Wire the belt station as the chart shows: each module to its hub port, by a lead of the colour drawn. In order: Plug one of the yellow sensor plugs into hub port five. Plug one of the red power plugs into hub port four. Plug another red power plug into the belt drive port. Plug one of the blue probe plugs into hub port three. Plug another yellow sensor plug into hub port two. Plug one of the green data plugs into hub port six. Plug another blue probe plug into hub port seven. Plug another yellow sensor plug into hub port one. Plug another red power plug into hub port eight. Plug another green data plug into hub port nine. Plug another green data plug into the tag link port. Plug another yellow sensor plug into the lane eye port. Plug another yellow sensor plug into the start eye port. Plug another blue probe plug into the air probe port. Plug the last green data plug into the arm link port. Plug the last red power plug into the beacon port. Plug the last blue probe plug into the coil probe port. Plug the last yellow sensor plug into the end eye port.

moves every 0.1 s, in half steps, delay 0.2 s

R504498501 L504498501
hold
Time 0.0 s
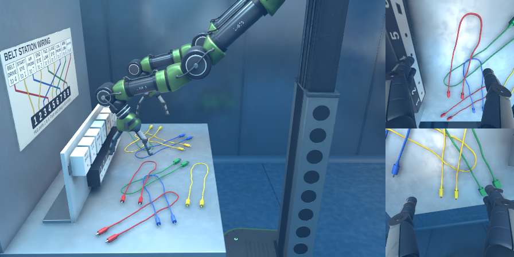C522 R450642655500600500400500508126t500425646i512574647m488574647e514555650 L441642545500600500600500492126t500575645i512426647m488426647e505555540

hold
hold
hold
R504496499
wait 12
R502498500500500502500t500501500i500499500m500499500 L502496498500500502500t500499500i500501500m500501500
R497496506501496508500t500509500i500491500m500491500 L498498498501500510500t500491500i500509500m500509500
R490496513502490516500t500512500i500488500m500488500 L492500497501500520500t500488500i500512500m500512500
R483492524504480527500t500511500i500489500m500489500 L490500497504500533500t500489500i500511500m500511500
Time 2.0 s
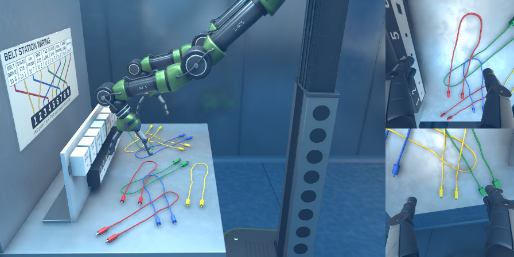C522 R450641655500600500400500508126t500425646i512573647m488573647e514555650 L441642545500600500600500492126t500575645i512426647m488426647e505555540

R481486534508470533500t500510499i500490499m500490499 L493492495504500543500t500489500i500511500m500511500
R488474545513458538500t500511500i500489500m500489500 L514480490503500551500t500489500i500511500m500511500
R496462556519450537500t500511500i500489500m500489500 L535464483501502553500t500489500i500511500m500511500
R523448566524440528500t500512500i500488500m500488500 L561450470497512548500t500489500i500511500m500511500
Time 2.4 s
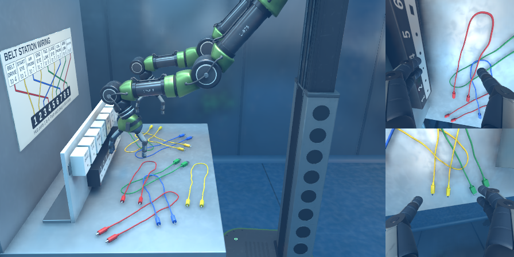C522 R446640658486599501401486497104t500439646i512560647m488560647e521562650 L438642544483598502598517492105t500562646i512440647m488440647e516564538

R551438572528434516500t500511497i500489496m500489496 L573440454488524541500t500489498i500511497m500511497
R579436571530436502500t500511493i500489492m500489492 L573438437478540527500t500489493i500511493m500511493
R593436569529442492500t500512486i500487485m500487485 L565442426466552515500t500488488i500512487m500512487
R600440564526450485500t500512486i500488487m500488487 L556446417457558502500t500488486i500512487m500512487
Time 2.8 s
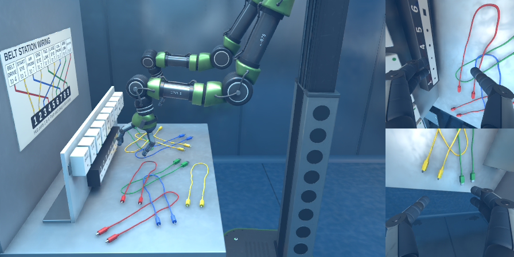C522 R448632670467594505412472461076t500453645i512546646m488546646e538572650 L446634540455589503588545485077t500548646i512453646m488453646e543578536

R605442557523456483500t500511490i500489491m500489491 L556450413453560491500t500489489i500511490m500511490
R610446549519464480500t500511496i500490497m500490497 L563448412454558482500t500489494i500511495m500511495
R615448544515468478500t500510499i500494499m500494499 L575448413455556476500t500490498i500510498m500510498
R620452539509472477500t500505500i500495500m500495500 L586448415460550470500t500495500i500505500m500505500
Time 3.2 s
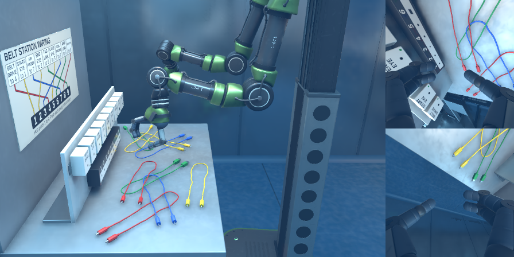C522 R466621682471595509430485430045t500468631i512530631m488530631e554579649 L457623525450587499574542448046t500533631i512469632m488469632e557581534

R625452533505474478500t500501500i500499500m500499500 L594448420466544467500t500495500i500504500m500504500
R625456529501476480500t500504498i500496499m500496499 L601450427475538464500t500496498i500503499m500503499
R626458523497476479500t500503500i500498500m500498500 L606452436483534465500t500498500i500502500m500502500
R622458523492474483500t500505498i500497499m500497499 L613456445493532465500t500496498i500503499m500503499
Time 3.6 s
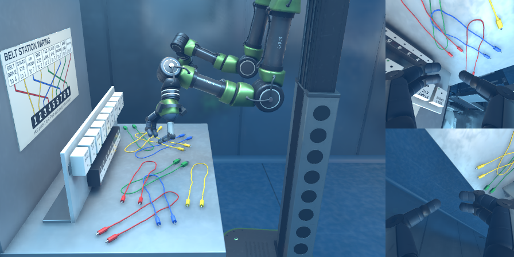C522 R487612689481598511443498418031t500476630i512523631m488523631e568581647 L471614510463593492556515419030t500524630i512477631m488477631e565582534

R620456525490470484500t500500501i500499501m500499501 L614458449501530466500t500500501i500500501m500500501
R608454533493464491500 L610458452504534470500
R596454539499460496500 L599460453507538477500
R573460538502464500500 L578460450506542485500
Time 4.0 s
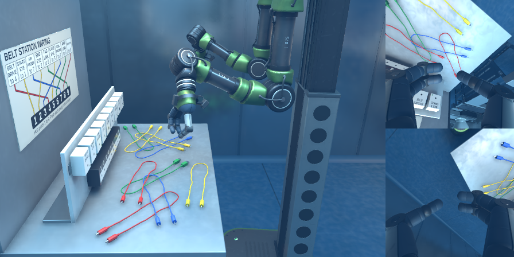C522 R509604693490599505458500409024t500480628i512521630m488521630e581582644 L491606500481598492540500408023t500520628i512480630m488480630e574582535

R552470531502472500500 L552462447503544492500
R530482518502482500500 L531468454500538498500
L519476464498528502500
L511486479498516502500
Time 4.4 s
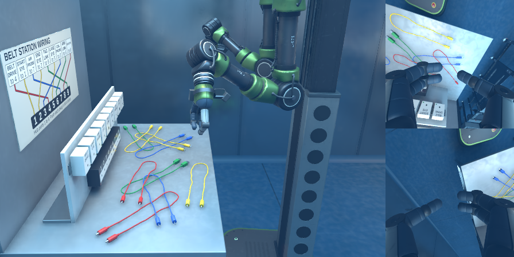C522 R523597700490600502479499402026t500478630i512521631m488521631e588582639 L506599491491600500516501401025t500521629i512479631m488479631e580582538

hold
hold
hold
hold
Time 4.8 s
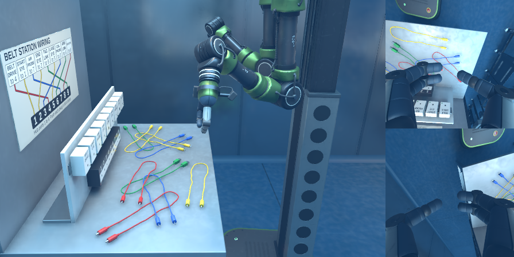C522 R525596701490600502483500401026t500478630i512521631m488521631e588582638 L508596487490600500502500400025t500521629i512479631m488479631e580582539

hold
hold
R504498501
L504500499
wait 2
L502498500
R502500498
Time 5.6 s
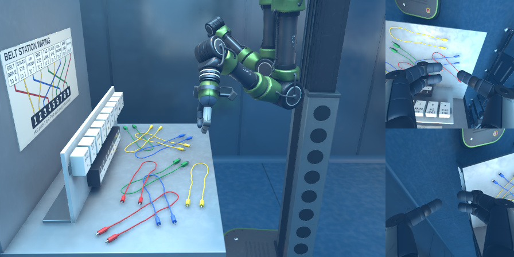C522 R525596701490600502483500402026t500478630i512521631m488521631e588582638 L508596486490600500502500400025t500521629i512479631m488479631e580582539

B502502503
B510508514
B521517530
B531526546
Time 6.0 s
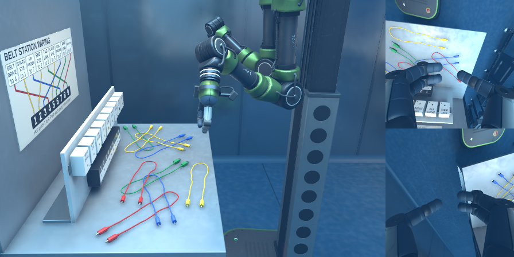C522 R524596700490600502483500401026t500478630i512521631m488521631e588582638 L509595486490599500503500400025t500521629i512479631m488479631e580582539

B538533558
B543538566
B545540569
B544539567
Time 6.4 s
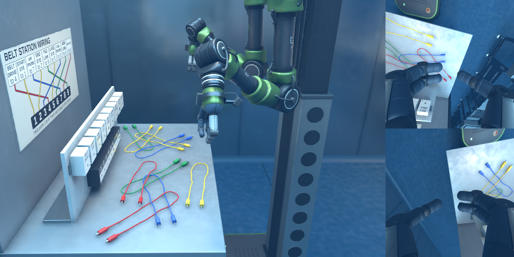C522 R494596678490600500498500400026t500478630i512521631m488521631e569582627 L510595463490599498518500402025t500521629i512479631m488479631e574582528

B539534560
B531527549
B522519534
B511510517
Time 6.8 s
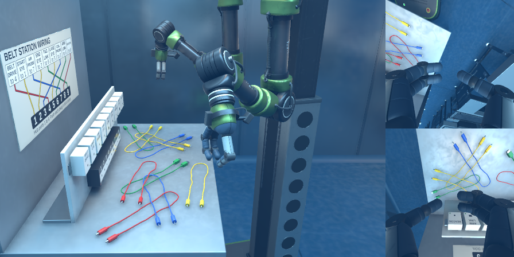C522 R459596640491600499517501401026t500478630i512521631m488521631e543582605 L516596433491600497536500407025t500521629i512479631m488479631e567582510

hold
hold
hold
hold
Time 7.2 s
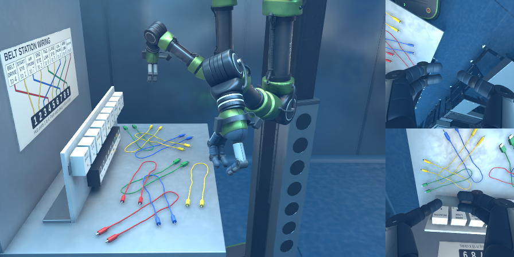C522 R453596631490600498521500402026t500478630i512521631m488521631e536582597 L519596427491600496540500408025t500521629i512479631m488479631e566582504

hold
hold
hold
hold
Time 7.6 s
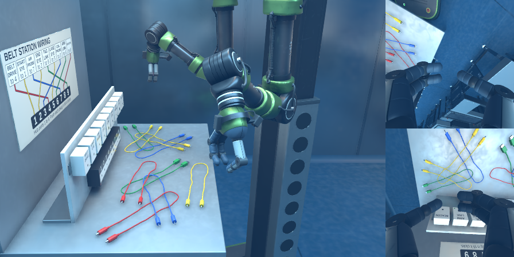C522 R453596632490600498521500402026t500478630i512521631m488521631e536582598 L519596427491600496540500408025t500521629i512479631m488479631e566582503

hold
hold
hold
hold
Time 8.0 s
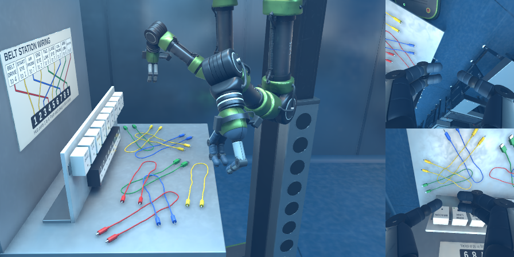C522 R453596632490600498521500402026t500478630i512521631m488521631e536582597 L519596427491599496540500408025t500521629i512479631m488479631e565582503

E489499
E469497
E451496
E450496
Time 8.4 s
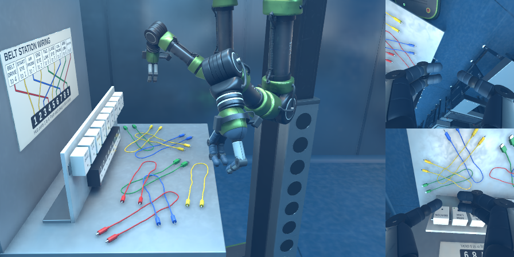C522 R453596632490600498521500402026t500478630i512521631m488521631e536582598 L519596427491600496540500408025t500521629i512479631m488479631e565582503

hold
hold
hold
hold
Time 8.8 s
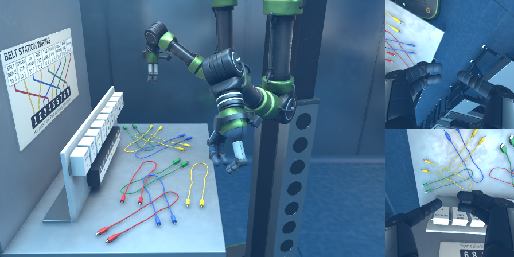C522 R453596632490600498521500402026t500478630i512521631m488521631e535582598 L519596427491600496540500408025t500521629i512479631m488479631e565582503

hold
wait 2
R500508506500508500500
R498520514500518500500
R495536523500530500500
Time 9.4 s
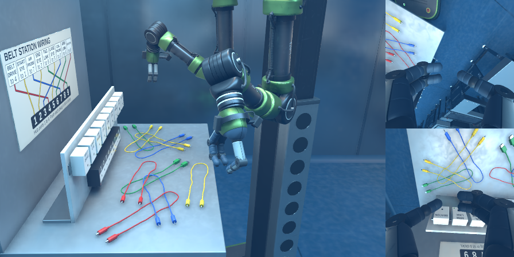C522 R453596632490600498521500402026t500478630i512521631m488521631e535582598 L519596427491600496540500408025t500521629i512479631m488479631e565582503

R492548531500540500500
R489562541500552500500
R487572546500560500500
R487582548500568500500
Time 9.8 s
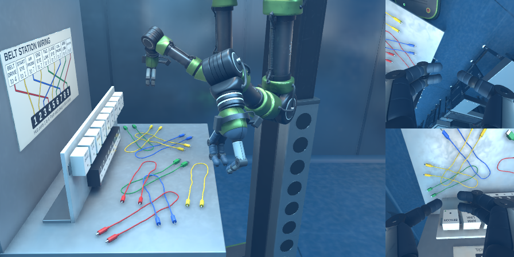C522 R452603636490600500502500400026t500478630i512521631m488521631e534582598 L519596427491600496540500408025t500521629i512479631m488479631e565582503

R486586550502572501500
R487590548502572501500
R487588548502572501500
R487588546500570500500
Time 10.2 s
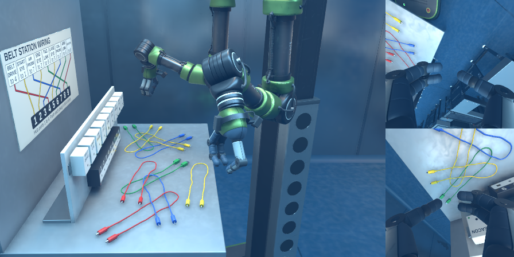C522 R449618645491600504460500408026t500478630i512521631m488521631e527582599 L519596427491600496540500408025t500521629i512479631m488479631e565582503

R487586546500570500500
R485586546501568503500
R483584545501566503500
R483584545501566503500
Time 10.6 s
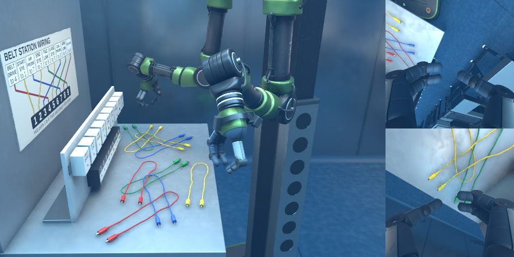C522 R446634653494600507425500434026t500478630i512521631m488521631e517582603 L519596427491600496540500408025t500521629i512479631m488479631e565582503

R486584544501566503500
R490582537500566500500
R497578528498562499500
R501568517498556499500
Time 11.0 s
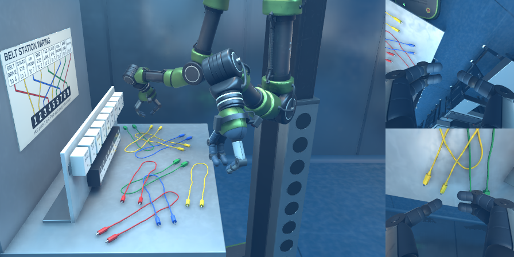C522 R443650661496599510405499470026t500478630i512521631m488521631e505580610 L519596427491600496540500408025t500521629i512479631m488479631e565582503

R503558511500546500500
R501544504500536500500
R501530503500524500500
R503516499500514500500
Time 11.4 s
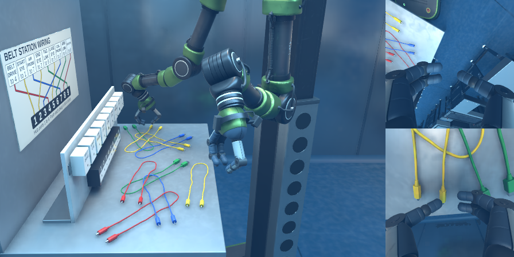C522 R442662665500599510400500503026t500478630i512521631m488521631e495576618 L519595427491600496540500408025t500521629i512479631m488479631e565582503

R503506499
hold
hold
hold
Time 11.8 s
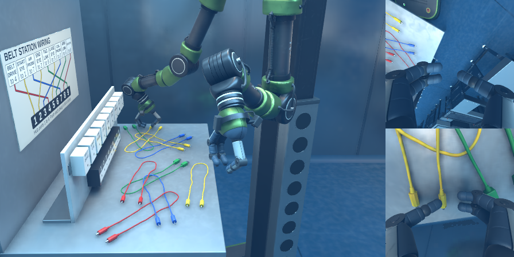C522 R443665665502599510401500512026t500478629i512521631m488521631e491574620 L519596427491599496540500408025t500521629i512479631m488479631e566582503

hold
hold
Rt500501500
hold
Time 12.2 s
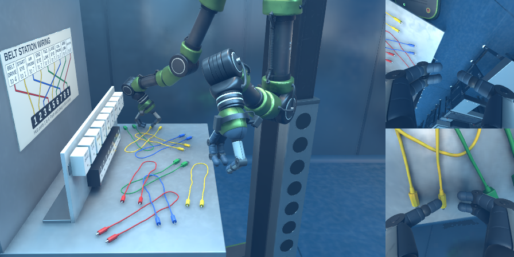C522 R443665665501599510401500512026t500478629i512521631m488521631e491574621 L519596427491600496540500408025t500521629i512479631m488479631e566582503

hold
R505500504500504500500
R510500507500508500500
R515500513500514500500
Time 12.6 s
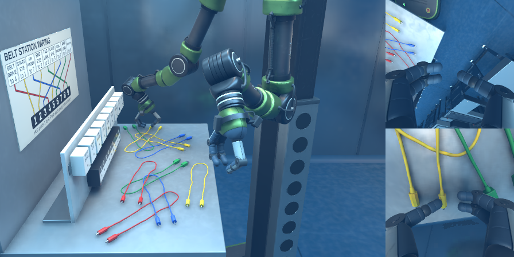C522 R443665665501599510401500512025t500479629i512521631m488521631e491574621 L519596427491600496540500408025t500521629i512479631m488479631e565582503

R520500517500518500500
R519498514499520502500t500499500
R517498512499516502500
R512498508500510500500
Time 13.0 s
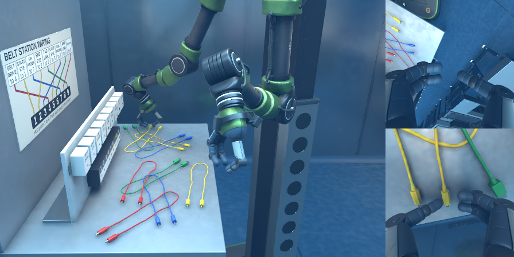C522 R445666667502599510402500520025t500479629i512521631m488521631e492573622 L519596427491600496540500408025t500521629i512479631m488479631e565582503

hold
R502498501500502500500
hold
hold
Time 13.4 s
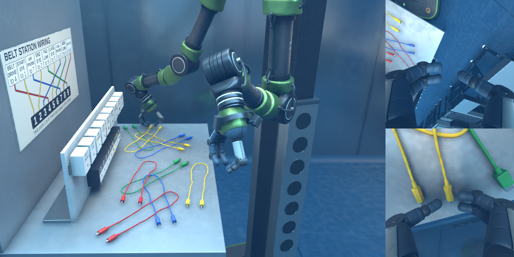C522 R447666669503599510404500526026t500478629i512521631m488521631e492573623 L519596427491600496540500408025t500521629i512479631m488479631e566582503

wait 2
R503498499
hold
R503498497
hold
R503498499
hold
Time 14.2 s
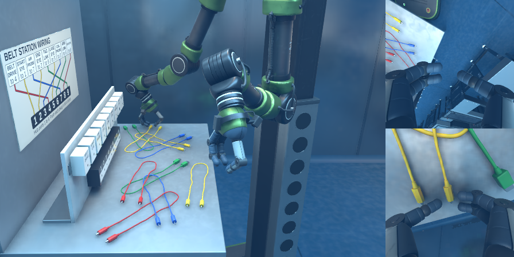C522 R447666668503600510404500527026t500478629i512521631m488521631e492573623 L519596427491600496540500408025t500521629i512479631m488479631e566582503

hold
R501514498
R497528495
R498534493
R500534494
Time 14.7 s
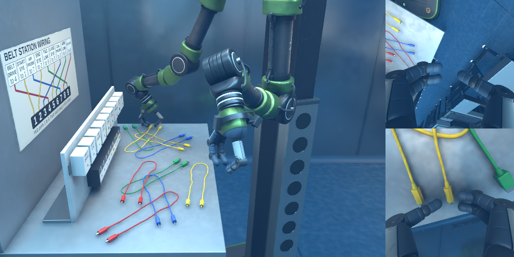C522 R447667668503600510404500527026t500478629i512521631m488521631e492573623 L519596427491600496540500408025t500521629i512479631m488479631e566582503

R502538494t500500502
R502544494t500499502i500500502m500498500
Rt500503501i500498501m500496499
R504542495t500506499i500495500m500493498
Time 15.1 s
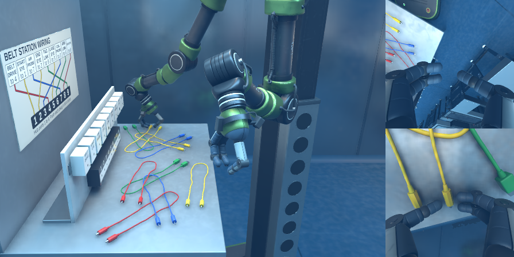C522 R446668668503599510404500527024t500479626i512519628m488520630e489571625 L520596426490599496540500408025t500521629i512479631m488479631e566581503

Rt500509498i500493500m500492497
Rt500506500i500495502m500494499
Rt500501503i500498504m500498502
Rt500496506i500501506m500501504
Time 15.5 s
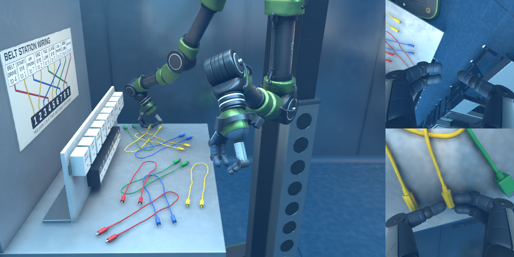C522 R445669669501600510404498527009t500487621i512514623m488513625e488571626 L520596427491599496540500408025t500521629i512479631m488479631e566582504

R514532490499498496500t500493507i500504507m500504505
R513528487499490496500t500491508i500505507m500505505
R510522482499482496500i500505507
R507516477499474496500
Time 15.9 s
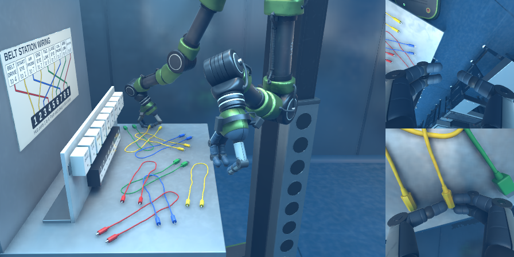C522 R444669669501599510404498526008t500488621i512513623m488513626e488571626 L520596427491599496540500408025t500521629i512479631m488479631e565582503

R505512477499470496500
R505508478501470496500
R504506480501476498500t500495505i500502504m500501502
R505506485501484498500t500503500i500496501m500495499
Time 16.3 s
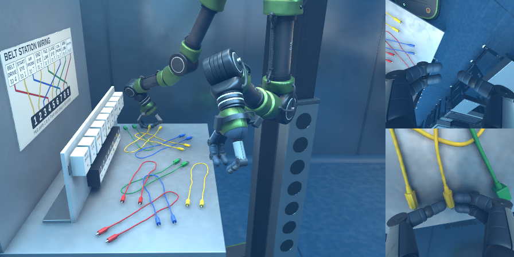C522 R444669667500600510401499512013t500485624i512515626m488516628e491573622 L519596427491599496540500408025t500521629i512479631m488479631e565582503

Rt500511494i500490497m500488494
Rt500516490i500486494m500484492
hold
Ri500488496m500487494
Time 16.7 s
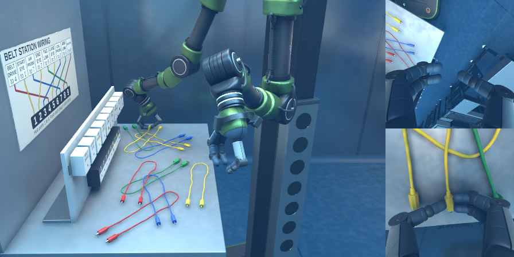C522 R444669664500600510400500503008t500487625i512513626m488513628e493574620 L519596427491600496540500408025t500521629i512479631m488479631e565582503

Rt500513492
hold
Ri500487496m500487493
hold
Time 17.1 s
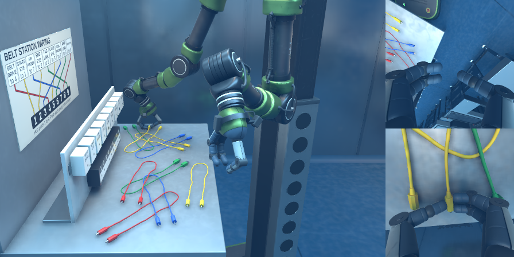C522 R444668664500599510400500502007t500488624i512512627m488512629e493574620 L519595427491600496540500408025t500521629i512479631m488479631e565582503

hold
hold
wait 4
Rt500507497i500493498m500493497
Rt500499500i500499500m500499500
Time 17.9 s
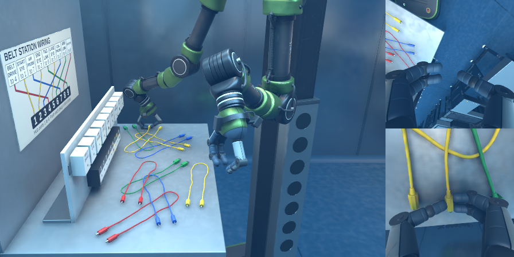C522 R444668664500600510400500502007t500488624i512512627m488512629e493574620 L519596427491600496540500408025t500521629i512479631m488479631e565582503

Rt500499500i500501500m500501500
Rt500498499i500503500m500503499
Rt500498500i500503501m500504500
Rt500498500i500503501
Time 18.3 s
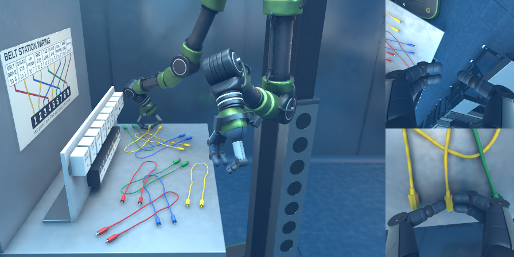C522 R444668664500599510400500502010t500486625i512513627m488513629e493574620 L519596427491600496540500408025t500521629i512479631m488479631e565582503

Rt500498500i500503502
Ri500503502m500502501
R503496499i500504502
R503480499t500499501i500504503
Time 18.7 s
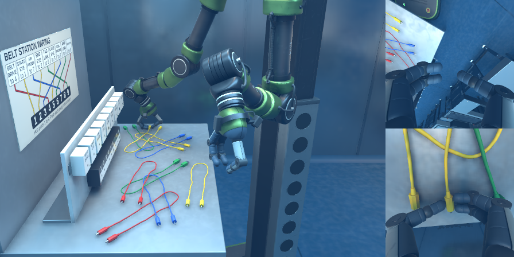C522 R444669664500599510400500502013t500484624i512514626m488515628e493574620 L519596427491600496540500408025t500521629i512479631m488479631e565582503

R503466499t500500501i500504503
R503460499t500499502m500503501
R503468499t500498503i500502501m500503501
Rt500496503i500502501m500503501
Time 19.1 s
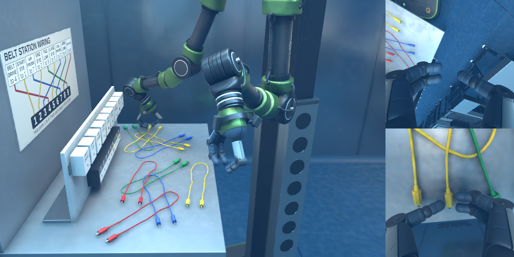C522 R444665664500599510400500502017t500483625i512518629m488517629e494575619 L519595427491600496540500408025t500521629i512479631m488479631e565582503

R502492501t500497503
Rt500497502i500501501
hold
hold
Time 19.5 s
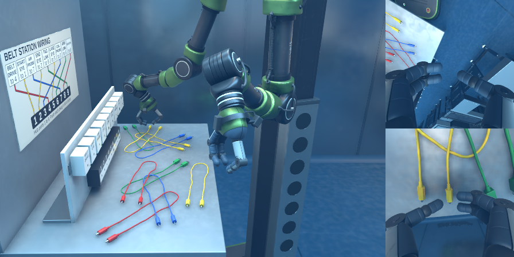C522 R445662664500599510400500502023t500480628i512520630m488520630e496576618 L519595427491600496540500408025t500521629i512479631m488479631e565582503

R502506488
R501512477500498500500
R502518473
R502518480
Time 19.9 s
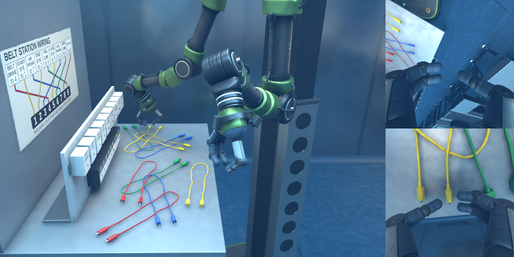C522 R444663663501599510400500502024t500479629i512520630m488520630e496576617 L519595427491600496540500408025t500521629i512479631m488479631e565582503

R502518488
R502516494
R501510498
hold
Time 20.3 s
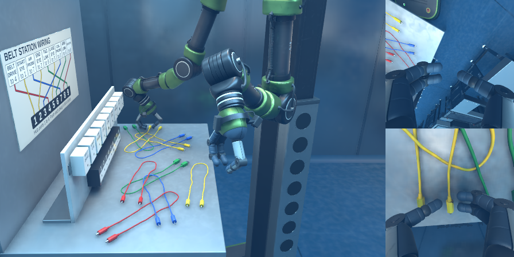C522 R444666660501599510400501502024t500479629i512520630m488520630e496576616 L519596427491600496540500408025t500521629i512479631m488479631e565582503

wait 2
R503504499
R502510501
hold
R502508501
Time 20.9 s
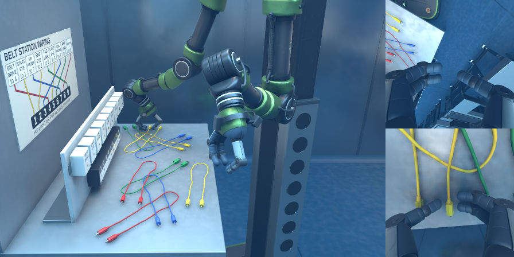C522 R444667660500599510400500502024t500479629i512520630m488520630e495576617 L519596427491600496540500408025t500521629i512479631m488479631e565582503

Rt500500501i500501501
hold
Rt500499502
R502506501499498502500
R503504503493498502500i500501502
R504502508484498503500t500499503
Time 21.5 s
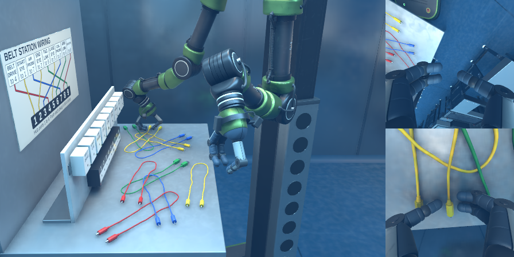C522 R444668660501599510400501502024t500479628i512520630m488520630e494576617 L519596427491600496540500408025t500521629i512479631m488479631e565582503

R503500511474500502500i500501502
R503496516470500503500i500501501
R504496514472498502500i500500499
R505496510477498501500
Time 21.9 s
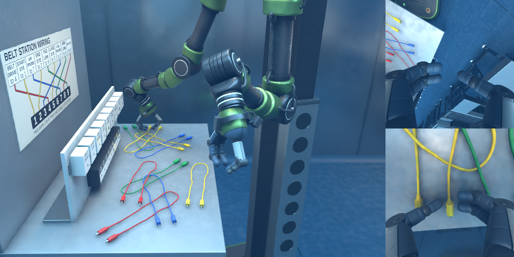C522 R444667660500600502400500501024t500479629i512521632m488520630e494575619 L519596427491600496540500408025t500521629i512479631m488479631e565582503

R504496506
R502498501493500502500t500499500
R502498501t500499500
Rt500506499i500496500m500496500
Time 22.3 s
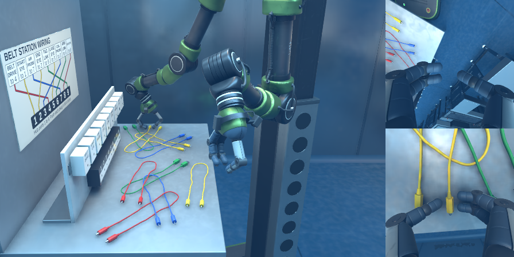C522 R445667662499599487400499500025t500478631i512521631m488520630e490572625 L519595427491599496540500408025t500521629i512479631m488479631e565582503

Ri500495500
Rt500507499i500495500m500496500
Rt500506499i500495500m500496500
Rt500506499i500495500m500496500
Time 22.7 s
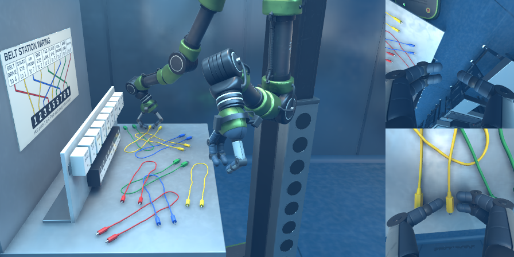C522 R445667662499599486400499500019t500482630i512518631m488517630e490572625 L519596427491600496540500408025t500521629i512479631m488479631e565582503

Rt500505500i500495500m500496501
Rt500501500i500495500m500498500
Rt500504497i500497498m500498498
Rt500512491i500492494m500492494
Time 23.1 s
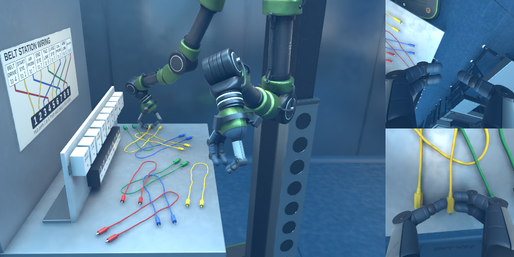C522 R445667662499599486400499500009t500488630i512513631m488514631e490572625 L519595427491600496540500408025t500521629i512479631m488479631e565582503

Rt500519485i500487491m500486492
Rt500518485i500485490m500485491
Rt500516489m500484491
Rt500512493i500487492m500486492
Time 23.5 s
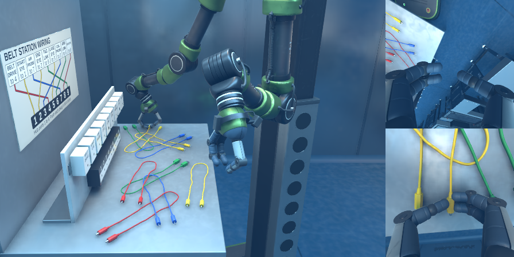C522 R445667662499599486400499500004t500492626i512512630m488513630e490572625 L519596427491600496540500408025t500521629i512479631m488479631e566582503

Rt500509495i500489493m500488493
hold
hold
R503484499
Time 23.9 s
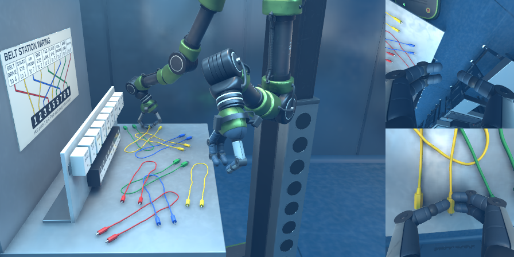C522 R445667662499599486400499500003t500492626i512512630m488513630e490572625 L519595427491600496540500408025t500521629i512479631m488479631e566582503

R500470500
R491456508504498506500
R481450515507496511500
R486452510
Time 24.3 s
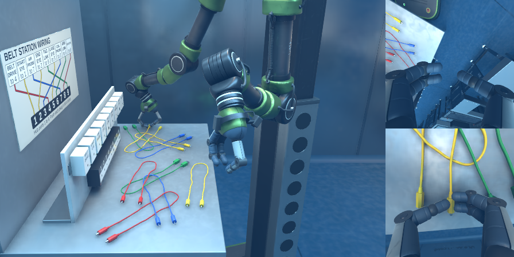C522 R445665662499599486400499500003t500492626i512512630m488513630e491573624 L519595427491600496540500408025t500521629i512479631m488479631e566582503

R495460503t500509496i500488493m500487493
R503476499
hold
hold
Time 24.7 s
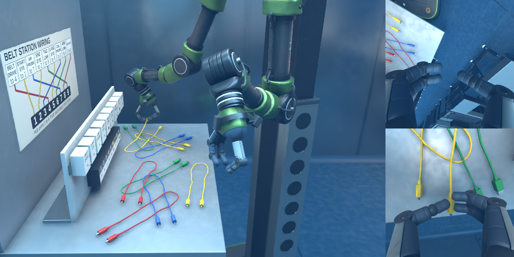C522 R442656664494599489400494498003t500492626i512512630m488513630e495575622 L519596427491600496540500408025t500521629i512479631m488479631e566582503

hold
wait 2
R504502499507498504500
R508508496512496508500
R532514479519494506500
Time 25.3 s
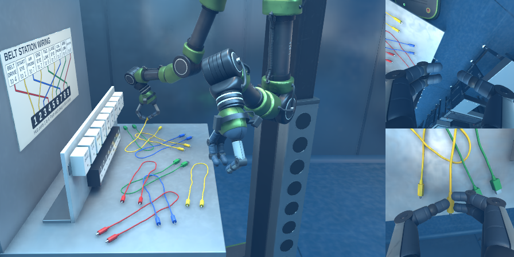C522 R442655664494599489400494498003t500491627i512511631m488513630e495575622 L519596427491600496540500408025t500521629i512479631m488479631e565582503

R557516459520494502500
R574516446521496498500t500509496i500488492m500487491
R579514443520496496500
R578514445519498493500
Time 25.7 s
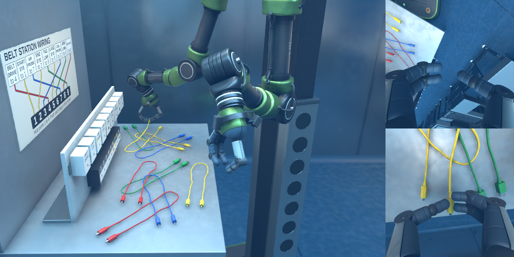C522 R446658662492600498401491495003t500491627i512511631m488513630e503578615 L519595427491600496540500408025t500521629i512479631m488479631e566582503

R575518449515498492500
R559522460511500491500
R543528472505502491500
R523532486
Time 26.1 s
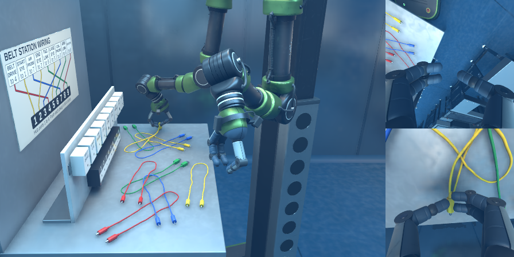C522 R460660652495599510400495492004t500491627i512511631m488512630e518582604 L519596427491600496540500408025t500521629i512479631m488479631e565582503

R513532494
R504522499
R502510501498500499500
Ri500488491m500486490
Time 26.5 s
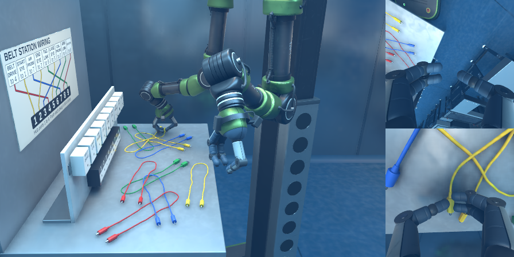C522 R466666648499599513400500493004t500491627i512511630m488512630e521582602 L519596427491600496540500408025t500521629i512479631m488479631e565582503

Rt500511494i500486490m500485489
Rt500513493i500485489m500483488
Rt500514492i500484489m500483487
Rt500511495i500487492m500486491
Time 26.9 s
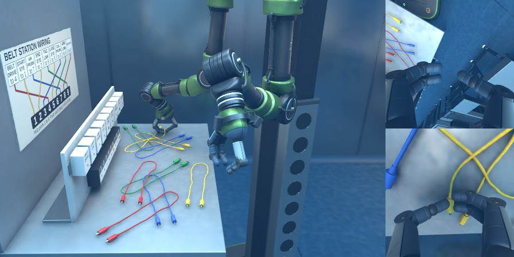C522 R466667648499599512400500493003t500491627i512511630m488512630e520582603 L519596427491599496540500408025t500521629i512479631m488479631e565582503

Rt500504498i500495497m500495497
Rt500499500i500501500m500501500
Rt500498500i500502500m500502500
Rt500497500i500504500m500503500
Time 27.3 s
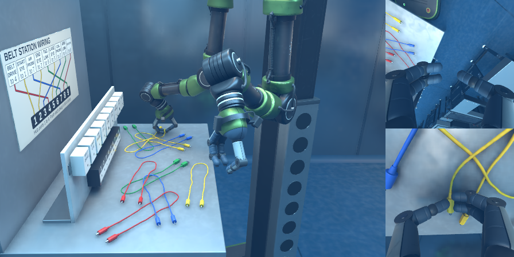C522 R466667648499599512400500493004t500491627i512511630m488513630e520582603 L519596427491600496540500408025t500521629i512479631m488479631e565582503

Rt500496500i500504500m500504499
Ri500504500m500503500
Rt500497500i500502500m500501500
Rt500497501
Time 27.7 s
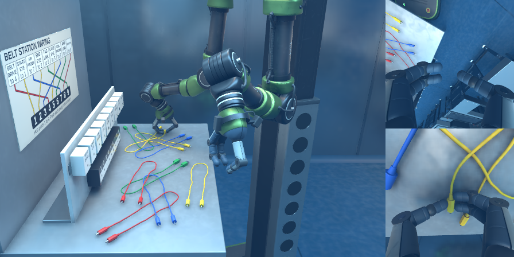C522 R466667648499599512400500493010t500488627i512515630m488516630e520582603 L519596427491600496540500408025t500521629i512479631m488479631e565582503

R503502499
R503504499t500502502i500497500m500496500
Ri500496501
R502502501m500495500
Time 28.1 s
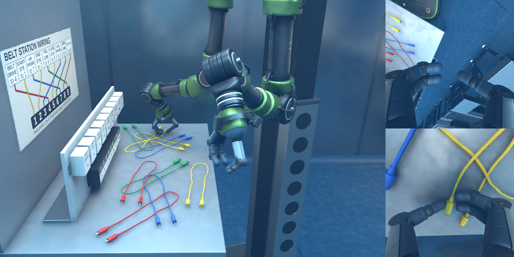C522 R466667648499599512400500493015t500484628i512516630m488517630e520582603 L519596427491600496540500408025t500521629i512479631m488479631e565582503

Rt500504501i500496501m500495500
Rt500499500i500495500m500495500
Rt500500501i500499500m500499500
Rt500508496i500494497m500494497
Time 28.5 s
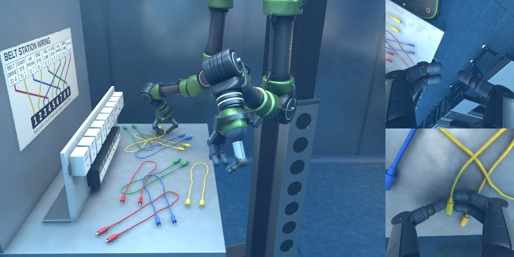C522 R466667648499599512400500493009t500487629i512513630m488512631e520582603 L519596427491599496540500408025t500521629i512479631m488479631e565582503

Rt500516489i500489493m500488492
Rt500521484i500484490m500484490
Rt500519485
Rt500517487
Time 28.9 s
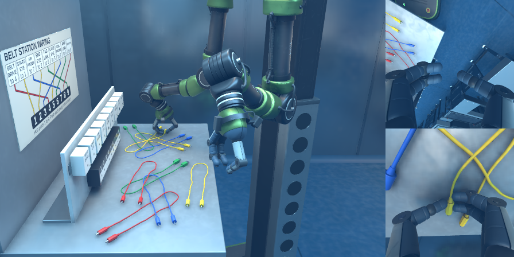C522 R466668648499599512400500493006t500489628i512512630m488511630e520582603 L519596427491600496540500408025t500521629i512479631m488479631e565582503

hold
hold
hold
hold
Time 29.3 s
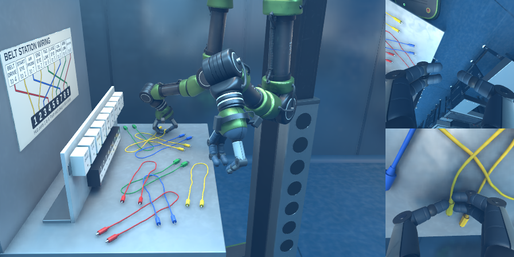C522 R466668648499599512400500493004t500491626i512511629m488511630e520582603 L519596427491600496540500408025t500521629i512479631m488479631e565582503

R502500501
R502488501
R502474501502500501500
R492458506503498505500
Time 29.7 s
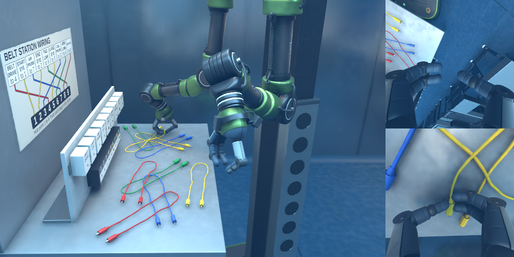C522 R466668648499599512400500493004t500491626i512511629m488511630e520582603 L519596427491600496540500408025t500521629i512479631m488479631e565582503

R484450510503496509500
R489454507
R503464499500500500500
R508480496
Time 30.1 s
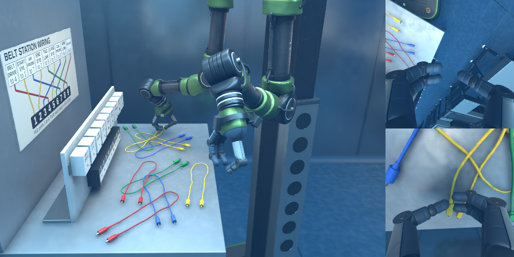C522 R464662649496599513400497492004t500491626i512511630m488511630e522582602 L519596427491600496540500408025t500521629i512479631m488479631e565582503

hold
hold
hold
R502498501
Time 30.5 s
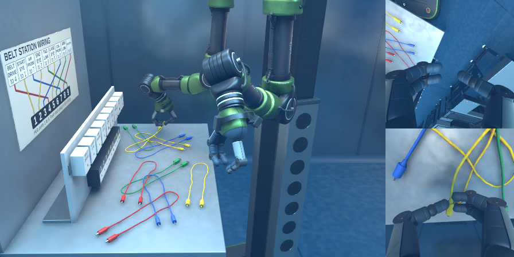C522 R464657649496599513400497492004t500491626i512511630m488511630e523582601 L519596427491600496540500408025t500521629i512479631m488479631e565582503

hold
hold
hold
hold
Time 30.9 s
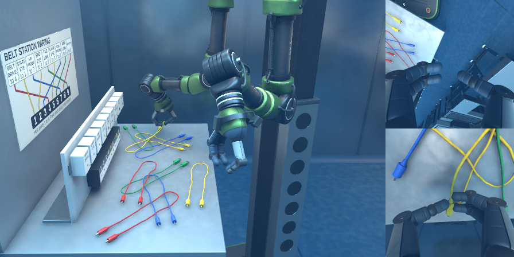C522 R464657649496599513400497492004t500491626i512511630m488511630e523582601 L519596427491600496540500408025t500521629i512479631m488479631e565582503

R502500501
R499498497502496501500
R491492489501488503500
R479484474503478505500
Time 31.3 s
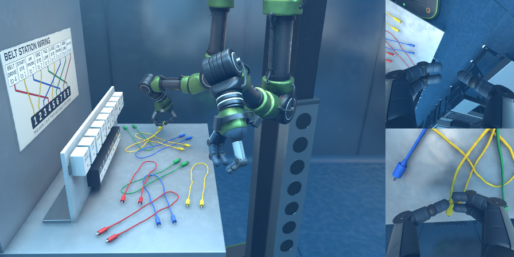C522 R464657649496599513400497492004t500491626i512511630m488511630e523582601 L519596427491600496540500408025t500521629i512479631m488479631e565582503

R469478461506466508500
R462470442505456510500
R460460420506444508500
R460454403504438506500
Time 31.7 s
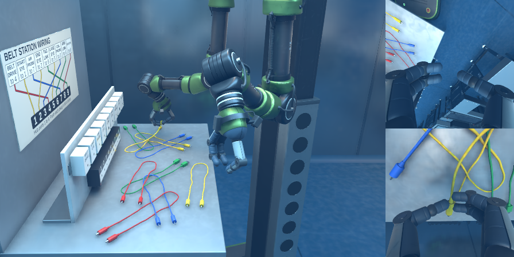C522 R461655645492599514402495480004t500491626i512511630m488511630e525582600 L519596427491600496540500408025t500521629i512479631m488479631e565582503

R463456392505436504500
R467464387504436501500
R471474381503436499500
R476482379503438497500
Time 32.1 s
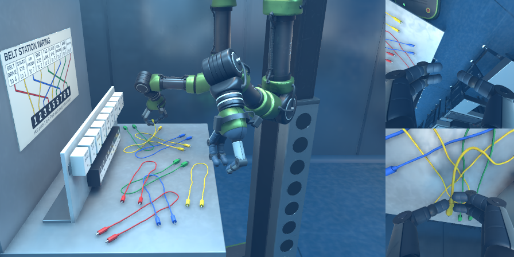C522 R453647629484598514416493446004t500491626i512512630m488511630e532582599 L519596427491600496540500408025t500521629i512479631m488479631e565582503

R481490376501440496500
R485496376502440494500
R488500379502442492500
R491502384505444491500
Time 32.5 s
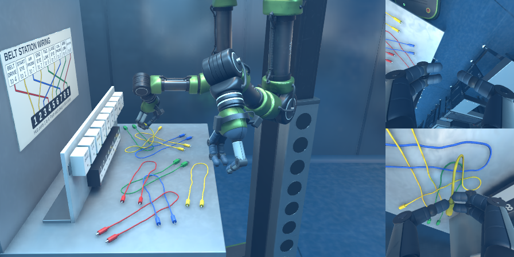C522 R448644607481598510442497418004t500491626i512512630m488511630e533582602 L519596427491600496540500408025t500521629i512479631m488479631e565582503

R489502391504446493500
R487504397504448495500
R482506406501450498500
R478508411500452500500
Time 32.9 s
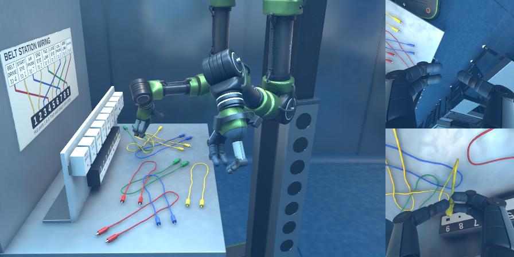C522 R446644586483598506474502403004t500491626i512512630m488511630e529582602 L519596427491600496540500408025t500521629i512479631m488479631e565582503

R476510417499454502500
R471518426499458502500
R462532442499466502500
R456542461500478500500
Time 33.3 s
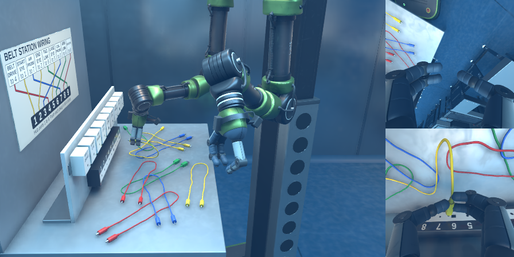C522 R442645569482598503504504400004t500491626i512512630m488511630e523582599 L519596427491600496540500408025t500521629i512479631m488479631e565582503

R456544480500488500500
R467536492
R483520501
hold
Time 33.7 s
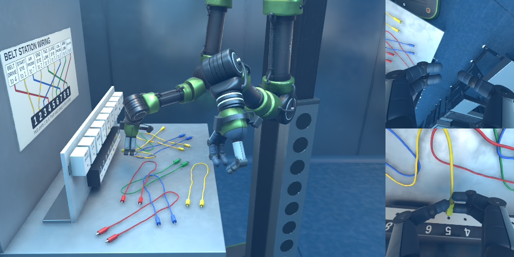C522 R434652560482598500521504402004t500491626i512512630m488511631e516582593 L519596427491600496540500408025t500521629i512479631m488479631e565582503

hold
hold
hold
hold
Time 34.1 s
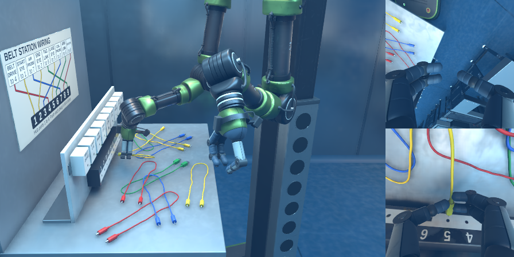C522 R432655560482598500521504402004t500491626i512512630m488511631e514581592 L519596427491600496540500408025t500521629i512479631m488479631e566582503

hold
R499500502
hold
hold
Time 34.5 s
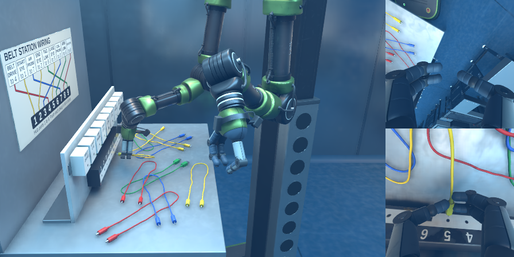C522 R432655560482598500521504402004t500491626i512512630m488511631e514581592 L519596427491600496540500408025t500521629i512479631m488479631e566582503

hold
hold
hold
hold
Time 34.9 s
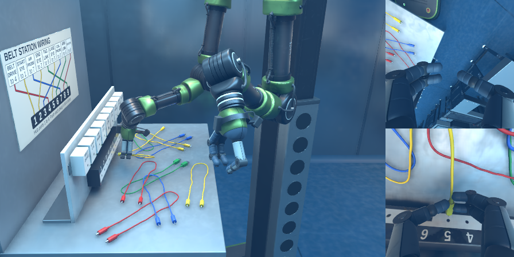C522 R432655560482598500521504402004t500491626i512512630m488511631e514581592 L519596427491600496540500408025t500521629i512479631m488479631e566582503

hold
hold
hold
hold
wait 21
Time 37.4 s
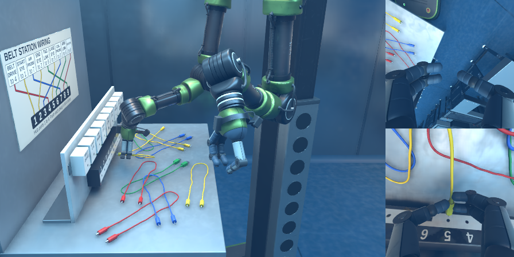C522 R432655560482598500521504402004t500491625i512512630m488512631e514581592 L519596427491600496540500408025t500521629i512479631m488479631e566582503

hold
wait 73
R496498501
R489498501
R485498500
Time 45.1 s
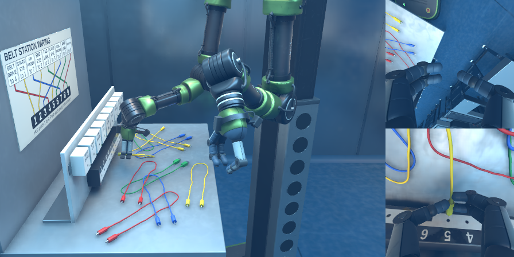C522 R432655560482598500521504402004t500491625i512512630m488512631e514581592 L519596427491600496540500408025t500521629i512479631m488479631e566582503

R485498500
R485498500
R485498501
R483498501
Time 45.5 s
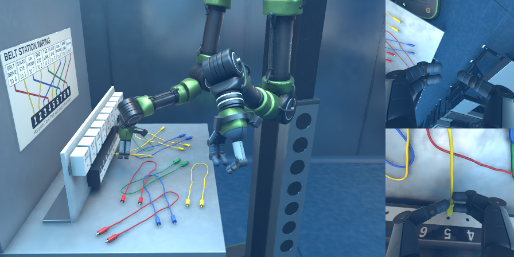C522 R429655560482598500521504402004t500491625i512512630m488512631e512581591 L519596427491600496540500408025t500521629i512479631m488479631e566582503

R482498503
R481498500
R479498500
R475498498
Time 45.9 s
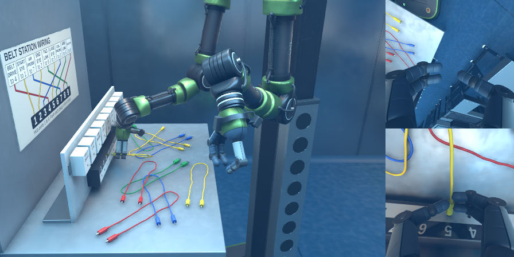C522 R427655560482598500521504402003t500491625i512512630m488512631e510580590 L519596427491599496540500408025t500521629i512479631m488479631e566582503

R471498499
R477498499498500499500
hold
R492498499
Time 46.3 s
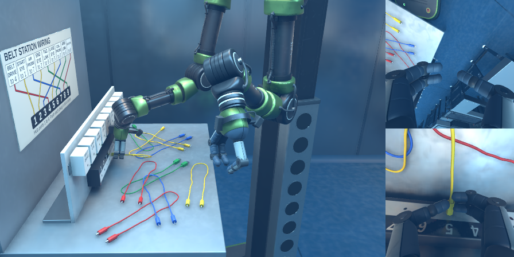C522 R425655560483598500521504402003t500491625i512512630m488512631e508580589 L520596427491599496540500408025t500521629i512479631m488479631e566582503

R503498499
R504498499
hold
hold
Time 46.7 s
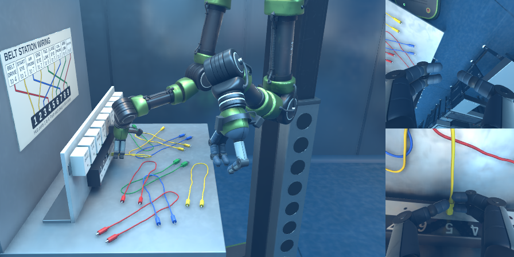C522 R425655560482598500521503402003t500491625i512512630m488512631e508580589 L520596427491599496540500408025t500521629i512479631m488479631e566582503

hold
Rt500516490
R502500501t500511494i500489494m500488493
Rt500502500i500497498m500496497
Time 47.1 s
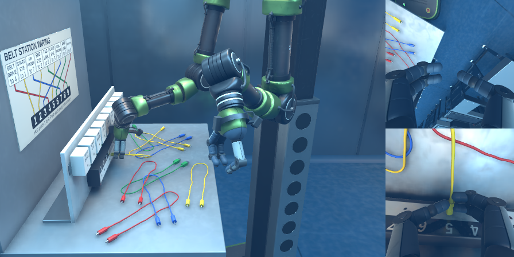C522 R425655560483598500521503402003t500491625i512511630m488512631e509580590 L519596427491600496540500408025t500521629i512479631m488479631e565582503

Rt500494503i500502500m500502499
R502500501t500493504i500503501m500503500
Rt500493504m500503500
R502498501i500502500
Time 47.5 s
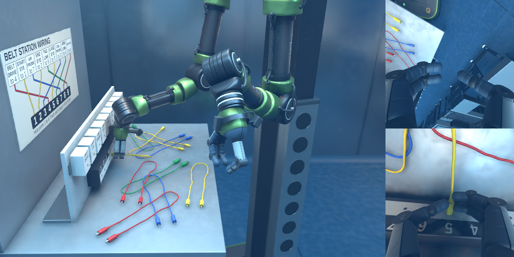C522 R425654560483598500521503402006t500489627i512513630m488512631e509580589 L519596427491600496540500408025t500521629i512479631m488479631e565582503

R506482502t500499500i500501500m500501500
R514464502t500501499
R535454503498500499500
R558456502496500499500
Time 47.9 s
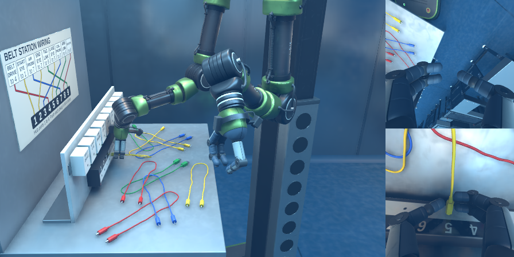C522 R425654560483598500521503402015t500483630i512515631m488515631e509580590 L519596427491600496540500408025t500521629i512479631m488479631e566582503

R565466502494500498500
R558474504
R535486503
R516494501498500499500
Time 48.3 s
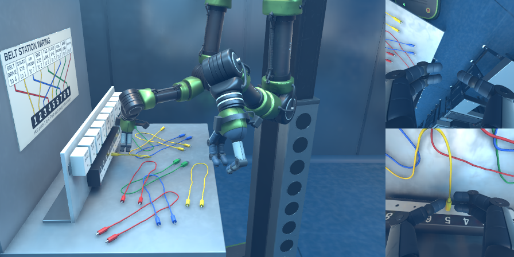C522 R433646560483599498521501402014t500484629i512515631m488515631e517582594 L519596427491600496540500408025t500521629i512479631m488479631e566582503

hold
R502500501
hold
hold
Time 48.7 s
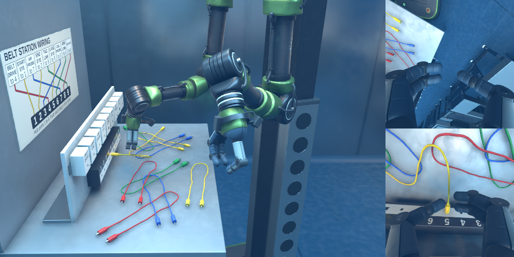C522 R438645560483599496521500402014t500484629i512515631m488515631e520582596 L519596427491600496540500408025t500521629i512479631m488479631e565582503

hold
R503498503
hold
hold
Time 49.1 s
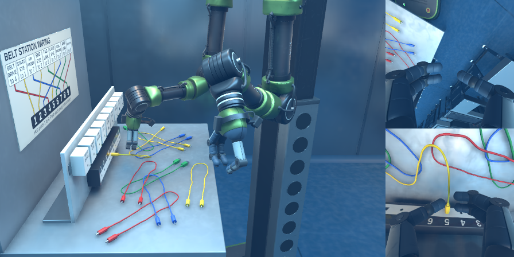C522 R438645560483599496521500402014t500484629i512515631m488515631e520582596 L519596427491600496540500408025t500521629i512479631m488479631e566582503

hold
R502500488500492500500t500496500i500504500m500504500
R503502472500482500500t500494500i500506500m500506500
R504506449501468498500t500495500i500505500m500505500
R505508432501458498500
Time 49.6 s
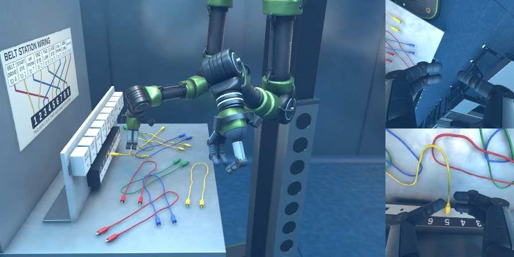C522 R438645560484599496522500403015t500484629i512516631m488515631e520582597 L519596427491600496540500408025t500521629i512479631m488479631e565582503

R505510418501450498500
R505510407501444498500
R506512401501440498500
R505512399501438498500
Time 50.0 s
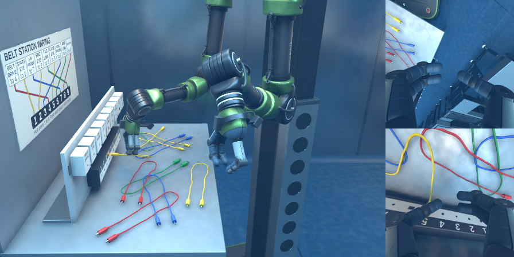C522 R439646549486599493545500410025t500479629i512520631m488520631e518582594 L519596427491600496540500408025t500521629i512479631m488479631e565582503

R507512399501436498500
R505510399501436498500
R505510399501436498500
R505512401501438498500
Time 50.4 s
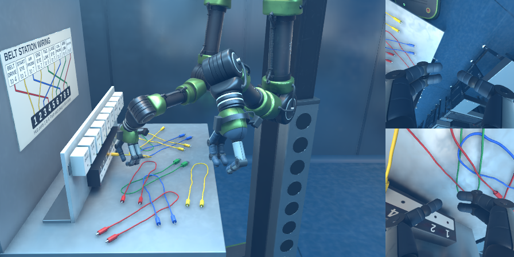C522 R439649530491599490575500434025t500479629i512520631m488520631e514581588 L519596427491600496540500408025t500521629i512479631m488479631e566582503

R505518407501438498500
R506524416502438501500
R503534438502444501500
R504540461500452500500
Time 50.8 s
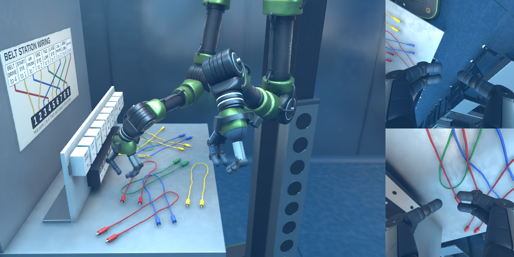C522 R440651512497599489595500468025t500479629i512520631m488520631e510579580 L519596427491600496540500408025t500521629i512479631m488479631e566582503

R502540482500464500500
R501532496498476499500
R500520500498486499500
hold
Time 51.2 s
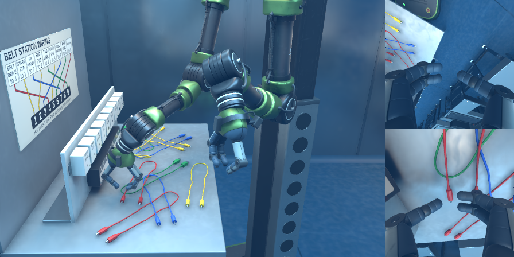C522 R441658503500600491600500498025t500479629i512520631m488520631e507577575 L519596427491600496540500408025t500521629i512479631m488479631e566582503

hold
hold
R502514501
R500530500500498500500
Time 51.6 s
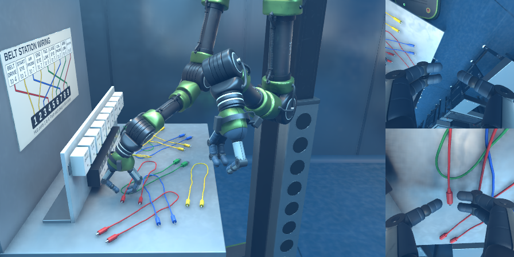C522 R441661502501599490600499505025t500479629i512520631m488520631e506577575 L519596427491600496540500408025t500521629i512479631m488479631e566582503

R500538500
R499536502
R502522501
R501510503
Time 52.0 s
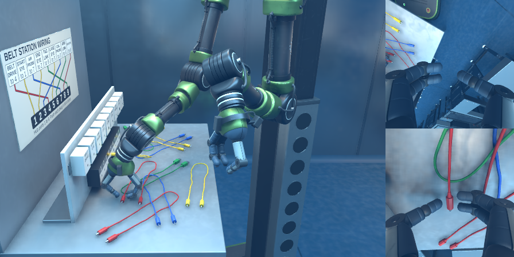C522 R440666502501600490600499506025t500479629i512520631m488520631e505576573 L519596427491600496540500408025t500521629i512479631m488479631e566582503

hold
Rt500503501i500496500m500496500
R503504503500500500500t500504501i500495500m500495500
Rm500495500
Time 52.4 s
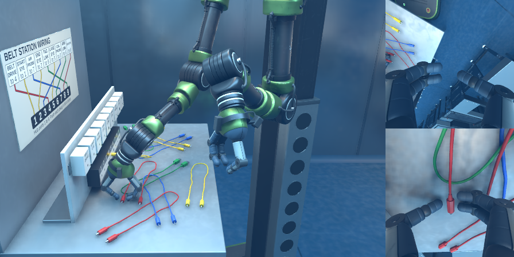C522 R440667502501599490600500506024t500479629i512520630m488520631e504575572 L519596427491599496540500408025t500521629i512479631m488479631e566582503

Rt500504501i500495500m500495500
Rt500504501i500495500m500495500
Rt500504501m500495500
Rt500504501i500495500m500495500
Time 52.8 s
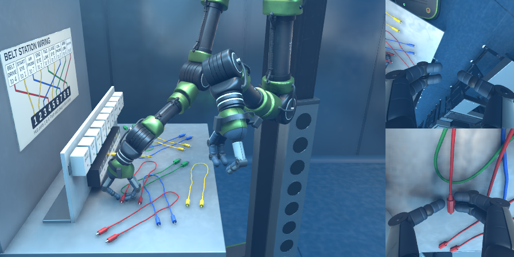C522 R440667502500599490600500506013t500484629i512514630m488515631e504575572 L519596427491600496540500408025t500521629i512479631m488479631e566582503

Rt500499501i500498501m500500499
Rt500507495i500495497m500494496
Rt500514489i500489493m500488492
Rt500520484i500485490m500484490
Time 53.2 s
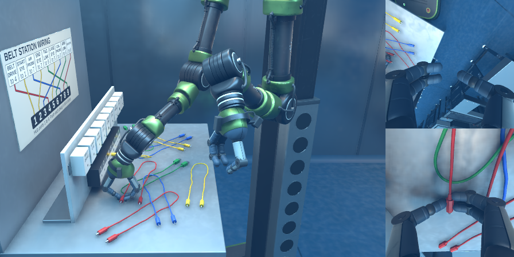C522 R440667502500599490600500506009t500486629i512511631m488512631e504575572 L519596427491599496540500408025t500521629i512479631m488479631e566582503

Rt500519486
Rt500517488
Rm500484491
R503490503
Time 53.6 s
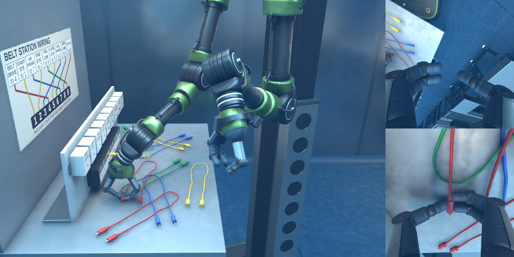C522 R440668502501599490600500506004t500490626i512510629m488511630e504575572 L519596427491600496540500408025t500521629i512479631m488479631e566582503

R503478503
R501458503
R501446503
R501444503
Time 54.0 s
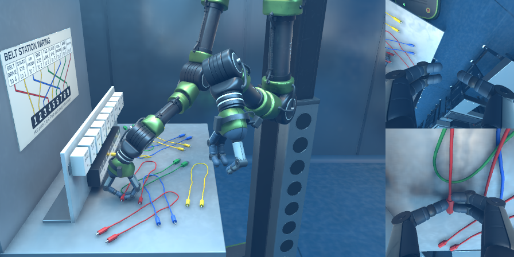C522 R440666502501599490600500506004t500490626i512510629m488511630e504576572 L519596427491600496540500408025t500521629i512479631m488479631e566582503

R503452503
R501468503
hold
hold
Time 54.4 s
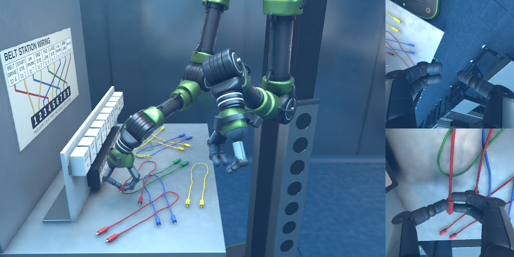C522 R440657502501599490600500506004t500490626i512510629m488511630e507577576 L519596427491600496540500408025t500521629i512479631m488479631e566582503

hold
hold
R501492511500508500500
R500484519500520500500
R500472534500534500500
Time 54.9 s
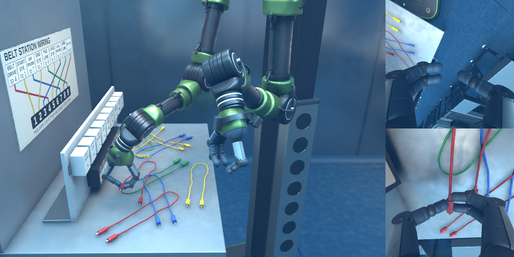C522 R440656502501599490600500505004t500490626i512510629m488511630e507577576 L519596427491600496540500408025t500521629i512479631m488479631e566582503

R499466544500546500500
R499458556499558502500
R498456566499568502500
R498460577502574501500
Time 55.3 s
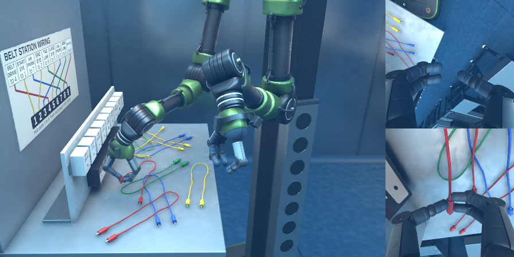C522 R440651508499599490599500483004t500490626i512510629m488511630e509578578 L519596427491600496540500408025t500521629i512479631m488479631e566582503

R497466581502578501500
R495480587503578499500
R496490591502580501500
R495498595502580501500
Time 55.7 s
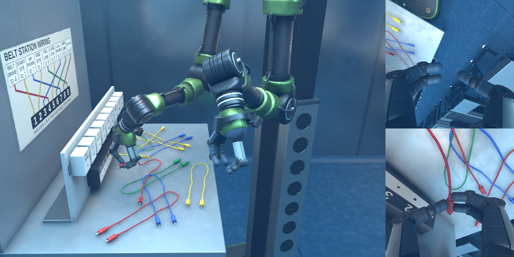C522 R439644521493599491581500441004t500490626i512510629m488511630e511580583 L519596427491600496540500408025t500521629i512479631m488479631e566582503

R495504593502578501500
R493510586501572498500
R492516577501566498500
R482528563503554499500
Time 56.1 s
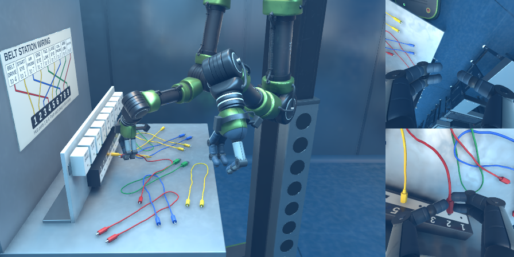C522 R438644538490599496544501410004t500490626i512510629m488511630e512580586 L519596427491600496540500408025t500521629i512479631m488479631e566582503

R470540549502540501500
R464546528502524501500
R464544514
R476528503
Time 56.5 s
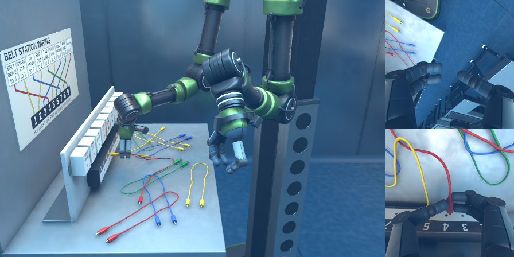C522 R434650549489599499514501401004t500490626i512510629m488511630e509580586 L519596427491599496540500408025t500521629i512479631m488479631e566582503

hold
R499500502
hold
hold
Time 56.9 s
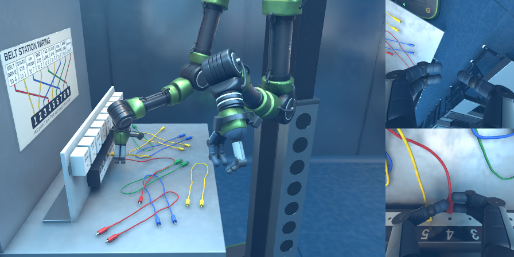C522 R430654549490599500511501401004t500490626i512510629m488511630e504578584 L519596427491600496540500408025t500521629i512479631m488479631e566582503

hold
hold
R494500500
R487500500
R483498501
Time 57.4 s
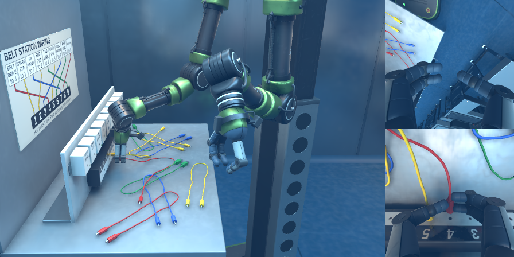C522 R430654549489599500511501401004t500490626i512510629m488511630e504578584 L519596427491600496540500408025t500521629i512479631m488479631e566582503

R481498500
R481498500
R483500501
R482498503
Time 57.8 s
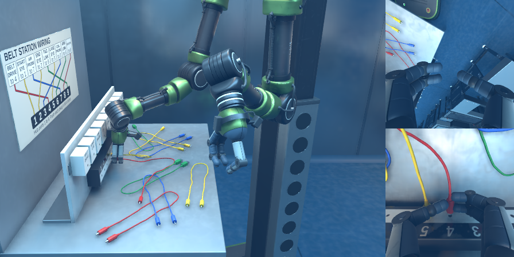C522 R427654549490599500511501401004t500490626i512510629m488511630e502578582 L519596427491600496540500408025t500521629i512479631m488479631e566582503

R479498502
R477498501
R473498500
R479498502
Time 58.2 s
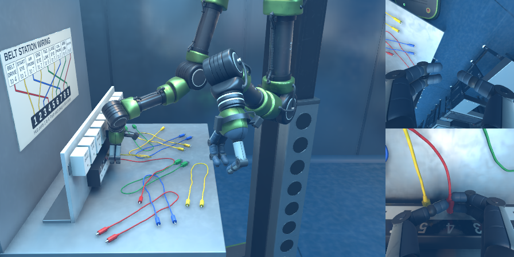C522 R425655549490599500511501401004t500490626i512511630m488512630e499577581 L519596427491599496540500408025t500521629i512479631m488479631e566582503

R483496501
R494496500
R504498501
R506498500
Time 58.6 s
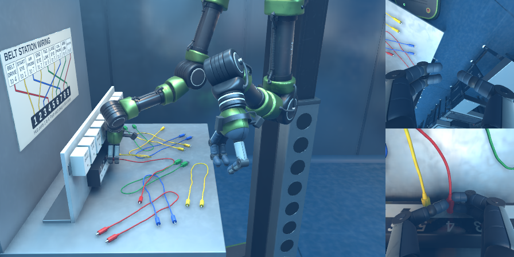C522 R424655549490600501511502401004t500490625i512511630m488512630e498576580 L520596427491599496540500408025t500521629i512479631m488479631e566582503

R506498502
hold
L506498502
hold
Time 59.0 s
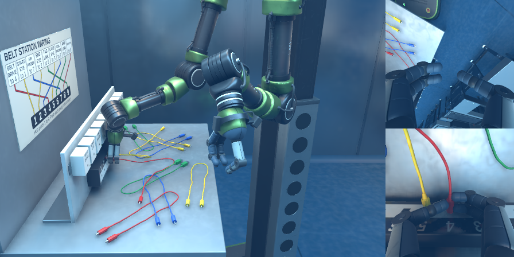C522 R424654549489599500511501401004t500490625i512511630m488511630e499577581 L518596427491600496540500408025t500521629i512479631m488479631e565582503

hold
Rt500511494i500490494m500488493
R506496502t500502500i500498498m500496498
R508482501t500495504i500503501m500502500
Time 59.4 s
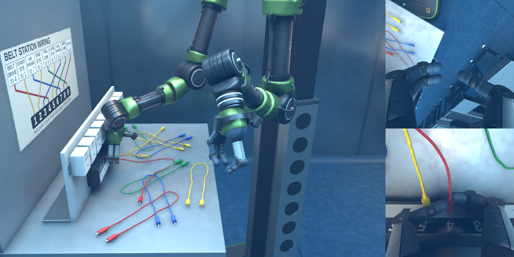C522 R424654549489599500511501401004t500490625i512510630m488511630e499577581 L519596427491600496540500408025t500521629i512479631m488479631e566582504

R516464501t500495503i500504501m500503500
R537454501498500499500t500495503i500504501m500503500
R558456504t500497501
R564466504t500499500i500501500
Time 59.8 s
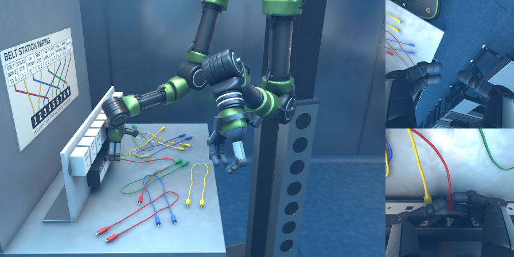C522 R426651549489599500511501401010t500486629i512513630m488513630e501577582 L519596427491600496540500408025t500521629i512479631m488479631e566582504

R556476503
R535486501
hold
hold
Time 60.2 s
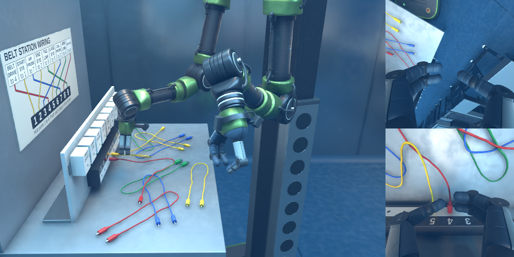C522 R436645550489599499511500401014t500484629i512515631m488515631e509580587 L519596427491599496540500408025t500521629i512479631m488479631e566582504

hold
hold
R501498503
R501490503e500492500 L503490503e500492500
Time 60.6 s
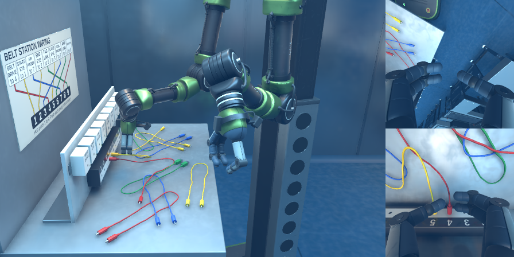C522 R437644549490599499511500401014t500484629i512515631m488515631e510580588 L519596427491600496540500408025t500521629i512479631m488479631e566582503

R501480503e500482500 L501480503e500482500
R501476503e500476500 L502476501e500476500
R502482501e500482500 L502482501e500482500
hold
hold
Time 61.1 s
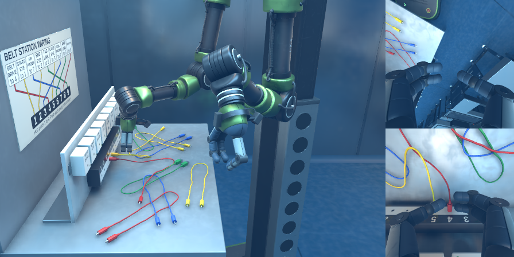C522 R437642549490599499511500401014t500484629i512515631m488515631e510578588 L519593427491599496540500408025t500521629i512479631m488479631e565579503

hold
B499502500
B495509500
B489521500
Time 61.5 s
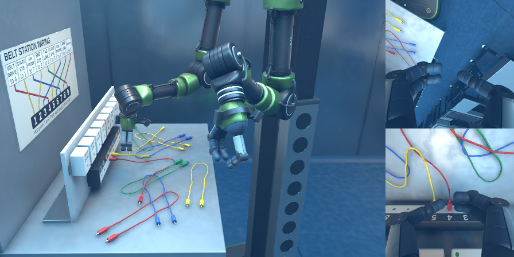C522 R437641549490599499511500401014t500484629i512515631m488515631e510577588 L519592427491600496540500408025t500521629i512479631m488479631e566578503

B483533500
B477543501
B473551501
B471555501
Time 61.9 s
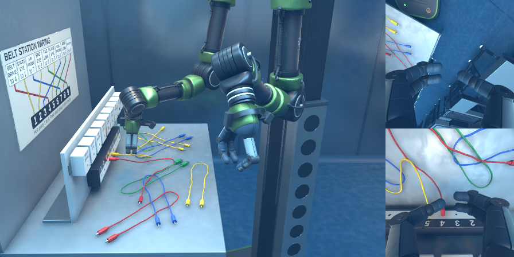C522 R444641542490600499511500401014t500484629i512515631m488515631e517577581 L526592420491600496540499408025t500521629i512479631m488479631e572578497

R502500501 B472555500
B473551500
R496502507498500499500 B476545501
B480537501
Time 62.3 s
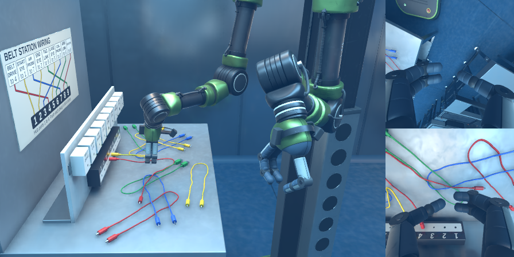C522 R465641522490599500511501401014t500484629i512515631m488515631e535577563 L547592399490599496540501409025t500521629i512479631m488479631e591578479

B486527500
B492515500
B502507500
R496502505 B515508500
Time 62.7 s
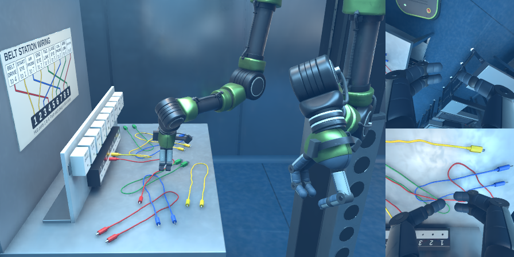C522 R476641511490599499511500401014t500484629i512515631m488515631e549577550 L559592388490599496540501409025t500521629i512479631m488479631e604578466

B528514500
B535519500
B533519501
B522513501
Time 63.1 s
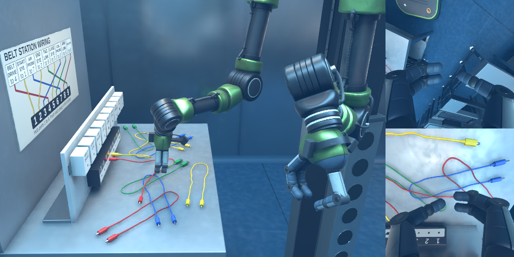C522 R471641506490599498511499401014t500484629i512515631m488515631e545577545 L553591384490599495540500409025t500521629i512479631m488479631e600578460

hold
hold
hold
hold
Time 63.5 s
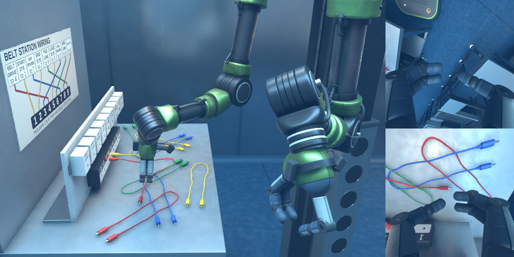C522 R463641495490600500512501401014t500484629i512515631m488515631e537577536 L545593372491600497541501409025t500521629i512479631m488479631e593578452

hold
hold
hold
hold
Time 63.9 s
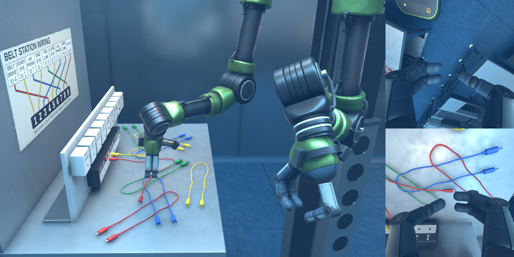C522 R465641499490599498512499401014t500484629i512515631m488515631e538577537 L548591377491599496541500409025t500521629i512479631m488479631e593578452

hold
hold
hold
hold
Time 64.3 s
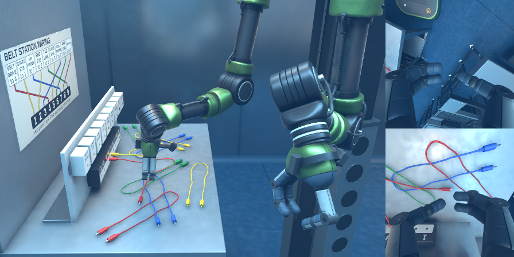C522 R464641497490599499512500401014t500484629i512515631m488515631e537577536 L547592375491600496541500409025t500521629i512479631m488479631e593578452

R496504499500492500500t500494500i500506500m500506500
R496508501500482500500
R496512505500470500500
R496516507500460500500m500502500
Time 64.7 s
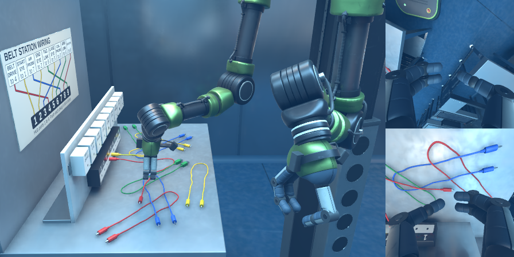C522 R464641498490599498514500401019t500481629i512517631m488517631e537577536 L547592376491600496541500409025t500521629i512479631m488479631e593578452

R494522511501448498500
R491526510501440498500
R488530511501432498500
R487532508500430500500
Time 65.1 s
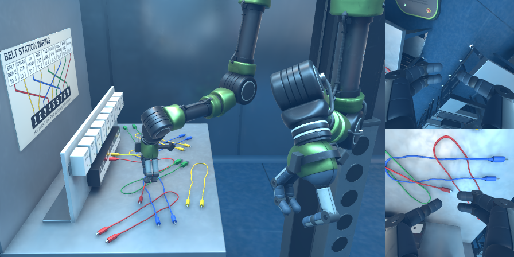C522 R463645498492600496540500408025t500478629i512521631m488520631e540577539 L547592375491599496541500409025t500521629i512479631m488479631e593578452

R487532508500428500500
R489534509502428501500
R488532511502426501500
R488532511500428500500
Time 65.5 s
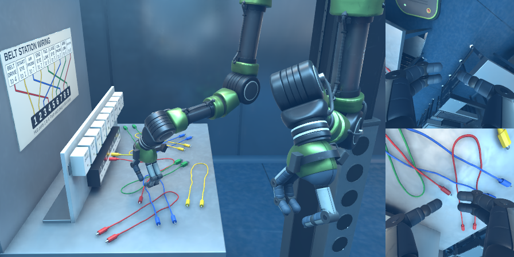C522 R460651500496600494575499434025t500478629i512521631m488520631e543578542 L547592375491600496541500409025t500521629i512479631m488479631e593578452

R490530511499430502500
R489528509499436502500
R491524508501444503500
R492520506501454503500
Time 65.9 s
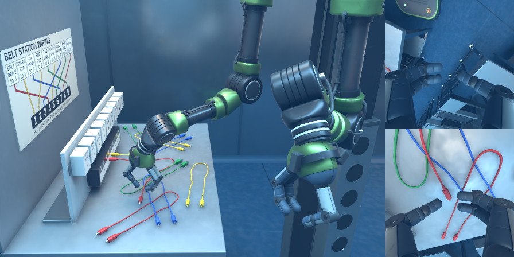C522 R458657501499600494596499473025t500478629i512521631m488520631e546578545 L547592375491600496541500409025t500521629i512479631m488479631e593578452

R496516507500466500500
R497510503500476500500
R499504504499486502500
R499502502499494502500
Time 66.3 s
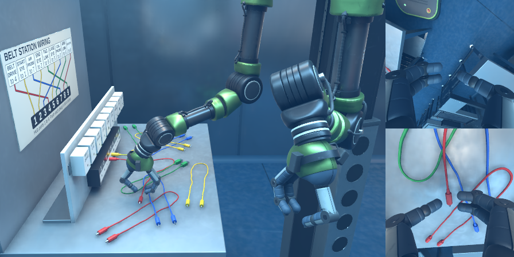C522 R456660502500600494600500500025t500478629i512521631m488520631e546579545 L547592375491600496541500409025t500521629i512479631m488479631e593578452

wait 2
R502498501
R502500501
R501514496
R501530492
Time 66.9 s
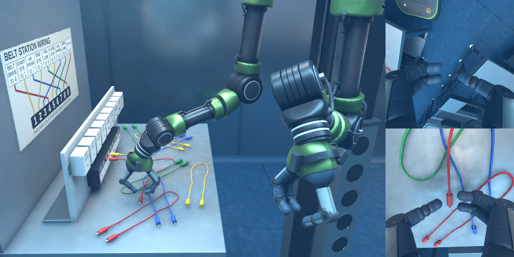C522 R456661502500600494600500504025t500478629i512521631m488520631e546579546 L547592375491600496541500409025t500521629i512479631m488479631e593578452

R501538492500502500500
R501534496
R500522500
hold
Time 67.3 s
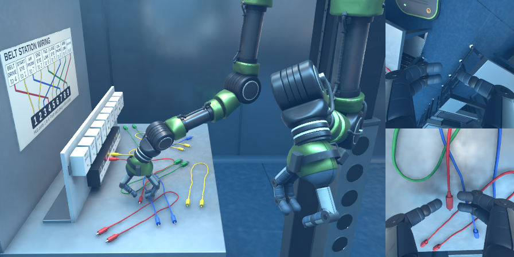C522 R456665501500600494600500504025t500478629i512521631m488520631e544578544 L547592375491600496541500409025t500521629i512479631m488479631e593578452

hold
Rt500503501i500496500m500496500
Rt500504501i500495500m500495500
Rm500495500
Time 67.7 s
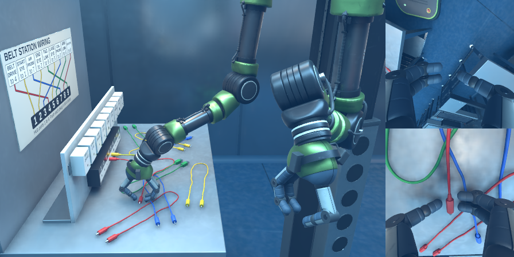C522 R456668501500600494600500503025t500479629i512521630m488521631e543578544 L547592375491599496541500409025t500521629i512479631m488479631e593578452

Rt500504500i500495500m500495500
Rt500504500i500495500m500495500
Rt500504501m500495500
Rt500504501i500495501m500495500
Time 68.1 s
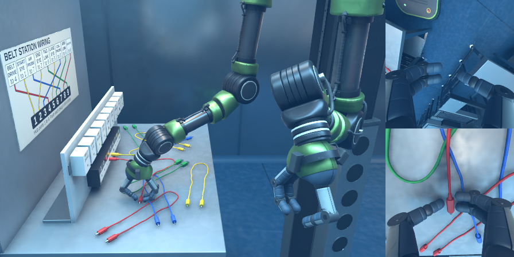C522 R455667501500600494600500503016t500483629i512516630m488516631e543578544 L547592375491600496541500409025t500521629i512479631m488479631e593578452

Rt500499501m500499500
Ri500498500m500500499
Rt500508495i500494496m500493496
Rt500516490i500489493m500487493
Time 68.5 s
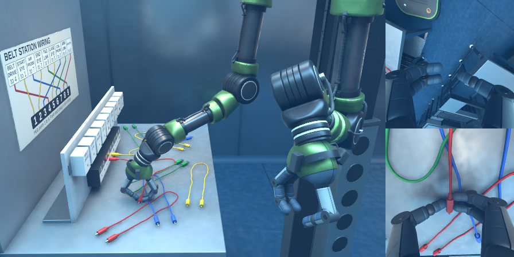C522 R455667501500600494600500503009t500486630i512512631m488512631e543578544 L547592375491599496541500409025t500521629i512479631m488479631e593578452

Rt500521484i500485490m500483490
hold
Rt500518487
hold
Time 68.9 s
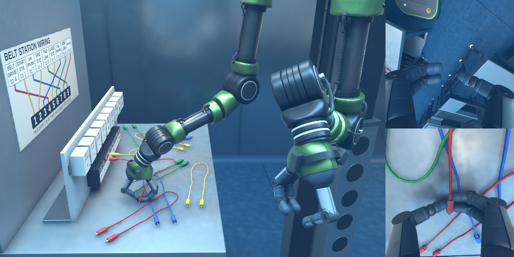C522 R456668501500600494600500503006t500489627i512511629m488511630e543578544 L547592375491600496541500409025t500521629i512479631m488479631e593578452

hold
hold
R501490503
R501476503
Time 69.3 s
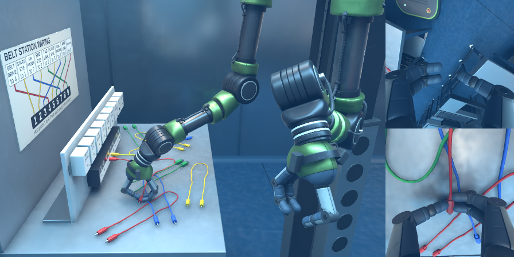C522 R456668501500600494600500503005t500490626i512511629m488512630e543578544 L547592375491600496541500409025t500521629i512479631m488479631e593578452

R502458501
R502446501
R504446501
R502452501
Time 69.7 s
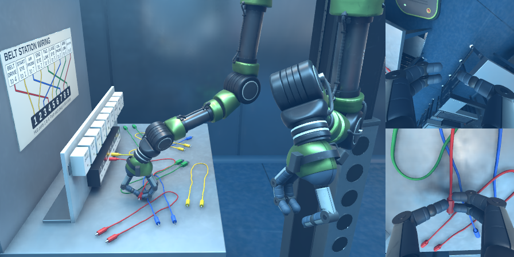C522 R456663501500600494600500503005t500490626i512511630m488512631e544578544 L547592375491600496541500409025t500521629i512479631m488479631e593578452

R502470501
hold
hold
hold
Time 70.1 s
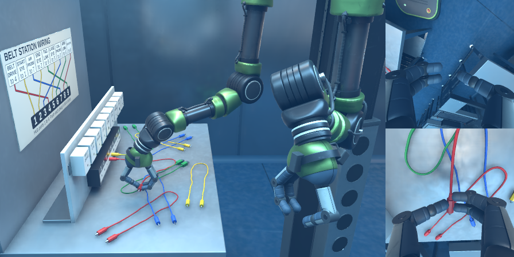C522 R456656501500600494600500503005t500490626i512512630m488512631e547579546 L547592375491600496541500409025t500521629i512479631m488479631e593578452

hold
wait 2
R498492499500508500500
R493486496500518500500
R489476490500530500500
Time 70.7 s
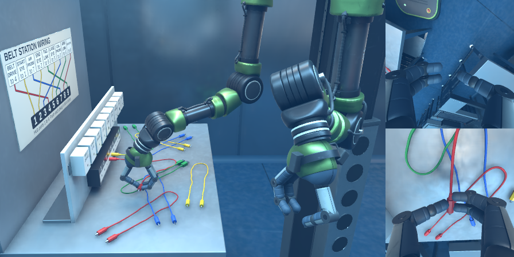C522 R456656501500600494600500503005t500490626i512512630m488512631e547579546 L547592375491600496541500409025t500521629i512479631m488479631e593578452

R484468484500540500500
R480458479500552500500
R476452475500560500500
R475448475500568500500
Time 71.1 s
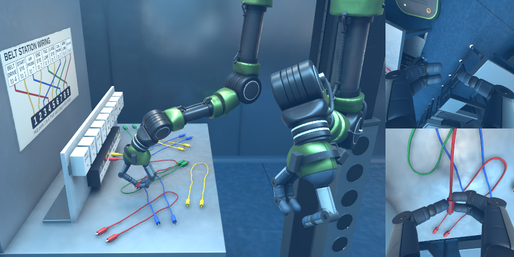C522 R454652500499600494599500487005t500490626i512512630m488512631e544578544 L547592376491600496541500409025t500521629i512479631m488479631e593578452

R473446474500572500500
R471444472499572502500
R471444472502572501500
R471442472502574501500
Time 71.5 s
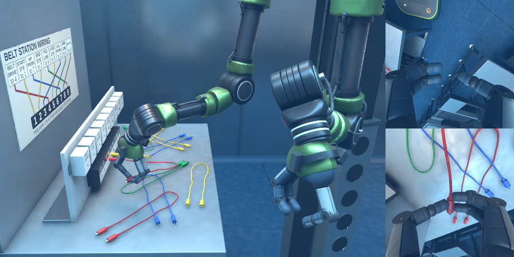C522 R449644495497600494586500449005t500490626i512512630m488512631e537577538 L547592375491600496541500409025t500521629i512479631m488479631e593578452

R471444472500574500500
R471446474500570500500
R470450476500564500500
R464458480501556498500
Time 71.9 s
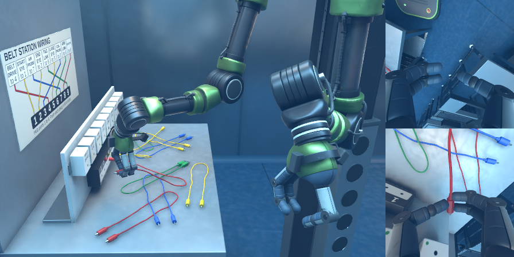C522 R444634490494600497555501416004t500490626i512512630m488512631e526573529 L547592375491600496541500409025t500521629i512479631m488479631e593578452

R459470483501546498500
R455484490500532500500
R455496496500518500500
R468500500
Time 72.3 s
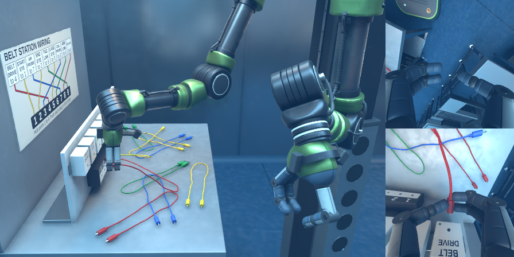C522 R437626485493600499521501402004t500490626i512512630m488512631e514566520 L547592375491600496541500409025t500521629i512479631m488479631e593578452

hold
hold
hold
R497498501
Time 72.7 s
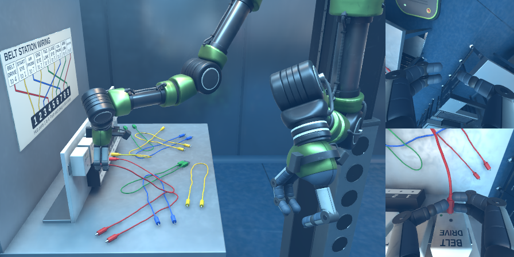C522 R431626485493600500513501401004t500490626i512512630m488512631e507561517 L547592375491600496541500409025t500521629i512479631m488479631e593578452

R492498499
R486498498
R486498498
R485498499
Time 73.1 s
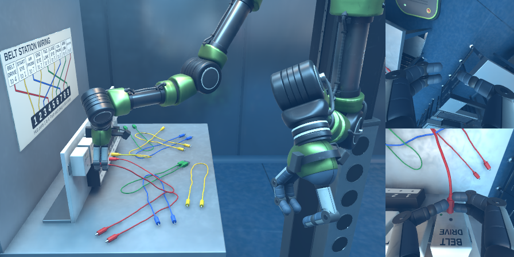C522 R430626484493600500513501401004t500490626i512512630m488512631e507561517 L547592375491599496541500409025t500521629i512479631m488479631e593578452

R485498501
R484498503
R484498503
R480496502
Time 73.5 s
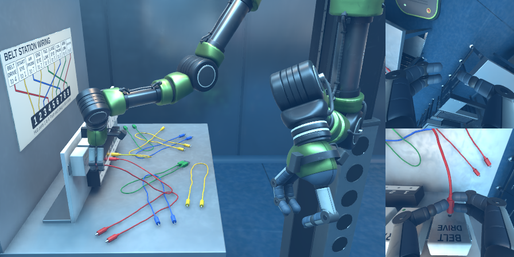C522 R427626484493600500513501401004t500490626i512512630m488512631e504559516 L547592375491600496541500409025t500521629i512479631m488479631e593578452

R479496501
R477498501
R474498502
R479498501
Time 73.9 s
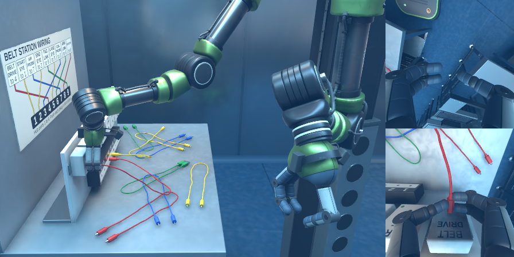C522 R425626484494600500514501401004t500490626i512512630m488512631e501556514 L547592375491599496541500409025t500521629i512479631m488479631e593578452

hold
R487496500
R495498503
R501498503
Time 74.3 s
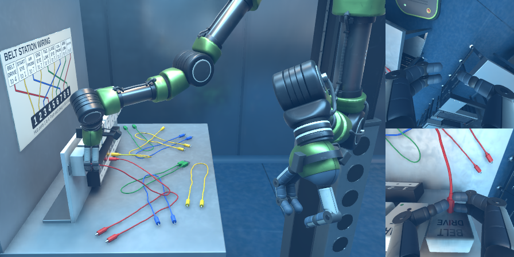C522 R424626484494600500514501401004t500490626i512512630m488512631e500555514 L548592375491599496541500409025t500521629i512479631m488479631e593578452

R506498502
hold
hold
hold
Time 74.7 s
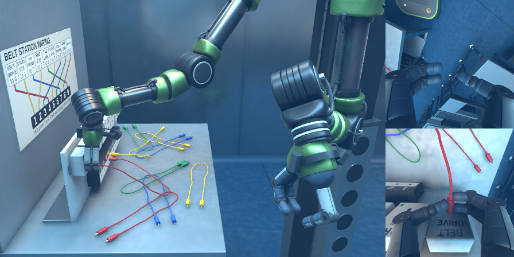C522 R424626484493600500514501401004t500490626i512512630m488512631e501556515 L547592375491600496541500409025t500521629i512479631m488479631e593578452

hold
R504498501
hold
hold
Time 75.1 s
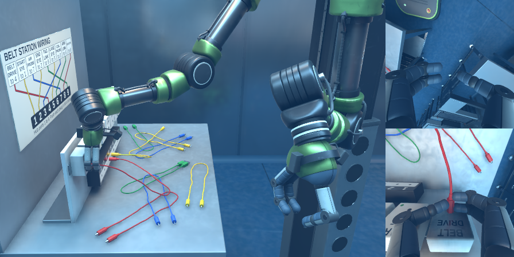C522 R424626484493600500513501401004t500490626i512512630m488512631e502557515 L547592375491600496541500409025t500521629i512479631m488479631e593578452

hold
R506496500
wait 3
Rt500515489i500485491
Rt500510494i500490494m500488493
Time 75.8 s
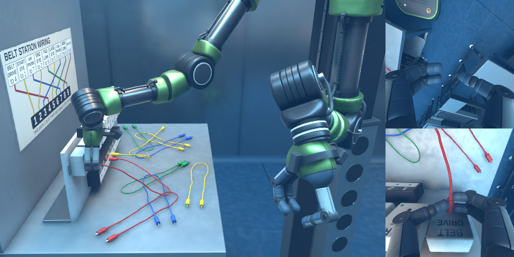C522 R424626484493600500513501401004t500490626i512512630m488512631e502557515 L547592375491600496541500409025t500521629i512479631m488479631e593578452

R506498502t500499500i500500498m500499497
Rt500491503i500506500m500506499
Rt500490504i500508501m500507500
Rt500490503i500508501m500507500
Rt500495502i500504501m500504501
Rt500499500i500501500m500501500
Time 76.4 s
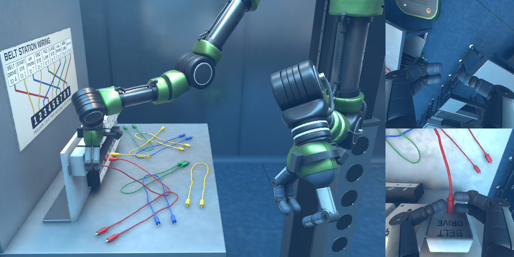C522 R425626484493600500513501401015t500484628i512516630m488516630e502557515 L547592375491600496541500409025t500521629i512479631m488479631e593578452

R501496503
R506480502i500499500
R514462502
R536452499499498502500
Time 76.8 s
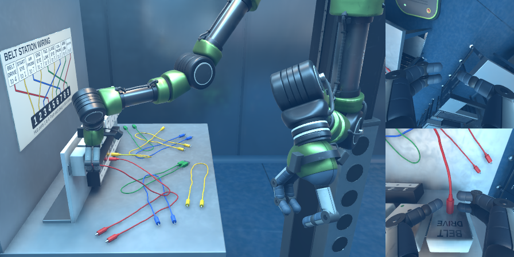C522 R425626484493600500513501401023t500479630i512520631m488519631e502557515 L547592375491600496541500409025t500521629i512479631m488479631e593578452

R559454500497498501500
R566466503
R556476503
R535488503501502498500
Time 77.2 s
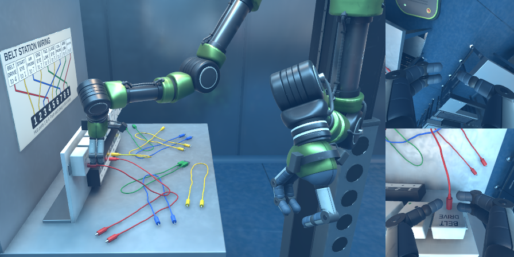C522 R430619484492600499514500401023t500479629i512519630m488519631e507561517 L547592375491600496541500409025t500521629i512479631m488479631e593578452

hold
hold
hold
R501498503
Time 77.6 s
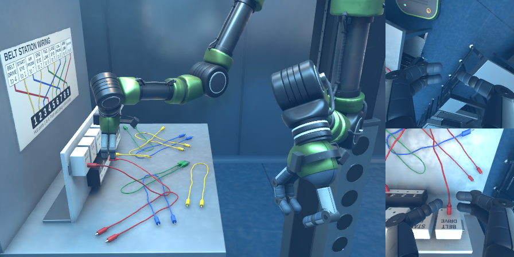C522 R437616484493600499514500401023t500479629i512519630m488519631e513565519 L547592375491599496541500409025t500521629i512479631m488479631e593578452

hold
hold
R501498504
hold
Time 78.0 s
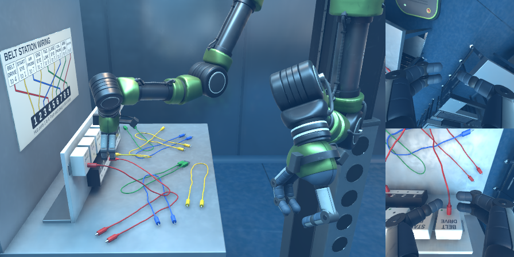C522 R437616484493600499513500401023t500479629i512519630m488519631e513565519 L547592375491600496541500409025t500521629i512479631m488479631e593578452

hold
hold
hold
R515510494496494505500t500499500i500501500m500501500
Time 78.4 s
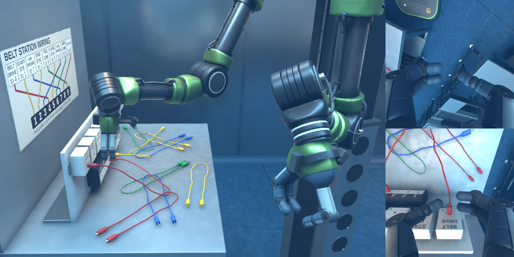C522 R437616484493600499513500401023t500479629i512519630m488519631e512565519 L547592375491600496541500409025t500521629i512479631m488479631e593578452

R532524487495490509500
R563540489496486505500
R584548494501482498500i500501500
R589552499504472495500
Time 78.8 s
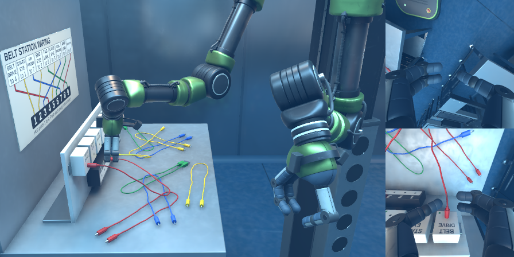C522 R440618482490599497517499401024t500479629i512520631m488520631e515567520 L547592375491600496541500409025t500521629i512479631m488479631e593578452

R579552496503460497500
R564552491503448499500
R552552488500438500500
R542550486500430500500
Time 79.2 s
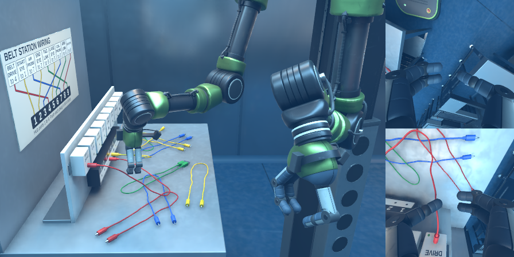C522 R455628481492600497536500407025t500479630i512520631m488520631e527572525 L547592375491600496541500409025t500521629i512479631m488479631e593578452

R538550485497426501500
R534548486497424501500
R534548486497424501500
R532548485497424501500
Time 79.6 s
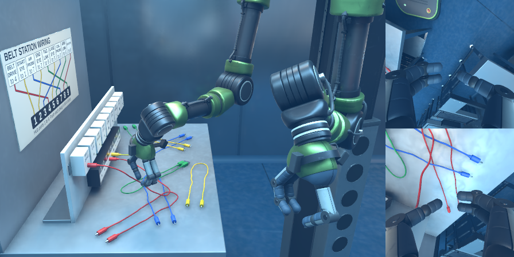C522 R462637478495600494572500430025t500479630i512520631m488520631e536576532 L547592375491600496541500409025t500521629i512479631m488479631e593578452

R532550485497424501500
R528550486497424501500
R525550489497426501500
R520550492497428501500
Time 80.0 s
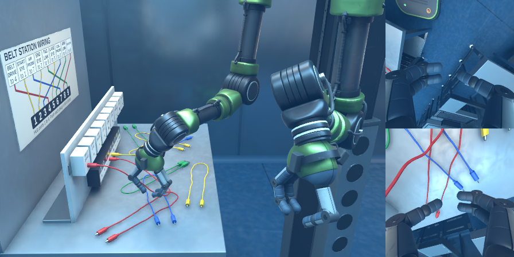C522 R468646475498600492596500471025t500479630i512520631m488520631e542578538 L547592375491600496541500409025t500521629i512479631m488479631e593578452

R515548494497432501500
R509544497497440501500
R506536500498450499500
R504528501498464499500
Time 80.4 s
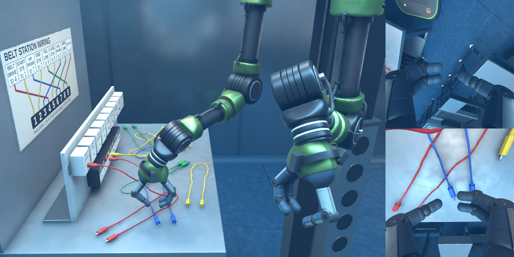C522 R471655473501600491599500515025t500479630i512520631m488520631e545578542 L547592375491600496541500409025t500521629i512479631m488479631e593578452

R499518502497474501500
R499510502497486501500
hold
hold
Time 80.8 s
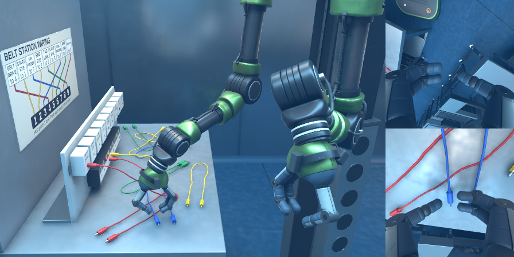C522 R472660473503600491593500537025t500479630i512520631m488520631e545578542 L547592375491600496541500409025t500521629i512479631m488479631e593578452

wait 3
R502500501
hold
R503500499
hold
hold
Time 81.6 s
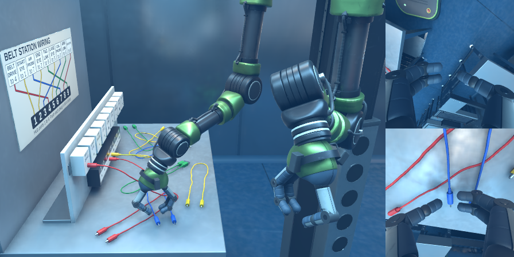C522 R472660473503600491593500538025t500479630i512520631m488520631e545578542 L547592375491600496541500409025t500521629i512479631m488479631e593578452

hold
R502516501
R503532499
R503540499
R503536499
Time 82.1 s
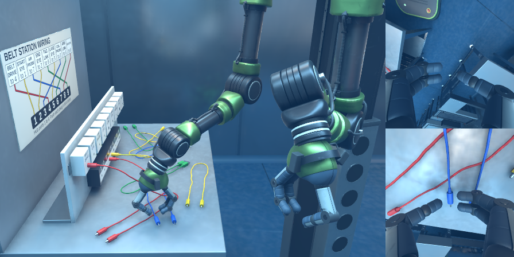C522 R472661473503600491593500538025t500479630i512520631m488520631e545578542 L547592375491600496541500409025t500521629i512479631m488479631e593578452

R502522501500498500500
hold
R503504503
Rt500503501i500496501m500496500
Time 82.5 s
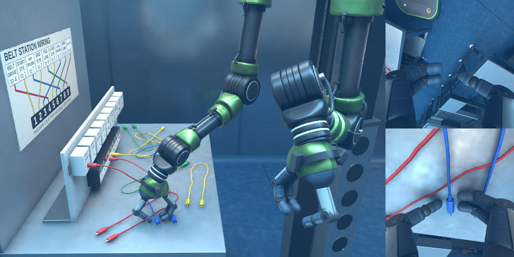C522 R472667472503600491592500538024t500479629i512520630m488520631e543578540 L547592375491600496541500409025t500521629i512479631m488479631e593578452

Rt500504501m500495500
Ri500495501m500495500
Rt500504500i500495500m500495500
Rt500504500i500495500m500495500
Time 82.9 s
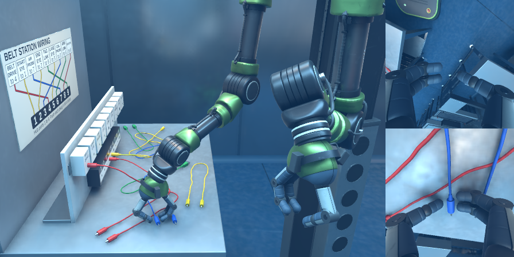C522 R472667472503600491592501539020t500481629i512518631m488518631e543578540 L547592375491600496541500409025t500521629i512479631m488479631e593578452

Rt500504501i500495500m500495500
Rt500504501i500495500m500495500
Rt500499501i500495501m500500499
Rt500503498i500498499m500496498
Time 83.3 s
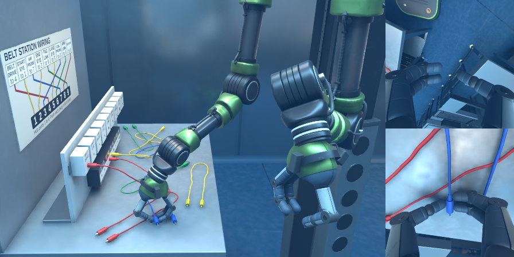C522 R472668472503600491592501539010t500486629i512512630m488513631e543578540 L547592375491600496541500409025t500521629i512479631m488479631e593578452

Rt500512492i500491494m500489494
R503504503t500520486i500486491m500484491
R503492503t500520485i500485490m500483489
R503476503i500485491m500483490
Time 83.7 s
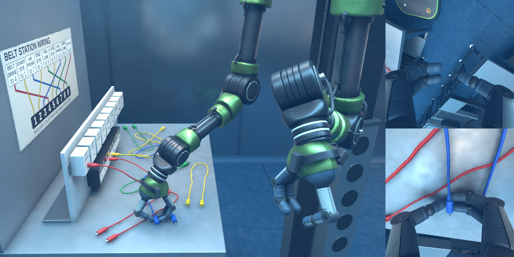C522 R472668472503600491592500539007t500487628i512510630m488511631e543578540 L547592375491600496541500409025t500521629i512479631m488479631e593578452

R501458503t500518487
R501446503
R502444501t500516489
R502452501
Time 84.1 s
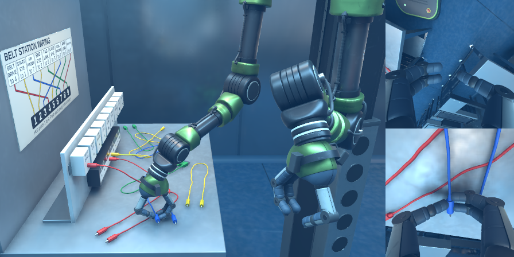C522 R472664473504600491592500539004t500490625i512510630m488512631e544578541 L547592375491600496541500409025t500521629i512479631m488479631e593578452

R502470501
hold
hold
hold
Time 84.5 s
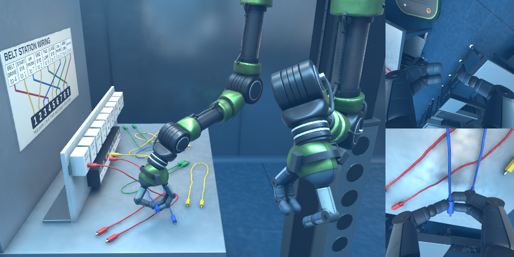C522 R472656473503600491592500539003t500491625i512510631m488512632e546578543 L547592375491600496541500409025t500521629i512479631m488479631e593578452

hold
hold
R497486510500510500500
R492472518500520500500
R488454532500532500500
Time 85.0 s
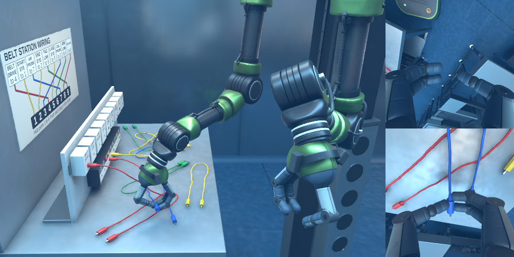C522 R472656473504600491592500538003t500491625i512510631m488512632e546578543 L547592375491600496541500409025t500521629i512479631m488479631e593578452

R482440542502542501500
R476424555502552501500
R471412562502562501500
R468408572502570501500
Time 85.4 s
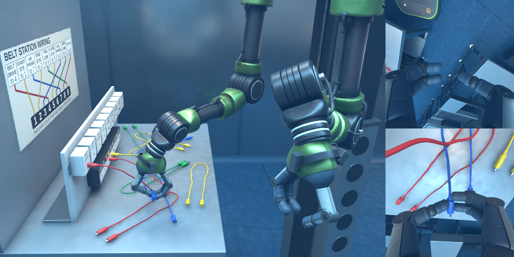C522 R469647478502600491598500518003t500491625i512510631m488512632e548579545 L547592375491600496541500409025t500521629i512479631m488479631e593578452

R464414579503574499500
R458430589504574499500
R454448596504576499500
R451470606504574499500
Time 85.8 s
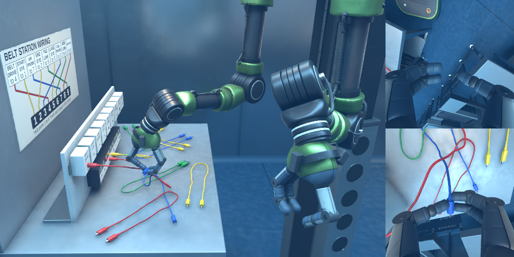C522 R463632491498600491597500476003t500491625i512510631m488512632e549579546 L547592375491600496541500409025t500521629i512479631m488479631e593578452

R448488609503574499500
R450508608503570499500
R452522602503568499500
R458534591503564499500
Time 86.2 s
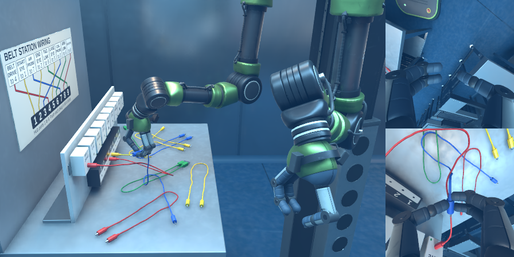C522 R454627510495600494576500435003t500491625i512510631m488512632e545578545 L547592375491600496541500409025t500521629i512479631m488479631e593578452

R460542584503562499500
R466550573503556499500
R468554565503552499500
R470558560503548499500
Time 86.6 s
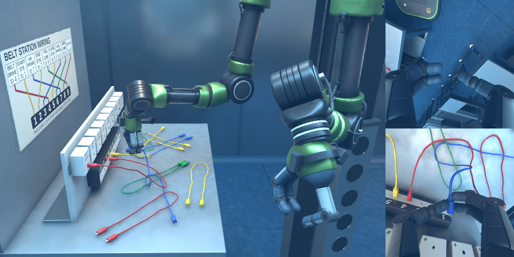C522 R446633526494600496545499411003t500491625i512510631m488512632e538578543 L547592375491599496541500409025t500521629i512479631m488479631e593578452

R470558553503544499500
R463560543503534499500
R458560531502524501500
R458554518500514500500
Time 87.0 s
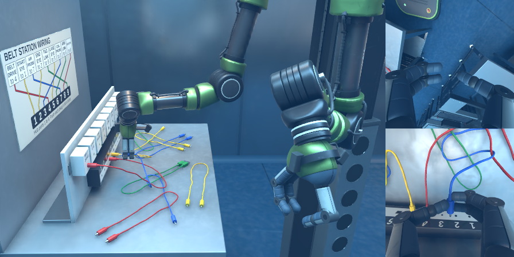C522 R440644536495600499517500401003t500491625i512510631m488512632e529576542 L547592376491599496541500409025t500521629i512479631m488479631e593578452

R464544507
R479526501
hold
hold
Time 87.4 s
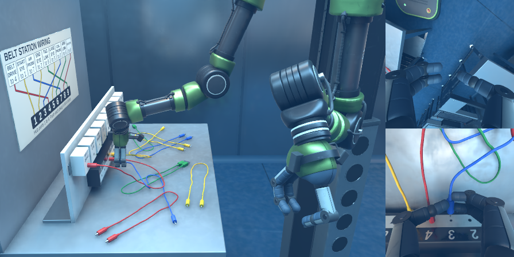C522 R432653539495600500509500400003t500491625i512510631m488512632e518572541 L547592376491600496541500409025t500521629i512479631m488479631e593578452

R502498501
hold
R500498500
R494498500
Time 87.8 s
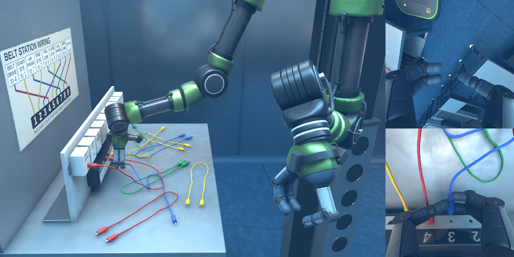C522 R432654539495600500509500400003t500491625i512510631m488512632e516571540 L547592376491599496541500409025t500521629i512479631m488479631e593578452

R485498499501500503500
R483498501
R485498499
R487498500
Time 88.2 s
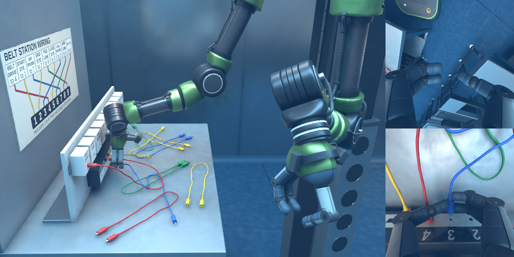C522 R430654539494600500509501400003t500491625i512510631m488512632e515571540 L547592376491600496541500409025t500521629i512479631m488479631e593578452

R487498500
R491498501
hold
hold
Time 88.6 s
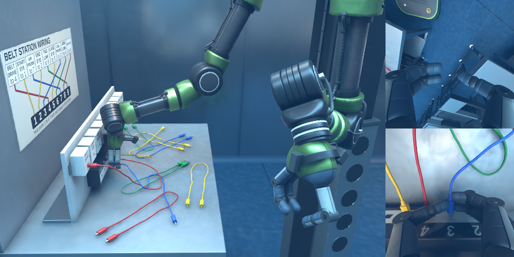C522 R427654539494600500509501400003t500491625i512510631m488512632e512569539 L547592376491600496541500409025t500521629i512479631m488479631e593578452

hold
R494498500
R487498500
R481496500
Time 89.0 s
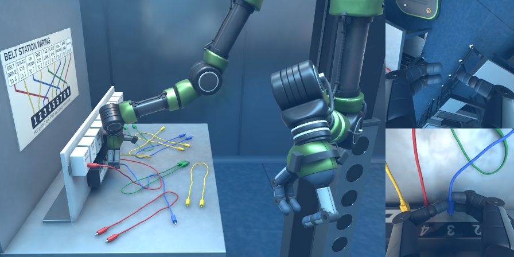C522 R427654539494600500509501400003t500491625i512510631m488512632e511569539 L547592376491600496541500409025t500521629i512479631m488479631e593578452

R479498501
R477498501
R475496500
R479496500
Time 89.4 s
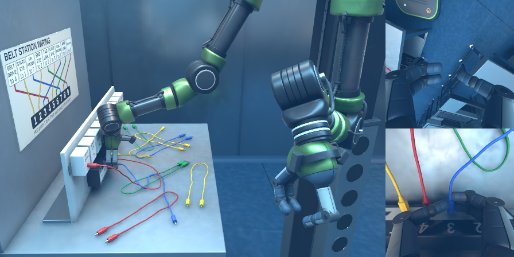C522 R425654539495600500509501400003t500491625i512511631m488512632e508568539 L547592375491599496541500409025t500521629i512479631m488479631e593578452

hold
R489496501
R496496501
R502496501
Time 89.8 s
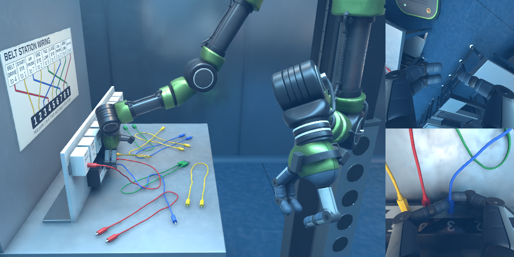C522 R424654539494600501509501400003t500491625i512511631m488512632e506566539 L548592375491599496541500409025t500521629i512479631m488479631e593578452

R506496500
R508496501
hold
hold
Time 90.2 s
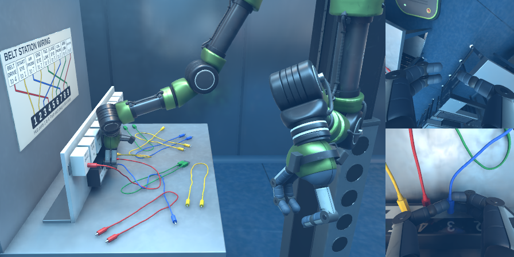C522 R424654539494600500509501400003t500491625i512510631m488512632e508567539 L547592375491600496541500409025t500521629i512479631m488479631e593578452

hold
Rt500513492i500486491m500483489
Rt500506498i500493495m500491494
Rt500497503i500501499m500499497
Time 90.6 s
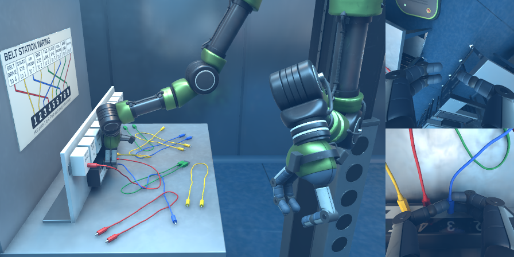C522 R424654539494600500509501400003t500491625i512510631m488512632e509568539 L547592376491600496541500409025t500521629i512479631m488479631e593578452

Rt500494504i500504499m500502498
Rt500494504i500504499m500502498
Rt500495503
R504490501t500498501i500501500
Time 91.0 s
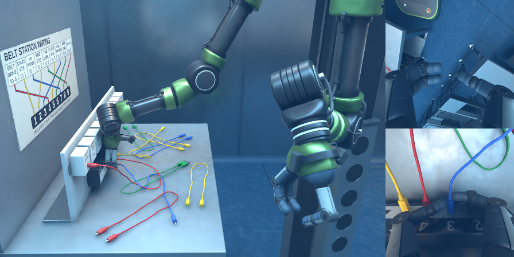C522 R425654539494600500509501400009t500487628i512513630m488514631e509568539 L547592376491600496541500409025t500521629i512479631m488479631e593578452

R506472500
R521458500t500501499
R548456501498500499500
R565460502
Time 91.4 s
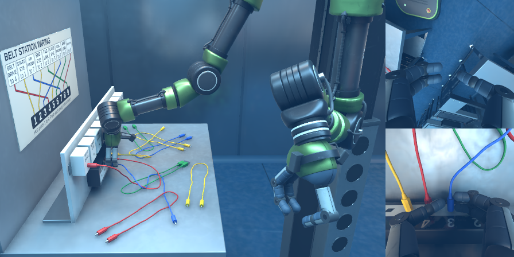C522 R425651539494600500509501400014t500484630i512515630m488515630e510568539 L547592376491600496541500409025t500521629i512479631m488479631e593578452

R566470503
R548480501
R527490500
hold
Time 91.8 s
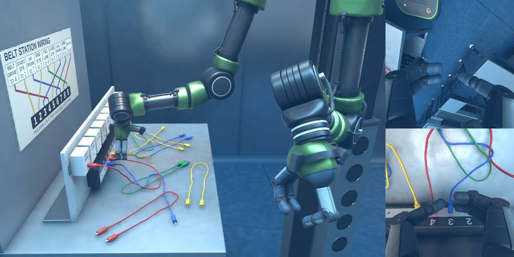C522 R436645539494600499509500400013t500484629i512515630m488515630e522574542 L547592376491599496541500409025t500521629i512479631m488479631e593578452

hold
hold
hold
R521496499500492500500t500494500i500506500m500506500
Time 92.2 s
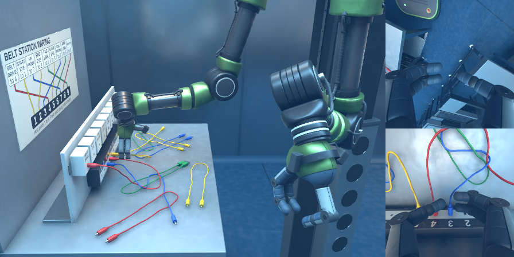C522 R437644539494600499509500400013t500484629i512515630m488515630e525575542 L547592375491600496541500409025t500521629i512479631m488479631e593578452

R546494494500480500500
R576494487500468500500
R597492481499458502500
R612492471499450502500
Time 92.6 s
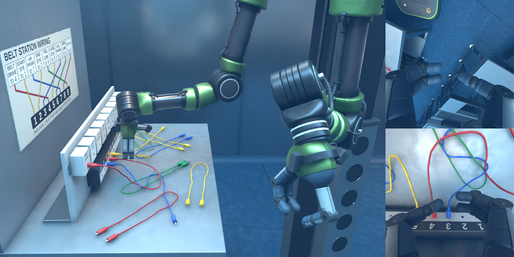C522 R442644538494600499516500401023t500480629i512519630m488519630e529576543 L547592376491600496541500409025t500521629i512479631m488479631e593578452

R619492459499444502500
R615492443499442502500
R609496430497442501500
R600498419497442501500
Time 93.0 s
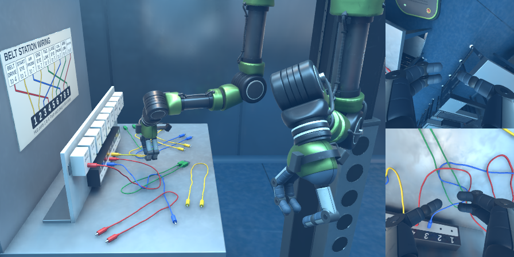C522 R462642532494600497546501411025t500478629i512521630m488521630e550579548 L547592376491600496541500409025t500521629i512479631m488479631e593578452

R594502413497442501500
R591508414498444499500
R590514418496446499500
R589520426496448499500
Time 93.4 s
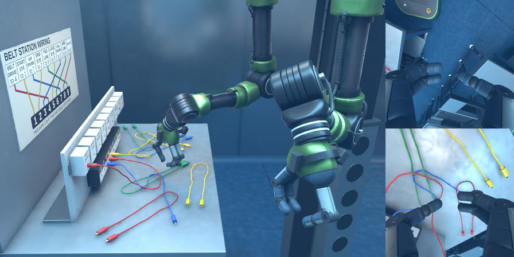C522 R479642517494600495574501433025t500478629i512521630m488521630e565577557 L547592375491600496541500409025t500521629i512479631m488479631e593578452

R589528432496450499500
R586536442496450499500
R582544449496452499500
R569554457496454499500
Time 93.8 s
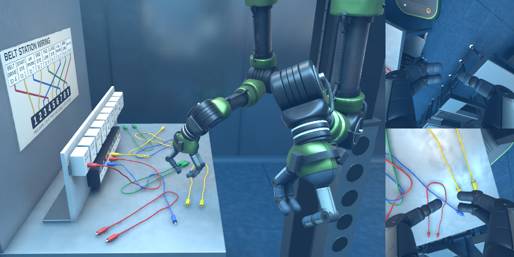C522 R495646504496600493592501460025t500478629i512521630m488521630e567576566 L547592375491600496541500409025t500521629i512479631m488479631e593578452

R555560467496456499500
R533558481496464499500
R518550491498474499500
R505532497498486499500
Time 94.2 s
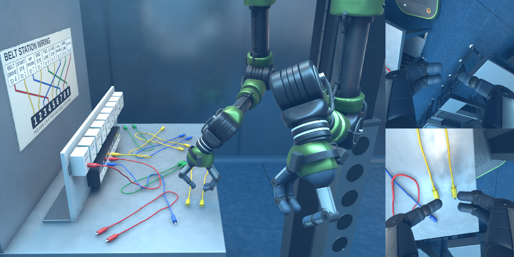C522 R507655497499600491599500488025t500478629i512521630m488521630e565575572 L547592376491600496541500409025t500521629i512479631m488479631e593578452

hold
hold
R502500501
hold
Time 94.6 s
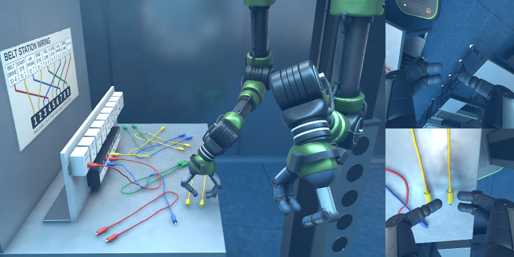C522 R508660496500600490600500497025t500478629i512521630m488521630e564575572 L547592375491600496541500409025t500521629i512479631m488479631e593578452

R502502501
R502516501
R502530501
R502538501
R502536501
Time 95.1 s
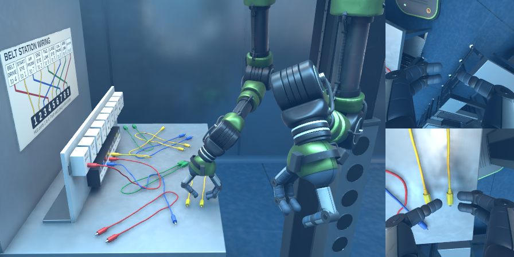C522 R508662496500599490600500496025t500478629i512521630m488521630e564575572 L547592376491600496541500409025t500521629i512479631m488479631e593578452

R502524501500502500500
hold
hold
Rt500503501i500496501m500496500
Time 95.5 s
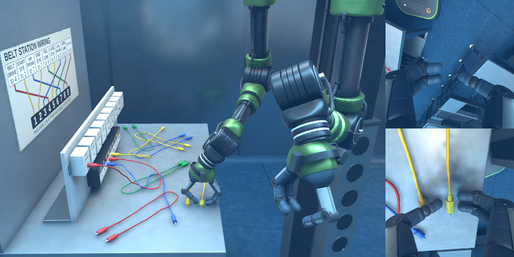C522 R508668496500600490600500496025t500479629i512521630m488521630e563576570 L547592375491600496541500409025t500521629i512479631m488479631e593578452

Rt500504501m500495500
Ri500496501
Rt500504501i500495500m500495500
Rt500504501i500495500m500495500
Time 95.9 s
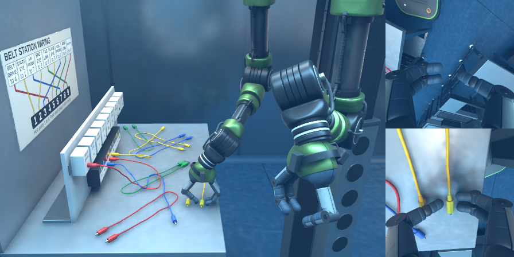C522 R508667496499599490600500496019t500482629i512517630m488517630e563576570 L547592376491599496541500409025t500521629i512479631m488479631e593578452

Rt500504500i500495500m500495500
Rt500504501i500495500m500495500
Rt500499501i500495500m500501500
Rt500502499i500498499m500497499
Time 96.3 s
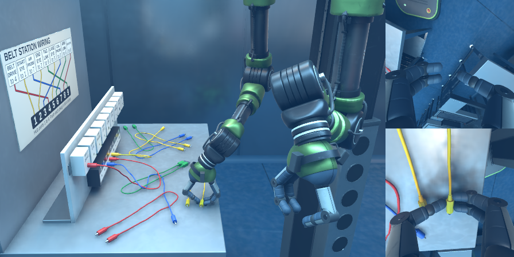C522 R508668496499599490600500496009t500486629i512512630m488513631e563576570 L547592376491600496541500409025t500521629i512479631m488479631e593578452

Rt500511493i500492495m500490495
R501502503t500518487i500487491m500484491
R501490503t500520486i500485491m500483490
R501476503t500518487
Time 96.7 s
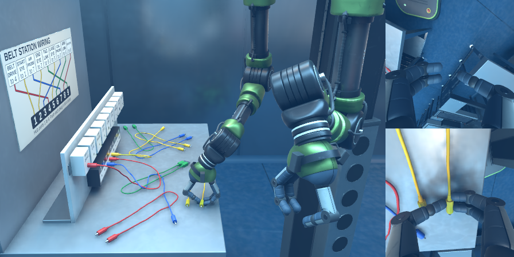C522 R509668496500600490600500496006t500488628i512510630m488512630e563576570 L547592375491599496541500409025t500521629i512479631m488479631e593578452

R500458500
R500448500t500516489
R502446501i500484490
R502454501
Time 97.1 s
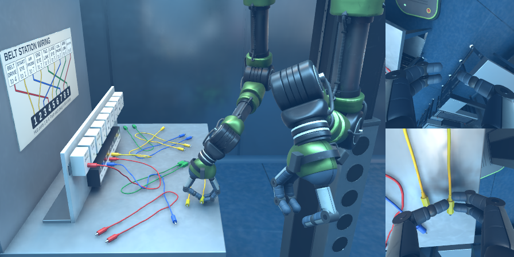C522 R508663496500599490600500496004t500491625i512511630m488512631e564575571 L547592375491600496541500409025t500521629i512479631m488479631e593578452

R502470501
hold
hold
hold
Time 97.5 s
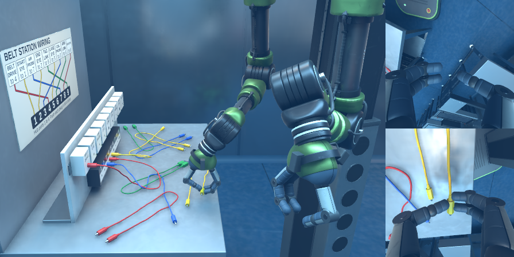C522 R509656496500599490600500496004t500491625i512511630m488512631e565575573 L547592376491599496541500409025t500521629i512479631m488479631e593578452

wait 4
R487486506500508500500
R472470514500518500500
R453448522500532500500
R438434530502544501500
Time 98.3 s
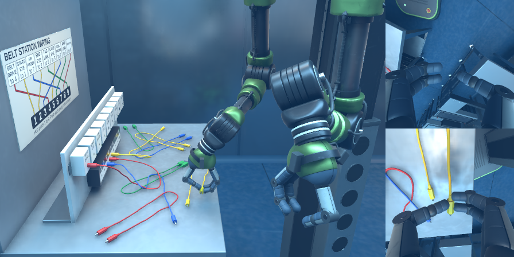C522 R507654497500600490600500493004t500491625i512511630m488512631e565574573 L547592376491600496541500409025t500521629i512479631m488479631e593578452

R425424537502552501500
R414422544502558501500
R409432554502562501500
R401446565504564499500
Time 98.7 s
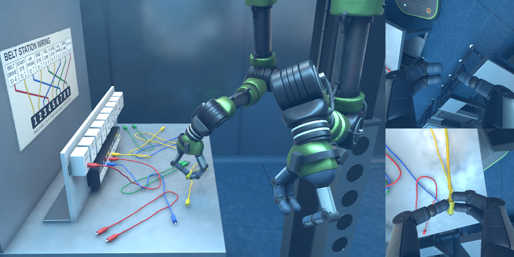C522 R496643502497600491594500467004t500491625i512511630m488512631e567575569 L547592376491599496541500409025t500521629i512479631m488479631e593578452

R401466573504562499500
R397484576504560499500
R399500572504560499500
R399512564503558499500
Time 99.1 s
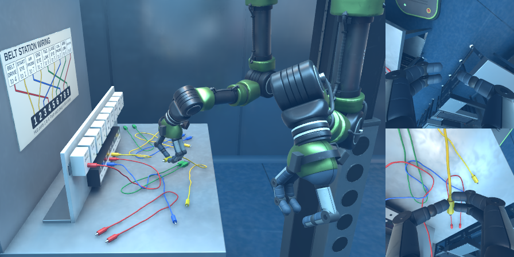C522 R478634513495600493575499434004t500491625i512511630m488512631e564577559 L547592375491599496541500409025t500521629i512479631m488479631e593578452

R404520551502554501500
R407526539502550501500
R411530528504546501500
R416534519503544499500
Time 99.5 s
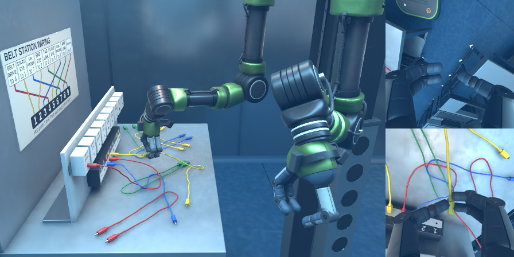C522 R460636524494600496547499412004t500491625i512511630m488512631e552579549 L547592375491599496541500409025t500521629i512479631m488479631e593578452

R420538514503540499500
R422540513502536501500
R425546509502528501500
R433550505500520500500
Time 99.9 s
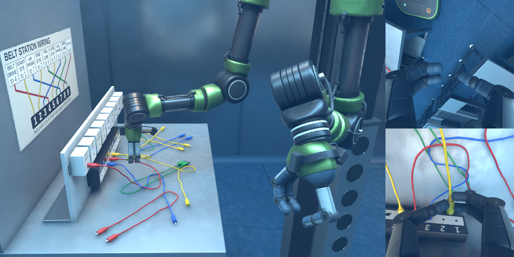C522 R444643528494600499522500403004t500491625i512511630m488512631e534577542 L547592375491600496541500409025t500521629i512479631m488479631e593578452

R446548504500512500500
R460540502
R477524501
R492510499
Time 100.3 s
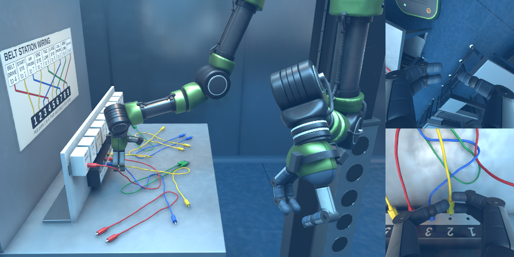C522 R433652529494600500510501401004t500491625i512511630m488512631e518572537 L547592375491600496541500409025t500521629i512479631m488479631e593578452

hold
hold
hold
hold
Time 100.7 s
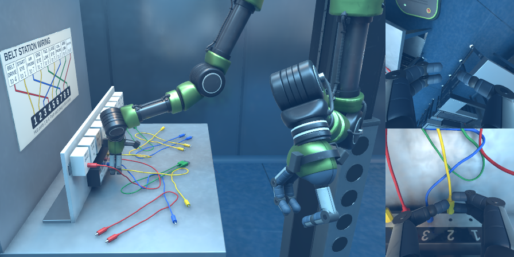C522 R430654528494600500510501401004t500491625i512511630m488512632e513569536 L547592376491600496541500409025t500521629i512479631m488479631e593578452

hold
R493498502499500502500
R487498502
R482498503
R481498500
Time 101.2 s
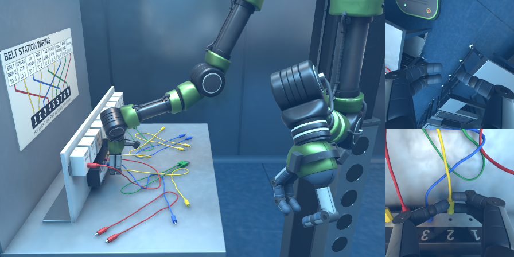C522 R430654528494600500510501401004t500491625i512511630m488512632e513569536 L547592375491600496541500409025t500521629i512479631m488479631e593578452

R481498500
R481498500
R481498500
R479498501
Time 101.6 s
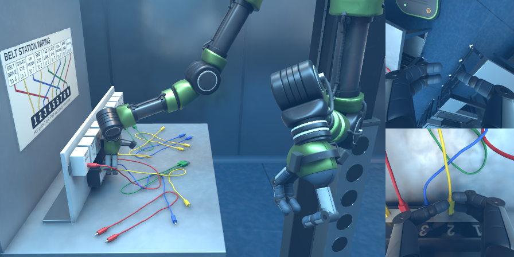C522 R426655528494600500510501401004t500491625i512511630m488512631e509567535 L547592375491600496541500409025t500521629i512479631m488479631e593578452

R477496501
R473496500
hold
hold
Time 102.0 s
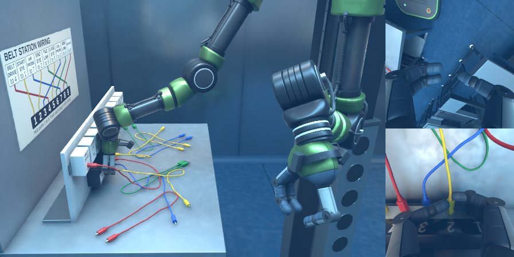C522 R424655528494600500510501401003t500491625i512511630m488512632e506565534 L547592375491599496541500409025t500521629i512479631m488479631e593578452

R487496500
R494496500
R499498502499500502500
R504498501
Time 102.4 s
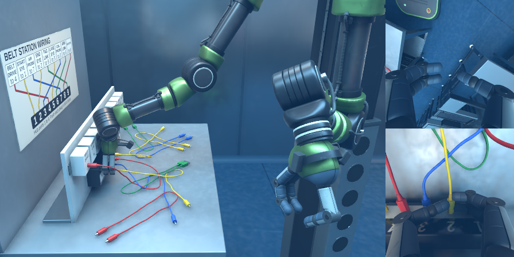C522 R424654528493600500510501401003t500491625i512511630m488512632e505565534 L548592375491599496541500409025t500521629i512479631m488479631e593578452

R506498502
hold
hold
hold
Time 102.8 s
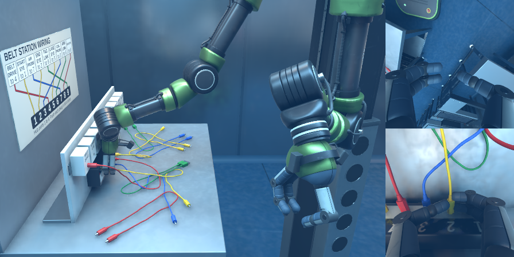C522 R425654528493600500510501401003t500491625i512511630m488512632e507566535 L547592375491600496541500409025t500521629i512479631m488479631e593578452

hold
hold
R504498501
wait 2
Rt500513492i500485491m500484489
Rt500506498i500492495m500491494
Rt500497503i500500499m500499498
R506498502t500494504i500503500m500502499
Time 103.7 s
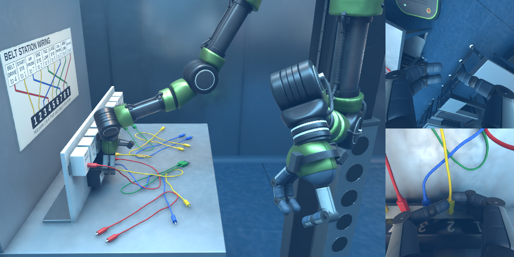C522 R425654528493600500510501401004t500491625i512511631m488513632e507566535 L547592375491600496541500409025t500521629i512479631m488479631e593578452

Rt500493504i500503500
Rt500494504i500503500m500501499
R504490501t500497502m500500499
R506472500t500499500i500501500
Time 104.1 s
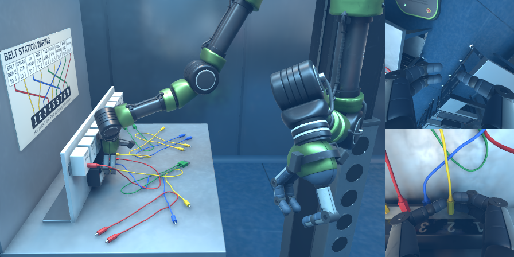C522 R425654529493600500510501401012t500485629i512514631m488515631e508567535 L547592375491600496541500409025t500521629i512479631m488479631e593578452

R523458501t500501499
R546454500i500499500
R565460502
R565468500
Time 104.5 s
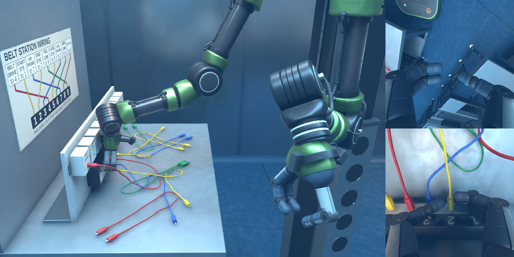C522 R427649529493600500510501401014t500484630i512515631m488515630e511568536 L547592375491600496541500409025t500521629i512479631m488479631e593578452

R548480501498500499500
R525490500
hold
hold
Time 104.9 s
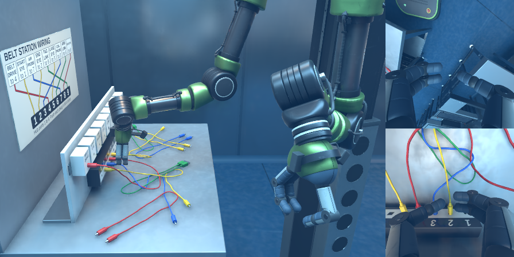C522 R437644529492600499510500401013t500484630i512514631m488515630e523574539 L547592376491599496541500409025t500521629i512479631m488479631e593578452

hold
hold
hold
R517482518500498500500t500496500i500505500m500504500
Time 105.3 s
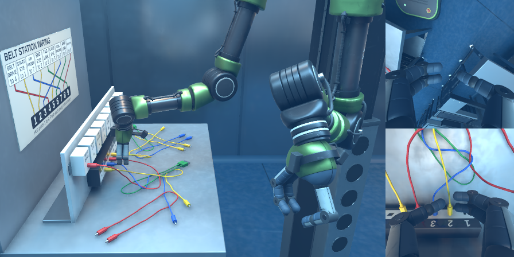C522 R437644528493600499510500401013t500484630i512514631m488515630e524574539 L547592375491600496541500409025t500521629i512479631m488479631e593578452

R532464538t500494500i500506500m500506500
R550444560500496500500t500495500
R561430572499496502500
R566420581501496503500
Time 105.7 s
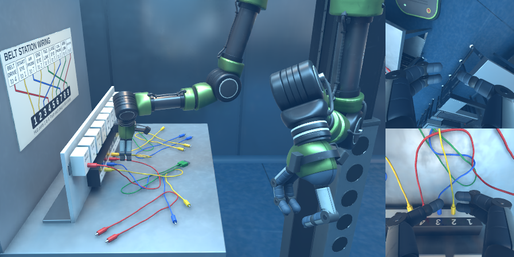C522 R441640532493600499511500401021t500480630i512518631m488518630e527575541 L547592375491600496541500409025t500521629i512479631m488479631e593578452

R570416582501496503500
R569416584502494501500
R569418584500494500500
R569418584500494500500
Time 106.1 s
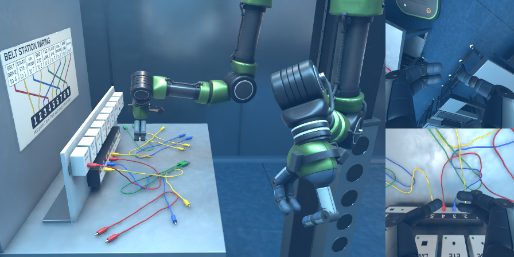C522 R452626546491600499514500401025t500479630i512520631m488520630e542578547 L547592376491599496541500409025t500521629i512479631m488479631e593578452

R569416584
R569416584502496501500
R569416584502496501500
R570420582502494501500
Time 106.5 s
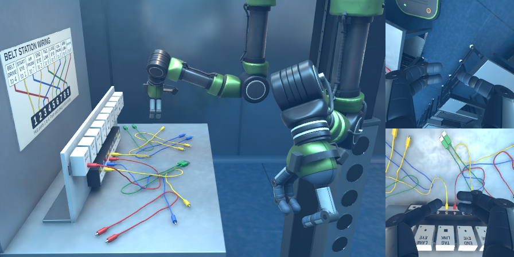C522 R464611561491600498517499401025t500478630i512520631m488520630e554579549 L547592376491600496541500409025t500521629i512479631m488479631e593578452

R567424579
R555436564502496501500
R541452549
R524472529
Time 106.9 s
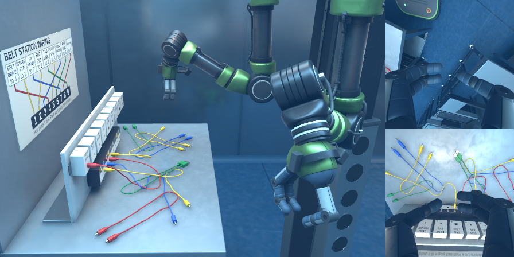C522 R476597576490600498520500402025t500478630i512520631m488520630e562578547 L547592376491600496541500409025t500521629i512479631m488479631e593578452

hold
hold
hold
hold
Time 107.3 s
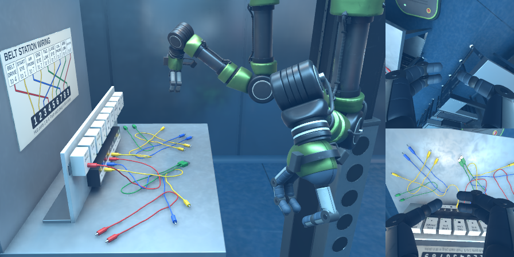C522 R480592581490599498521500402025t500478630i512520631m488520630e563578546 L547592376491600496541500409025t500521629i512479631m488479631e593578452

hold
hold
R500500500
hold
R500500500
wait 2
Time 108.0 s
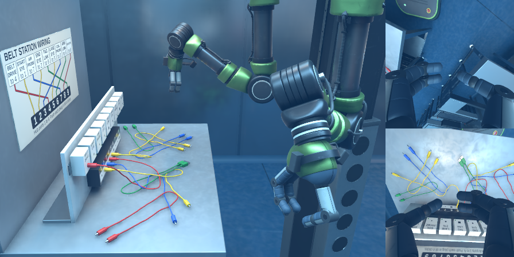C522 R480593580490600498521500402025t500478630i512520631m488520630e563578546 L547592376491600496541500409025t500521629i512479631m488479631e593578452

B499498496
B496492484
B491484468
B485476452
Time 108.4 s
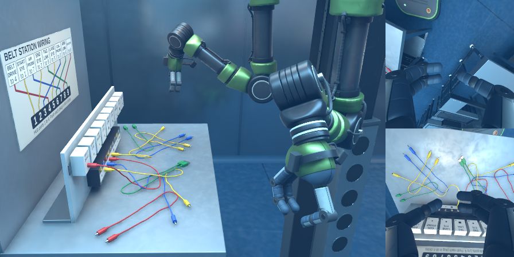C522 R481592582490600499520501402025t500479630i512520631m488520630e563578546 L546592376491600496540500408025t500521629i512479631m488479631e593578452

B481470441
B479466434
B479465432
B480468435
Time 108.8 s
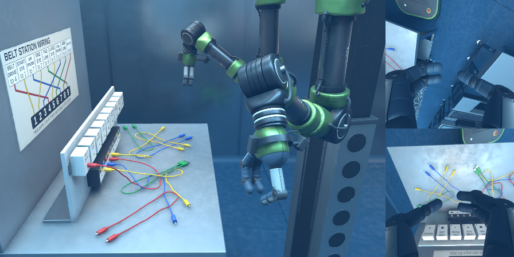C522 R497593609490600500505501400025t500478630i512520631m488520630e572578560 L531592396490600498526500403025t500521629i512479631m488479631e589578463

R501498492500498500500 B482473444
B486479457
B492486472
B498494488
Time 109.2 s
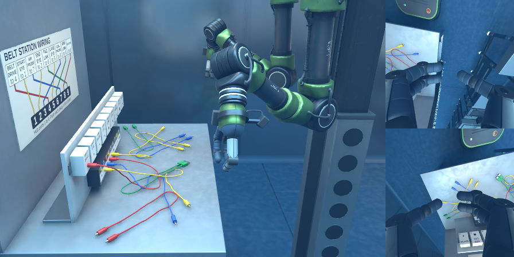C522 R523593640490600501487500401025t500478630i512520631m488520630e587578578 L517592425490600499508500400025t500521629i512479631m488479631e586578479

R496498496 B508498494
B522498491
B535495484
B544493479
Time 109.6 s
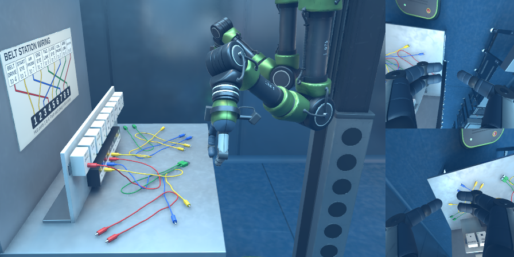C522 R528592645490599502483500401025t500478630i512520631m488520630e591578582 L513592430489599500503500400025t500521629i512479631m488479631e584578483

B550492476
B551492476
B547493478
B539494481
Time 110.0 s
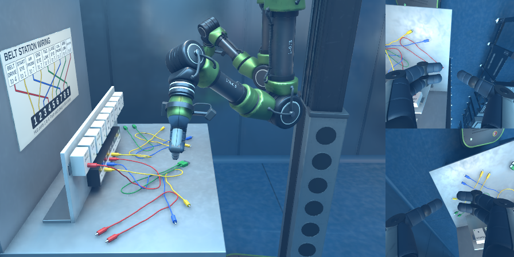C522 R514593654491600502477500403025t500478630i512520631m488520630e576578586 L486592440490600500497500400025t500521629i512479631m488479631e564578488

B528496486
B514498493
hold
hold
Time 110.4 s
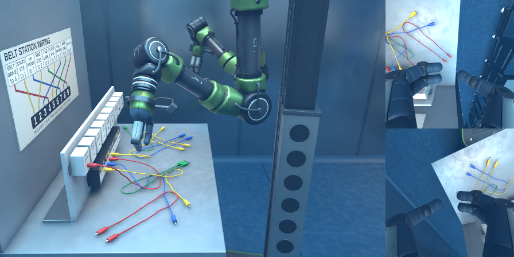C522 R505593662491600503472500404025t500478630i512520631m488520630e563578591 L466592450491600501492500400025t500521629i512479631m488479631e545578494

hold
hold
hold
hold
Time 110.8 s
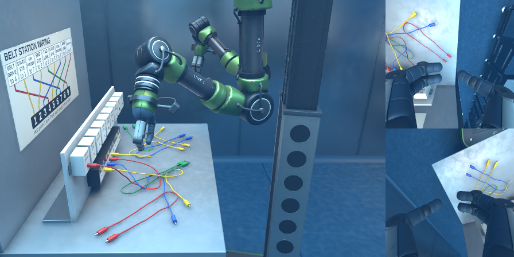C522 R507592661490599503472500404025t500478630i512520631m488520630e562578591 L468592449490599501492500400025t500521629i512479631m488479631e544578495

hold
hold
hold
hold
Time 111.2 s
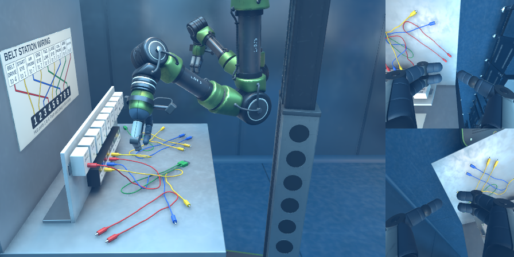C522 R505593661491600503472500404025t500478630i512520631m488520630e562578592 L466592450490600501492500400025t500521629i512479631m488479631e543578495

hold
hold
R500506500e500506500 L500506500e500506500
R502520500e500522500 L502520500e500522500
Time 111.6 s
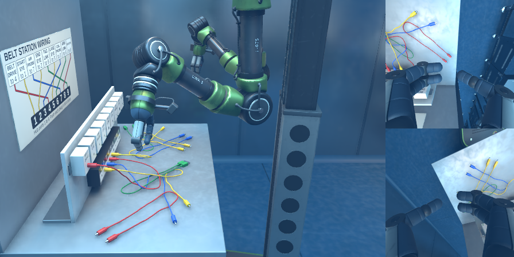C522 R506593661491600503472500404025t500478630i512520631m488520630e562578592 L467592449490599501492500400025t500521629i512479631m488479631e544578495

R502538500e500538500 L502538500e500538500
R504550499e502548498 L504550499e502548502
R502554500e502550498 L502554500e502550502
R502548500e500550500 L502548500e500550500
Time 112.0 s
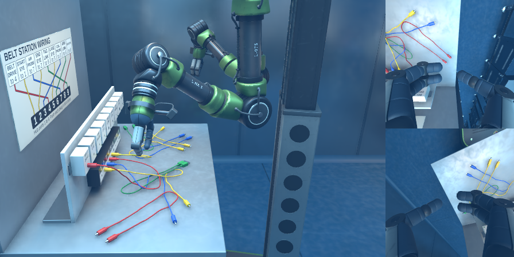C522 R506597661491600503472500404025t500478630i512520631m488520630e562581591 L467597449490600501492500400025t500521629i512479631m488479631e544581495

R502532500e496540503 L502532500e496540499
Re496522503 Le496522499
hold
hold
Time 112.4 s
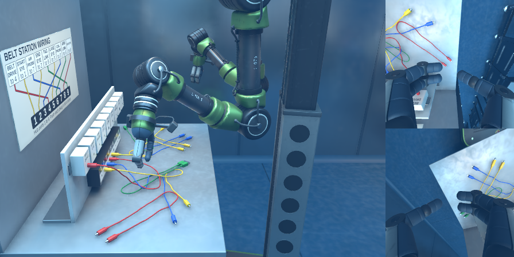C522 R506605661491600503472500404025t500478630i512520631m488520630e562590591 L467604449490600501492500400025t500521629i512479631m488479631e544590495

R502500500
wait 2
L501506516500508500500t500498499i500502499m500502499
L498516533500520500500t500491496i500507497m500507497
L492526556500532500500t500498499i500502499m500502499
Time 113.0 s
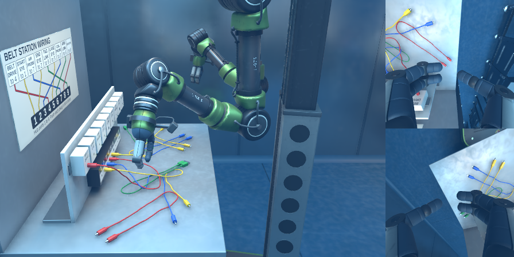C522 R506605661491600503472500404025t500478630i512520631m488520630e562591592 L467604449490600501492500400025t500521629i512479631m488479631e544591495

L487534572500542500500t500491496i500507497m500507497
L483540585500548500500t500501502i500501501m500501501
L482542591500552500500t500496499i500503499m500503499
L487542594502552502500t500503503i500499502m500499502
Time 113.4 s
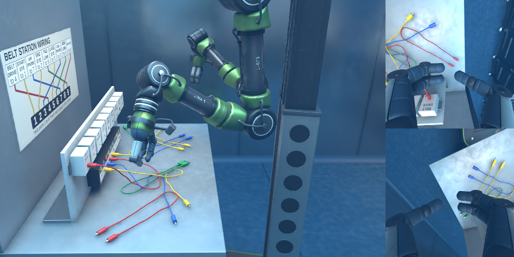C522 R506605661491600503472500404025t500478630i512520631m488520630e562591592 L465609458491600502475500403015t500516627i512484629m488484629e550590495

L496542596502552502500
L508542596502550502500t500503502
L516542597502550500500
L524542595502550500500
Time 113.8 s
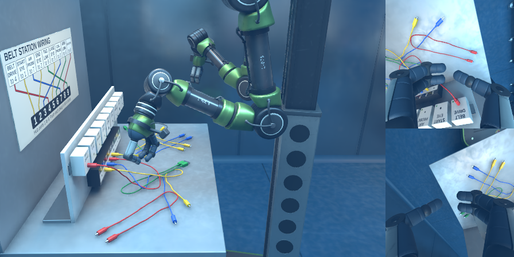C522 R506605661491600503472500404025t500478630i512520631m488520630e562591592 L462616475492600505446500416014t500516629i512485630m488485630e558588492

L528542595502550500500
L528544595502552502500
L524544595502552502500
L518544594502554500500
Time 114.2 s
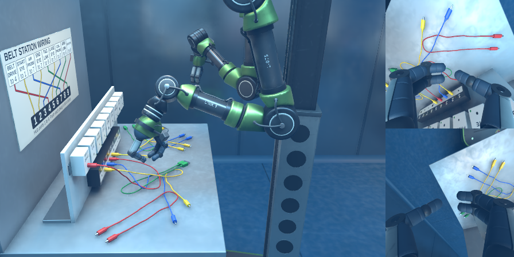C522 R506605661491600503472500404025t500478630i512520631m488520630e562591592 L466624492495600506423500436015t500517629i512485630m488485630e566586485

L514544595502554500500
L512544597502554500500
L514544597502554500500
L512544597502554500500
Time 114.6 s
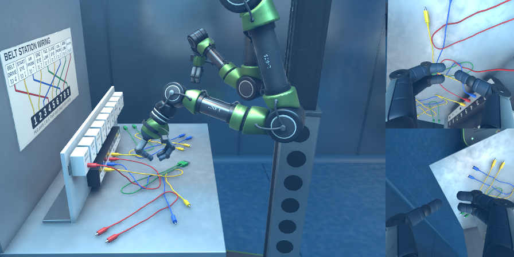C522 R506605661491600503472500404025t500478630i512520631m488520630e562591592 L469632509497600508406500465015t500517629i512485630m488485630e566585476

L510546596502554502500
L508546598502554502500
L508544598500554500500
L508546596502556500500
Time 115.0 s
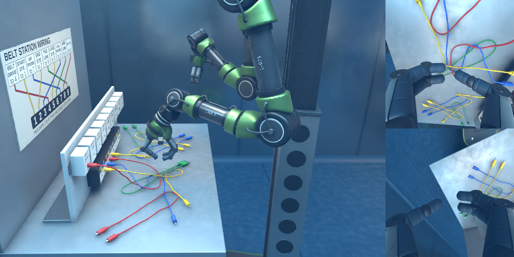C522 R506605661491600503472500404025t500478630i512520631m488520630e562591592 L471640526500600508400500498015t500517629i512485630m488485630e559586472

L505550591502556500500
L504556575502552500500
L502558555502546500500
L502554530502536502500
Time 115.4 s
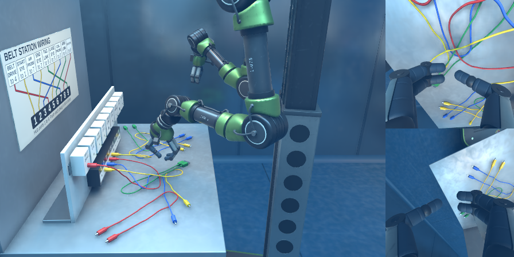C522 R506605661491600503472500404025t500478630i512520631m488520630e562591592 L473649543503600507405500532015t500517629i512485630m488485630e550588474

L501544514502528502500
L501526504
hold
hold
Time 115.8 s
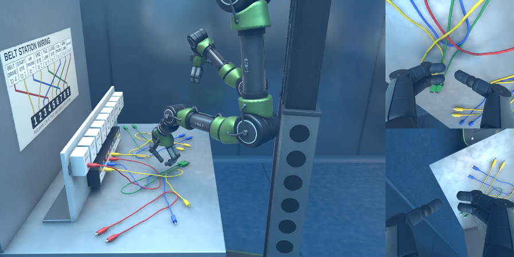C522 R506605661491600503472500404025t500478630i512520631m488520630e562591592 L473659551504600506416500554015t500517629i512485630m488485630e546590478

hold
L496516503
L491530506
L493540505
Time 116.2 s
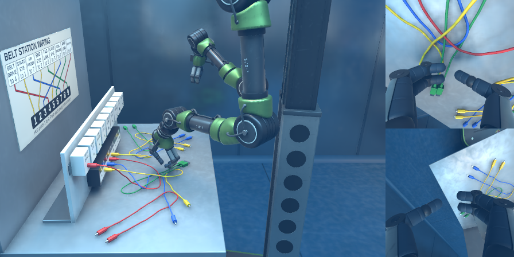C522 R506605661491600503472500404025t500478630i512520631m488520630e562591592 L473660551504600507417500556015t500517629i512485630m488485630e546590478

L496536503
L500524502
hold
L502504500
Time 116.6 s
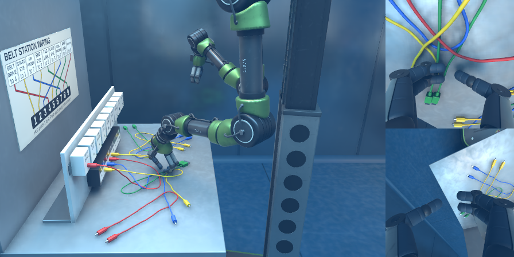C522 R506605661491600503472500404025t500478630i512520631m488520630e562591592 L472667552505600507417500556015t500517629i512484630m488485630e544590480

Lt500496500i500503501m500504500
Lt500495500i500504501m500505500
hold
Lt500495500i500504501m500505500
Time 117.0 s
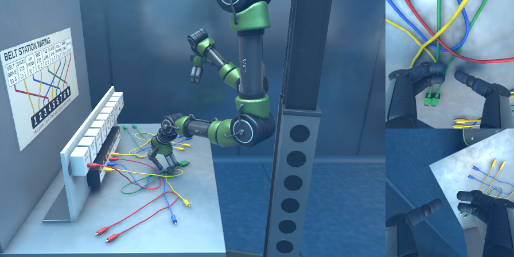C522 R506605661491600503472500404025t500478630i512520631m488520630e562591592 L472667552504600507417500556013t500515629i512485630m488486630e544590480

Lt500495500i500504501m500505500
Lt500495500i500504501m500505500
Lt500495500i500504501m500505500
Lt500495500i500504501m500505500
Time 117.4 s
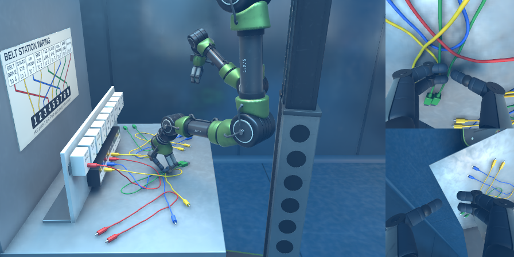C522 R506605661491600503472500404025t500478630i512520631m488520630e562591592 L472667552504600507417500556002t500509629i512489630m488492631e544590480

Lt500495500i500504501m500505500
Lt500495500i500504501m500505500
Li500504501
Li500505500m500505499
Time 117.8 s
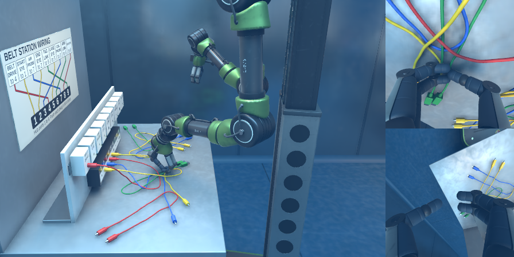C522 R506605661491600503472500404025t500478630i512520631m488520630e562591592 L472667552504600507417500556000t500505630i512492630m488495632e544590480

Lt500498498i500501499m500503498
Lt500495497i500502499m500505497
Lt500494496i500502498
Lm500505497
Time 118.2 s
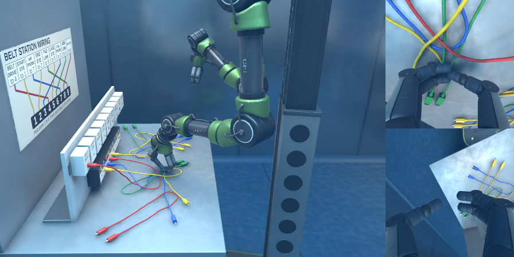C522 R506605661491600503472500404025t500478630i512520631m488520630e562591592 L472667552504600507417500556000t500504631i512494630m488496632e544590480

hold
hold
hold
hold
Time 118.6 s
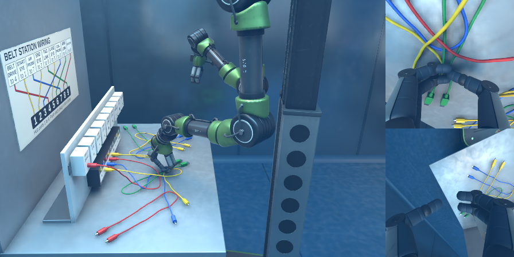C522 R506605661491600503472500404025t500478630i512520631m488520630e562591592 L472667552504600507417500556000t500504630i512494629m488496632e544590480

hold
hold
hold
hold
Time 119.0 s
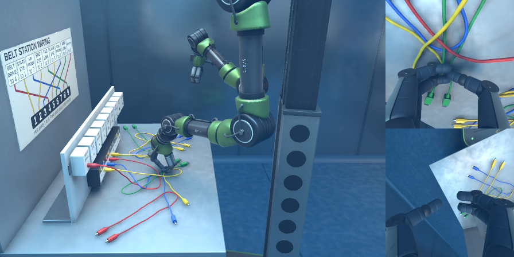C522 R506605661491600503472500404025t500478630i512520631m488520630e562591592 L472667552504600507417500556000t500504630i512494629m488496631e544590480

L502494498500492500500
L500484502500482500500
L499478514500470500500i500502500
L495478529500460500500
L491486540500456500500
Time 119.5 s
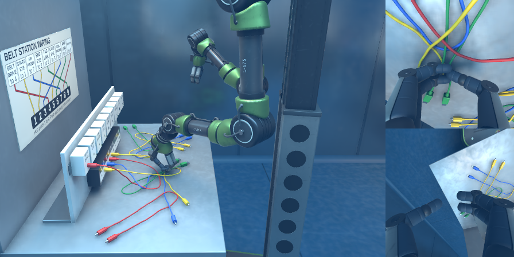C522 R506605661491600503472500404025t500478630i512520631m488520630e562591592 L472666553504600507414500551000t500503630i512494630m488496631e544590480

L490496547500458500500
L491510538500468500500
L495522527500478500500
L500520512500488500500
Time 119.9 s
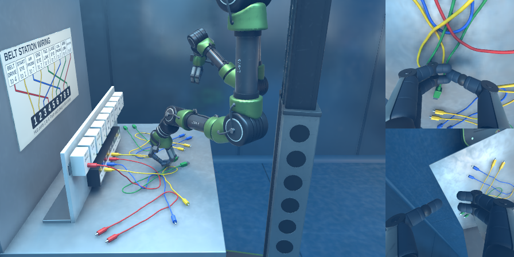C522 R506605661491600503472500404025t500478630i512520631m488520630e562591592 L470664560502600508404500527000t500503630i512494630m488496631e539591484

hold
hold
hold
hold
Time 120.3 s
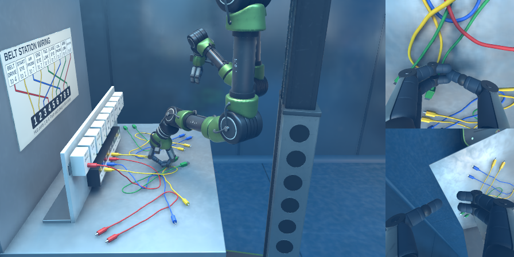C522 R506605662491600503472500404025t500478630i512520631m488520630e562591592 L469667562502600508402500520000t500503630i512494630m488496631e536591487

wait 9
Lt500501499i500498500m500499499
Lt500511500i500491501m500490500
Lt500516499i500486500m500486499
Lt500516500m500485500
Lt500513500i500492500
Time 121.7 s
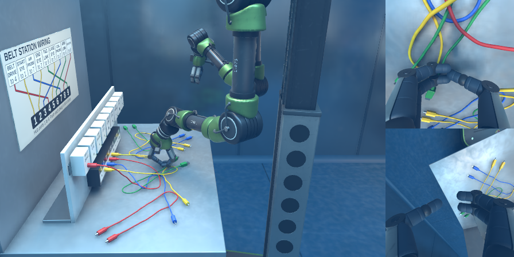C522 R506605661491600503472500404025t500478630i512520631m488520630e562591592 L469667562502600508402500520000t500505629i512492630m488494631e536591487

Lt500509500m500495500
Lt500506500
L500496498
L500482498
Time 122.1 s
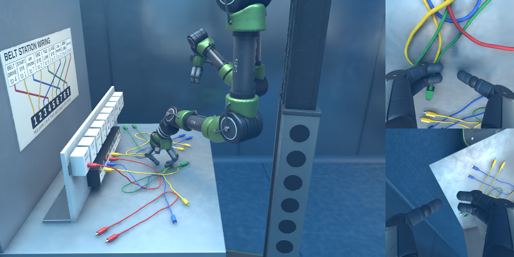C522 R506605661491600503472500404025t500478630i512520631m488520630e562591592 L469667562502600508402500520025t500523629i512481630m488480631e536591487

L502468498
L502460500t500499500
L502462500t500497500
L502474500t500496500
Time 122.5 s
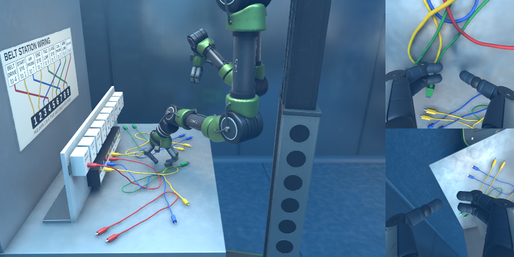C522 R506605661491600503472500404025t500478630i512520631m488520630e562591592 L469664562501600508402500520029t500526629i512480630m488480631e536591487

L502488498
hold
hold
hold
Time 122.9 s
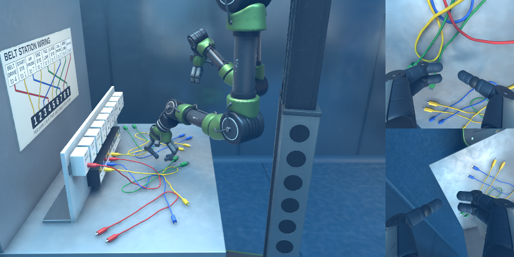C522 R506605661491600503472500404025t500478630i512520631m488520630e562591592 L469659562501600508402500520025t500522629i512480630m488480631e537591486

hold
Lt500508500i500491500m500492500
Lt500517507i500483507m500483507
Lt500521515i500477516m500477516
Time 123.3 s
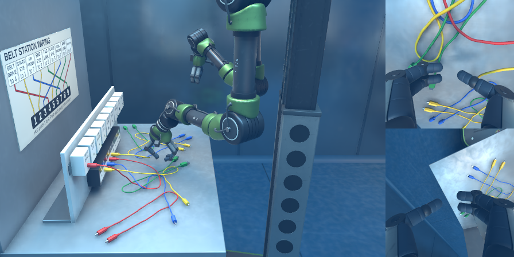C522 R506605661491600503472500404025t500478630i512520631m488520630e562591592 L469659562502600508402500520025t500522629i512480630m488480631e537591486

Lm500482514
hold
Lt500505503i500497502m500497502
Li500499501m500499501
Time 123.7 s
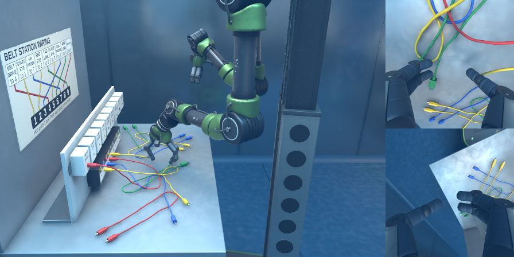C522 R506605661491600503472500404025t500478630i512520631m488520630e562591592 L469659562502600508402500520067t500542642i512458644m488457644e537591486

Lt500502501
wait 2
L502494500t500508500i500492500m500493500
L502486500t500513500i500487500m500488500
L502478500
L502474500
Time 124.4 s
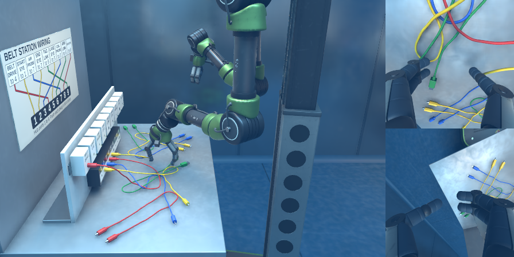C522 R506605661491600503472500404025t500478630i512520631m488520630e562591592 L469659562502600508402500520077t500548645i512453647m488453647e537591486

L502472498
L502470498
L502464498m500499500
L502454500
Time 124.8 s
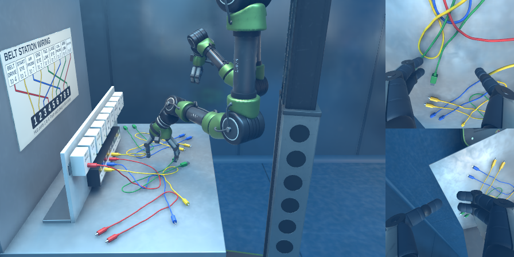C522 R506605661491600503472500404025t500478630i512520631m488520630e562591592 L469655562502600508402500520099t500559645i512442647m488443647e537591485

L502446500
L502440500
L502440500
L500444500
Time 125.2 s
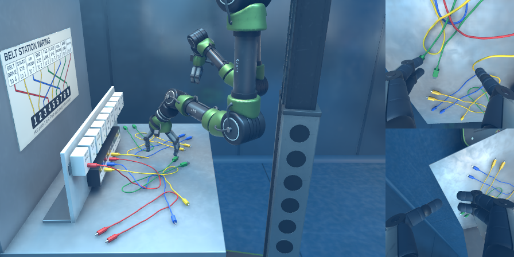C522 R506605661491600503472500404025t500478630i512520631m488520630e562591592 L469648562501600508402500520100t500559645i512442647m488442647e538591485

L500458498
L500476498
hold
hold
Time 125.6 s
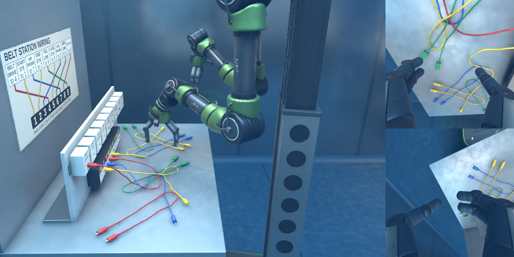C522 R506605661491600503472500404025t500478630i512520631m488520630e562591592 L469638562501600508402500520100t500559645i512442647m488442647e537591486

hold
L504504501t500495500i500504500m500504500
L507508503500502500500t500488500i500512500m500511500
L509514504500504500500t500488500m500511500
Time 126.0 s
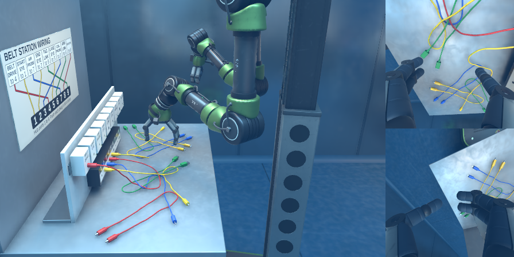C522 R506605661491600503472500404025t500478630i512520631m488520630e562591592 L469637562502600508402500520100t500559645i512442647m488442647e537591486

L511516506500506500500t500488497i500512498m500511498
L512520508500506500500t500488490i500512491m500512492
L514524510502506500500t500486485i500512487m500512488
L514526512502508500500t500488487i500512486m500512486
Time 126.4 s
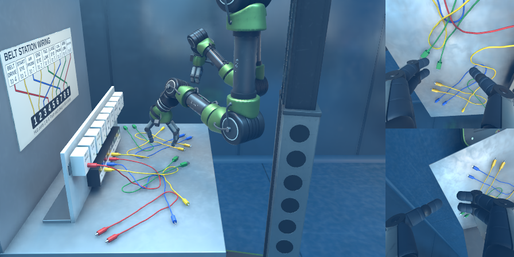C522 R506605661491600503472500404025t500478630i512520631m488520630e562591592 L471639563502600508403500522073t500545644i512455646m488455646e537591486

L516528511502508500500t500489492i500511491m500511490
L517530513502510500500t500489497i500511496m500510495
L519532513502510500500t500496499i500503499m500503499
L519534513500510500500t500494497i500505498m500505498
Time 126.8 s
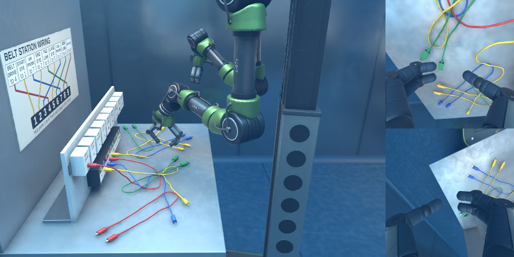C522 R506605661491600503472500404025t500478630i512520631m488520630e562591592 L473644566503600508404500527042t500530630i512471631m488471631e537591485

L519534513500508500500t500497500i500503500m500503500
L517534515502508500500t500495498i500504499m500504499
L517532515502510500500t500488495i500509497m500509497
L517530513502510500500t500499500i500501500m500501500
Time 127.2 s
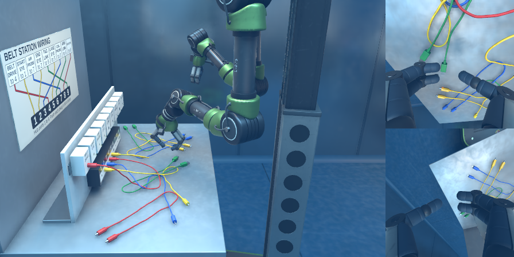C522 R506605661491600503472500404025t500478630i512520631m488520630e562591592 L476651568503600508405500532030t500523628i512476630m488476630e537591485

L516526511502508500500t500494498i500505499m500505499
L514524510502506500500t500506504i500497502m500498502
L512522508500506500500
L509518506
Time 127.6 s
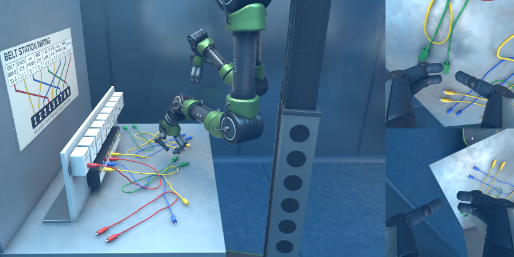C522 R506605661491600503472500404025t500478630i512520631m488520630e562591592 L479656571504600509407500538019t500517626i512481629m488481629e536591485

L509516506500504500500
L509512504502504500500
L507510503
hold
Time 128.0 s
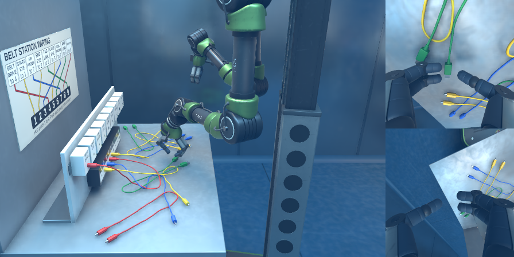C522 R506605661491600503472500404025t500478630i512520631m488520630e562591592 L480660573504600509408500540026t500522629i512479630m488479630e536591486

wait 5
L502498498
hold
hold
hold
L502516500500504500500
L504532501500508500500
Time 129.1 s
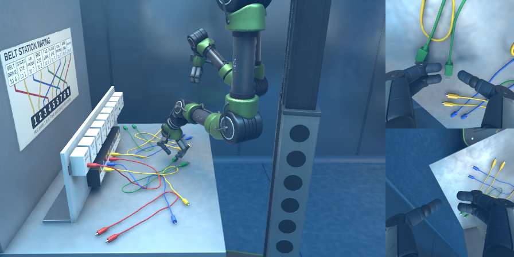C522 R506605661491600503472500404025t500478630i512520631m488520630e562591592 L481660573505599509409500541026t500522629i512479630m488479630e536591486

L504540501500508502500
L504536499
L502522498
L502510498
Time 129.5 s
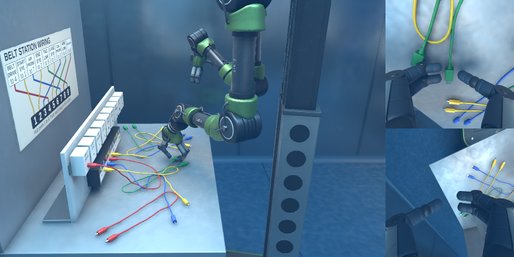C522 R506605661491600503472500404025t500478630i512520631m488520630e562591592 L481666573505599509411500545026t500522629i512479630m488479630e536591487

hold
Lt500497500i500504500m500504500
Lt500496500m500505500
Li500504500
Lt500496501i500504501m500505500
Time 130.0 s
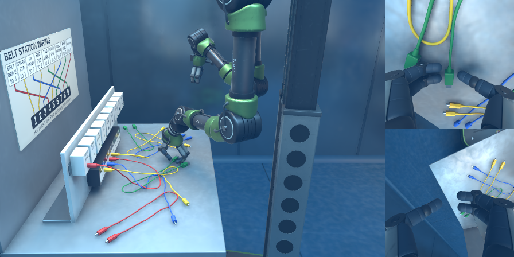C522 R506605661491600503472500404025t500478630i512520631m488520630e562591592 L481667573504599509411499545025t500522629i512479630m488479630e535591487

Lt500496501i500504501m500505500
Li500504501m500505500
Li500505500m500502500
Lt500501501i500505500m500499500
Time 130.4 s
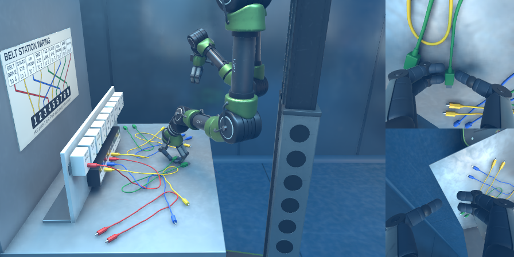C522 R506605661491600503472500404025t500478630i512520631m488520630e562591592 L481668573504599509411499545015t500516629i512484630m488485630e535591487

Li500505500
Li500499500m500501499
Lt500492496i500504497m500508496
L502502498t500485490i500510494m500514493
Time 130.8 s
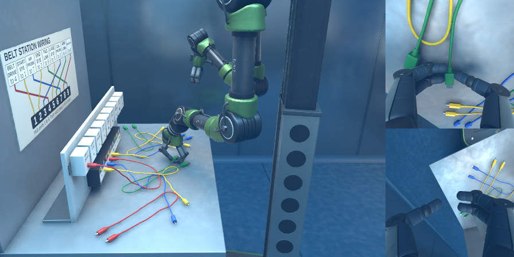C522 R506605661491600503472500404025t500478630i512520631m488520630e562591592 L481667573504599509411499545012t500516629i512489631m488485631e535591487

L502492498t500480485i500515491m500517491
L502476498m500516491
L502456500t500483488
L502446500
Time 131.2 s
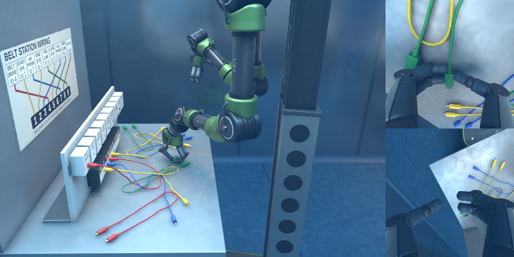C522 R506605661491600503472500404025t500478630i512520631m488520630e562591592 L481667573504599509411500545007t500513627i512490629m488487630e535591487

L502446500
L502454498
L502470498
hold
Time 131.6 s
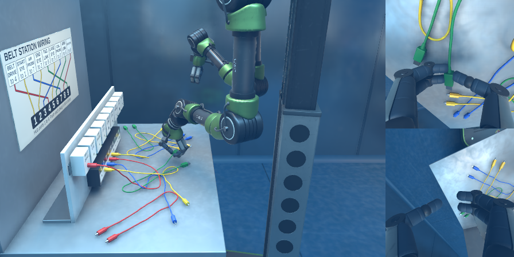C522 R506605661491600503472500404025t500478630i512520631m488520630e562591592 L481659573504599509411499545007t500512626i512490629m488487630e536591486

hold
hold
L496494499500492498500
L489488498500482498500
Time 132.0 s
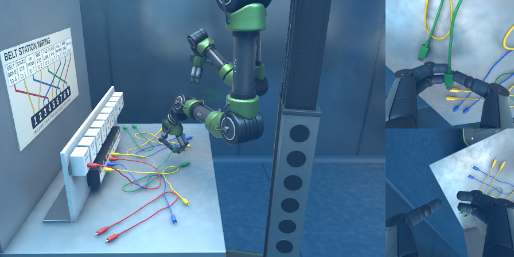C522 R506605661491600503472500404025t500478630i512520631m488520630e562591592 L481655573504599509411500545007t500512626i512490629m488487630e537591485

L481480497499468496500
L475474497497456496500
L465468498497444494500
L457464498499434492500
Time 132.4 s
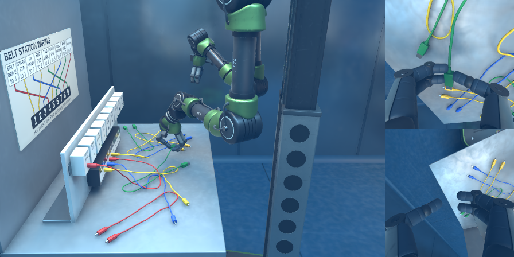C522 R506605661491600503472500404025t500478630i512520631m488520630e562591592 L479653573505599510406502533007t500512626i512490629m488487630e536591487

L453464497499426492500
L450466495501424492500
L448470495501424492500
L444476494501424492500
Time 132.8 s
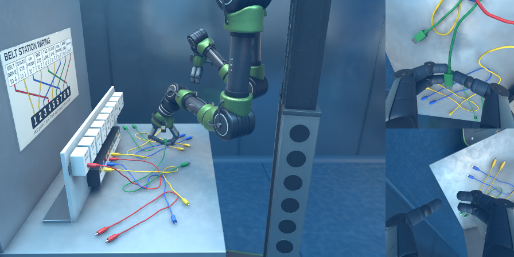C522 R506605661491600503472500404025t500478630i512520631m488520630e562591592 L471647573505599511401506492007t500512626i512490629m488487630e532591493

L442484495503424493500
L440492495503422493500
L440498495505422493500
L438500493505424493500
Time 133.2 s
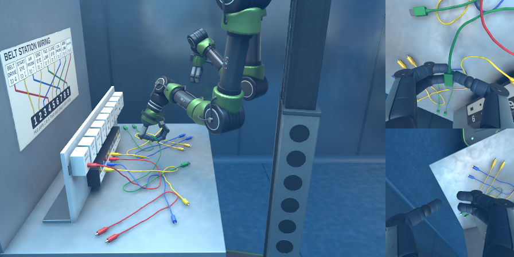C522 R506605662491600503472500404025t500478630i512520631m488520630e562591592 L461644572504599515416512447007t500512626i512490630m488487630e525590502

L438504493505424495500
L438506493506424497500
L442510495506430497500
L444516494506438499500
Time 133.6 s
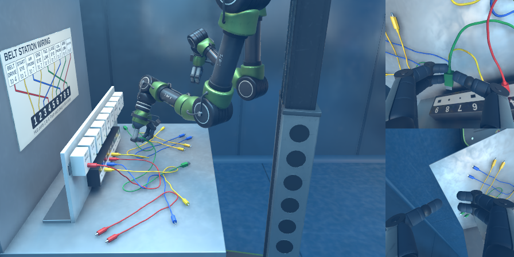C522 R506605662491600503472500404025t500478630i512520631m488520630e562591592 L449644571500598520451517415007t500512626i512490629m488487630e516588510

L442526495506450499500
L442538495504462499500
L449542497502476500500
L459540497
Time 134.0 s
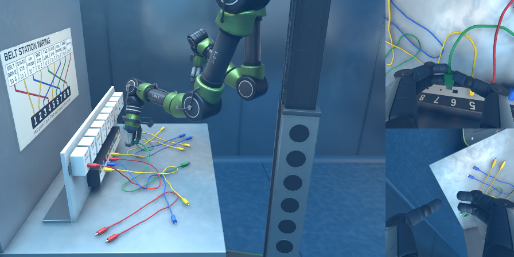C522 R506605662491600503472500404025t500478630i512520631m488520630e562591591 L438648571493597522485521403007t500512626i512490629m488487630e508584515

L475526498
hold
hold
hold
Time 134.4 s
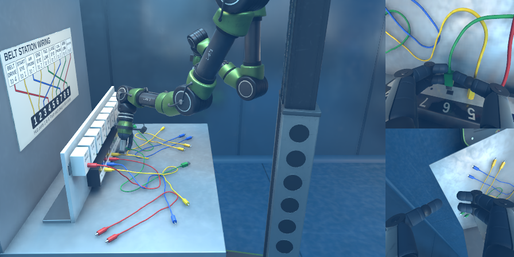C522 R506605662491600503472500404025t500478630i512520631m488520630e562591591 L431655571492597522493521403007t500512626i512490629m488487630e501581519

hold
L495498497503500504500
L487498498501500506500
L483498497501500506500
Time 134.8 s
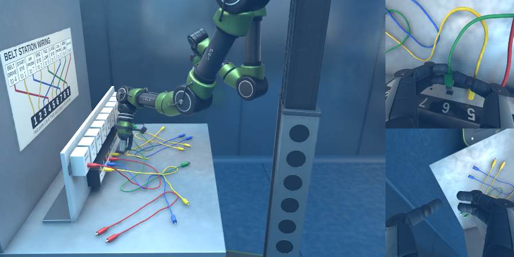C522 R506605661491600503472500404025t500478630i512520631m488520630e562591591 L431655571492597522492521403007t500512626i512490629m488487630e501581519

L481498497
L481498497
L479498498
L479498498
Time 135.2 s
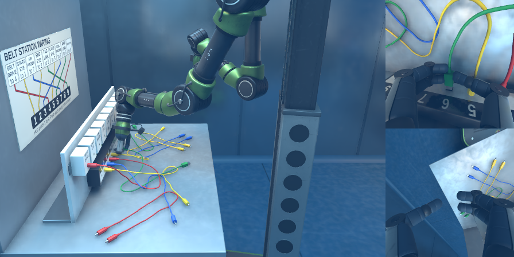C522 R506605662491600503472500404025t500478630i512520631m488520630e562591591 L428655570489597522492522403007t500512626i512490629m488487630e500580520

L475498498
L475500497
L473500497
L475500499
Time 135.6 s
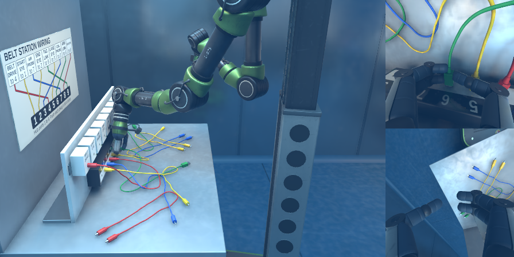C522 R506605662490600503472500404025t500478630i512520631m488520630e562591592 L425655570489597522492521403007t500512625i512489629m488486631e497579521

L484500499
L496498499
L506498499
L508498499
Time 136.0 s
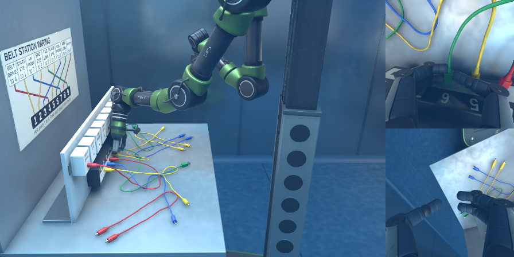C522 R506605662490600503472500404025t500478630i512520631m488520630e562591592 L424655570489597521492521402007t500512625i512489629m488486631e495577522

hold
hold
hold
hold
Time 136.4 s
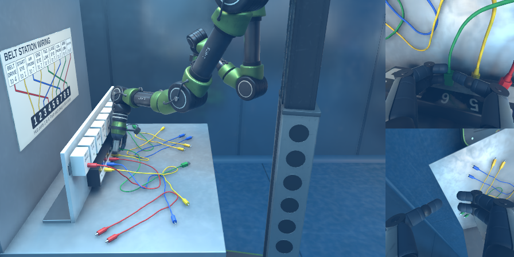C522 R505605662491600503472500404025t500478630i512520631m488520630e562591592 L424655570489597522492521403007t500512625i512489629m488486631e497579521

Lt500484490
Lt500489494i500510495m500512493
Lt500498500i500501499m500504497
Lt500505504i500495501m500498500
Lt500506504i500494501m500497500
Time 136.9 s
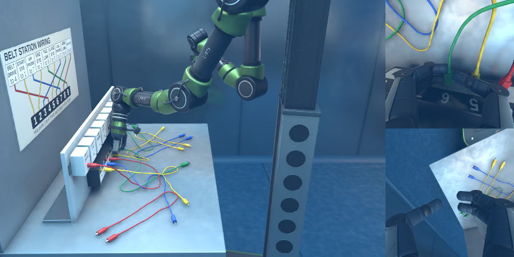C522 R506605662491600503472500404025t500478630i512520631m488520630e562591591 L424654570489597522492521403007t500512626i512489630m488486631e497579521

Lt500506503i500494500m500498499
L504500497t500505503i500497500m500498499
L506488497t500505502i500499500m500499499
L509474496500498500500
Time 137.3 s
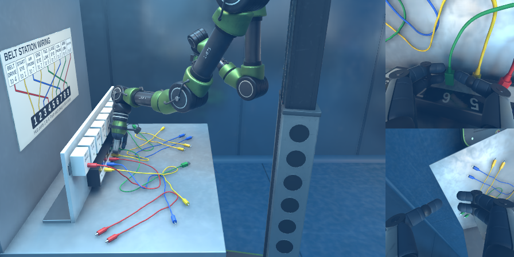C522 R506605662491600503472500404025t500478630i512520631m488520630e562591591 L425654571489597522492521403016t500516629i512483631m488484631e497579521

L524462498492498501500t500503501
L539460501482500501500t500499499m500501500
L553466502474500503500t500498499
L556472504472500501500
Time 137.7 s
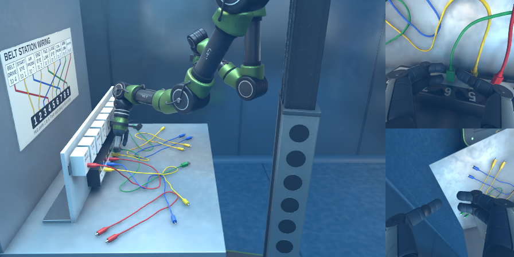C522 R506605661491600503472500404025t500478630i512520631m488520630e562591591 L427650570488597519492519402020t500520631i512483631m488483630e499580520

L547480503476500502500t500498500
L533486502482500501500t500499500
L518492499
hold
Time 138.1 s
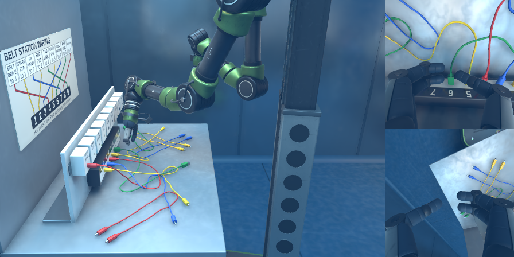C522 R506605662491600503472500404025t500478630i512520631m488520630e562591591 L436645571487599504492503400018t500518630i512483631m488484630e503580523

hold
hold
hold
L500492478505504503500t500504500i500497500m500496500
L497482452508510509500
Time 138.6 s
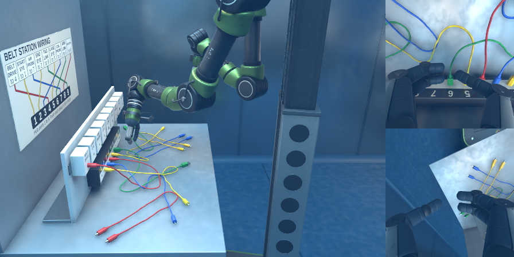C522 R506605661491600503472500404025t500478630i512520631m488520630e562591591 L437644571487599501492500400017t500518630i512483631m488484630e504580524

L503472416508512511500i500497500
L510462390506510509500
L520460376501506506500
L523460374499504504500
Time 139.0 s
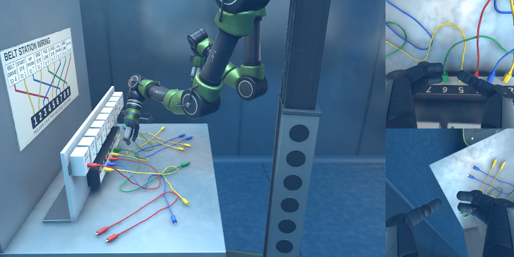C522 R506605662491600503472500404025t500478630i512520631m488520630e562591591 L436642564483598505488503401024t500521630i512480631m488480630e508584516

L527462373
L531462374496500503500
L535464373496498501500
L538464375493496497500
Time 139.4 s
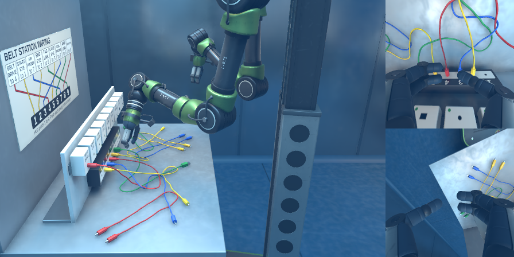C522 R506605661491600503472500404025t500478630i512520631m488520630e562591591 L440635542480598507484504401025t500522630i512480631m488480630e520590501

L542466376493496495500
L544466378495494493500
L549468381496492491500
L551468383496492491500
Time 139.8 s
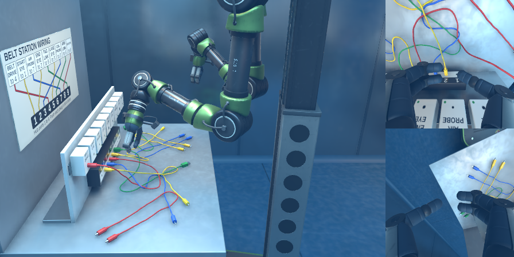C522 R506605661491600503472500404025t500478630i512520631m488520630e562591592 L446628519481598504486501401025t500522630i512480631m488480630e532591491

L551470383496492491500
L549468379497494493500
L544466378
L540464377
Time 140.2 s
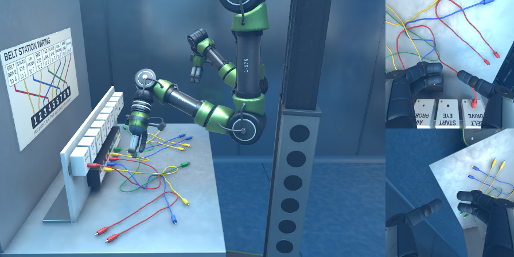C522 R506605661491600503472500404025t500478630i512520631m488520630e562591592 L455623498487599502490501401025t500522630i512480631m488480630e543591487

L536464375
L534462376
L534464376
L534462376498500498500
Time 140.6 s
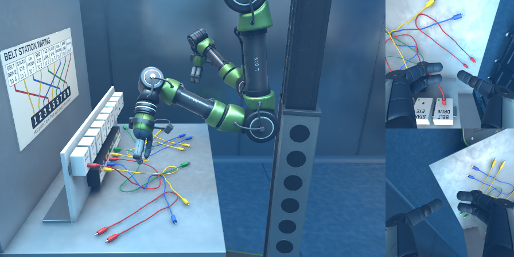C522 R506605661491600503472500404025t500478630i512520631m488520630e562591592 L462616476489599502491501400025t500522630i512480631m488480630e551590490

L533464374
L533464374
L532464376
L531466382
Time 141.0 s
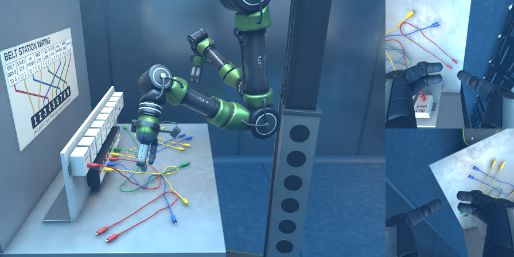C522 R506605661491600503472500404025t500478630i512520631m488520630e562591592 L469610454489599502491501400025t500522630i512480631m488480630e550590496

L526470401
L519478425
L512486457
hold
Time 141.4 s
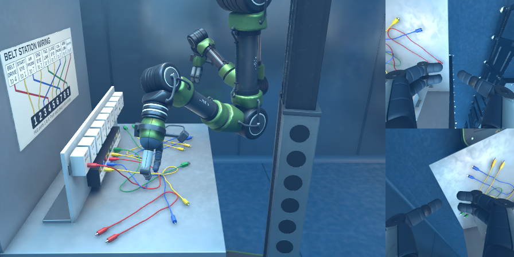C522 R506605661491600503472500404025t500478630i512520631m488520630e562591592 L474604433489599502491501400025t500522630i512480631m488480630e540591496

L503498495
hold
hold
hold
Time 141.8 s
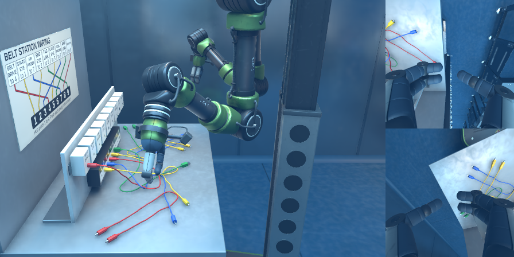C522 R506605661491600503472500404025t500478630i512520631m488520630e562591592 L475602428489599501491500400025t500522630i512480631m488480630e538591494

hold
hold
L500500502
hold
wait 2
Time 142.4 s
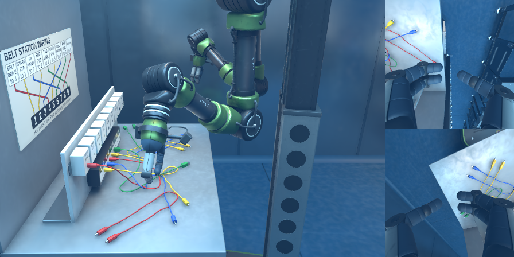C522 R506605661491600503472500404025t500478630i512520631m488520630e562591592 L475602428490599501491500400025t500522630i512480631m488480630e538591494

hold
B500494499
B500485497
B499474495
B498464494
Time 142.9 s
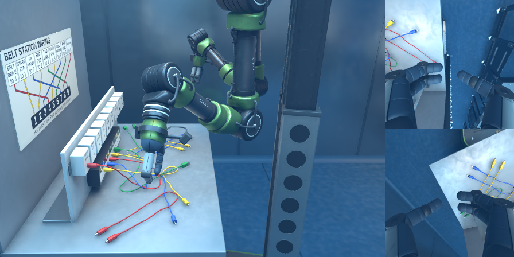C522 R506605662491600503472500404025t500478630i512520631m488520630e562591592 L475602428490599501491500400025t500522630i512480631m488480630e538591495

B498454492
B497447491
B497441490
B497437489
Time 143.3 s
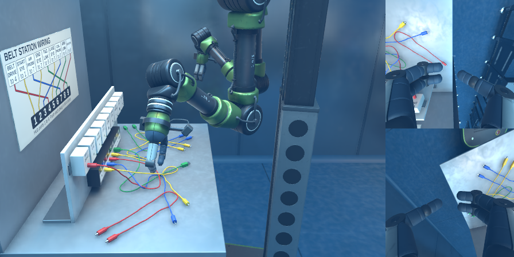C522 R511605677491600503470500404025t500478630i512520631m488520630e566591607 L476602444490599501489500401025t500522630i512480631m488480630e541591510

B497435488
B496436488
B497437489
B497440489
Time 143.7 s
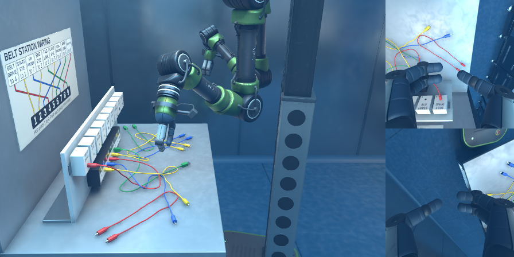C522 R522605705491600503467500405025t500478630i512520631m488520630e575591632 L480602473490599501486500401025t500522630i512480631m488480630e546591536

B497445490
B497453492
B498461493
B499470495
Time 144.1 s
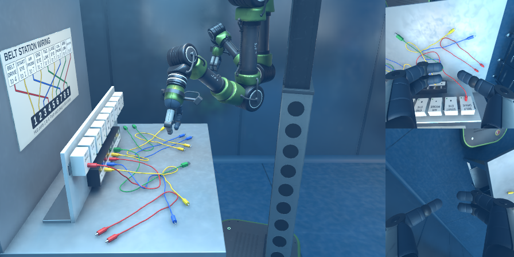C522 R534605732491600503464500407025t500478630i512520631m488520630e584591657 L484602502490599501483499401025t500522630i512480631m488480630e552591562

B500481497
B500492498
hold
hold
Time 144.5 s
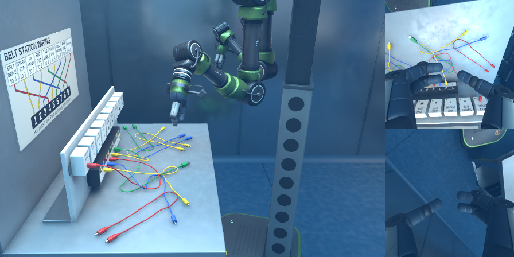C522 R540605746491600503463500407025t500478630i512520631m488520630e589591670 L487602517489599501481499402025t500522630i512480631m488480630e555591575

hold
hold
hold
hold
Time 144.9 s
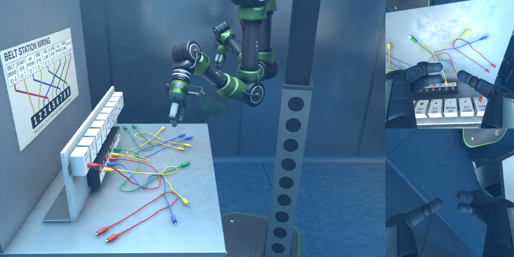C522 R540605745491600504463500407025t500478630i512520631m488520630e589591670 L486603516490599502481500402025t500522630i512480631m488480630e555591576

hold
hold
hold
R501502498 L501502498
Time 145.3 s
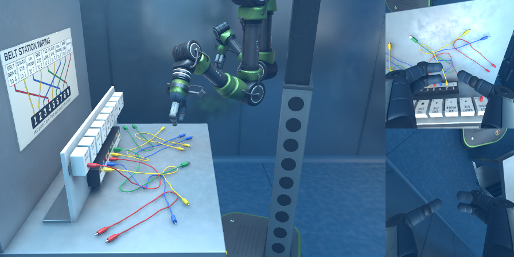C522 R541605746491600504463500407025t500478630i512520631m488520630e589591670 L486602517490599502481500402025t500522630i512480631m488480630e555591576

R502514499e500514500 L502512499e500514500
R502530501e500530500 L502528501e500530500
R502546501e500544500 L502546501e502544501
R502558501e503548495 L502560501e506548505
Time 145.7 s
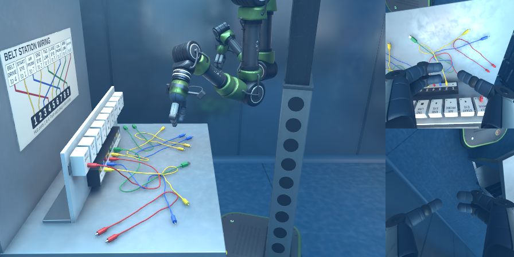C522 R540606745491600504463500407025t500478630i512520631m488520630e589591670 L486603516490599502481500402025t500522630i512480631m488480630e555592576

R502558499e503550497 L502558499e505550503
R502554499e501550498 L502554499e502550501
R502550499e500550500 L502550499e500550500
R502548499e500550500 L502548499e500550500
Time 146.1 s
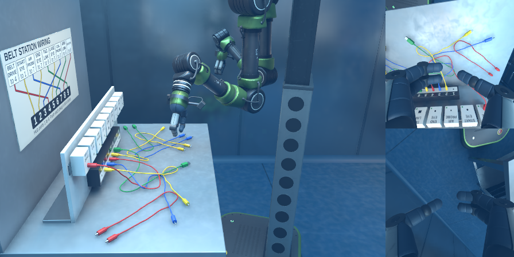C522 R541616745491600504463500407025t500478630i512520631m488520630e590599670 L486613516490599502481500402025t500522630i512480631m488480630e556600576

R502548499e500550500 L502548499e500550500
R502546499e500550500 L502546499e498550499
R502540499e497550503 L502540499e494550495
R502526499e495542506 L502526499e492540494
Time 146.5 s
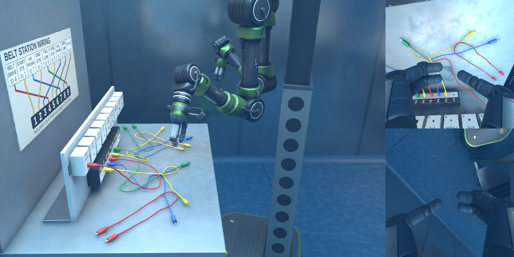C522 R541625745491600504463500407025t500478630i512520631m488520630e590608669 L486622516490599502481500402025t500522630i512480631m488480630e556609576

hold
hold
hold
hold
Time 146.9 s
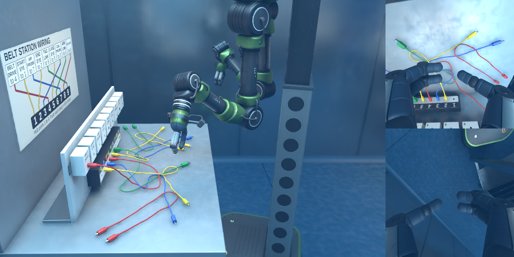C522 R541630745491600504463500407025t500478630i512520631m488520630e589616670 L486627516490599502481500402025t500522630i512480631m488480630e555616576

L502500501500498500500i500499500m500499500
L501502510500490500500t500504500i500496500m500495500
L500504523500480500500
L501508539500468500500
L501510554500456500500
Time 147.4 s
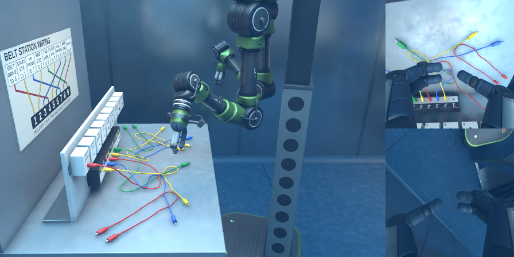C522 R541630745491600504463500407025t500478630i512520631m488520630e589616670 L486627517490599502483500401027t500522630i512479631m488479630e555616576

L497512568499444502500i500499500
L489512574495436506500
L460506562489442518500
L430500546482454530500
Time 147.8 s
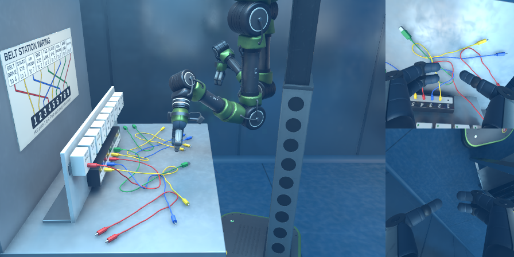C522 R541630745491600504463500407025t500478630i512520631m488520630e589616670 L486629526489599498508499400033t500526630i512476631m488475630e558616576

L409496537483464541500
L403496539488470545500
L405496545495474547500
L409498552504476549500
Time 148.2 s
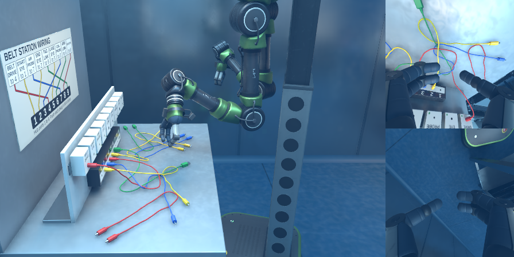C522 R541630745491600504463500407025t500478630i512520631m488520630e589616670 L475630535476596484539495408033t500526630i512475631m488475630e557616574

L415502558514474548500
L419504564525474549500
L427506570535472548500
L433508576543470546500
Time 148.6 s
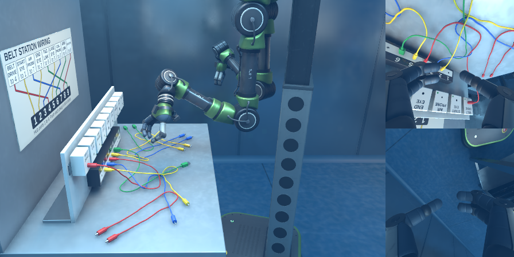C522 R541630745491600504463500407025t500478630i512520631m488520630e589616670 L458629544453585478554508416033t500526630i512475631m488475630e553616573

L442508580552466541500
L451510583557464537500
L464512584561462530500
L474512583563460523500
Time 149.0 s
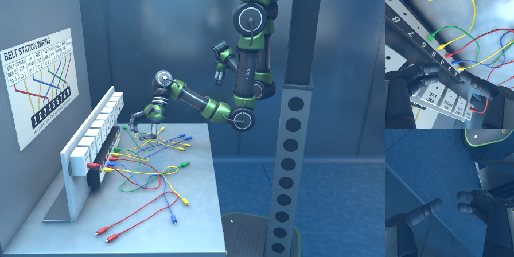C522 R541630745491600504463500407025t500478630i512520631m488520630e589616670 L444630557434573486562543434033t500526630i512475631m488475630e549616573

L484512580567458516500
L492512579567456509500
L502512579567456501500
L511514578565456493500
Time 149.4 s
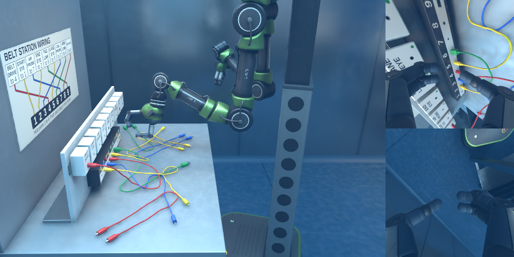C522 R541630745491600504463500407025t500478630i512520631m488520630e589616670 L438633573425566494565571472033t500526630i512475631m488475630e548616573

L521516577564456485500
L529516577562456478500
L539516576560456470500
L549516575556456463500
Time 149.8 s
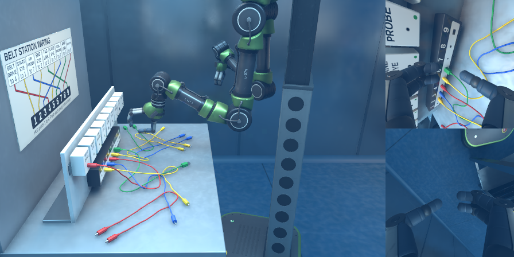C522 R541630745491600504463500407025t500478630i512520631m488520630e589616670 L439636587427569499567571520033t500526630i512475631m488475630e547616573

L559518574550456456500
L567518572544458452500
L576518565535460448500
L584518559527460444500
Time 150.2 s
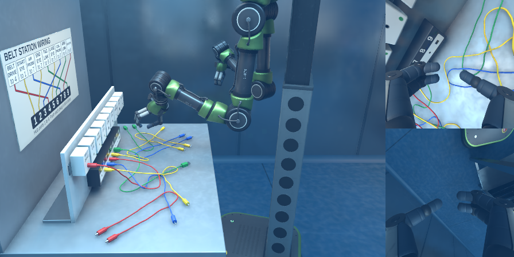C522 R541630745491600504463500407025t500478630i512520631m488520630e589616670 L447639601443582506568543560033t500526630i512475631m488475630e547616573

L590518551517462443500
L594520543508464443500
L598520534496466445500
L598522528489466449500
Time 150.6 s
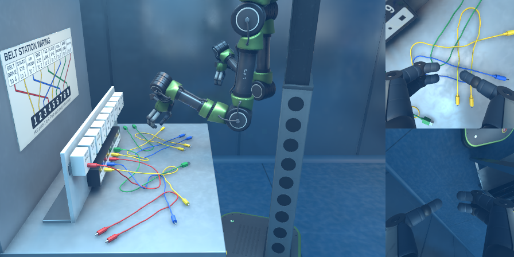C522 R541630745491600504463500407025t500478630i512520631m488520630e589616670 L462643612470595510558510581033t500526630i512475631m488475630e548616573

L590522528485460456500
L575522534484454465500
L547520553489442478500
L521520571497432488500
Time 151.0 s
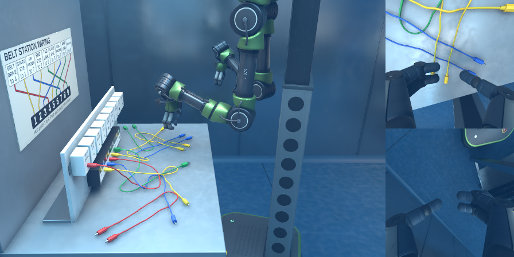C522 R541630745491600504463500407025t500478630i512520631m488520630e589616670 L480647618500600502539498592033t500526630i512475631m488475630e550616573

L507528573501426498500
L502534562502428499500
L502538541501436502500
L499540525501446504500
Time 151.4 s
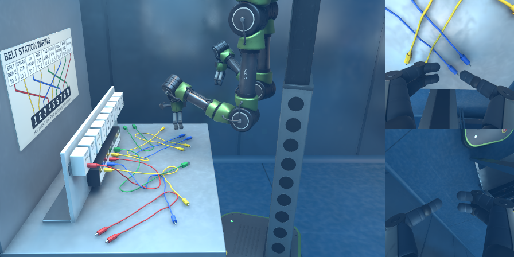C522 R541630745491600504463500407025t500478630i512520631m488520630e589616670 L486651629511599499501501600033t500526630i512475631m488475630e553616571

L501536510501460504500
L501530504502472501500
L500516500502484501500
hold
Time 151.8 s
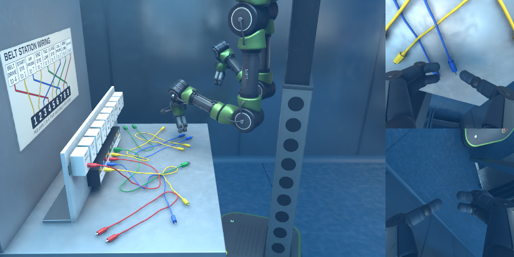C522 R541630745491600504463500407025t500478630i512520631m488520630e589616670 L486659635510599503466501594033t500526630i512475631m488475630e556616569

hold
hold
hold
hold
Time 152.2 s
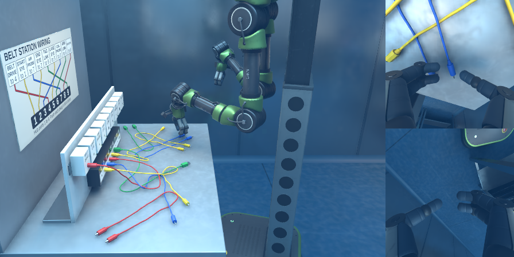C522 R541630745491600504463500407025t500478630i512520631m488520630e589616670 L485661635509599504459500591033t500526630i512475631m488475630e558616568

hold
L503498497
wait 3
L502516501500498500500
L503532503
L505542503
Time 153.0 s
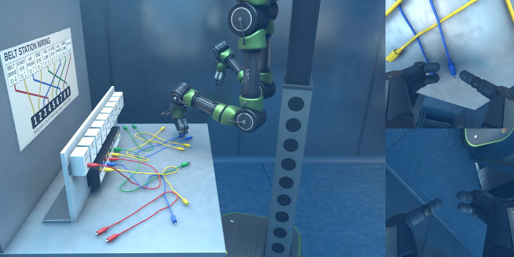C522 R541630745491600504463500407025t500478630i512520631m488520630e589616670 L486661635509599504459500591033t500526630i512475631m488475630e558616568

L502536501
L502522499
hold
hold
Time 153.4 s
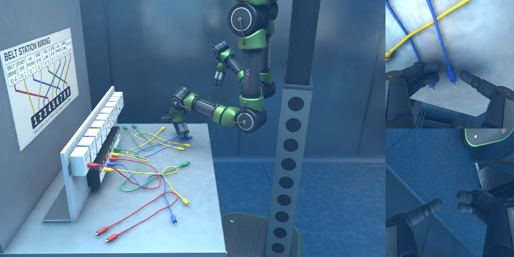C522 R541630745491600504463500407025t500478630i512520631m488520630e589616670 L486667636509599504459500591033t500526630i512475631m488475630e558616567

Lt500496500i500504500m500504500
Lt500495500i500505500
Lm500504500
Lt500496500i500505500m500504500
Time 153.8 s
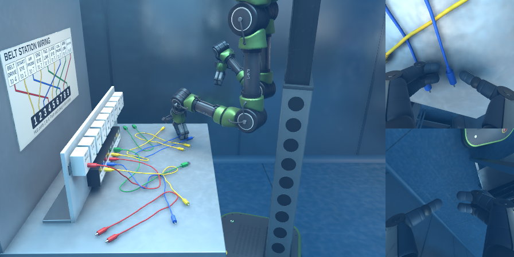C522 R541630745491600504463500407025t500478630i512520631m488520630e589616670 L486667636509599504459500591032t500525629i512476630m488475630e558616567

L503504497500498500500t500496501i500505501m500504501
Lt500496501m500504501
Lt500496501i500505501m500504501
Lt500496501i500505500m500505500
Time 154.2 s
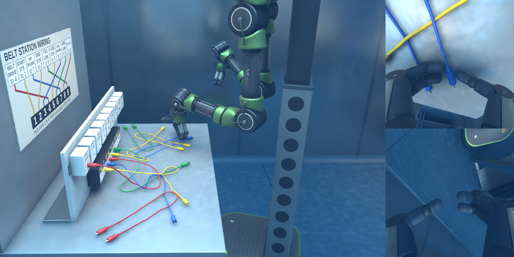C522 R541630745491600504463500407025t500478630i512520631m488520630e589616670 L486667636509599504459500591021t500519629i512482630m488480630e558616567

Lt500496501i500505500m500505500
Lt500496501i500505500m500505500
Lt500501500i500499500m500505500
Lt500500501i500501500m500501500
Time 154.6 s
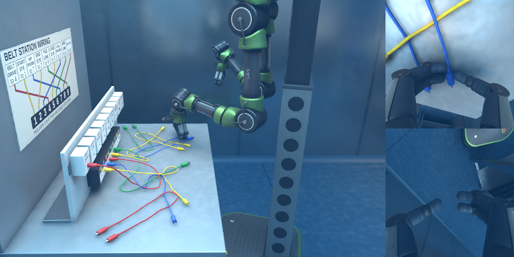C522 R541630745491600504463500407025t500478630i512520631m488520630e589616670 L486667636509600505458499591011t500514629i512487631m488485631e558616567

L503504497t500492495i500507496m500506496
L502492499t500484490i500513493m500512493
L502478499t500479484i500517490m500516490
L502458499
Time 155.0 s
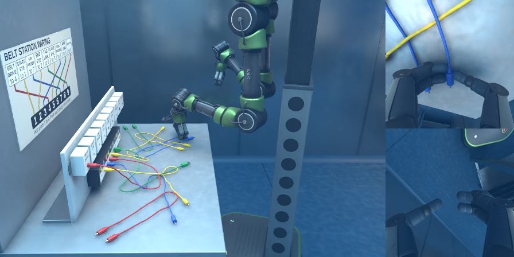C522 R541630745491600504463500407025t500478630i512520631m488520630e589616670 L486667636509600505458499591008t500513629i512489630m488488631e558616567

L501446498t500482487
L501444498
L502452499
L502470499
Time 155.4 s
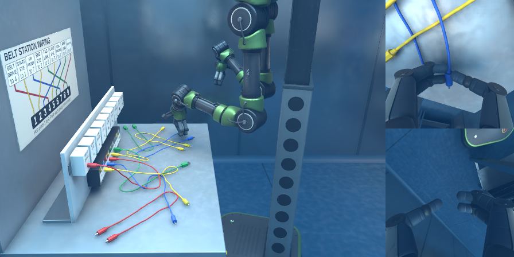C522 R541630745491600504463500407025t500478630i512520631m488520630e589616670 L486662636509599504458500591004t500510626i512490630m488488630e558616567

hold
hold
hold
L499496496500510500500
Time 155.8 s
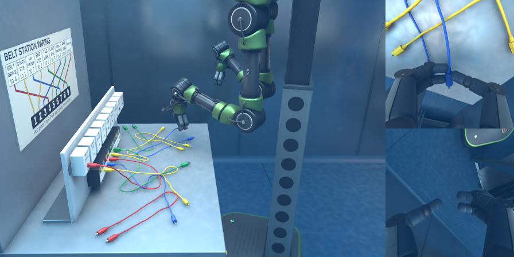C522 R541630745491600504463500407025t500478630i512520631m488520630e589616670 L486656636509599504458500591004t500510626i512490630m488488630e557616568

L496494493500520500500
L490490488500532500500
L487488483500542500500
L484484480500556500500
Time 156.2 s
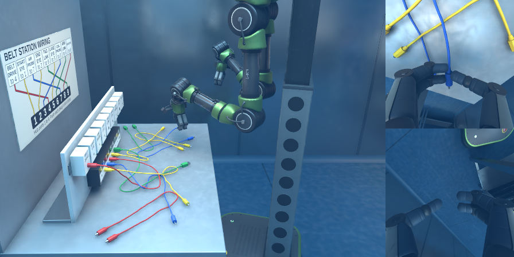C522 R541630745491600504463500407025t500478630i512520631m488520630e589616670 L486655635509599504463500593004t500510626i512490630m488488630e557616569

L482482476500566500500
L479480473500572500500
L476478474500574500500
L469478480503574503500
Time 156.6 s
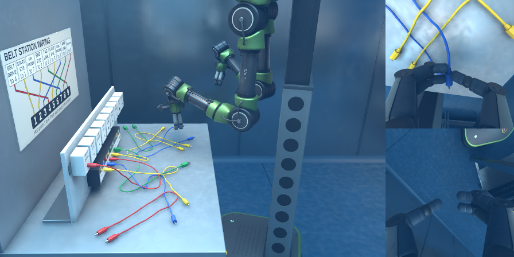C522 R541630745491600504463500407025t500478630i512520631m488520630e589616670 L483653632510600501494500600004t500510626i512489630m488488630e551616572

L456476492507570510500
L433476513513562521500
L409476531518556534500
L399476538519554542500
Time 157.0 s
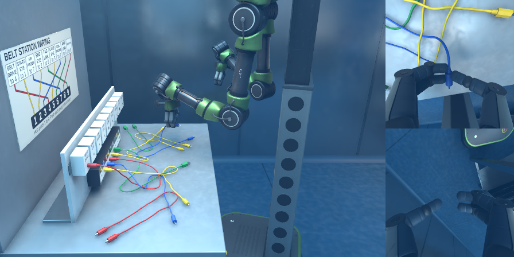C522 R541630745491600504463500407025t500478630i512520631m488520630e589616670 L477649628507600499538499592004t500510626i512489630m488488630e542616577

L400480536515554550500
L409484525507554552500
L417486514499554554500
L426488503493554554500
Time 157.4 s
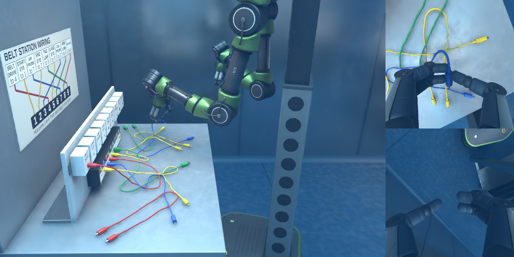C522 R541630745491600504463500407025t500478630i512520631m488520630e589616670 L459645635485598510568503574004t500510626i512489630m488488630e531614581

L433490493487554554500
L441492484480554552500
L448492478473554550500
L455490474467554545500
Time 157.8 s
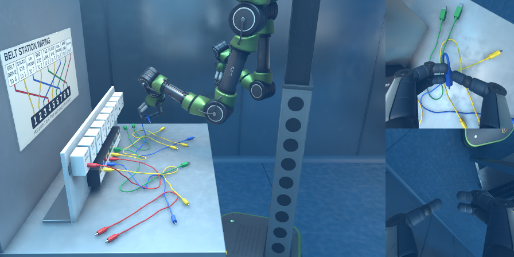C522 R541630745491600504463500407025t500478630i512520631m488520630e589616670 L444643636458589518583530547004t500510626i512489630m488488630e528613583

L462490470464554540500
L469492465461554537500
L476492461457554531500
L483492457454554528500
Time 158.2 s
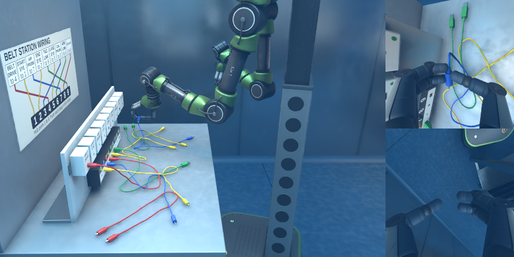C522 R541630745491600504463500407025t500478630i512520631m488520630e589616670 L435642632440578520580559510004t500510626i512489630m488488630e528613583

L489492455450554523500
L495494454449554517500
L502494451447552511500
L509494447445552506500
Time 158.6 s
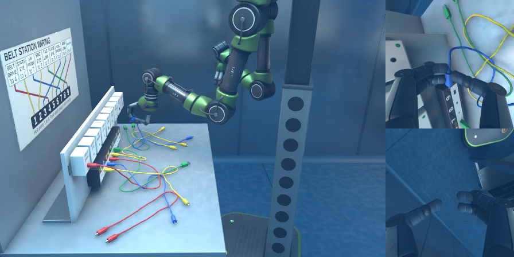C522 R541630745491600504463500407025t500478630i512520631m488520630e589616670 L431640625434572521565569467004t500510626i512489630m488488631e530614583

L518496442444552500500
L528496440442552494500
L538498437445550489500
L550498435447550482500
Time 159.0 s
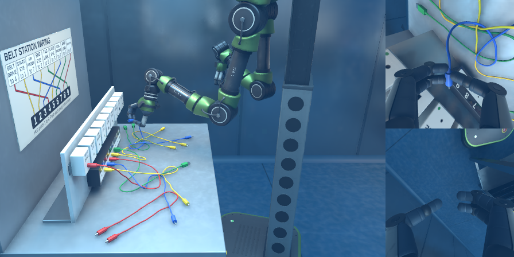C522 R541630745491600504463500407025t500478630i512520631m488520630e589616670 L432640615437576519543554428004t500510626i512489630m488488631e533614581

L561502432449550475500
L572504427454550470500
L580510424458548464500
L572514425469542459500
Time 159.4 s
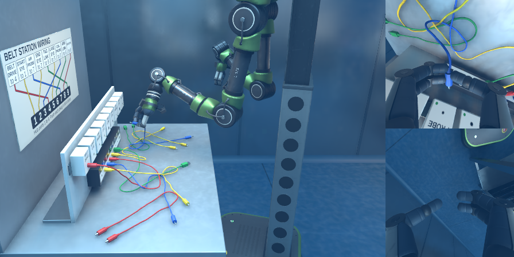C522 R541630745491600504463500407025t500478630i512520631m488520630e589616670 L440640604450586510519522404004t500510626i512489630m488488631e538615579

L554516428479534456500
L513516438489520462500
L472518448495508468500
L438516460498500480500
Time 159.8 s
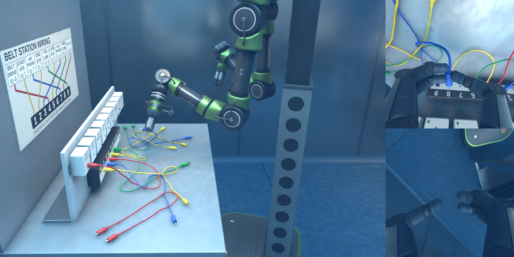C522 R541630745491600504463500407025t500478630i512520631m488520630e589616670 L453642590473596502495500400004t500510626i512489630m488488631e544616575

L424518470500496487500
L421526479
L427536486499498498500
L441542492
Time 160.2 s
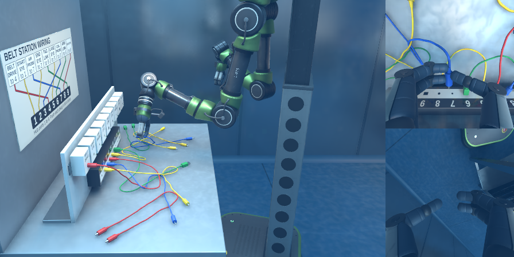C522 R540630745491600504463500407025t500478630i512520631m488520630e589616670 L445646582489599500492499400004t500510626i512489630m488488631e532615578

L457540496
L475526499
hold
hold
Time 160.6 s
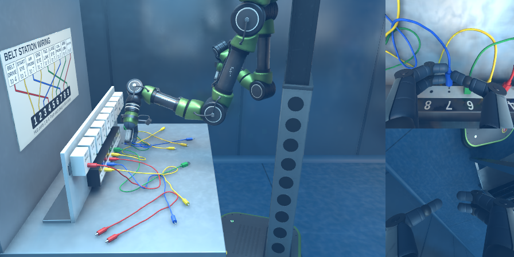C522 R541630745491600504463500407025t500478630i512520631m488520630e589616670 L433653580491600500493499400004t500510626i512489630m488488631e523612579

hold
hold
L496498499
L487498498
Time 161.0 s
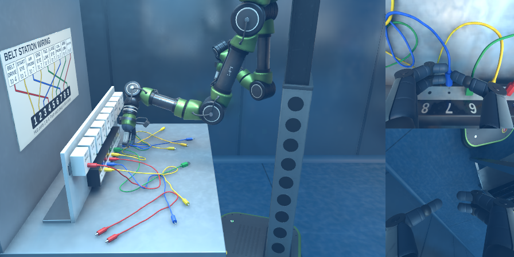C522 R541630745491600504463500407025t500478630i512520631m488520630e589616670 L432654580490600500493499400004t500510626i512489630m488488631e522612579

L483498499
L485498498
L487498500
L487498500
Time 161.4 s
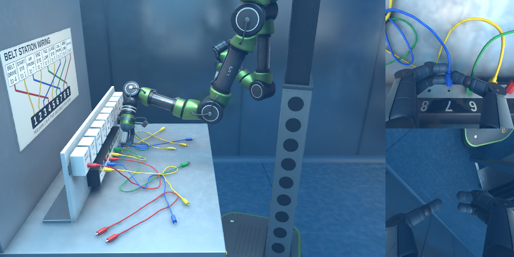C522 R541630745491600504463500407025t500478630i512520631m488520630e589616670 L430654580490600500493499400004t500510626i512489630m488488631e520611579

hold
hold
hold
hold
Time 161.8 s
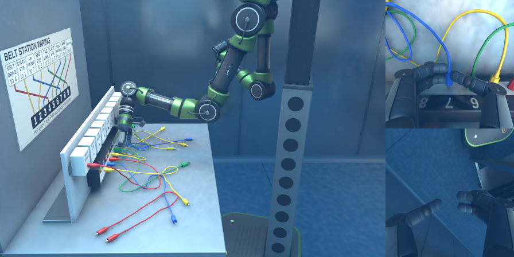C522 R541630745491600504463500407025t500478630i512520631m488520630e589616670 L427654580490600500493499400004t500510626i512489630m488488631e518610580

hold
hold
L500496500
hold
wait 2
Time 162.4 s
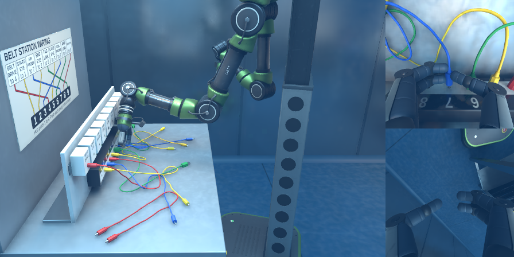C522 R541630745491600504463500407025t500478630i512520631m488520630e589616670 L427654580490600500493499400004t500510626i512489630m488488631e518610580

L494498500
L487498500
L483498499
L481498499
L479498500t500485490i500515491
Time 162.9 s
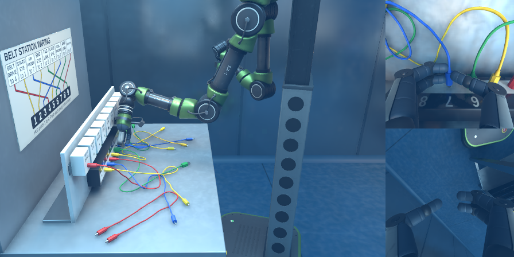C522 R541630745491600504463500407025t500478630i512520631m488520630e589616670 L426654580490600500493499400004t500509626i512489630m488488631e517610580

L477498499t500487492i500514492m500514492
L479498500t500489493i500512493m500512493
L487498500t500491495i500510494m500511494
L498498501
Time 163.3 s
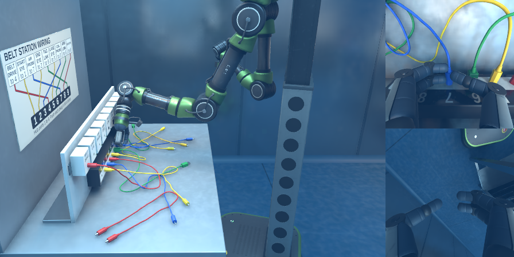C522 R541630745491600504463500407025t500478630i512520631m488520630e589616670 L424654580491600500493499400003t500509626i512490630m488488631e514609580

L510500499
L513500500t500490494i500511494
hold
Lt500489493m500512493
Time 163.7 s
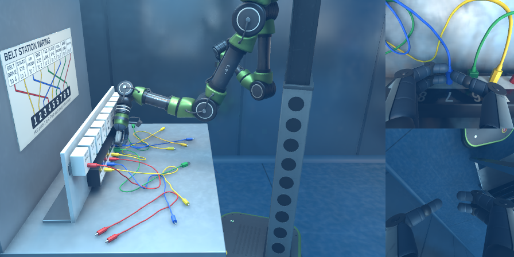C522 R541630745491600504463500407025t500478630i512520631m488520630e589616670 L424654580490599500493499400003t500509626i512490630m488488631e515609580

Lt500488492i500512493
L508500500
Lm500513492
Lt500492495i500508495m500509494
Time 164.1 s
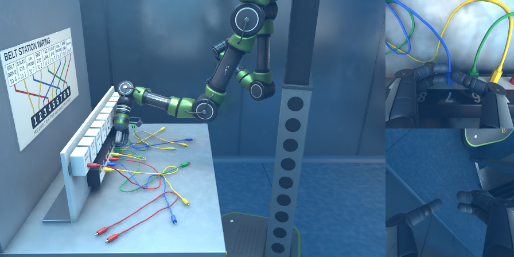C522 R540630745491600504463500407025t500478630i512520631m488520630e589616670 L424654580490599500493499400003t500509626i512490630m488488631e515609580

Lt500499500i500501498m500503497
Lt500505503i500496500m500498500
Lt500506503i500495500m500497500
Lt500506503m500497500
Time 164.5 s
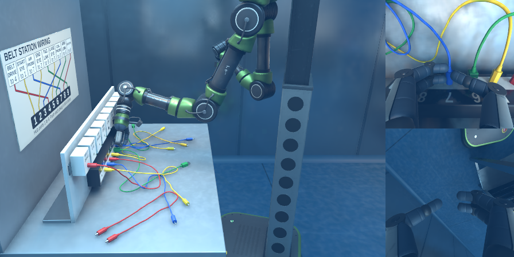C522 R540630745491600504463500407025t500478630i512520631m488520630e589616670 L424654580490599500493499400005t500510627i512489630m488488631e515609580

L504498499t500505502
L504482499t500501500
L512466499i500501500
L535456500i500501500m500501500
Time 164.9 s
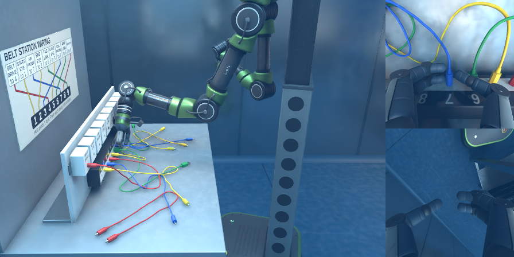C522 R541630745491600504463500407025t500478630i512520631m488520630e589616670 L425654580490599500493499400015t500517630i512485630m488485631e516609580

L559456501
L567464501502500499500
L558474500
L535486500
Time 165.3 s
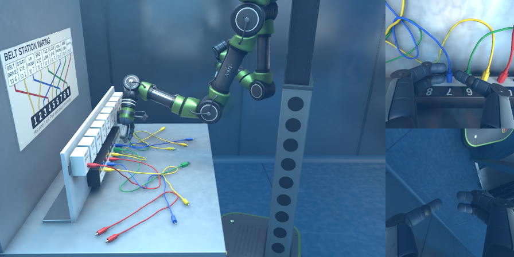C522 R541630745491600504463500407025t500478630i512520631m488520630e589616670 L432646581490599500493499400013t500516630i512486630m488486631e520611580

L516494499
L504498499
hold
hold
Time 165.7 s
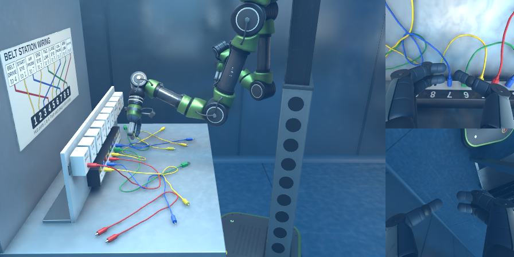C522 R541630745491600504463500407025t500478630i512520631m488520630e589616670 L438644581490599501493500400013t500516630i512486630m488486631e525613579

L527502507t500504500i500495500m500495500
L548504515501498502500t500510500i500490500m500489500
L550506527500488515500t500509500i500490500m500490500
L530504539502478529500
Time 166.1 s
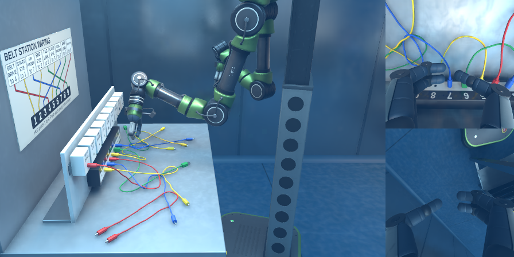C522 R540630745491600504463500407025t500478630i512520631m488520630e589616670 L440644581490600501493500400017t500518630i512484630m488484631e526613579

L499502546509466539500
L473500552517458543500
L457500552527450542500
L453502553535448540500
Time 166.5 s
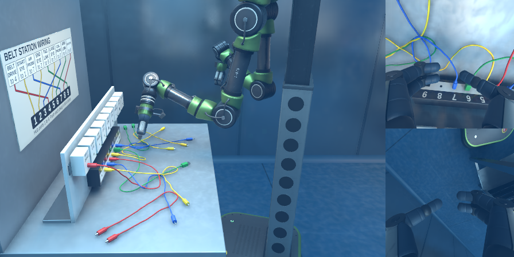C522 R541630745491600504463500407025t500478630i512520631m488520630e589616670 L443645588473596501508503400033t500525630i512476631m488476631e535615578

L459502552541446534500
L467502551546446528500
L477502549550446523500
L486504546551444516500
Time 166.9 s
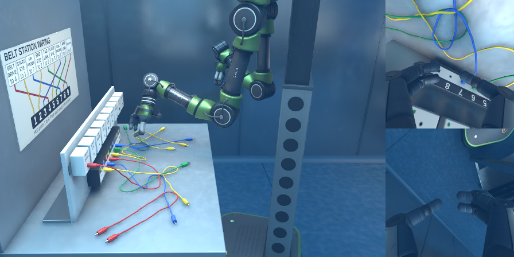C522 R540630745491600504463500407025t500478630i512520631m488520630e589616670 L435645598450586507535528411033t500526630i512475631m488475631e534615579

L496506543551444510500
L502506543551444504500
L509506539552444499500
L515506537550442494500
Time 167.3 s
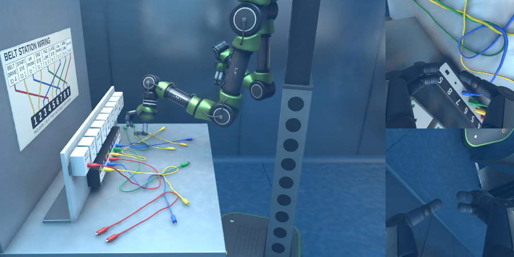C522 R541630745491600504463500407025t500478630i512520631m488520630e589616670 L432646607438577513558556441033t500526630i512475631m488475631e534615579

L523506535549442488500
L530506533547442482500
L538508530545444476500
L546508528542444473500
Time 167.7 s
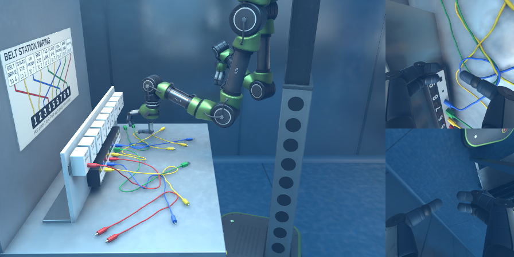C522 R541630745491600504463500407025t500478630i512520631m488520630e589616670 L434647614436576513574565484033t500526630i512475631m488475631e535615579

L554508526538444468500
L561508522535442463500
L570506517532444459500
L577506513529444456500
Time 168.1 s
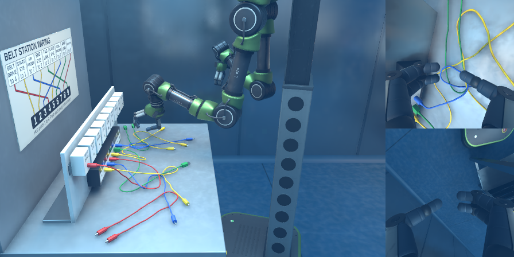C522 R541630745491600504463500407025t500478630i512520631m488520630e589616670 L443649620446583512582550528033t500526630i512475631m488475631e536615578

L585504506522446454500
L594506500515446452500
L597506490509448452500
L598510479503450453500
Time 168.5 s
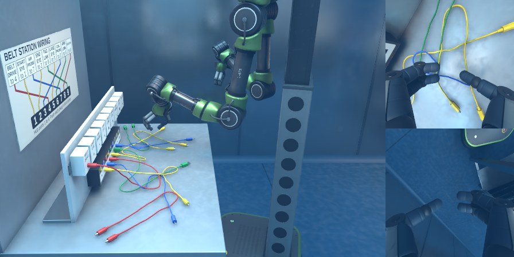C522 R541630745491600504463500407025t500478630i512520631m488520630e589616670 L457651622466594510576521562033t500526630i512475631m488475631e541616576

L595514470495454456500
L593520462490458459500
L588524458485460463500
L577528457485460469500
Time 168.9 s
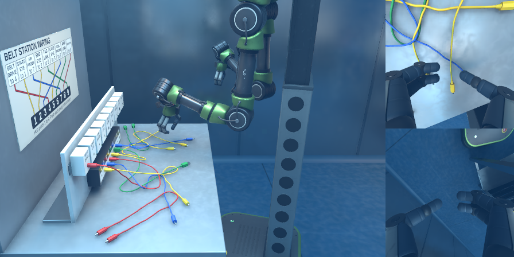C522 R541630745491600504463500407025t500478630i512520631m488520630e589616670 L475653618492600504556501583033t500526630i512475631m488475631e548616573

L552528470489458478500
L525526484495458489500
L509520495499466496500
L502514499500474500500
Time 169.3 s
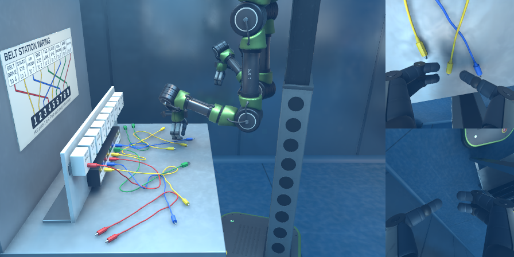C522 R541630745491600504463500407025t500478630i512520631m488520630e589616670 L488658611509600497533500594033t500526630i512475631m488475631e557616571

L502508499
L500502500501494502500
hold
hold
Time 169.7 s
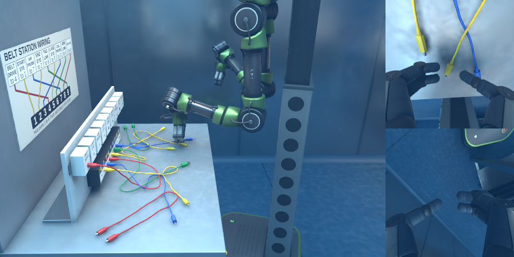C522 R541630745491600504463500407025t500478630i512520631m488520630e589616670 L488660611511599498519500598033t500526630i512475631m488475631e560616570

hold
L504518499
L506534498
L507542496
L505536496
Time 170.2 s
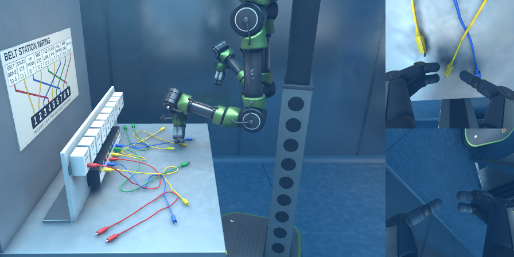C522 R541630745491600504463500407025t500478630i512520631m488520630e589616670 L488662611510599498519500598033t500526630i512475631m488475631e561616569

L503524497
hold
Lt500496500i500504500m500504500
Lm500505500
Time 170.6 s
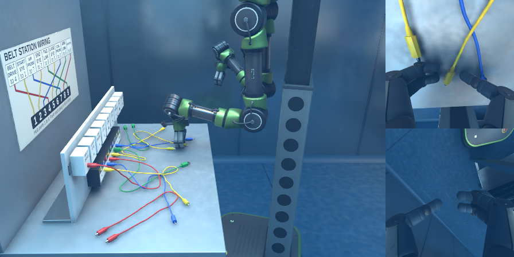C522 R541630745491600504463500407025t500478630i512520631m488520630e589616670 L489667611510599498519500598033t500525629i512475630m488475631e562616569

Li500504501m500505500
Lt500496501i500504501m500505500
Lt500496501i500504501m500505500
Lt500496501i500504501m500505500
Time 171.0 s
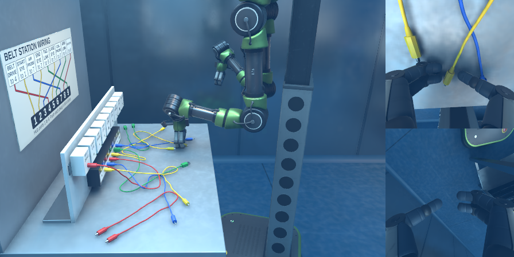C522 R541630745491600504463500407025t500478630i512520631m488520630e589616670 L489668611510600499519499598025t500522628i512479630m488480631e562616569

Lt500496501i500504501m500505500
Lt500496501i500505501m500505500
Lt500496501i500505500m500505500
Lt500501501i500505500m500501500
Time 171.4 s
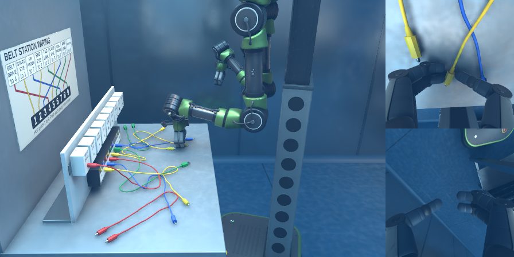C522 R541630745491600504463500407025t500478630i512520631m488520630e589616670 L489668611510600499519499598015t500517629i512484630m488485631e562616569

Li500505500
Li500505500
L502502499i500505500
L502492499i500504500
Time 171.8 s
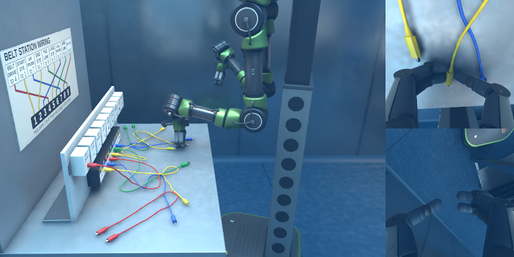C522 R541630745491600504463500407025t500478630i512520631m488520630e589616670 L489668611510600499519500598010t500516628i512490630m488487631e562616569

L502478499t500497499i500502499m500504498
L502460499t500488492i500507495m500510494
L502446499t500481487i500511492m500514492
L502446499t500486491i500510493m500511494
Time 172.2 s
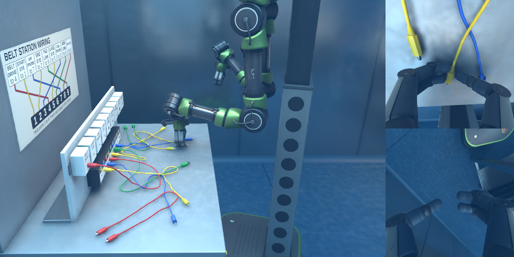C522 R541630745491600504463500407025t500478630i512520631m488520630e589616670 L489666611510599498519500598008t500516629i512493630m488488630e562616569

L502452499500502500500m500511494
L502470499i500512493
Lt500489494m500512493
Li500513492
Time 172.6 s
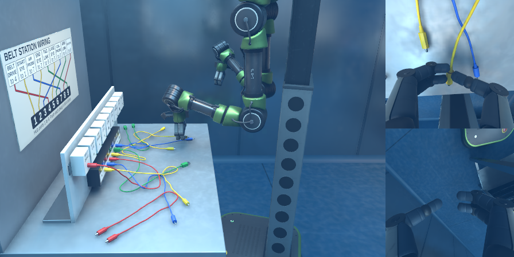C522 R541630745491600504463500407025t500478630i512520631m488520630e589616670 L489656611510600498519500598003t500511625i512492630m488489630e561616569

Lt500488494m500513493
Lt500488493m500513492
Li500514491m500514492
Lt500487492m500514491
L500492494500504500500t500486491i500515490m500515491
L497482484498512501500
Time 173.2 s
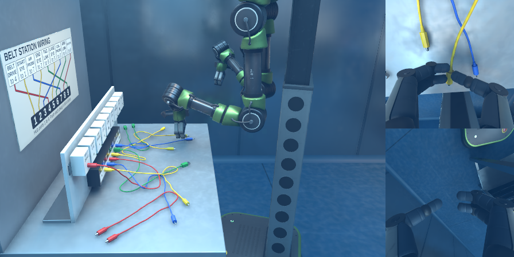C522 R541630745491600504463500407025t500478630i512520631m488520630e589616670 L489656611510599498520500598003t500511625i512492631m488489631e561616569

L478466481502518506500i500516490m500515490
L448450486508520519500m500516490
L421438494513518530500t500485490i500516489
L408430498516516535500
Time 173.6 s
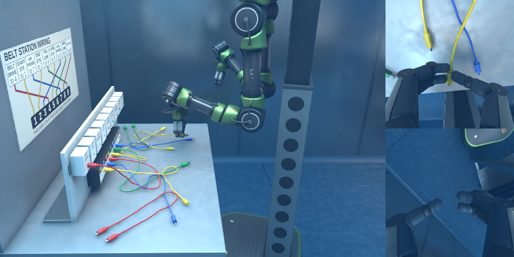C522 R541630745491600504463500407025t500478630i512520631m488520630e589616670 L487653609509600498525500597003t500511625i512492631m488489631e559616570

L402422502516514539500t500484489m500517489
L404418501516514541500
L406416500513516544500
L409414496510516547500
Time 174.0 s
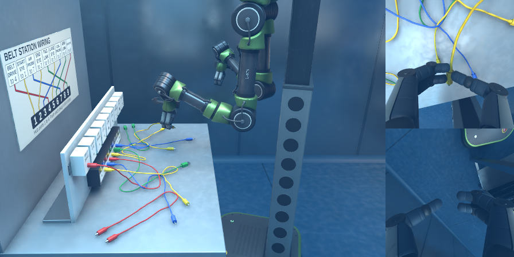C522 R541630745491600504463500407025t500478630i512520631m488520630e589616670 L471641609489599507536498593003t500511625i512492631m488489631e550616573

L409418483504518549500
L411426466495520554500
L413440446482522558500
L419452430468522560500
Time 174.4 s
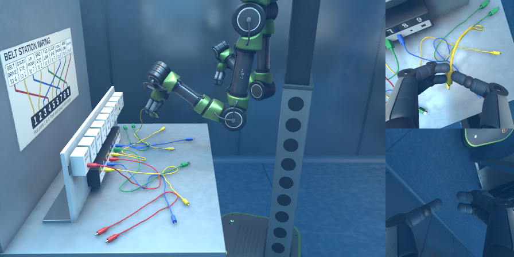C522 R541630745491600504463500407025t500478630i512520631m488520630e589616670 L454626608463592516545503589003t500511625i512492631m488489631e541616574

L428464417456522557500
L437470408448522551500
L449476405440522543500
L459480404435522536500
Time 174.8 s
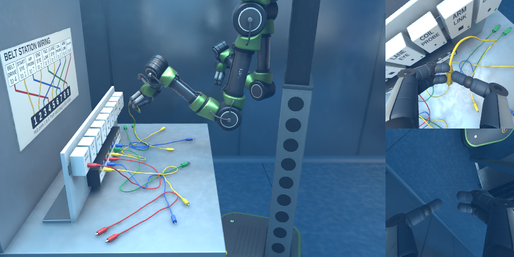C522 R541630745491600504463500407025t500478630i512520631m488520630e589616670 L438616597435576509551534579003t500511625i512492631m488489631e537615573

L470484405431522529500
L479484406429522521500
L489484407427524513500
L496486409427524507500
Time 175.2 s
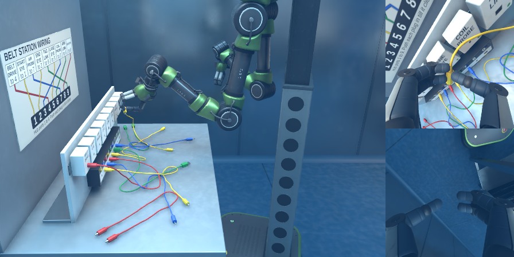C522 R541630745491600504463500407025t500478630i512520631m488520630e589616670 L429612580419558495548571551003t500511625i512492631m488489631e537615573

L504488409427524499500
L513490411427524492500
L522490410428522484500
L530494412431522477500
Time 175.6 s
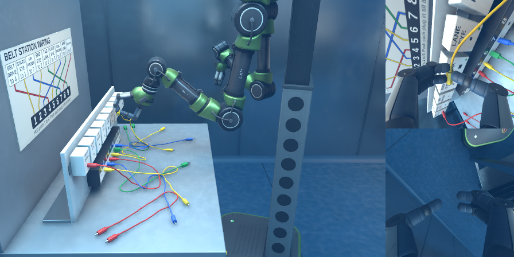C522 R541630745491600504463500407025t500478630i512520631m488520630e589616670 L427609563414549484548587508003t500511625i512492631m488489631e537616572

L540496411432520468500
L551498410435520463500
L561500409441518455500
L573504408447516449500
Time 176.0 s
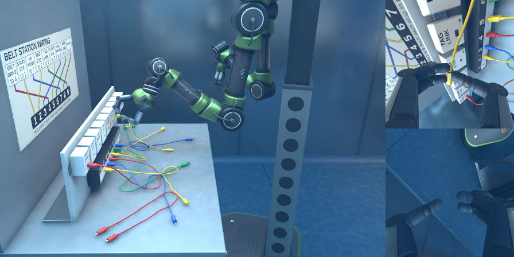C522 R541630745491600504463500407025t500478630i512520631m488520630e589616670 L431608547417551476556574464003t500511625i512492631m488489631e538616572

L582510409456516444500
L591514413466516441500
L591526421480518439500
L588540430495522439500
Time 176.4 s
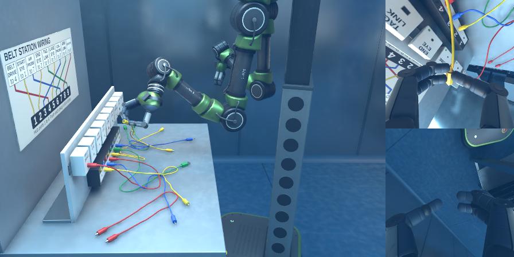C522 R541630745491600504463500407025t500478630i512520631m488520630e589616670 L443609531431564466567539437003t500511625i512492631m488489631e540616571

L569560452508528443500
L539574478520536448500
L509582503529538456500
L487580520533538463500
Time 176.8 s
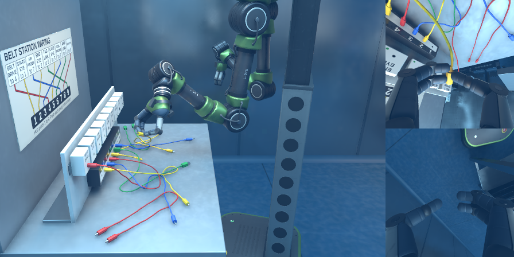C522 R541630745491600504463500407025t500478630i512520631m488520630e589616670 L459616518453583470566510425003t500511625i512492631m488489631e541616569

L474574524529538471500
L464566519524542476500
L452556508518546484500
L440546493510548493500
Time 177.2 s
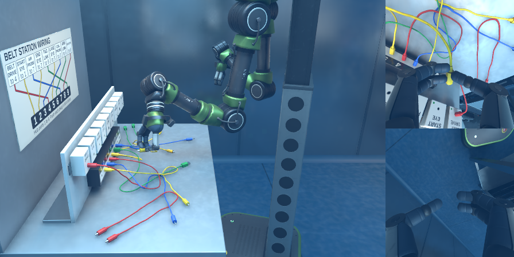C522 R541630745491600504463500407025t500478630i512520631m488520630e589616670 L458631521472596496548511413003t500511625i512492631m488489631e537615567

L430540483506548498500
L427538480502548501500
L428542482501542504500
L430550487501532504500
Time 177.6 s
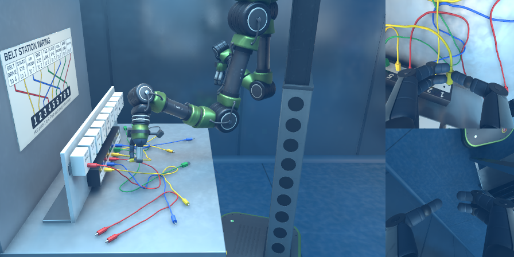C522 R541630745491600504463500407025t500478630i512520631m488520630e589616670 L448641521481598511522515404003t500511625i512492631m488489631e529614563

L439552491501520504500
L449546496
L466534499
L484518501
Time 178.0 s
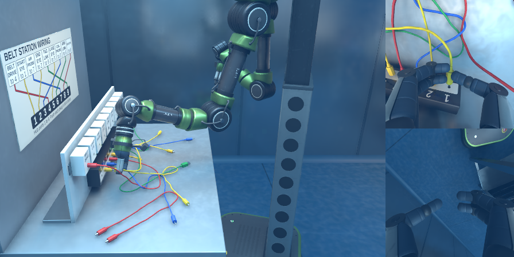C522 R541630745491600504463500407025t500478630i512520631m488520630e589616670 L435650518484597517501517401003t500511625i512492631m488489631e522611560

hold
hold
hold
L496494501499500498500
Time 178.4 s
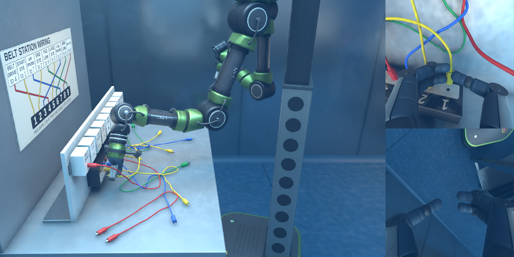C522 R541630745491600504463500407025t500478630i512520631m488520630e589616670 L430655518483597517499517401003t500511625i512492631m488489631e519610559

L488492501499502496500
L482492501499502496500
L484496501
L484498501
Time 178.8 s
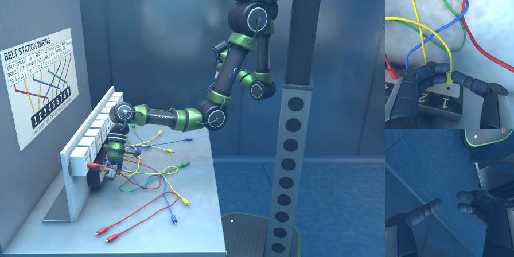C522 R541630745491600504463500407025t500478630i512520631m488520630e589616670 L430654518484597517499517401003t500511625i512492631m488489631e518609559

L484498501
L484498501
L479496500
L477496500
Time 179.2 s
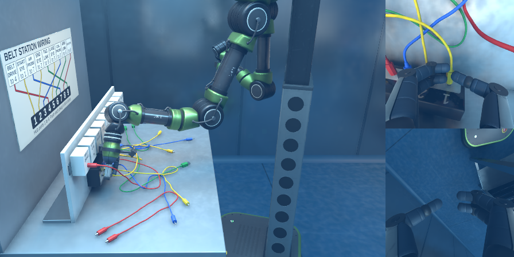C522 R541630745491600504463500407025t500478630i512520631m488520630e589616670 L426654518485597517499517401003t500511625i512492631m488489631e514608558

L473498500
L479498500
hold
L496498499
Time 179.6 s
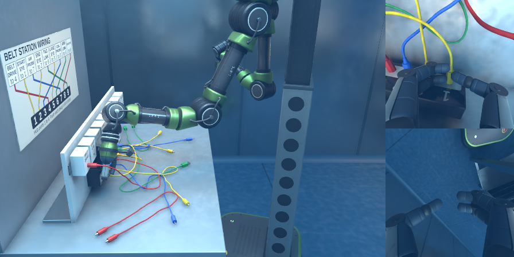C522 R541630745491600504463500407025t500478630i512520631m488520630e589616670 L425654518486598517499517401003t500511625i512492631m488489631e512607557

L506498500
L508498500
hold
hold
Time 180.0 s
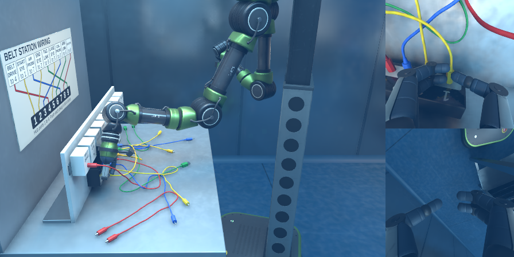C522 R541630745491600504463500407025t500478630i512520631m488520630e589616670 L425654518485597517499517401003t500511625i512492631m488489631e513607558

hold
Lt500484490i500516489
Lt500489494i500511492m500512492
Lt500497500i500501497m500503497
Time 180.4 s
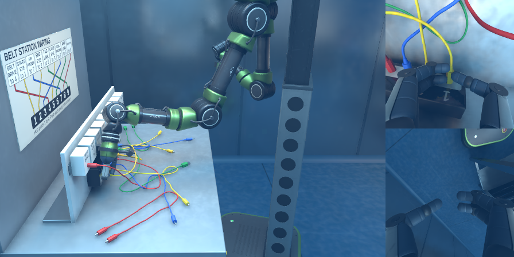C522 R540630745491600504462500407025t500478630i512520631m488520630e589616670 L425654518485597517499517401003t500511626i512492631m488489631e513607558

Lt500504503i500494499m500497499
Lt500505504i500493500m500496500
Lt500506504i500493501m500496500
L502496501i500497501m500498500
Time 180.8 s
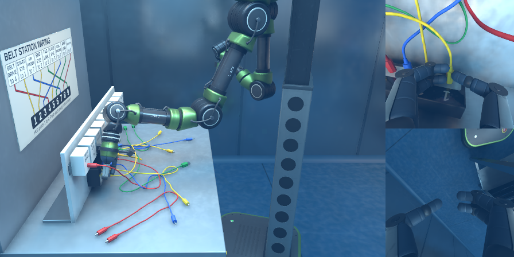C522 R541630745491600504463500407025t500478630i512520631m488520630e589616670 L425654518485597516499517401006t500512627i512490630m488488630e513607558

L504480501t500501501i500499500
L513462502496500501500t500499499
L536452502487500500500
L559454503479500500500
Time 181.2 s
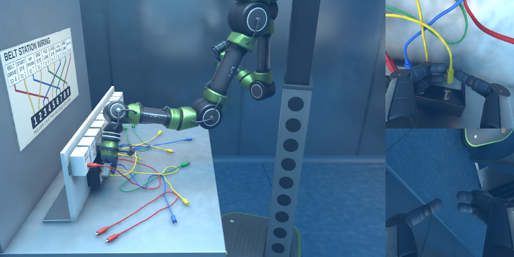C522 R541630745491600504463500407025t500478630i512520631m488520630e589616670 L425652518485597516499516401014t500517630i512485631m488485630e514608558

L568464505475500499500
L557474504477500500500
L536486502
hold
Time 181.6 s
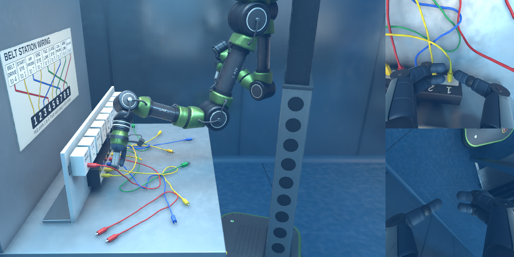C522 R541630745491600504463500407025t500478630i512520631m488520630e589616670 L435645518485599504499504400013t500516629i512485631m488485630e521611561

hold
hold
hold
L527496494500496500500t500504500i500496500m500496500
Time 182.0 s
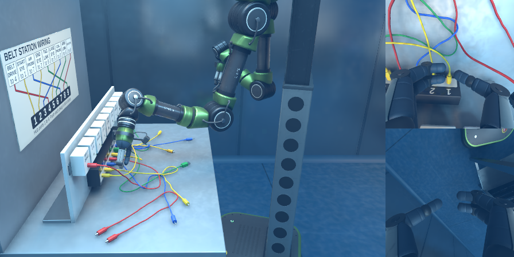C522 R541630745491600504463500407025t500478630i512520631m488520630e589616670 L438644518485599500499500400013t500516629i512485631m488485630e525612563

L556494486500492500500t500510500i500490500m500490500
L590492473499488498500
L608490462499486498500
L610492441499482498500
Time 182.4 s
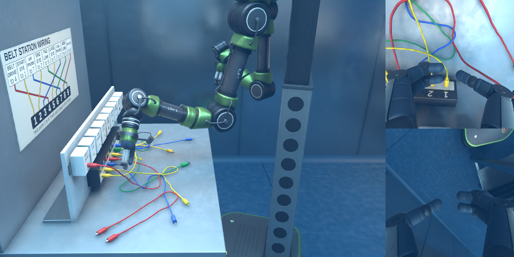C522 R540630745491600504463500407025t500478630i512520631m488520630e589616670 L443643517485599500502500400024t500521629i512480631m488480630e527613564

L595494418499480498500
L565496395501480498500
L539496378501482496500
L518498370499484496500
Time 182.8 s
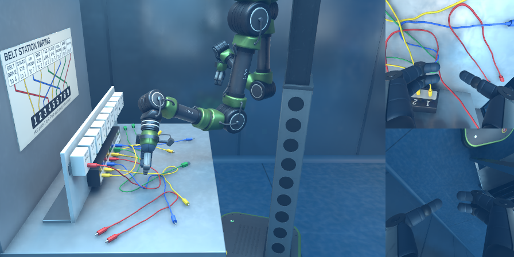C522 R541630745491600504463500407025t500478630i512520631m488520630e589616670 L462642505486599498513500401033t500526629i512475631m488476631e537615565

L507498367499484496500
L500500366499482498500
L493502369498482499500
L478510382498482499500
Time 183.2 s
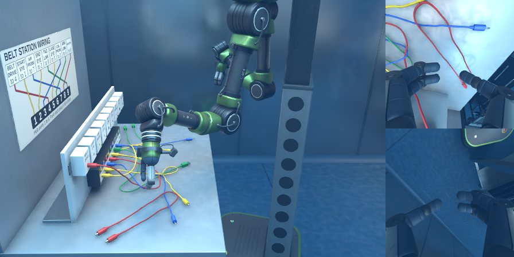C522 R540630745491600504463500407025t500478630i512520631m488520630e589616670 L465642482488599498523501403033t500526629i512475631m488476631e531613556

L457518396498482499500
L433528420499484498500
L418536443499484498500
L418550462498484499500
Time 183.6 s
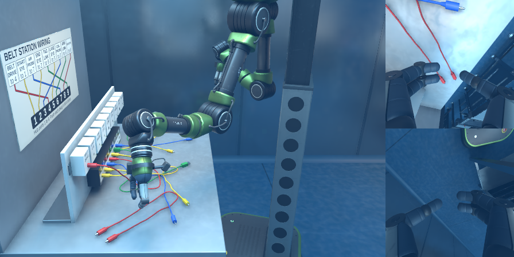C522 R541630745491600504463500407025t500478630i512520631m488520630e589616670 L460645461489599497534501406033t500526629i512475631m488476631e520606542

L426560474498486501500
L450562486498488501500
L473556493498490501500
L492536500
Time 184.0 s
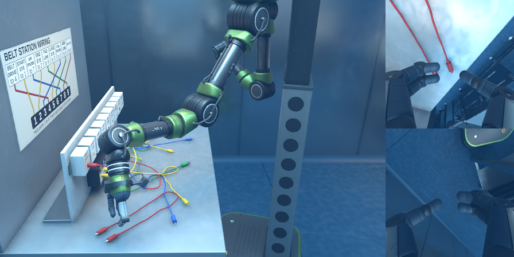C522 R540630745491600504463500407025t500478630i512520631m488520630e589616670 L446654453491600496543500410033t500526629i512475631m488476631e508595531

L499516502
hold
hold
hold
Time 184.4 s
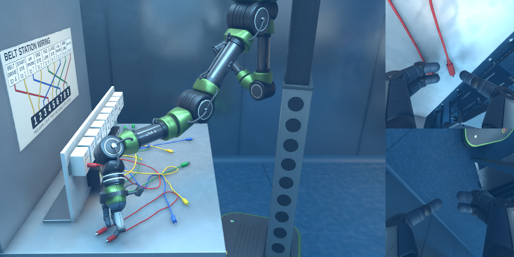C522 R541630745491600504463500407025t500478630i512520631m488520630e589616670 L444661452491599495546500411033t500526629i512475631m488476631e503591529

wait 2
L502514499
L500530500
L500538500
L501534502
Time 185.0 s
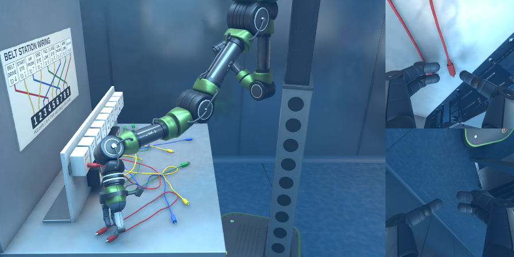C522 R541630745491600504463500407025t500478630i512520631m488520630e589616670 L443661452491599495546500411033t500526629i512475631m488476631e503591529

L502520501
hold
hold
Lt500496500i500504500m500504500
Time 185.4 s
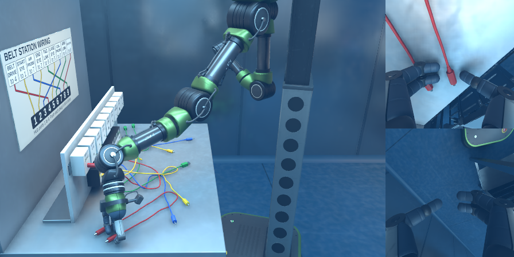C522 R540630745491600504463500407025t500478630i512520631m488520630e589616670 L443667452491599495546500411033t500525629i512475630m488476630e501588527

Li500505500m500505500
Lt500496500
Lt500496500i500504500m500505500
Lt500496501i500504501m500505501
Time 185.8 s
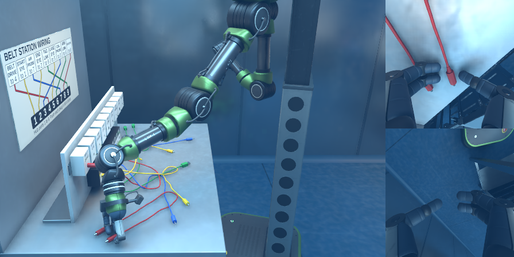C522 R541630745491600504463500407025t500478630i512520631m488520630e589616670 L443667452491599495546500411028t500523629i512478630m488478630e501588527

Lt500496501i500504501m500505500
Lt500496501i500504501m500505500
Lt500496501i500505501m500505500
Lt500496500i500505500m500505500
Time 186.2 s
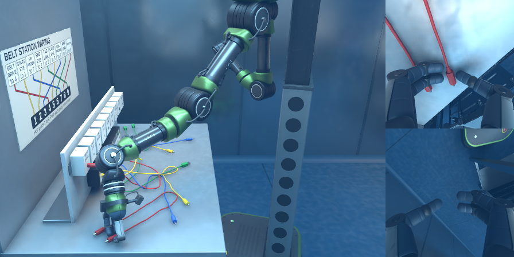C522 R541630745491600504463500407025t500478630i512520631m488520630e589616670 L443667452491599495546499411018t500518629i512483630m488483631e501588527

Lt500496500i500505500m500505500
Li500505500m500505500
Lt500497498i500503498m500503498
L503500503t500488493i500509495m500509494
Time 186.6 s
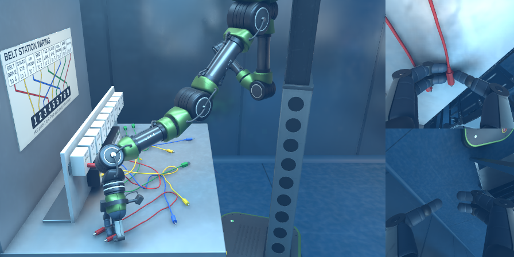C522 R541630745491600504463500407025t500478630i512520631m488520630e589616670 L443667452491599495546499411009t500514629i512488631m488489631e501588527

L503492503t500481486i500515491m500515490
L502476501t500480485i500516490m500516490
L502456501
L502442501
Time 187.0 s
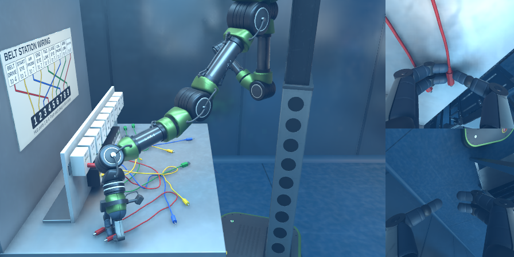C522 R540630745491600504463500407025t500478630i512520631m488520630e589616670 L443667452491599495546500411005t500512628i512489630m488490630e501589527

L502442501t500483489
L502452501
L502470501
hold
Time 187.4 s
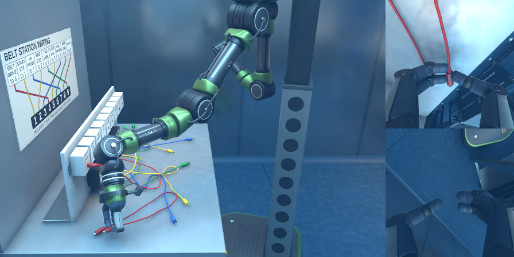C522 R541630745491600504463500407025t500478630i512520631m488520630e589616670 L443659452491599495546500411004t500510626i512489630m488489631e503591529

hold
hold
hold
hold
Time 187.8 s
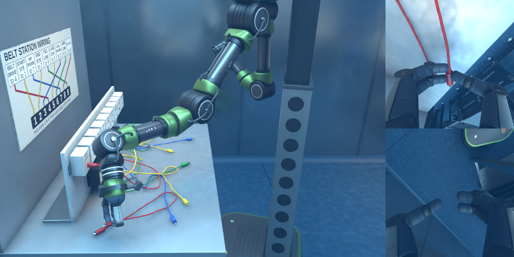C522 R540630745491600504463500407025t500478630i512520631m488520630e589616670 L443656452491599495546500411004t500510626i512489630m488489631e504591529

L502496501
hold
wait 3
L516484512500504500500
L532468524500506500500
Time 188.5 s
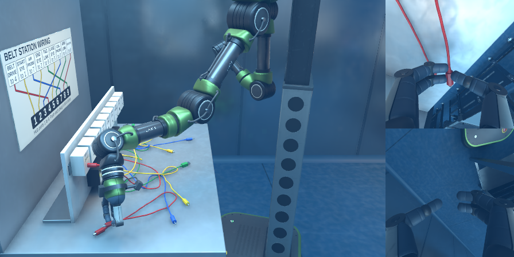C522 R541630745491600504463500407025t500478630i512520631m488520630e589616670 L443656452491599495546500411004t500510626i512489630m488489631e504591529

L554446542500508500500
L568430555500510500500
L578420567500512500500
L579422577502514499500
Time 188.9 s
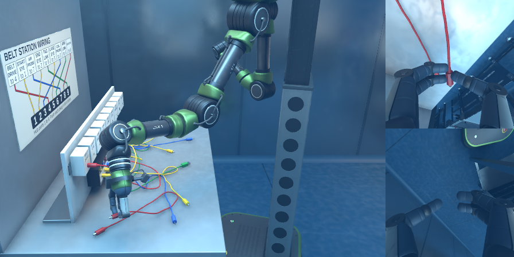C522 R540630745491600504463500407025t500478630i512520631m488520630e589616670 L449649457491599495542499409004t500510626i512489630m488489631e509597533

L567432593502516499500
L553448608502516499500
L532466622501516498500
L518482630501514498500
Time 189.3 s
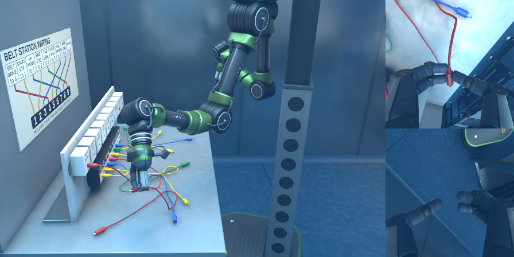C522 R541630745491600504463500407025t500478630i512520631m488520630e589616670 L462636471490599496534499406004t500510626i512489630m488489631e520607544

L507492636501514498500
L502498635500514500500
L500500635500514500500
L500500635502514499500
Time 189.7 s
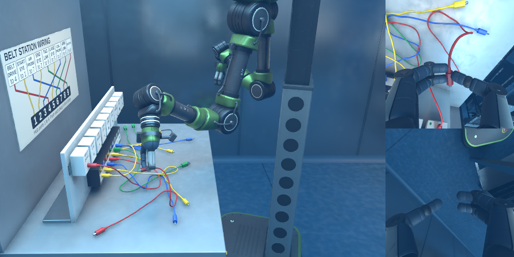C522 R540630745491600504463500407025t500478630i512520631m488520630e589616670 L465633494491599496526499403004t500510626i512489630m488489631e529613557

L498500636502514499500
L498500636502514499500
L498500636502514499500
L498500636502514499500
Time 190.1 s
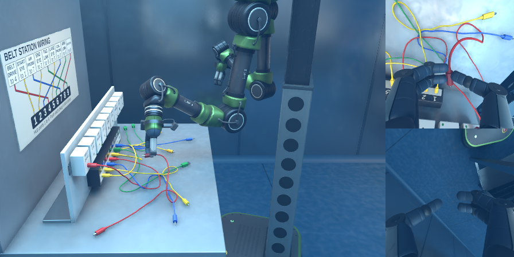C522 R541630745491600504463500407025t500478630i512520631m488520630e589616670 L464633519490599497517498402004t500510626i512489630m488489631e537615566

L496500635501516502500
L489498633499516504500
L480496631498520509500
L471496629497522511500
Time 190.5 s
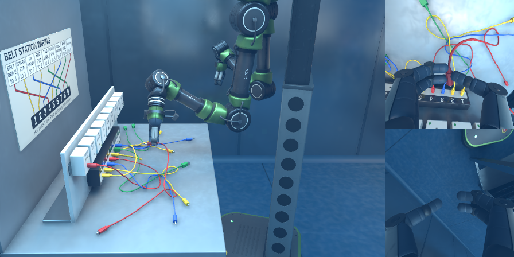C522 R541630745491600504463500407025t500478630i512520631m488520630e589616670 L464633543490599497508498400004t500510626i512489630m488489631e544616571

L461500624499524511500
L455508615500520508500
L449516605501516504500
L448526592502512499500
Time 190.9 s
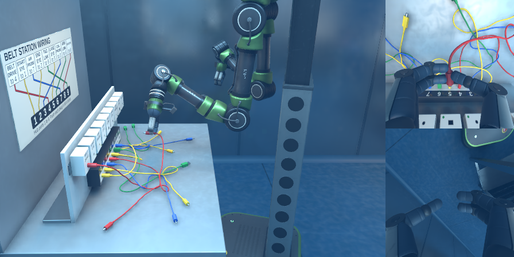C522 R541630745491600504463500407025t500478630i512520631m488520630e589616670 L458633565484599496495495400004t500510626i512489630m488489631e545616573

L444534579503508495500
L444540566504506493500
L442544559505502490500
L442546550503502491500
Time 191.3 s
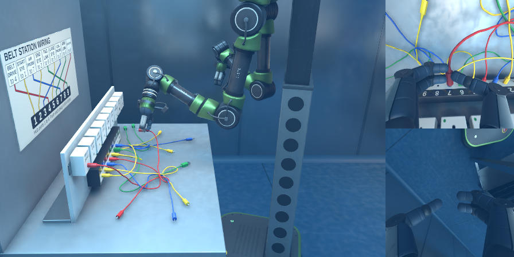C522 R541630745491600504463500407025t500478630i512520631m488520630e589616670 L448638581484599498489496401004t500510626i512489630m488489631e537615576

L438550539502502493500
L439554526
L446552514502502499500
L457544504
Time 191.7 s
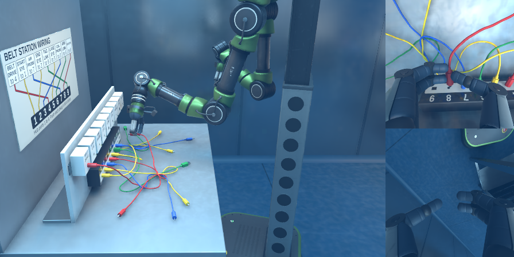C522 R541630745491600504463500407025t500478630i512520631m488520630e589616670 L437647590490600499487498401004t500510626i512489630m488489631e526613581

L475528499
hold
hold
hold
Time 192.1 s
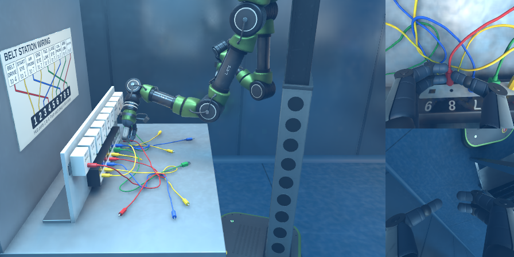C522 R541630745491600504463500407025t500478630i512520631m488520630e589616670 L430654591491600500486499401004t500510626i512489630m488489631e520611583

hold
hold
L500500500
L499500498
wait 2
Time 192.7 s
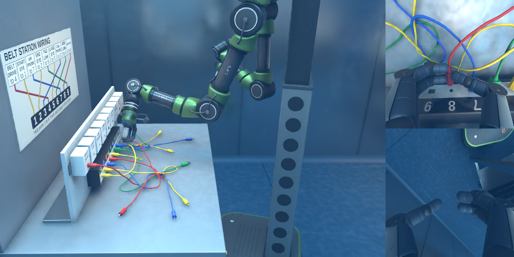C522 R541630745491600504463500407025t500478630i512520631m488520630e589616670 L430654591490600500486499401004t500510626i512489630m488489631e519611583

hold
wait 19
L496498499
L489498497501498502500
L485498498
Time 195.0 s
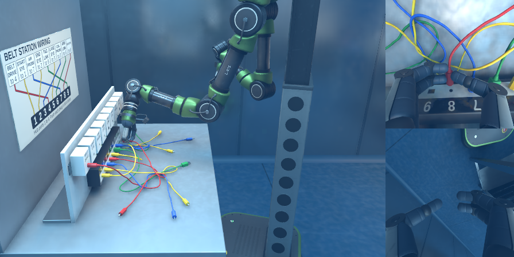C522 R541630745491600504463500407025t500478630i512520631m488520630e589616670 L430654591490600500486499401004t500510626i512489630m488489631e519611583

L483498499
L481498499
L483498499
L483498499
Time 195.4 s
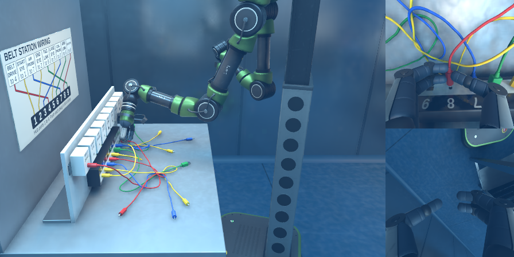C522 R541630745491600504463500407025t500478630i512520631m488520630e589616670 L427654591489599500487499401004t500510626i512489630m488489631e517610583

L481498499
L477498500
L475498499
L479498500
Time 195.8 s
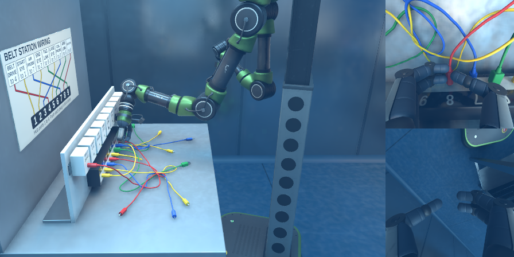C522 R541630745491600504463500407025t500478630i512520631m488520630e589616670 L425654591490599500487499401003t500510626i512491630m488489631e515609583

hold
L494498500
L506498500
L508498500
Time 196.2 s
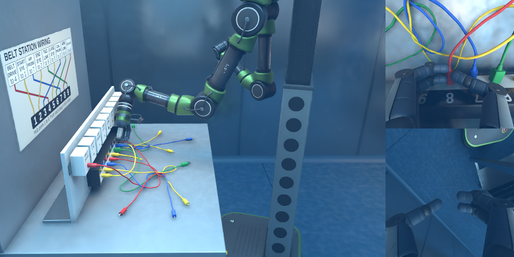C522 R541630745491600504463500407025t500478630i512520631m488520630e589616670 L424654591490600500487499401003t500510626i512490630m488489631e513608584

hold
hold
hold
hold
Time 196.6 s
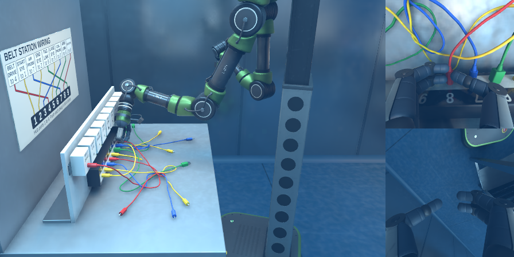C522 R540630745491600504463500407025t500478630i512520631m488520630e589616670 L424654591489599500487499401003t500510626i512491630m488489631e515609583

Li500514491m500517489
Lt500488492i500510494m500512492
Lt500498499i500502498m500503496
Lt500505503i500496501m500497499
Lt500506503i500495501m500496499
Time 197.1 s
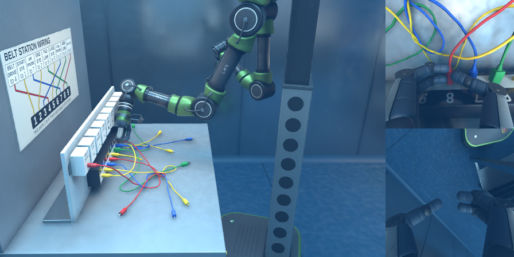C522 R540630745491600504463500407025t500478630i512520631m488520630e589616670 L424654591489599500487499401003t500510626i512491630m488489631e515609583

Lt500506503i500494501m500496500
L502498499i500497501
L504482499t500501500m500499500
L513464500t500499500
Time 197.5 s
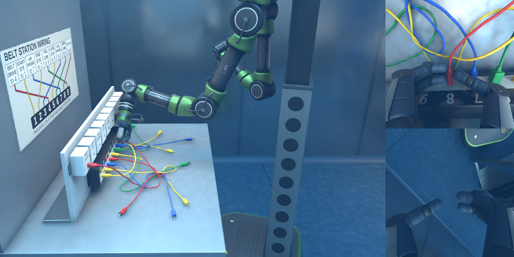C522 R541630745491600504463500407025t500478630i512520631m488520630e589616670 L425654591489599500487499401012t500515629i512486630m488486630e515609583

L535454500
L558456500
L566464499502500499500
L558474500
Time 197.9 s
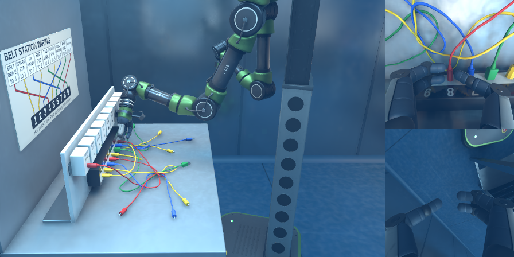C522 R540630745491600504463500407025t500478630i512520631m488520630e589616670 L427649591489599500487499401014t500516630i512485631m488485630e516609583

L535486500
hold
hold
hold
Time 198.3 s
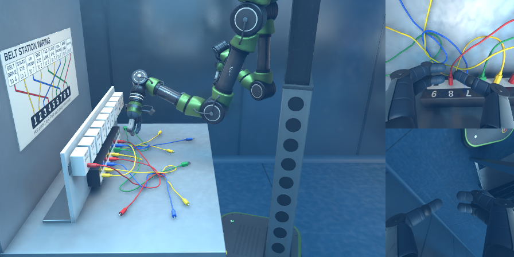C522 R541630745491600504463500407025t500478630i512520631m488520630e589616670 L437644591489599501487500401013t500515630i512485631m488485630e524612582

hold
L512500513500508500500t500504500i500496500m500496501
L524504531500518500500t500511500i500489500m500489501
L531508556500530500500m500490500
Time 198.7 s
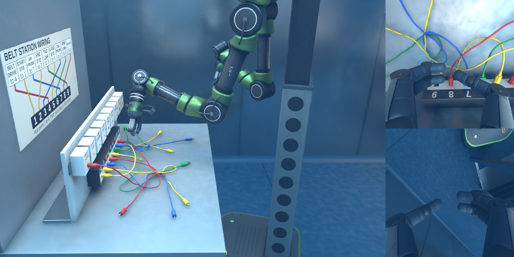C522 R540630745491600504463500407025t500478630i512520631m488520630e589616670 L437644591490599501487500401013t500515630i512485631m488485630e524612582

L531512576500540500500
L522512598502548499500
L516512612502554499500
L508510619502558499500
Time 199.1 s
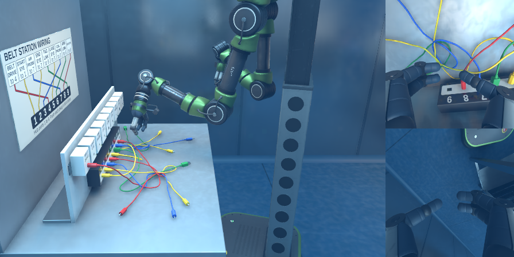C522 R541630745491600504463500407025t500478630i512520631m488520630e589616670 L441646600490599502472499404033t500526630i512475631m488476631e528613582

L503508622500558500500
L501508623500558500500
L499508623502558499500
L491508619502558499500
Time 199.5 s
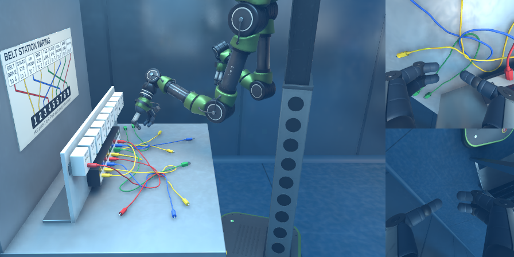C522 R541630745491600504463500407025t500478630i512520631m488520630e589616670 L443648621492600506441500419035t500526630i512474631m488475630e529613587

L479508614502558501500
L460508599502558501500
L441510584502558501500
L424512562502556501500
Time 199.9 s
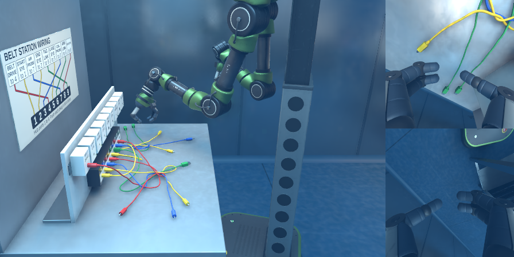C522 R541630745491600504463500407025t500478630i512520631m488520630e589616670 L441650643495600508416500446035t500526630i512474631m488475630e525610594

L414516542502552501500
L420528526502546501500
L433538513502542501500
L454542505502534501500
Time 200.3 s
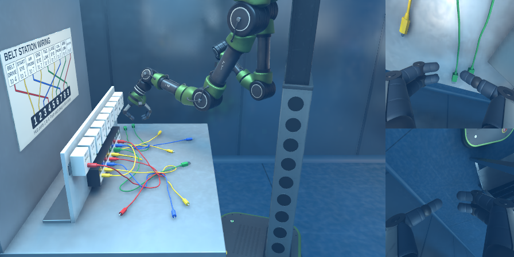C522 R541630746491600504463500407025t500478630i512520631m488520630e589616670 L429652656498600509402500478035t500526630i512474631m488475630e515605601

L470536498502524501500
L486522496
L495508497501506502500
hold
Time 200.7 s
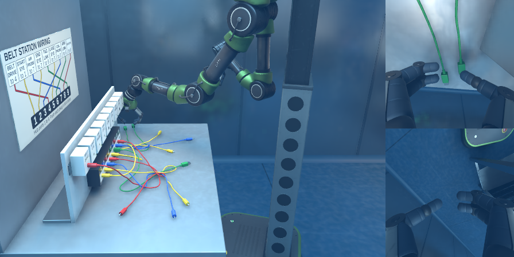C522 R541630745491600504463500407025t500478630i512520631m488520630e589616670 L420659658501600510400501500035t500526630i512474631m488475630e508600603

hold
hold
L489508497500502500500
L479518498500506500500
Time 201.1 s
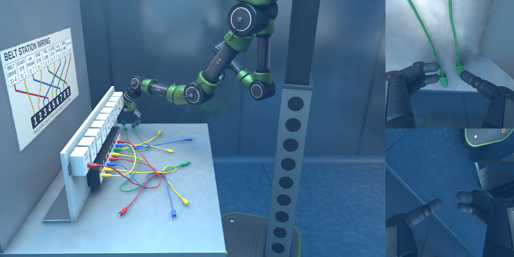C522 R541630745491600504463500407025t500478630i512520631m488520630e589616670 L419661658500600510400500503035t500526630i512474631m488475630e507600603

L475524499500510500500
L477526500
L485526500502506499500
L493524498
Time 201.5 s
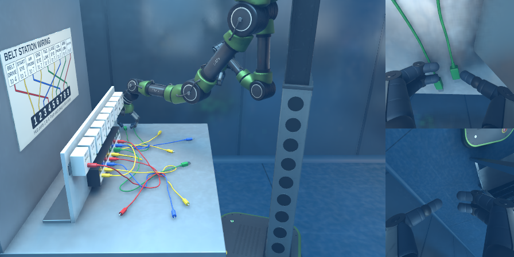C522 R541630745491600504463500407025t500478630i512520631m488520630e589616670 L415664659501600510400500507035t500526630i512474631m488475630e504598604

L499516498
L503506497501500502500
hold
Lt500496500i500504500m500504500
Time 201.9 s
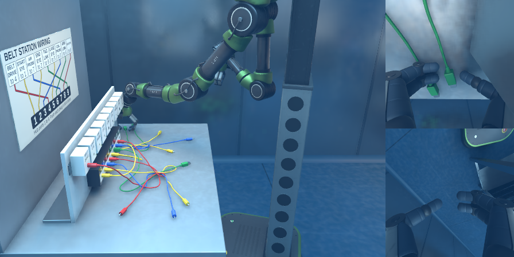C522 R541630745491600504463500407025t500478630i512520631m488520630e589616670 L414667659501599510400500509034t500526629i512474631m488475630e502596605

Li500505500m500505500
Lt500495500
L503504497t500496500i500505500m500505500
Lt500496500i500505500m500505500
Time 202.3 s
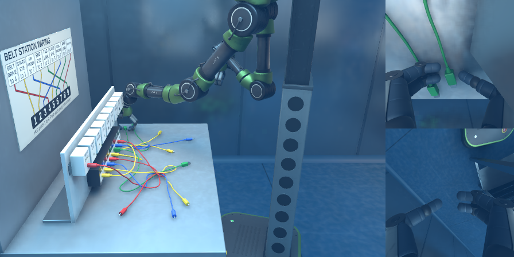C522 R541630745491600504463500407025t500478630i512520631m488520630e589616670 L414667659501599510400500509028t500523629i512478630m488478630e502596605

Lt500496500m500505500
Lt500496501i500504501m500505500
Lt500496501i500504501m500505500
Lt500496501i500504501m500505500
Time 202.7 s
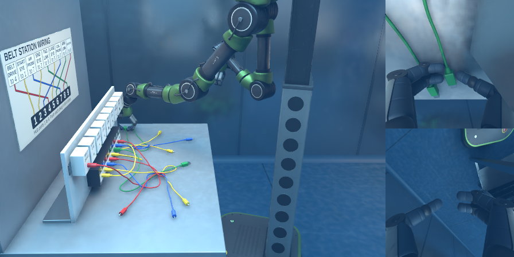C522 R541630745491600504463500407025t500478630i512520631m488520630e589616670 L414668659500599510400500509018t500518628i512483630m488483630e502596605

Lt500496501i500505500m500505500
Lt500501500i500501500m500501500
Lt500492496i500506497m500506497
L506502498t500484489i500512493m500513493
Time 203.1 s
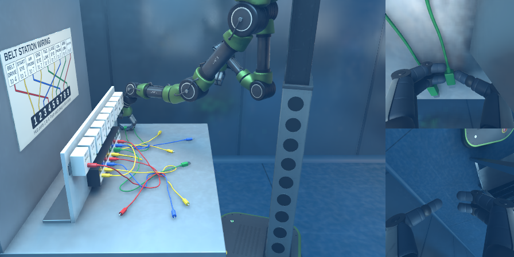C522 R541630745491600504463500407025t500478630i512520631m488520630e589616670 L414667659500599510400499509011t500515630i512486631m488487631e502596605

L508490498t500479484i500517490m500517489
L512472499t500481486i500516491m500517490
L525454499
L539446499
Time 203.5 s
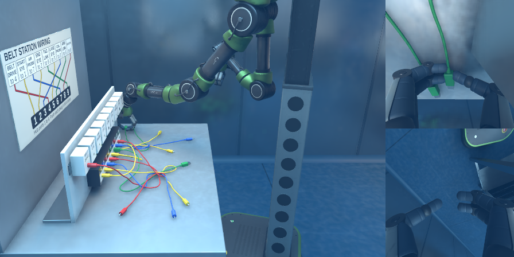C522 R541630745491600504463500407025t500478630i512520631m488520630e589616670 L414667659501599510400500509007t500512626i512488630m488487631e502597604

L546450499
L541456498
L525472499
L512486499
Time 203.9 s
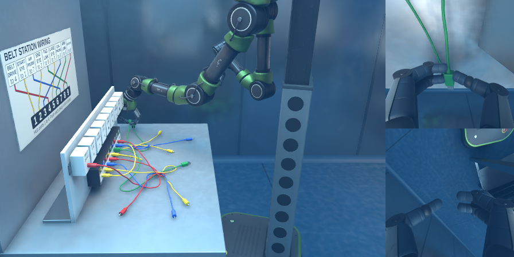C522 R541630745491600504463500407025t500478630i512520631m488520630e589616670 L421658659500599510400499509007t500512626i512488630m488487631e508601602

hold
hold
hold
L513490494499492498500
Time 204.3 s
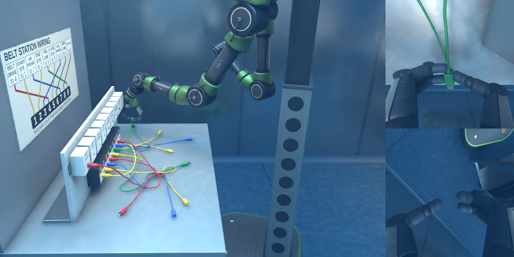C522 R541630745491600504463500407025t500478630i512520631m488520630e589616670 L423656659501599510400500509007t500512626i512488630m488487631e510602601

L528482490499482498500
L547472482501470498500
L560464476501460496500
L568456463503448495500
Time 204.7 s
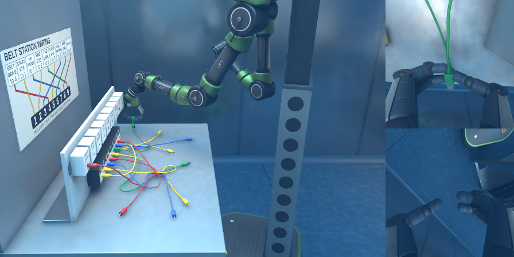C522 R541630745491600504463500407025t500478630i512520631m488520630e589616670 L425654658501599510400501502007t500512626i512488630m488487631e512603601

L571456450502438493500
L565462429504432493500
L551470410504428493500
L532482390504426493500
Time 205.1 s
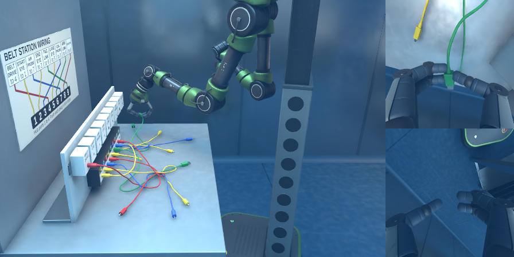C522 R541630745491600504463500407025t500478630i512520631m488520630e589616670 L437647651500599512405504470007t500512626i512488630m488487631e519608597

L517492380504426493500
L506498373507428494500
L502500372507430496500
L499502377505434496500
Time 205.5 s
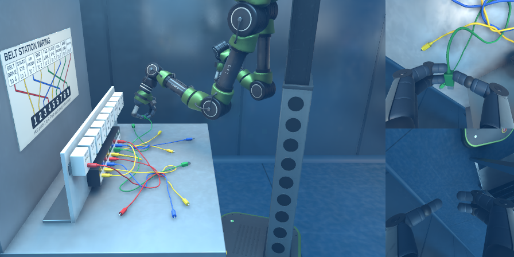C522 R541630745491600504463500407025t500478630i512520631m488520630e589616670 L443643632497599516428509432007t500512626i512488630m488487631e525611590

L496504387505436496500
L486510404504444499500
L475516422504452499500
L461532447502466499500
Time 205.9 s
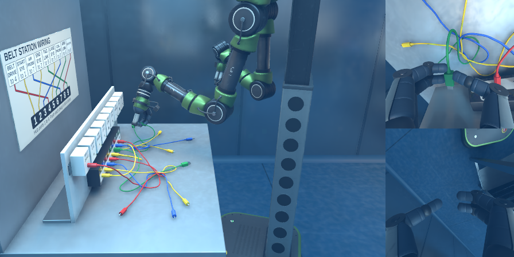C522 R541630745491600504463500407025t500478630i512520631m488520630e589616670 L442644611492598518461514409007t500512626i512488630m488487631e528613584

L451544467502478499500
L451548483500488500500
L462542492
L478526496
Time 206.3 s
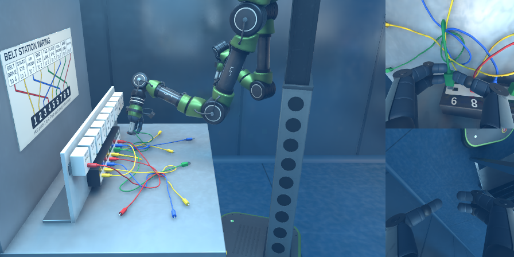C522 R541630745491600504463500407025t500478630i512520631m488520630e589616670 L435650602489598518481516403007t500512626i512488630m488487631e524612582

hold
hold
hold
hold
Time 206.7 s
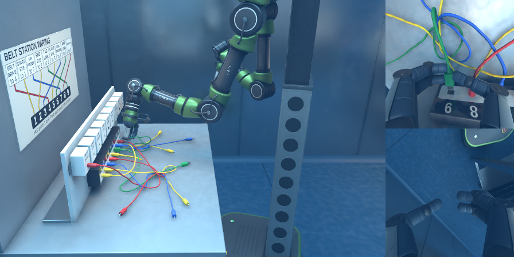C522 R541630745491600504463500407025t500478630i512520631m488520630e589616670 L430655601489598518482516403007t500512626i512488630m488487631e521611582

L494498502501498504500
L487498504
L482496503501498504500
L481498499
L480498497
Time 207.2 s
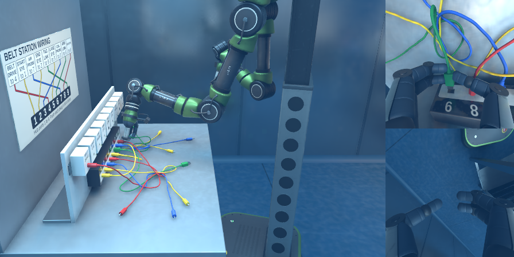C522 R541630745491600504463500407025t500478630i512520631m488520630e589616670 L429655602487598518483516403007t500512626i512488630m488487631e521611582

L480498497
L479498500
L477498500
L475498499
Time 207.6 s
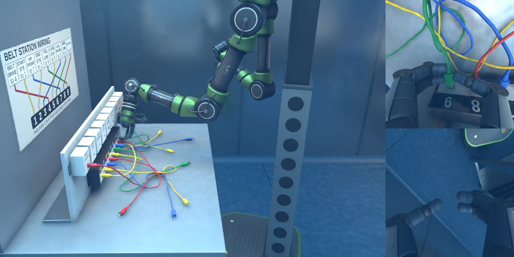C522 R541630745491600504463500407025t500478630i512520631m488520630e589616670 L426655602487597518483516403007t500512626i512488630m488487631e518610583

L473498500
L477498499
L483498499
L494498500
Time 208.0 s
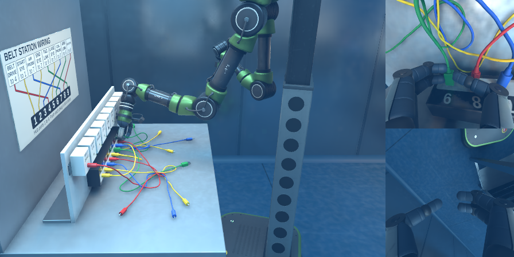C522 R541630745491600504463500407025t500478630i512520631m488520630e589616670 L423655602487598518483516403007t500512626i512488630m488487631e515609584

L506498500
L508498500502500501500
hold
hold
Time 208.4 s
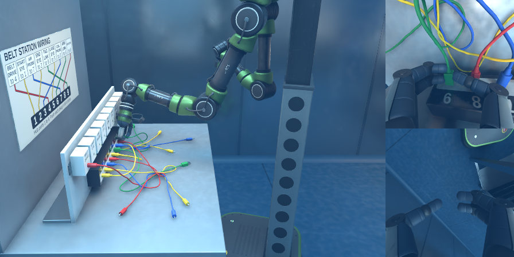C522 R541630745491600504463500407025t500478630i512520631m488520630e589616670 L424655602486597518483515403007t500512626i512488630m488487631e516609583

hold
hold
Lt500483489i500515492
Lt500488493i500510494m500513492
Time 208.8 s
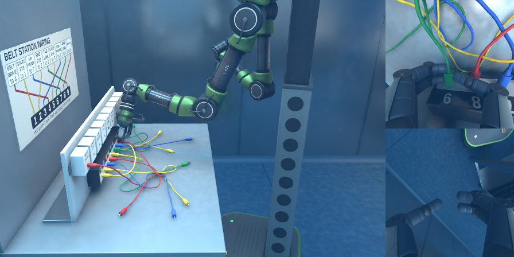C522 R540630745491600504463500407025t500478630i512520631m488520630e589616670 L424655602486597519483516403007t500512626i512488630m488487631e516609583

Lt500498500i500502499m500504497
Lt500505503i500496501m500497499
Lt500506503i500495501m500496499
Li500495501
L504498499t500505502i500497500
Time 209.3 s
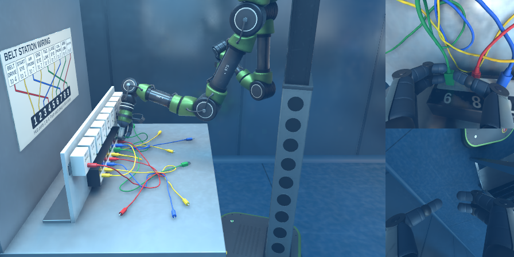C522 R541630745491600504463500407025t500478630i512520631m488520630e589616670 L424654602486597519483516403010t500514628i512487630m488486631e516609583

L506484498500500500500i500499500
L512468499498500501500
L535456500488500501500t500501501i500501500
R502498499 L559456501480500504500t500499500
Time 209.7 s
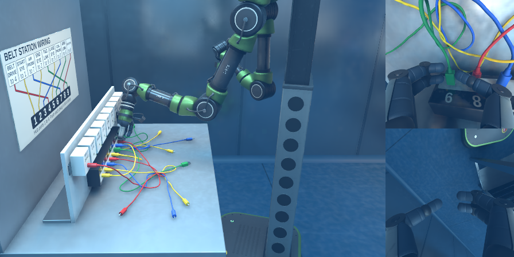C522 R541630745491600504463500407025t500478630i512520631m488520630e589616670 L424654602486597518483516403018t500518630i512483631m488483630e517609583

L568464503476500503500t500498499
L557474504478500504500
L536484502486500502500
hold
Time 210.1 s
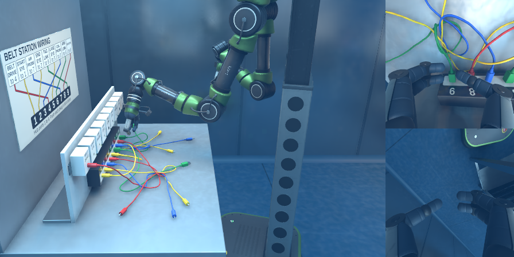C522 R541630745491600504463500407025t500478630i512520631m488520630e589616670 L432646602484598509483506402018t500519630i512484631m488483630e522611584

hold
hold
hold
L513504517500508500500t500504500i500495500m500496500
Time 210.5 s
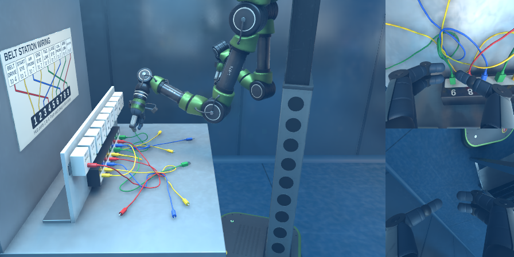C522 R541630745491600504463500407025t500478630i512520631m488520630e589616670 L437644602483599503483500402017t500518629i512484631m488483630e525612584

L526508540499518498500t500505500m500495500
L534512571499530498500
L532512595499540498500
L523510612499546498500
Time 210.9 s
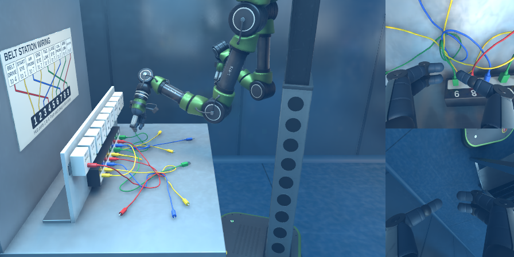C522 R541630745491600504463500407025t500478630i512520631m488520630e589616670 L438645605484599503478500402023t500521629i512481631m488481630e526613584

L513510621499548498500
L504508626499546498500
L499508625501546498500
L497508624501548498500
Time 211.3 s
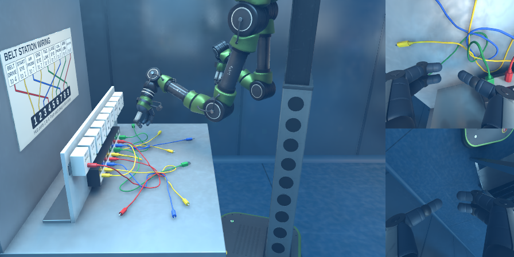C522 R541630745491600504463500407025t500478630i512520631m488520630e589616670 L443647624487599506453499412027t500523629i512479631m488478630e527612589

L492508621499548498500
L478508615499548498500
L460508604499548498500
L436508581499548498500
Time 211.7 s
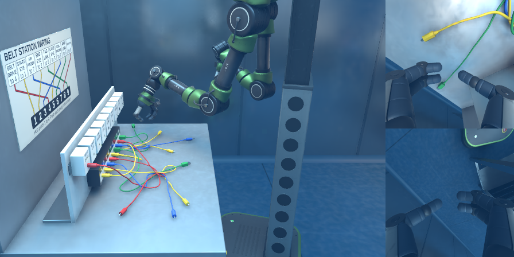C522 R540630746491600504463500407025t500478630i512520631m488520630e589616670 L442649647491599509430500429027t500523629i512479631m488478630e523609598

L419512559500544500500
L420524538500542500500
L430536525500540500500
L456544513500534500500
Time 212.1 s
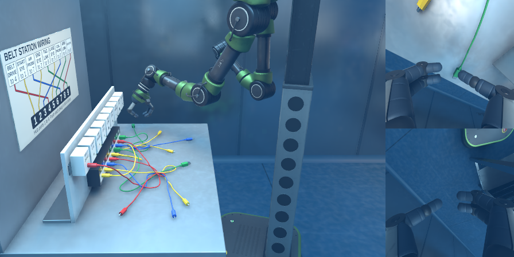C522 R541630746491600504463500407025t500478630i512520631m488520630e589616670 L432651663495599509412500452027t500523629i512479631m488478630e513601608

L476542503502526501500
L493530498
hold
hold
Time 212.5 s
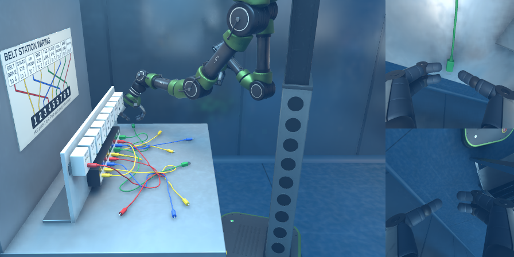C522 R540630746491600504463500407025t500478630i512520631m488520630e589616670 L423659667498600509404501473027t500523629i512479631m488478630e506596611

hold
hold
hold
hold
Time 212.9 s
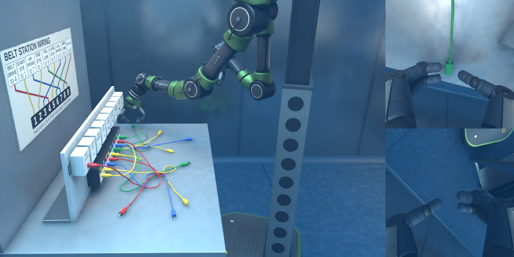C522 R541630746491600504463500407025t500478630i512520631m488520630e589616670 L422661667498599510403500475027t500523629i512479631m488478630e507597610

L501498496
hold
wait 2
L502514499500508500500
L502530501500512500500
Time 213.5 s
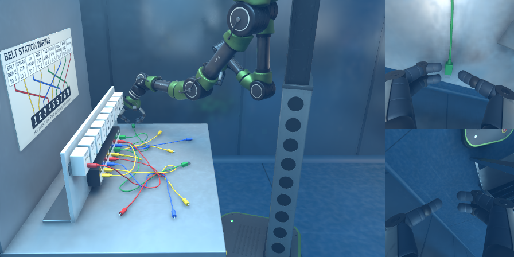C522 R541630746491600504463500407025t500478630i512520631m488520630e589616670 L422661667498599510403500475027t500523629i512479631m488478630e507597610

L504540499500512500500
L502536499
L501522498
hold
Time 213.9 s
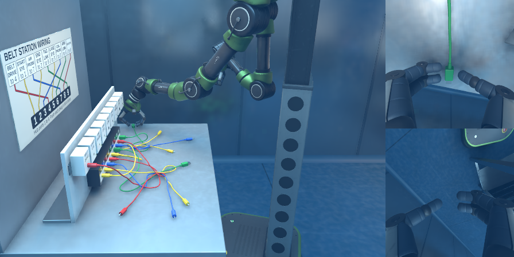C522 R541630746491600504463500407025t500478630i512520631m488520630e589616670 L423666667498599510402500481027t500523629i512479631m488478630e506596610

L503504497
Lt500497501i500504500m500504500
Lt500496500i500505500m500505500
hold
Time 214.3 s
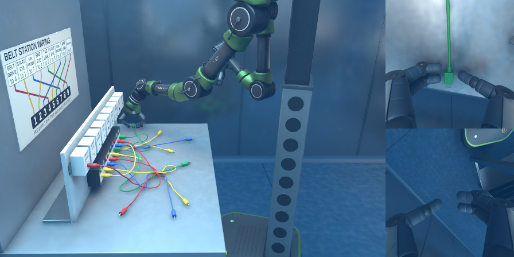C522 R541630745491600504463500407025t500478630i512520631m488520630e589616670 L422667667498599510402500481027t500522629i512479630m488478630e506596610

Lt500496500i500505500m500505500
Lt500496501i500505500m500505500
Lt500496501m500505500
Lt500496501i500504500m500505500
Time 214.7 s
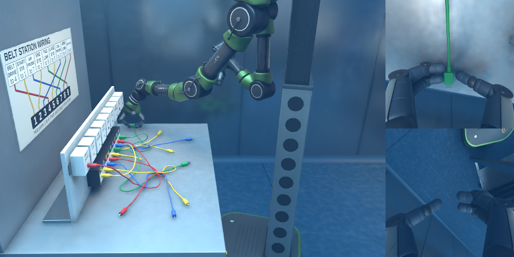C522 R541630746491600504463500407025t500478630i512520631m488520630e589616670 L422668667498599510402500481016t500518628i512485630m488484630e506596610

Lt500501501i500505500m500499500
Lt500501500i500500501m500501499
Lt500492495i500505497m500507496
L503502497t500484490i500510494m500513493
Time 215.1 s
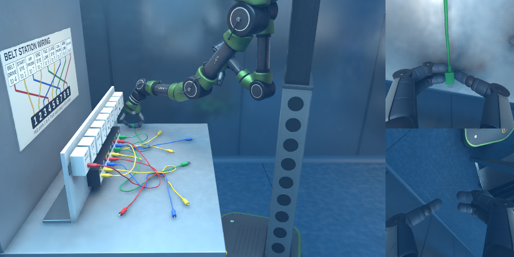C522 R541630745491600504463500407025t500478630i512520631m488520630e589616670 L422667667498599510402500481011t500516629i512488631m488486631e506596610

L503490497t500479485i500514491m500516491
L503476497t500481486i500514491m500516491
L503456497i500515491
L502444499t500483488
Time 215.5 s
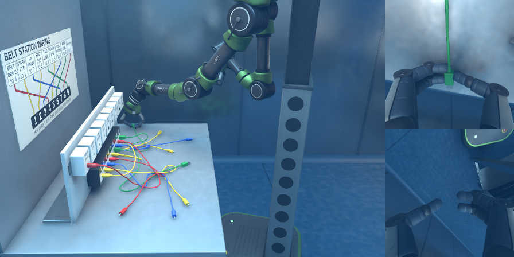C522 R540630746491600504463500407025t500478630i512520631m488520630e589616670 L423667667498599510402500481007t500512627i512489630m488487630e506596610

L502444499t500484489
L502452499
L501470498
hold
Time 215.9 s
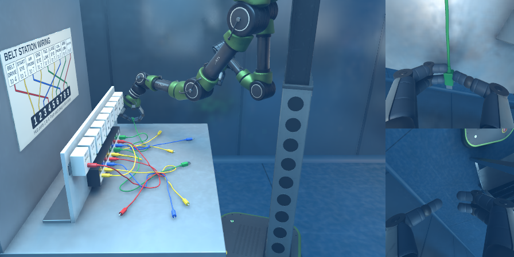C522 R541630746491600504463500407025t500478630i512520631m488520630e589616670 L423658667498599510402500481007t500512626i512489630m488487631e507597609

hold
hold
L519486486500494500500
L540474474499486498500
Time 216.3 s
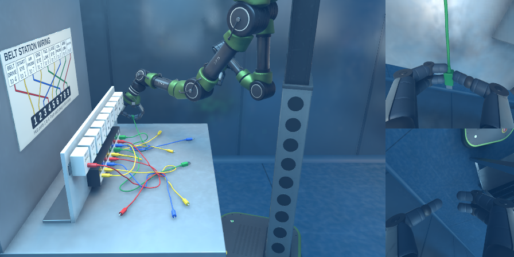C522 R541630746491600504463500407025t500478630i512520631m488520630e589616670 L423656667498599510402500481007t500512626i512489630m488487631e507597609

L564460456501476496500
L577452442501468496500
L578450425503462495500
L571452408503460495500
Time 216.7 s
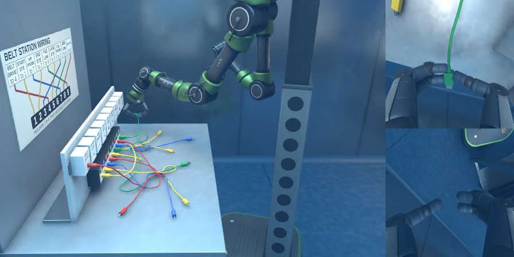C522 R541630746491600504463500407025t500478630i512520631m488520630e589616670 L430651662498599510404501471007t500512626i512489630m488487631e512601606

L552460393502460493500
L532468382502460493500
L518474376502460493500
L508478372503462495500
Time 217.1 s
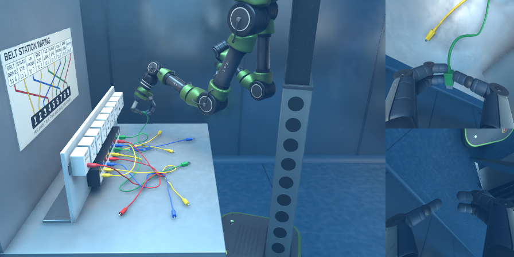C522 R541630746491600504463500407025t500478630i512520631m488520630e589616670 L441643646498599512414505449007t500512626i512489630m488487631e522609597

L504480372503462495500
L504482372503462495500
L504482372503462495500
L504482374503464497500
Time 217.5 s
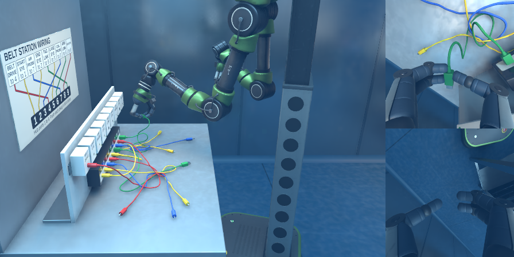C522 R541630745491600504463500407025t500478630i512520631m488520630e589616670 L443639624498599514429508431007t500512626i512489630m488487631e526612588

L504482374503464497500
L504482374503464497500
L503482374503462497500
L501480377504464499500
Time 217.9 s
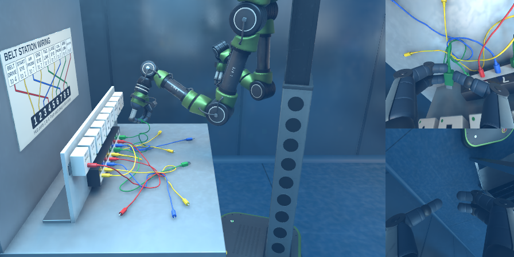C522 R541630745491600504463500407025t500478630i512520631m488520630e589616670 L443636601497599517446512416007t500512626i512489630m488487631e529613581

L498478382504464499500
L494476389504466499500
L488470401502470499500
L478466413502474501500
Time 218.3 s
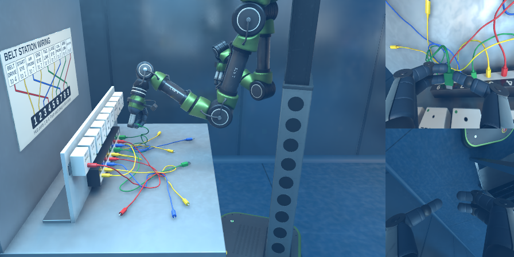C522 R541630745491600504463500407025t500478630i512520631m488520630e589616670 L443632579494598519467516407007t500512626i512489630m488487631e529614576

L465466425501478504500
L454470436501480504500
L450482458500484500500
L454496478501488496500
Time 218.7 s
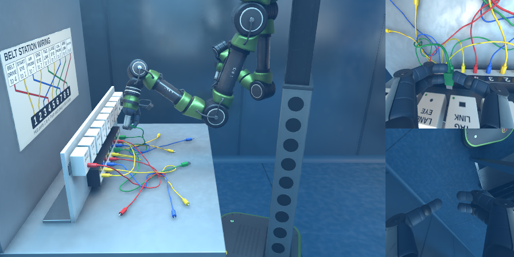C522 R541630745491600504463500407025t500478630i512520631m488520630e589616670 L438627564490598520482517403007t500512626i512489630m488487631e523612572

L471502492
L487502498
hold
hold
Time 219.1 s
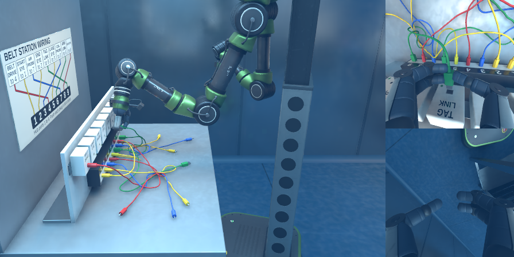C522 R540630745491600504463500407025t500478630i512520631m488520630e589616670 L430626560490598519489518402007t500512626i512489630m488487631e514609570

hold
hold
hold
L502500501
hold
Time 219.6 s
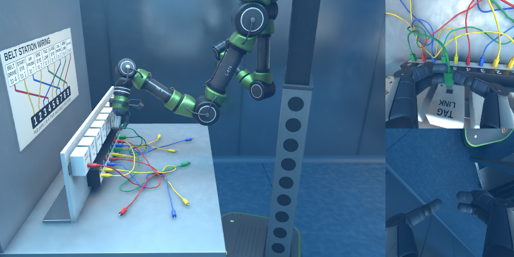C522 R541630745491600504463500407025t500478630i512520631m488520630e589616670 L430626560490598519489518402007t500512626i512489630m488487631e514609570

L502498501
hold
hold
L496498501503500503500
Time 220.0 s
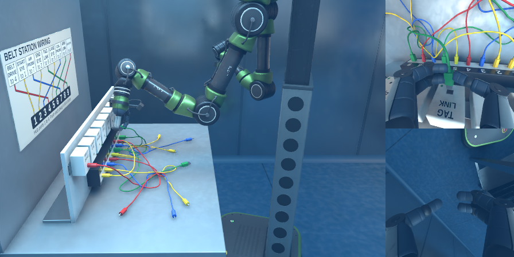C522 R541630745491600504463500407025t500478630i512520631m488520630e589616670 L430626560490598519489518402007t500512626i512489630m488487631e514609570

L490496501504500505500
L485496498
L481498499
L481498499
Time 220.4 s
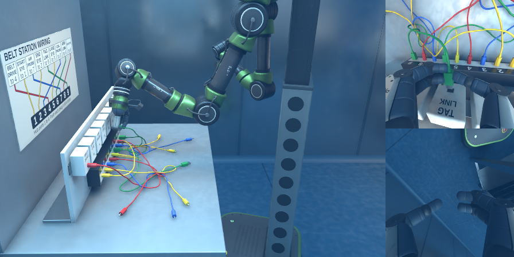C522 R541630745491600504463500407025t500478630i512520631m488520630e589616670 L429626560488597521489519403007t500512626i512489630m488487631e514609570

L481498499
L481498499
L479496500
L477498500
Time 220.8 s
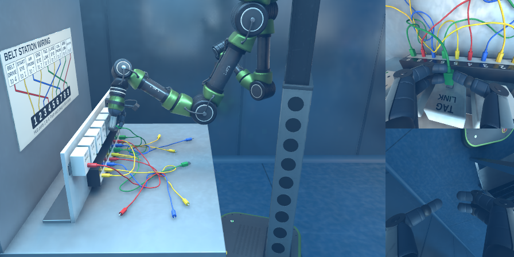C522 R541630745491600504463500407025t500478630i512520631m488520630e589616670 L426626560488597521489519403007t500512626i512489630m488487631e511608570

L475496499
L479498500
L485496500
L496496499
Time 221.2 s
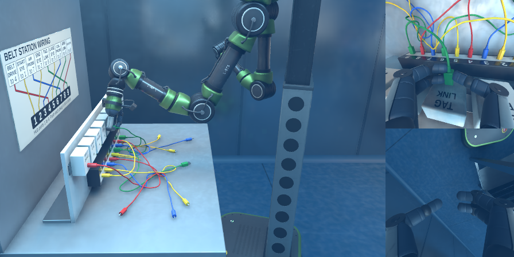C522 R541630745491600504463500407025t500478630i512520631m488520630e589616670 L423626560489597521489520403007t500512626i512489630m488487631e509606570

L506496500
L508496500
L509496502
hold
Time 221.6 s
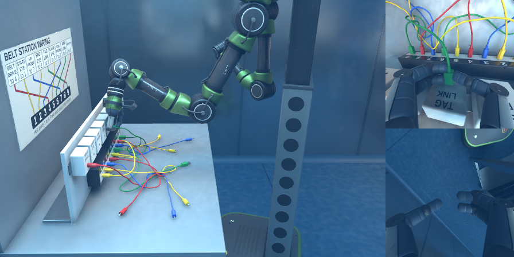C522 R540630745491600504463500407025t500478630i512520631m488520630e589616670 L424626560488597521489519403007t500512626i512489630m488487631e509607570

hold
hold
hold
Lt500489493i500510494m500512492
Lt500499500i500500499m500502497
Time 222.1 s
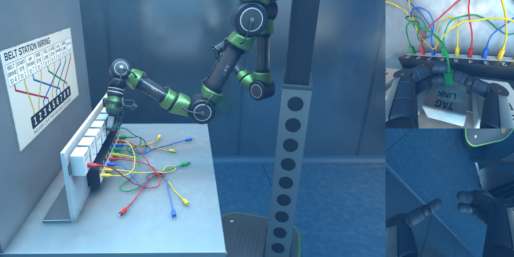C522 R540630745491600504463500407025t500478630i512520631m488520630e589616670 L424626560488597521489519403007t500512626i512489630m488487631e510607570

Lt500507503i500493501m500495499
Lt500508504i500492501m500494500
Lt500508503i500492501m500494500
Lt500504501i500496500m500497500
Lt500501500i500499500m500499500
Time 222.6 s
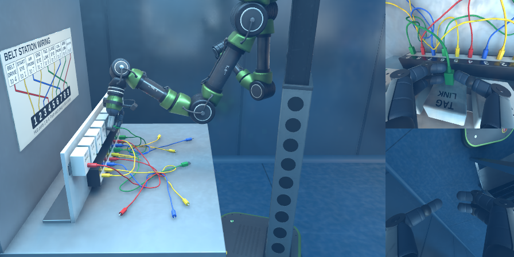C522 R541630745491600504463500407025t500478630i512520631m488520630e589616670 L424625560488597521489519403016t500517628i512484630m488483630e510607570

L502498499
L502484499m500501500
L506468498497500503500
L514458498489500505500
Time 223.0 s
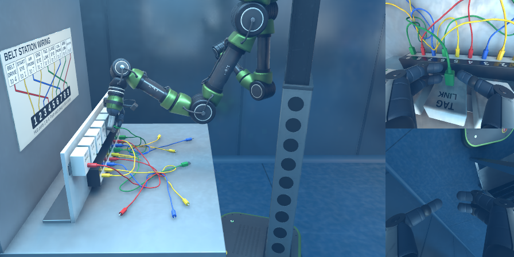C522 R540630745491600504463500407025t500478630i512520631m488520630e589616670 L424626560488597521489519403023t500521630i512480631m488480630e510607570

L529458498481502508500
L544462500475502507500
L555468503473502506500
L554480505479500500500
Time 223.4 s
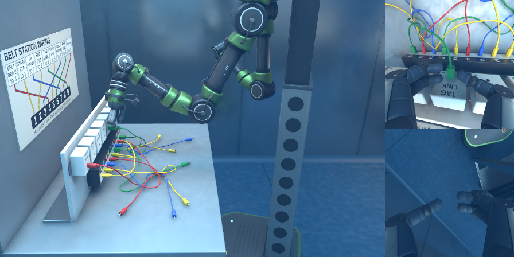C522 R540630745491600504463500407025t500478630i512520631m488520630e589616670 L426620560485598515488514402023t500521630i512481631m488481630e510607571

L548492507488496495500
L530498504
hold
hold
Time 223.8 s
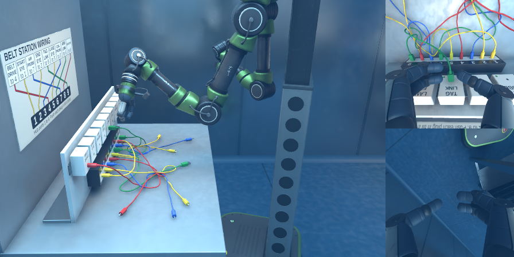C522 R541630745491600504463500407025t500478630i512520631m488520630e589616670 L435616560484599502488500401023t500521630i512481631m488481630e517610574

hold
hold
R502496499 L502496501
R502484499e500484500 L502484501e498484501
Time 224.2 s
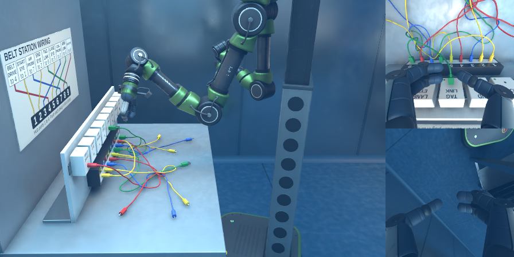C522 R540630745491600504463500407025t500478630i512520631m488520630e589616670 L437616560485599502489500401023t500521630i512481631m488481630e517610574

R502468499e500466500 L502468499e498466501
R502450499e499452502 L502450499e496452501
R502440499e495450506 L504438499e492446500
R502438499e495450506 L504436499e492446500
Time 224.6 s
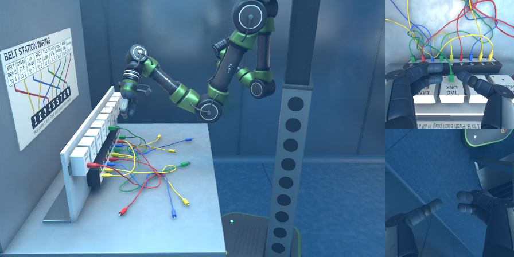C522 R540626745491600504463500407025t500478630i512520631m488520630e589614670 L437612560485599502489500401023t500521630i512481631m488481630e517608574

R502444501e497450503 L502442499500500500500e494448500
R502448501e499450502 L502448499e496450501
R502450499e500450500 L502452499e498450501
R502450499e500450500 L502450499e500450500
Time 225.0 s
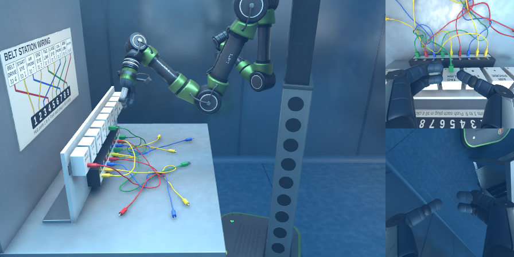C522 R541616745491600504463500407025t500478630i512520631m488520630e589605671 L437601560485599502489500401023t500521630i512481631m488481630e516599574

R502452499e500450500 L502452499e500450500
R502460499e503450497 L502458499e504452501
R502474499e505460494 L502474499e506464500
L502488499
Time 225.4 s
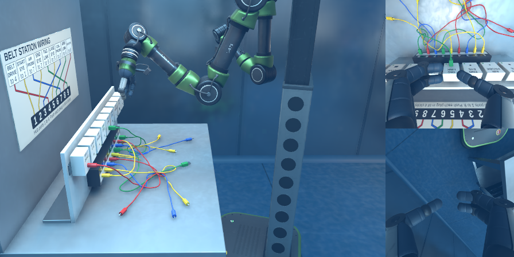C522 R540607745491600504463500407025t500478630i512520631m488520630e589596671 L437593560485599502489500401023t500521630i512481631m488481630e516590574

hold
hold
hold
hold
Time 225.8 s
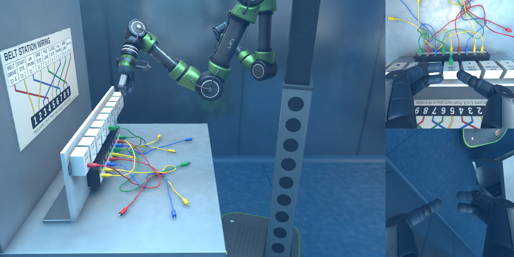C522 R540605745491600504463500407025t500478630i512520631m488520630e589590670 L437591560485599502489500401023t500521630i512481631m488481630e517585574

B495498505
B483493516
B471488528
B465486533
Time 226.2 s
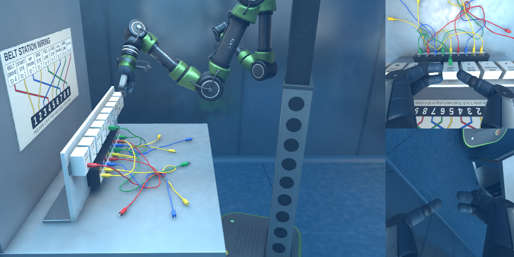C522 R540605745491600504464500407025t500478630i512520631m488520630e590591670 L438591559486599502490500401023t500521630i512481631m488481630e518585574

B469488529
B482493516
hold
hold
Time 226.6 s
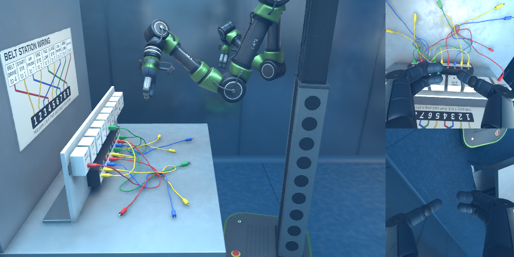C522 R547604742490599503472500404025t500478630i512520631m488520630e600590671 L461589548484599500499500400023t500521630i512481631m488481630e537585570

hold
hold
hold
hold
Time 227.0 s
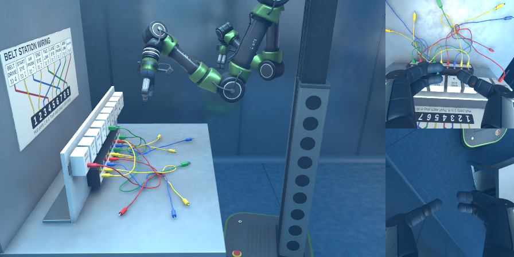C522 R542605742491600503472500404025t500478630i512520631m488520630e600591673 L457591548486599500499500400023t500521630i512481631m488481630e538585569

hold
hold
hold
hold
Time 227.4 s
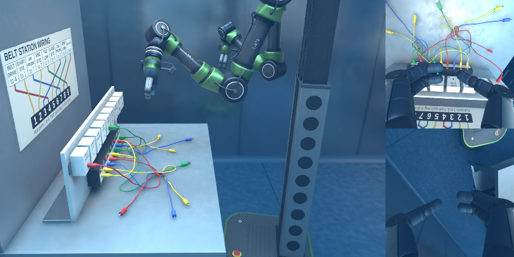C522 R545605742490599503472500404025t500478630i512520631m488520630e600590672 L460590548485599500499500400023t500521630i512481631m488481630e538585569

hold
L505508517500510500500t500501500i500499500m500498500
L507520537500520500500
L504538566500534498500
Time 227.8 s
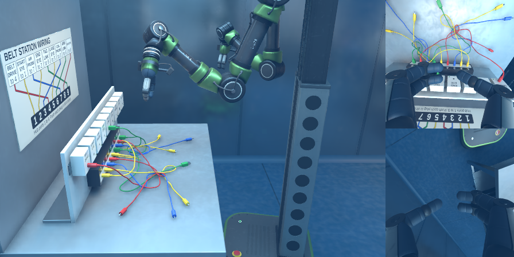C522 R544605742491600503472500404025t500478630i512520631m488520630e600591672 L458591548485599500498500400023t500521630i512481631m488481630e538585569

L502552587500544498500
L501562600500552498500
L501568604500554498500
L501568602500554498500
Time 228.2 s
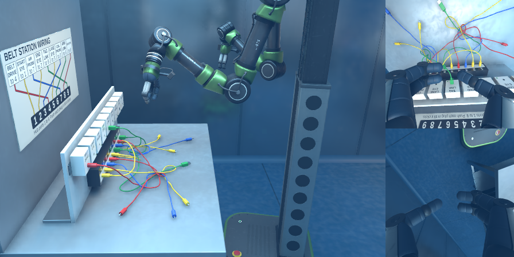C522 R544605742491600503472500404025t500478630i512520631m488520630e600591672 L459598560487599503477500403025t500521630i512480631m488479630e543587572

L503568599500554498500
L503568593500552500500
L503568589502550500500
L502568587502548500500
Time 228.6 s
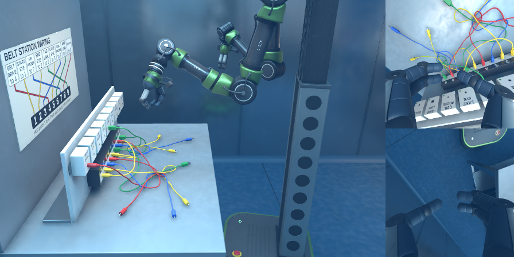C522 R544605742491600503472500404025t500478630i512520631m488520630e600591672 L459610579491599506446500416025t500521630i512480631m488479630e551589575

L502568585500548498500
L502566585500548500500
L500566586500548500500
L502566585500548500500
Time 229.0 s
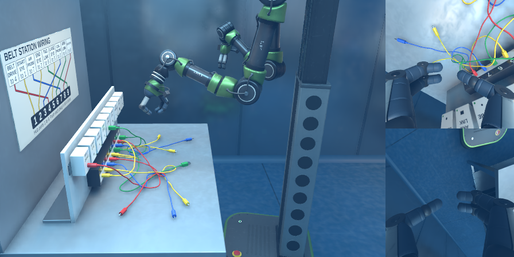C522 R544605742491600503472500404025t500478630i512520631m488520630e600591672 L459623595494600507423500436025t500521630i512480631m488479630e555590576

L502566585500548500500
L502566585498548500500
L500566586498548500500
L500568586498548500500
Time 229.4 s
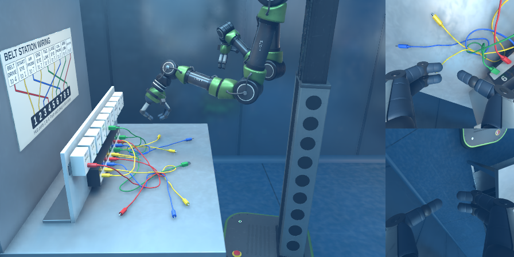C522 R544605742491600503472500404025t500478630i512520631m488520630e600591672 L459635610497600508408500462025t500521630i512480631m488479630e556590578

L499570582500550500500
L501574569500548500500
L500574553500546502500
L502566532500538502500
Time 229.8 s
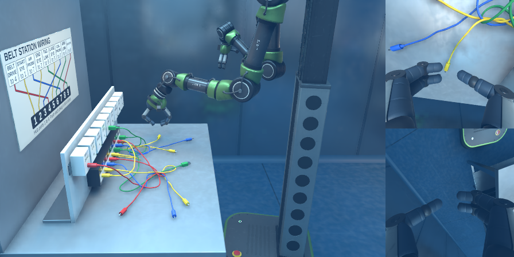C522 R544605742491600503472500404025t500478630i512520631m488520630e600591672 L459648626500600506400501491025t500521630i512480631m488479630e553589581

L501552514500528502500
L501530504
hold
L500502498
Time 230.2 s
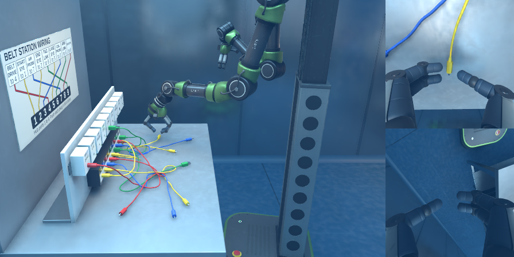C522 R544605742491600503472500404025t500478630i512520631m488520630e600591672 L459660631501600506401500514025t500521630i512480631m488479630e550588584

hold
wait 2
L502498498500502500500
L502508498
L504524499500500500500
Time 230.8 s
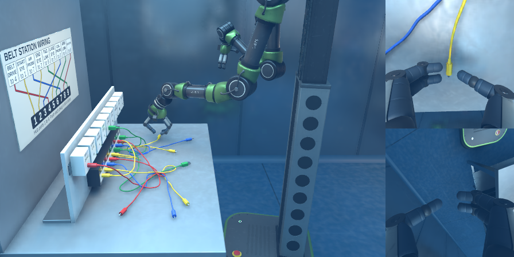C522 R544605742491600503472500404025t500478630i512520631m488520630e600591672 L459661631501600506401500514025t500521630i512480631m488479630e550588584

L504536499
L502538500
L500528500
L502516500
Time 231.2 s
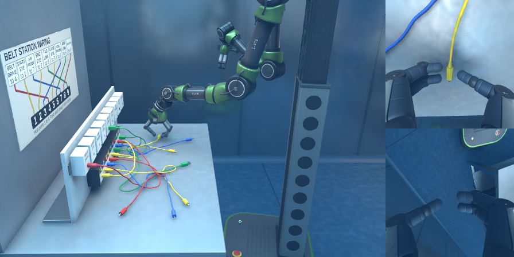C522 R544605742491600503472500404025t500478630i512520631m488520630e600591672 L459665631501600506401500515025t500521630i512480631m488479630e549588584

hold
hold
Lt500496501i500505500m500505500
L504504497
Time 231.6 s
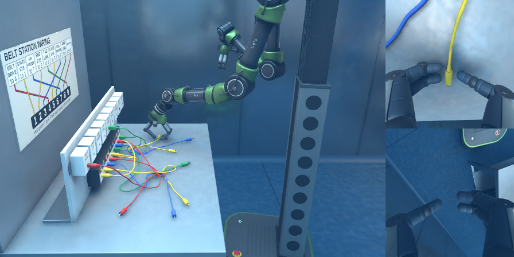C522 R544605742491600503472500404025t500478630i512520631m488520630e600591672 L459668632501600506401500515024t500521629i512480631m488479630e548587585

Li500505500m500505500
Lt500496500i500505500m500505500
Lt500496500i500505500m500505500
Lt500496501i500505500m500505500
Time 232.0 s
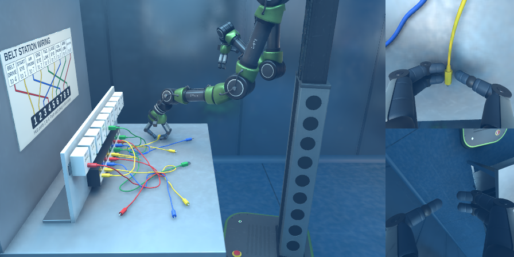C522 R544605742491600503472500404025t500478630i512520631m488520630e600591672 L459668632500600506401499515016t500517629i512485631m488484630e548587585

Lt500496501i500505500m500505500
Lt500501501i500501500m500501500
Lt500493495i500505496m500506496
Lt500486489i500511492m500512492
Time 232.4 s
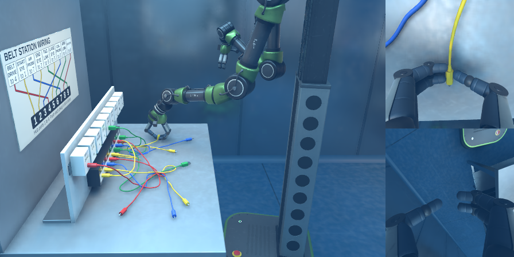C522 R544605742491600503472500404025t500478630i512520631m488520630e600591672 L459667632500600506401499515008t500514629i512489631m488488631e548587585

L504498497t500480485i500515490m500516490
L504482497i500515491
L504464497t500483488
L502450500
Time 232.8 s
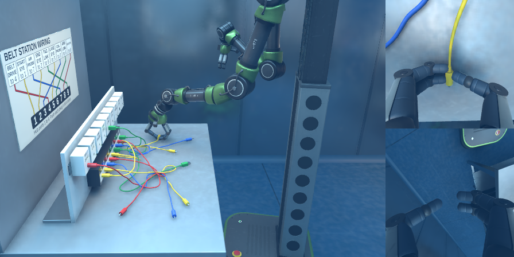C522 R544605742491600503472500404025t500478630i512520631m488520630e600591672 L459668631501600506401500515005t500511626i512490629m488488630e548587585

L502444500t500484489
L502448500
L502462498
hold
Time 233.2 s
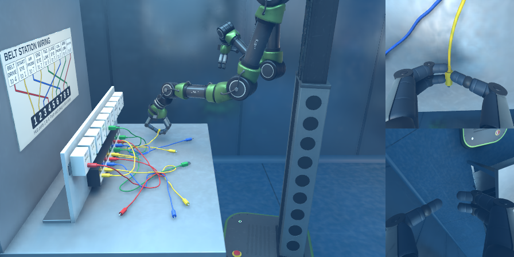C522 R544605742491600503472500404025t500478630i512520631m488520630e600591672 L459659631501600506401500515004t500509625i512489630m488487631e550588583

hold
hold
hold
L502498500
hold
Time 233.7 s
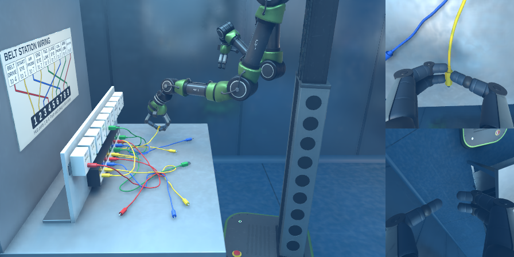C522 R544605742491600503472500404025t500478630i512520631m488520630e600591672 L459656631501600506401500515004t500509625i512489630m488487631e551588583

L502496500
hold
L502498498
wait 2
L498492488500490500500
L494486477500480500500
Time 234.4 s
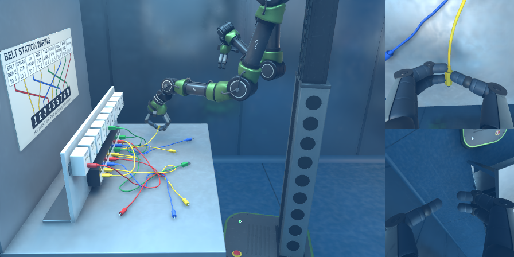C522 R544605742491600503472500404025t500478630i512520631m488520630e600591672 L459656631501600506401500515004t500509625i512489630m488487631e551588583

L487476462500466500500
L480470449500456500500
L474462438500444500500
L472456430498438500500
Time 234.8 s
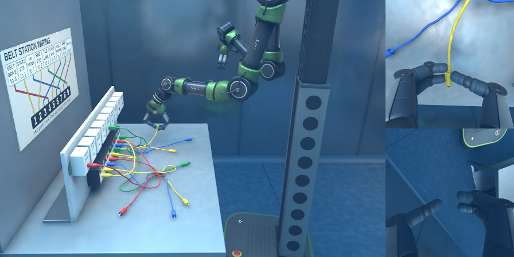C522 R544605742491600503472500404025t500478630i512520631m488520630e600591672 L458653627500600506400500501004t500509625i512489630m488487631e551588583

L470454426498434500500
L471454424498434500500
L469454424498434500500
L469454424498434500500
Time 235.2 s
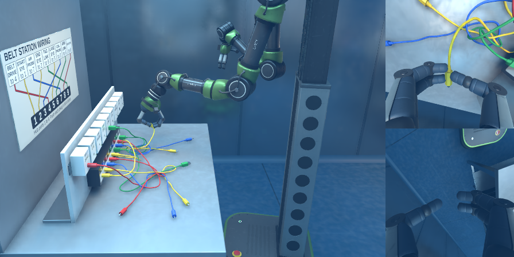C522 R544605742491600503472500404025t500478630i512520631m488520630e600591672 L452645615498600506407500463004t500509625i512489630m488487631e549588582

L470454426498434498500
L471454424498434498500
L470454426498434498500
L470454426498434500500
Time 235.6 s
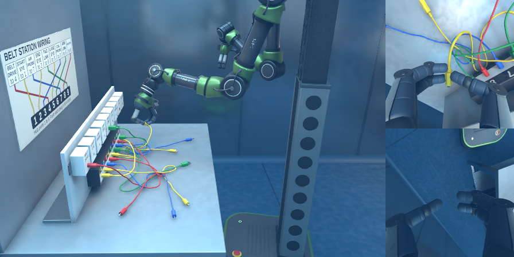C522 R544605742491600503472500404025t500478630i512520631m488520630e600591672 L446637601496600504430500429004t500509625i512489630m488487631e543586582

L470454426498434500500
L470456428500436500500
L465462433500442498500
L457472443500452498500
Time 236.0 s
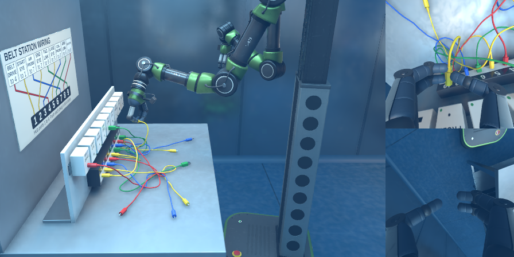C522 R544605742491600503472500404025t500478630i512520631m488520630e600591672 L441629588495600502464500407004t500509625i512489630m488487631e534583582

L450486461498466498500
L451496479498482500500
L468500492500492500500
L485500499
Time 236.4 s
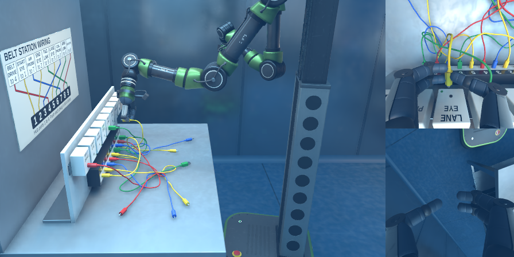C522 R544605742491600503472500404025t500478630i512520631m488520630e600591672 L432625579495600500492500400004t500509625i512489630m488487631e523577580

hold
hold
hold
L496500499
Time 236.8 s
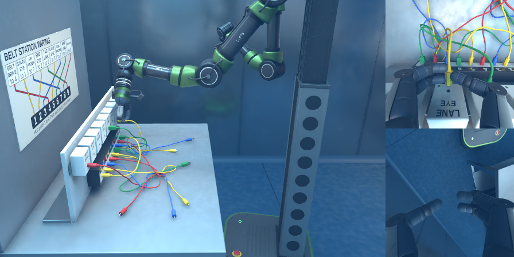C522 R544605742491600503472500404025t500478630i512520631m488520630e600591672 L429626578495600500494500400004t500509625i512489630m488487631e518574581

L490500500500498498500
L484498501
L482498499
L484498499
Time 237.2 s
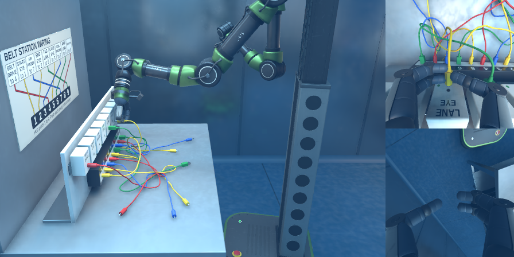C522 R544605742491600503472500404025t500478630i512520631m488520630e600591672 L428626578496600500494500400004t500509625i512489630m488487631e517573581

L484498499
L484496499
L481498497
L477496498
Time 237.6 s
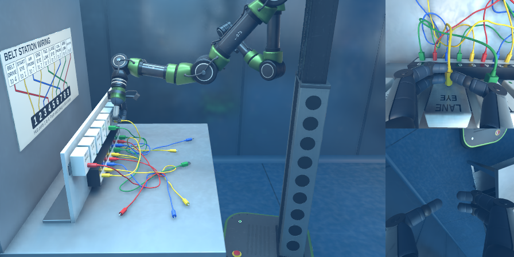C522 R544605742491600503472500404025t500478630i512520631m488520630e600591672 L425626578497600500495500400004t500509625i512489630m488487631e513571581

L473498499
hold
hold
L489498498
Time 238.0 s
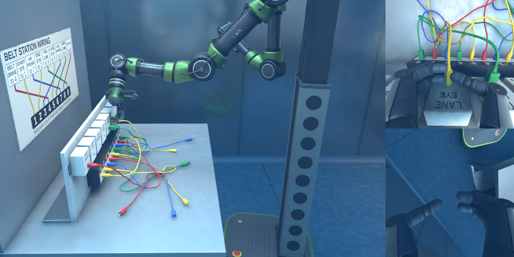C522 R545605742490600503472500404025t500478630i512520631m488520630e600591672 L423626578497600500495500400004t500509625i512489630m488487631e511568581

L496498499
L502498500
L506498499
L508498500
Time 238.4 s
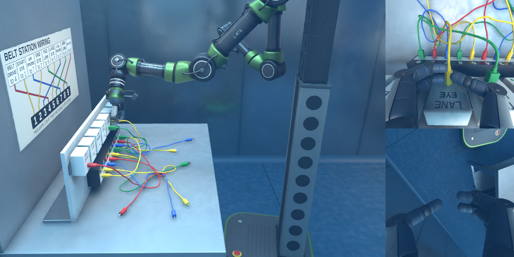C522 R544605742491600503472500404025t500478630i512520631m488520630e600591672 L423626578496600500494500400004t500509625i512489630m488487631e511569581

hold
hold
hold
Lt500488492i500514491m500516490
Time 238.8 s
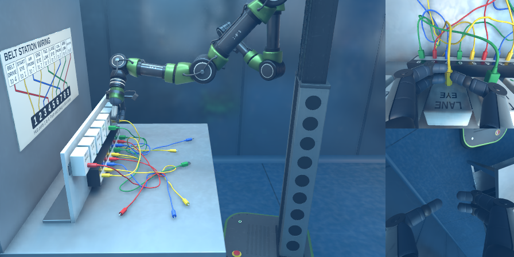C522 R544605742491600503472500404025t500478630i512520631m488520630e600591672 L424626578496600500495500400004t500509625i512489630m488487631e512570581

Lt500496499i500506496m500507495
Lt500507503i500496499m500497498
Lt500511504i500492500m500494499
L504498499t500511504i500492500m500493499
Lt500508503
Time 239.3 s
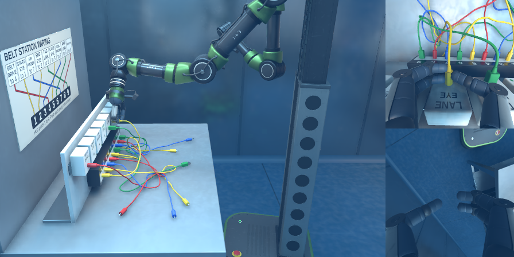C522 R544605742491600503472500404025t500478630i512520631m488520630e600591672 L424626578496600500495500400008t500512626i512487630m488486630e512570581

Lt500502501m500498500
Li500499500
L504490499
L508472499i500501500
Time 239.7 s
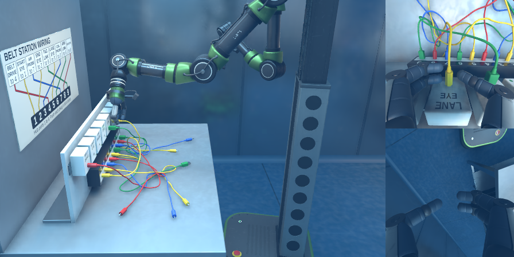C522 R544605742491600503472500404025t500478630i512520631m488520630e600591672 L424626578496600500495500400024t500521630i512480630m488480630e512570581

L524458499
L549454501
L565460500
L565468500
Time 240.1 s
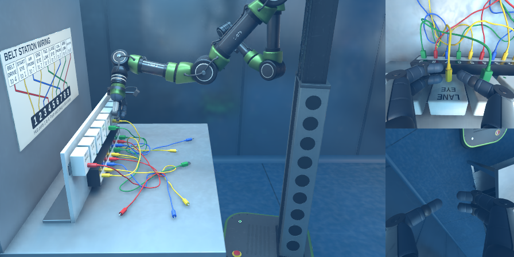C522 R544605742491600503472500404025t500478630i512520631m488520630e600591672 L426621578496600500495500400023t500520630i512481630m488480630e514571581

L549480499
L527490501
hold
hold
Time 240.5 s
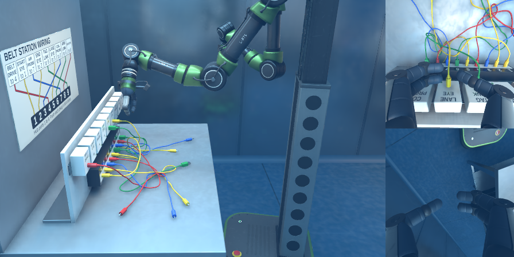C522 R544605742491600503472500404025t500478630i512520631m488520630e600591672 L436616578496600500495500400023t500520630i512481630m488480630e522577580

hold
hold
L528504499t500501500i500498500m500499500
L557508501
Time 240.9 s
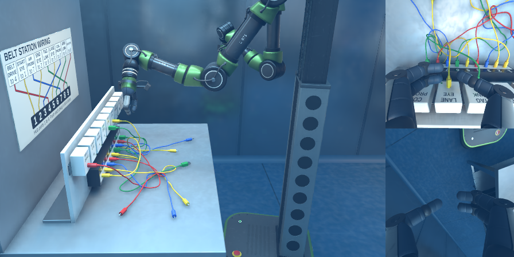C522 R544605742491600503472500404025t500478630i512520631m488520630e600591672 L436616579496600500495500400023t500520630i512481630m488480630e523577580

L593516505
L613518505500502502500
L627524506501504504500
L629526506499504506500
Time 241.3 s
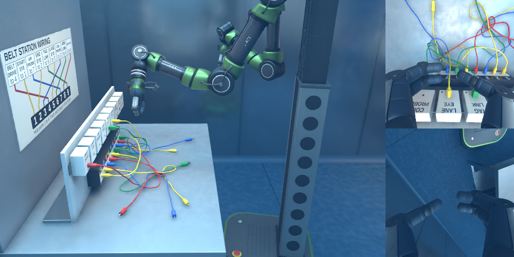C522 R544605742491600503472500404025t500478630i512520631m488520630e600591672 L447618579496600500494500400025t500521630i512480630m488480630e530581580

L618528510500496512500
L596528512501486518500
L546526516507470525500
L494524520512456532500
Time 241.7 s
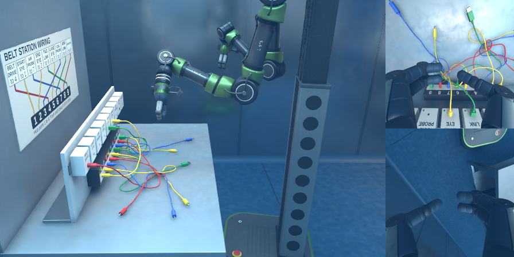C522 R544605742491600503472500404025t500478630i512520631m488520630e600591672 L469622581490599500495499400025t500521630i512479630m488480630e553589576

L453522521521446535500
L437522522527440534500
L437518520532438531500
L443516521536436528500
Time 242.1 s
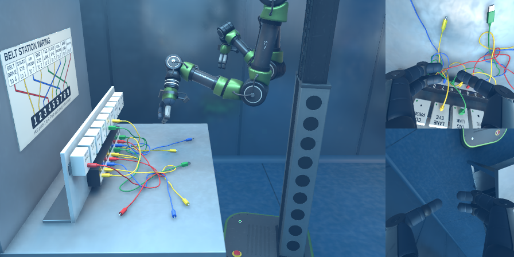C522 R544605742491600503472500404025t500478630i512520631m488520630e600591672 L467627584470595503521509403025t500521630i512479630m488480630e561591575

L453514521539436523500
L461514522541434521500
L471514520541434515500
L477514519543434510500
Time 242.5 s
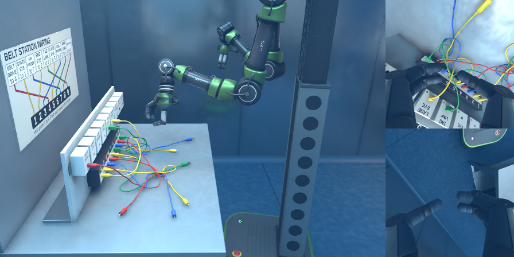C522 R544605742491600503472500404025t500478630i512520631m488520630e600591672 L456630589453588508553535423025t500521630i512479630m488480630e556590576

L485512517542434504500
L493512516541434500500
L501512514540434496500
L509512513539434491500
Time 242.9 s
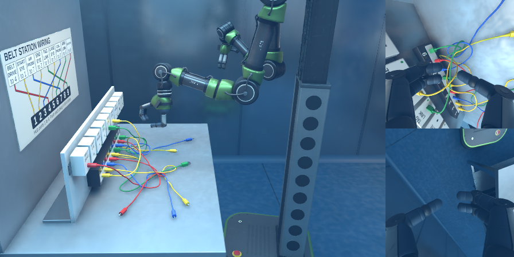C522 R544605742491600503472500404025t500478630i512520631m488520630e600591672 L452633592444583508575554462025t500521630i512479630m488480630e553589576

L516512511536432487500
L522512508535432481500
L528514507532432478500
L536514505532434474500
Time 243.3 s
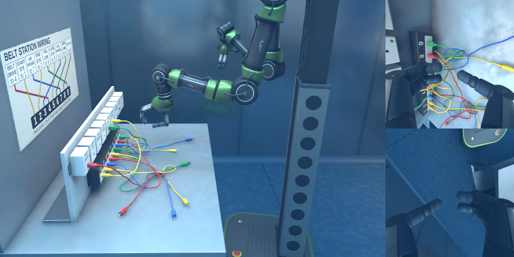C522 R544605742491600503472500404025t500478630i512520631m488520630e600591672 L453635595447584504584553509025t500521630i512479630m488480630e553589575

L544514504529434470500
L551512500526434467500
L560512497522436463500
L568512493517436460500
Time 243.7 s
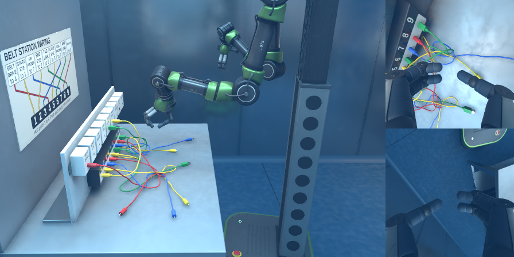C522 R544605742491600503472500404025t500478630i512520631m488520630e600591672 L460638596460592501579533552025t500521630i512479630m488480630e553589574

L577512489512436457500
L583512488508438456500
L581516487504438458500
L567520489501442463500
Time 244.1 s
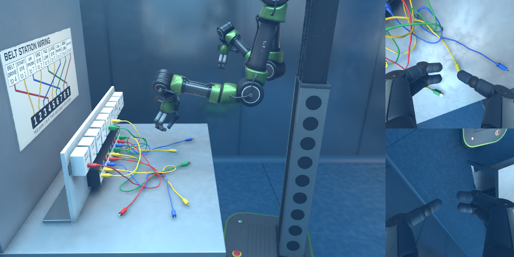C522 R544605742491600503472500404025t500478630i512520631m488520630e600591672 L473640595485599499556509582025t500521630i512479630m488480630e557590573

L532530498499446476500
L495540505500454488500
L467558510499468496500
L457572510
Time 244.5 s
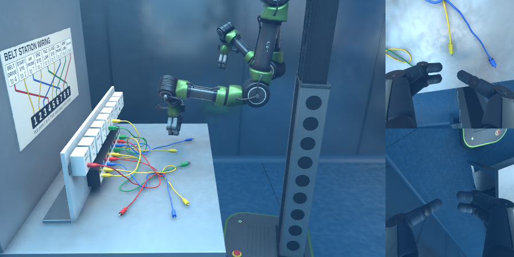C522 R544605742491600503472500404025t500478630i512520631m488520630e600591672 L483645593505600499525500597025t500521630i512479630m488480630e562591572

L467574506
L484564501
L498538498
L502516500
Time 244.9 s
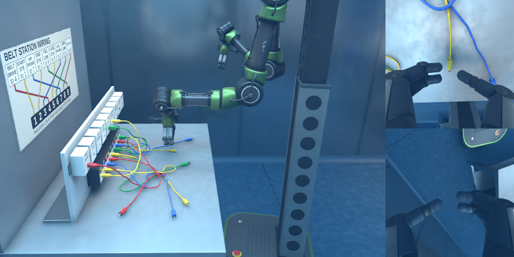C522 R544605742491600503472500404025t500478630i512520631m488520630e600591672 L476657595507600499515500599025t500521630i512479630m488480630e556590572

L502502500
hold
hold
L504516499
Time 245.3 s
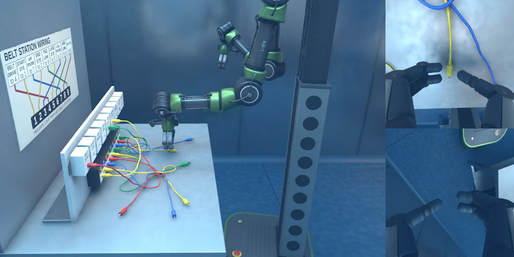C522 R544605742491600503472500404025t500478630i512520631m488520630e600591672 L476661595506600499515500599025t500521630i512479630m488480630e555590572

L506530501
L506538501
L504534501
L502522500
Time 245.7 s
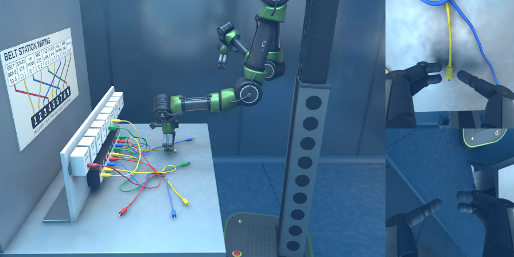C522 R544605742491600503472500404025t500478630i512520631m488520630e600591672 L477664595507600499515500599025t500521630i512479630m488480630e555590572

hold
L502504498
L502504498t500497501i500504500m500504500
Lt500496501i500505500
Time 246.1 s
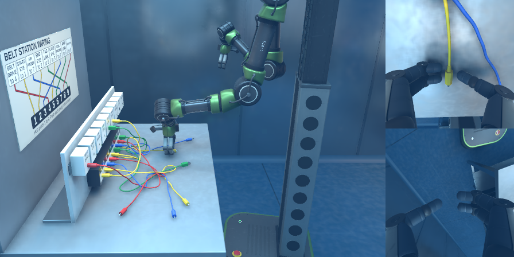C522 R544605742491600503472500404025t500478630i512520631m488520630e600591672 L477668595506600499515500599024t500521629i512479630m488480630e554589573

Lm500505500
Lt500496501i500505500m500505500
Lt500496501i500505500m500505500
Lt500496501i500505500m500505500
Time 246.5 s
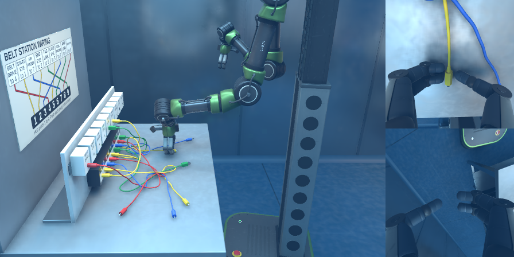C522 R544605742491600503472500404025t500478630i512520631m488520630e600591672 L477668595506600499515500599016t500517629i512484630m488484630e554589573

Lt500496501i500505500m500505500
Lt500501501i500501500m500500501
Lt500493496i500506497m500506497
Lt500485490i500512493m500512493
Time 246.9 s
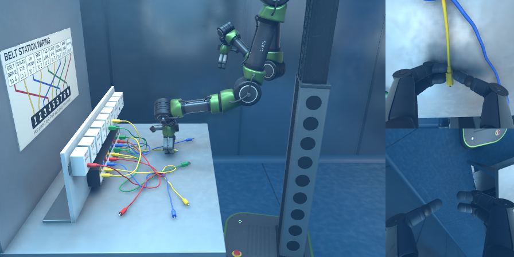C522 R544605742491600503472500404025t500478630i512520631m488520630e600591672 L477667595506600499515500599008t500513629i512488631m488488631e554590573

Lt500480484i500517489m500517489
Lt500481486i500516490m500516490
Li500515491
hold
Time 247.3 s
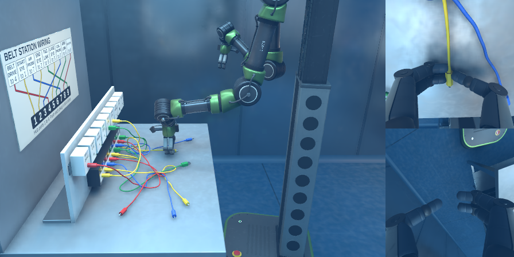C522 R544605742491600503472500404025t500478630i512520631m488520630e600591672 L477668595506600499515500599005t500511626i512489630m488488630e554590573

hold
L504488499
L504476499
L502456500
L502446500
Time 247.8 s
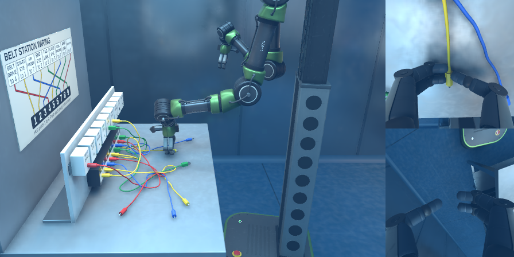C522 R544605742491600503472500404025t500478630i512520631m488520630e600591672 L477668595506600499515500599004t500510626i512489630m488488630e554590572

L502446500
L502454500
L502470500
hold
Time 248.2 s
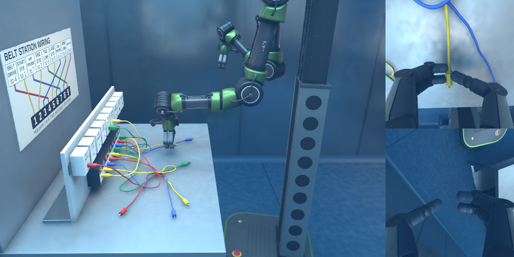C522 R544605742491600503472500404025t500478630i512520631m488520630e600591672 L477659595506600499515500599004t500510626i512489630m488488630e556590572

hold
hold
L506494491500510500500
L513490481500518500500
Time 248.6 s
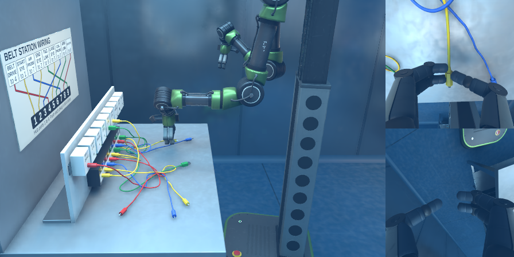C522 R544605742491600503472500404025t500478630i512520631m488520630e600591672 L477656595506600499515500599004t500510626i512489630m488488630e556590572

L523482469500532500500
L527478460500540502500
L509474451498546513500
L485472442495548527500
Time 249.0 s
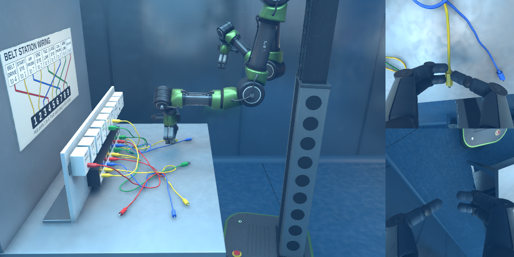C522 R544605742491600503472500404025t500478630i512520631m488520630e600591672 L479654592506600498528500596004t500510626i512489630m488488630e557590572

L459474433491552538500
L443478425486554543500
L436484419480556543500
L439486416475558537500
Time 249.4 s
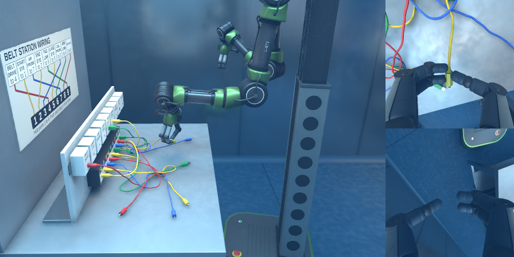C522 R544605742491600503472500404025t500478630i512520631m488520630e600591672 L475649581487599496555510583004t500510626i512489630m488488630e559590571

L449488414469560530500
L457488414466562523500
L467488415464564515500
L474486419463566507500
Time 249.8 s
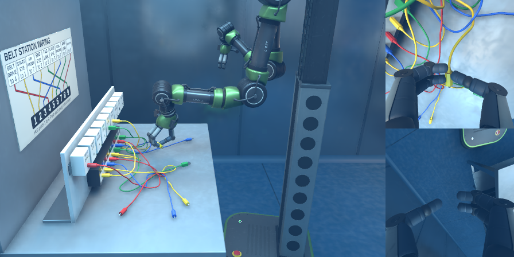C522 R544605742491600503472500404025t500478630i512520631m488520630e600591672 L464647565463593490575536555004t500510626i512489630m488488630e557590570

L483486424464566501500
L489486429464566495500
L495484432465564488500
L498482435466564482500
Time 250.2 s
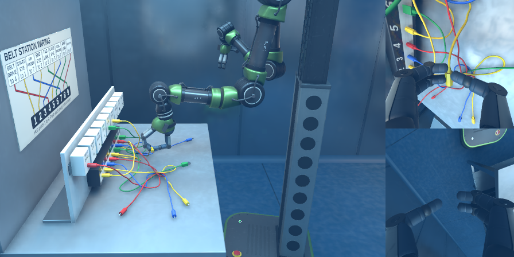C522 R544605742491600503472500404025t500478630i512520631m488520630e600591672 L459645551455588488588547512004t500510626i512489630m488488630e555590569

L501480441469564475500
L502478445472564471500
L503474451478562468500
L504474456483560463500
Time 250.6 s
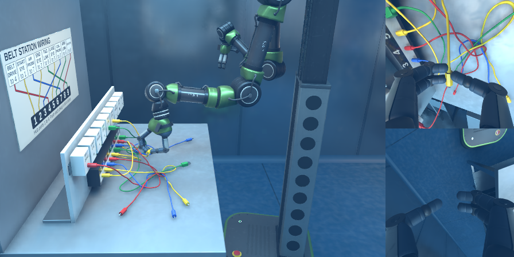C522 R544605742491600503472500404025t500478630i512520631m488520630e600591672 L459642540460591488588534468004t500510626i512489630m488488630e551589568

L505470460488560459500
L503468465494560456500
L500468465499558462500
L489470465502556469500
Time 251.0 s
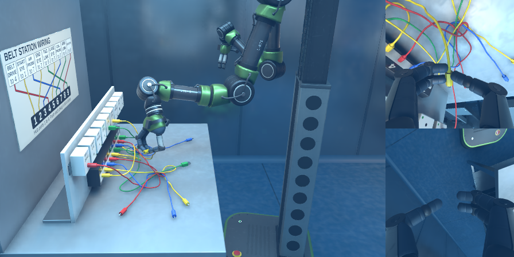C522 R544605742491600503472500404025t500478630i512520631m488520630e600591672 L459637532478597491574511434004t500510626i512489630m488488630e544587566

L477476466503552481500
L469482467500546492500
L471486475500534498500
L478490482498524500500
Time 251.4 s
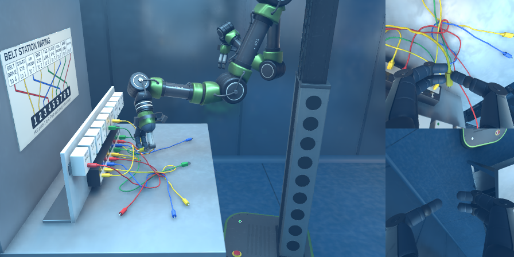C522 R544605742491600503472500404025t500478630i512520631m488520630e600591672 L457632525494600497548500412004t500510626i512489630m488488630e537584563

L488492490498514502500
hold
hold
hold
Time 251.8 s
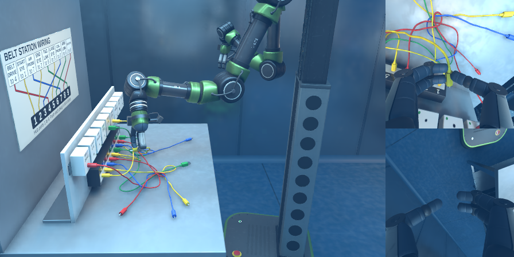C522 R544605742491600503472500404025t500478630i512520631m488520630e600591672 L453631522493600497535500406004t500510626i512489630m488488630e534583562

L491494487500508500500
L481490473500518500500
L467484455500530500500
L461480444500536500500
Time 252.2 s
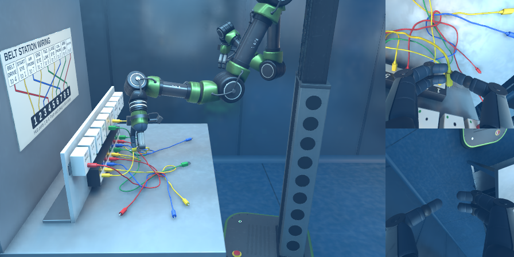C522 R544605742491600503472500404025t500478630i512520631m488520630e600591672 L452630521493600497532500405004t500510626i512489630m488488630e534583562

L455476435500540500500
L451476434500542500500
L446480439498540500500
L441486448498534502500
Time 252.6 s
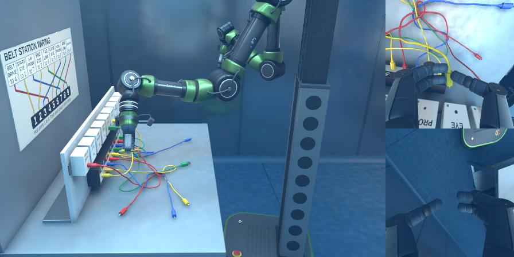C522 R544605742491600503472500404025t500478630i512520631m488520630e600591672 L444627511493600499510500401004t500510626i512489630m488488630e529580557

L441494467498522502500
L448500483
L468502494
hold
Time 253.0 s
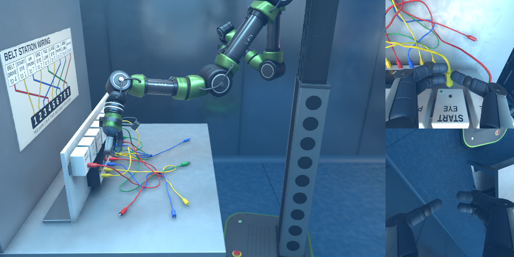C522 R544605742491600503472500404025t500478630i512520631m488520630e600591672 L434626503493600500492500400004t500510626i512489630m488488630e521574552

L500498500
L502498502500502500500
hold
hold
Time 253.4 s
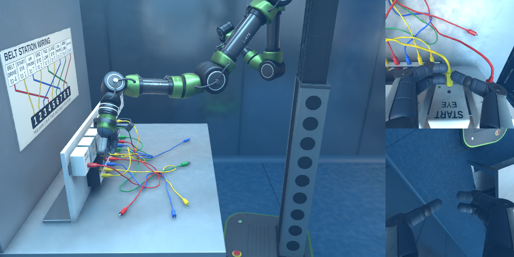C522 R544605742491600503472500404025t500478630i512520631m488520630e600591672 L430626502493600500491499400004t500510626i512489630m488488630e517571551

L496496501
L488496502
L484496501
L484496501
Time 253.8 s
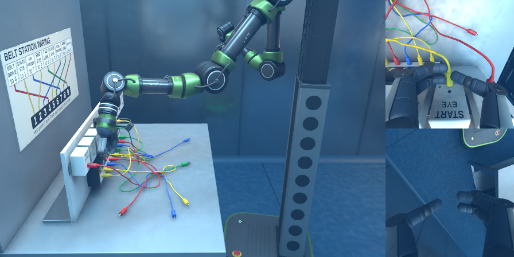C522 R544605742491600503472500404025t500478630i512520631m488520630e600591672 L430626502493600500490499400004t500510626i512489630m488488630e517571551

L484496499
L484496501
L482496501
L480496500
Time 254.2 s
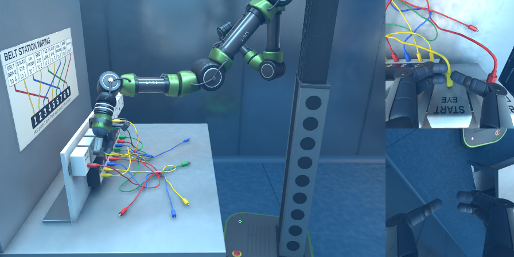C522 R544605742491600503472500404025t500478630i512520631m488520630e600591672 L427626502493600500490500400004t500510626i512489630m488488630e514568550

L476496501
L474496501
L478496500
L482496501
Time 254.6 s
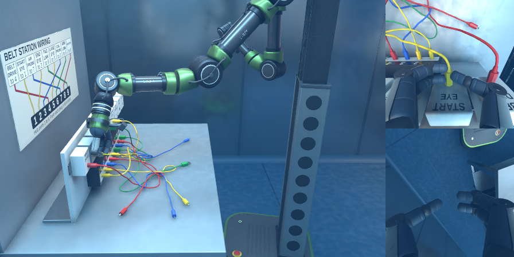C522 R545605742491600503472500404025t500478630i512520631m488520630e600591672 L425626502494600500490499400004t500510626i512489630m488488630e511566549

L488496500
L496498501
L502498500500502500500
L506498501
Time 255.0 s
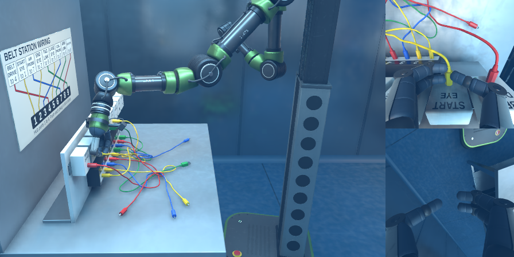C522 R545605742490600503472500404025t500478630i512520631m488520630e600591672 L425626502493600500490499400004t500509626i512489630m488488631e510565549

hold
hold
hold
Lt500485489
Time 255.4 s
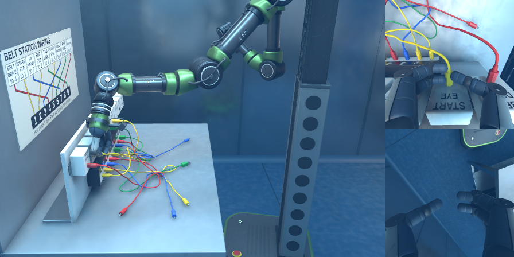C522 R544605742491600503472500404025t500478630i512520631m488520630e600591672 L425626502493600500490499401004t500510626i512489630m488488631e512567549

Lt500490494i500510494m500511493
Lt500501500i500500498m500501497
Lt500509503i500493500m500494500
Lt500510504i500492500m500493500
L504498501t500511504i500492501m500493501
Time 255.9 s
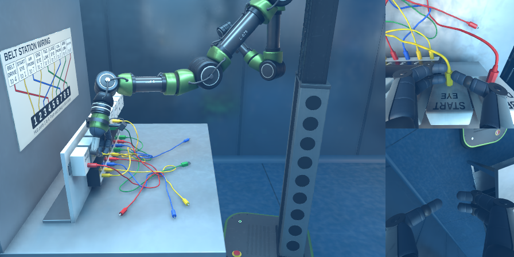C522 R544605742491600503472500404025t500478630i512520631m488520630e600591672 L425626502494600500490499401007t500511626i512488630m488487630e512567549

Lt500505502i500496501m500497501
Lt500501500i500499500m500499500
L502494502
L506480501i500501500
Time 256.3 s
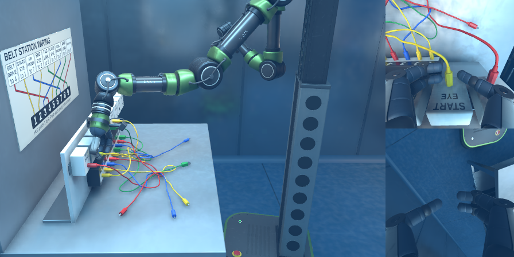C522 R544605742491600503472500404025t500478630i512520631m488520630e600591672 L425626502494600500489499401024t500521630i512480631m488480631e512567550

L513464502
L537454501
L559456501
L567464501
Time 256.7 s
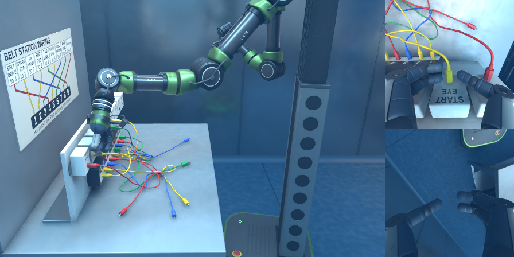C522 R544605742491600503472500404025t500478630i512520631m488520630e600591672 L426622502493600500489499401023t500521630i512481631m488481631e513567550

L557474501502500500500
L537484501
hold
hold
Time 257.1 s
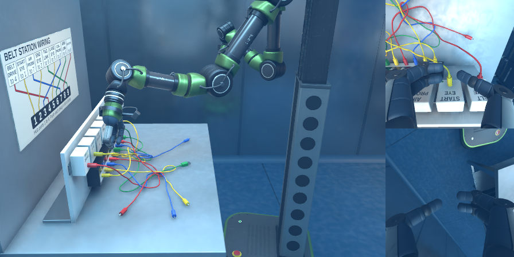C522 R544605742491600503472500404025t500478630i512520631m488520630e600591672 L437616502493600501489500401023t500521630i512481631m488481631e521574551

hold
hold
L514502508500490500500t500501500i500499500m500499500
L525510514500480500500
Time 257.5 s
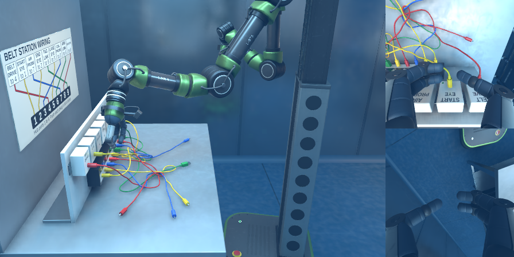C522 R544605742491600503472500404025t500478630i512520631m488520630e600591672 L437616502494600501489500401023t500521630i512481631m488481631e522575551

L539520525500466500500
L551528531500454500500i500499500
L567538540500442500500
L578544544500432500500
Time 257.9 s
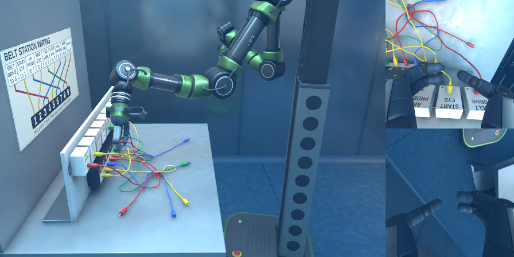C522 R544605742491600503472500404025t500478630i512520631m488520630e600591672 L442618505493600500504500400024t500521630i512480631m488480631e524576553

L585550549500426498500
L585552549500424500500
L571556543498424509500
L554560537496428521500
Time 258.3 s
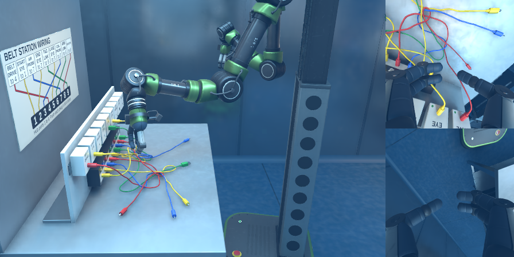C522 R544605742491600503472500404025t500478630i512520631m488520630e600591672 L455627513494600497544500410025t500522630i512480631m488480631e531581558

L539562531497430529500
L530560529500432535500
L523554534505432538500
L514546540509432539500
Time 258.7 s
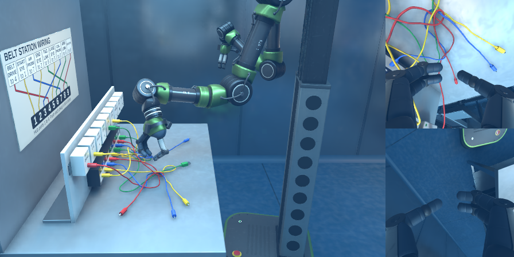C522 R544605742491600503472500404025t500478630i512520631m488520630e600591672 L464638520483598490578508438025t500522630i512480631m488480631e541586562

L507534549513432536500
L503526557519432533500
L500516563522430530500
L501510569526430528500
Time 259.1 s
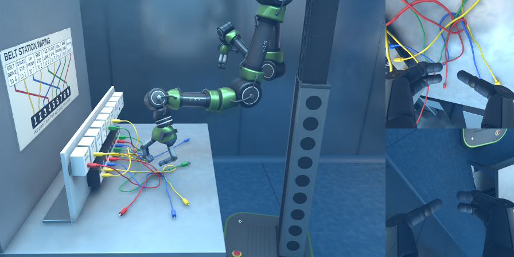C522 R544605742491600503472500404025t500478630i512520631m488520630e600591672 L466646527466593484592530477025t500522630i512480631m488480631e550589565

L502502575531430523500
L507498580534432516500
L514494587536432509500
L522492594537432503500
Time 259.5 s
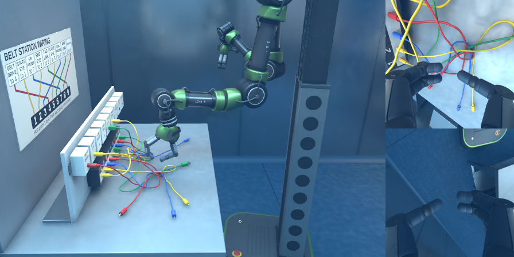C522 R544605742491600503472500404025t500478630i512520631m488520630e600591672 L466647540459589482586545523025t500522630i512480631m488480631e556590567

L535490599538432495500
L546488605538434487500
L561486605537438479500
L572484602534444473500
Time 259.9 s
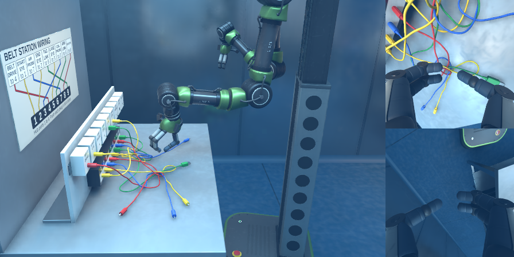C522 R544605742491600503472500404025t500478630i512520631m488520630e600591672 L470646557465593485567536565025t500522630i512480631m488480631e562591569

L584484598527450468500
L591484591522456465500
L595486584513462463500
L594490578507466464500
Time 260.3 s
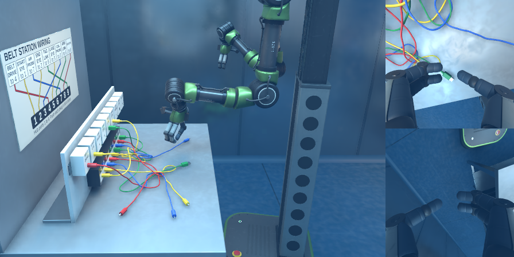C522 R544605742491600503472500404025t500478630i512520631m488520630e600591672 L483644575485599494543512589025t500522630i512480631m488480631e569591571

L566496579505458473500
L532504583503446485500
L503514591503434495500
L490520596502426500500
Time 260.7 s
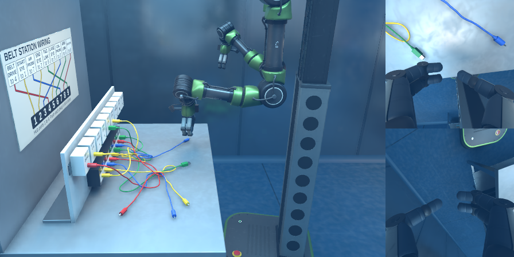C522 R544605742491600503472500404025t500478630i512520631m488520630e600591672 L498643590505600498521501598025t500522630i512480631m488480631e577591571

L480528599502424502500
L476532596501424504500
L474540588501426504500
L476544578501428504500
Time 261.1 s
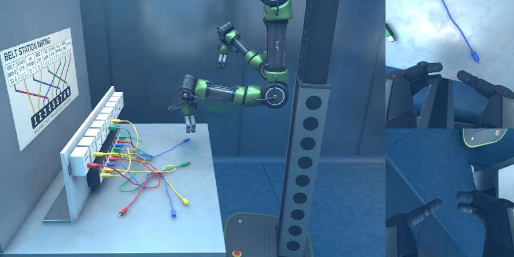C522 R544605742491600503472500404025t500478630i512520631m488520630e600591672 L496647608508600501476501597025t500522630i512480631m488480631e580591569

L482548556503436504500
L488550535501446504500
L495544515501460504500
L499534504501472504500
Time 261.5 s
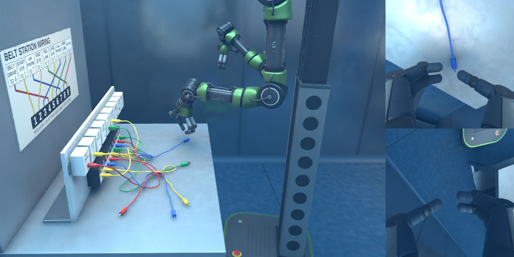C522 R544605742491600503472500404025t500478630i512520631m488520630e600591672 L492655621506600504438501579025t500522630i512480631m488480631e578591568

L500518500500484502500
L502508498
hold
hold
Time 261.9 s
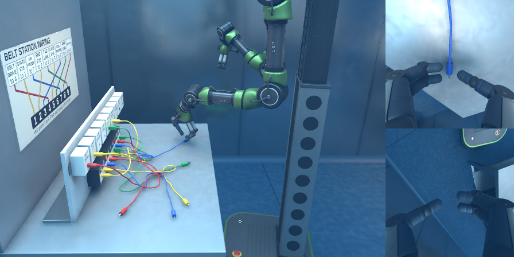C522 R544605742491600503472500404025t500478630i512520631m488520630e600591672 L492660622505600505426500567025t500522630i512480631m488480631e578591568

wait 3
L502500498
hold
hold
L502516500
L504532501
L504542501500502500500
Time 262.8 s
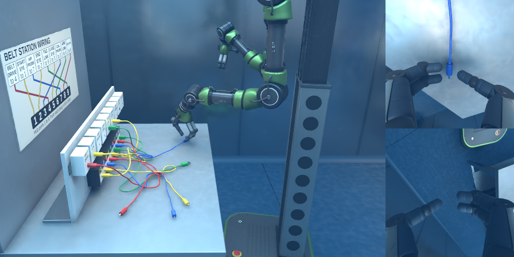C522 R544605742491600503472500404025t500478630i512520631m488520630e600591672 L492661622504600504426500567025t500522630i512480631m488480631e578591568

L502536500
L502524500
hold
L504506497
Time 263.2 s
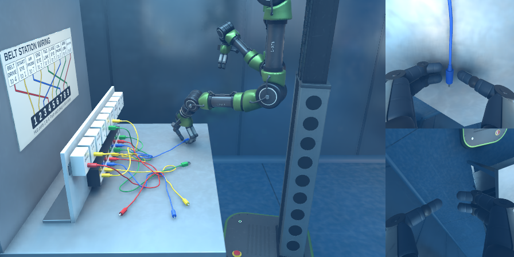C522 R544605742491600503472500404025t500478630i512520631m488520630e600591672 L492667622505600504426500568024t500521629i512480631m488480631e577591569

Lt500497501i500504500m500504500
Lt500496501i500505500m500505500
Lm500505500
Lt500496501i500505500m500505500
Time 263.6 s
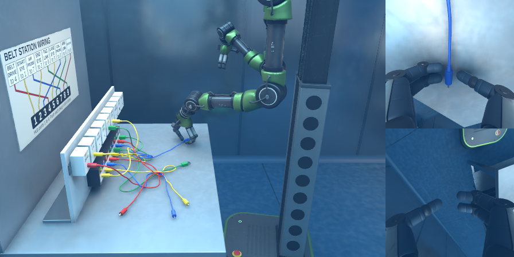C522 R544605742491600503472500404025t500478630i512520631m488520630e600591672 L492668623504600505426500568021t500519629i512481630m488481631e576591569

Lt500496501i500505500m500505500
Lm500505500
Lt500496501i500505500m500505500
Lt500501501i500501500m500501499
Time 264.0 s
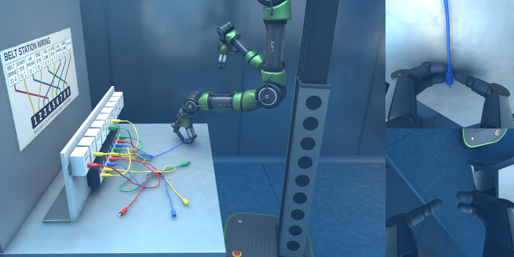C522 R544605742491600503472500404025t500478630i512520631m488520630e600591672 L491668623504600505426500568010t500514628i512487630m488487631e576591569

Lt500493496i500505497m500506496
Lt500486490i500511493m500512492
L506504497t500481485i500515490m500516490
L504490497m500516490
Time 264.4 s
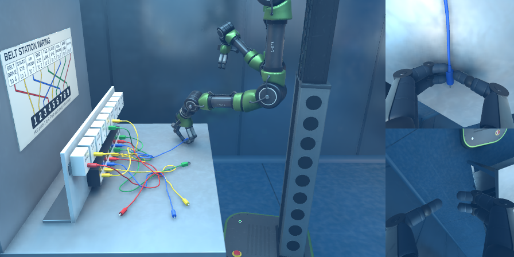C522 R544605742491600503472500404025t500478630i512520631m488520630e600591672 L492668622504600505426500568007t500513628i512489630m488488630e576591569

L504476497t500483488
L502458500
L502446500
L502444500
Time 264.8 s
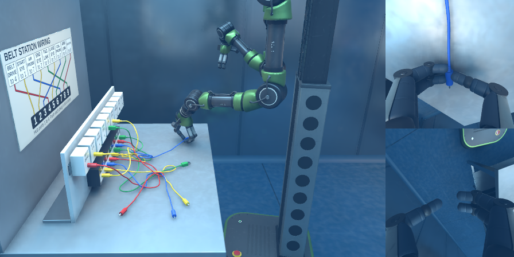C522 R544605742491600503472500404025t500478630i512520631m488520630e600591672 L492666622504600504426500568005t500510625i512489629m488488630e577591568

L502452500
L502470498
hold
hold
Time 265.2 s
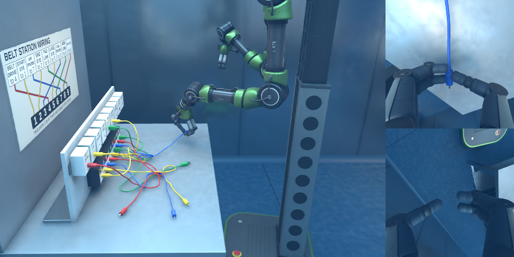C522 R544605742491600503472500404025t500478630i512520631m488520630e600591672 L492657622504600504426500568004t500510625i512489629m488488630e578591568

hold
L500492492500508500500
L499482482500520500500
L496470470500534500500
L496462460500544500500
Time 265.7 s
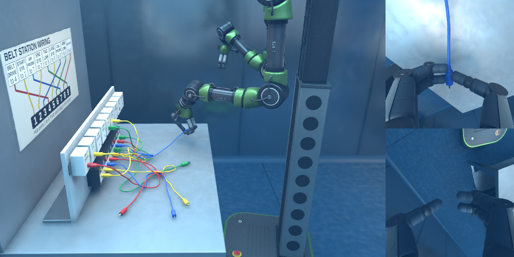C522 R544605742491600503472500404025t500478630i512520631m488520630e600591672 L492656622505600504427500568004t500510625i512489629m488488630e578591568

L494452448500556500500
L492444438500568500500
L491440432502574500500
L490442429502578500500
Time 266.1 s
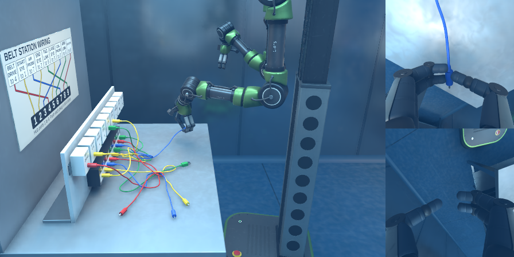C522 R544605742491600503472500404025t500478630i512520631m488520630e600591672 L491649615505600503447500584004t500510625i512489629m488488630e578591569

L492448426500578500500
L490458425498578500500
L476470425499570506500
L454480429499560516500
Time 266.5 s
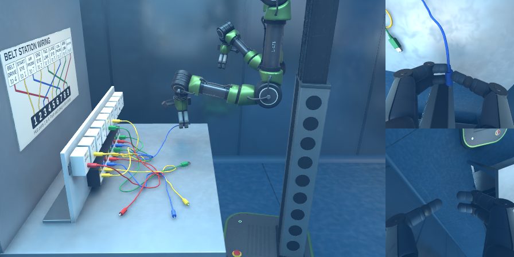C522 R544605742491600503472500404025t500478630i512520631m488520630e600591672 L489639603505600501491499600004t500510625i512489629m488488630e573591571

L430492430497552529500
L413502427493548540500
L411512419486550543500
L416516410478552543500
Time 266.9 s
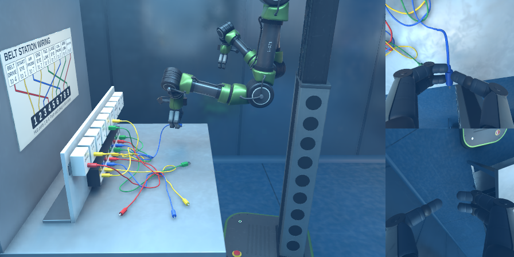C522 R544605742491600503472500404025t500478630i512520631m488520630e600591672 L482635590496600500530501595004t500510625i512489629m488488630e564591571

L429518406469556539500
L441516405464560533500
L458514408460562526500
L469510410457564518500
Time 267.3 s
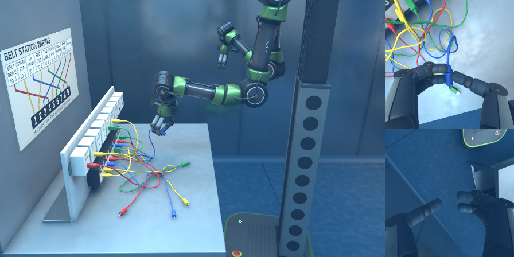C522 R544605742491600503472500404025t500478630i512520631m488520630e600591672 L465638575470595495556522580004t500510625i512489629m488488630e558590570

L478508415455564511500
L483504422456566504500
L490502429459566498500
L495498432460566491500
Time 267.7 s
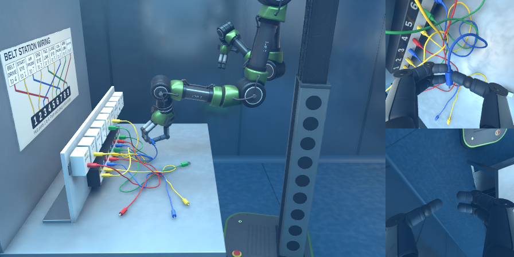C522 R544605742491600503472500404025t500478630i512520631m488520630e600591672 L458640558454588488577546545004t500510625i512489629m488488630e556590569

L500496437461566485500
L503494442464568480500
L506490448467566474500
L505486452470566469500
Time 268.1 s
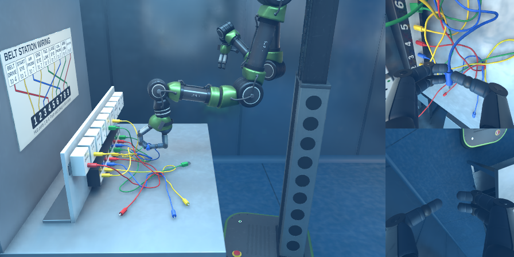C522 R544605742491600503472500404025t500478630i512520631m488520630e600591672 L456640546452587487588548498004t500510625i512489629m488488630e553589568

L504480458473564466500
L503476463478564461500
L500470469484564458500
L497466476490564457500
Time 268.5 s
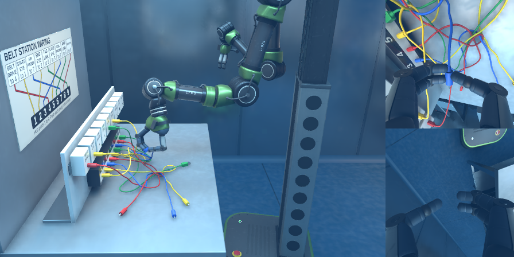C522 R544605742491600503472500404025t500478630i512520631m488520630e600591672 L457638537463592489584528454004t500510625i512489629m488488630e548588567

L496464480498564458500
L488464480503564461500
L468466473501566473500
L447468467500570488500
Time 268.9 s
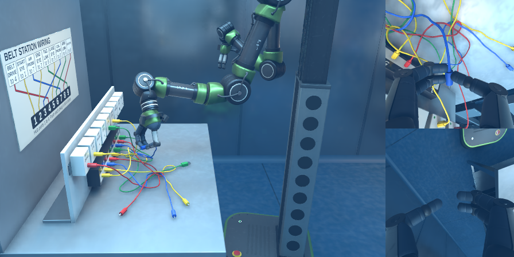C522 R544605742491600503472500404025t500478630i512520631m488520630e600591672 L457633532484598493563505423004t500510625i512489629m488488630e540586565

L434472464499572496500
L430474462498568500500
L429480467498560502500
L428486473498548502500
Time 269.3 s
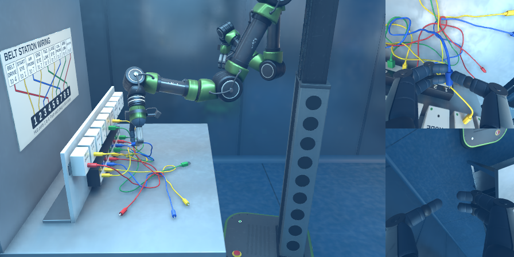C522 R544605742491600503472500404025t500478630i512520631m488520630e600591672 L449628527495600498526500403004t500510625i512489629m488488630e532582563

L432496484500532502500
L442502493500518502500
L463504499
hold
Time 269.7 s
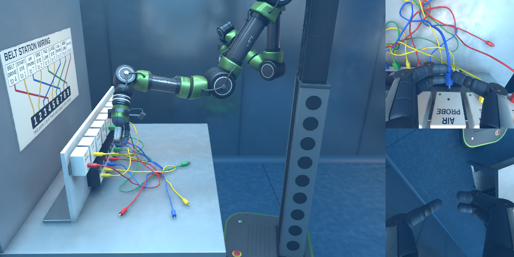C522 R544605742491600503472500404025t500478630i512520631m488520630e600591672 L436625522495600499494499400004t500510625i512489629m488488630e524578560

hold
hold
hold
hold
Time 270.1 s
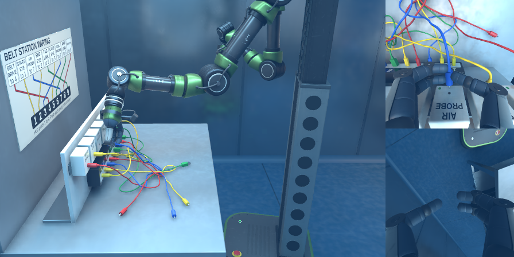C522 R544605742491600503472500404025t500478630i512520631m488520630e600591672 L431626521494600500491499400004t500510625i512489629m488488630e520575559

hold
hold
hold
L502498502
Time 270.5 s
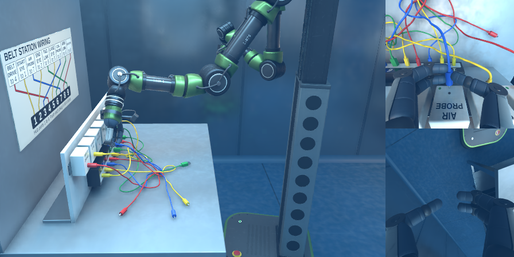C522 R544605742491600503472500404025t500478630i512520631m488520630e600591672 L431626521494600500491499400004t500510625i512489629m488488630e520575559

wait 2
L494496501
L488496500
L484496501
L486498501
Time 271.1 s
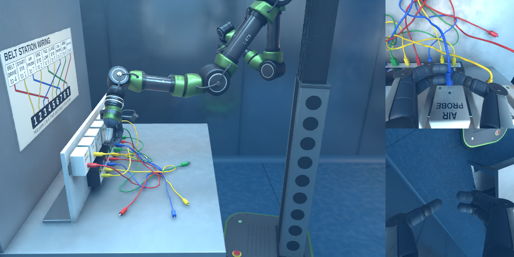C522 R544605742491600503472500404025t500478630i512520631m488520630e600591672 L431626522494600500491499400004t500510625i512489629m488488630e520575559

L488498500
L488496500500500500500
hold
hold
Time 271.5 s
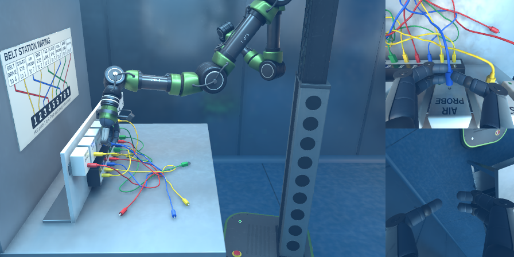C522 R544605742491600503472500404025t500478630i512520631m488520630e600591672 L427626521494600500491499400004t500510625i512489629m488488630e517573559

hold
hold
L494498501
L488498500
L482496501
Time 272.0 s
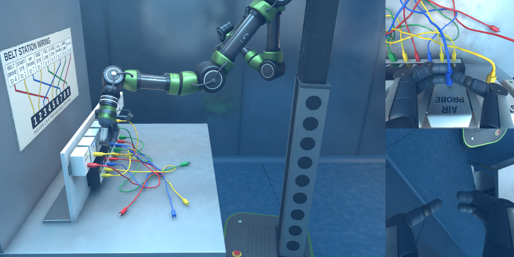C522 R544605742491600503472500404025t500478630i512520631m488520630e600591672 L427626521494600500491499400004t500510625i512489629m488488631e516572559

L480496500
L478496500
L476496501
L480496500
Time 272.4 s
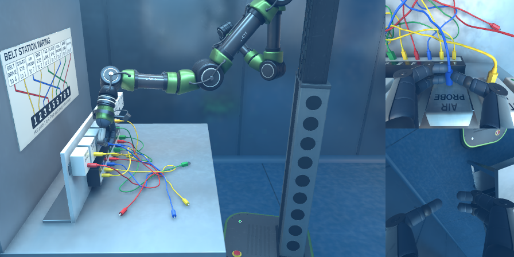C522 R544605742491600503472500404025t500478630i512520631m488520630e600591672 L425626521495600500491500400004t500510625i512489629m488488631e514570558

hold
L492496500
L498496500
L504496501
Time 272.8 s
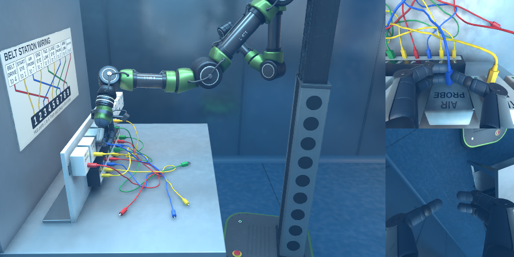C522 R545605742490600503472500404025t500478630i512520631m488520630e600591672 L424626521495600500491499400004t500510625i512489630m488488631e512569558

L509496502
L509496502
hold
hold
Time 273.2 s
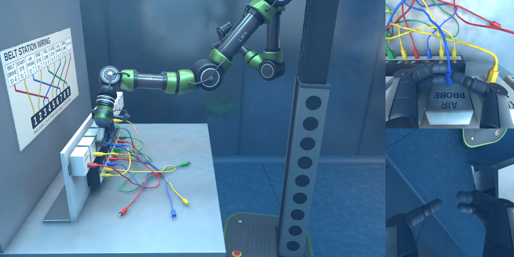C522 R544605742491600503472500404025t500478630i512520631m488520630e600591672 L424626521494600500491499400004t500510625i512489630m488488631e513570558

Lt500485491
Lt500490495i500510495m500511493
Lt500501501i500500499m500501498
Lt500509504i500493501m500494500
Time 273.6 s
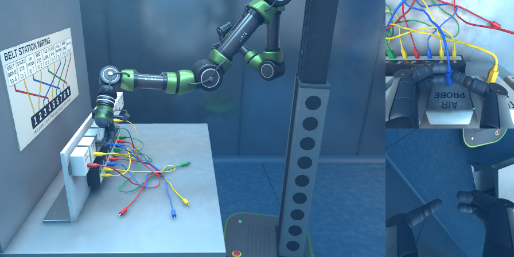C522 R544605742491600503472500404025t500478630i512520631m488520630e600591672 L424626521494600500491499400004t500510625i512489630m488488631e514571558

Lt500510504i500492501m500493500
Lt500510503i500492501m500492500
Lt500504501i500496500m500496500
L502500500i500499500m500499500
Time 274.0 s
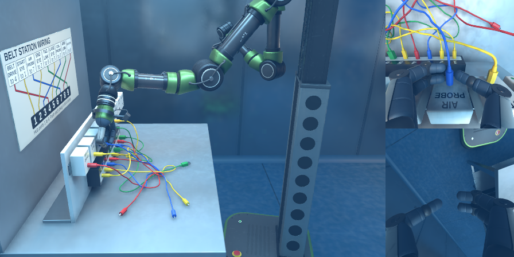C522 R544605742491600503472500404025t500478630i512520631m488520630e600591672 L425626522494600500491499400018t500518629i512483631m488483631e514571558

L502496500
L506482501t500499500
L513464502
L537454501
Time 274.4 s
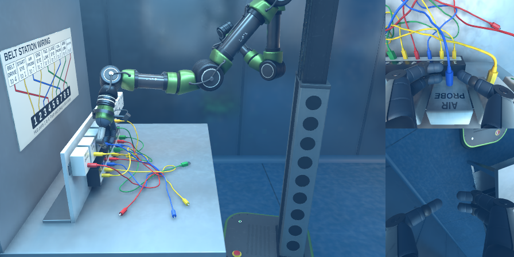C522 R544605742491600503472500404025t500478630i512520631m488520630e600591672 L425625521494600500491499400023t500521630i512481631m488481631e514571558

L559454501
L567464501502500500500
L557474501
L536484499
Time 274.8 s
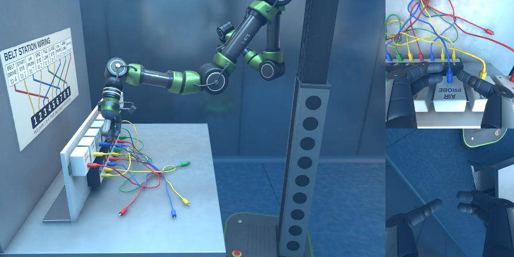C522 R544605742491600503472500404025t500478630i512520631m488520630e600591672 L431618522494600500491499400022t500520630i512481631m488481631e519574559

hold
hold
hold
hold
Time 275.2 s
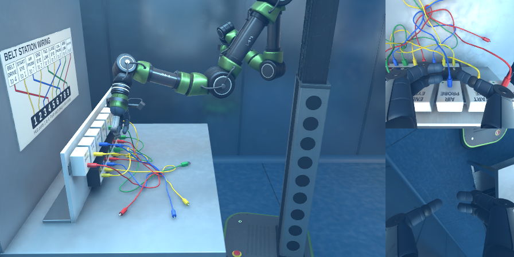C522 R544605742491600503472500404025t500478630i512520631m488520630e600591672 L437616522494600501491500400022t500520630i512481631m488481631e524578559

L513502502500490500500t500502500i500498500m500498500
L523508504500480500500
L536516507500466500500i500498500
L547520509500454500500
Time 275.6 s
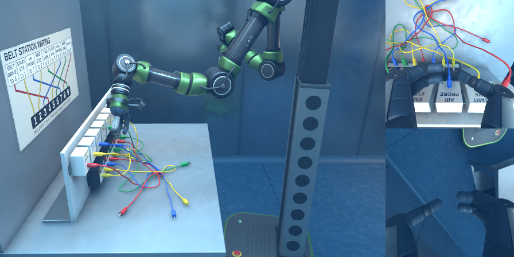C522 R544605742491600503472500404025t500478630i512520631m488520630e600591672 L438616522494600501494500400024t500521630i512480631m488480631e524578559

L561526511500442500500
L569532511500432500500
L567536508499428504500
L557540501496426511500
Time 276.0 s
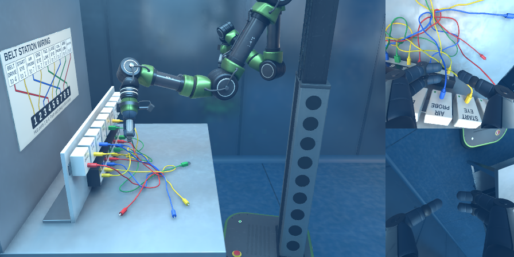C522 R544605742491600503472500404025t500478630i512520631m488520630e600591672 L447620523494600499524500403026t500522630i512479631m488479631e528580561

L543544492496428523500
L530546484496430531500
L523546481499432537500
L521544484503432538500
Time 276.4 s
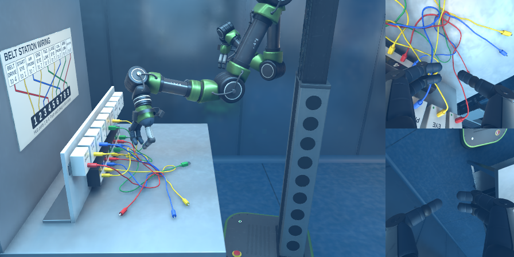C522 R544605742491600503472500404025t500478630i512520631m488520630e600591672 L456628523486599493564504423026t500522630i512479631m488479631e534583562

L526542487507430537500
L529540490511430535500
L533538494514430532500
L538536497518430529500
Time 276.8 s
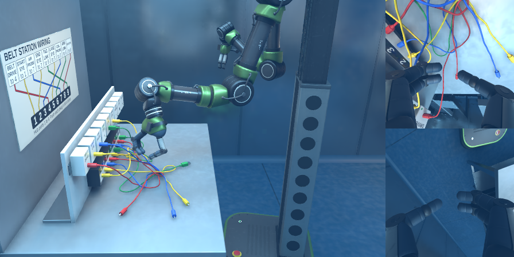C522 R544605742491600503472500404025t500478630i512520631m488520630e600591672 L459636520468594485587523457026t500522630i512479631m488479631e543586562

L539532501521428526500
L538528505523428524500
L535524512524428520500
L534522518528428517500
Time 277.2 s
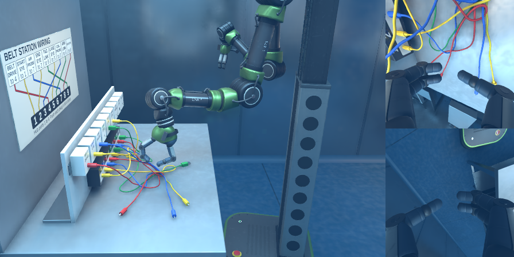C522 R544605742491600503472500404025t500478630i512520631m488520630e600591672 L465642519460589479591541501026t500522630i512479631m488479631e551589563

L529514525529428513500
L527510534530428510500
L522506543532428506500
L520502551535428502500
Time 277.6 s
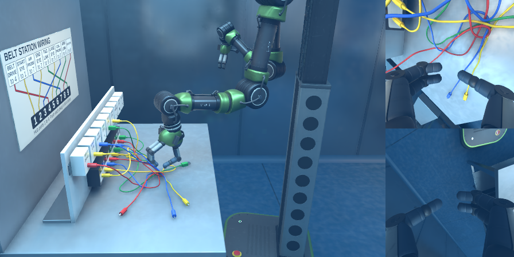C522 R544605742491600503472500404025t500478630i512520631m488520630e600591672 L471646523462589475575546547026t500522630i512479631m488479631e557590565

L514492564536430497500
L512486575539432493500
L518484586538434485500
L530486592539436478500
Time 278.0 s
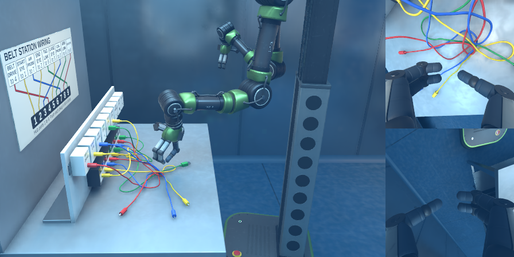C522 R544605742491600503472500404025t500478630i512520631m488520630e600591672 L474646533471594479545532583026t500522630i512479631m488479631e560590566

L548494593533444469500
L563504584528450466500
L566518571520458468500
L558530556514460475500
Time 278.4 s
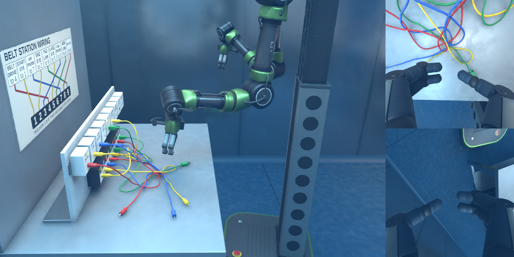C522 R544605742491600503472500404025t500478630i512520631m488520630e600591672 L480645549491599493513508599026t500522630i512479631m488479631e562591568

L536542542508454486500
L518550531503446495500
L508554521502444500500
L505550513500450500500
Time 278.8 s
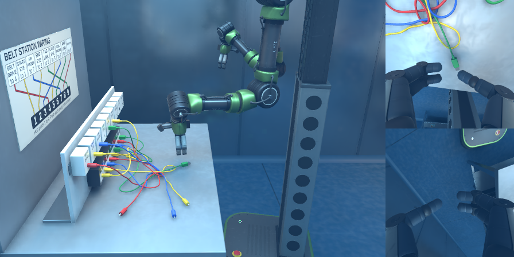C522 R544605742491600503472500404025t500478630i512520631m488520630e600591672 L489650560506600501485500599026t500522630i512479631m488479631e569591570

L503540506500460500500
L502530502500472502500
L502516500500484502500
hold
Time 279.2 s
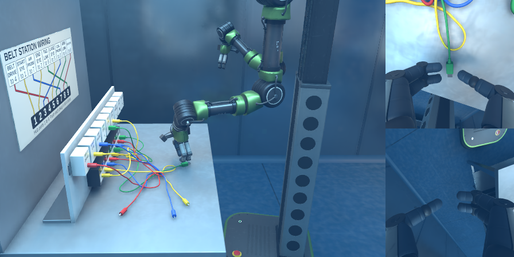C522 R544605742491600503472500404025t500478630i512520631m488520630e600591672 L490659562507600503457500590026t500522630i512479631m488479631e574591572

hold
hold
L504516501
L509532502
L509542502
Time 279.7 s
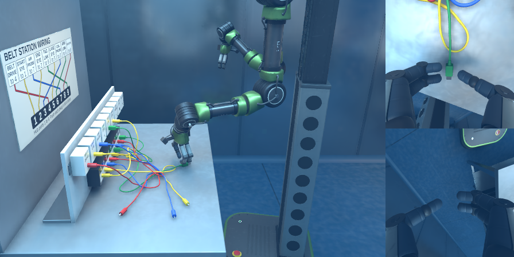C522 R544605742491600503472500404025t500478630i512520631m488520630e600591672 L490661562506600503453500588026t500522630i512479631m488479631e575591573

L506536501
L502524500
hold
hold
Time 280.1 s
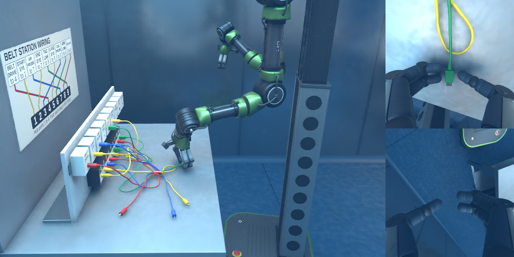C522 R544605742491600503472500404025t500478630i512520631m488520630e600591672 L490667562506600503453500588026t500522630i512479631m488479631e575591573

Lt500496501i500505500m500505500
hold
Li500505500m500505500
Lt500496501i500505500m500505500
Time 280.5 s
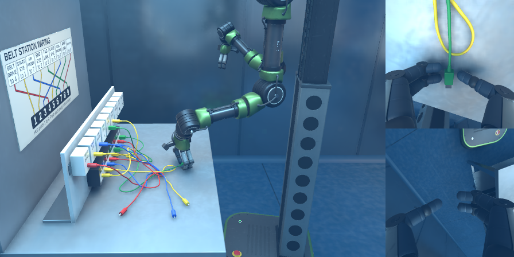C522 R544605742491600503472500404025t500478630i512520631m488520630e600591672 L490668563505600503453499588025t500521629i512479630m488479631e575591572

Lt500496501i500505500m500505500
Lt500496501i500505500m500505500
Lt500501501i500505500m500500499
Li500505500m500500499
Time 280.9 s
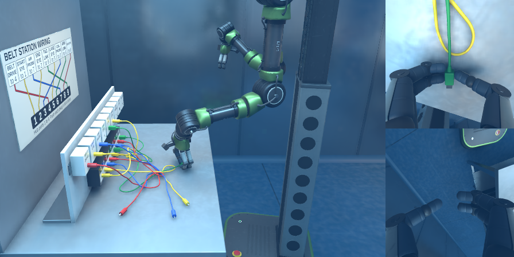C522 R544605742491600503472500404025t500478630i512520631m488520630e600591672 L490668563505600503453499588013t500516629i512486630m488485631e575591572

Lt500493496i500505497m500507496
Lt500485490i500510493m500513493
L504498499t500479484i500514490m500517490
L504484499t500481486
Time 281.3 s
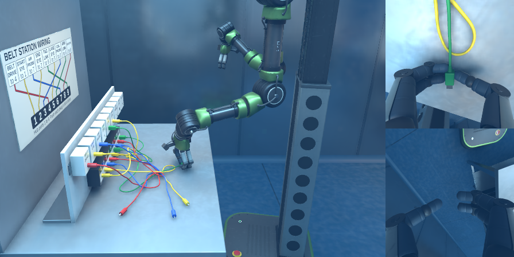C522 R544605742491600503472500404025t500478630i512520631m488520630e600591672 L490668562505600503453500588011t500515629i512489631m488486630e575591572

L502466500t500482488
L502450500t500483489
L502446500i500514492
L502448500
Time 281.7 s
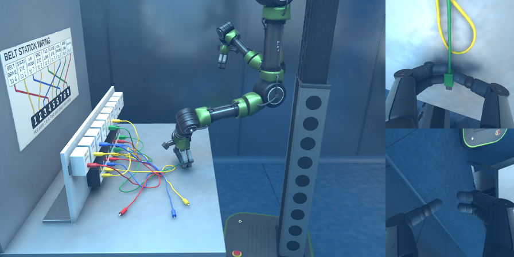C522 R544605742491600503472500404025t500478630i512520631m488520630e600591672 L490666562505600503453500588007t500512626i512490629m488487630e575591573

R502500500 L502462500
L502478500
hold
hold
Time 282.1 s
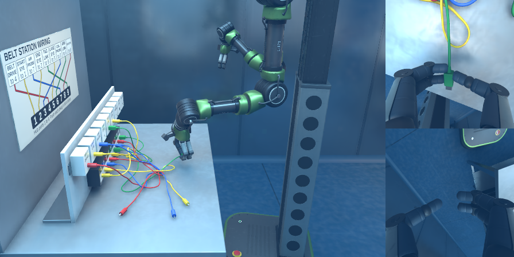C522 R544605742491600503472500404025t500478630i512520631m488520630e600591672 L490657562505600503453500588007t500512626i512489630m488487630e577591573

hold
L501494506500508500500
L500486512498518500500
L498476521498532500500
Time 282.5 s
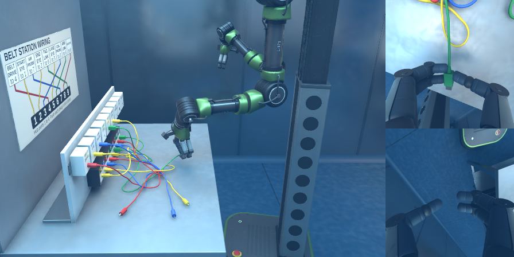C522 R544605742491600503472500404025t500478630i512520631m488520630e600591672 L490656562506600503453500588007t500512626i512489630m488487630e577591573

L497470529498544498500
L495466538498558498500
L492462544498568498500
L487464549496574501500
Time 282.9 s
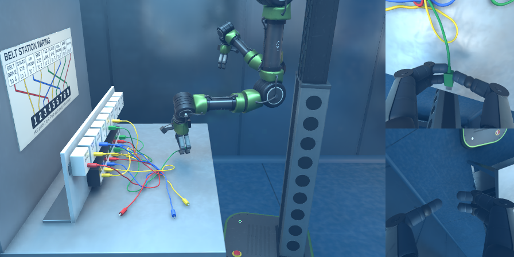C522 R544605742491600503472500404025t500478630i512520631m488520630e600591672 L490652566506600500473502596007t500512626i512489630m488487630e575591572

L478468555496576503500
L457476565494574511500
L435482574494572522500
L426492579493572526500
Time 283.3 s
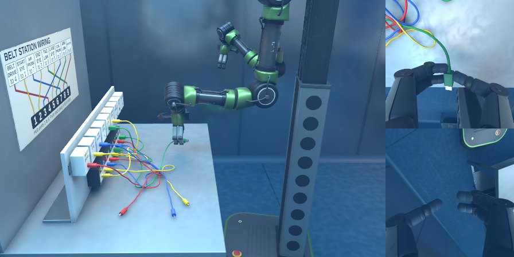C522 R544605742491600503472500404025t500478630i512520631m488520630e600591672 L487646576504600495518504598007t500512626i512489630m488487630e568591571

L426500581493572526500
L434506580492572524500
L441510576490574522500
L444508570488574523500
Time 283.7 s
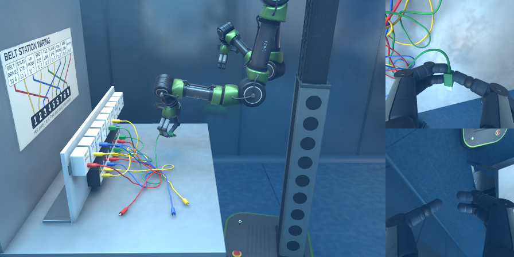C522 R544605742491600503472500404025t500478630i512520631m488520630e600591672 L473645590486599492558515580007t500512626i512489630m488487630e558590572

L445504565488574521500
L446496557488574521500
L447492551486574521500
L449488544483574519500
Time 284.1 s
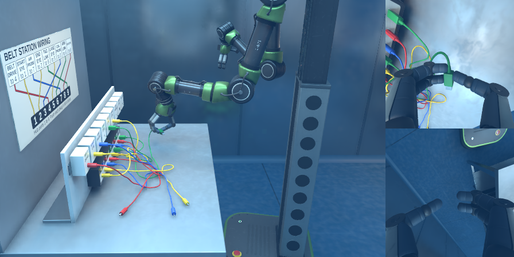C522 R544605742491600503472500404025t500478630i512520631m488520630e600591672 L462646602470595495584529545007t500512626i512489630m488487630e549588576

L451484540483574517500
L453480533483574516500
L457476529480574514500
L461472522478574510500
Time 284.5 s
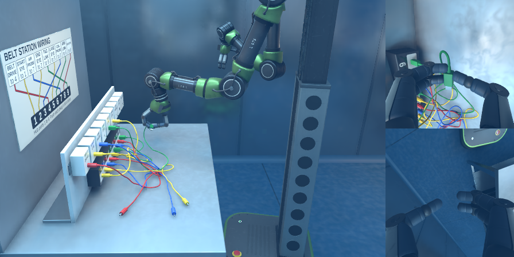C522 R544605742491600503472500404025t500478630i512520631m488520630e600591672 L452644611458591503591542500007t500512626i512489630m488487630e542586581

L465470519477574506500
L470468512476574503500
L473466509478574500500
L478464504477572494500
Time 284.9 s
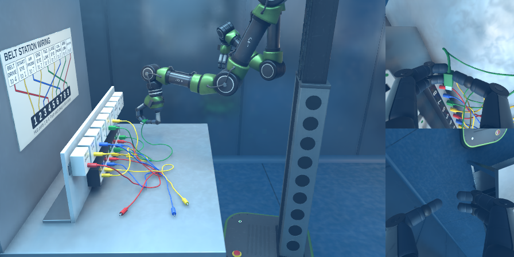C522 R544605742491600503472500404025t500478630i512520631m488520630e600591672 L445639615456589511577544454007t500512626i512489630m488486630e537584585

L484464501476572490500
L490462500477572486500
L496462499480572481500
L500462498485570476500
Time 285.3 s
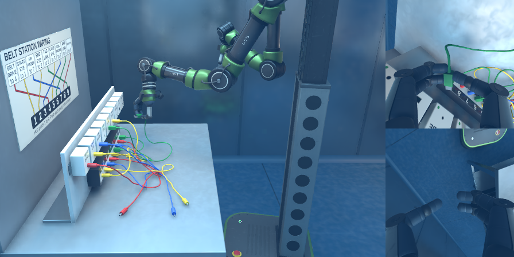C522 R544605742491600503472500404025t500478630i512520631m488520630e600591672 L441633616466593516549532419007t500512626i512489630m488486630e531581588

L498466498489566476500
L478472500493558483500
L458480504497550493500
L446490504500534498500
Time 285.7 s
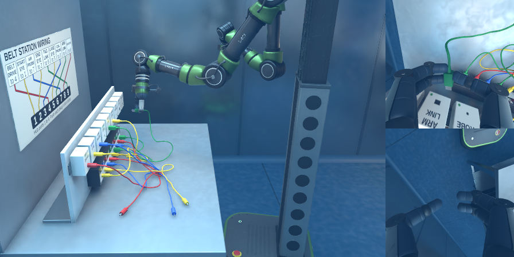C522 R544605742491600503472500404025t500478630i512520631m488520630e600591672 L440627616487597518514520403007t500512626i512489630m488486631e526577590

L447500502500520500500
L465502500
hold
hold
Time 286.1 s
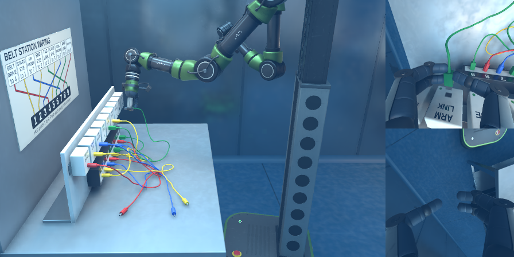C522 R544605742491600503472500404025t500478630i512520631m488520630e600591672 L431626617493598519494519402007t500512626i512489630m488486631e518572592

L502498498
L502498498500500502500
hold
hold
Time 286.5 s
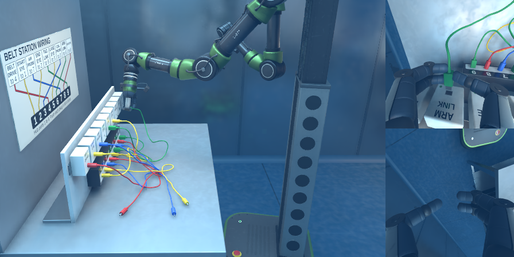C522 R544605742491600503472500404025t500478630i512520631m488520630e600591672 L430626617492598519494519402007t500512626i512489630m488486631e516570592

L502500500
hold
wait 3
L496498499504502499500
L489498498506502501500
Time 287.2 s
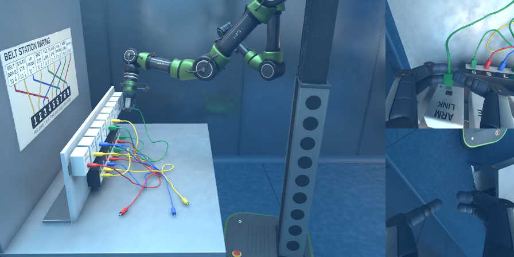C522 R544605742491600503472500404025t500478630i512520631m488520630e600591672 L430626617492598519494519402007t500512626i512489630m488486631e516570592

L483496497
L483496497
L481496497
L481498497
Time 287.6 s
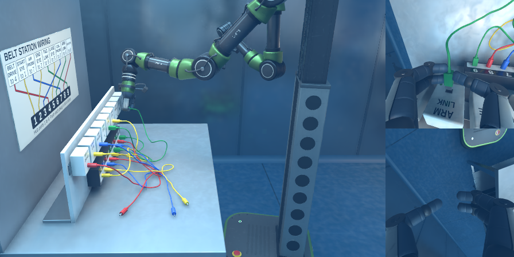C522 R544605742491600503472500404025t500478630i512520631m488520630e600591672 L428626617492597522493521403007t500512626i512489630m488486631e515570592

L479498498
L479496498
L477498498
L475496499
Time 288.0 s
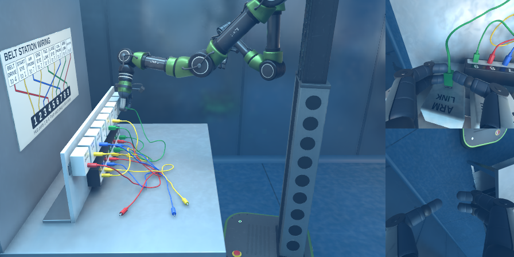C522 R544605742491600503472500404025t500478630i512520631m488520630e600591672 L424626617492597522493521403007t500512626i512489630m488486631e512567593

hold
hold
L491496498
L498496498
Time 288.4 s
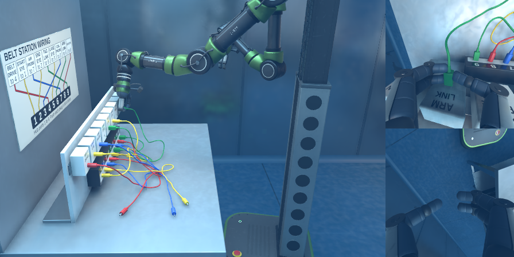C522 R545605742490600503472500404025t500478630i512520631m488520630e600591672 L423626617492597522493521403007t500511625i512489630m488486631e509564593

L504498499
L508498499
L510498498
hold
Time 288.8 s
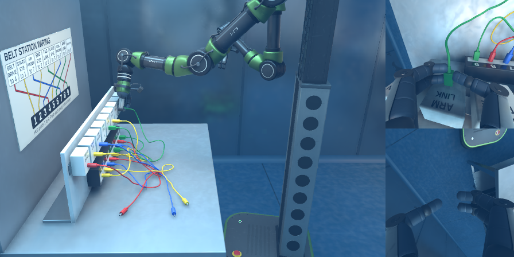C522 R544605742491600503472500404025t500478630i512520631m488520630e600591672 L423626617492597522493521403007t500511626i512489630m488486631e510565593

hold
hold
Lt500486491i500512492m500516491
Lt500494497i500505496m500508495
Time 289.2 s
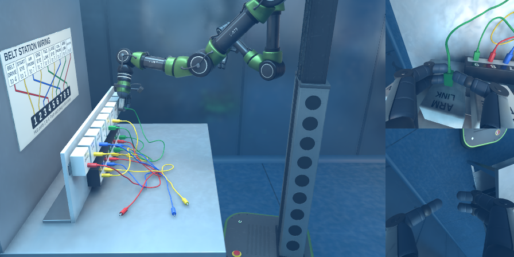C522 R544605742491600503472500404025t500478630i512520631m488520630e600591672 L423626617492597522493521403007t500511626i512489630m488486631e511566593

Lt500505503i500495500m500498499
Lt500508504i500492501m500495500
Lt500509504i500492501m500495499
L504498499m500496500
Lt500502500i500498500m500498499
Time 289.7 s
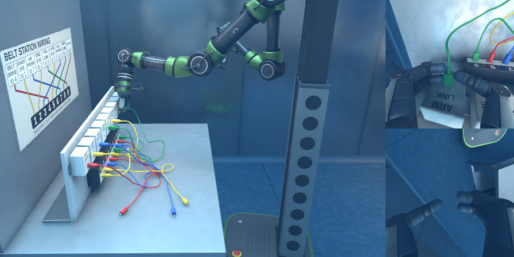C522 R544605742491600503472500404025t500478630i512520631m488520630e600591672 L424626617492597522493521403016t500517629i512484630m488483631e511566593

Lm500499500
L502492500m500501500
L504476499
L516464499496500501500
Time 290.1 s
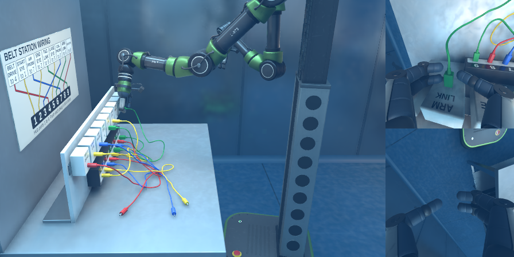C522 R544605742491600503472500404025t500478630i512520631m488520630e600591672 L424626617492597522493521403023t500520629i512481631m488480630e511566593

L531460500488500500500
L547464501480500500500
L554468504474500501500
L552476504474500501500
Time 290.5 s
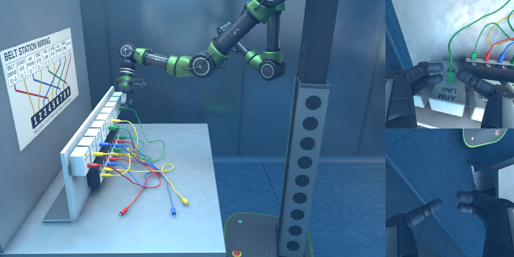C522 R544605742491600503472500404025t500478630i512520631m488520630e600591672 L427620617492598518493517402022t500520629i512481630m488481631e513568593

L543484502478500502500
L529490501486500501500
L516494499492500500500
hold
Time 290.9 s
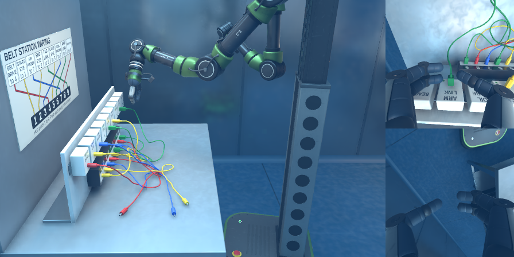C522 R544605743491600503472500404025t500478630i512520631m488520630e600591672 L435616617490599503492502400022t500520629i512481630m488481631e519571596

hold
hold
hold
hold
hold
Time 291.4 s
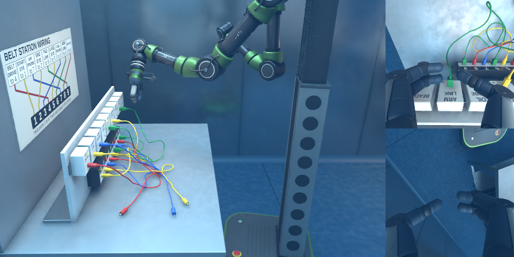C522 R544605742491600503472500404025t500478630i512520631m488520630e600591672 L436616617491600501492500400022t500520629i512481630m488481631e520572597

L502498498
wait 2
B500502501
B501508505
B502517512
L501500492 B502527518
B503536524
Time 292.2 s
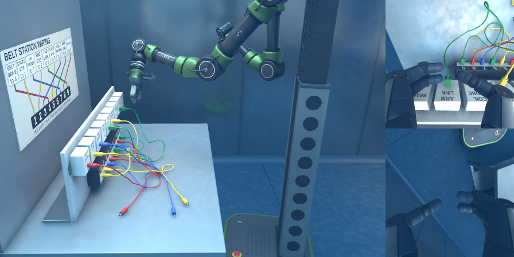C522 R543605741490600502473500404025t500478630i512520631m488520630e600591671 L436616614491600500494499400022t500520629i512481630m488481631e520572595

B504544529
B505551533
B505557537
B505561541
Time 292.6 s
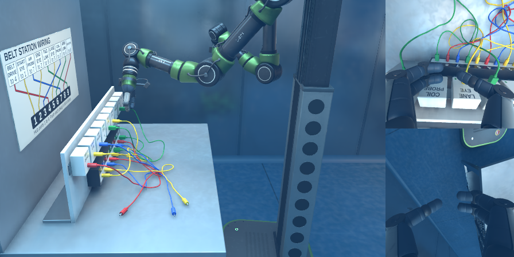C522 R529605719490600502480500402025t500478630i512520631m488520630e593591657 L432616584491600500501500400022t500520629i512481630m488481631e518572575

B505565544
B505568545
B505570546
B505570546
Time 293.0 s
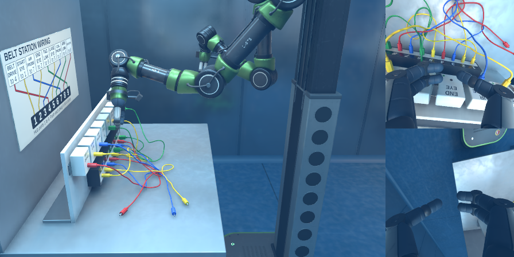C522 R511605683490600501493500400025t500478630i512520631m488520630e582591630 L432616538491600498514500401022t500520629i512481630m488481631e518572540

B505568546
B505566544
B505562541
B504557538
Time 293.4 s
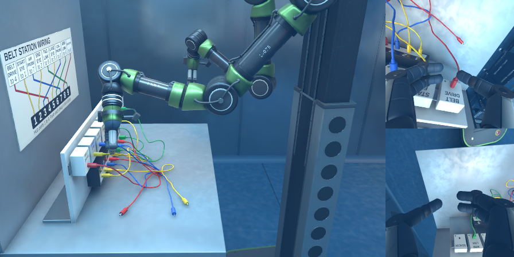C522 R496605640490600500507500400025t500478630i512520631m488520630e574591598 L438616485491600498527500404022t500520629i512481630m488481631e523572500

B504551534
B504544530
B504537525
B503528519
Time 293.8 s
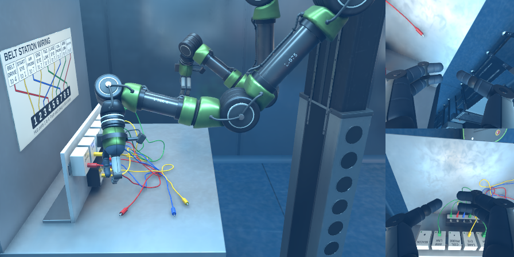C522 R489605605490600499517500402025t500478630i512520631m488520630e571591570 L448616445491600497538500407022t500520629i512481630m488481631e532572467

B502519512
B501509506
hold
hold
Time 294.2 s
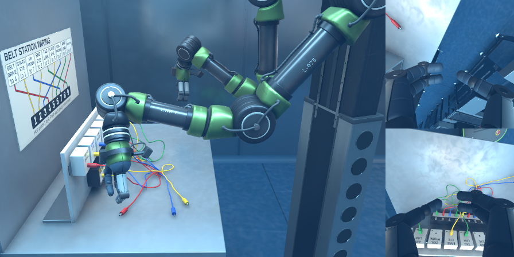C522 R487605589490600498522501403025t500478630i512520631m488520630e570591556 L455616426491600496542500409022t500520629i512481630m488481631e537572451

hold
hold
hold
R503498491 L506500494t500501500i500499500m500499500
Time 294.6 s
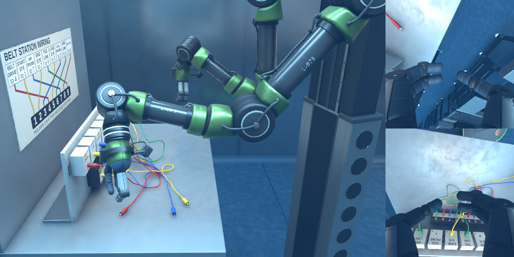C522 R487605590491600498522500403025t500478630i512520631m488520630e570591556 L454616428492600496542500409022t500520629i512481630m488481631e537572450

R498506476500494500500 L523496487499502502500m500498500
R492516455500490500500 L546492475498504506500
R484528427500482500500 L574488462498506506500
R481534405500478500500 L594486452496506505500
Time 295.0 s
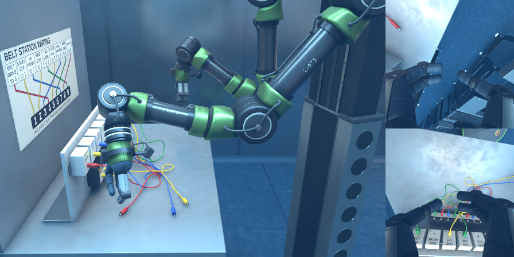C522 R486606587491600498524500403025t500478630i512520631m488520630e571590556 L456616426491599496542500409024t500521629i512480631m488480631e538573450

R477540391500474500500 L607484445496504505500
R476542384500474500500 L613486445497504503500
R474542384498472499500 L615486448
R474542384498472499500 L615486452
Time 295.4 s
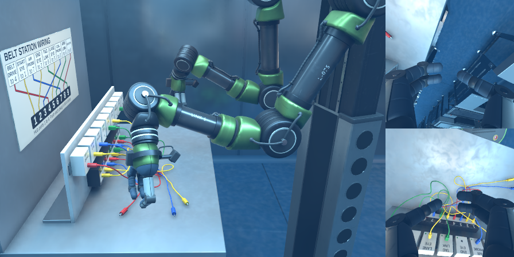C522 R483612571492600497537501407025t500478630i512520631m488520630e573590558 L472613418487599494539500408024t500521629i512480631m488479631e553581448

R473542385498472499500 L615486454499498497500
R473542385498472499500 L616488457
R473542385498472499500 L619490460499496496500
R474542384498472499500 L620490462502496494500
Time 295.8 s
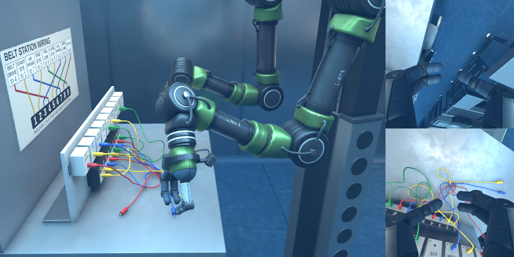C522 R478620550493600497552501415025t500478630i512520631m488520630e570591561 L493611409487599494538499408024t500521629i512480631m488479631e569588448

R474542384500472500500 L620490464504496493500
R473542385499474502500 L619492466504496493500
R473542385498474499500 L620490464
R473542385498474499500 L617488459501498498500
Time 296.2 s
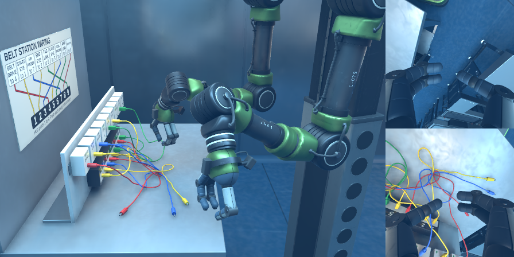C522 R473628529494600496566501425025t500478630i512520631m488520630e562591560 L514609402489599495540500408024t500521629i512480631m488479631e584590450

R472542387498472499500 L618486455
R471544391497472501500 L616488455
R467546398497474501500 L613488458
R462550407500474500500 L604488459
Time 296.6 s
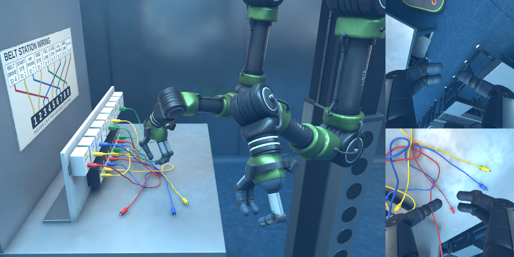C522 R468636508496600495578500437025t500478630i512520631m488520630e553591553 L535607394490599497541501409024t500521629i512480631m488479631e596591454

R455552420500476500500 L585490467
R451558431500476500500 L565492475
R449564445498478499500 L538496487
R451570458498478499500
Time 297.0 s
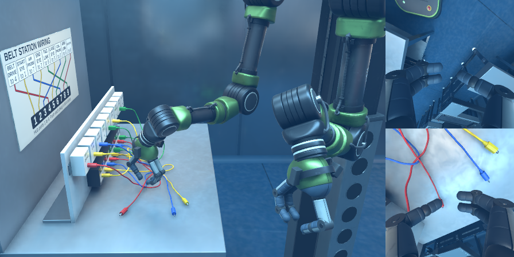C522 R460645492497600495587501450025t500478630i512520631m488520630e543589544 L553605387490599497541501409024t500521629i512480631m488479631e602591461

R460564476497480501500
R472554490499484502500 L501498503
R485532501
hold
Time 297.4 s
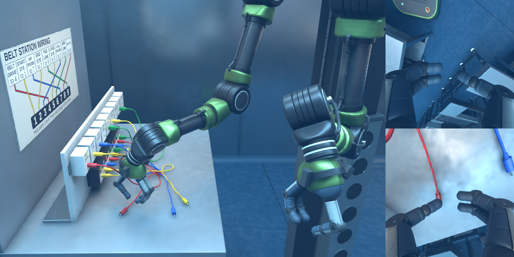C522 R452657484498600495593500462025t500478630i512520631m488520630e534585536 L556605386491599496541500409024t500521629i512480631m488479631e602590463

R499502504
R501500503
hold
hold
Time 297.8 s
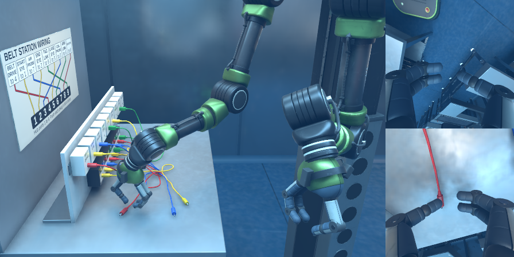C522 R451660484498600495593500464025t500478630i512520631m488520630e533584535 L556605386491599496541500409024t500521629i512480631m488479631e602590463

hold
R501498503 L501498503
R501498504 L501498504
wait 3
R489508501500498500500
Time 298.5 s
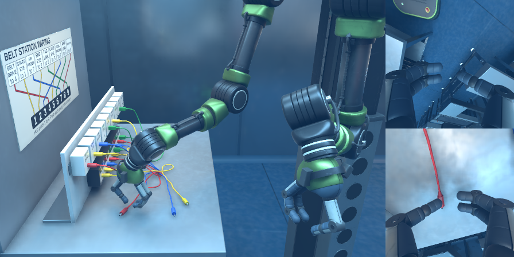C522 R451660484498600495593500464025t500478630i512520631m488520630e533584536 L556605386491600496541500409024t500521629i512480631m488479631e602590463

R477516501
R470524501
R472526501500498500500
R484528503
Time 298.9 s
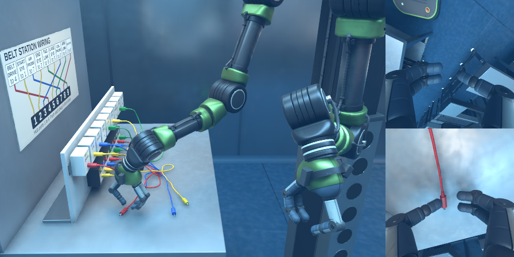C522 R448662484498600495594500465025t500478630i512520631m488520630e531584535 L556605386491599496541500409024t500521629i512480631m488479631e602590463

R493526502
R499518502
hold
hold
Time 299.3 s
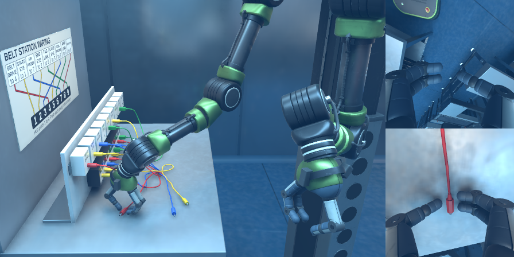C522 R445667484498600495594500466024t500479629i512520631m488520630e526581532 L556605386491600496541500409024t500521629i512480631m488479631e602590463

Rt500503501i500496500m500496500
Rt500504501i500495500m500495500
R504504501498500499500i500495500
Rt500504500i500495500m500495500
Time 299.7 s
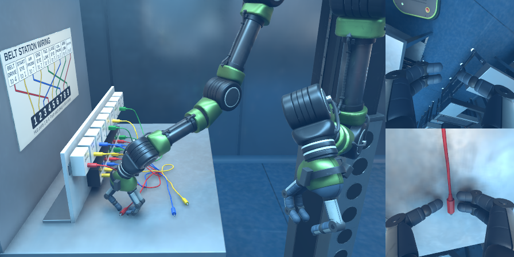C522 R445668484497600495594501466021t500480629i512519631m488519630e526581531 L556605386491599496541500409024t500521629i512480631m488479631e602590463

Rt500504500i500495500m500495500
Rt500504501i500495500m500495500
Rt500504501i500495500m500495500
Rt500499501i500499500m500499500
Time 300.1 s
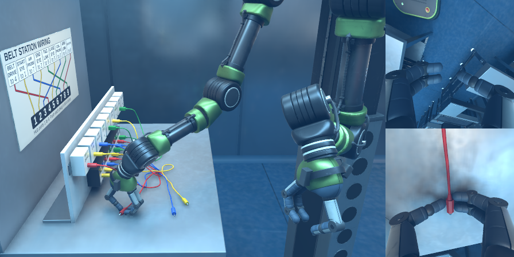C522 R445668484497600494594501466010t500486628i512513630m488513630e526581532 L556605386491600496541500409024t500521629i512480631m488479631e602590463

Rt500507495i500495496m500494496
Rt500514489i500489492m500489492
R505502504t500519485i500485490m500484490
R506486502t500518487i500485491
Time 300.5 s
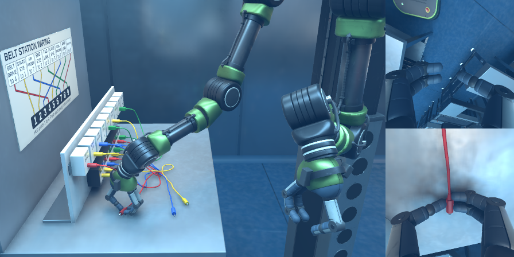C522 R445668484498600494594500466007t500487628i512511630m488512630e526581532 L556605386491600496541500409024t500521629i512480631m488479631e602590463

R511470504
R523454501t500516489
R537446502
R544448502
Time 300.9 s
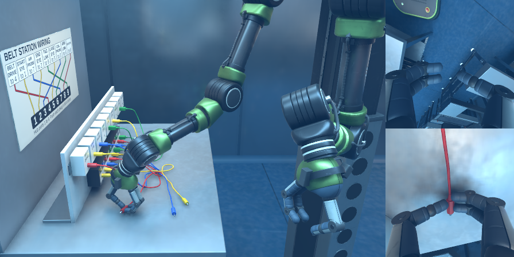C522 R446665484498600494594500466005t500489626i512510629m488512630e527582533 L556605386491600496541500409024t500521629i512480631m488479631e602590463

R539456503
R527472503
hold
hold
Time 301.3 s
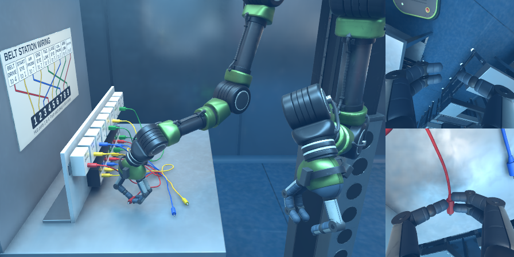C522 R453656485497600494594500466005t500489626i512510629m488512630e535585537 L556605386491600496541500409024t500521629i512480631m488479631e602590463

hold
hold
R511480516500504500500
R521460532500510500500
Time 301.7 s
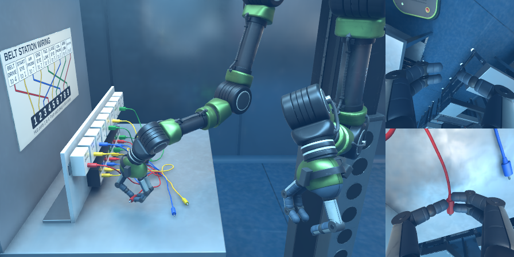C522 R453656485498600494594500466005t500489626i512510629m488512630e536586538 L556605386491600496541500409024t500521629i512480631m488479631e602590463

R533436553500516500500
R540424568500520500500
R542420582500522500500
R540424594500524500500
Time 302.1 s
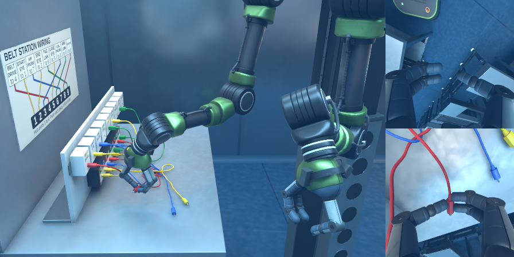C522 R457648491497600494592500460005t500489626i512510629m488512630e540588541 L556605386491600496541500409024t500521629i512480631m488479631e602590463

R532438606503526499500
R522456617503526499500
R511474624503524499500
R505488628500524500500
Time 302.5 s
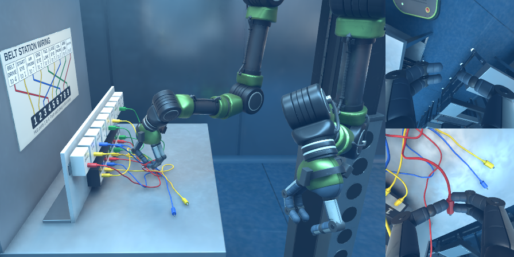C522 R463635508496600495584500446005t500489626i512510629m488512630e549590551 L556605386491600496541500409024t500521629i512480631m488479631e602590463

R503494630500524500500
R500498631502524501500
R500498631502524501500
R499498628502524501500
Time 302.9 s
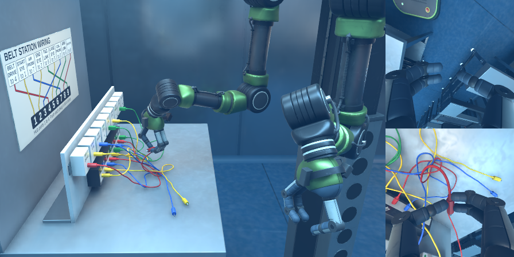C522 R464633530496600495575500434005t500489626i512510629m488512630e557591557 L556605386491600496541500409024t500521629i512480631m488479631e602590463

R501498629502524501500
R499498628502524501500
R501498629503524499500
R501498629502522501500
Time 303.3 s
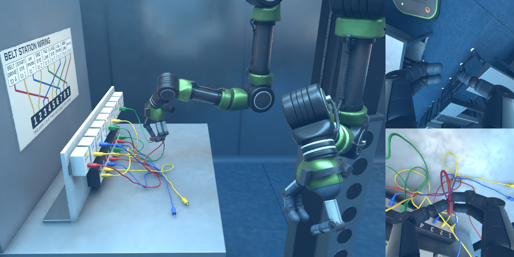C522 R464633554495600496565500424004t500489626i512510629m488512630e561591559 L556605386491600496541500409024t500521629i512480631m488479631e602590463

R500496631502522501500
R500498631502524501500
R498498630502524501500
R499498628502524501500
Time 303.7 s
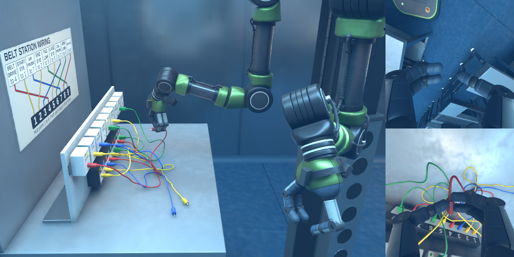C522 R464632577495600496553499415004t500489626i512510629m488512630e561591558 L556605386491600496541500409024t500521629i512480631m488479631e602590463

R499496628503524499500
R495494627504524499500
R486492622504522501500
R475488612502522501500
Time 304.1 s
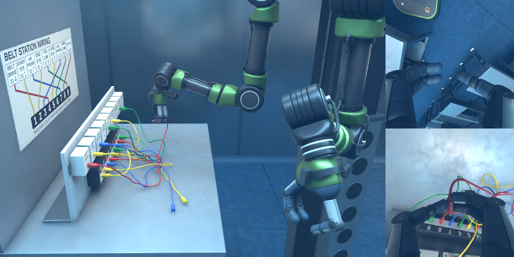C522 R463632600495600497540499408004t500489626i512510629m488512630e556591559 L556605386491600496541500409024t500521629i512480631m488479631e602590463

R459484598502522501500
R447480583502522501500
R437480569502520501500
R434478558502518501500
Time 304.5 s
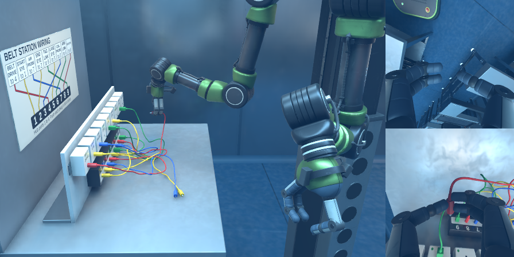C522 R458630619494600498527500404005t500489626i512510629m488512630e544590565 L556605386491599496541500409024t500521629i512480631m488479631e602590463

R430476550502516501500 L503500499
R430476546502516501500
R427480541500514500500
R425488534500512500500
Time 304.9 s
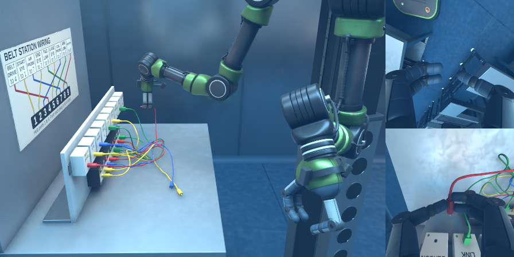C522 R445627630494600500516501401005t500489626i512510629m488512630e530585574 L556605386491600496541500409024t500521629i512480631m488479631e602590463

R431496523
R442502510
R465502503
R485500499
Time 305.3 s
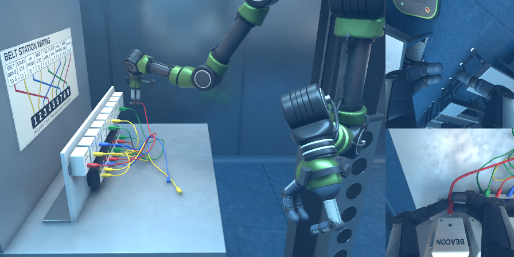C522 R432626636495600500509500400005t500489626i512510629m488512630e515577580 L555605386491600496541500409024t500521629i512480631m488479631e602590463

hold
hold
hold
hold
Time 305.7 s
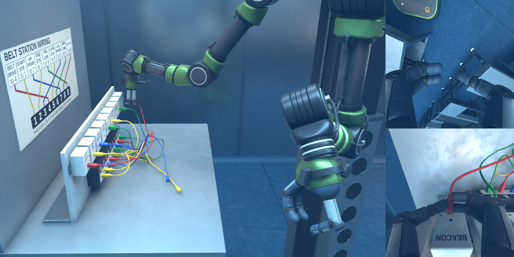C522 R428626636494600500509500400005t500489626i512510629m488512630e511575581 L556605386491599496541500409024t500521629i512480631m488479631e602590463

hold
hold
R503496497
hold
hold
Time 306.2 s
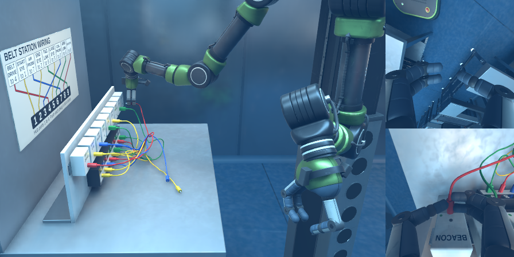C522 R428626636494600500509501400005t500489626i512510629m488512630e512575581 L555605386491600496541500409024t500521629i512480631m488479631e602590463

hold
hold
hold
hold
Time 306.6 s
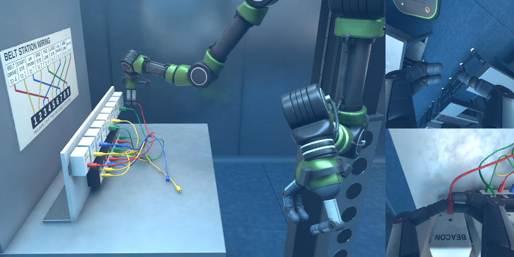C522 R429626636494600500509501400005t500489626i512510629m488512630e512575581 L556605386491600496541500409024t500521629i512480631m488479631e602590463

hold
hold
hold
hold
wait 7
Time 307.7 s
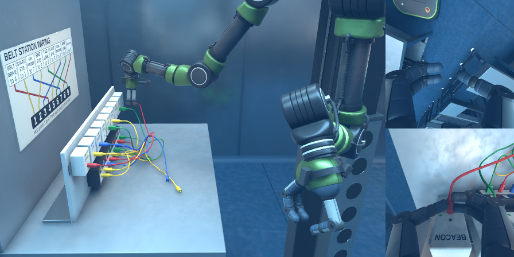C522 R429626636494600500509501400005t500489626i512510629m488512630e512575581 L556605386491600496541500409024t500521629i512480631m488479631e602590463

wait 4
R496498501
R489496501501498498500
R483496501
R484496499
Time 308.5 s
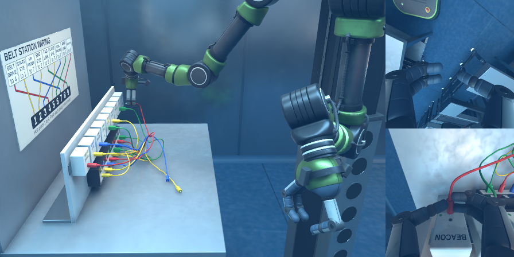C522 R428626636494600500509501400005t500489626i512510629m488512630e511575581 L556605386491600496541500409024t500521629i512480631m488479631e602590463

R482496498
R484498499
R484496499
R481496500
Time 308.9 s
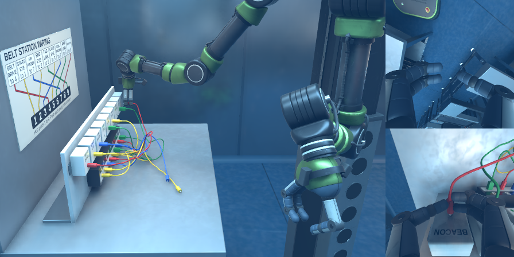C522 R425626636495600500510501401004t500490626i512510629m488512630e508572582 L555605386491600496541500409024t500521629i512480631m488479631e602590463

R477496499
R475496500
hold
hold
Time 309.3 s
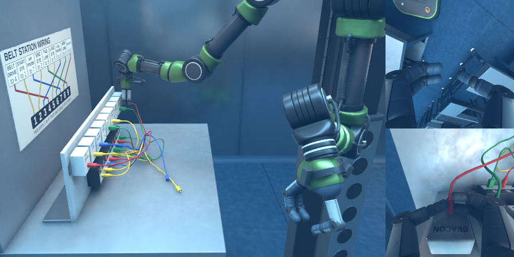C522 R423626636495600500510501401004t500490626i512510630m488512630e506570583 L556605386491599496541500409024t500521629i512480631m488479631e602590463

R497496501
R508496501
R510496501
hold
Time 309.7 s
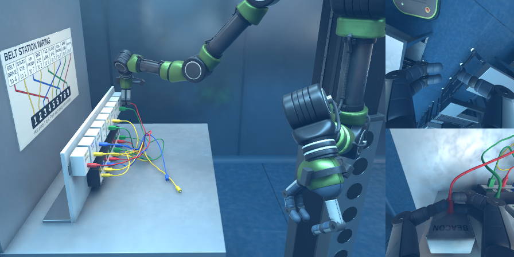C522 R423626636495600500510501401004t500490626i512511630m488512630e505570583 L556605386491599496541500409024t500521629i512480631m488479631e602590463

hold
hold
hold
Rt500515490i500485491
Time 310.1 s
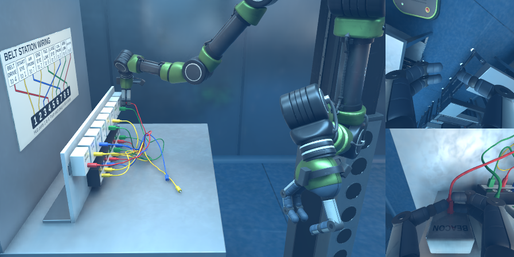C522 R423626636495600500510501401004t500490626i512510630m488512630e506571582 L555605386491600496541500409024t500521629i512480631m488479631e602590463

Rt500510494i500490494m500489494
Rt500499500i500500498m500499498
Rt500491503i500508500m500506500
R506498500t500490504i500509501m500507500
Rt500490504i500509501m500507500
Rt500496502i500504501m500504501
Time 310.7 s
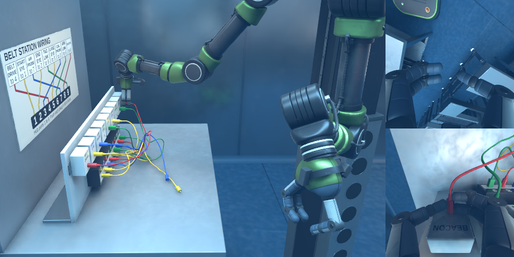C522 R423626636495600500510501401009t500487627i512513629m488514630e506571582 L555605386491600496541500409024t500521629i512480631m488479631e602590463

Ri500501500m500501500
R503496499t500501499i500499500
R505480497
R513462498
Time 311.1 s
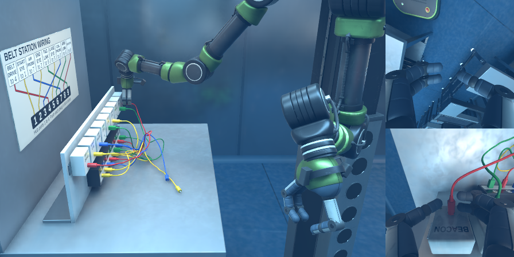C522 R423626636495600500510501401024t500479630i512520631m488520631e507571583 L556605386491599496541500409024t500521629i512480631m488479631e602590463

R536452499
R559454501
R568464500
R559474499
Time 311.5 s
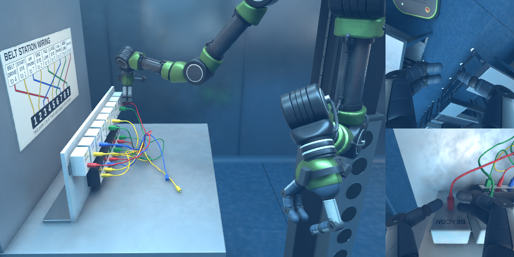C522 R425621636495600500510501401023t500480629i512519630m488520631e508573582 L555605386491600496541500409024t500521629i512480631m488479631e602590463

R538484500498500499500
hold
hold
hold
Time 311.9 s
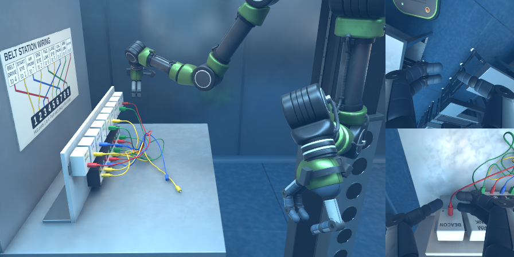C522 R435616636495600500510501401023t500480629i512519630m488520631e516578580 L556605386491599496541500409024t500521629i512480631m488479631e602590463

hold
R522502480500492500500
R545504460500482500500
R570510435500472500500
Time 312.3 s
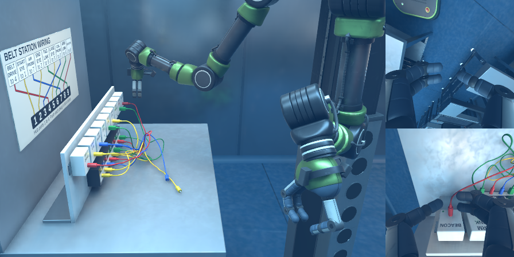C522 R436616636495600500510500401023t500480629i512519630m488520631e516578581 L555605386491600496541500409024t500521629i512480631m488479631e602590463

R584512420500464500500
R589518410500460500500
R585522404500460500500
R571526401499460502500
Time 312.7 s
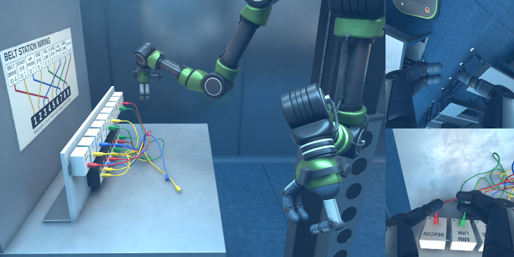C522 R446617627495600499525500403023t500480629i512519630m488520631e528584574 L556605386491600496541500409024t500521629i512480631m488479631e602590463

R559528400498462499500
R548530400498464499500
R539534401498464499500
R533534401499466502500
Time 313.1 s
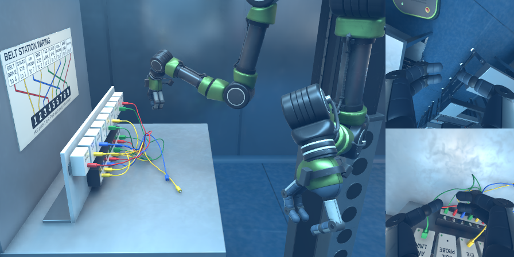C522 R459622609495600498548501412023t500480629i512519630m488520631e547590563 L556605386491600496541500409024t500521629i512480631m488479631e602590463

R533534401497466501500
R533534401498466499500
R533534401498466499500
R531536401498466499500
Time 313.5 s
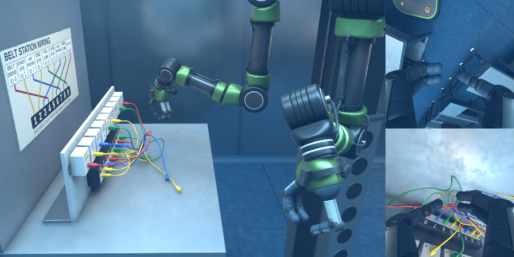C522 R465628591495600497566501425023t500480629i512519630m488520631e561591558 L556605386491600496541500409024t500521629i512480631m488479631e602590463

R531536401497466501500
R531534401497466501500
R531534401497466501500
R531534403500466500500
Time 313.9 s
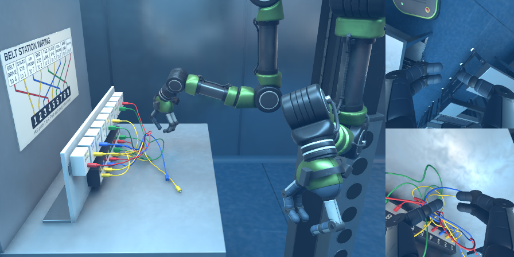C522 R471635573497600496580500441023t500480629i512519630m488520631e572590557 L556605386491600496541500409024t500521629i512480631m488479631e602590463

R531536403500466500500
R531536403498466499500
R531536401496466501500
R531536401497466501500
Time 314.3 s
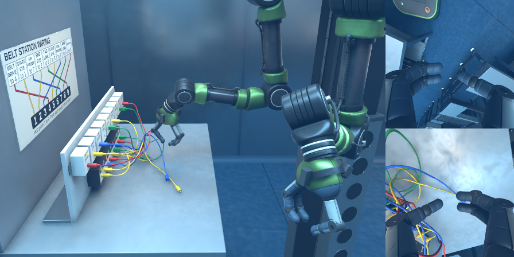C522 R476641555498600496591501459023t500480629i512519630m488520631e579589561 L556605386491600496541500409024t500521629i512480631m488479631e602590463

R531536403497466501500
R528546410498464499500
R524556422498464499500
R516562446498468499500
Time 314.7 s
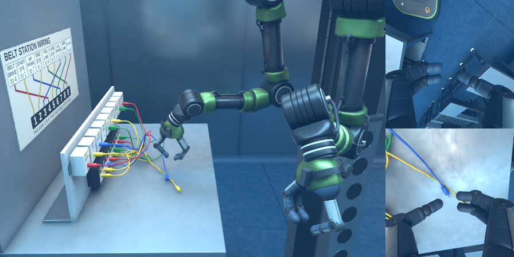C522 R481647537498600495598501479023t500480629i512519630m488520631e580589566 L556605386491600496541500409024t500521629i512480631m488479631e602590463

R510556472498476499500
R503538491498486499500
hold
R502504501497498501500
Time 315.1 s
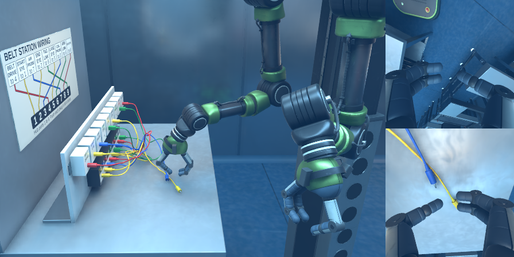C522 R485658526500600495600500499023t500480629i512519630m488520631e578589568 L556605386491600496541500409024t500521629i512480631m488479631e602590463

hold
hold
R497514501
R497532501
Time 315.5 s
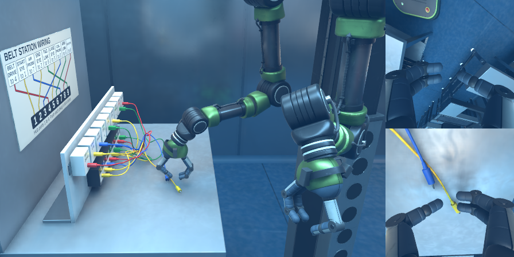C522 R485660526500600494600500502023t500480629i512519630m488520631e578589568 L556605386491600496541500409024t500521629i512480631m488479631e602590463

R501540503
R509536503501500498500
R525522502500502494500
R542510501501502492500
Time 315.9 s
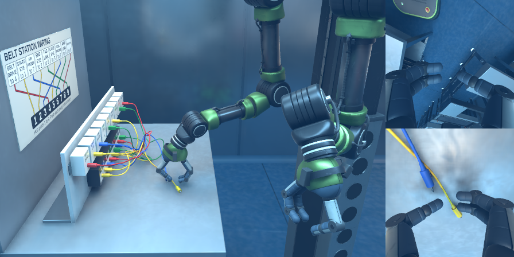C522 R484664526500600494600500502023t500480629i512519630m488520631e577589567 L556605386491600496541500409024t500521629i512480631m488479631e602590463

R552500501499504489500
R556498502500504487500
R550492502500504487500t500500501
R537484502
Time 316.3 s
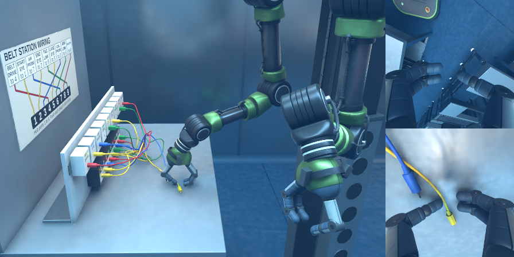C522 R490667526504600494600496501023t500480629i512519630m488520631e579588569 L556605386491600496541500409024t500521629i512480631m488479631e602590463

R508474509
R477468518500500500500t500496500i500504500m500504500
R451474528500500506500
R433484537499500508500
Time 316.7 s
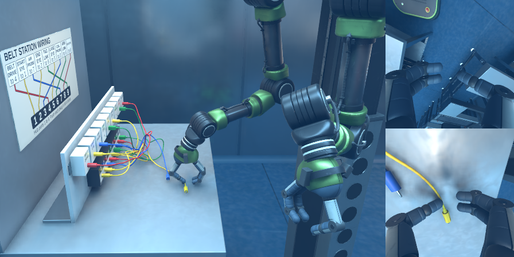C522 R497665527509599494600491499023t500480630i512519630m488520631e582588571 L556605386491600496541500409024t500521629i512480631m488479631e602590463

R425492540501498511500
R425492542501498511500
R435494537501498511500
R447496531501500509500
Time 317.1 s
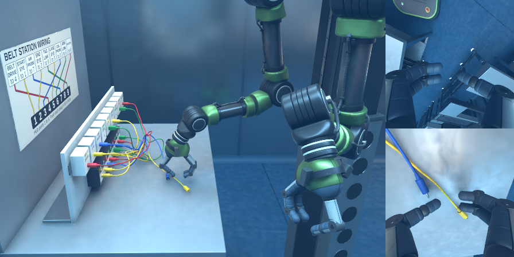C522 R486661532506600494600494499030t500476630i512523631m488523631e580589566 L556605386491599496541500409024t500521629i512480631m488479631e602590463

R468498519500500506500
hold
hold
hold
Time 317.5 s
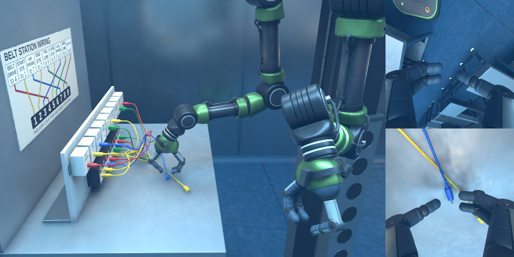C522 R476661538500600494600500500031t500476630i512523631m488523631e576590563 L556605386491600496541500409024t500521629i512480631m488479631e602590463

hold
R506506487500496500500t500502499i500499500m500499500
R510516476500492500500t500508496i500495498m500495498
R511524472500490500500t500502499i500499499m500498499
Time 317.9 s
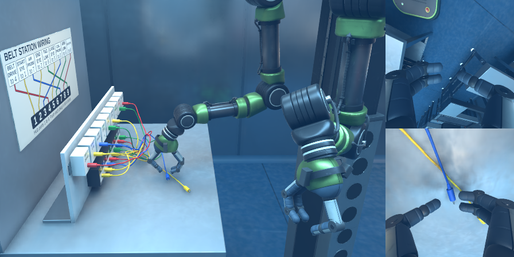C522 R476661538500600494600500500030t500476630i512523631m488523631e576590562 L556605386491600496541500409024t500521629i512480631m488479631e602590463

R510526476500490500500t500507497i500494498m500494498
R507524485t500499502i500499501m500499501
R504524495t500503500i500498500m500498500
R501516509t500497502i500501501m500501501
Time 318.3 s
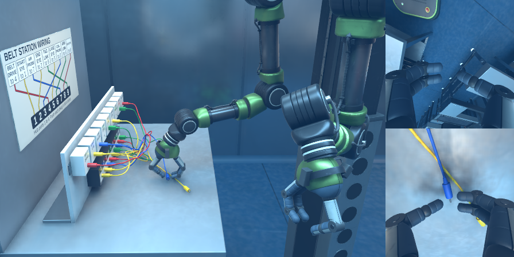C522 R477665533500600494600500506021t500481627i512519629m488519629e575590563 L556605386491600496541500409024t500521629i512480631m488479631e602590463

R497508520i500501501m500501501
R497502527
R497502528
R499504529i500502502
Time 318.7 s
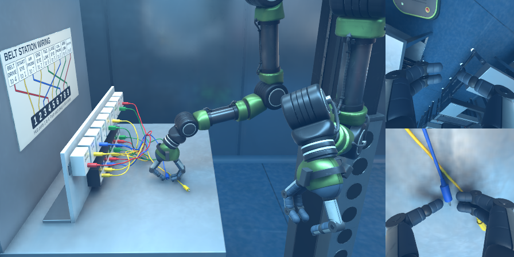C522 R477667535500600494600500507022t500480629i512519629m488519630e574590563 L556605386491599496541500409024t500521629i512480631m488479631e602590463

R497504527
R500504519i500502503
hold
Ri500503503
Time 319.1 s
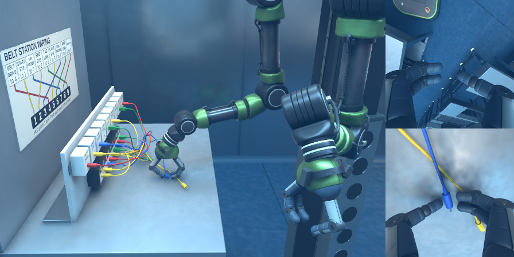C522 R476667539501600494600500506023t500479629i512519629m488520631e575590562 L556605386491599496541500409024t500521629i512480631m488479631e602590463

Rt500504500i500498502m500496500
Ri500497501m500495500
Rt500504500i500496501m500495500
Rt500504500i500496501m500495500
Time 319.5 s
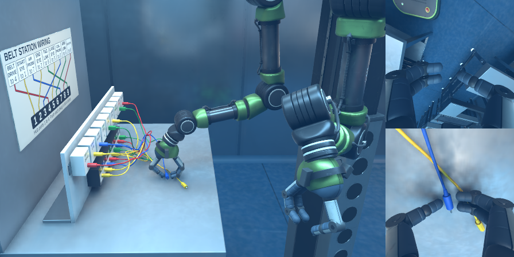C522 R476667539501600494600500506020t500481629i512518630m488518631e575590562 L556605386491599496541500409024t500521629i512480631m488479631e602590463

Rt500504500m500495500
Rt500504501i500497502m500495500
Rt500504498i500498500m500497498
Rt500512493i500492497m500490495
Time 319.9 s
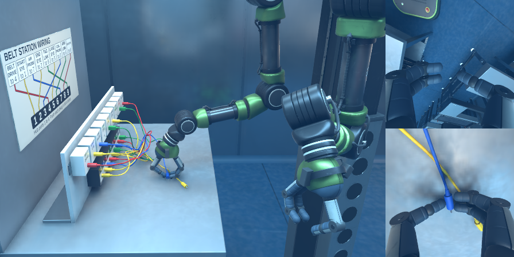C522 R476667540501600494600500507012t500485629i512515629m488513631e575590562 L556605386491599496541500409024t500521629i512480631m488479631e602590463

Rt500519485i500486492m500484490
R499504502t500519485i500485493m500483490
hold
Rt500517488
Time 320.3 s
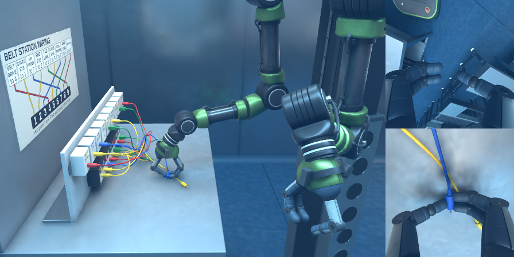C522 R476668540501600494600500507006t500489627i512513628m488512630e575590562 L556605386491599496541500409024t500521629i512480631m488479631e602590463

hold
hold
hold
R499492502
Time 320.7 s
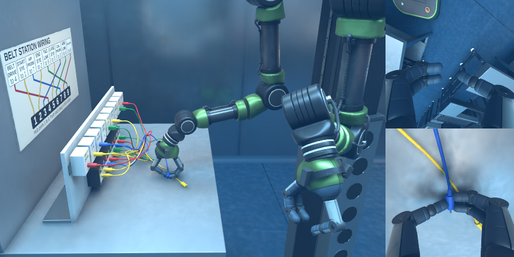C522 R476668540500600494600500507006t500490626i512513628m488512630e575590562 L556605386491599496541500409024t500521629i512480631m488479631e602590463

R500478500
R500460500
R502446501
R504444501
R504452501
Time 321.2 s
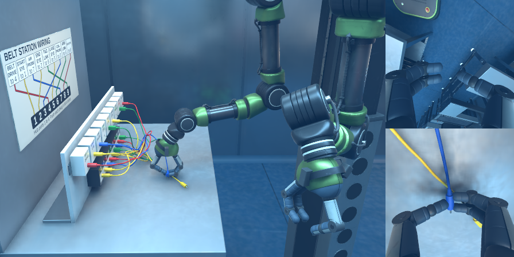C522 R476664540500600494600500507006t500490626i512513629m488512630e576590562 L556605386491600496541500409024t500521629i512480631m488479631e602591463

R502470501
hold
hold
hold
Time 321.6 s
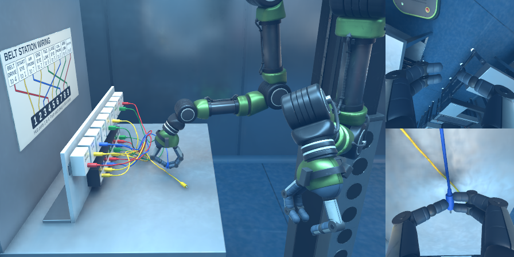C522 R476656540500600494600500507006t500490626i512513629m488512630e578589562 L556605386491599496541500409024t500521629i512480631m488479631e602590463

hold
R489514490498504499500
R475528479497508501500
R467542472497510501500
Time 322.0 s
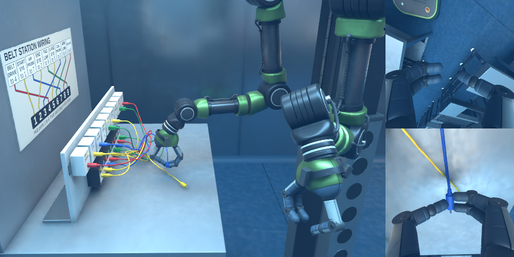C522 R476656540500600494600500507006t500490626i512513629m488512630e577589562 L556605386491600496541500409024t500521629i512480631m488479631e602590463

R469546473497510501500
R479544480
R491538490498504499500
R499524497
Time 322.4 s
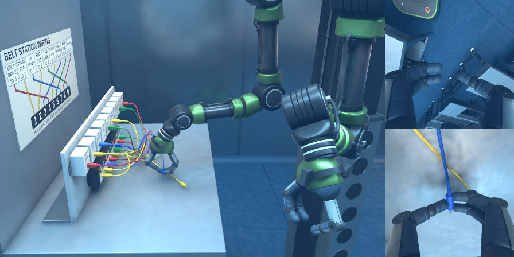C522 R471662535500600493600500501006t500490626i512513629m488512630e571590561 L556605386491600496541500409024t500521629i512480631m488479631e602590463

hold
hold
hold
hold
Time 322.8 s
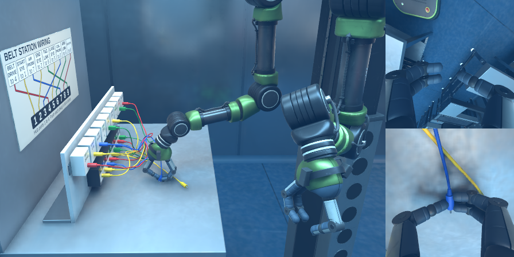C522 R470667534500600492600500499006t500490626i512513629m488512631e568591561 L556605386491600496541500409024t500521629i512480631m488479631e602590463

Rt500509495i500492497m500491496
Rt500500499i500499500m500499500
Rt500499500i500501500m500501500
Rt500498499i500503499m500502499
Rt500497499i500503499m500503499
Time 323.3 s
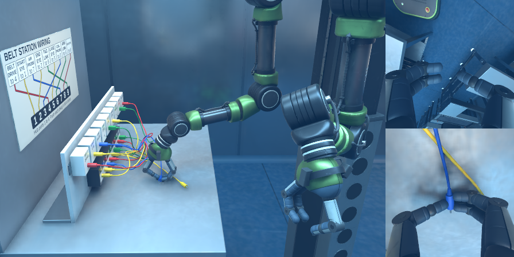C522 R470667534500600492600500499007t500489627i512513630m488513631e568591561 L556605386491600496541500409024t500521629i512480631m488479631e602590463

hold
Rt500498500m500503499
Rt500498502i500501501m500502500
R501500503t500497503m500502500
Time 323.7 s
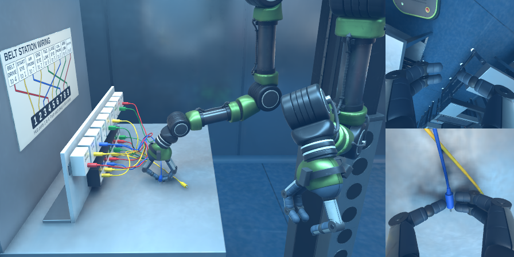C522 R470667534500600492600500499013t500485626i512516629m488515631e568591561 L556605386491600496541500409024t500521629i512480631m488479631e602590463

R502500507
R503502511
R504502514t500499501
R503502511
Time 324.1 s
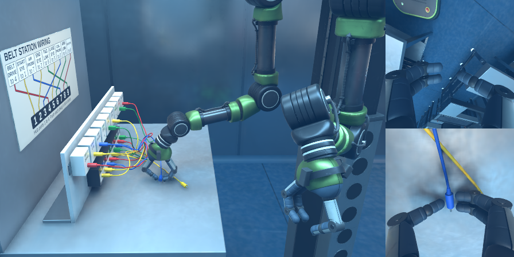C522 R470667535500600492600500500018t500482629i512517630m488518630e568591561 L556605386491600496541500409024t500521629i512480631m488479631e602590463

hold
Rt500498501
hold
hold
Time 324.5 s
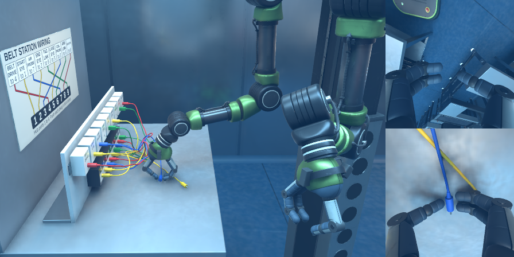C522 R470667536500600492600500500018t500482629i512517630m488518630e569591561 L556605386491599496541500409024t500521629i512480631m488479631e602590463

R503502505
R501504509t500503501i500496500m500496500
R501504509t500504500m500495500
Ri500496500
R503502503500500500500t500504501i500496500m500495500
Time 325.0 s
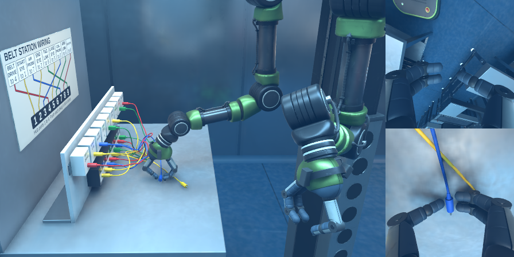C522 R470668537500600492600500500016t500483629i512516630m488516631e569591561 L556605386491600496541500409024t500521629i512480631m488479631e602590463

Rt500504501i500496500m500498500
Rt500498501i500496501m500501500
R504504501t500500499i500499500m500499499
Rt500508495i500495497m500492496
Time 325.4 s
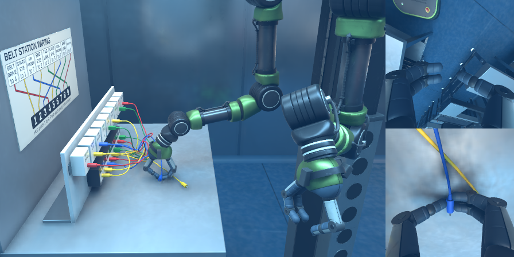C522 R470667537499600492600501500009t500487629i512512631m488513631e569591561 L556605386491600496541500409024t500521629i512480631m488479631e602590463

Rt500516489i500490493m500486493
Rt500520485i500486491m500483490
Ri500486491
Rt500517488
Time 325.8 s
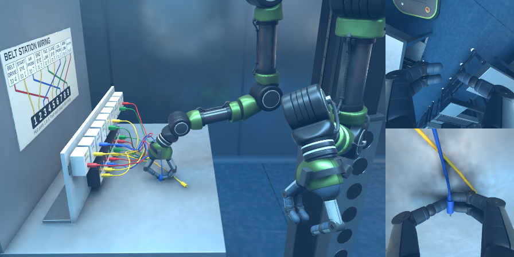C522 R470668537500600492600500500005t500489627i512510630m488512630e569591561 L556605386491600496541500409024t500521629i512480631m488479631e602590463

hold
hold
R502488501
R504476501
R510460501
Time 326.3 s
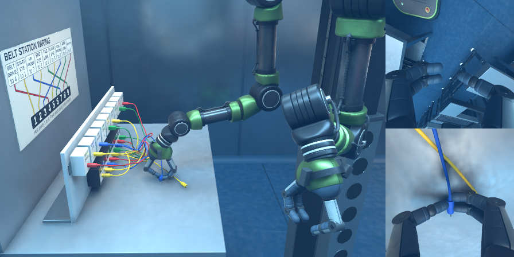C522 R470668537500600492600500500004t500490626i512511629m488512630e569591561 L556605386491600496541500409024t500521629i512480631m488479631e602590463

R518452502
R521452501
R519458500
R513474500
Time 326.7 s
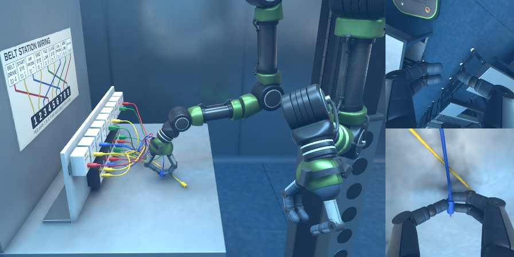C522 R471662537500600492600500500004t500490626i512511629m488512630e572590561 L556605386491600496541500409024t500521629i512480631m488479631e602590463

hold
hold
hold
hold
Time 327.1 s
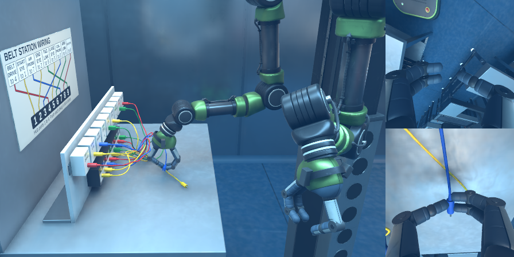C522 R474657537500600492600500500004t500490626i512511629m488512630e575590562 L556605386491599496541500409024t500521629i512480631m488479631e602590463

hold
R501500503
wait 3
R503488516500508500500
R504476531500518500500
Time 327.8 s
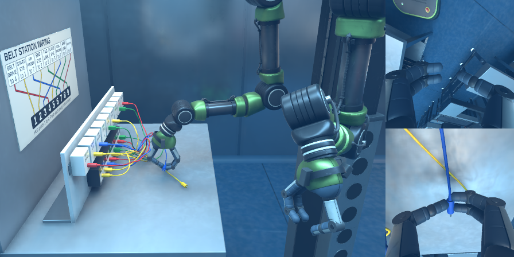C522 R474657538500600492600500500004t500490626i512511629m488512630e575590562 L556605386491600496541500409024t500521629i512480631m488479631e602590463

R506458553500532500500
R506448570500542500500
R505436586502550501500
R502430596502556501500
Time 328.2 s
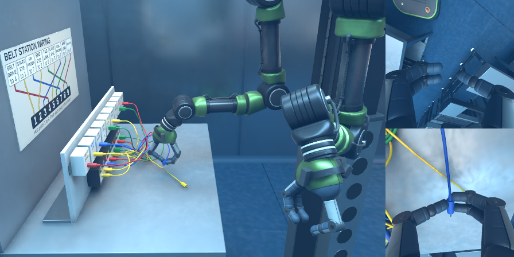C522 R474652544499600492599500487004t500490626i512511629m488512630e576590562 L556605386491600496541500409024t500521629i512480631m488479631e602590463

R495428602502560501500
R488430606503560499500
R477432606503560499500
R469434604503560499500
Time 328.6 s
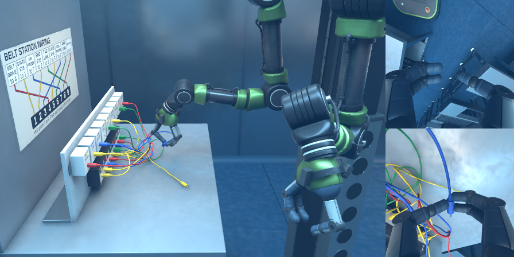C522 R474640561495600493589501454004t500490626i512511629m488512630e578589559 L556605386491599496541500409024t500521629i512480631m488479631e602590463

R459442598503560499500
R448450592503560499500
R435460580503558499500
R429472567501554498500
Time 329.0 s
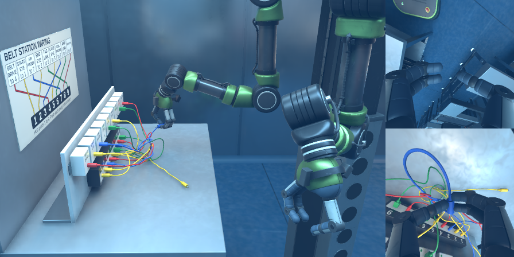C522 R468629579494600495566500425004t500490626i512511629m488512630e569591557 L556605386491599496541500409024t500521629i512480631m488479631e602590463

R423482552501548498500
R422490543502544501500
R421492539502542501500
R423494535502540501500
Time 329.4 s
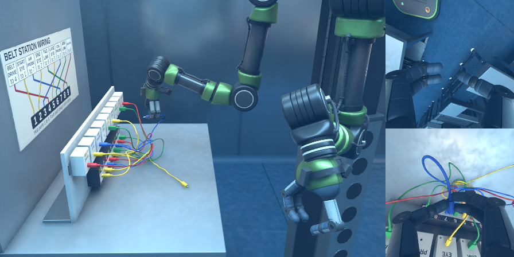C522 R455625590494600497538500407004t500490626i512511629m488512630e550591560 L556605386491600496541500409024t500521629i512480631m488479631e602590463

R422498531502536501500
R422504525502530501500
R429506516500518500500
R442508508500510500500
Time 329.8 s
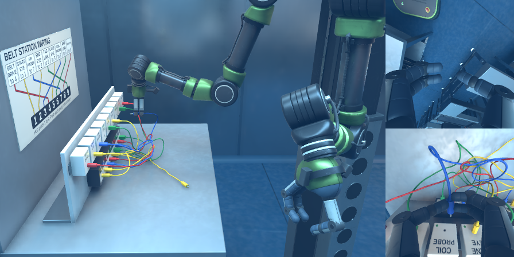C522 R440624597493600500515501401004t500490626i512511629m488512630e532587564 L556605386491599496541500409024t500521629i512480631m488479631e602590463

R466504501
hold
hold
hold
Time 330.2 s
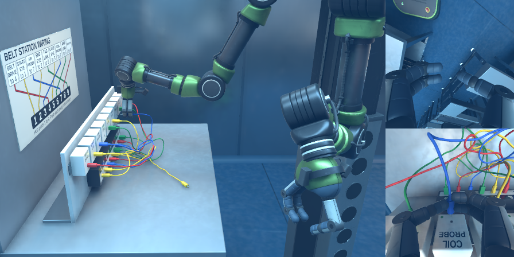C522 R430626598494600500508501400004t500490626i512511629m488512630e520582566 L555605386491600496541500409024t500521629i512480631m488479631e602590463

hold
hold
hold
hold
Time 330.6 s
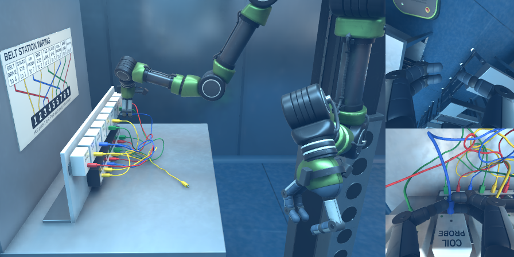C522 R430626598493600500508501400004t500490626i512511629m488512630e520582565 L556605386491599496541500409024t500521629i512480631m488479631e602590463

hold
hold
hold
hold
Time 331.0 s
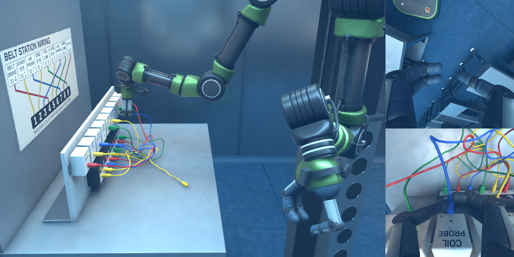C522 R430626598493600500508501400004t500490626i512511629m488512630e520582565 L556605386491600496541500409024t500521629i512480631m488479631e602590463

hold
hold
hold
hold
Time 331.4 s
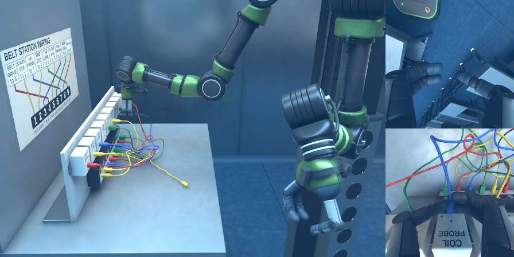C522 R430626598493600500508501400004t500490626i512511629m488512630e520582565 L556605386491600496541500409024t500521629i512480631m488479631e602590463

hold
hold
hold
hold
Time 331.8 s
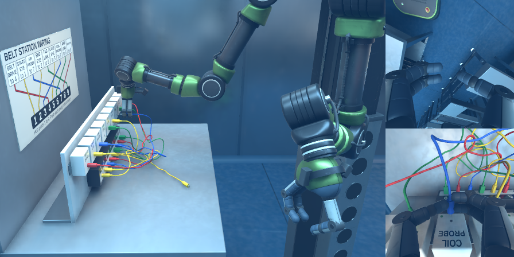C522 R430626598493600500508501400004t500490626i512511629m488512630e520582565 L556605386491600496541500409024t500521629i512480631m488479631e602590463

hold
hold
R494500500
R487500500
R484498499
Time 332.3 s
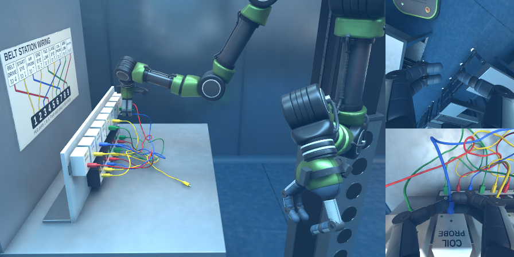C522 R430626598493600500508501400004t500490626i512511629m488512630e520582565 L556605386491600496541500409024t500521629i512480631m488479631e602590463

R485498499
R485498499
R487498500
hold
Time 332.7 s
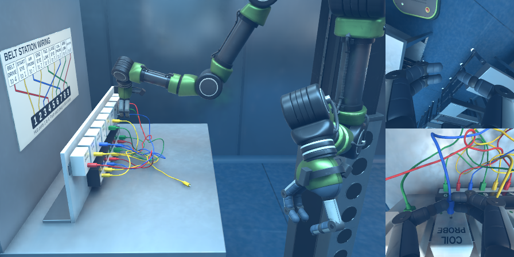C522 R427626598493600500508501400004t500490626i512511629m488512630e517581566 L556605386491600496541500409024t500521629i512480631m488479631e602590463

hold
R500498500
hold
hold
R494498500
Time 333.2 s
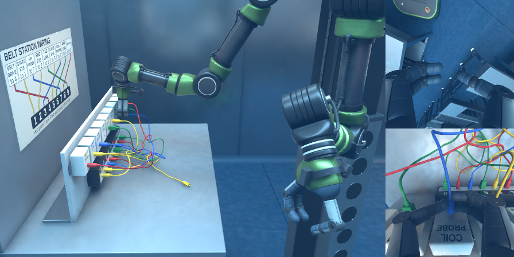C522 R426626598493600500508501400004t500490626i512511629m488512630e516580566 L556605386491599496541500409024t500521629i512480631m488479631e602590463

R487498500
R481498500
R479498499
R477498501
R475498500
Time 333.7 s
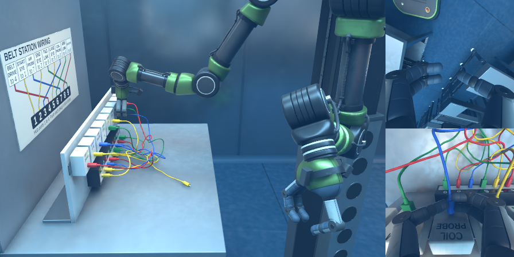C522 R424626598493600500508501400004t500490626i512511629m488512630e514579566 L556605386491599496541500409024t500521629i512480631m488479631e602590463

hold
hold
R496498501
R506498502
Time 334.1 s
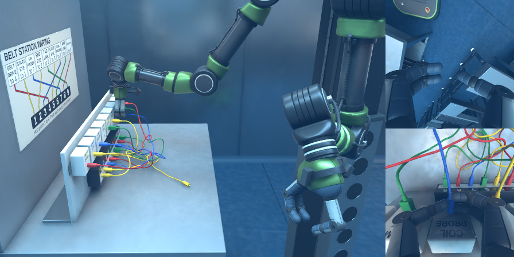C522 R423626598494600500508501400004t500490626i512511630m488512630e512578566 L556605386491599496541500409024t500521629i512480631m488479631e602590463

R508498501
R506498500500502500500
hold
hold
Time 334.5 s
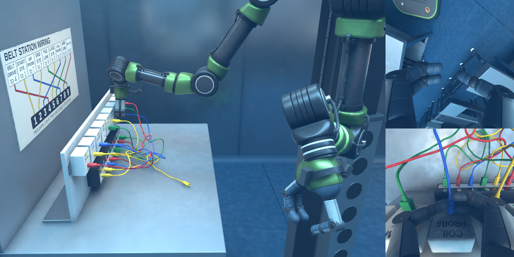C522 R423626598493600500508501400004t500490626i512511629m488512630e514579566 L555605386491600496541500409024t500521629i512480631m488479631e602590463

R504498499500500500500
hold
Rt500510493i500491494m500489493
Rt500499500i500501499m500499498
Rt500491504i500508501m500506500
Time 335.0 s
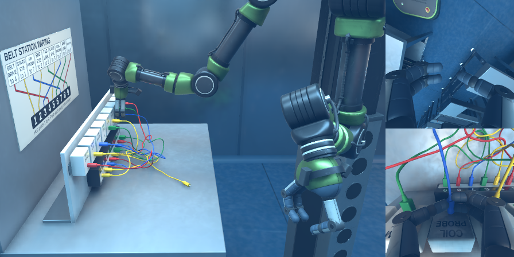C522 R423626598493600500508501400004t500490626i512511629m488512630e514579566 L555605386491600496541500409024t500521629i512480631m488479631e602590463

Rt500490504i500509501m500507500
Rt500490504i500508501m500506500
Rt500495501i500503500m500503500
Rt500499500
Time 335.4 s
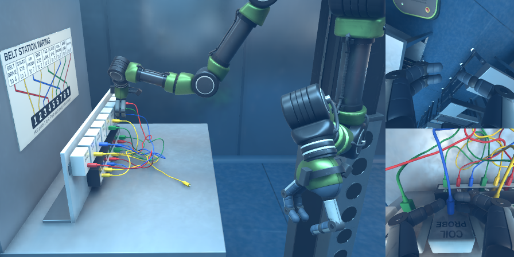C522 R424626598493600500508501400019t500482629i512518630m488518630e514579566 L556605386491599496541500409024t500521629i512480631m488479631e602590463

R502496501
R504482499
R513464500
R536454499
R559456501
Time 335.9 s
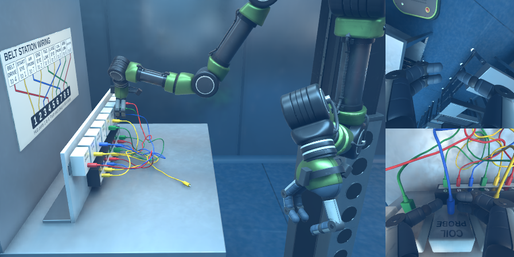C522 R424625598493600500508501400023t500479630i512519630m488519630e514579566 L556605386491600496541500409024t500521629i512480631m488479631e602590463

R567464501
R559474501
R536484499
hold
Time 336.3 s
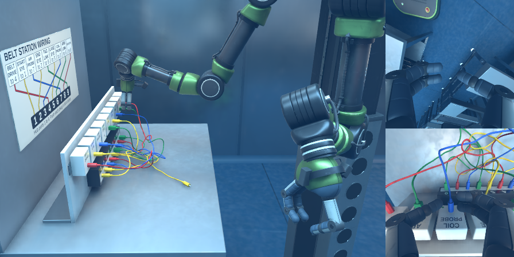C522 R432618598492600500508501400023t500479630i512519630m488519630e520582566 L556605386491600496541500409024t500521629i512480631m488479631e602590463

R504498499
hold
hold
hold
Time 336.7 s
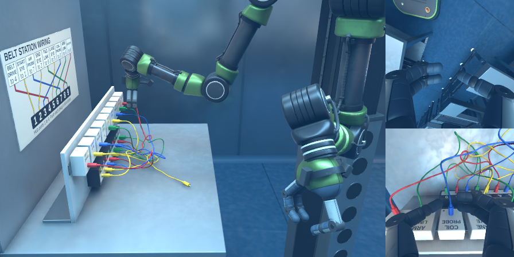C522 R436616598492600500508501400023t500479630i512519630m488519630e523584565 L556605386491600496541500409024t500521629i512480631m488479631e602590463

hold
hold
R504498499
hold
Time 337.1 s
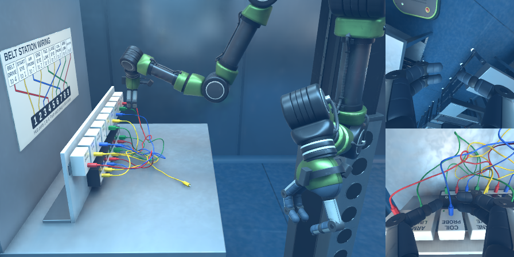C522 R436616598493600500508501400023t500479630i512519630m488519630e523584565 L556605386491600496541500409024t500521629i512480631m488479631e602590463

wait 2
R528498497500504500500t500499500i500501500m500501500
R557500494500506500500
R593504487500512500500
R615508479500516500500
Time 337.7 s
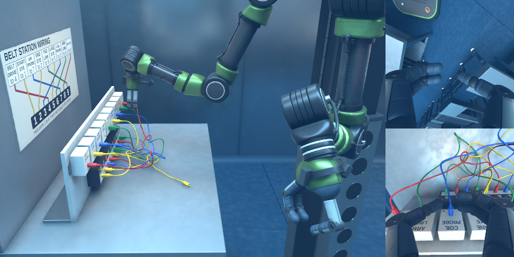C522 R437616598493600500507501400023t500479630i512520630m488520630e524584565 L555605386491600496541500409024t500521629i512480631m488479631e602590463

R622516465498522499500
R616522448499524497500
R605532427499528497500
R588538414500530500500
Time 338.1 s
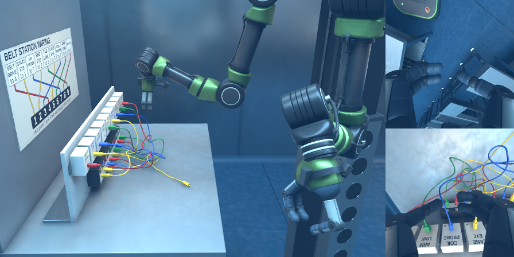C522 R455617594492600501498501400025t500479630i512520630m488520631e540589562 L556605386491600496541500409024t500521629i512480631m488479631e602590463

R552546401501534511500
R514550397500536525500
R477550393494540536500
R458548391486544542500
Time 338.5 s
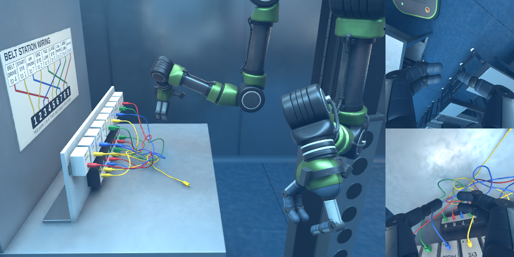C522 R471624580491600502480500402025t500479630i512520630m488520631e556591558 L556605386491600496541500409024t500521629i512480631m488479631e602590463

R452546393473550542500
R455544394465554537500
R467542398458558530500
R478538402456562523500
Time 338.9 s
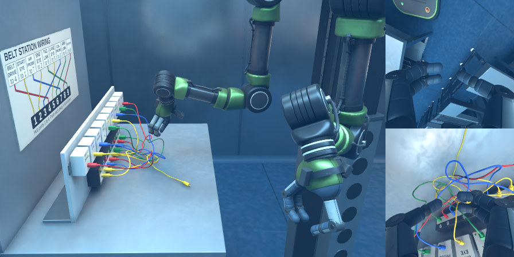C522 R465632561468595502456487411025t500478630i512520630m488520631e559591558 L556605386491600496541500409024t500521629i512480631m488479631e602590463

R493534407455564514500
R506532413454566506500
R516530421456566498500
R524530430459568490500
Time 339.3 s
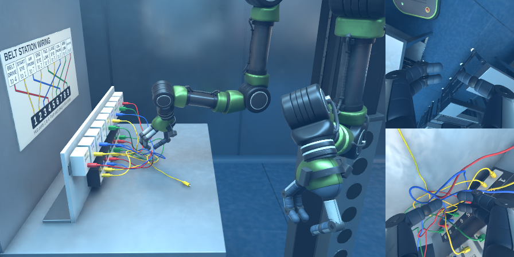C522 R460640543453588494431459440025t500478630i512520630m488520631e557591558 L556605386491600496541500409024t500521629i512480631m488479631e602590463

R530526441463568483500
R537524451465568478500
R544522462470568475500
R550518470474568470500
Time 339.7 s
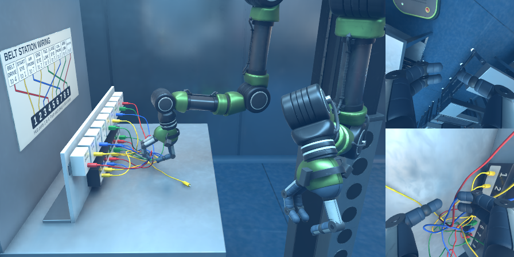C522 R464645530453588493413453484025t500478630i512520630m488520631e557591557 L556605386491600496541500409024t500521629i512480631m488479631e602590463

R557516481479568468500
R560512491482568465500
R563508502487568462500
R566504512492568460500
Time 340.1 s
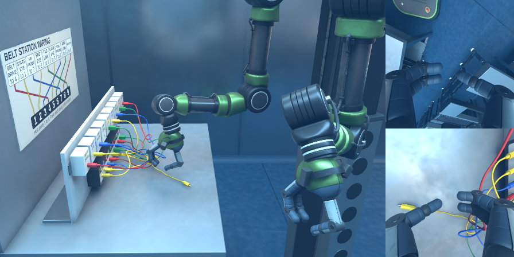C522 R473649524466594496410469529025t500478630i512520630m488520631e558591558 L556605386491600496541500409024t500521629i512480631m488479631e602590463

R571502522497568459500
R573500527501568460500
R560500522502568469500
R542502514501572479500
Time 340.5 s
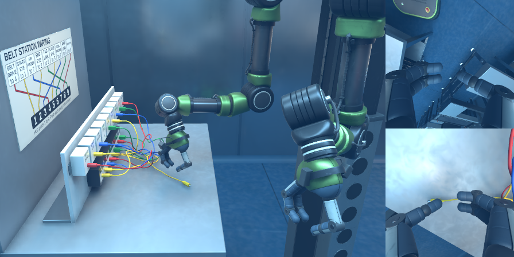C522 R485650526489599501426491566025t500478630i512520630m488520631e561591559 L556605386491600496541500409024t500521629i512480631m488479631e602590463

R521504505499574489500
R509506499499576496500
R501508496500578500500
R499508496500578500500
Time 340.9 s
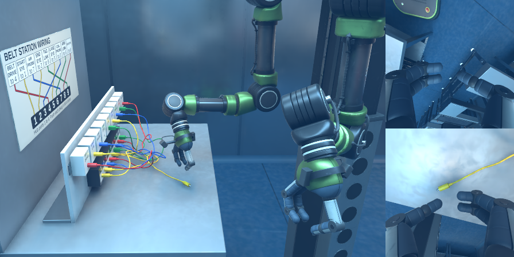C522 R493651528505600502461500592025t500478630i512520630m488520631e568591560 L556605386491600496541500409024t500521629i512480631m488479631e602590463

R501510498500578500500
R501512498499578502500
R501518498501576503500
R503524499501572503500
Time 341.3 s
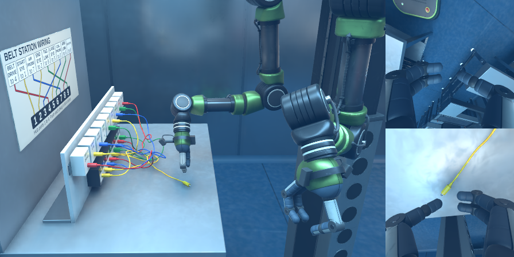C522 R493652527507600499509500600025t500478630i512520630m488520631e575590561 L556605386491600496541500409024t500521629i512480631m488479631e602590463

R503528499499562502500
R502530501499552502500
R502528501499540502500
R500522500499528502500
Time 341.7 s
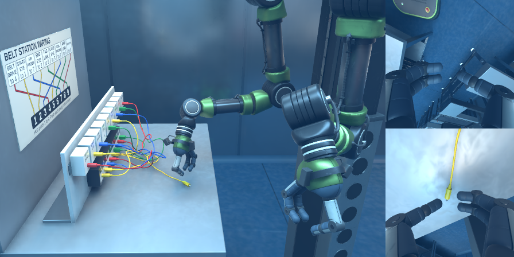C522 R493656527506600497551500586025t500478630i512520630m488520631e582588564 L556605386491600496541500409024t500521629i512480631m488479631e602590463

hold
R502504501
R502500501500502500500
hold
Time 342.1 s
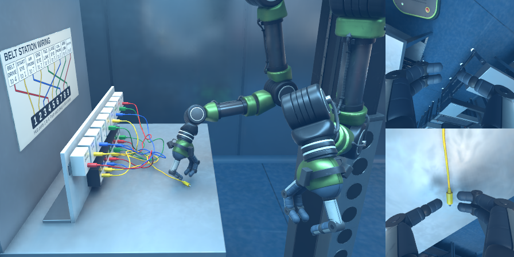C522 R493660527504600495567500574025t500478630i512520630m488520631e584588565 L556605386491600496541500409024t500521629i512480631m488479631e602590463

hold
R503516499
R503532499502498501500
R503542499
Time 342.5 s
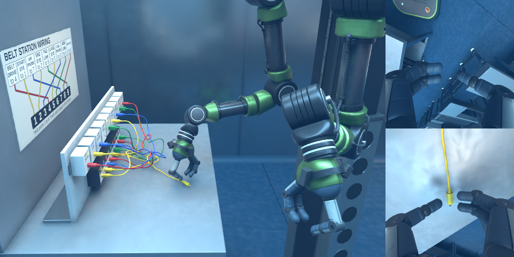C522 R493661527505600495568500573025t500478630i512520630m488520631e584588565 L556605386491600496541500409024t500521629i512480631m488479631e602590463

R501538498
R503524499
hold
hold
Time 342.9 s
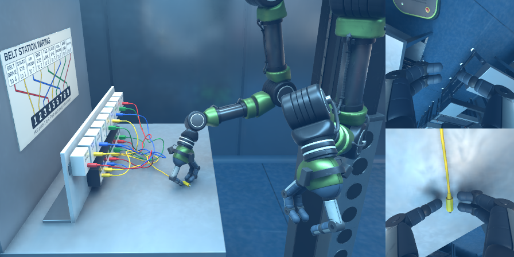C522 R493667526505600496567500574025t500478630i512520630m488520631e583588565 L556605386491600496541500409024t500521629i512480631m488479631e602590463

Rt500503501i500496500m500496500
Rt500504501i500495500m500495500
hold
R503504503t500504501i500495500m500495500
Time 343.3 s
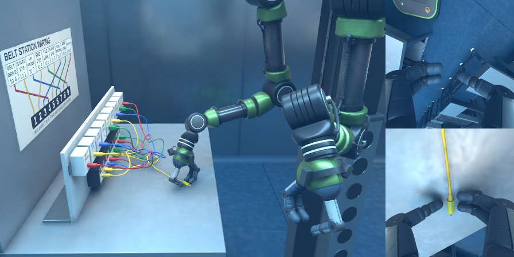C522 R493668526504600496567501574021t500481629i512519630m488519631e582588565 L556605386491599496541500409024t500521629i512480631m488479631e602590463

Rt500504501i500495500m500495500
Rt500504501i500495500m500495500
Rt500504501i500495500m500495500
Rt500498501i500495500m500501500
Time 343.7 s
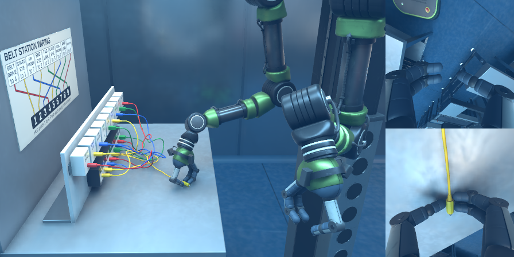C522 R493668526504600496567501574010t500486629i512513630m488513631e582588565 L556605386491600496541500409024t500521629i512480631m488479631e602590463

Rt500503498i500498498m500497498
Rt500512492i500491494m500489494
R504502501t500519486i500486491m500483490
R504490501t500520486i500485491m500483490
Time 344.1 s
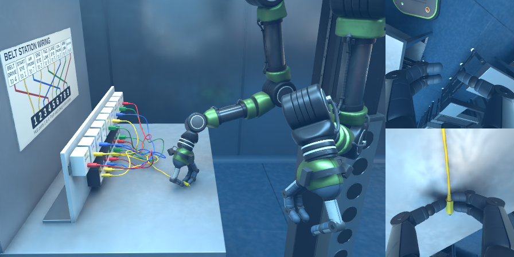C522 R493668526504600496567500574008t500486628i512510630m488513631e582588565 L556605386491599496541500409024t500521629i512480631m488479631e602590463

R504476501
R502458501
R500446500t500517488
R500446500
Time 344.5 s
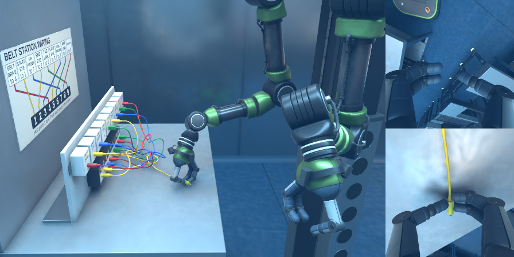C522 R493665526504600496567500574004t500490626i512510630m488512631e583588565 L556605386491600496541500409024t500521629i512480631m488479631e602591463

R501454503
R502472501
hold
R500496500
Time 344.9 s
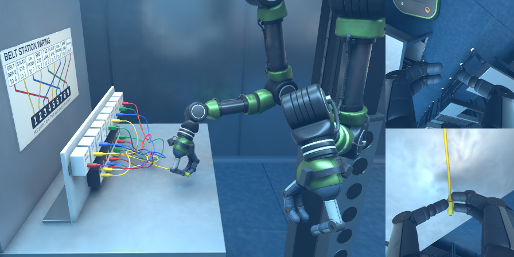C522 R493657526504600496567500574004t500490626i512510630m488512631e585588566 L556605386491599496541500409024t500521629i512480631m488479631e602590463

hold
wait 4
R499500502
hold
hold
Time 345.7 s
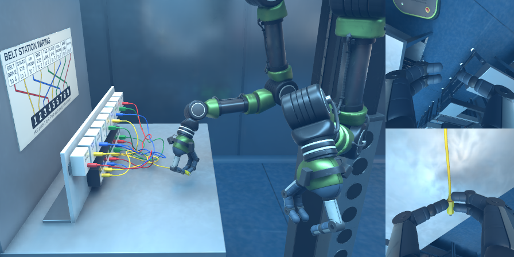C522 R493656526504600496567500574004t500490626i512510630m488512631e585587566 L556605386491600496541500409024t500521629i512480631m488479631e602590463

hold
R503498499498490499500
R503496497498480499500
R504494493500466500500
R505492491500456500500
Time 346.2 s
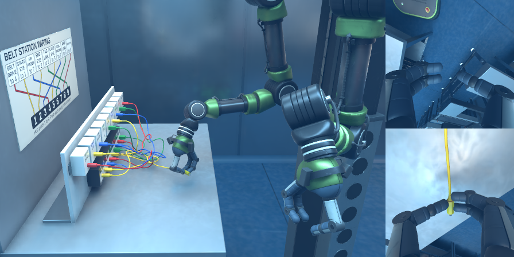C522 R493656526504600496566500575004t500490626i512510630m488512631e584588566 L556605386491600496541500409024t500521629i512480631m488479631e602590463

R506488487500442500500
R507486485500432500500
R510484484500426500500
R508484482498424499500
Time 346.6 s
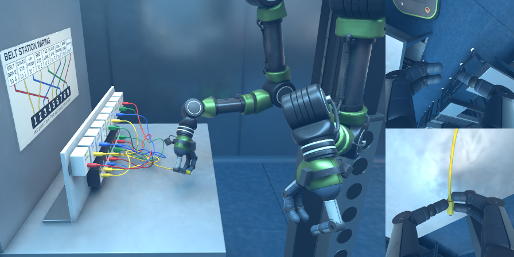C522 R494654525505600497545500589004t500490626i512510630m488512631e582588564 L556605386491599496541500409024t500521629i512480631m488479631e602590463

R510484482498422499500
R508484482498422499500
R510484482501422498500
R508484482501422498500
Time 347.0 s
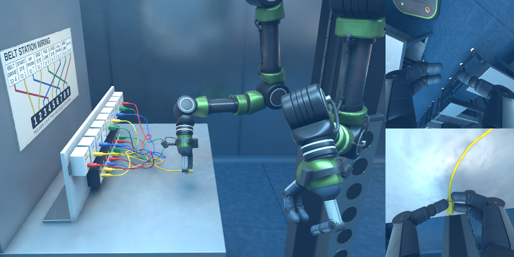C522 R495652522506600500500500600004t500490626i512510630m488512631e575590563 L556605386491600496541500409024t500521629i512480631m488479631e602590463

R508484482501422498500
R504484480499422502500
R482484466496426513500
R455486451491430527500
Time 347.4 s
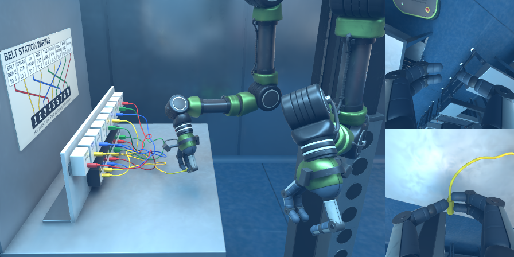C522 R497649518505600503452500588004t500490626i512510630m488512631e567591561 L556605386491600496541500409024t500521629i512480631m488479631e602590463

R432486445490434537500
R424486449490436541500
R418482460494436542500
R420480473498436544500
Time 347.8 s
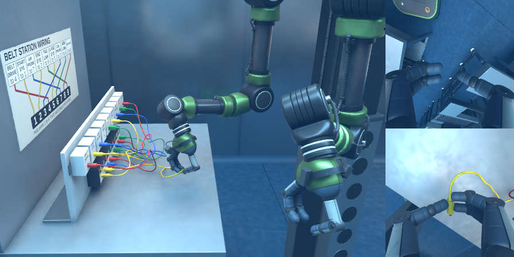C522 R490647511491600499419493559004t500490626i512510630m488512631e559591558 L556605386491600496541500409024t500521629i512480631m488479631e602590463

R422478487504436544500
R427476499509434543500
R432476509516434541500
R435474516521434539500
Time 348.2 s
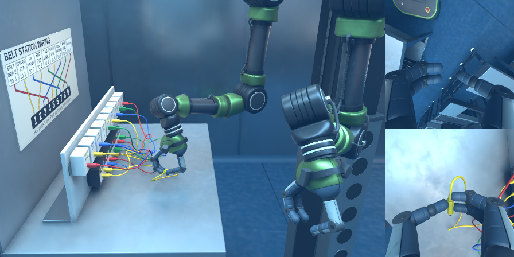C522 R475644505468594488407471523004t500490626i512510630m488512631e553591555 L556605386491600496541500409024t500521629i512480631m488479631e602590463

R444476523526434534500
R453476528530434529500
R461476533534434524500
R466474537538434519500
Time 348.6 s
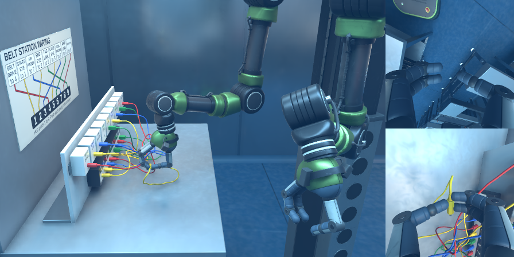C522 R462639507452586482416449481004t500490626i512510630m488512631e550591553 L556605386491600496541500409024t500521629i512480631m488479631e602590463

R475474544540434511500
R479474550544436506500
R485474556546438501500
R488474561548438495500
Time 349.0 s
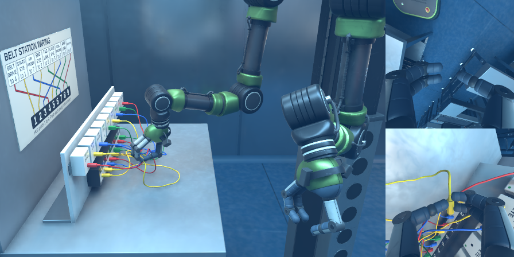C522 R455635513450584480440449439004t500490626i512510630m488512631e549590553 L556605386491600496541500409024t500521629i512480631m488479631e602590463

R490472566547440486500
R487472571545442479500
R474472571542448470500
R462476569535454463500
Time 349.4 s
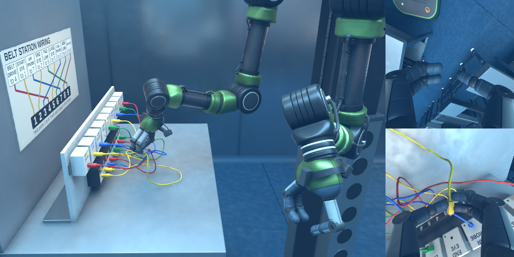C522 R453630524459590486469472409004t500490626i512510630m488512631e547590552 L556605386491600496541500409024t500521629i512480631m488479631e602590463

R451476559524460460500
R446480549515468461500
R438488534508476469500
R429496523504482482500
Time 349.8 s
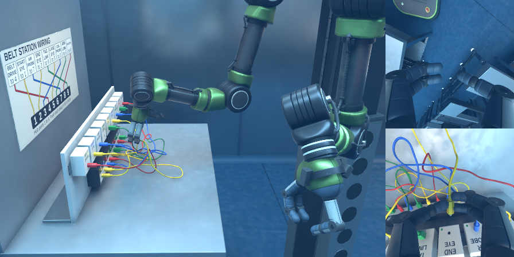C522 R447626536482598498496497400004t500490626i512510630m488512631e536588550 L556605386491599496541500409024t500521629i512480631m488479631e602590463

R431502511503488492500
R441504506
R464504501
hold
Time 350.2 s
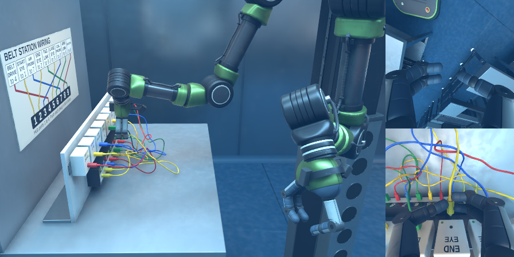C522 R435625541497600500508500400004t500490626i512510630m488512631e521582547 L555605386491600496541500409024t500521629i512480631m488479631e602590463

hold
hold
R494496500
R488494498
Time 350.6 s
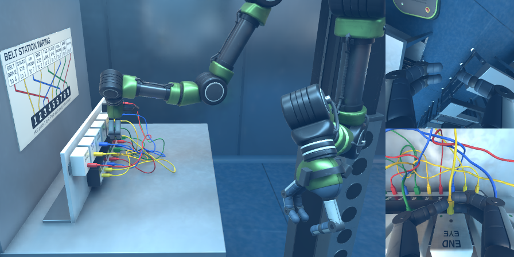C522 R430626541497600500509501400004t500490626i512510630m488512631e516580546 L556605386491600496541500409024t500521629i512480631m488479631e602590463

R482494498
R483496501
R483498501
R483498501
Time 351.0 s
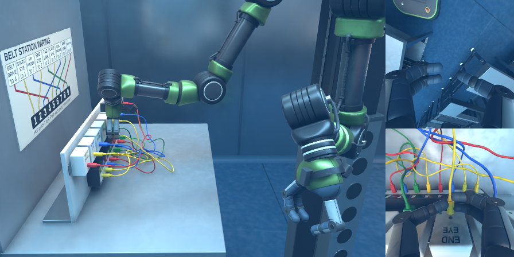C522 R428625541496600500509501400004t500490626i512510630m488512631e515579546 L556605386491600496541500409024t500521629i512480631m488479631e602590463

R481498500
R479496499
R477496501
R475498500
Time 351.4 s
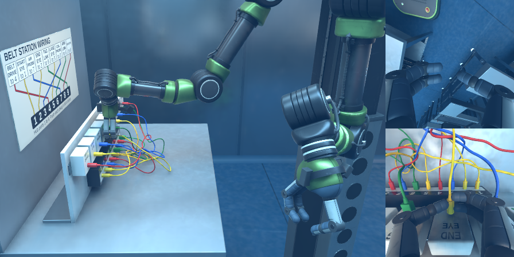C522 R425626541497600501509501400004t500490626i512510630m488512631e512577546 L556605386491599496541500409024t500521629i512480631m488479631e602590463

R478498501
R483496501
R494496500
R504496501
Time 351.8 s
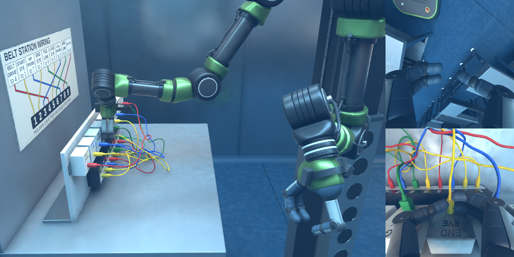C522 R424626541497600501509501400004t500490626i512510630m488512631e510576545 L556605386491599496541500409024t500521629i512480631m488479631e602590463

R506498500
hold
R504496499
hold
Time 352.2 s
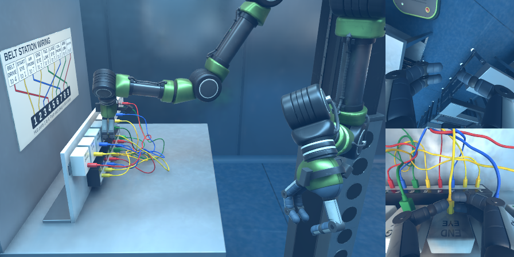C522 R424626541496600500509501400004t500490626i512510630m488512631e511577545 L555605386491600496541500409024t500521629i512480631m488479631e602590463

hold
hold
Rt500511493i500490493m500488492
Rt500499500i500500498m500499497
Rt500491503i500508500m500506499
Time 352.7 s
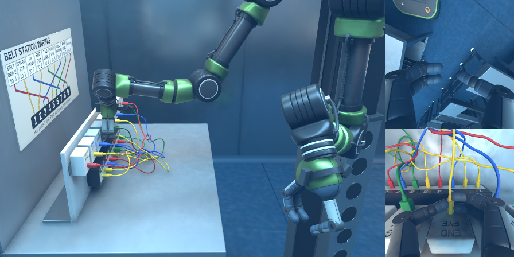C522 R424626541496600500509501400004t500490626i512510630m488512631e511577545 L555605386491600496541500409024t500521629i512480631m488479631e602590463

Rt500490503i500509500m500507499
Rt500490503i500509501m500507500
Rt500495502i500504501m500503501
Rt500499500
R502496501t500501500i500499500
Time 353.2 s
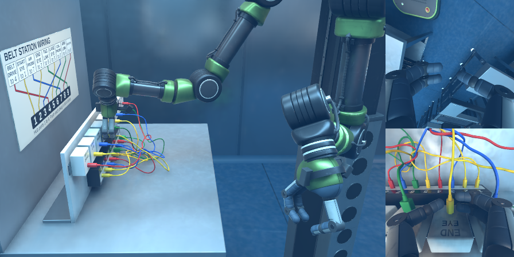C522 R425625541496600500509501400021t500481629i512518630m488518630e511577545 L556605386491599496541500409024t500521629i512480631m488479631e602590463

R506482502
R514464503
R537454502
R559456501
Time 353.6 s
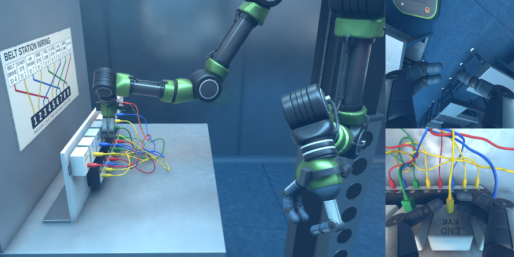C522 R425624541496600500509501400022t500480630i512519631m488519631e512577545 L556605386491600496541500409024t500521629i512480631m488479631e602590463

R567466501
R556474502
R535486501
hold
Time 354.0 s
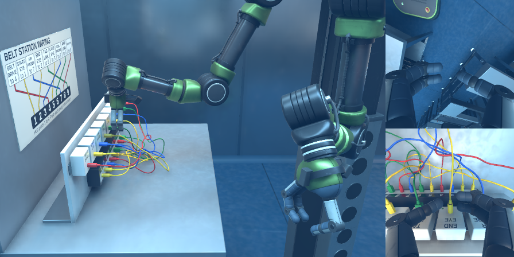C522 R434616541496600500509501400022t500480630i512519631m488519631e518581546 L556605386491600496541500409024t500521629i512480631m488479631e602590463

hold
hold
R502498501
hold
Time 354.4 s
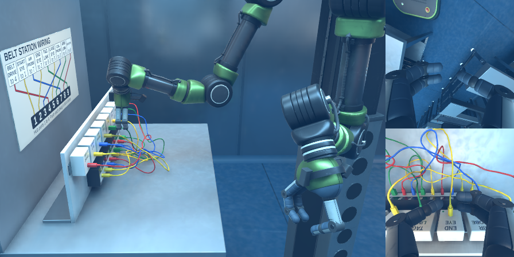C522 R437616541496600500509501400022t500480630i512519631m488519631e521582547 L556605386491600496541500409024t500521629i512480631m488479631e602590463

hold
R504498501
R504498501
hold
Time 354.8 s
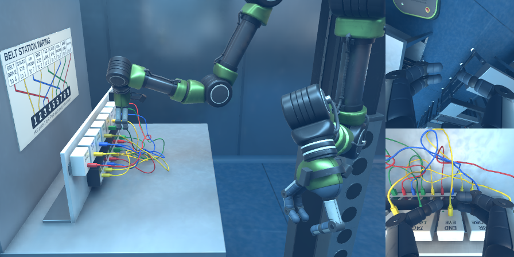C522 R437615541496600500509501400022t500480630i512519631m488519631e521582547 L556605386491599496541500409024t500521629i512480631m488479631e602590463

hold
R516492520499496504500t500499500i500501500m500501500
R535488541500494506500
R561484565500494506500
R581482578499494502500t500499500i500501500
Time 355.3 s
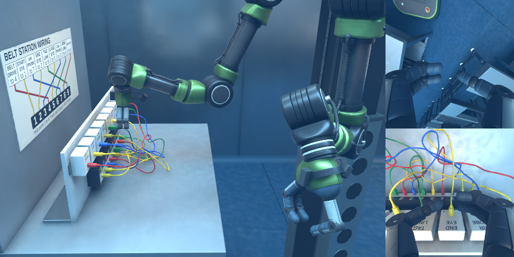C522 R438615543495600500510501401023t500480630i512519631m488520631e522583547 L555605386491600496541500409024t500521629i512480631m488479631e602590463

R596482585
R601482589500496500500
R601482589500494500500
R598480590499492502500
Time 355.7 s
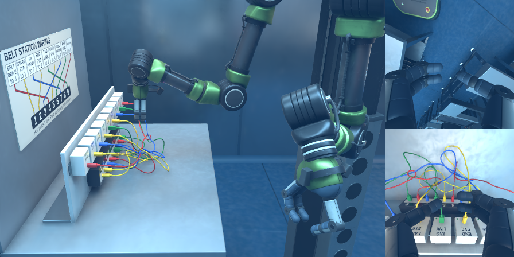C522 R453612556493600499514500401025t500478630i512520631m488520631e535588553 L556605386491599496541500409024t500521629i512480631m488479631e602590463

R597480589499492502500
R596480591501494503500
R595480589501494503500
R592480586501494503500
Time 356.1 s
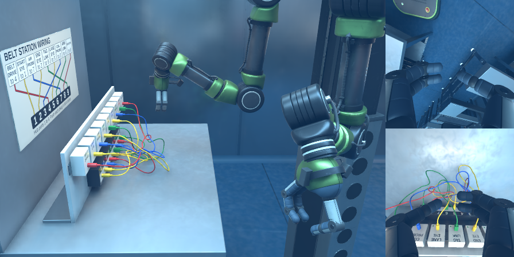C522 R470608572492600498518499402025t500478630i512520631m488520631e553591558 L556605386491600496541500409024t500521629i512480631m488479631e602590463

R576484570501494503500
R556488553
R532492530
hold
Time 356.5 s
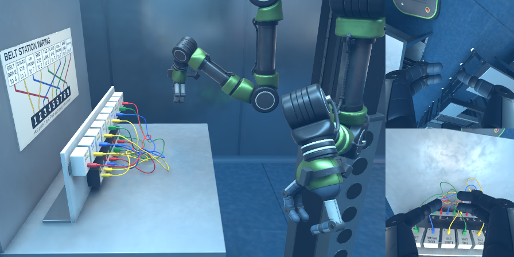C522 R485605587490599498522500402025t500478630i512520631m488520631e568591557 L556605386491599496541500409024t500521629i512480631m488479631e602590463

hold
hold
hold
hold
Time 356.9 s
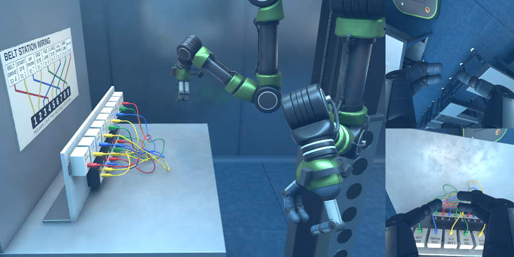C522 R487604589490599498522500403025t500478630i512520631m488520631e570591556 L556605386491600496541500409024t500521629i512480631m488479631e602590463

hold
R502500501
R502502501
hold
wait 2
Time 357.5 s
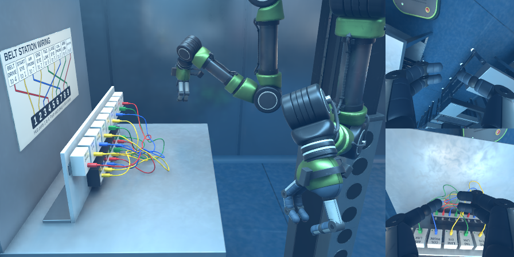C522 R487605589490599498522500402025t500478630i512520631m488520631e570591556 L556605386491600496541500409024t500521629i512480631m488479631e602590463

hold
hold
hold
hold
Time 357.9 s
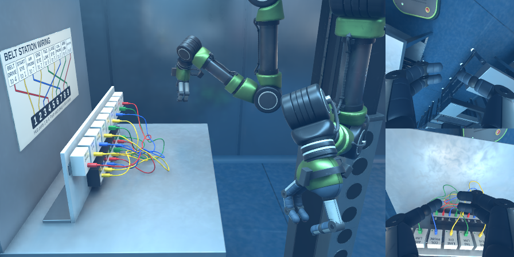C522 R487605589490599498522500402025t500478630i512520631m488520631e571591556 L556605386491600496541500409024t500521629i512480631m488479631e602590463

hold
hold
hold
hold
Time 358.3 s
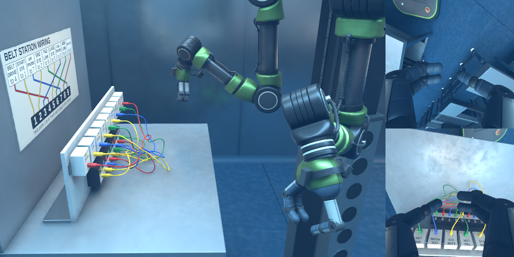C522 R487605589490599498522500402025t500478630i512520631m488520631e571591556 L556605386491600496541500409024t500521629i512480631m488479631e602590463

done
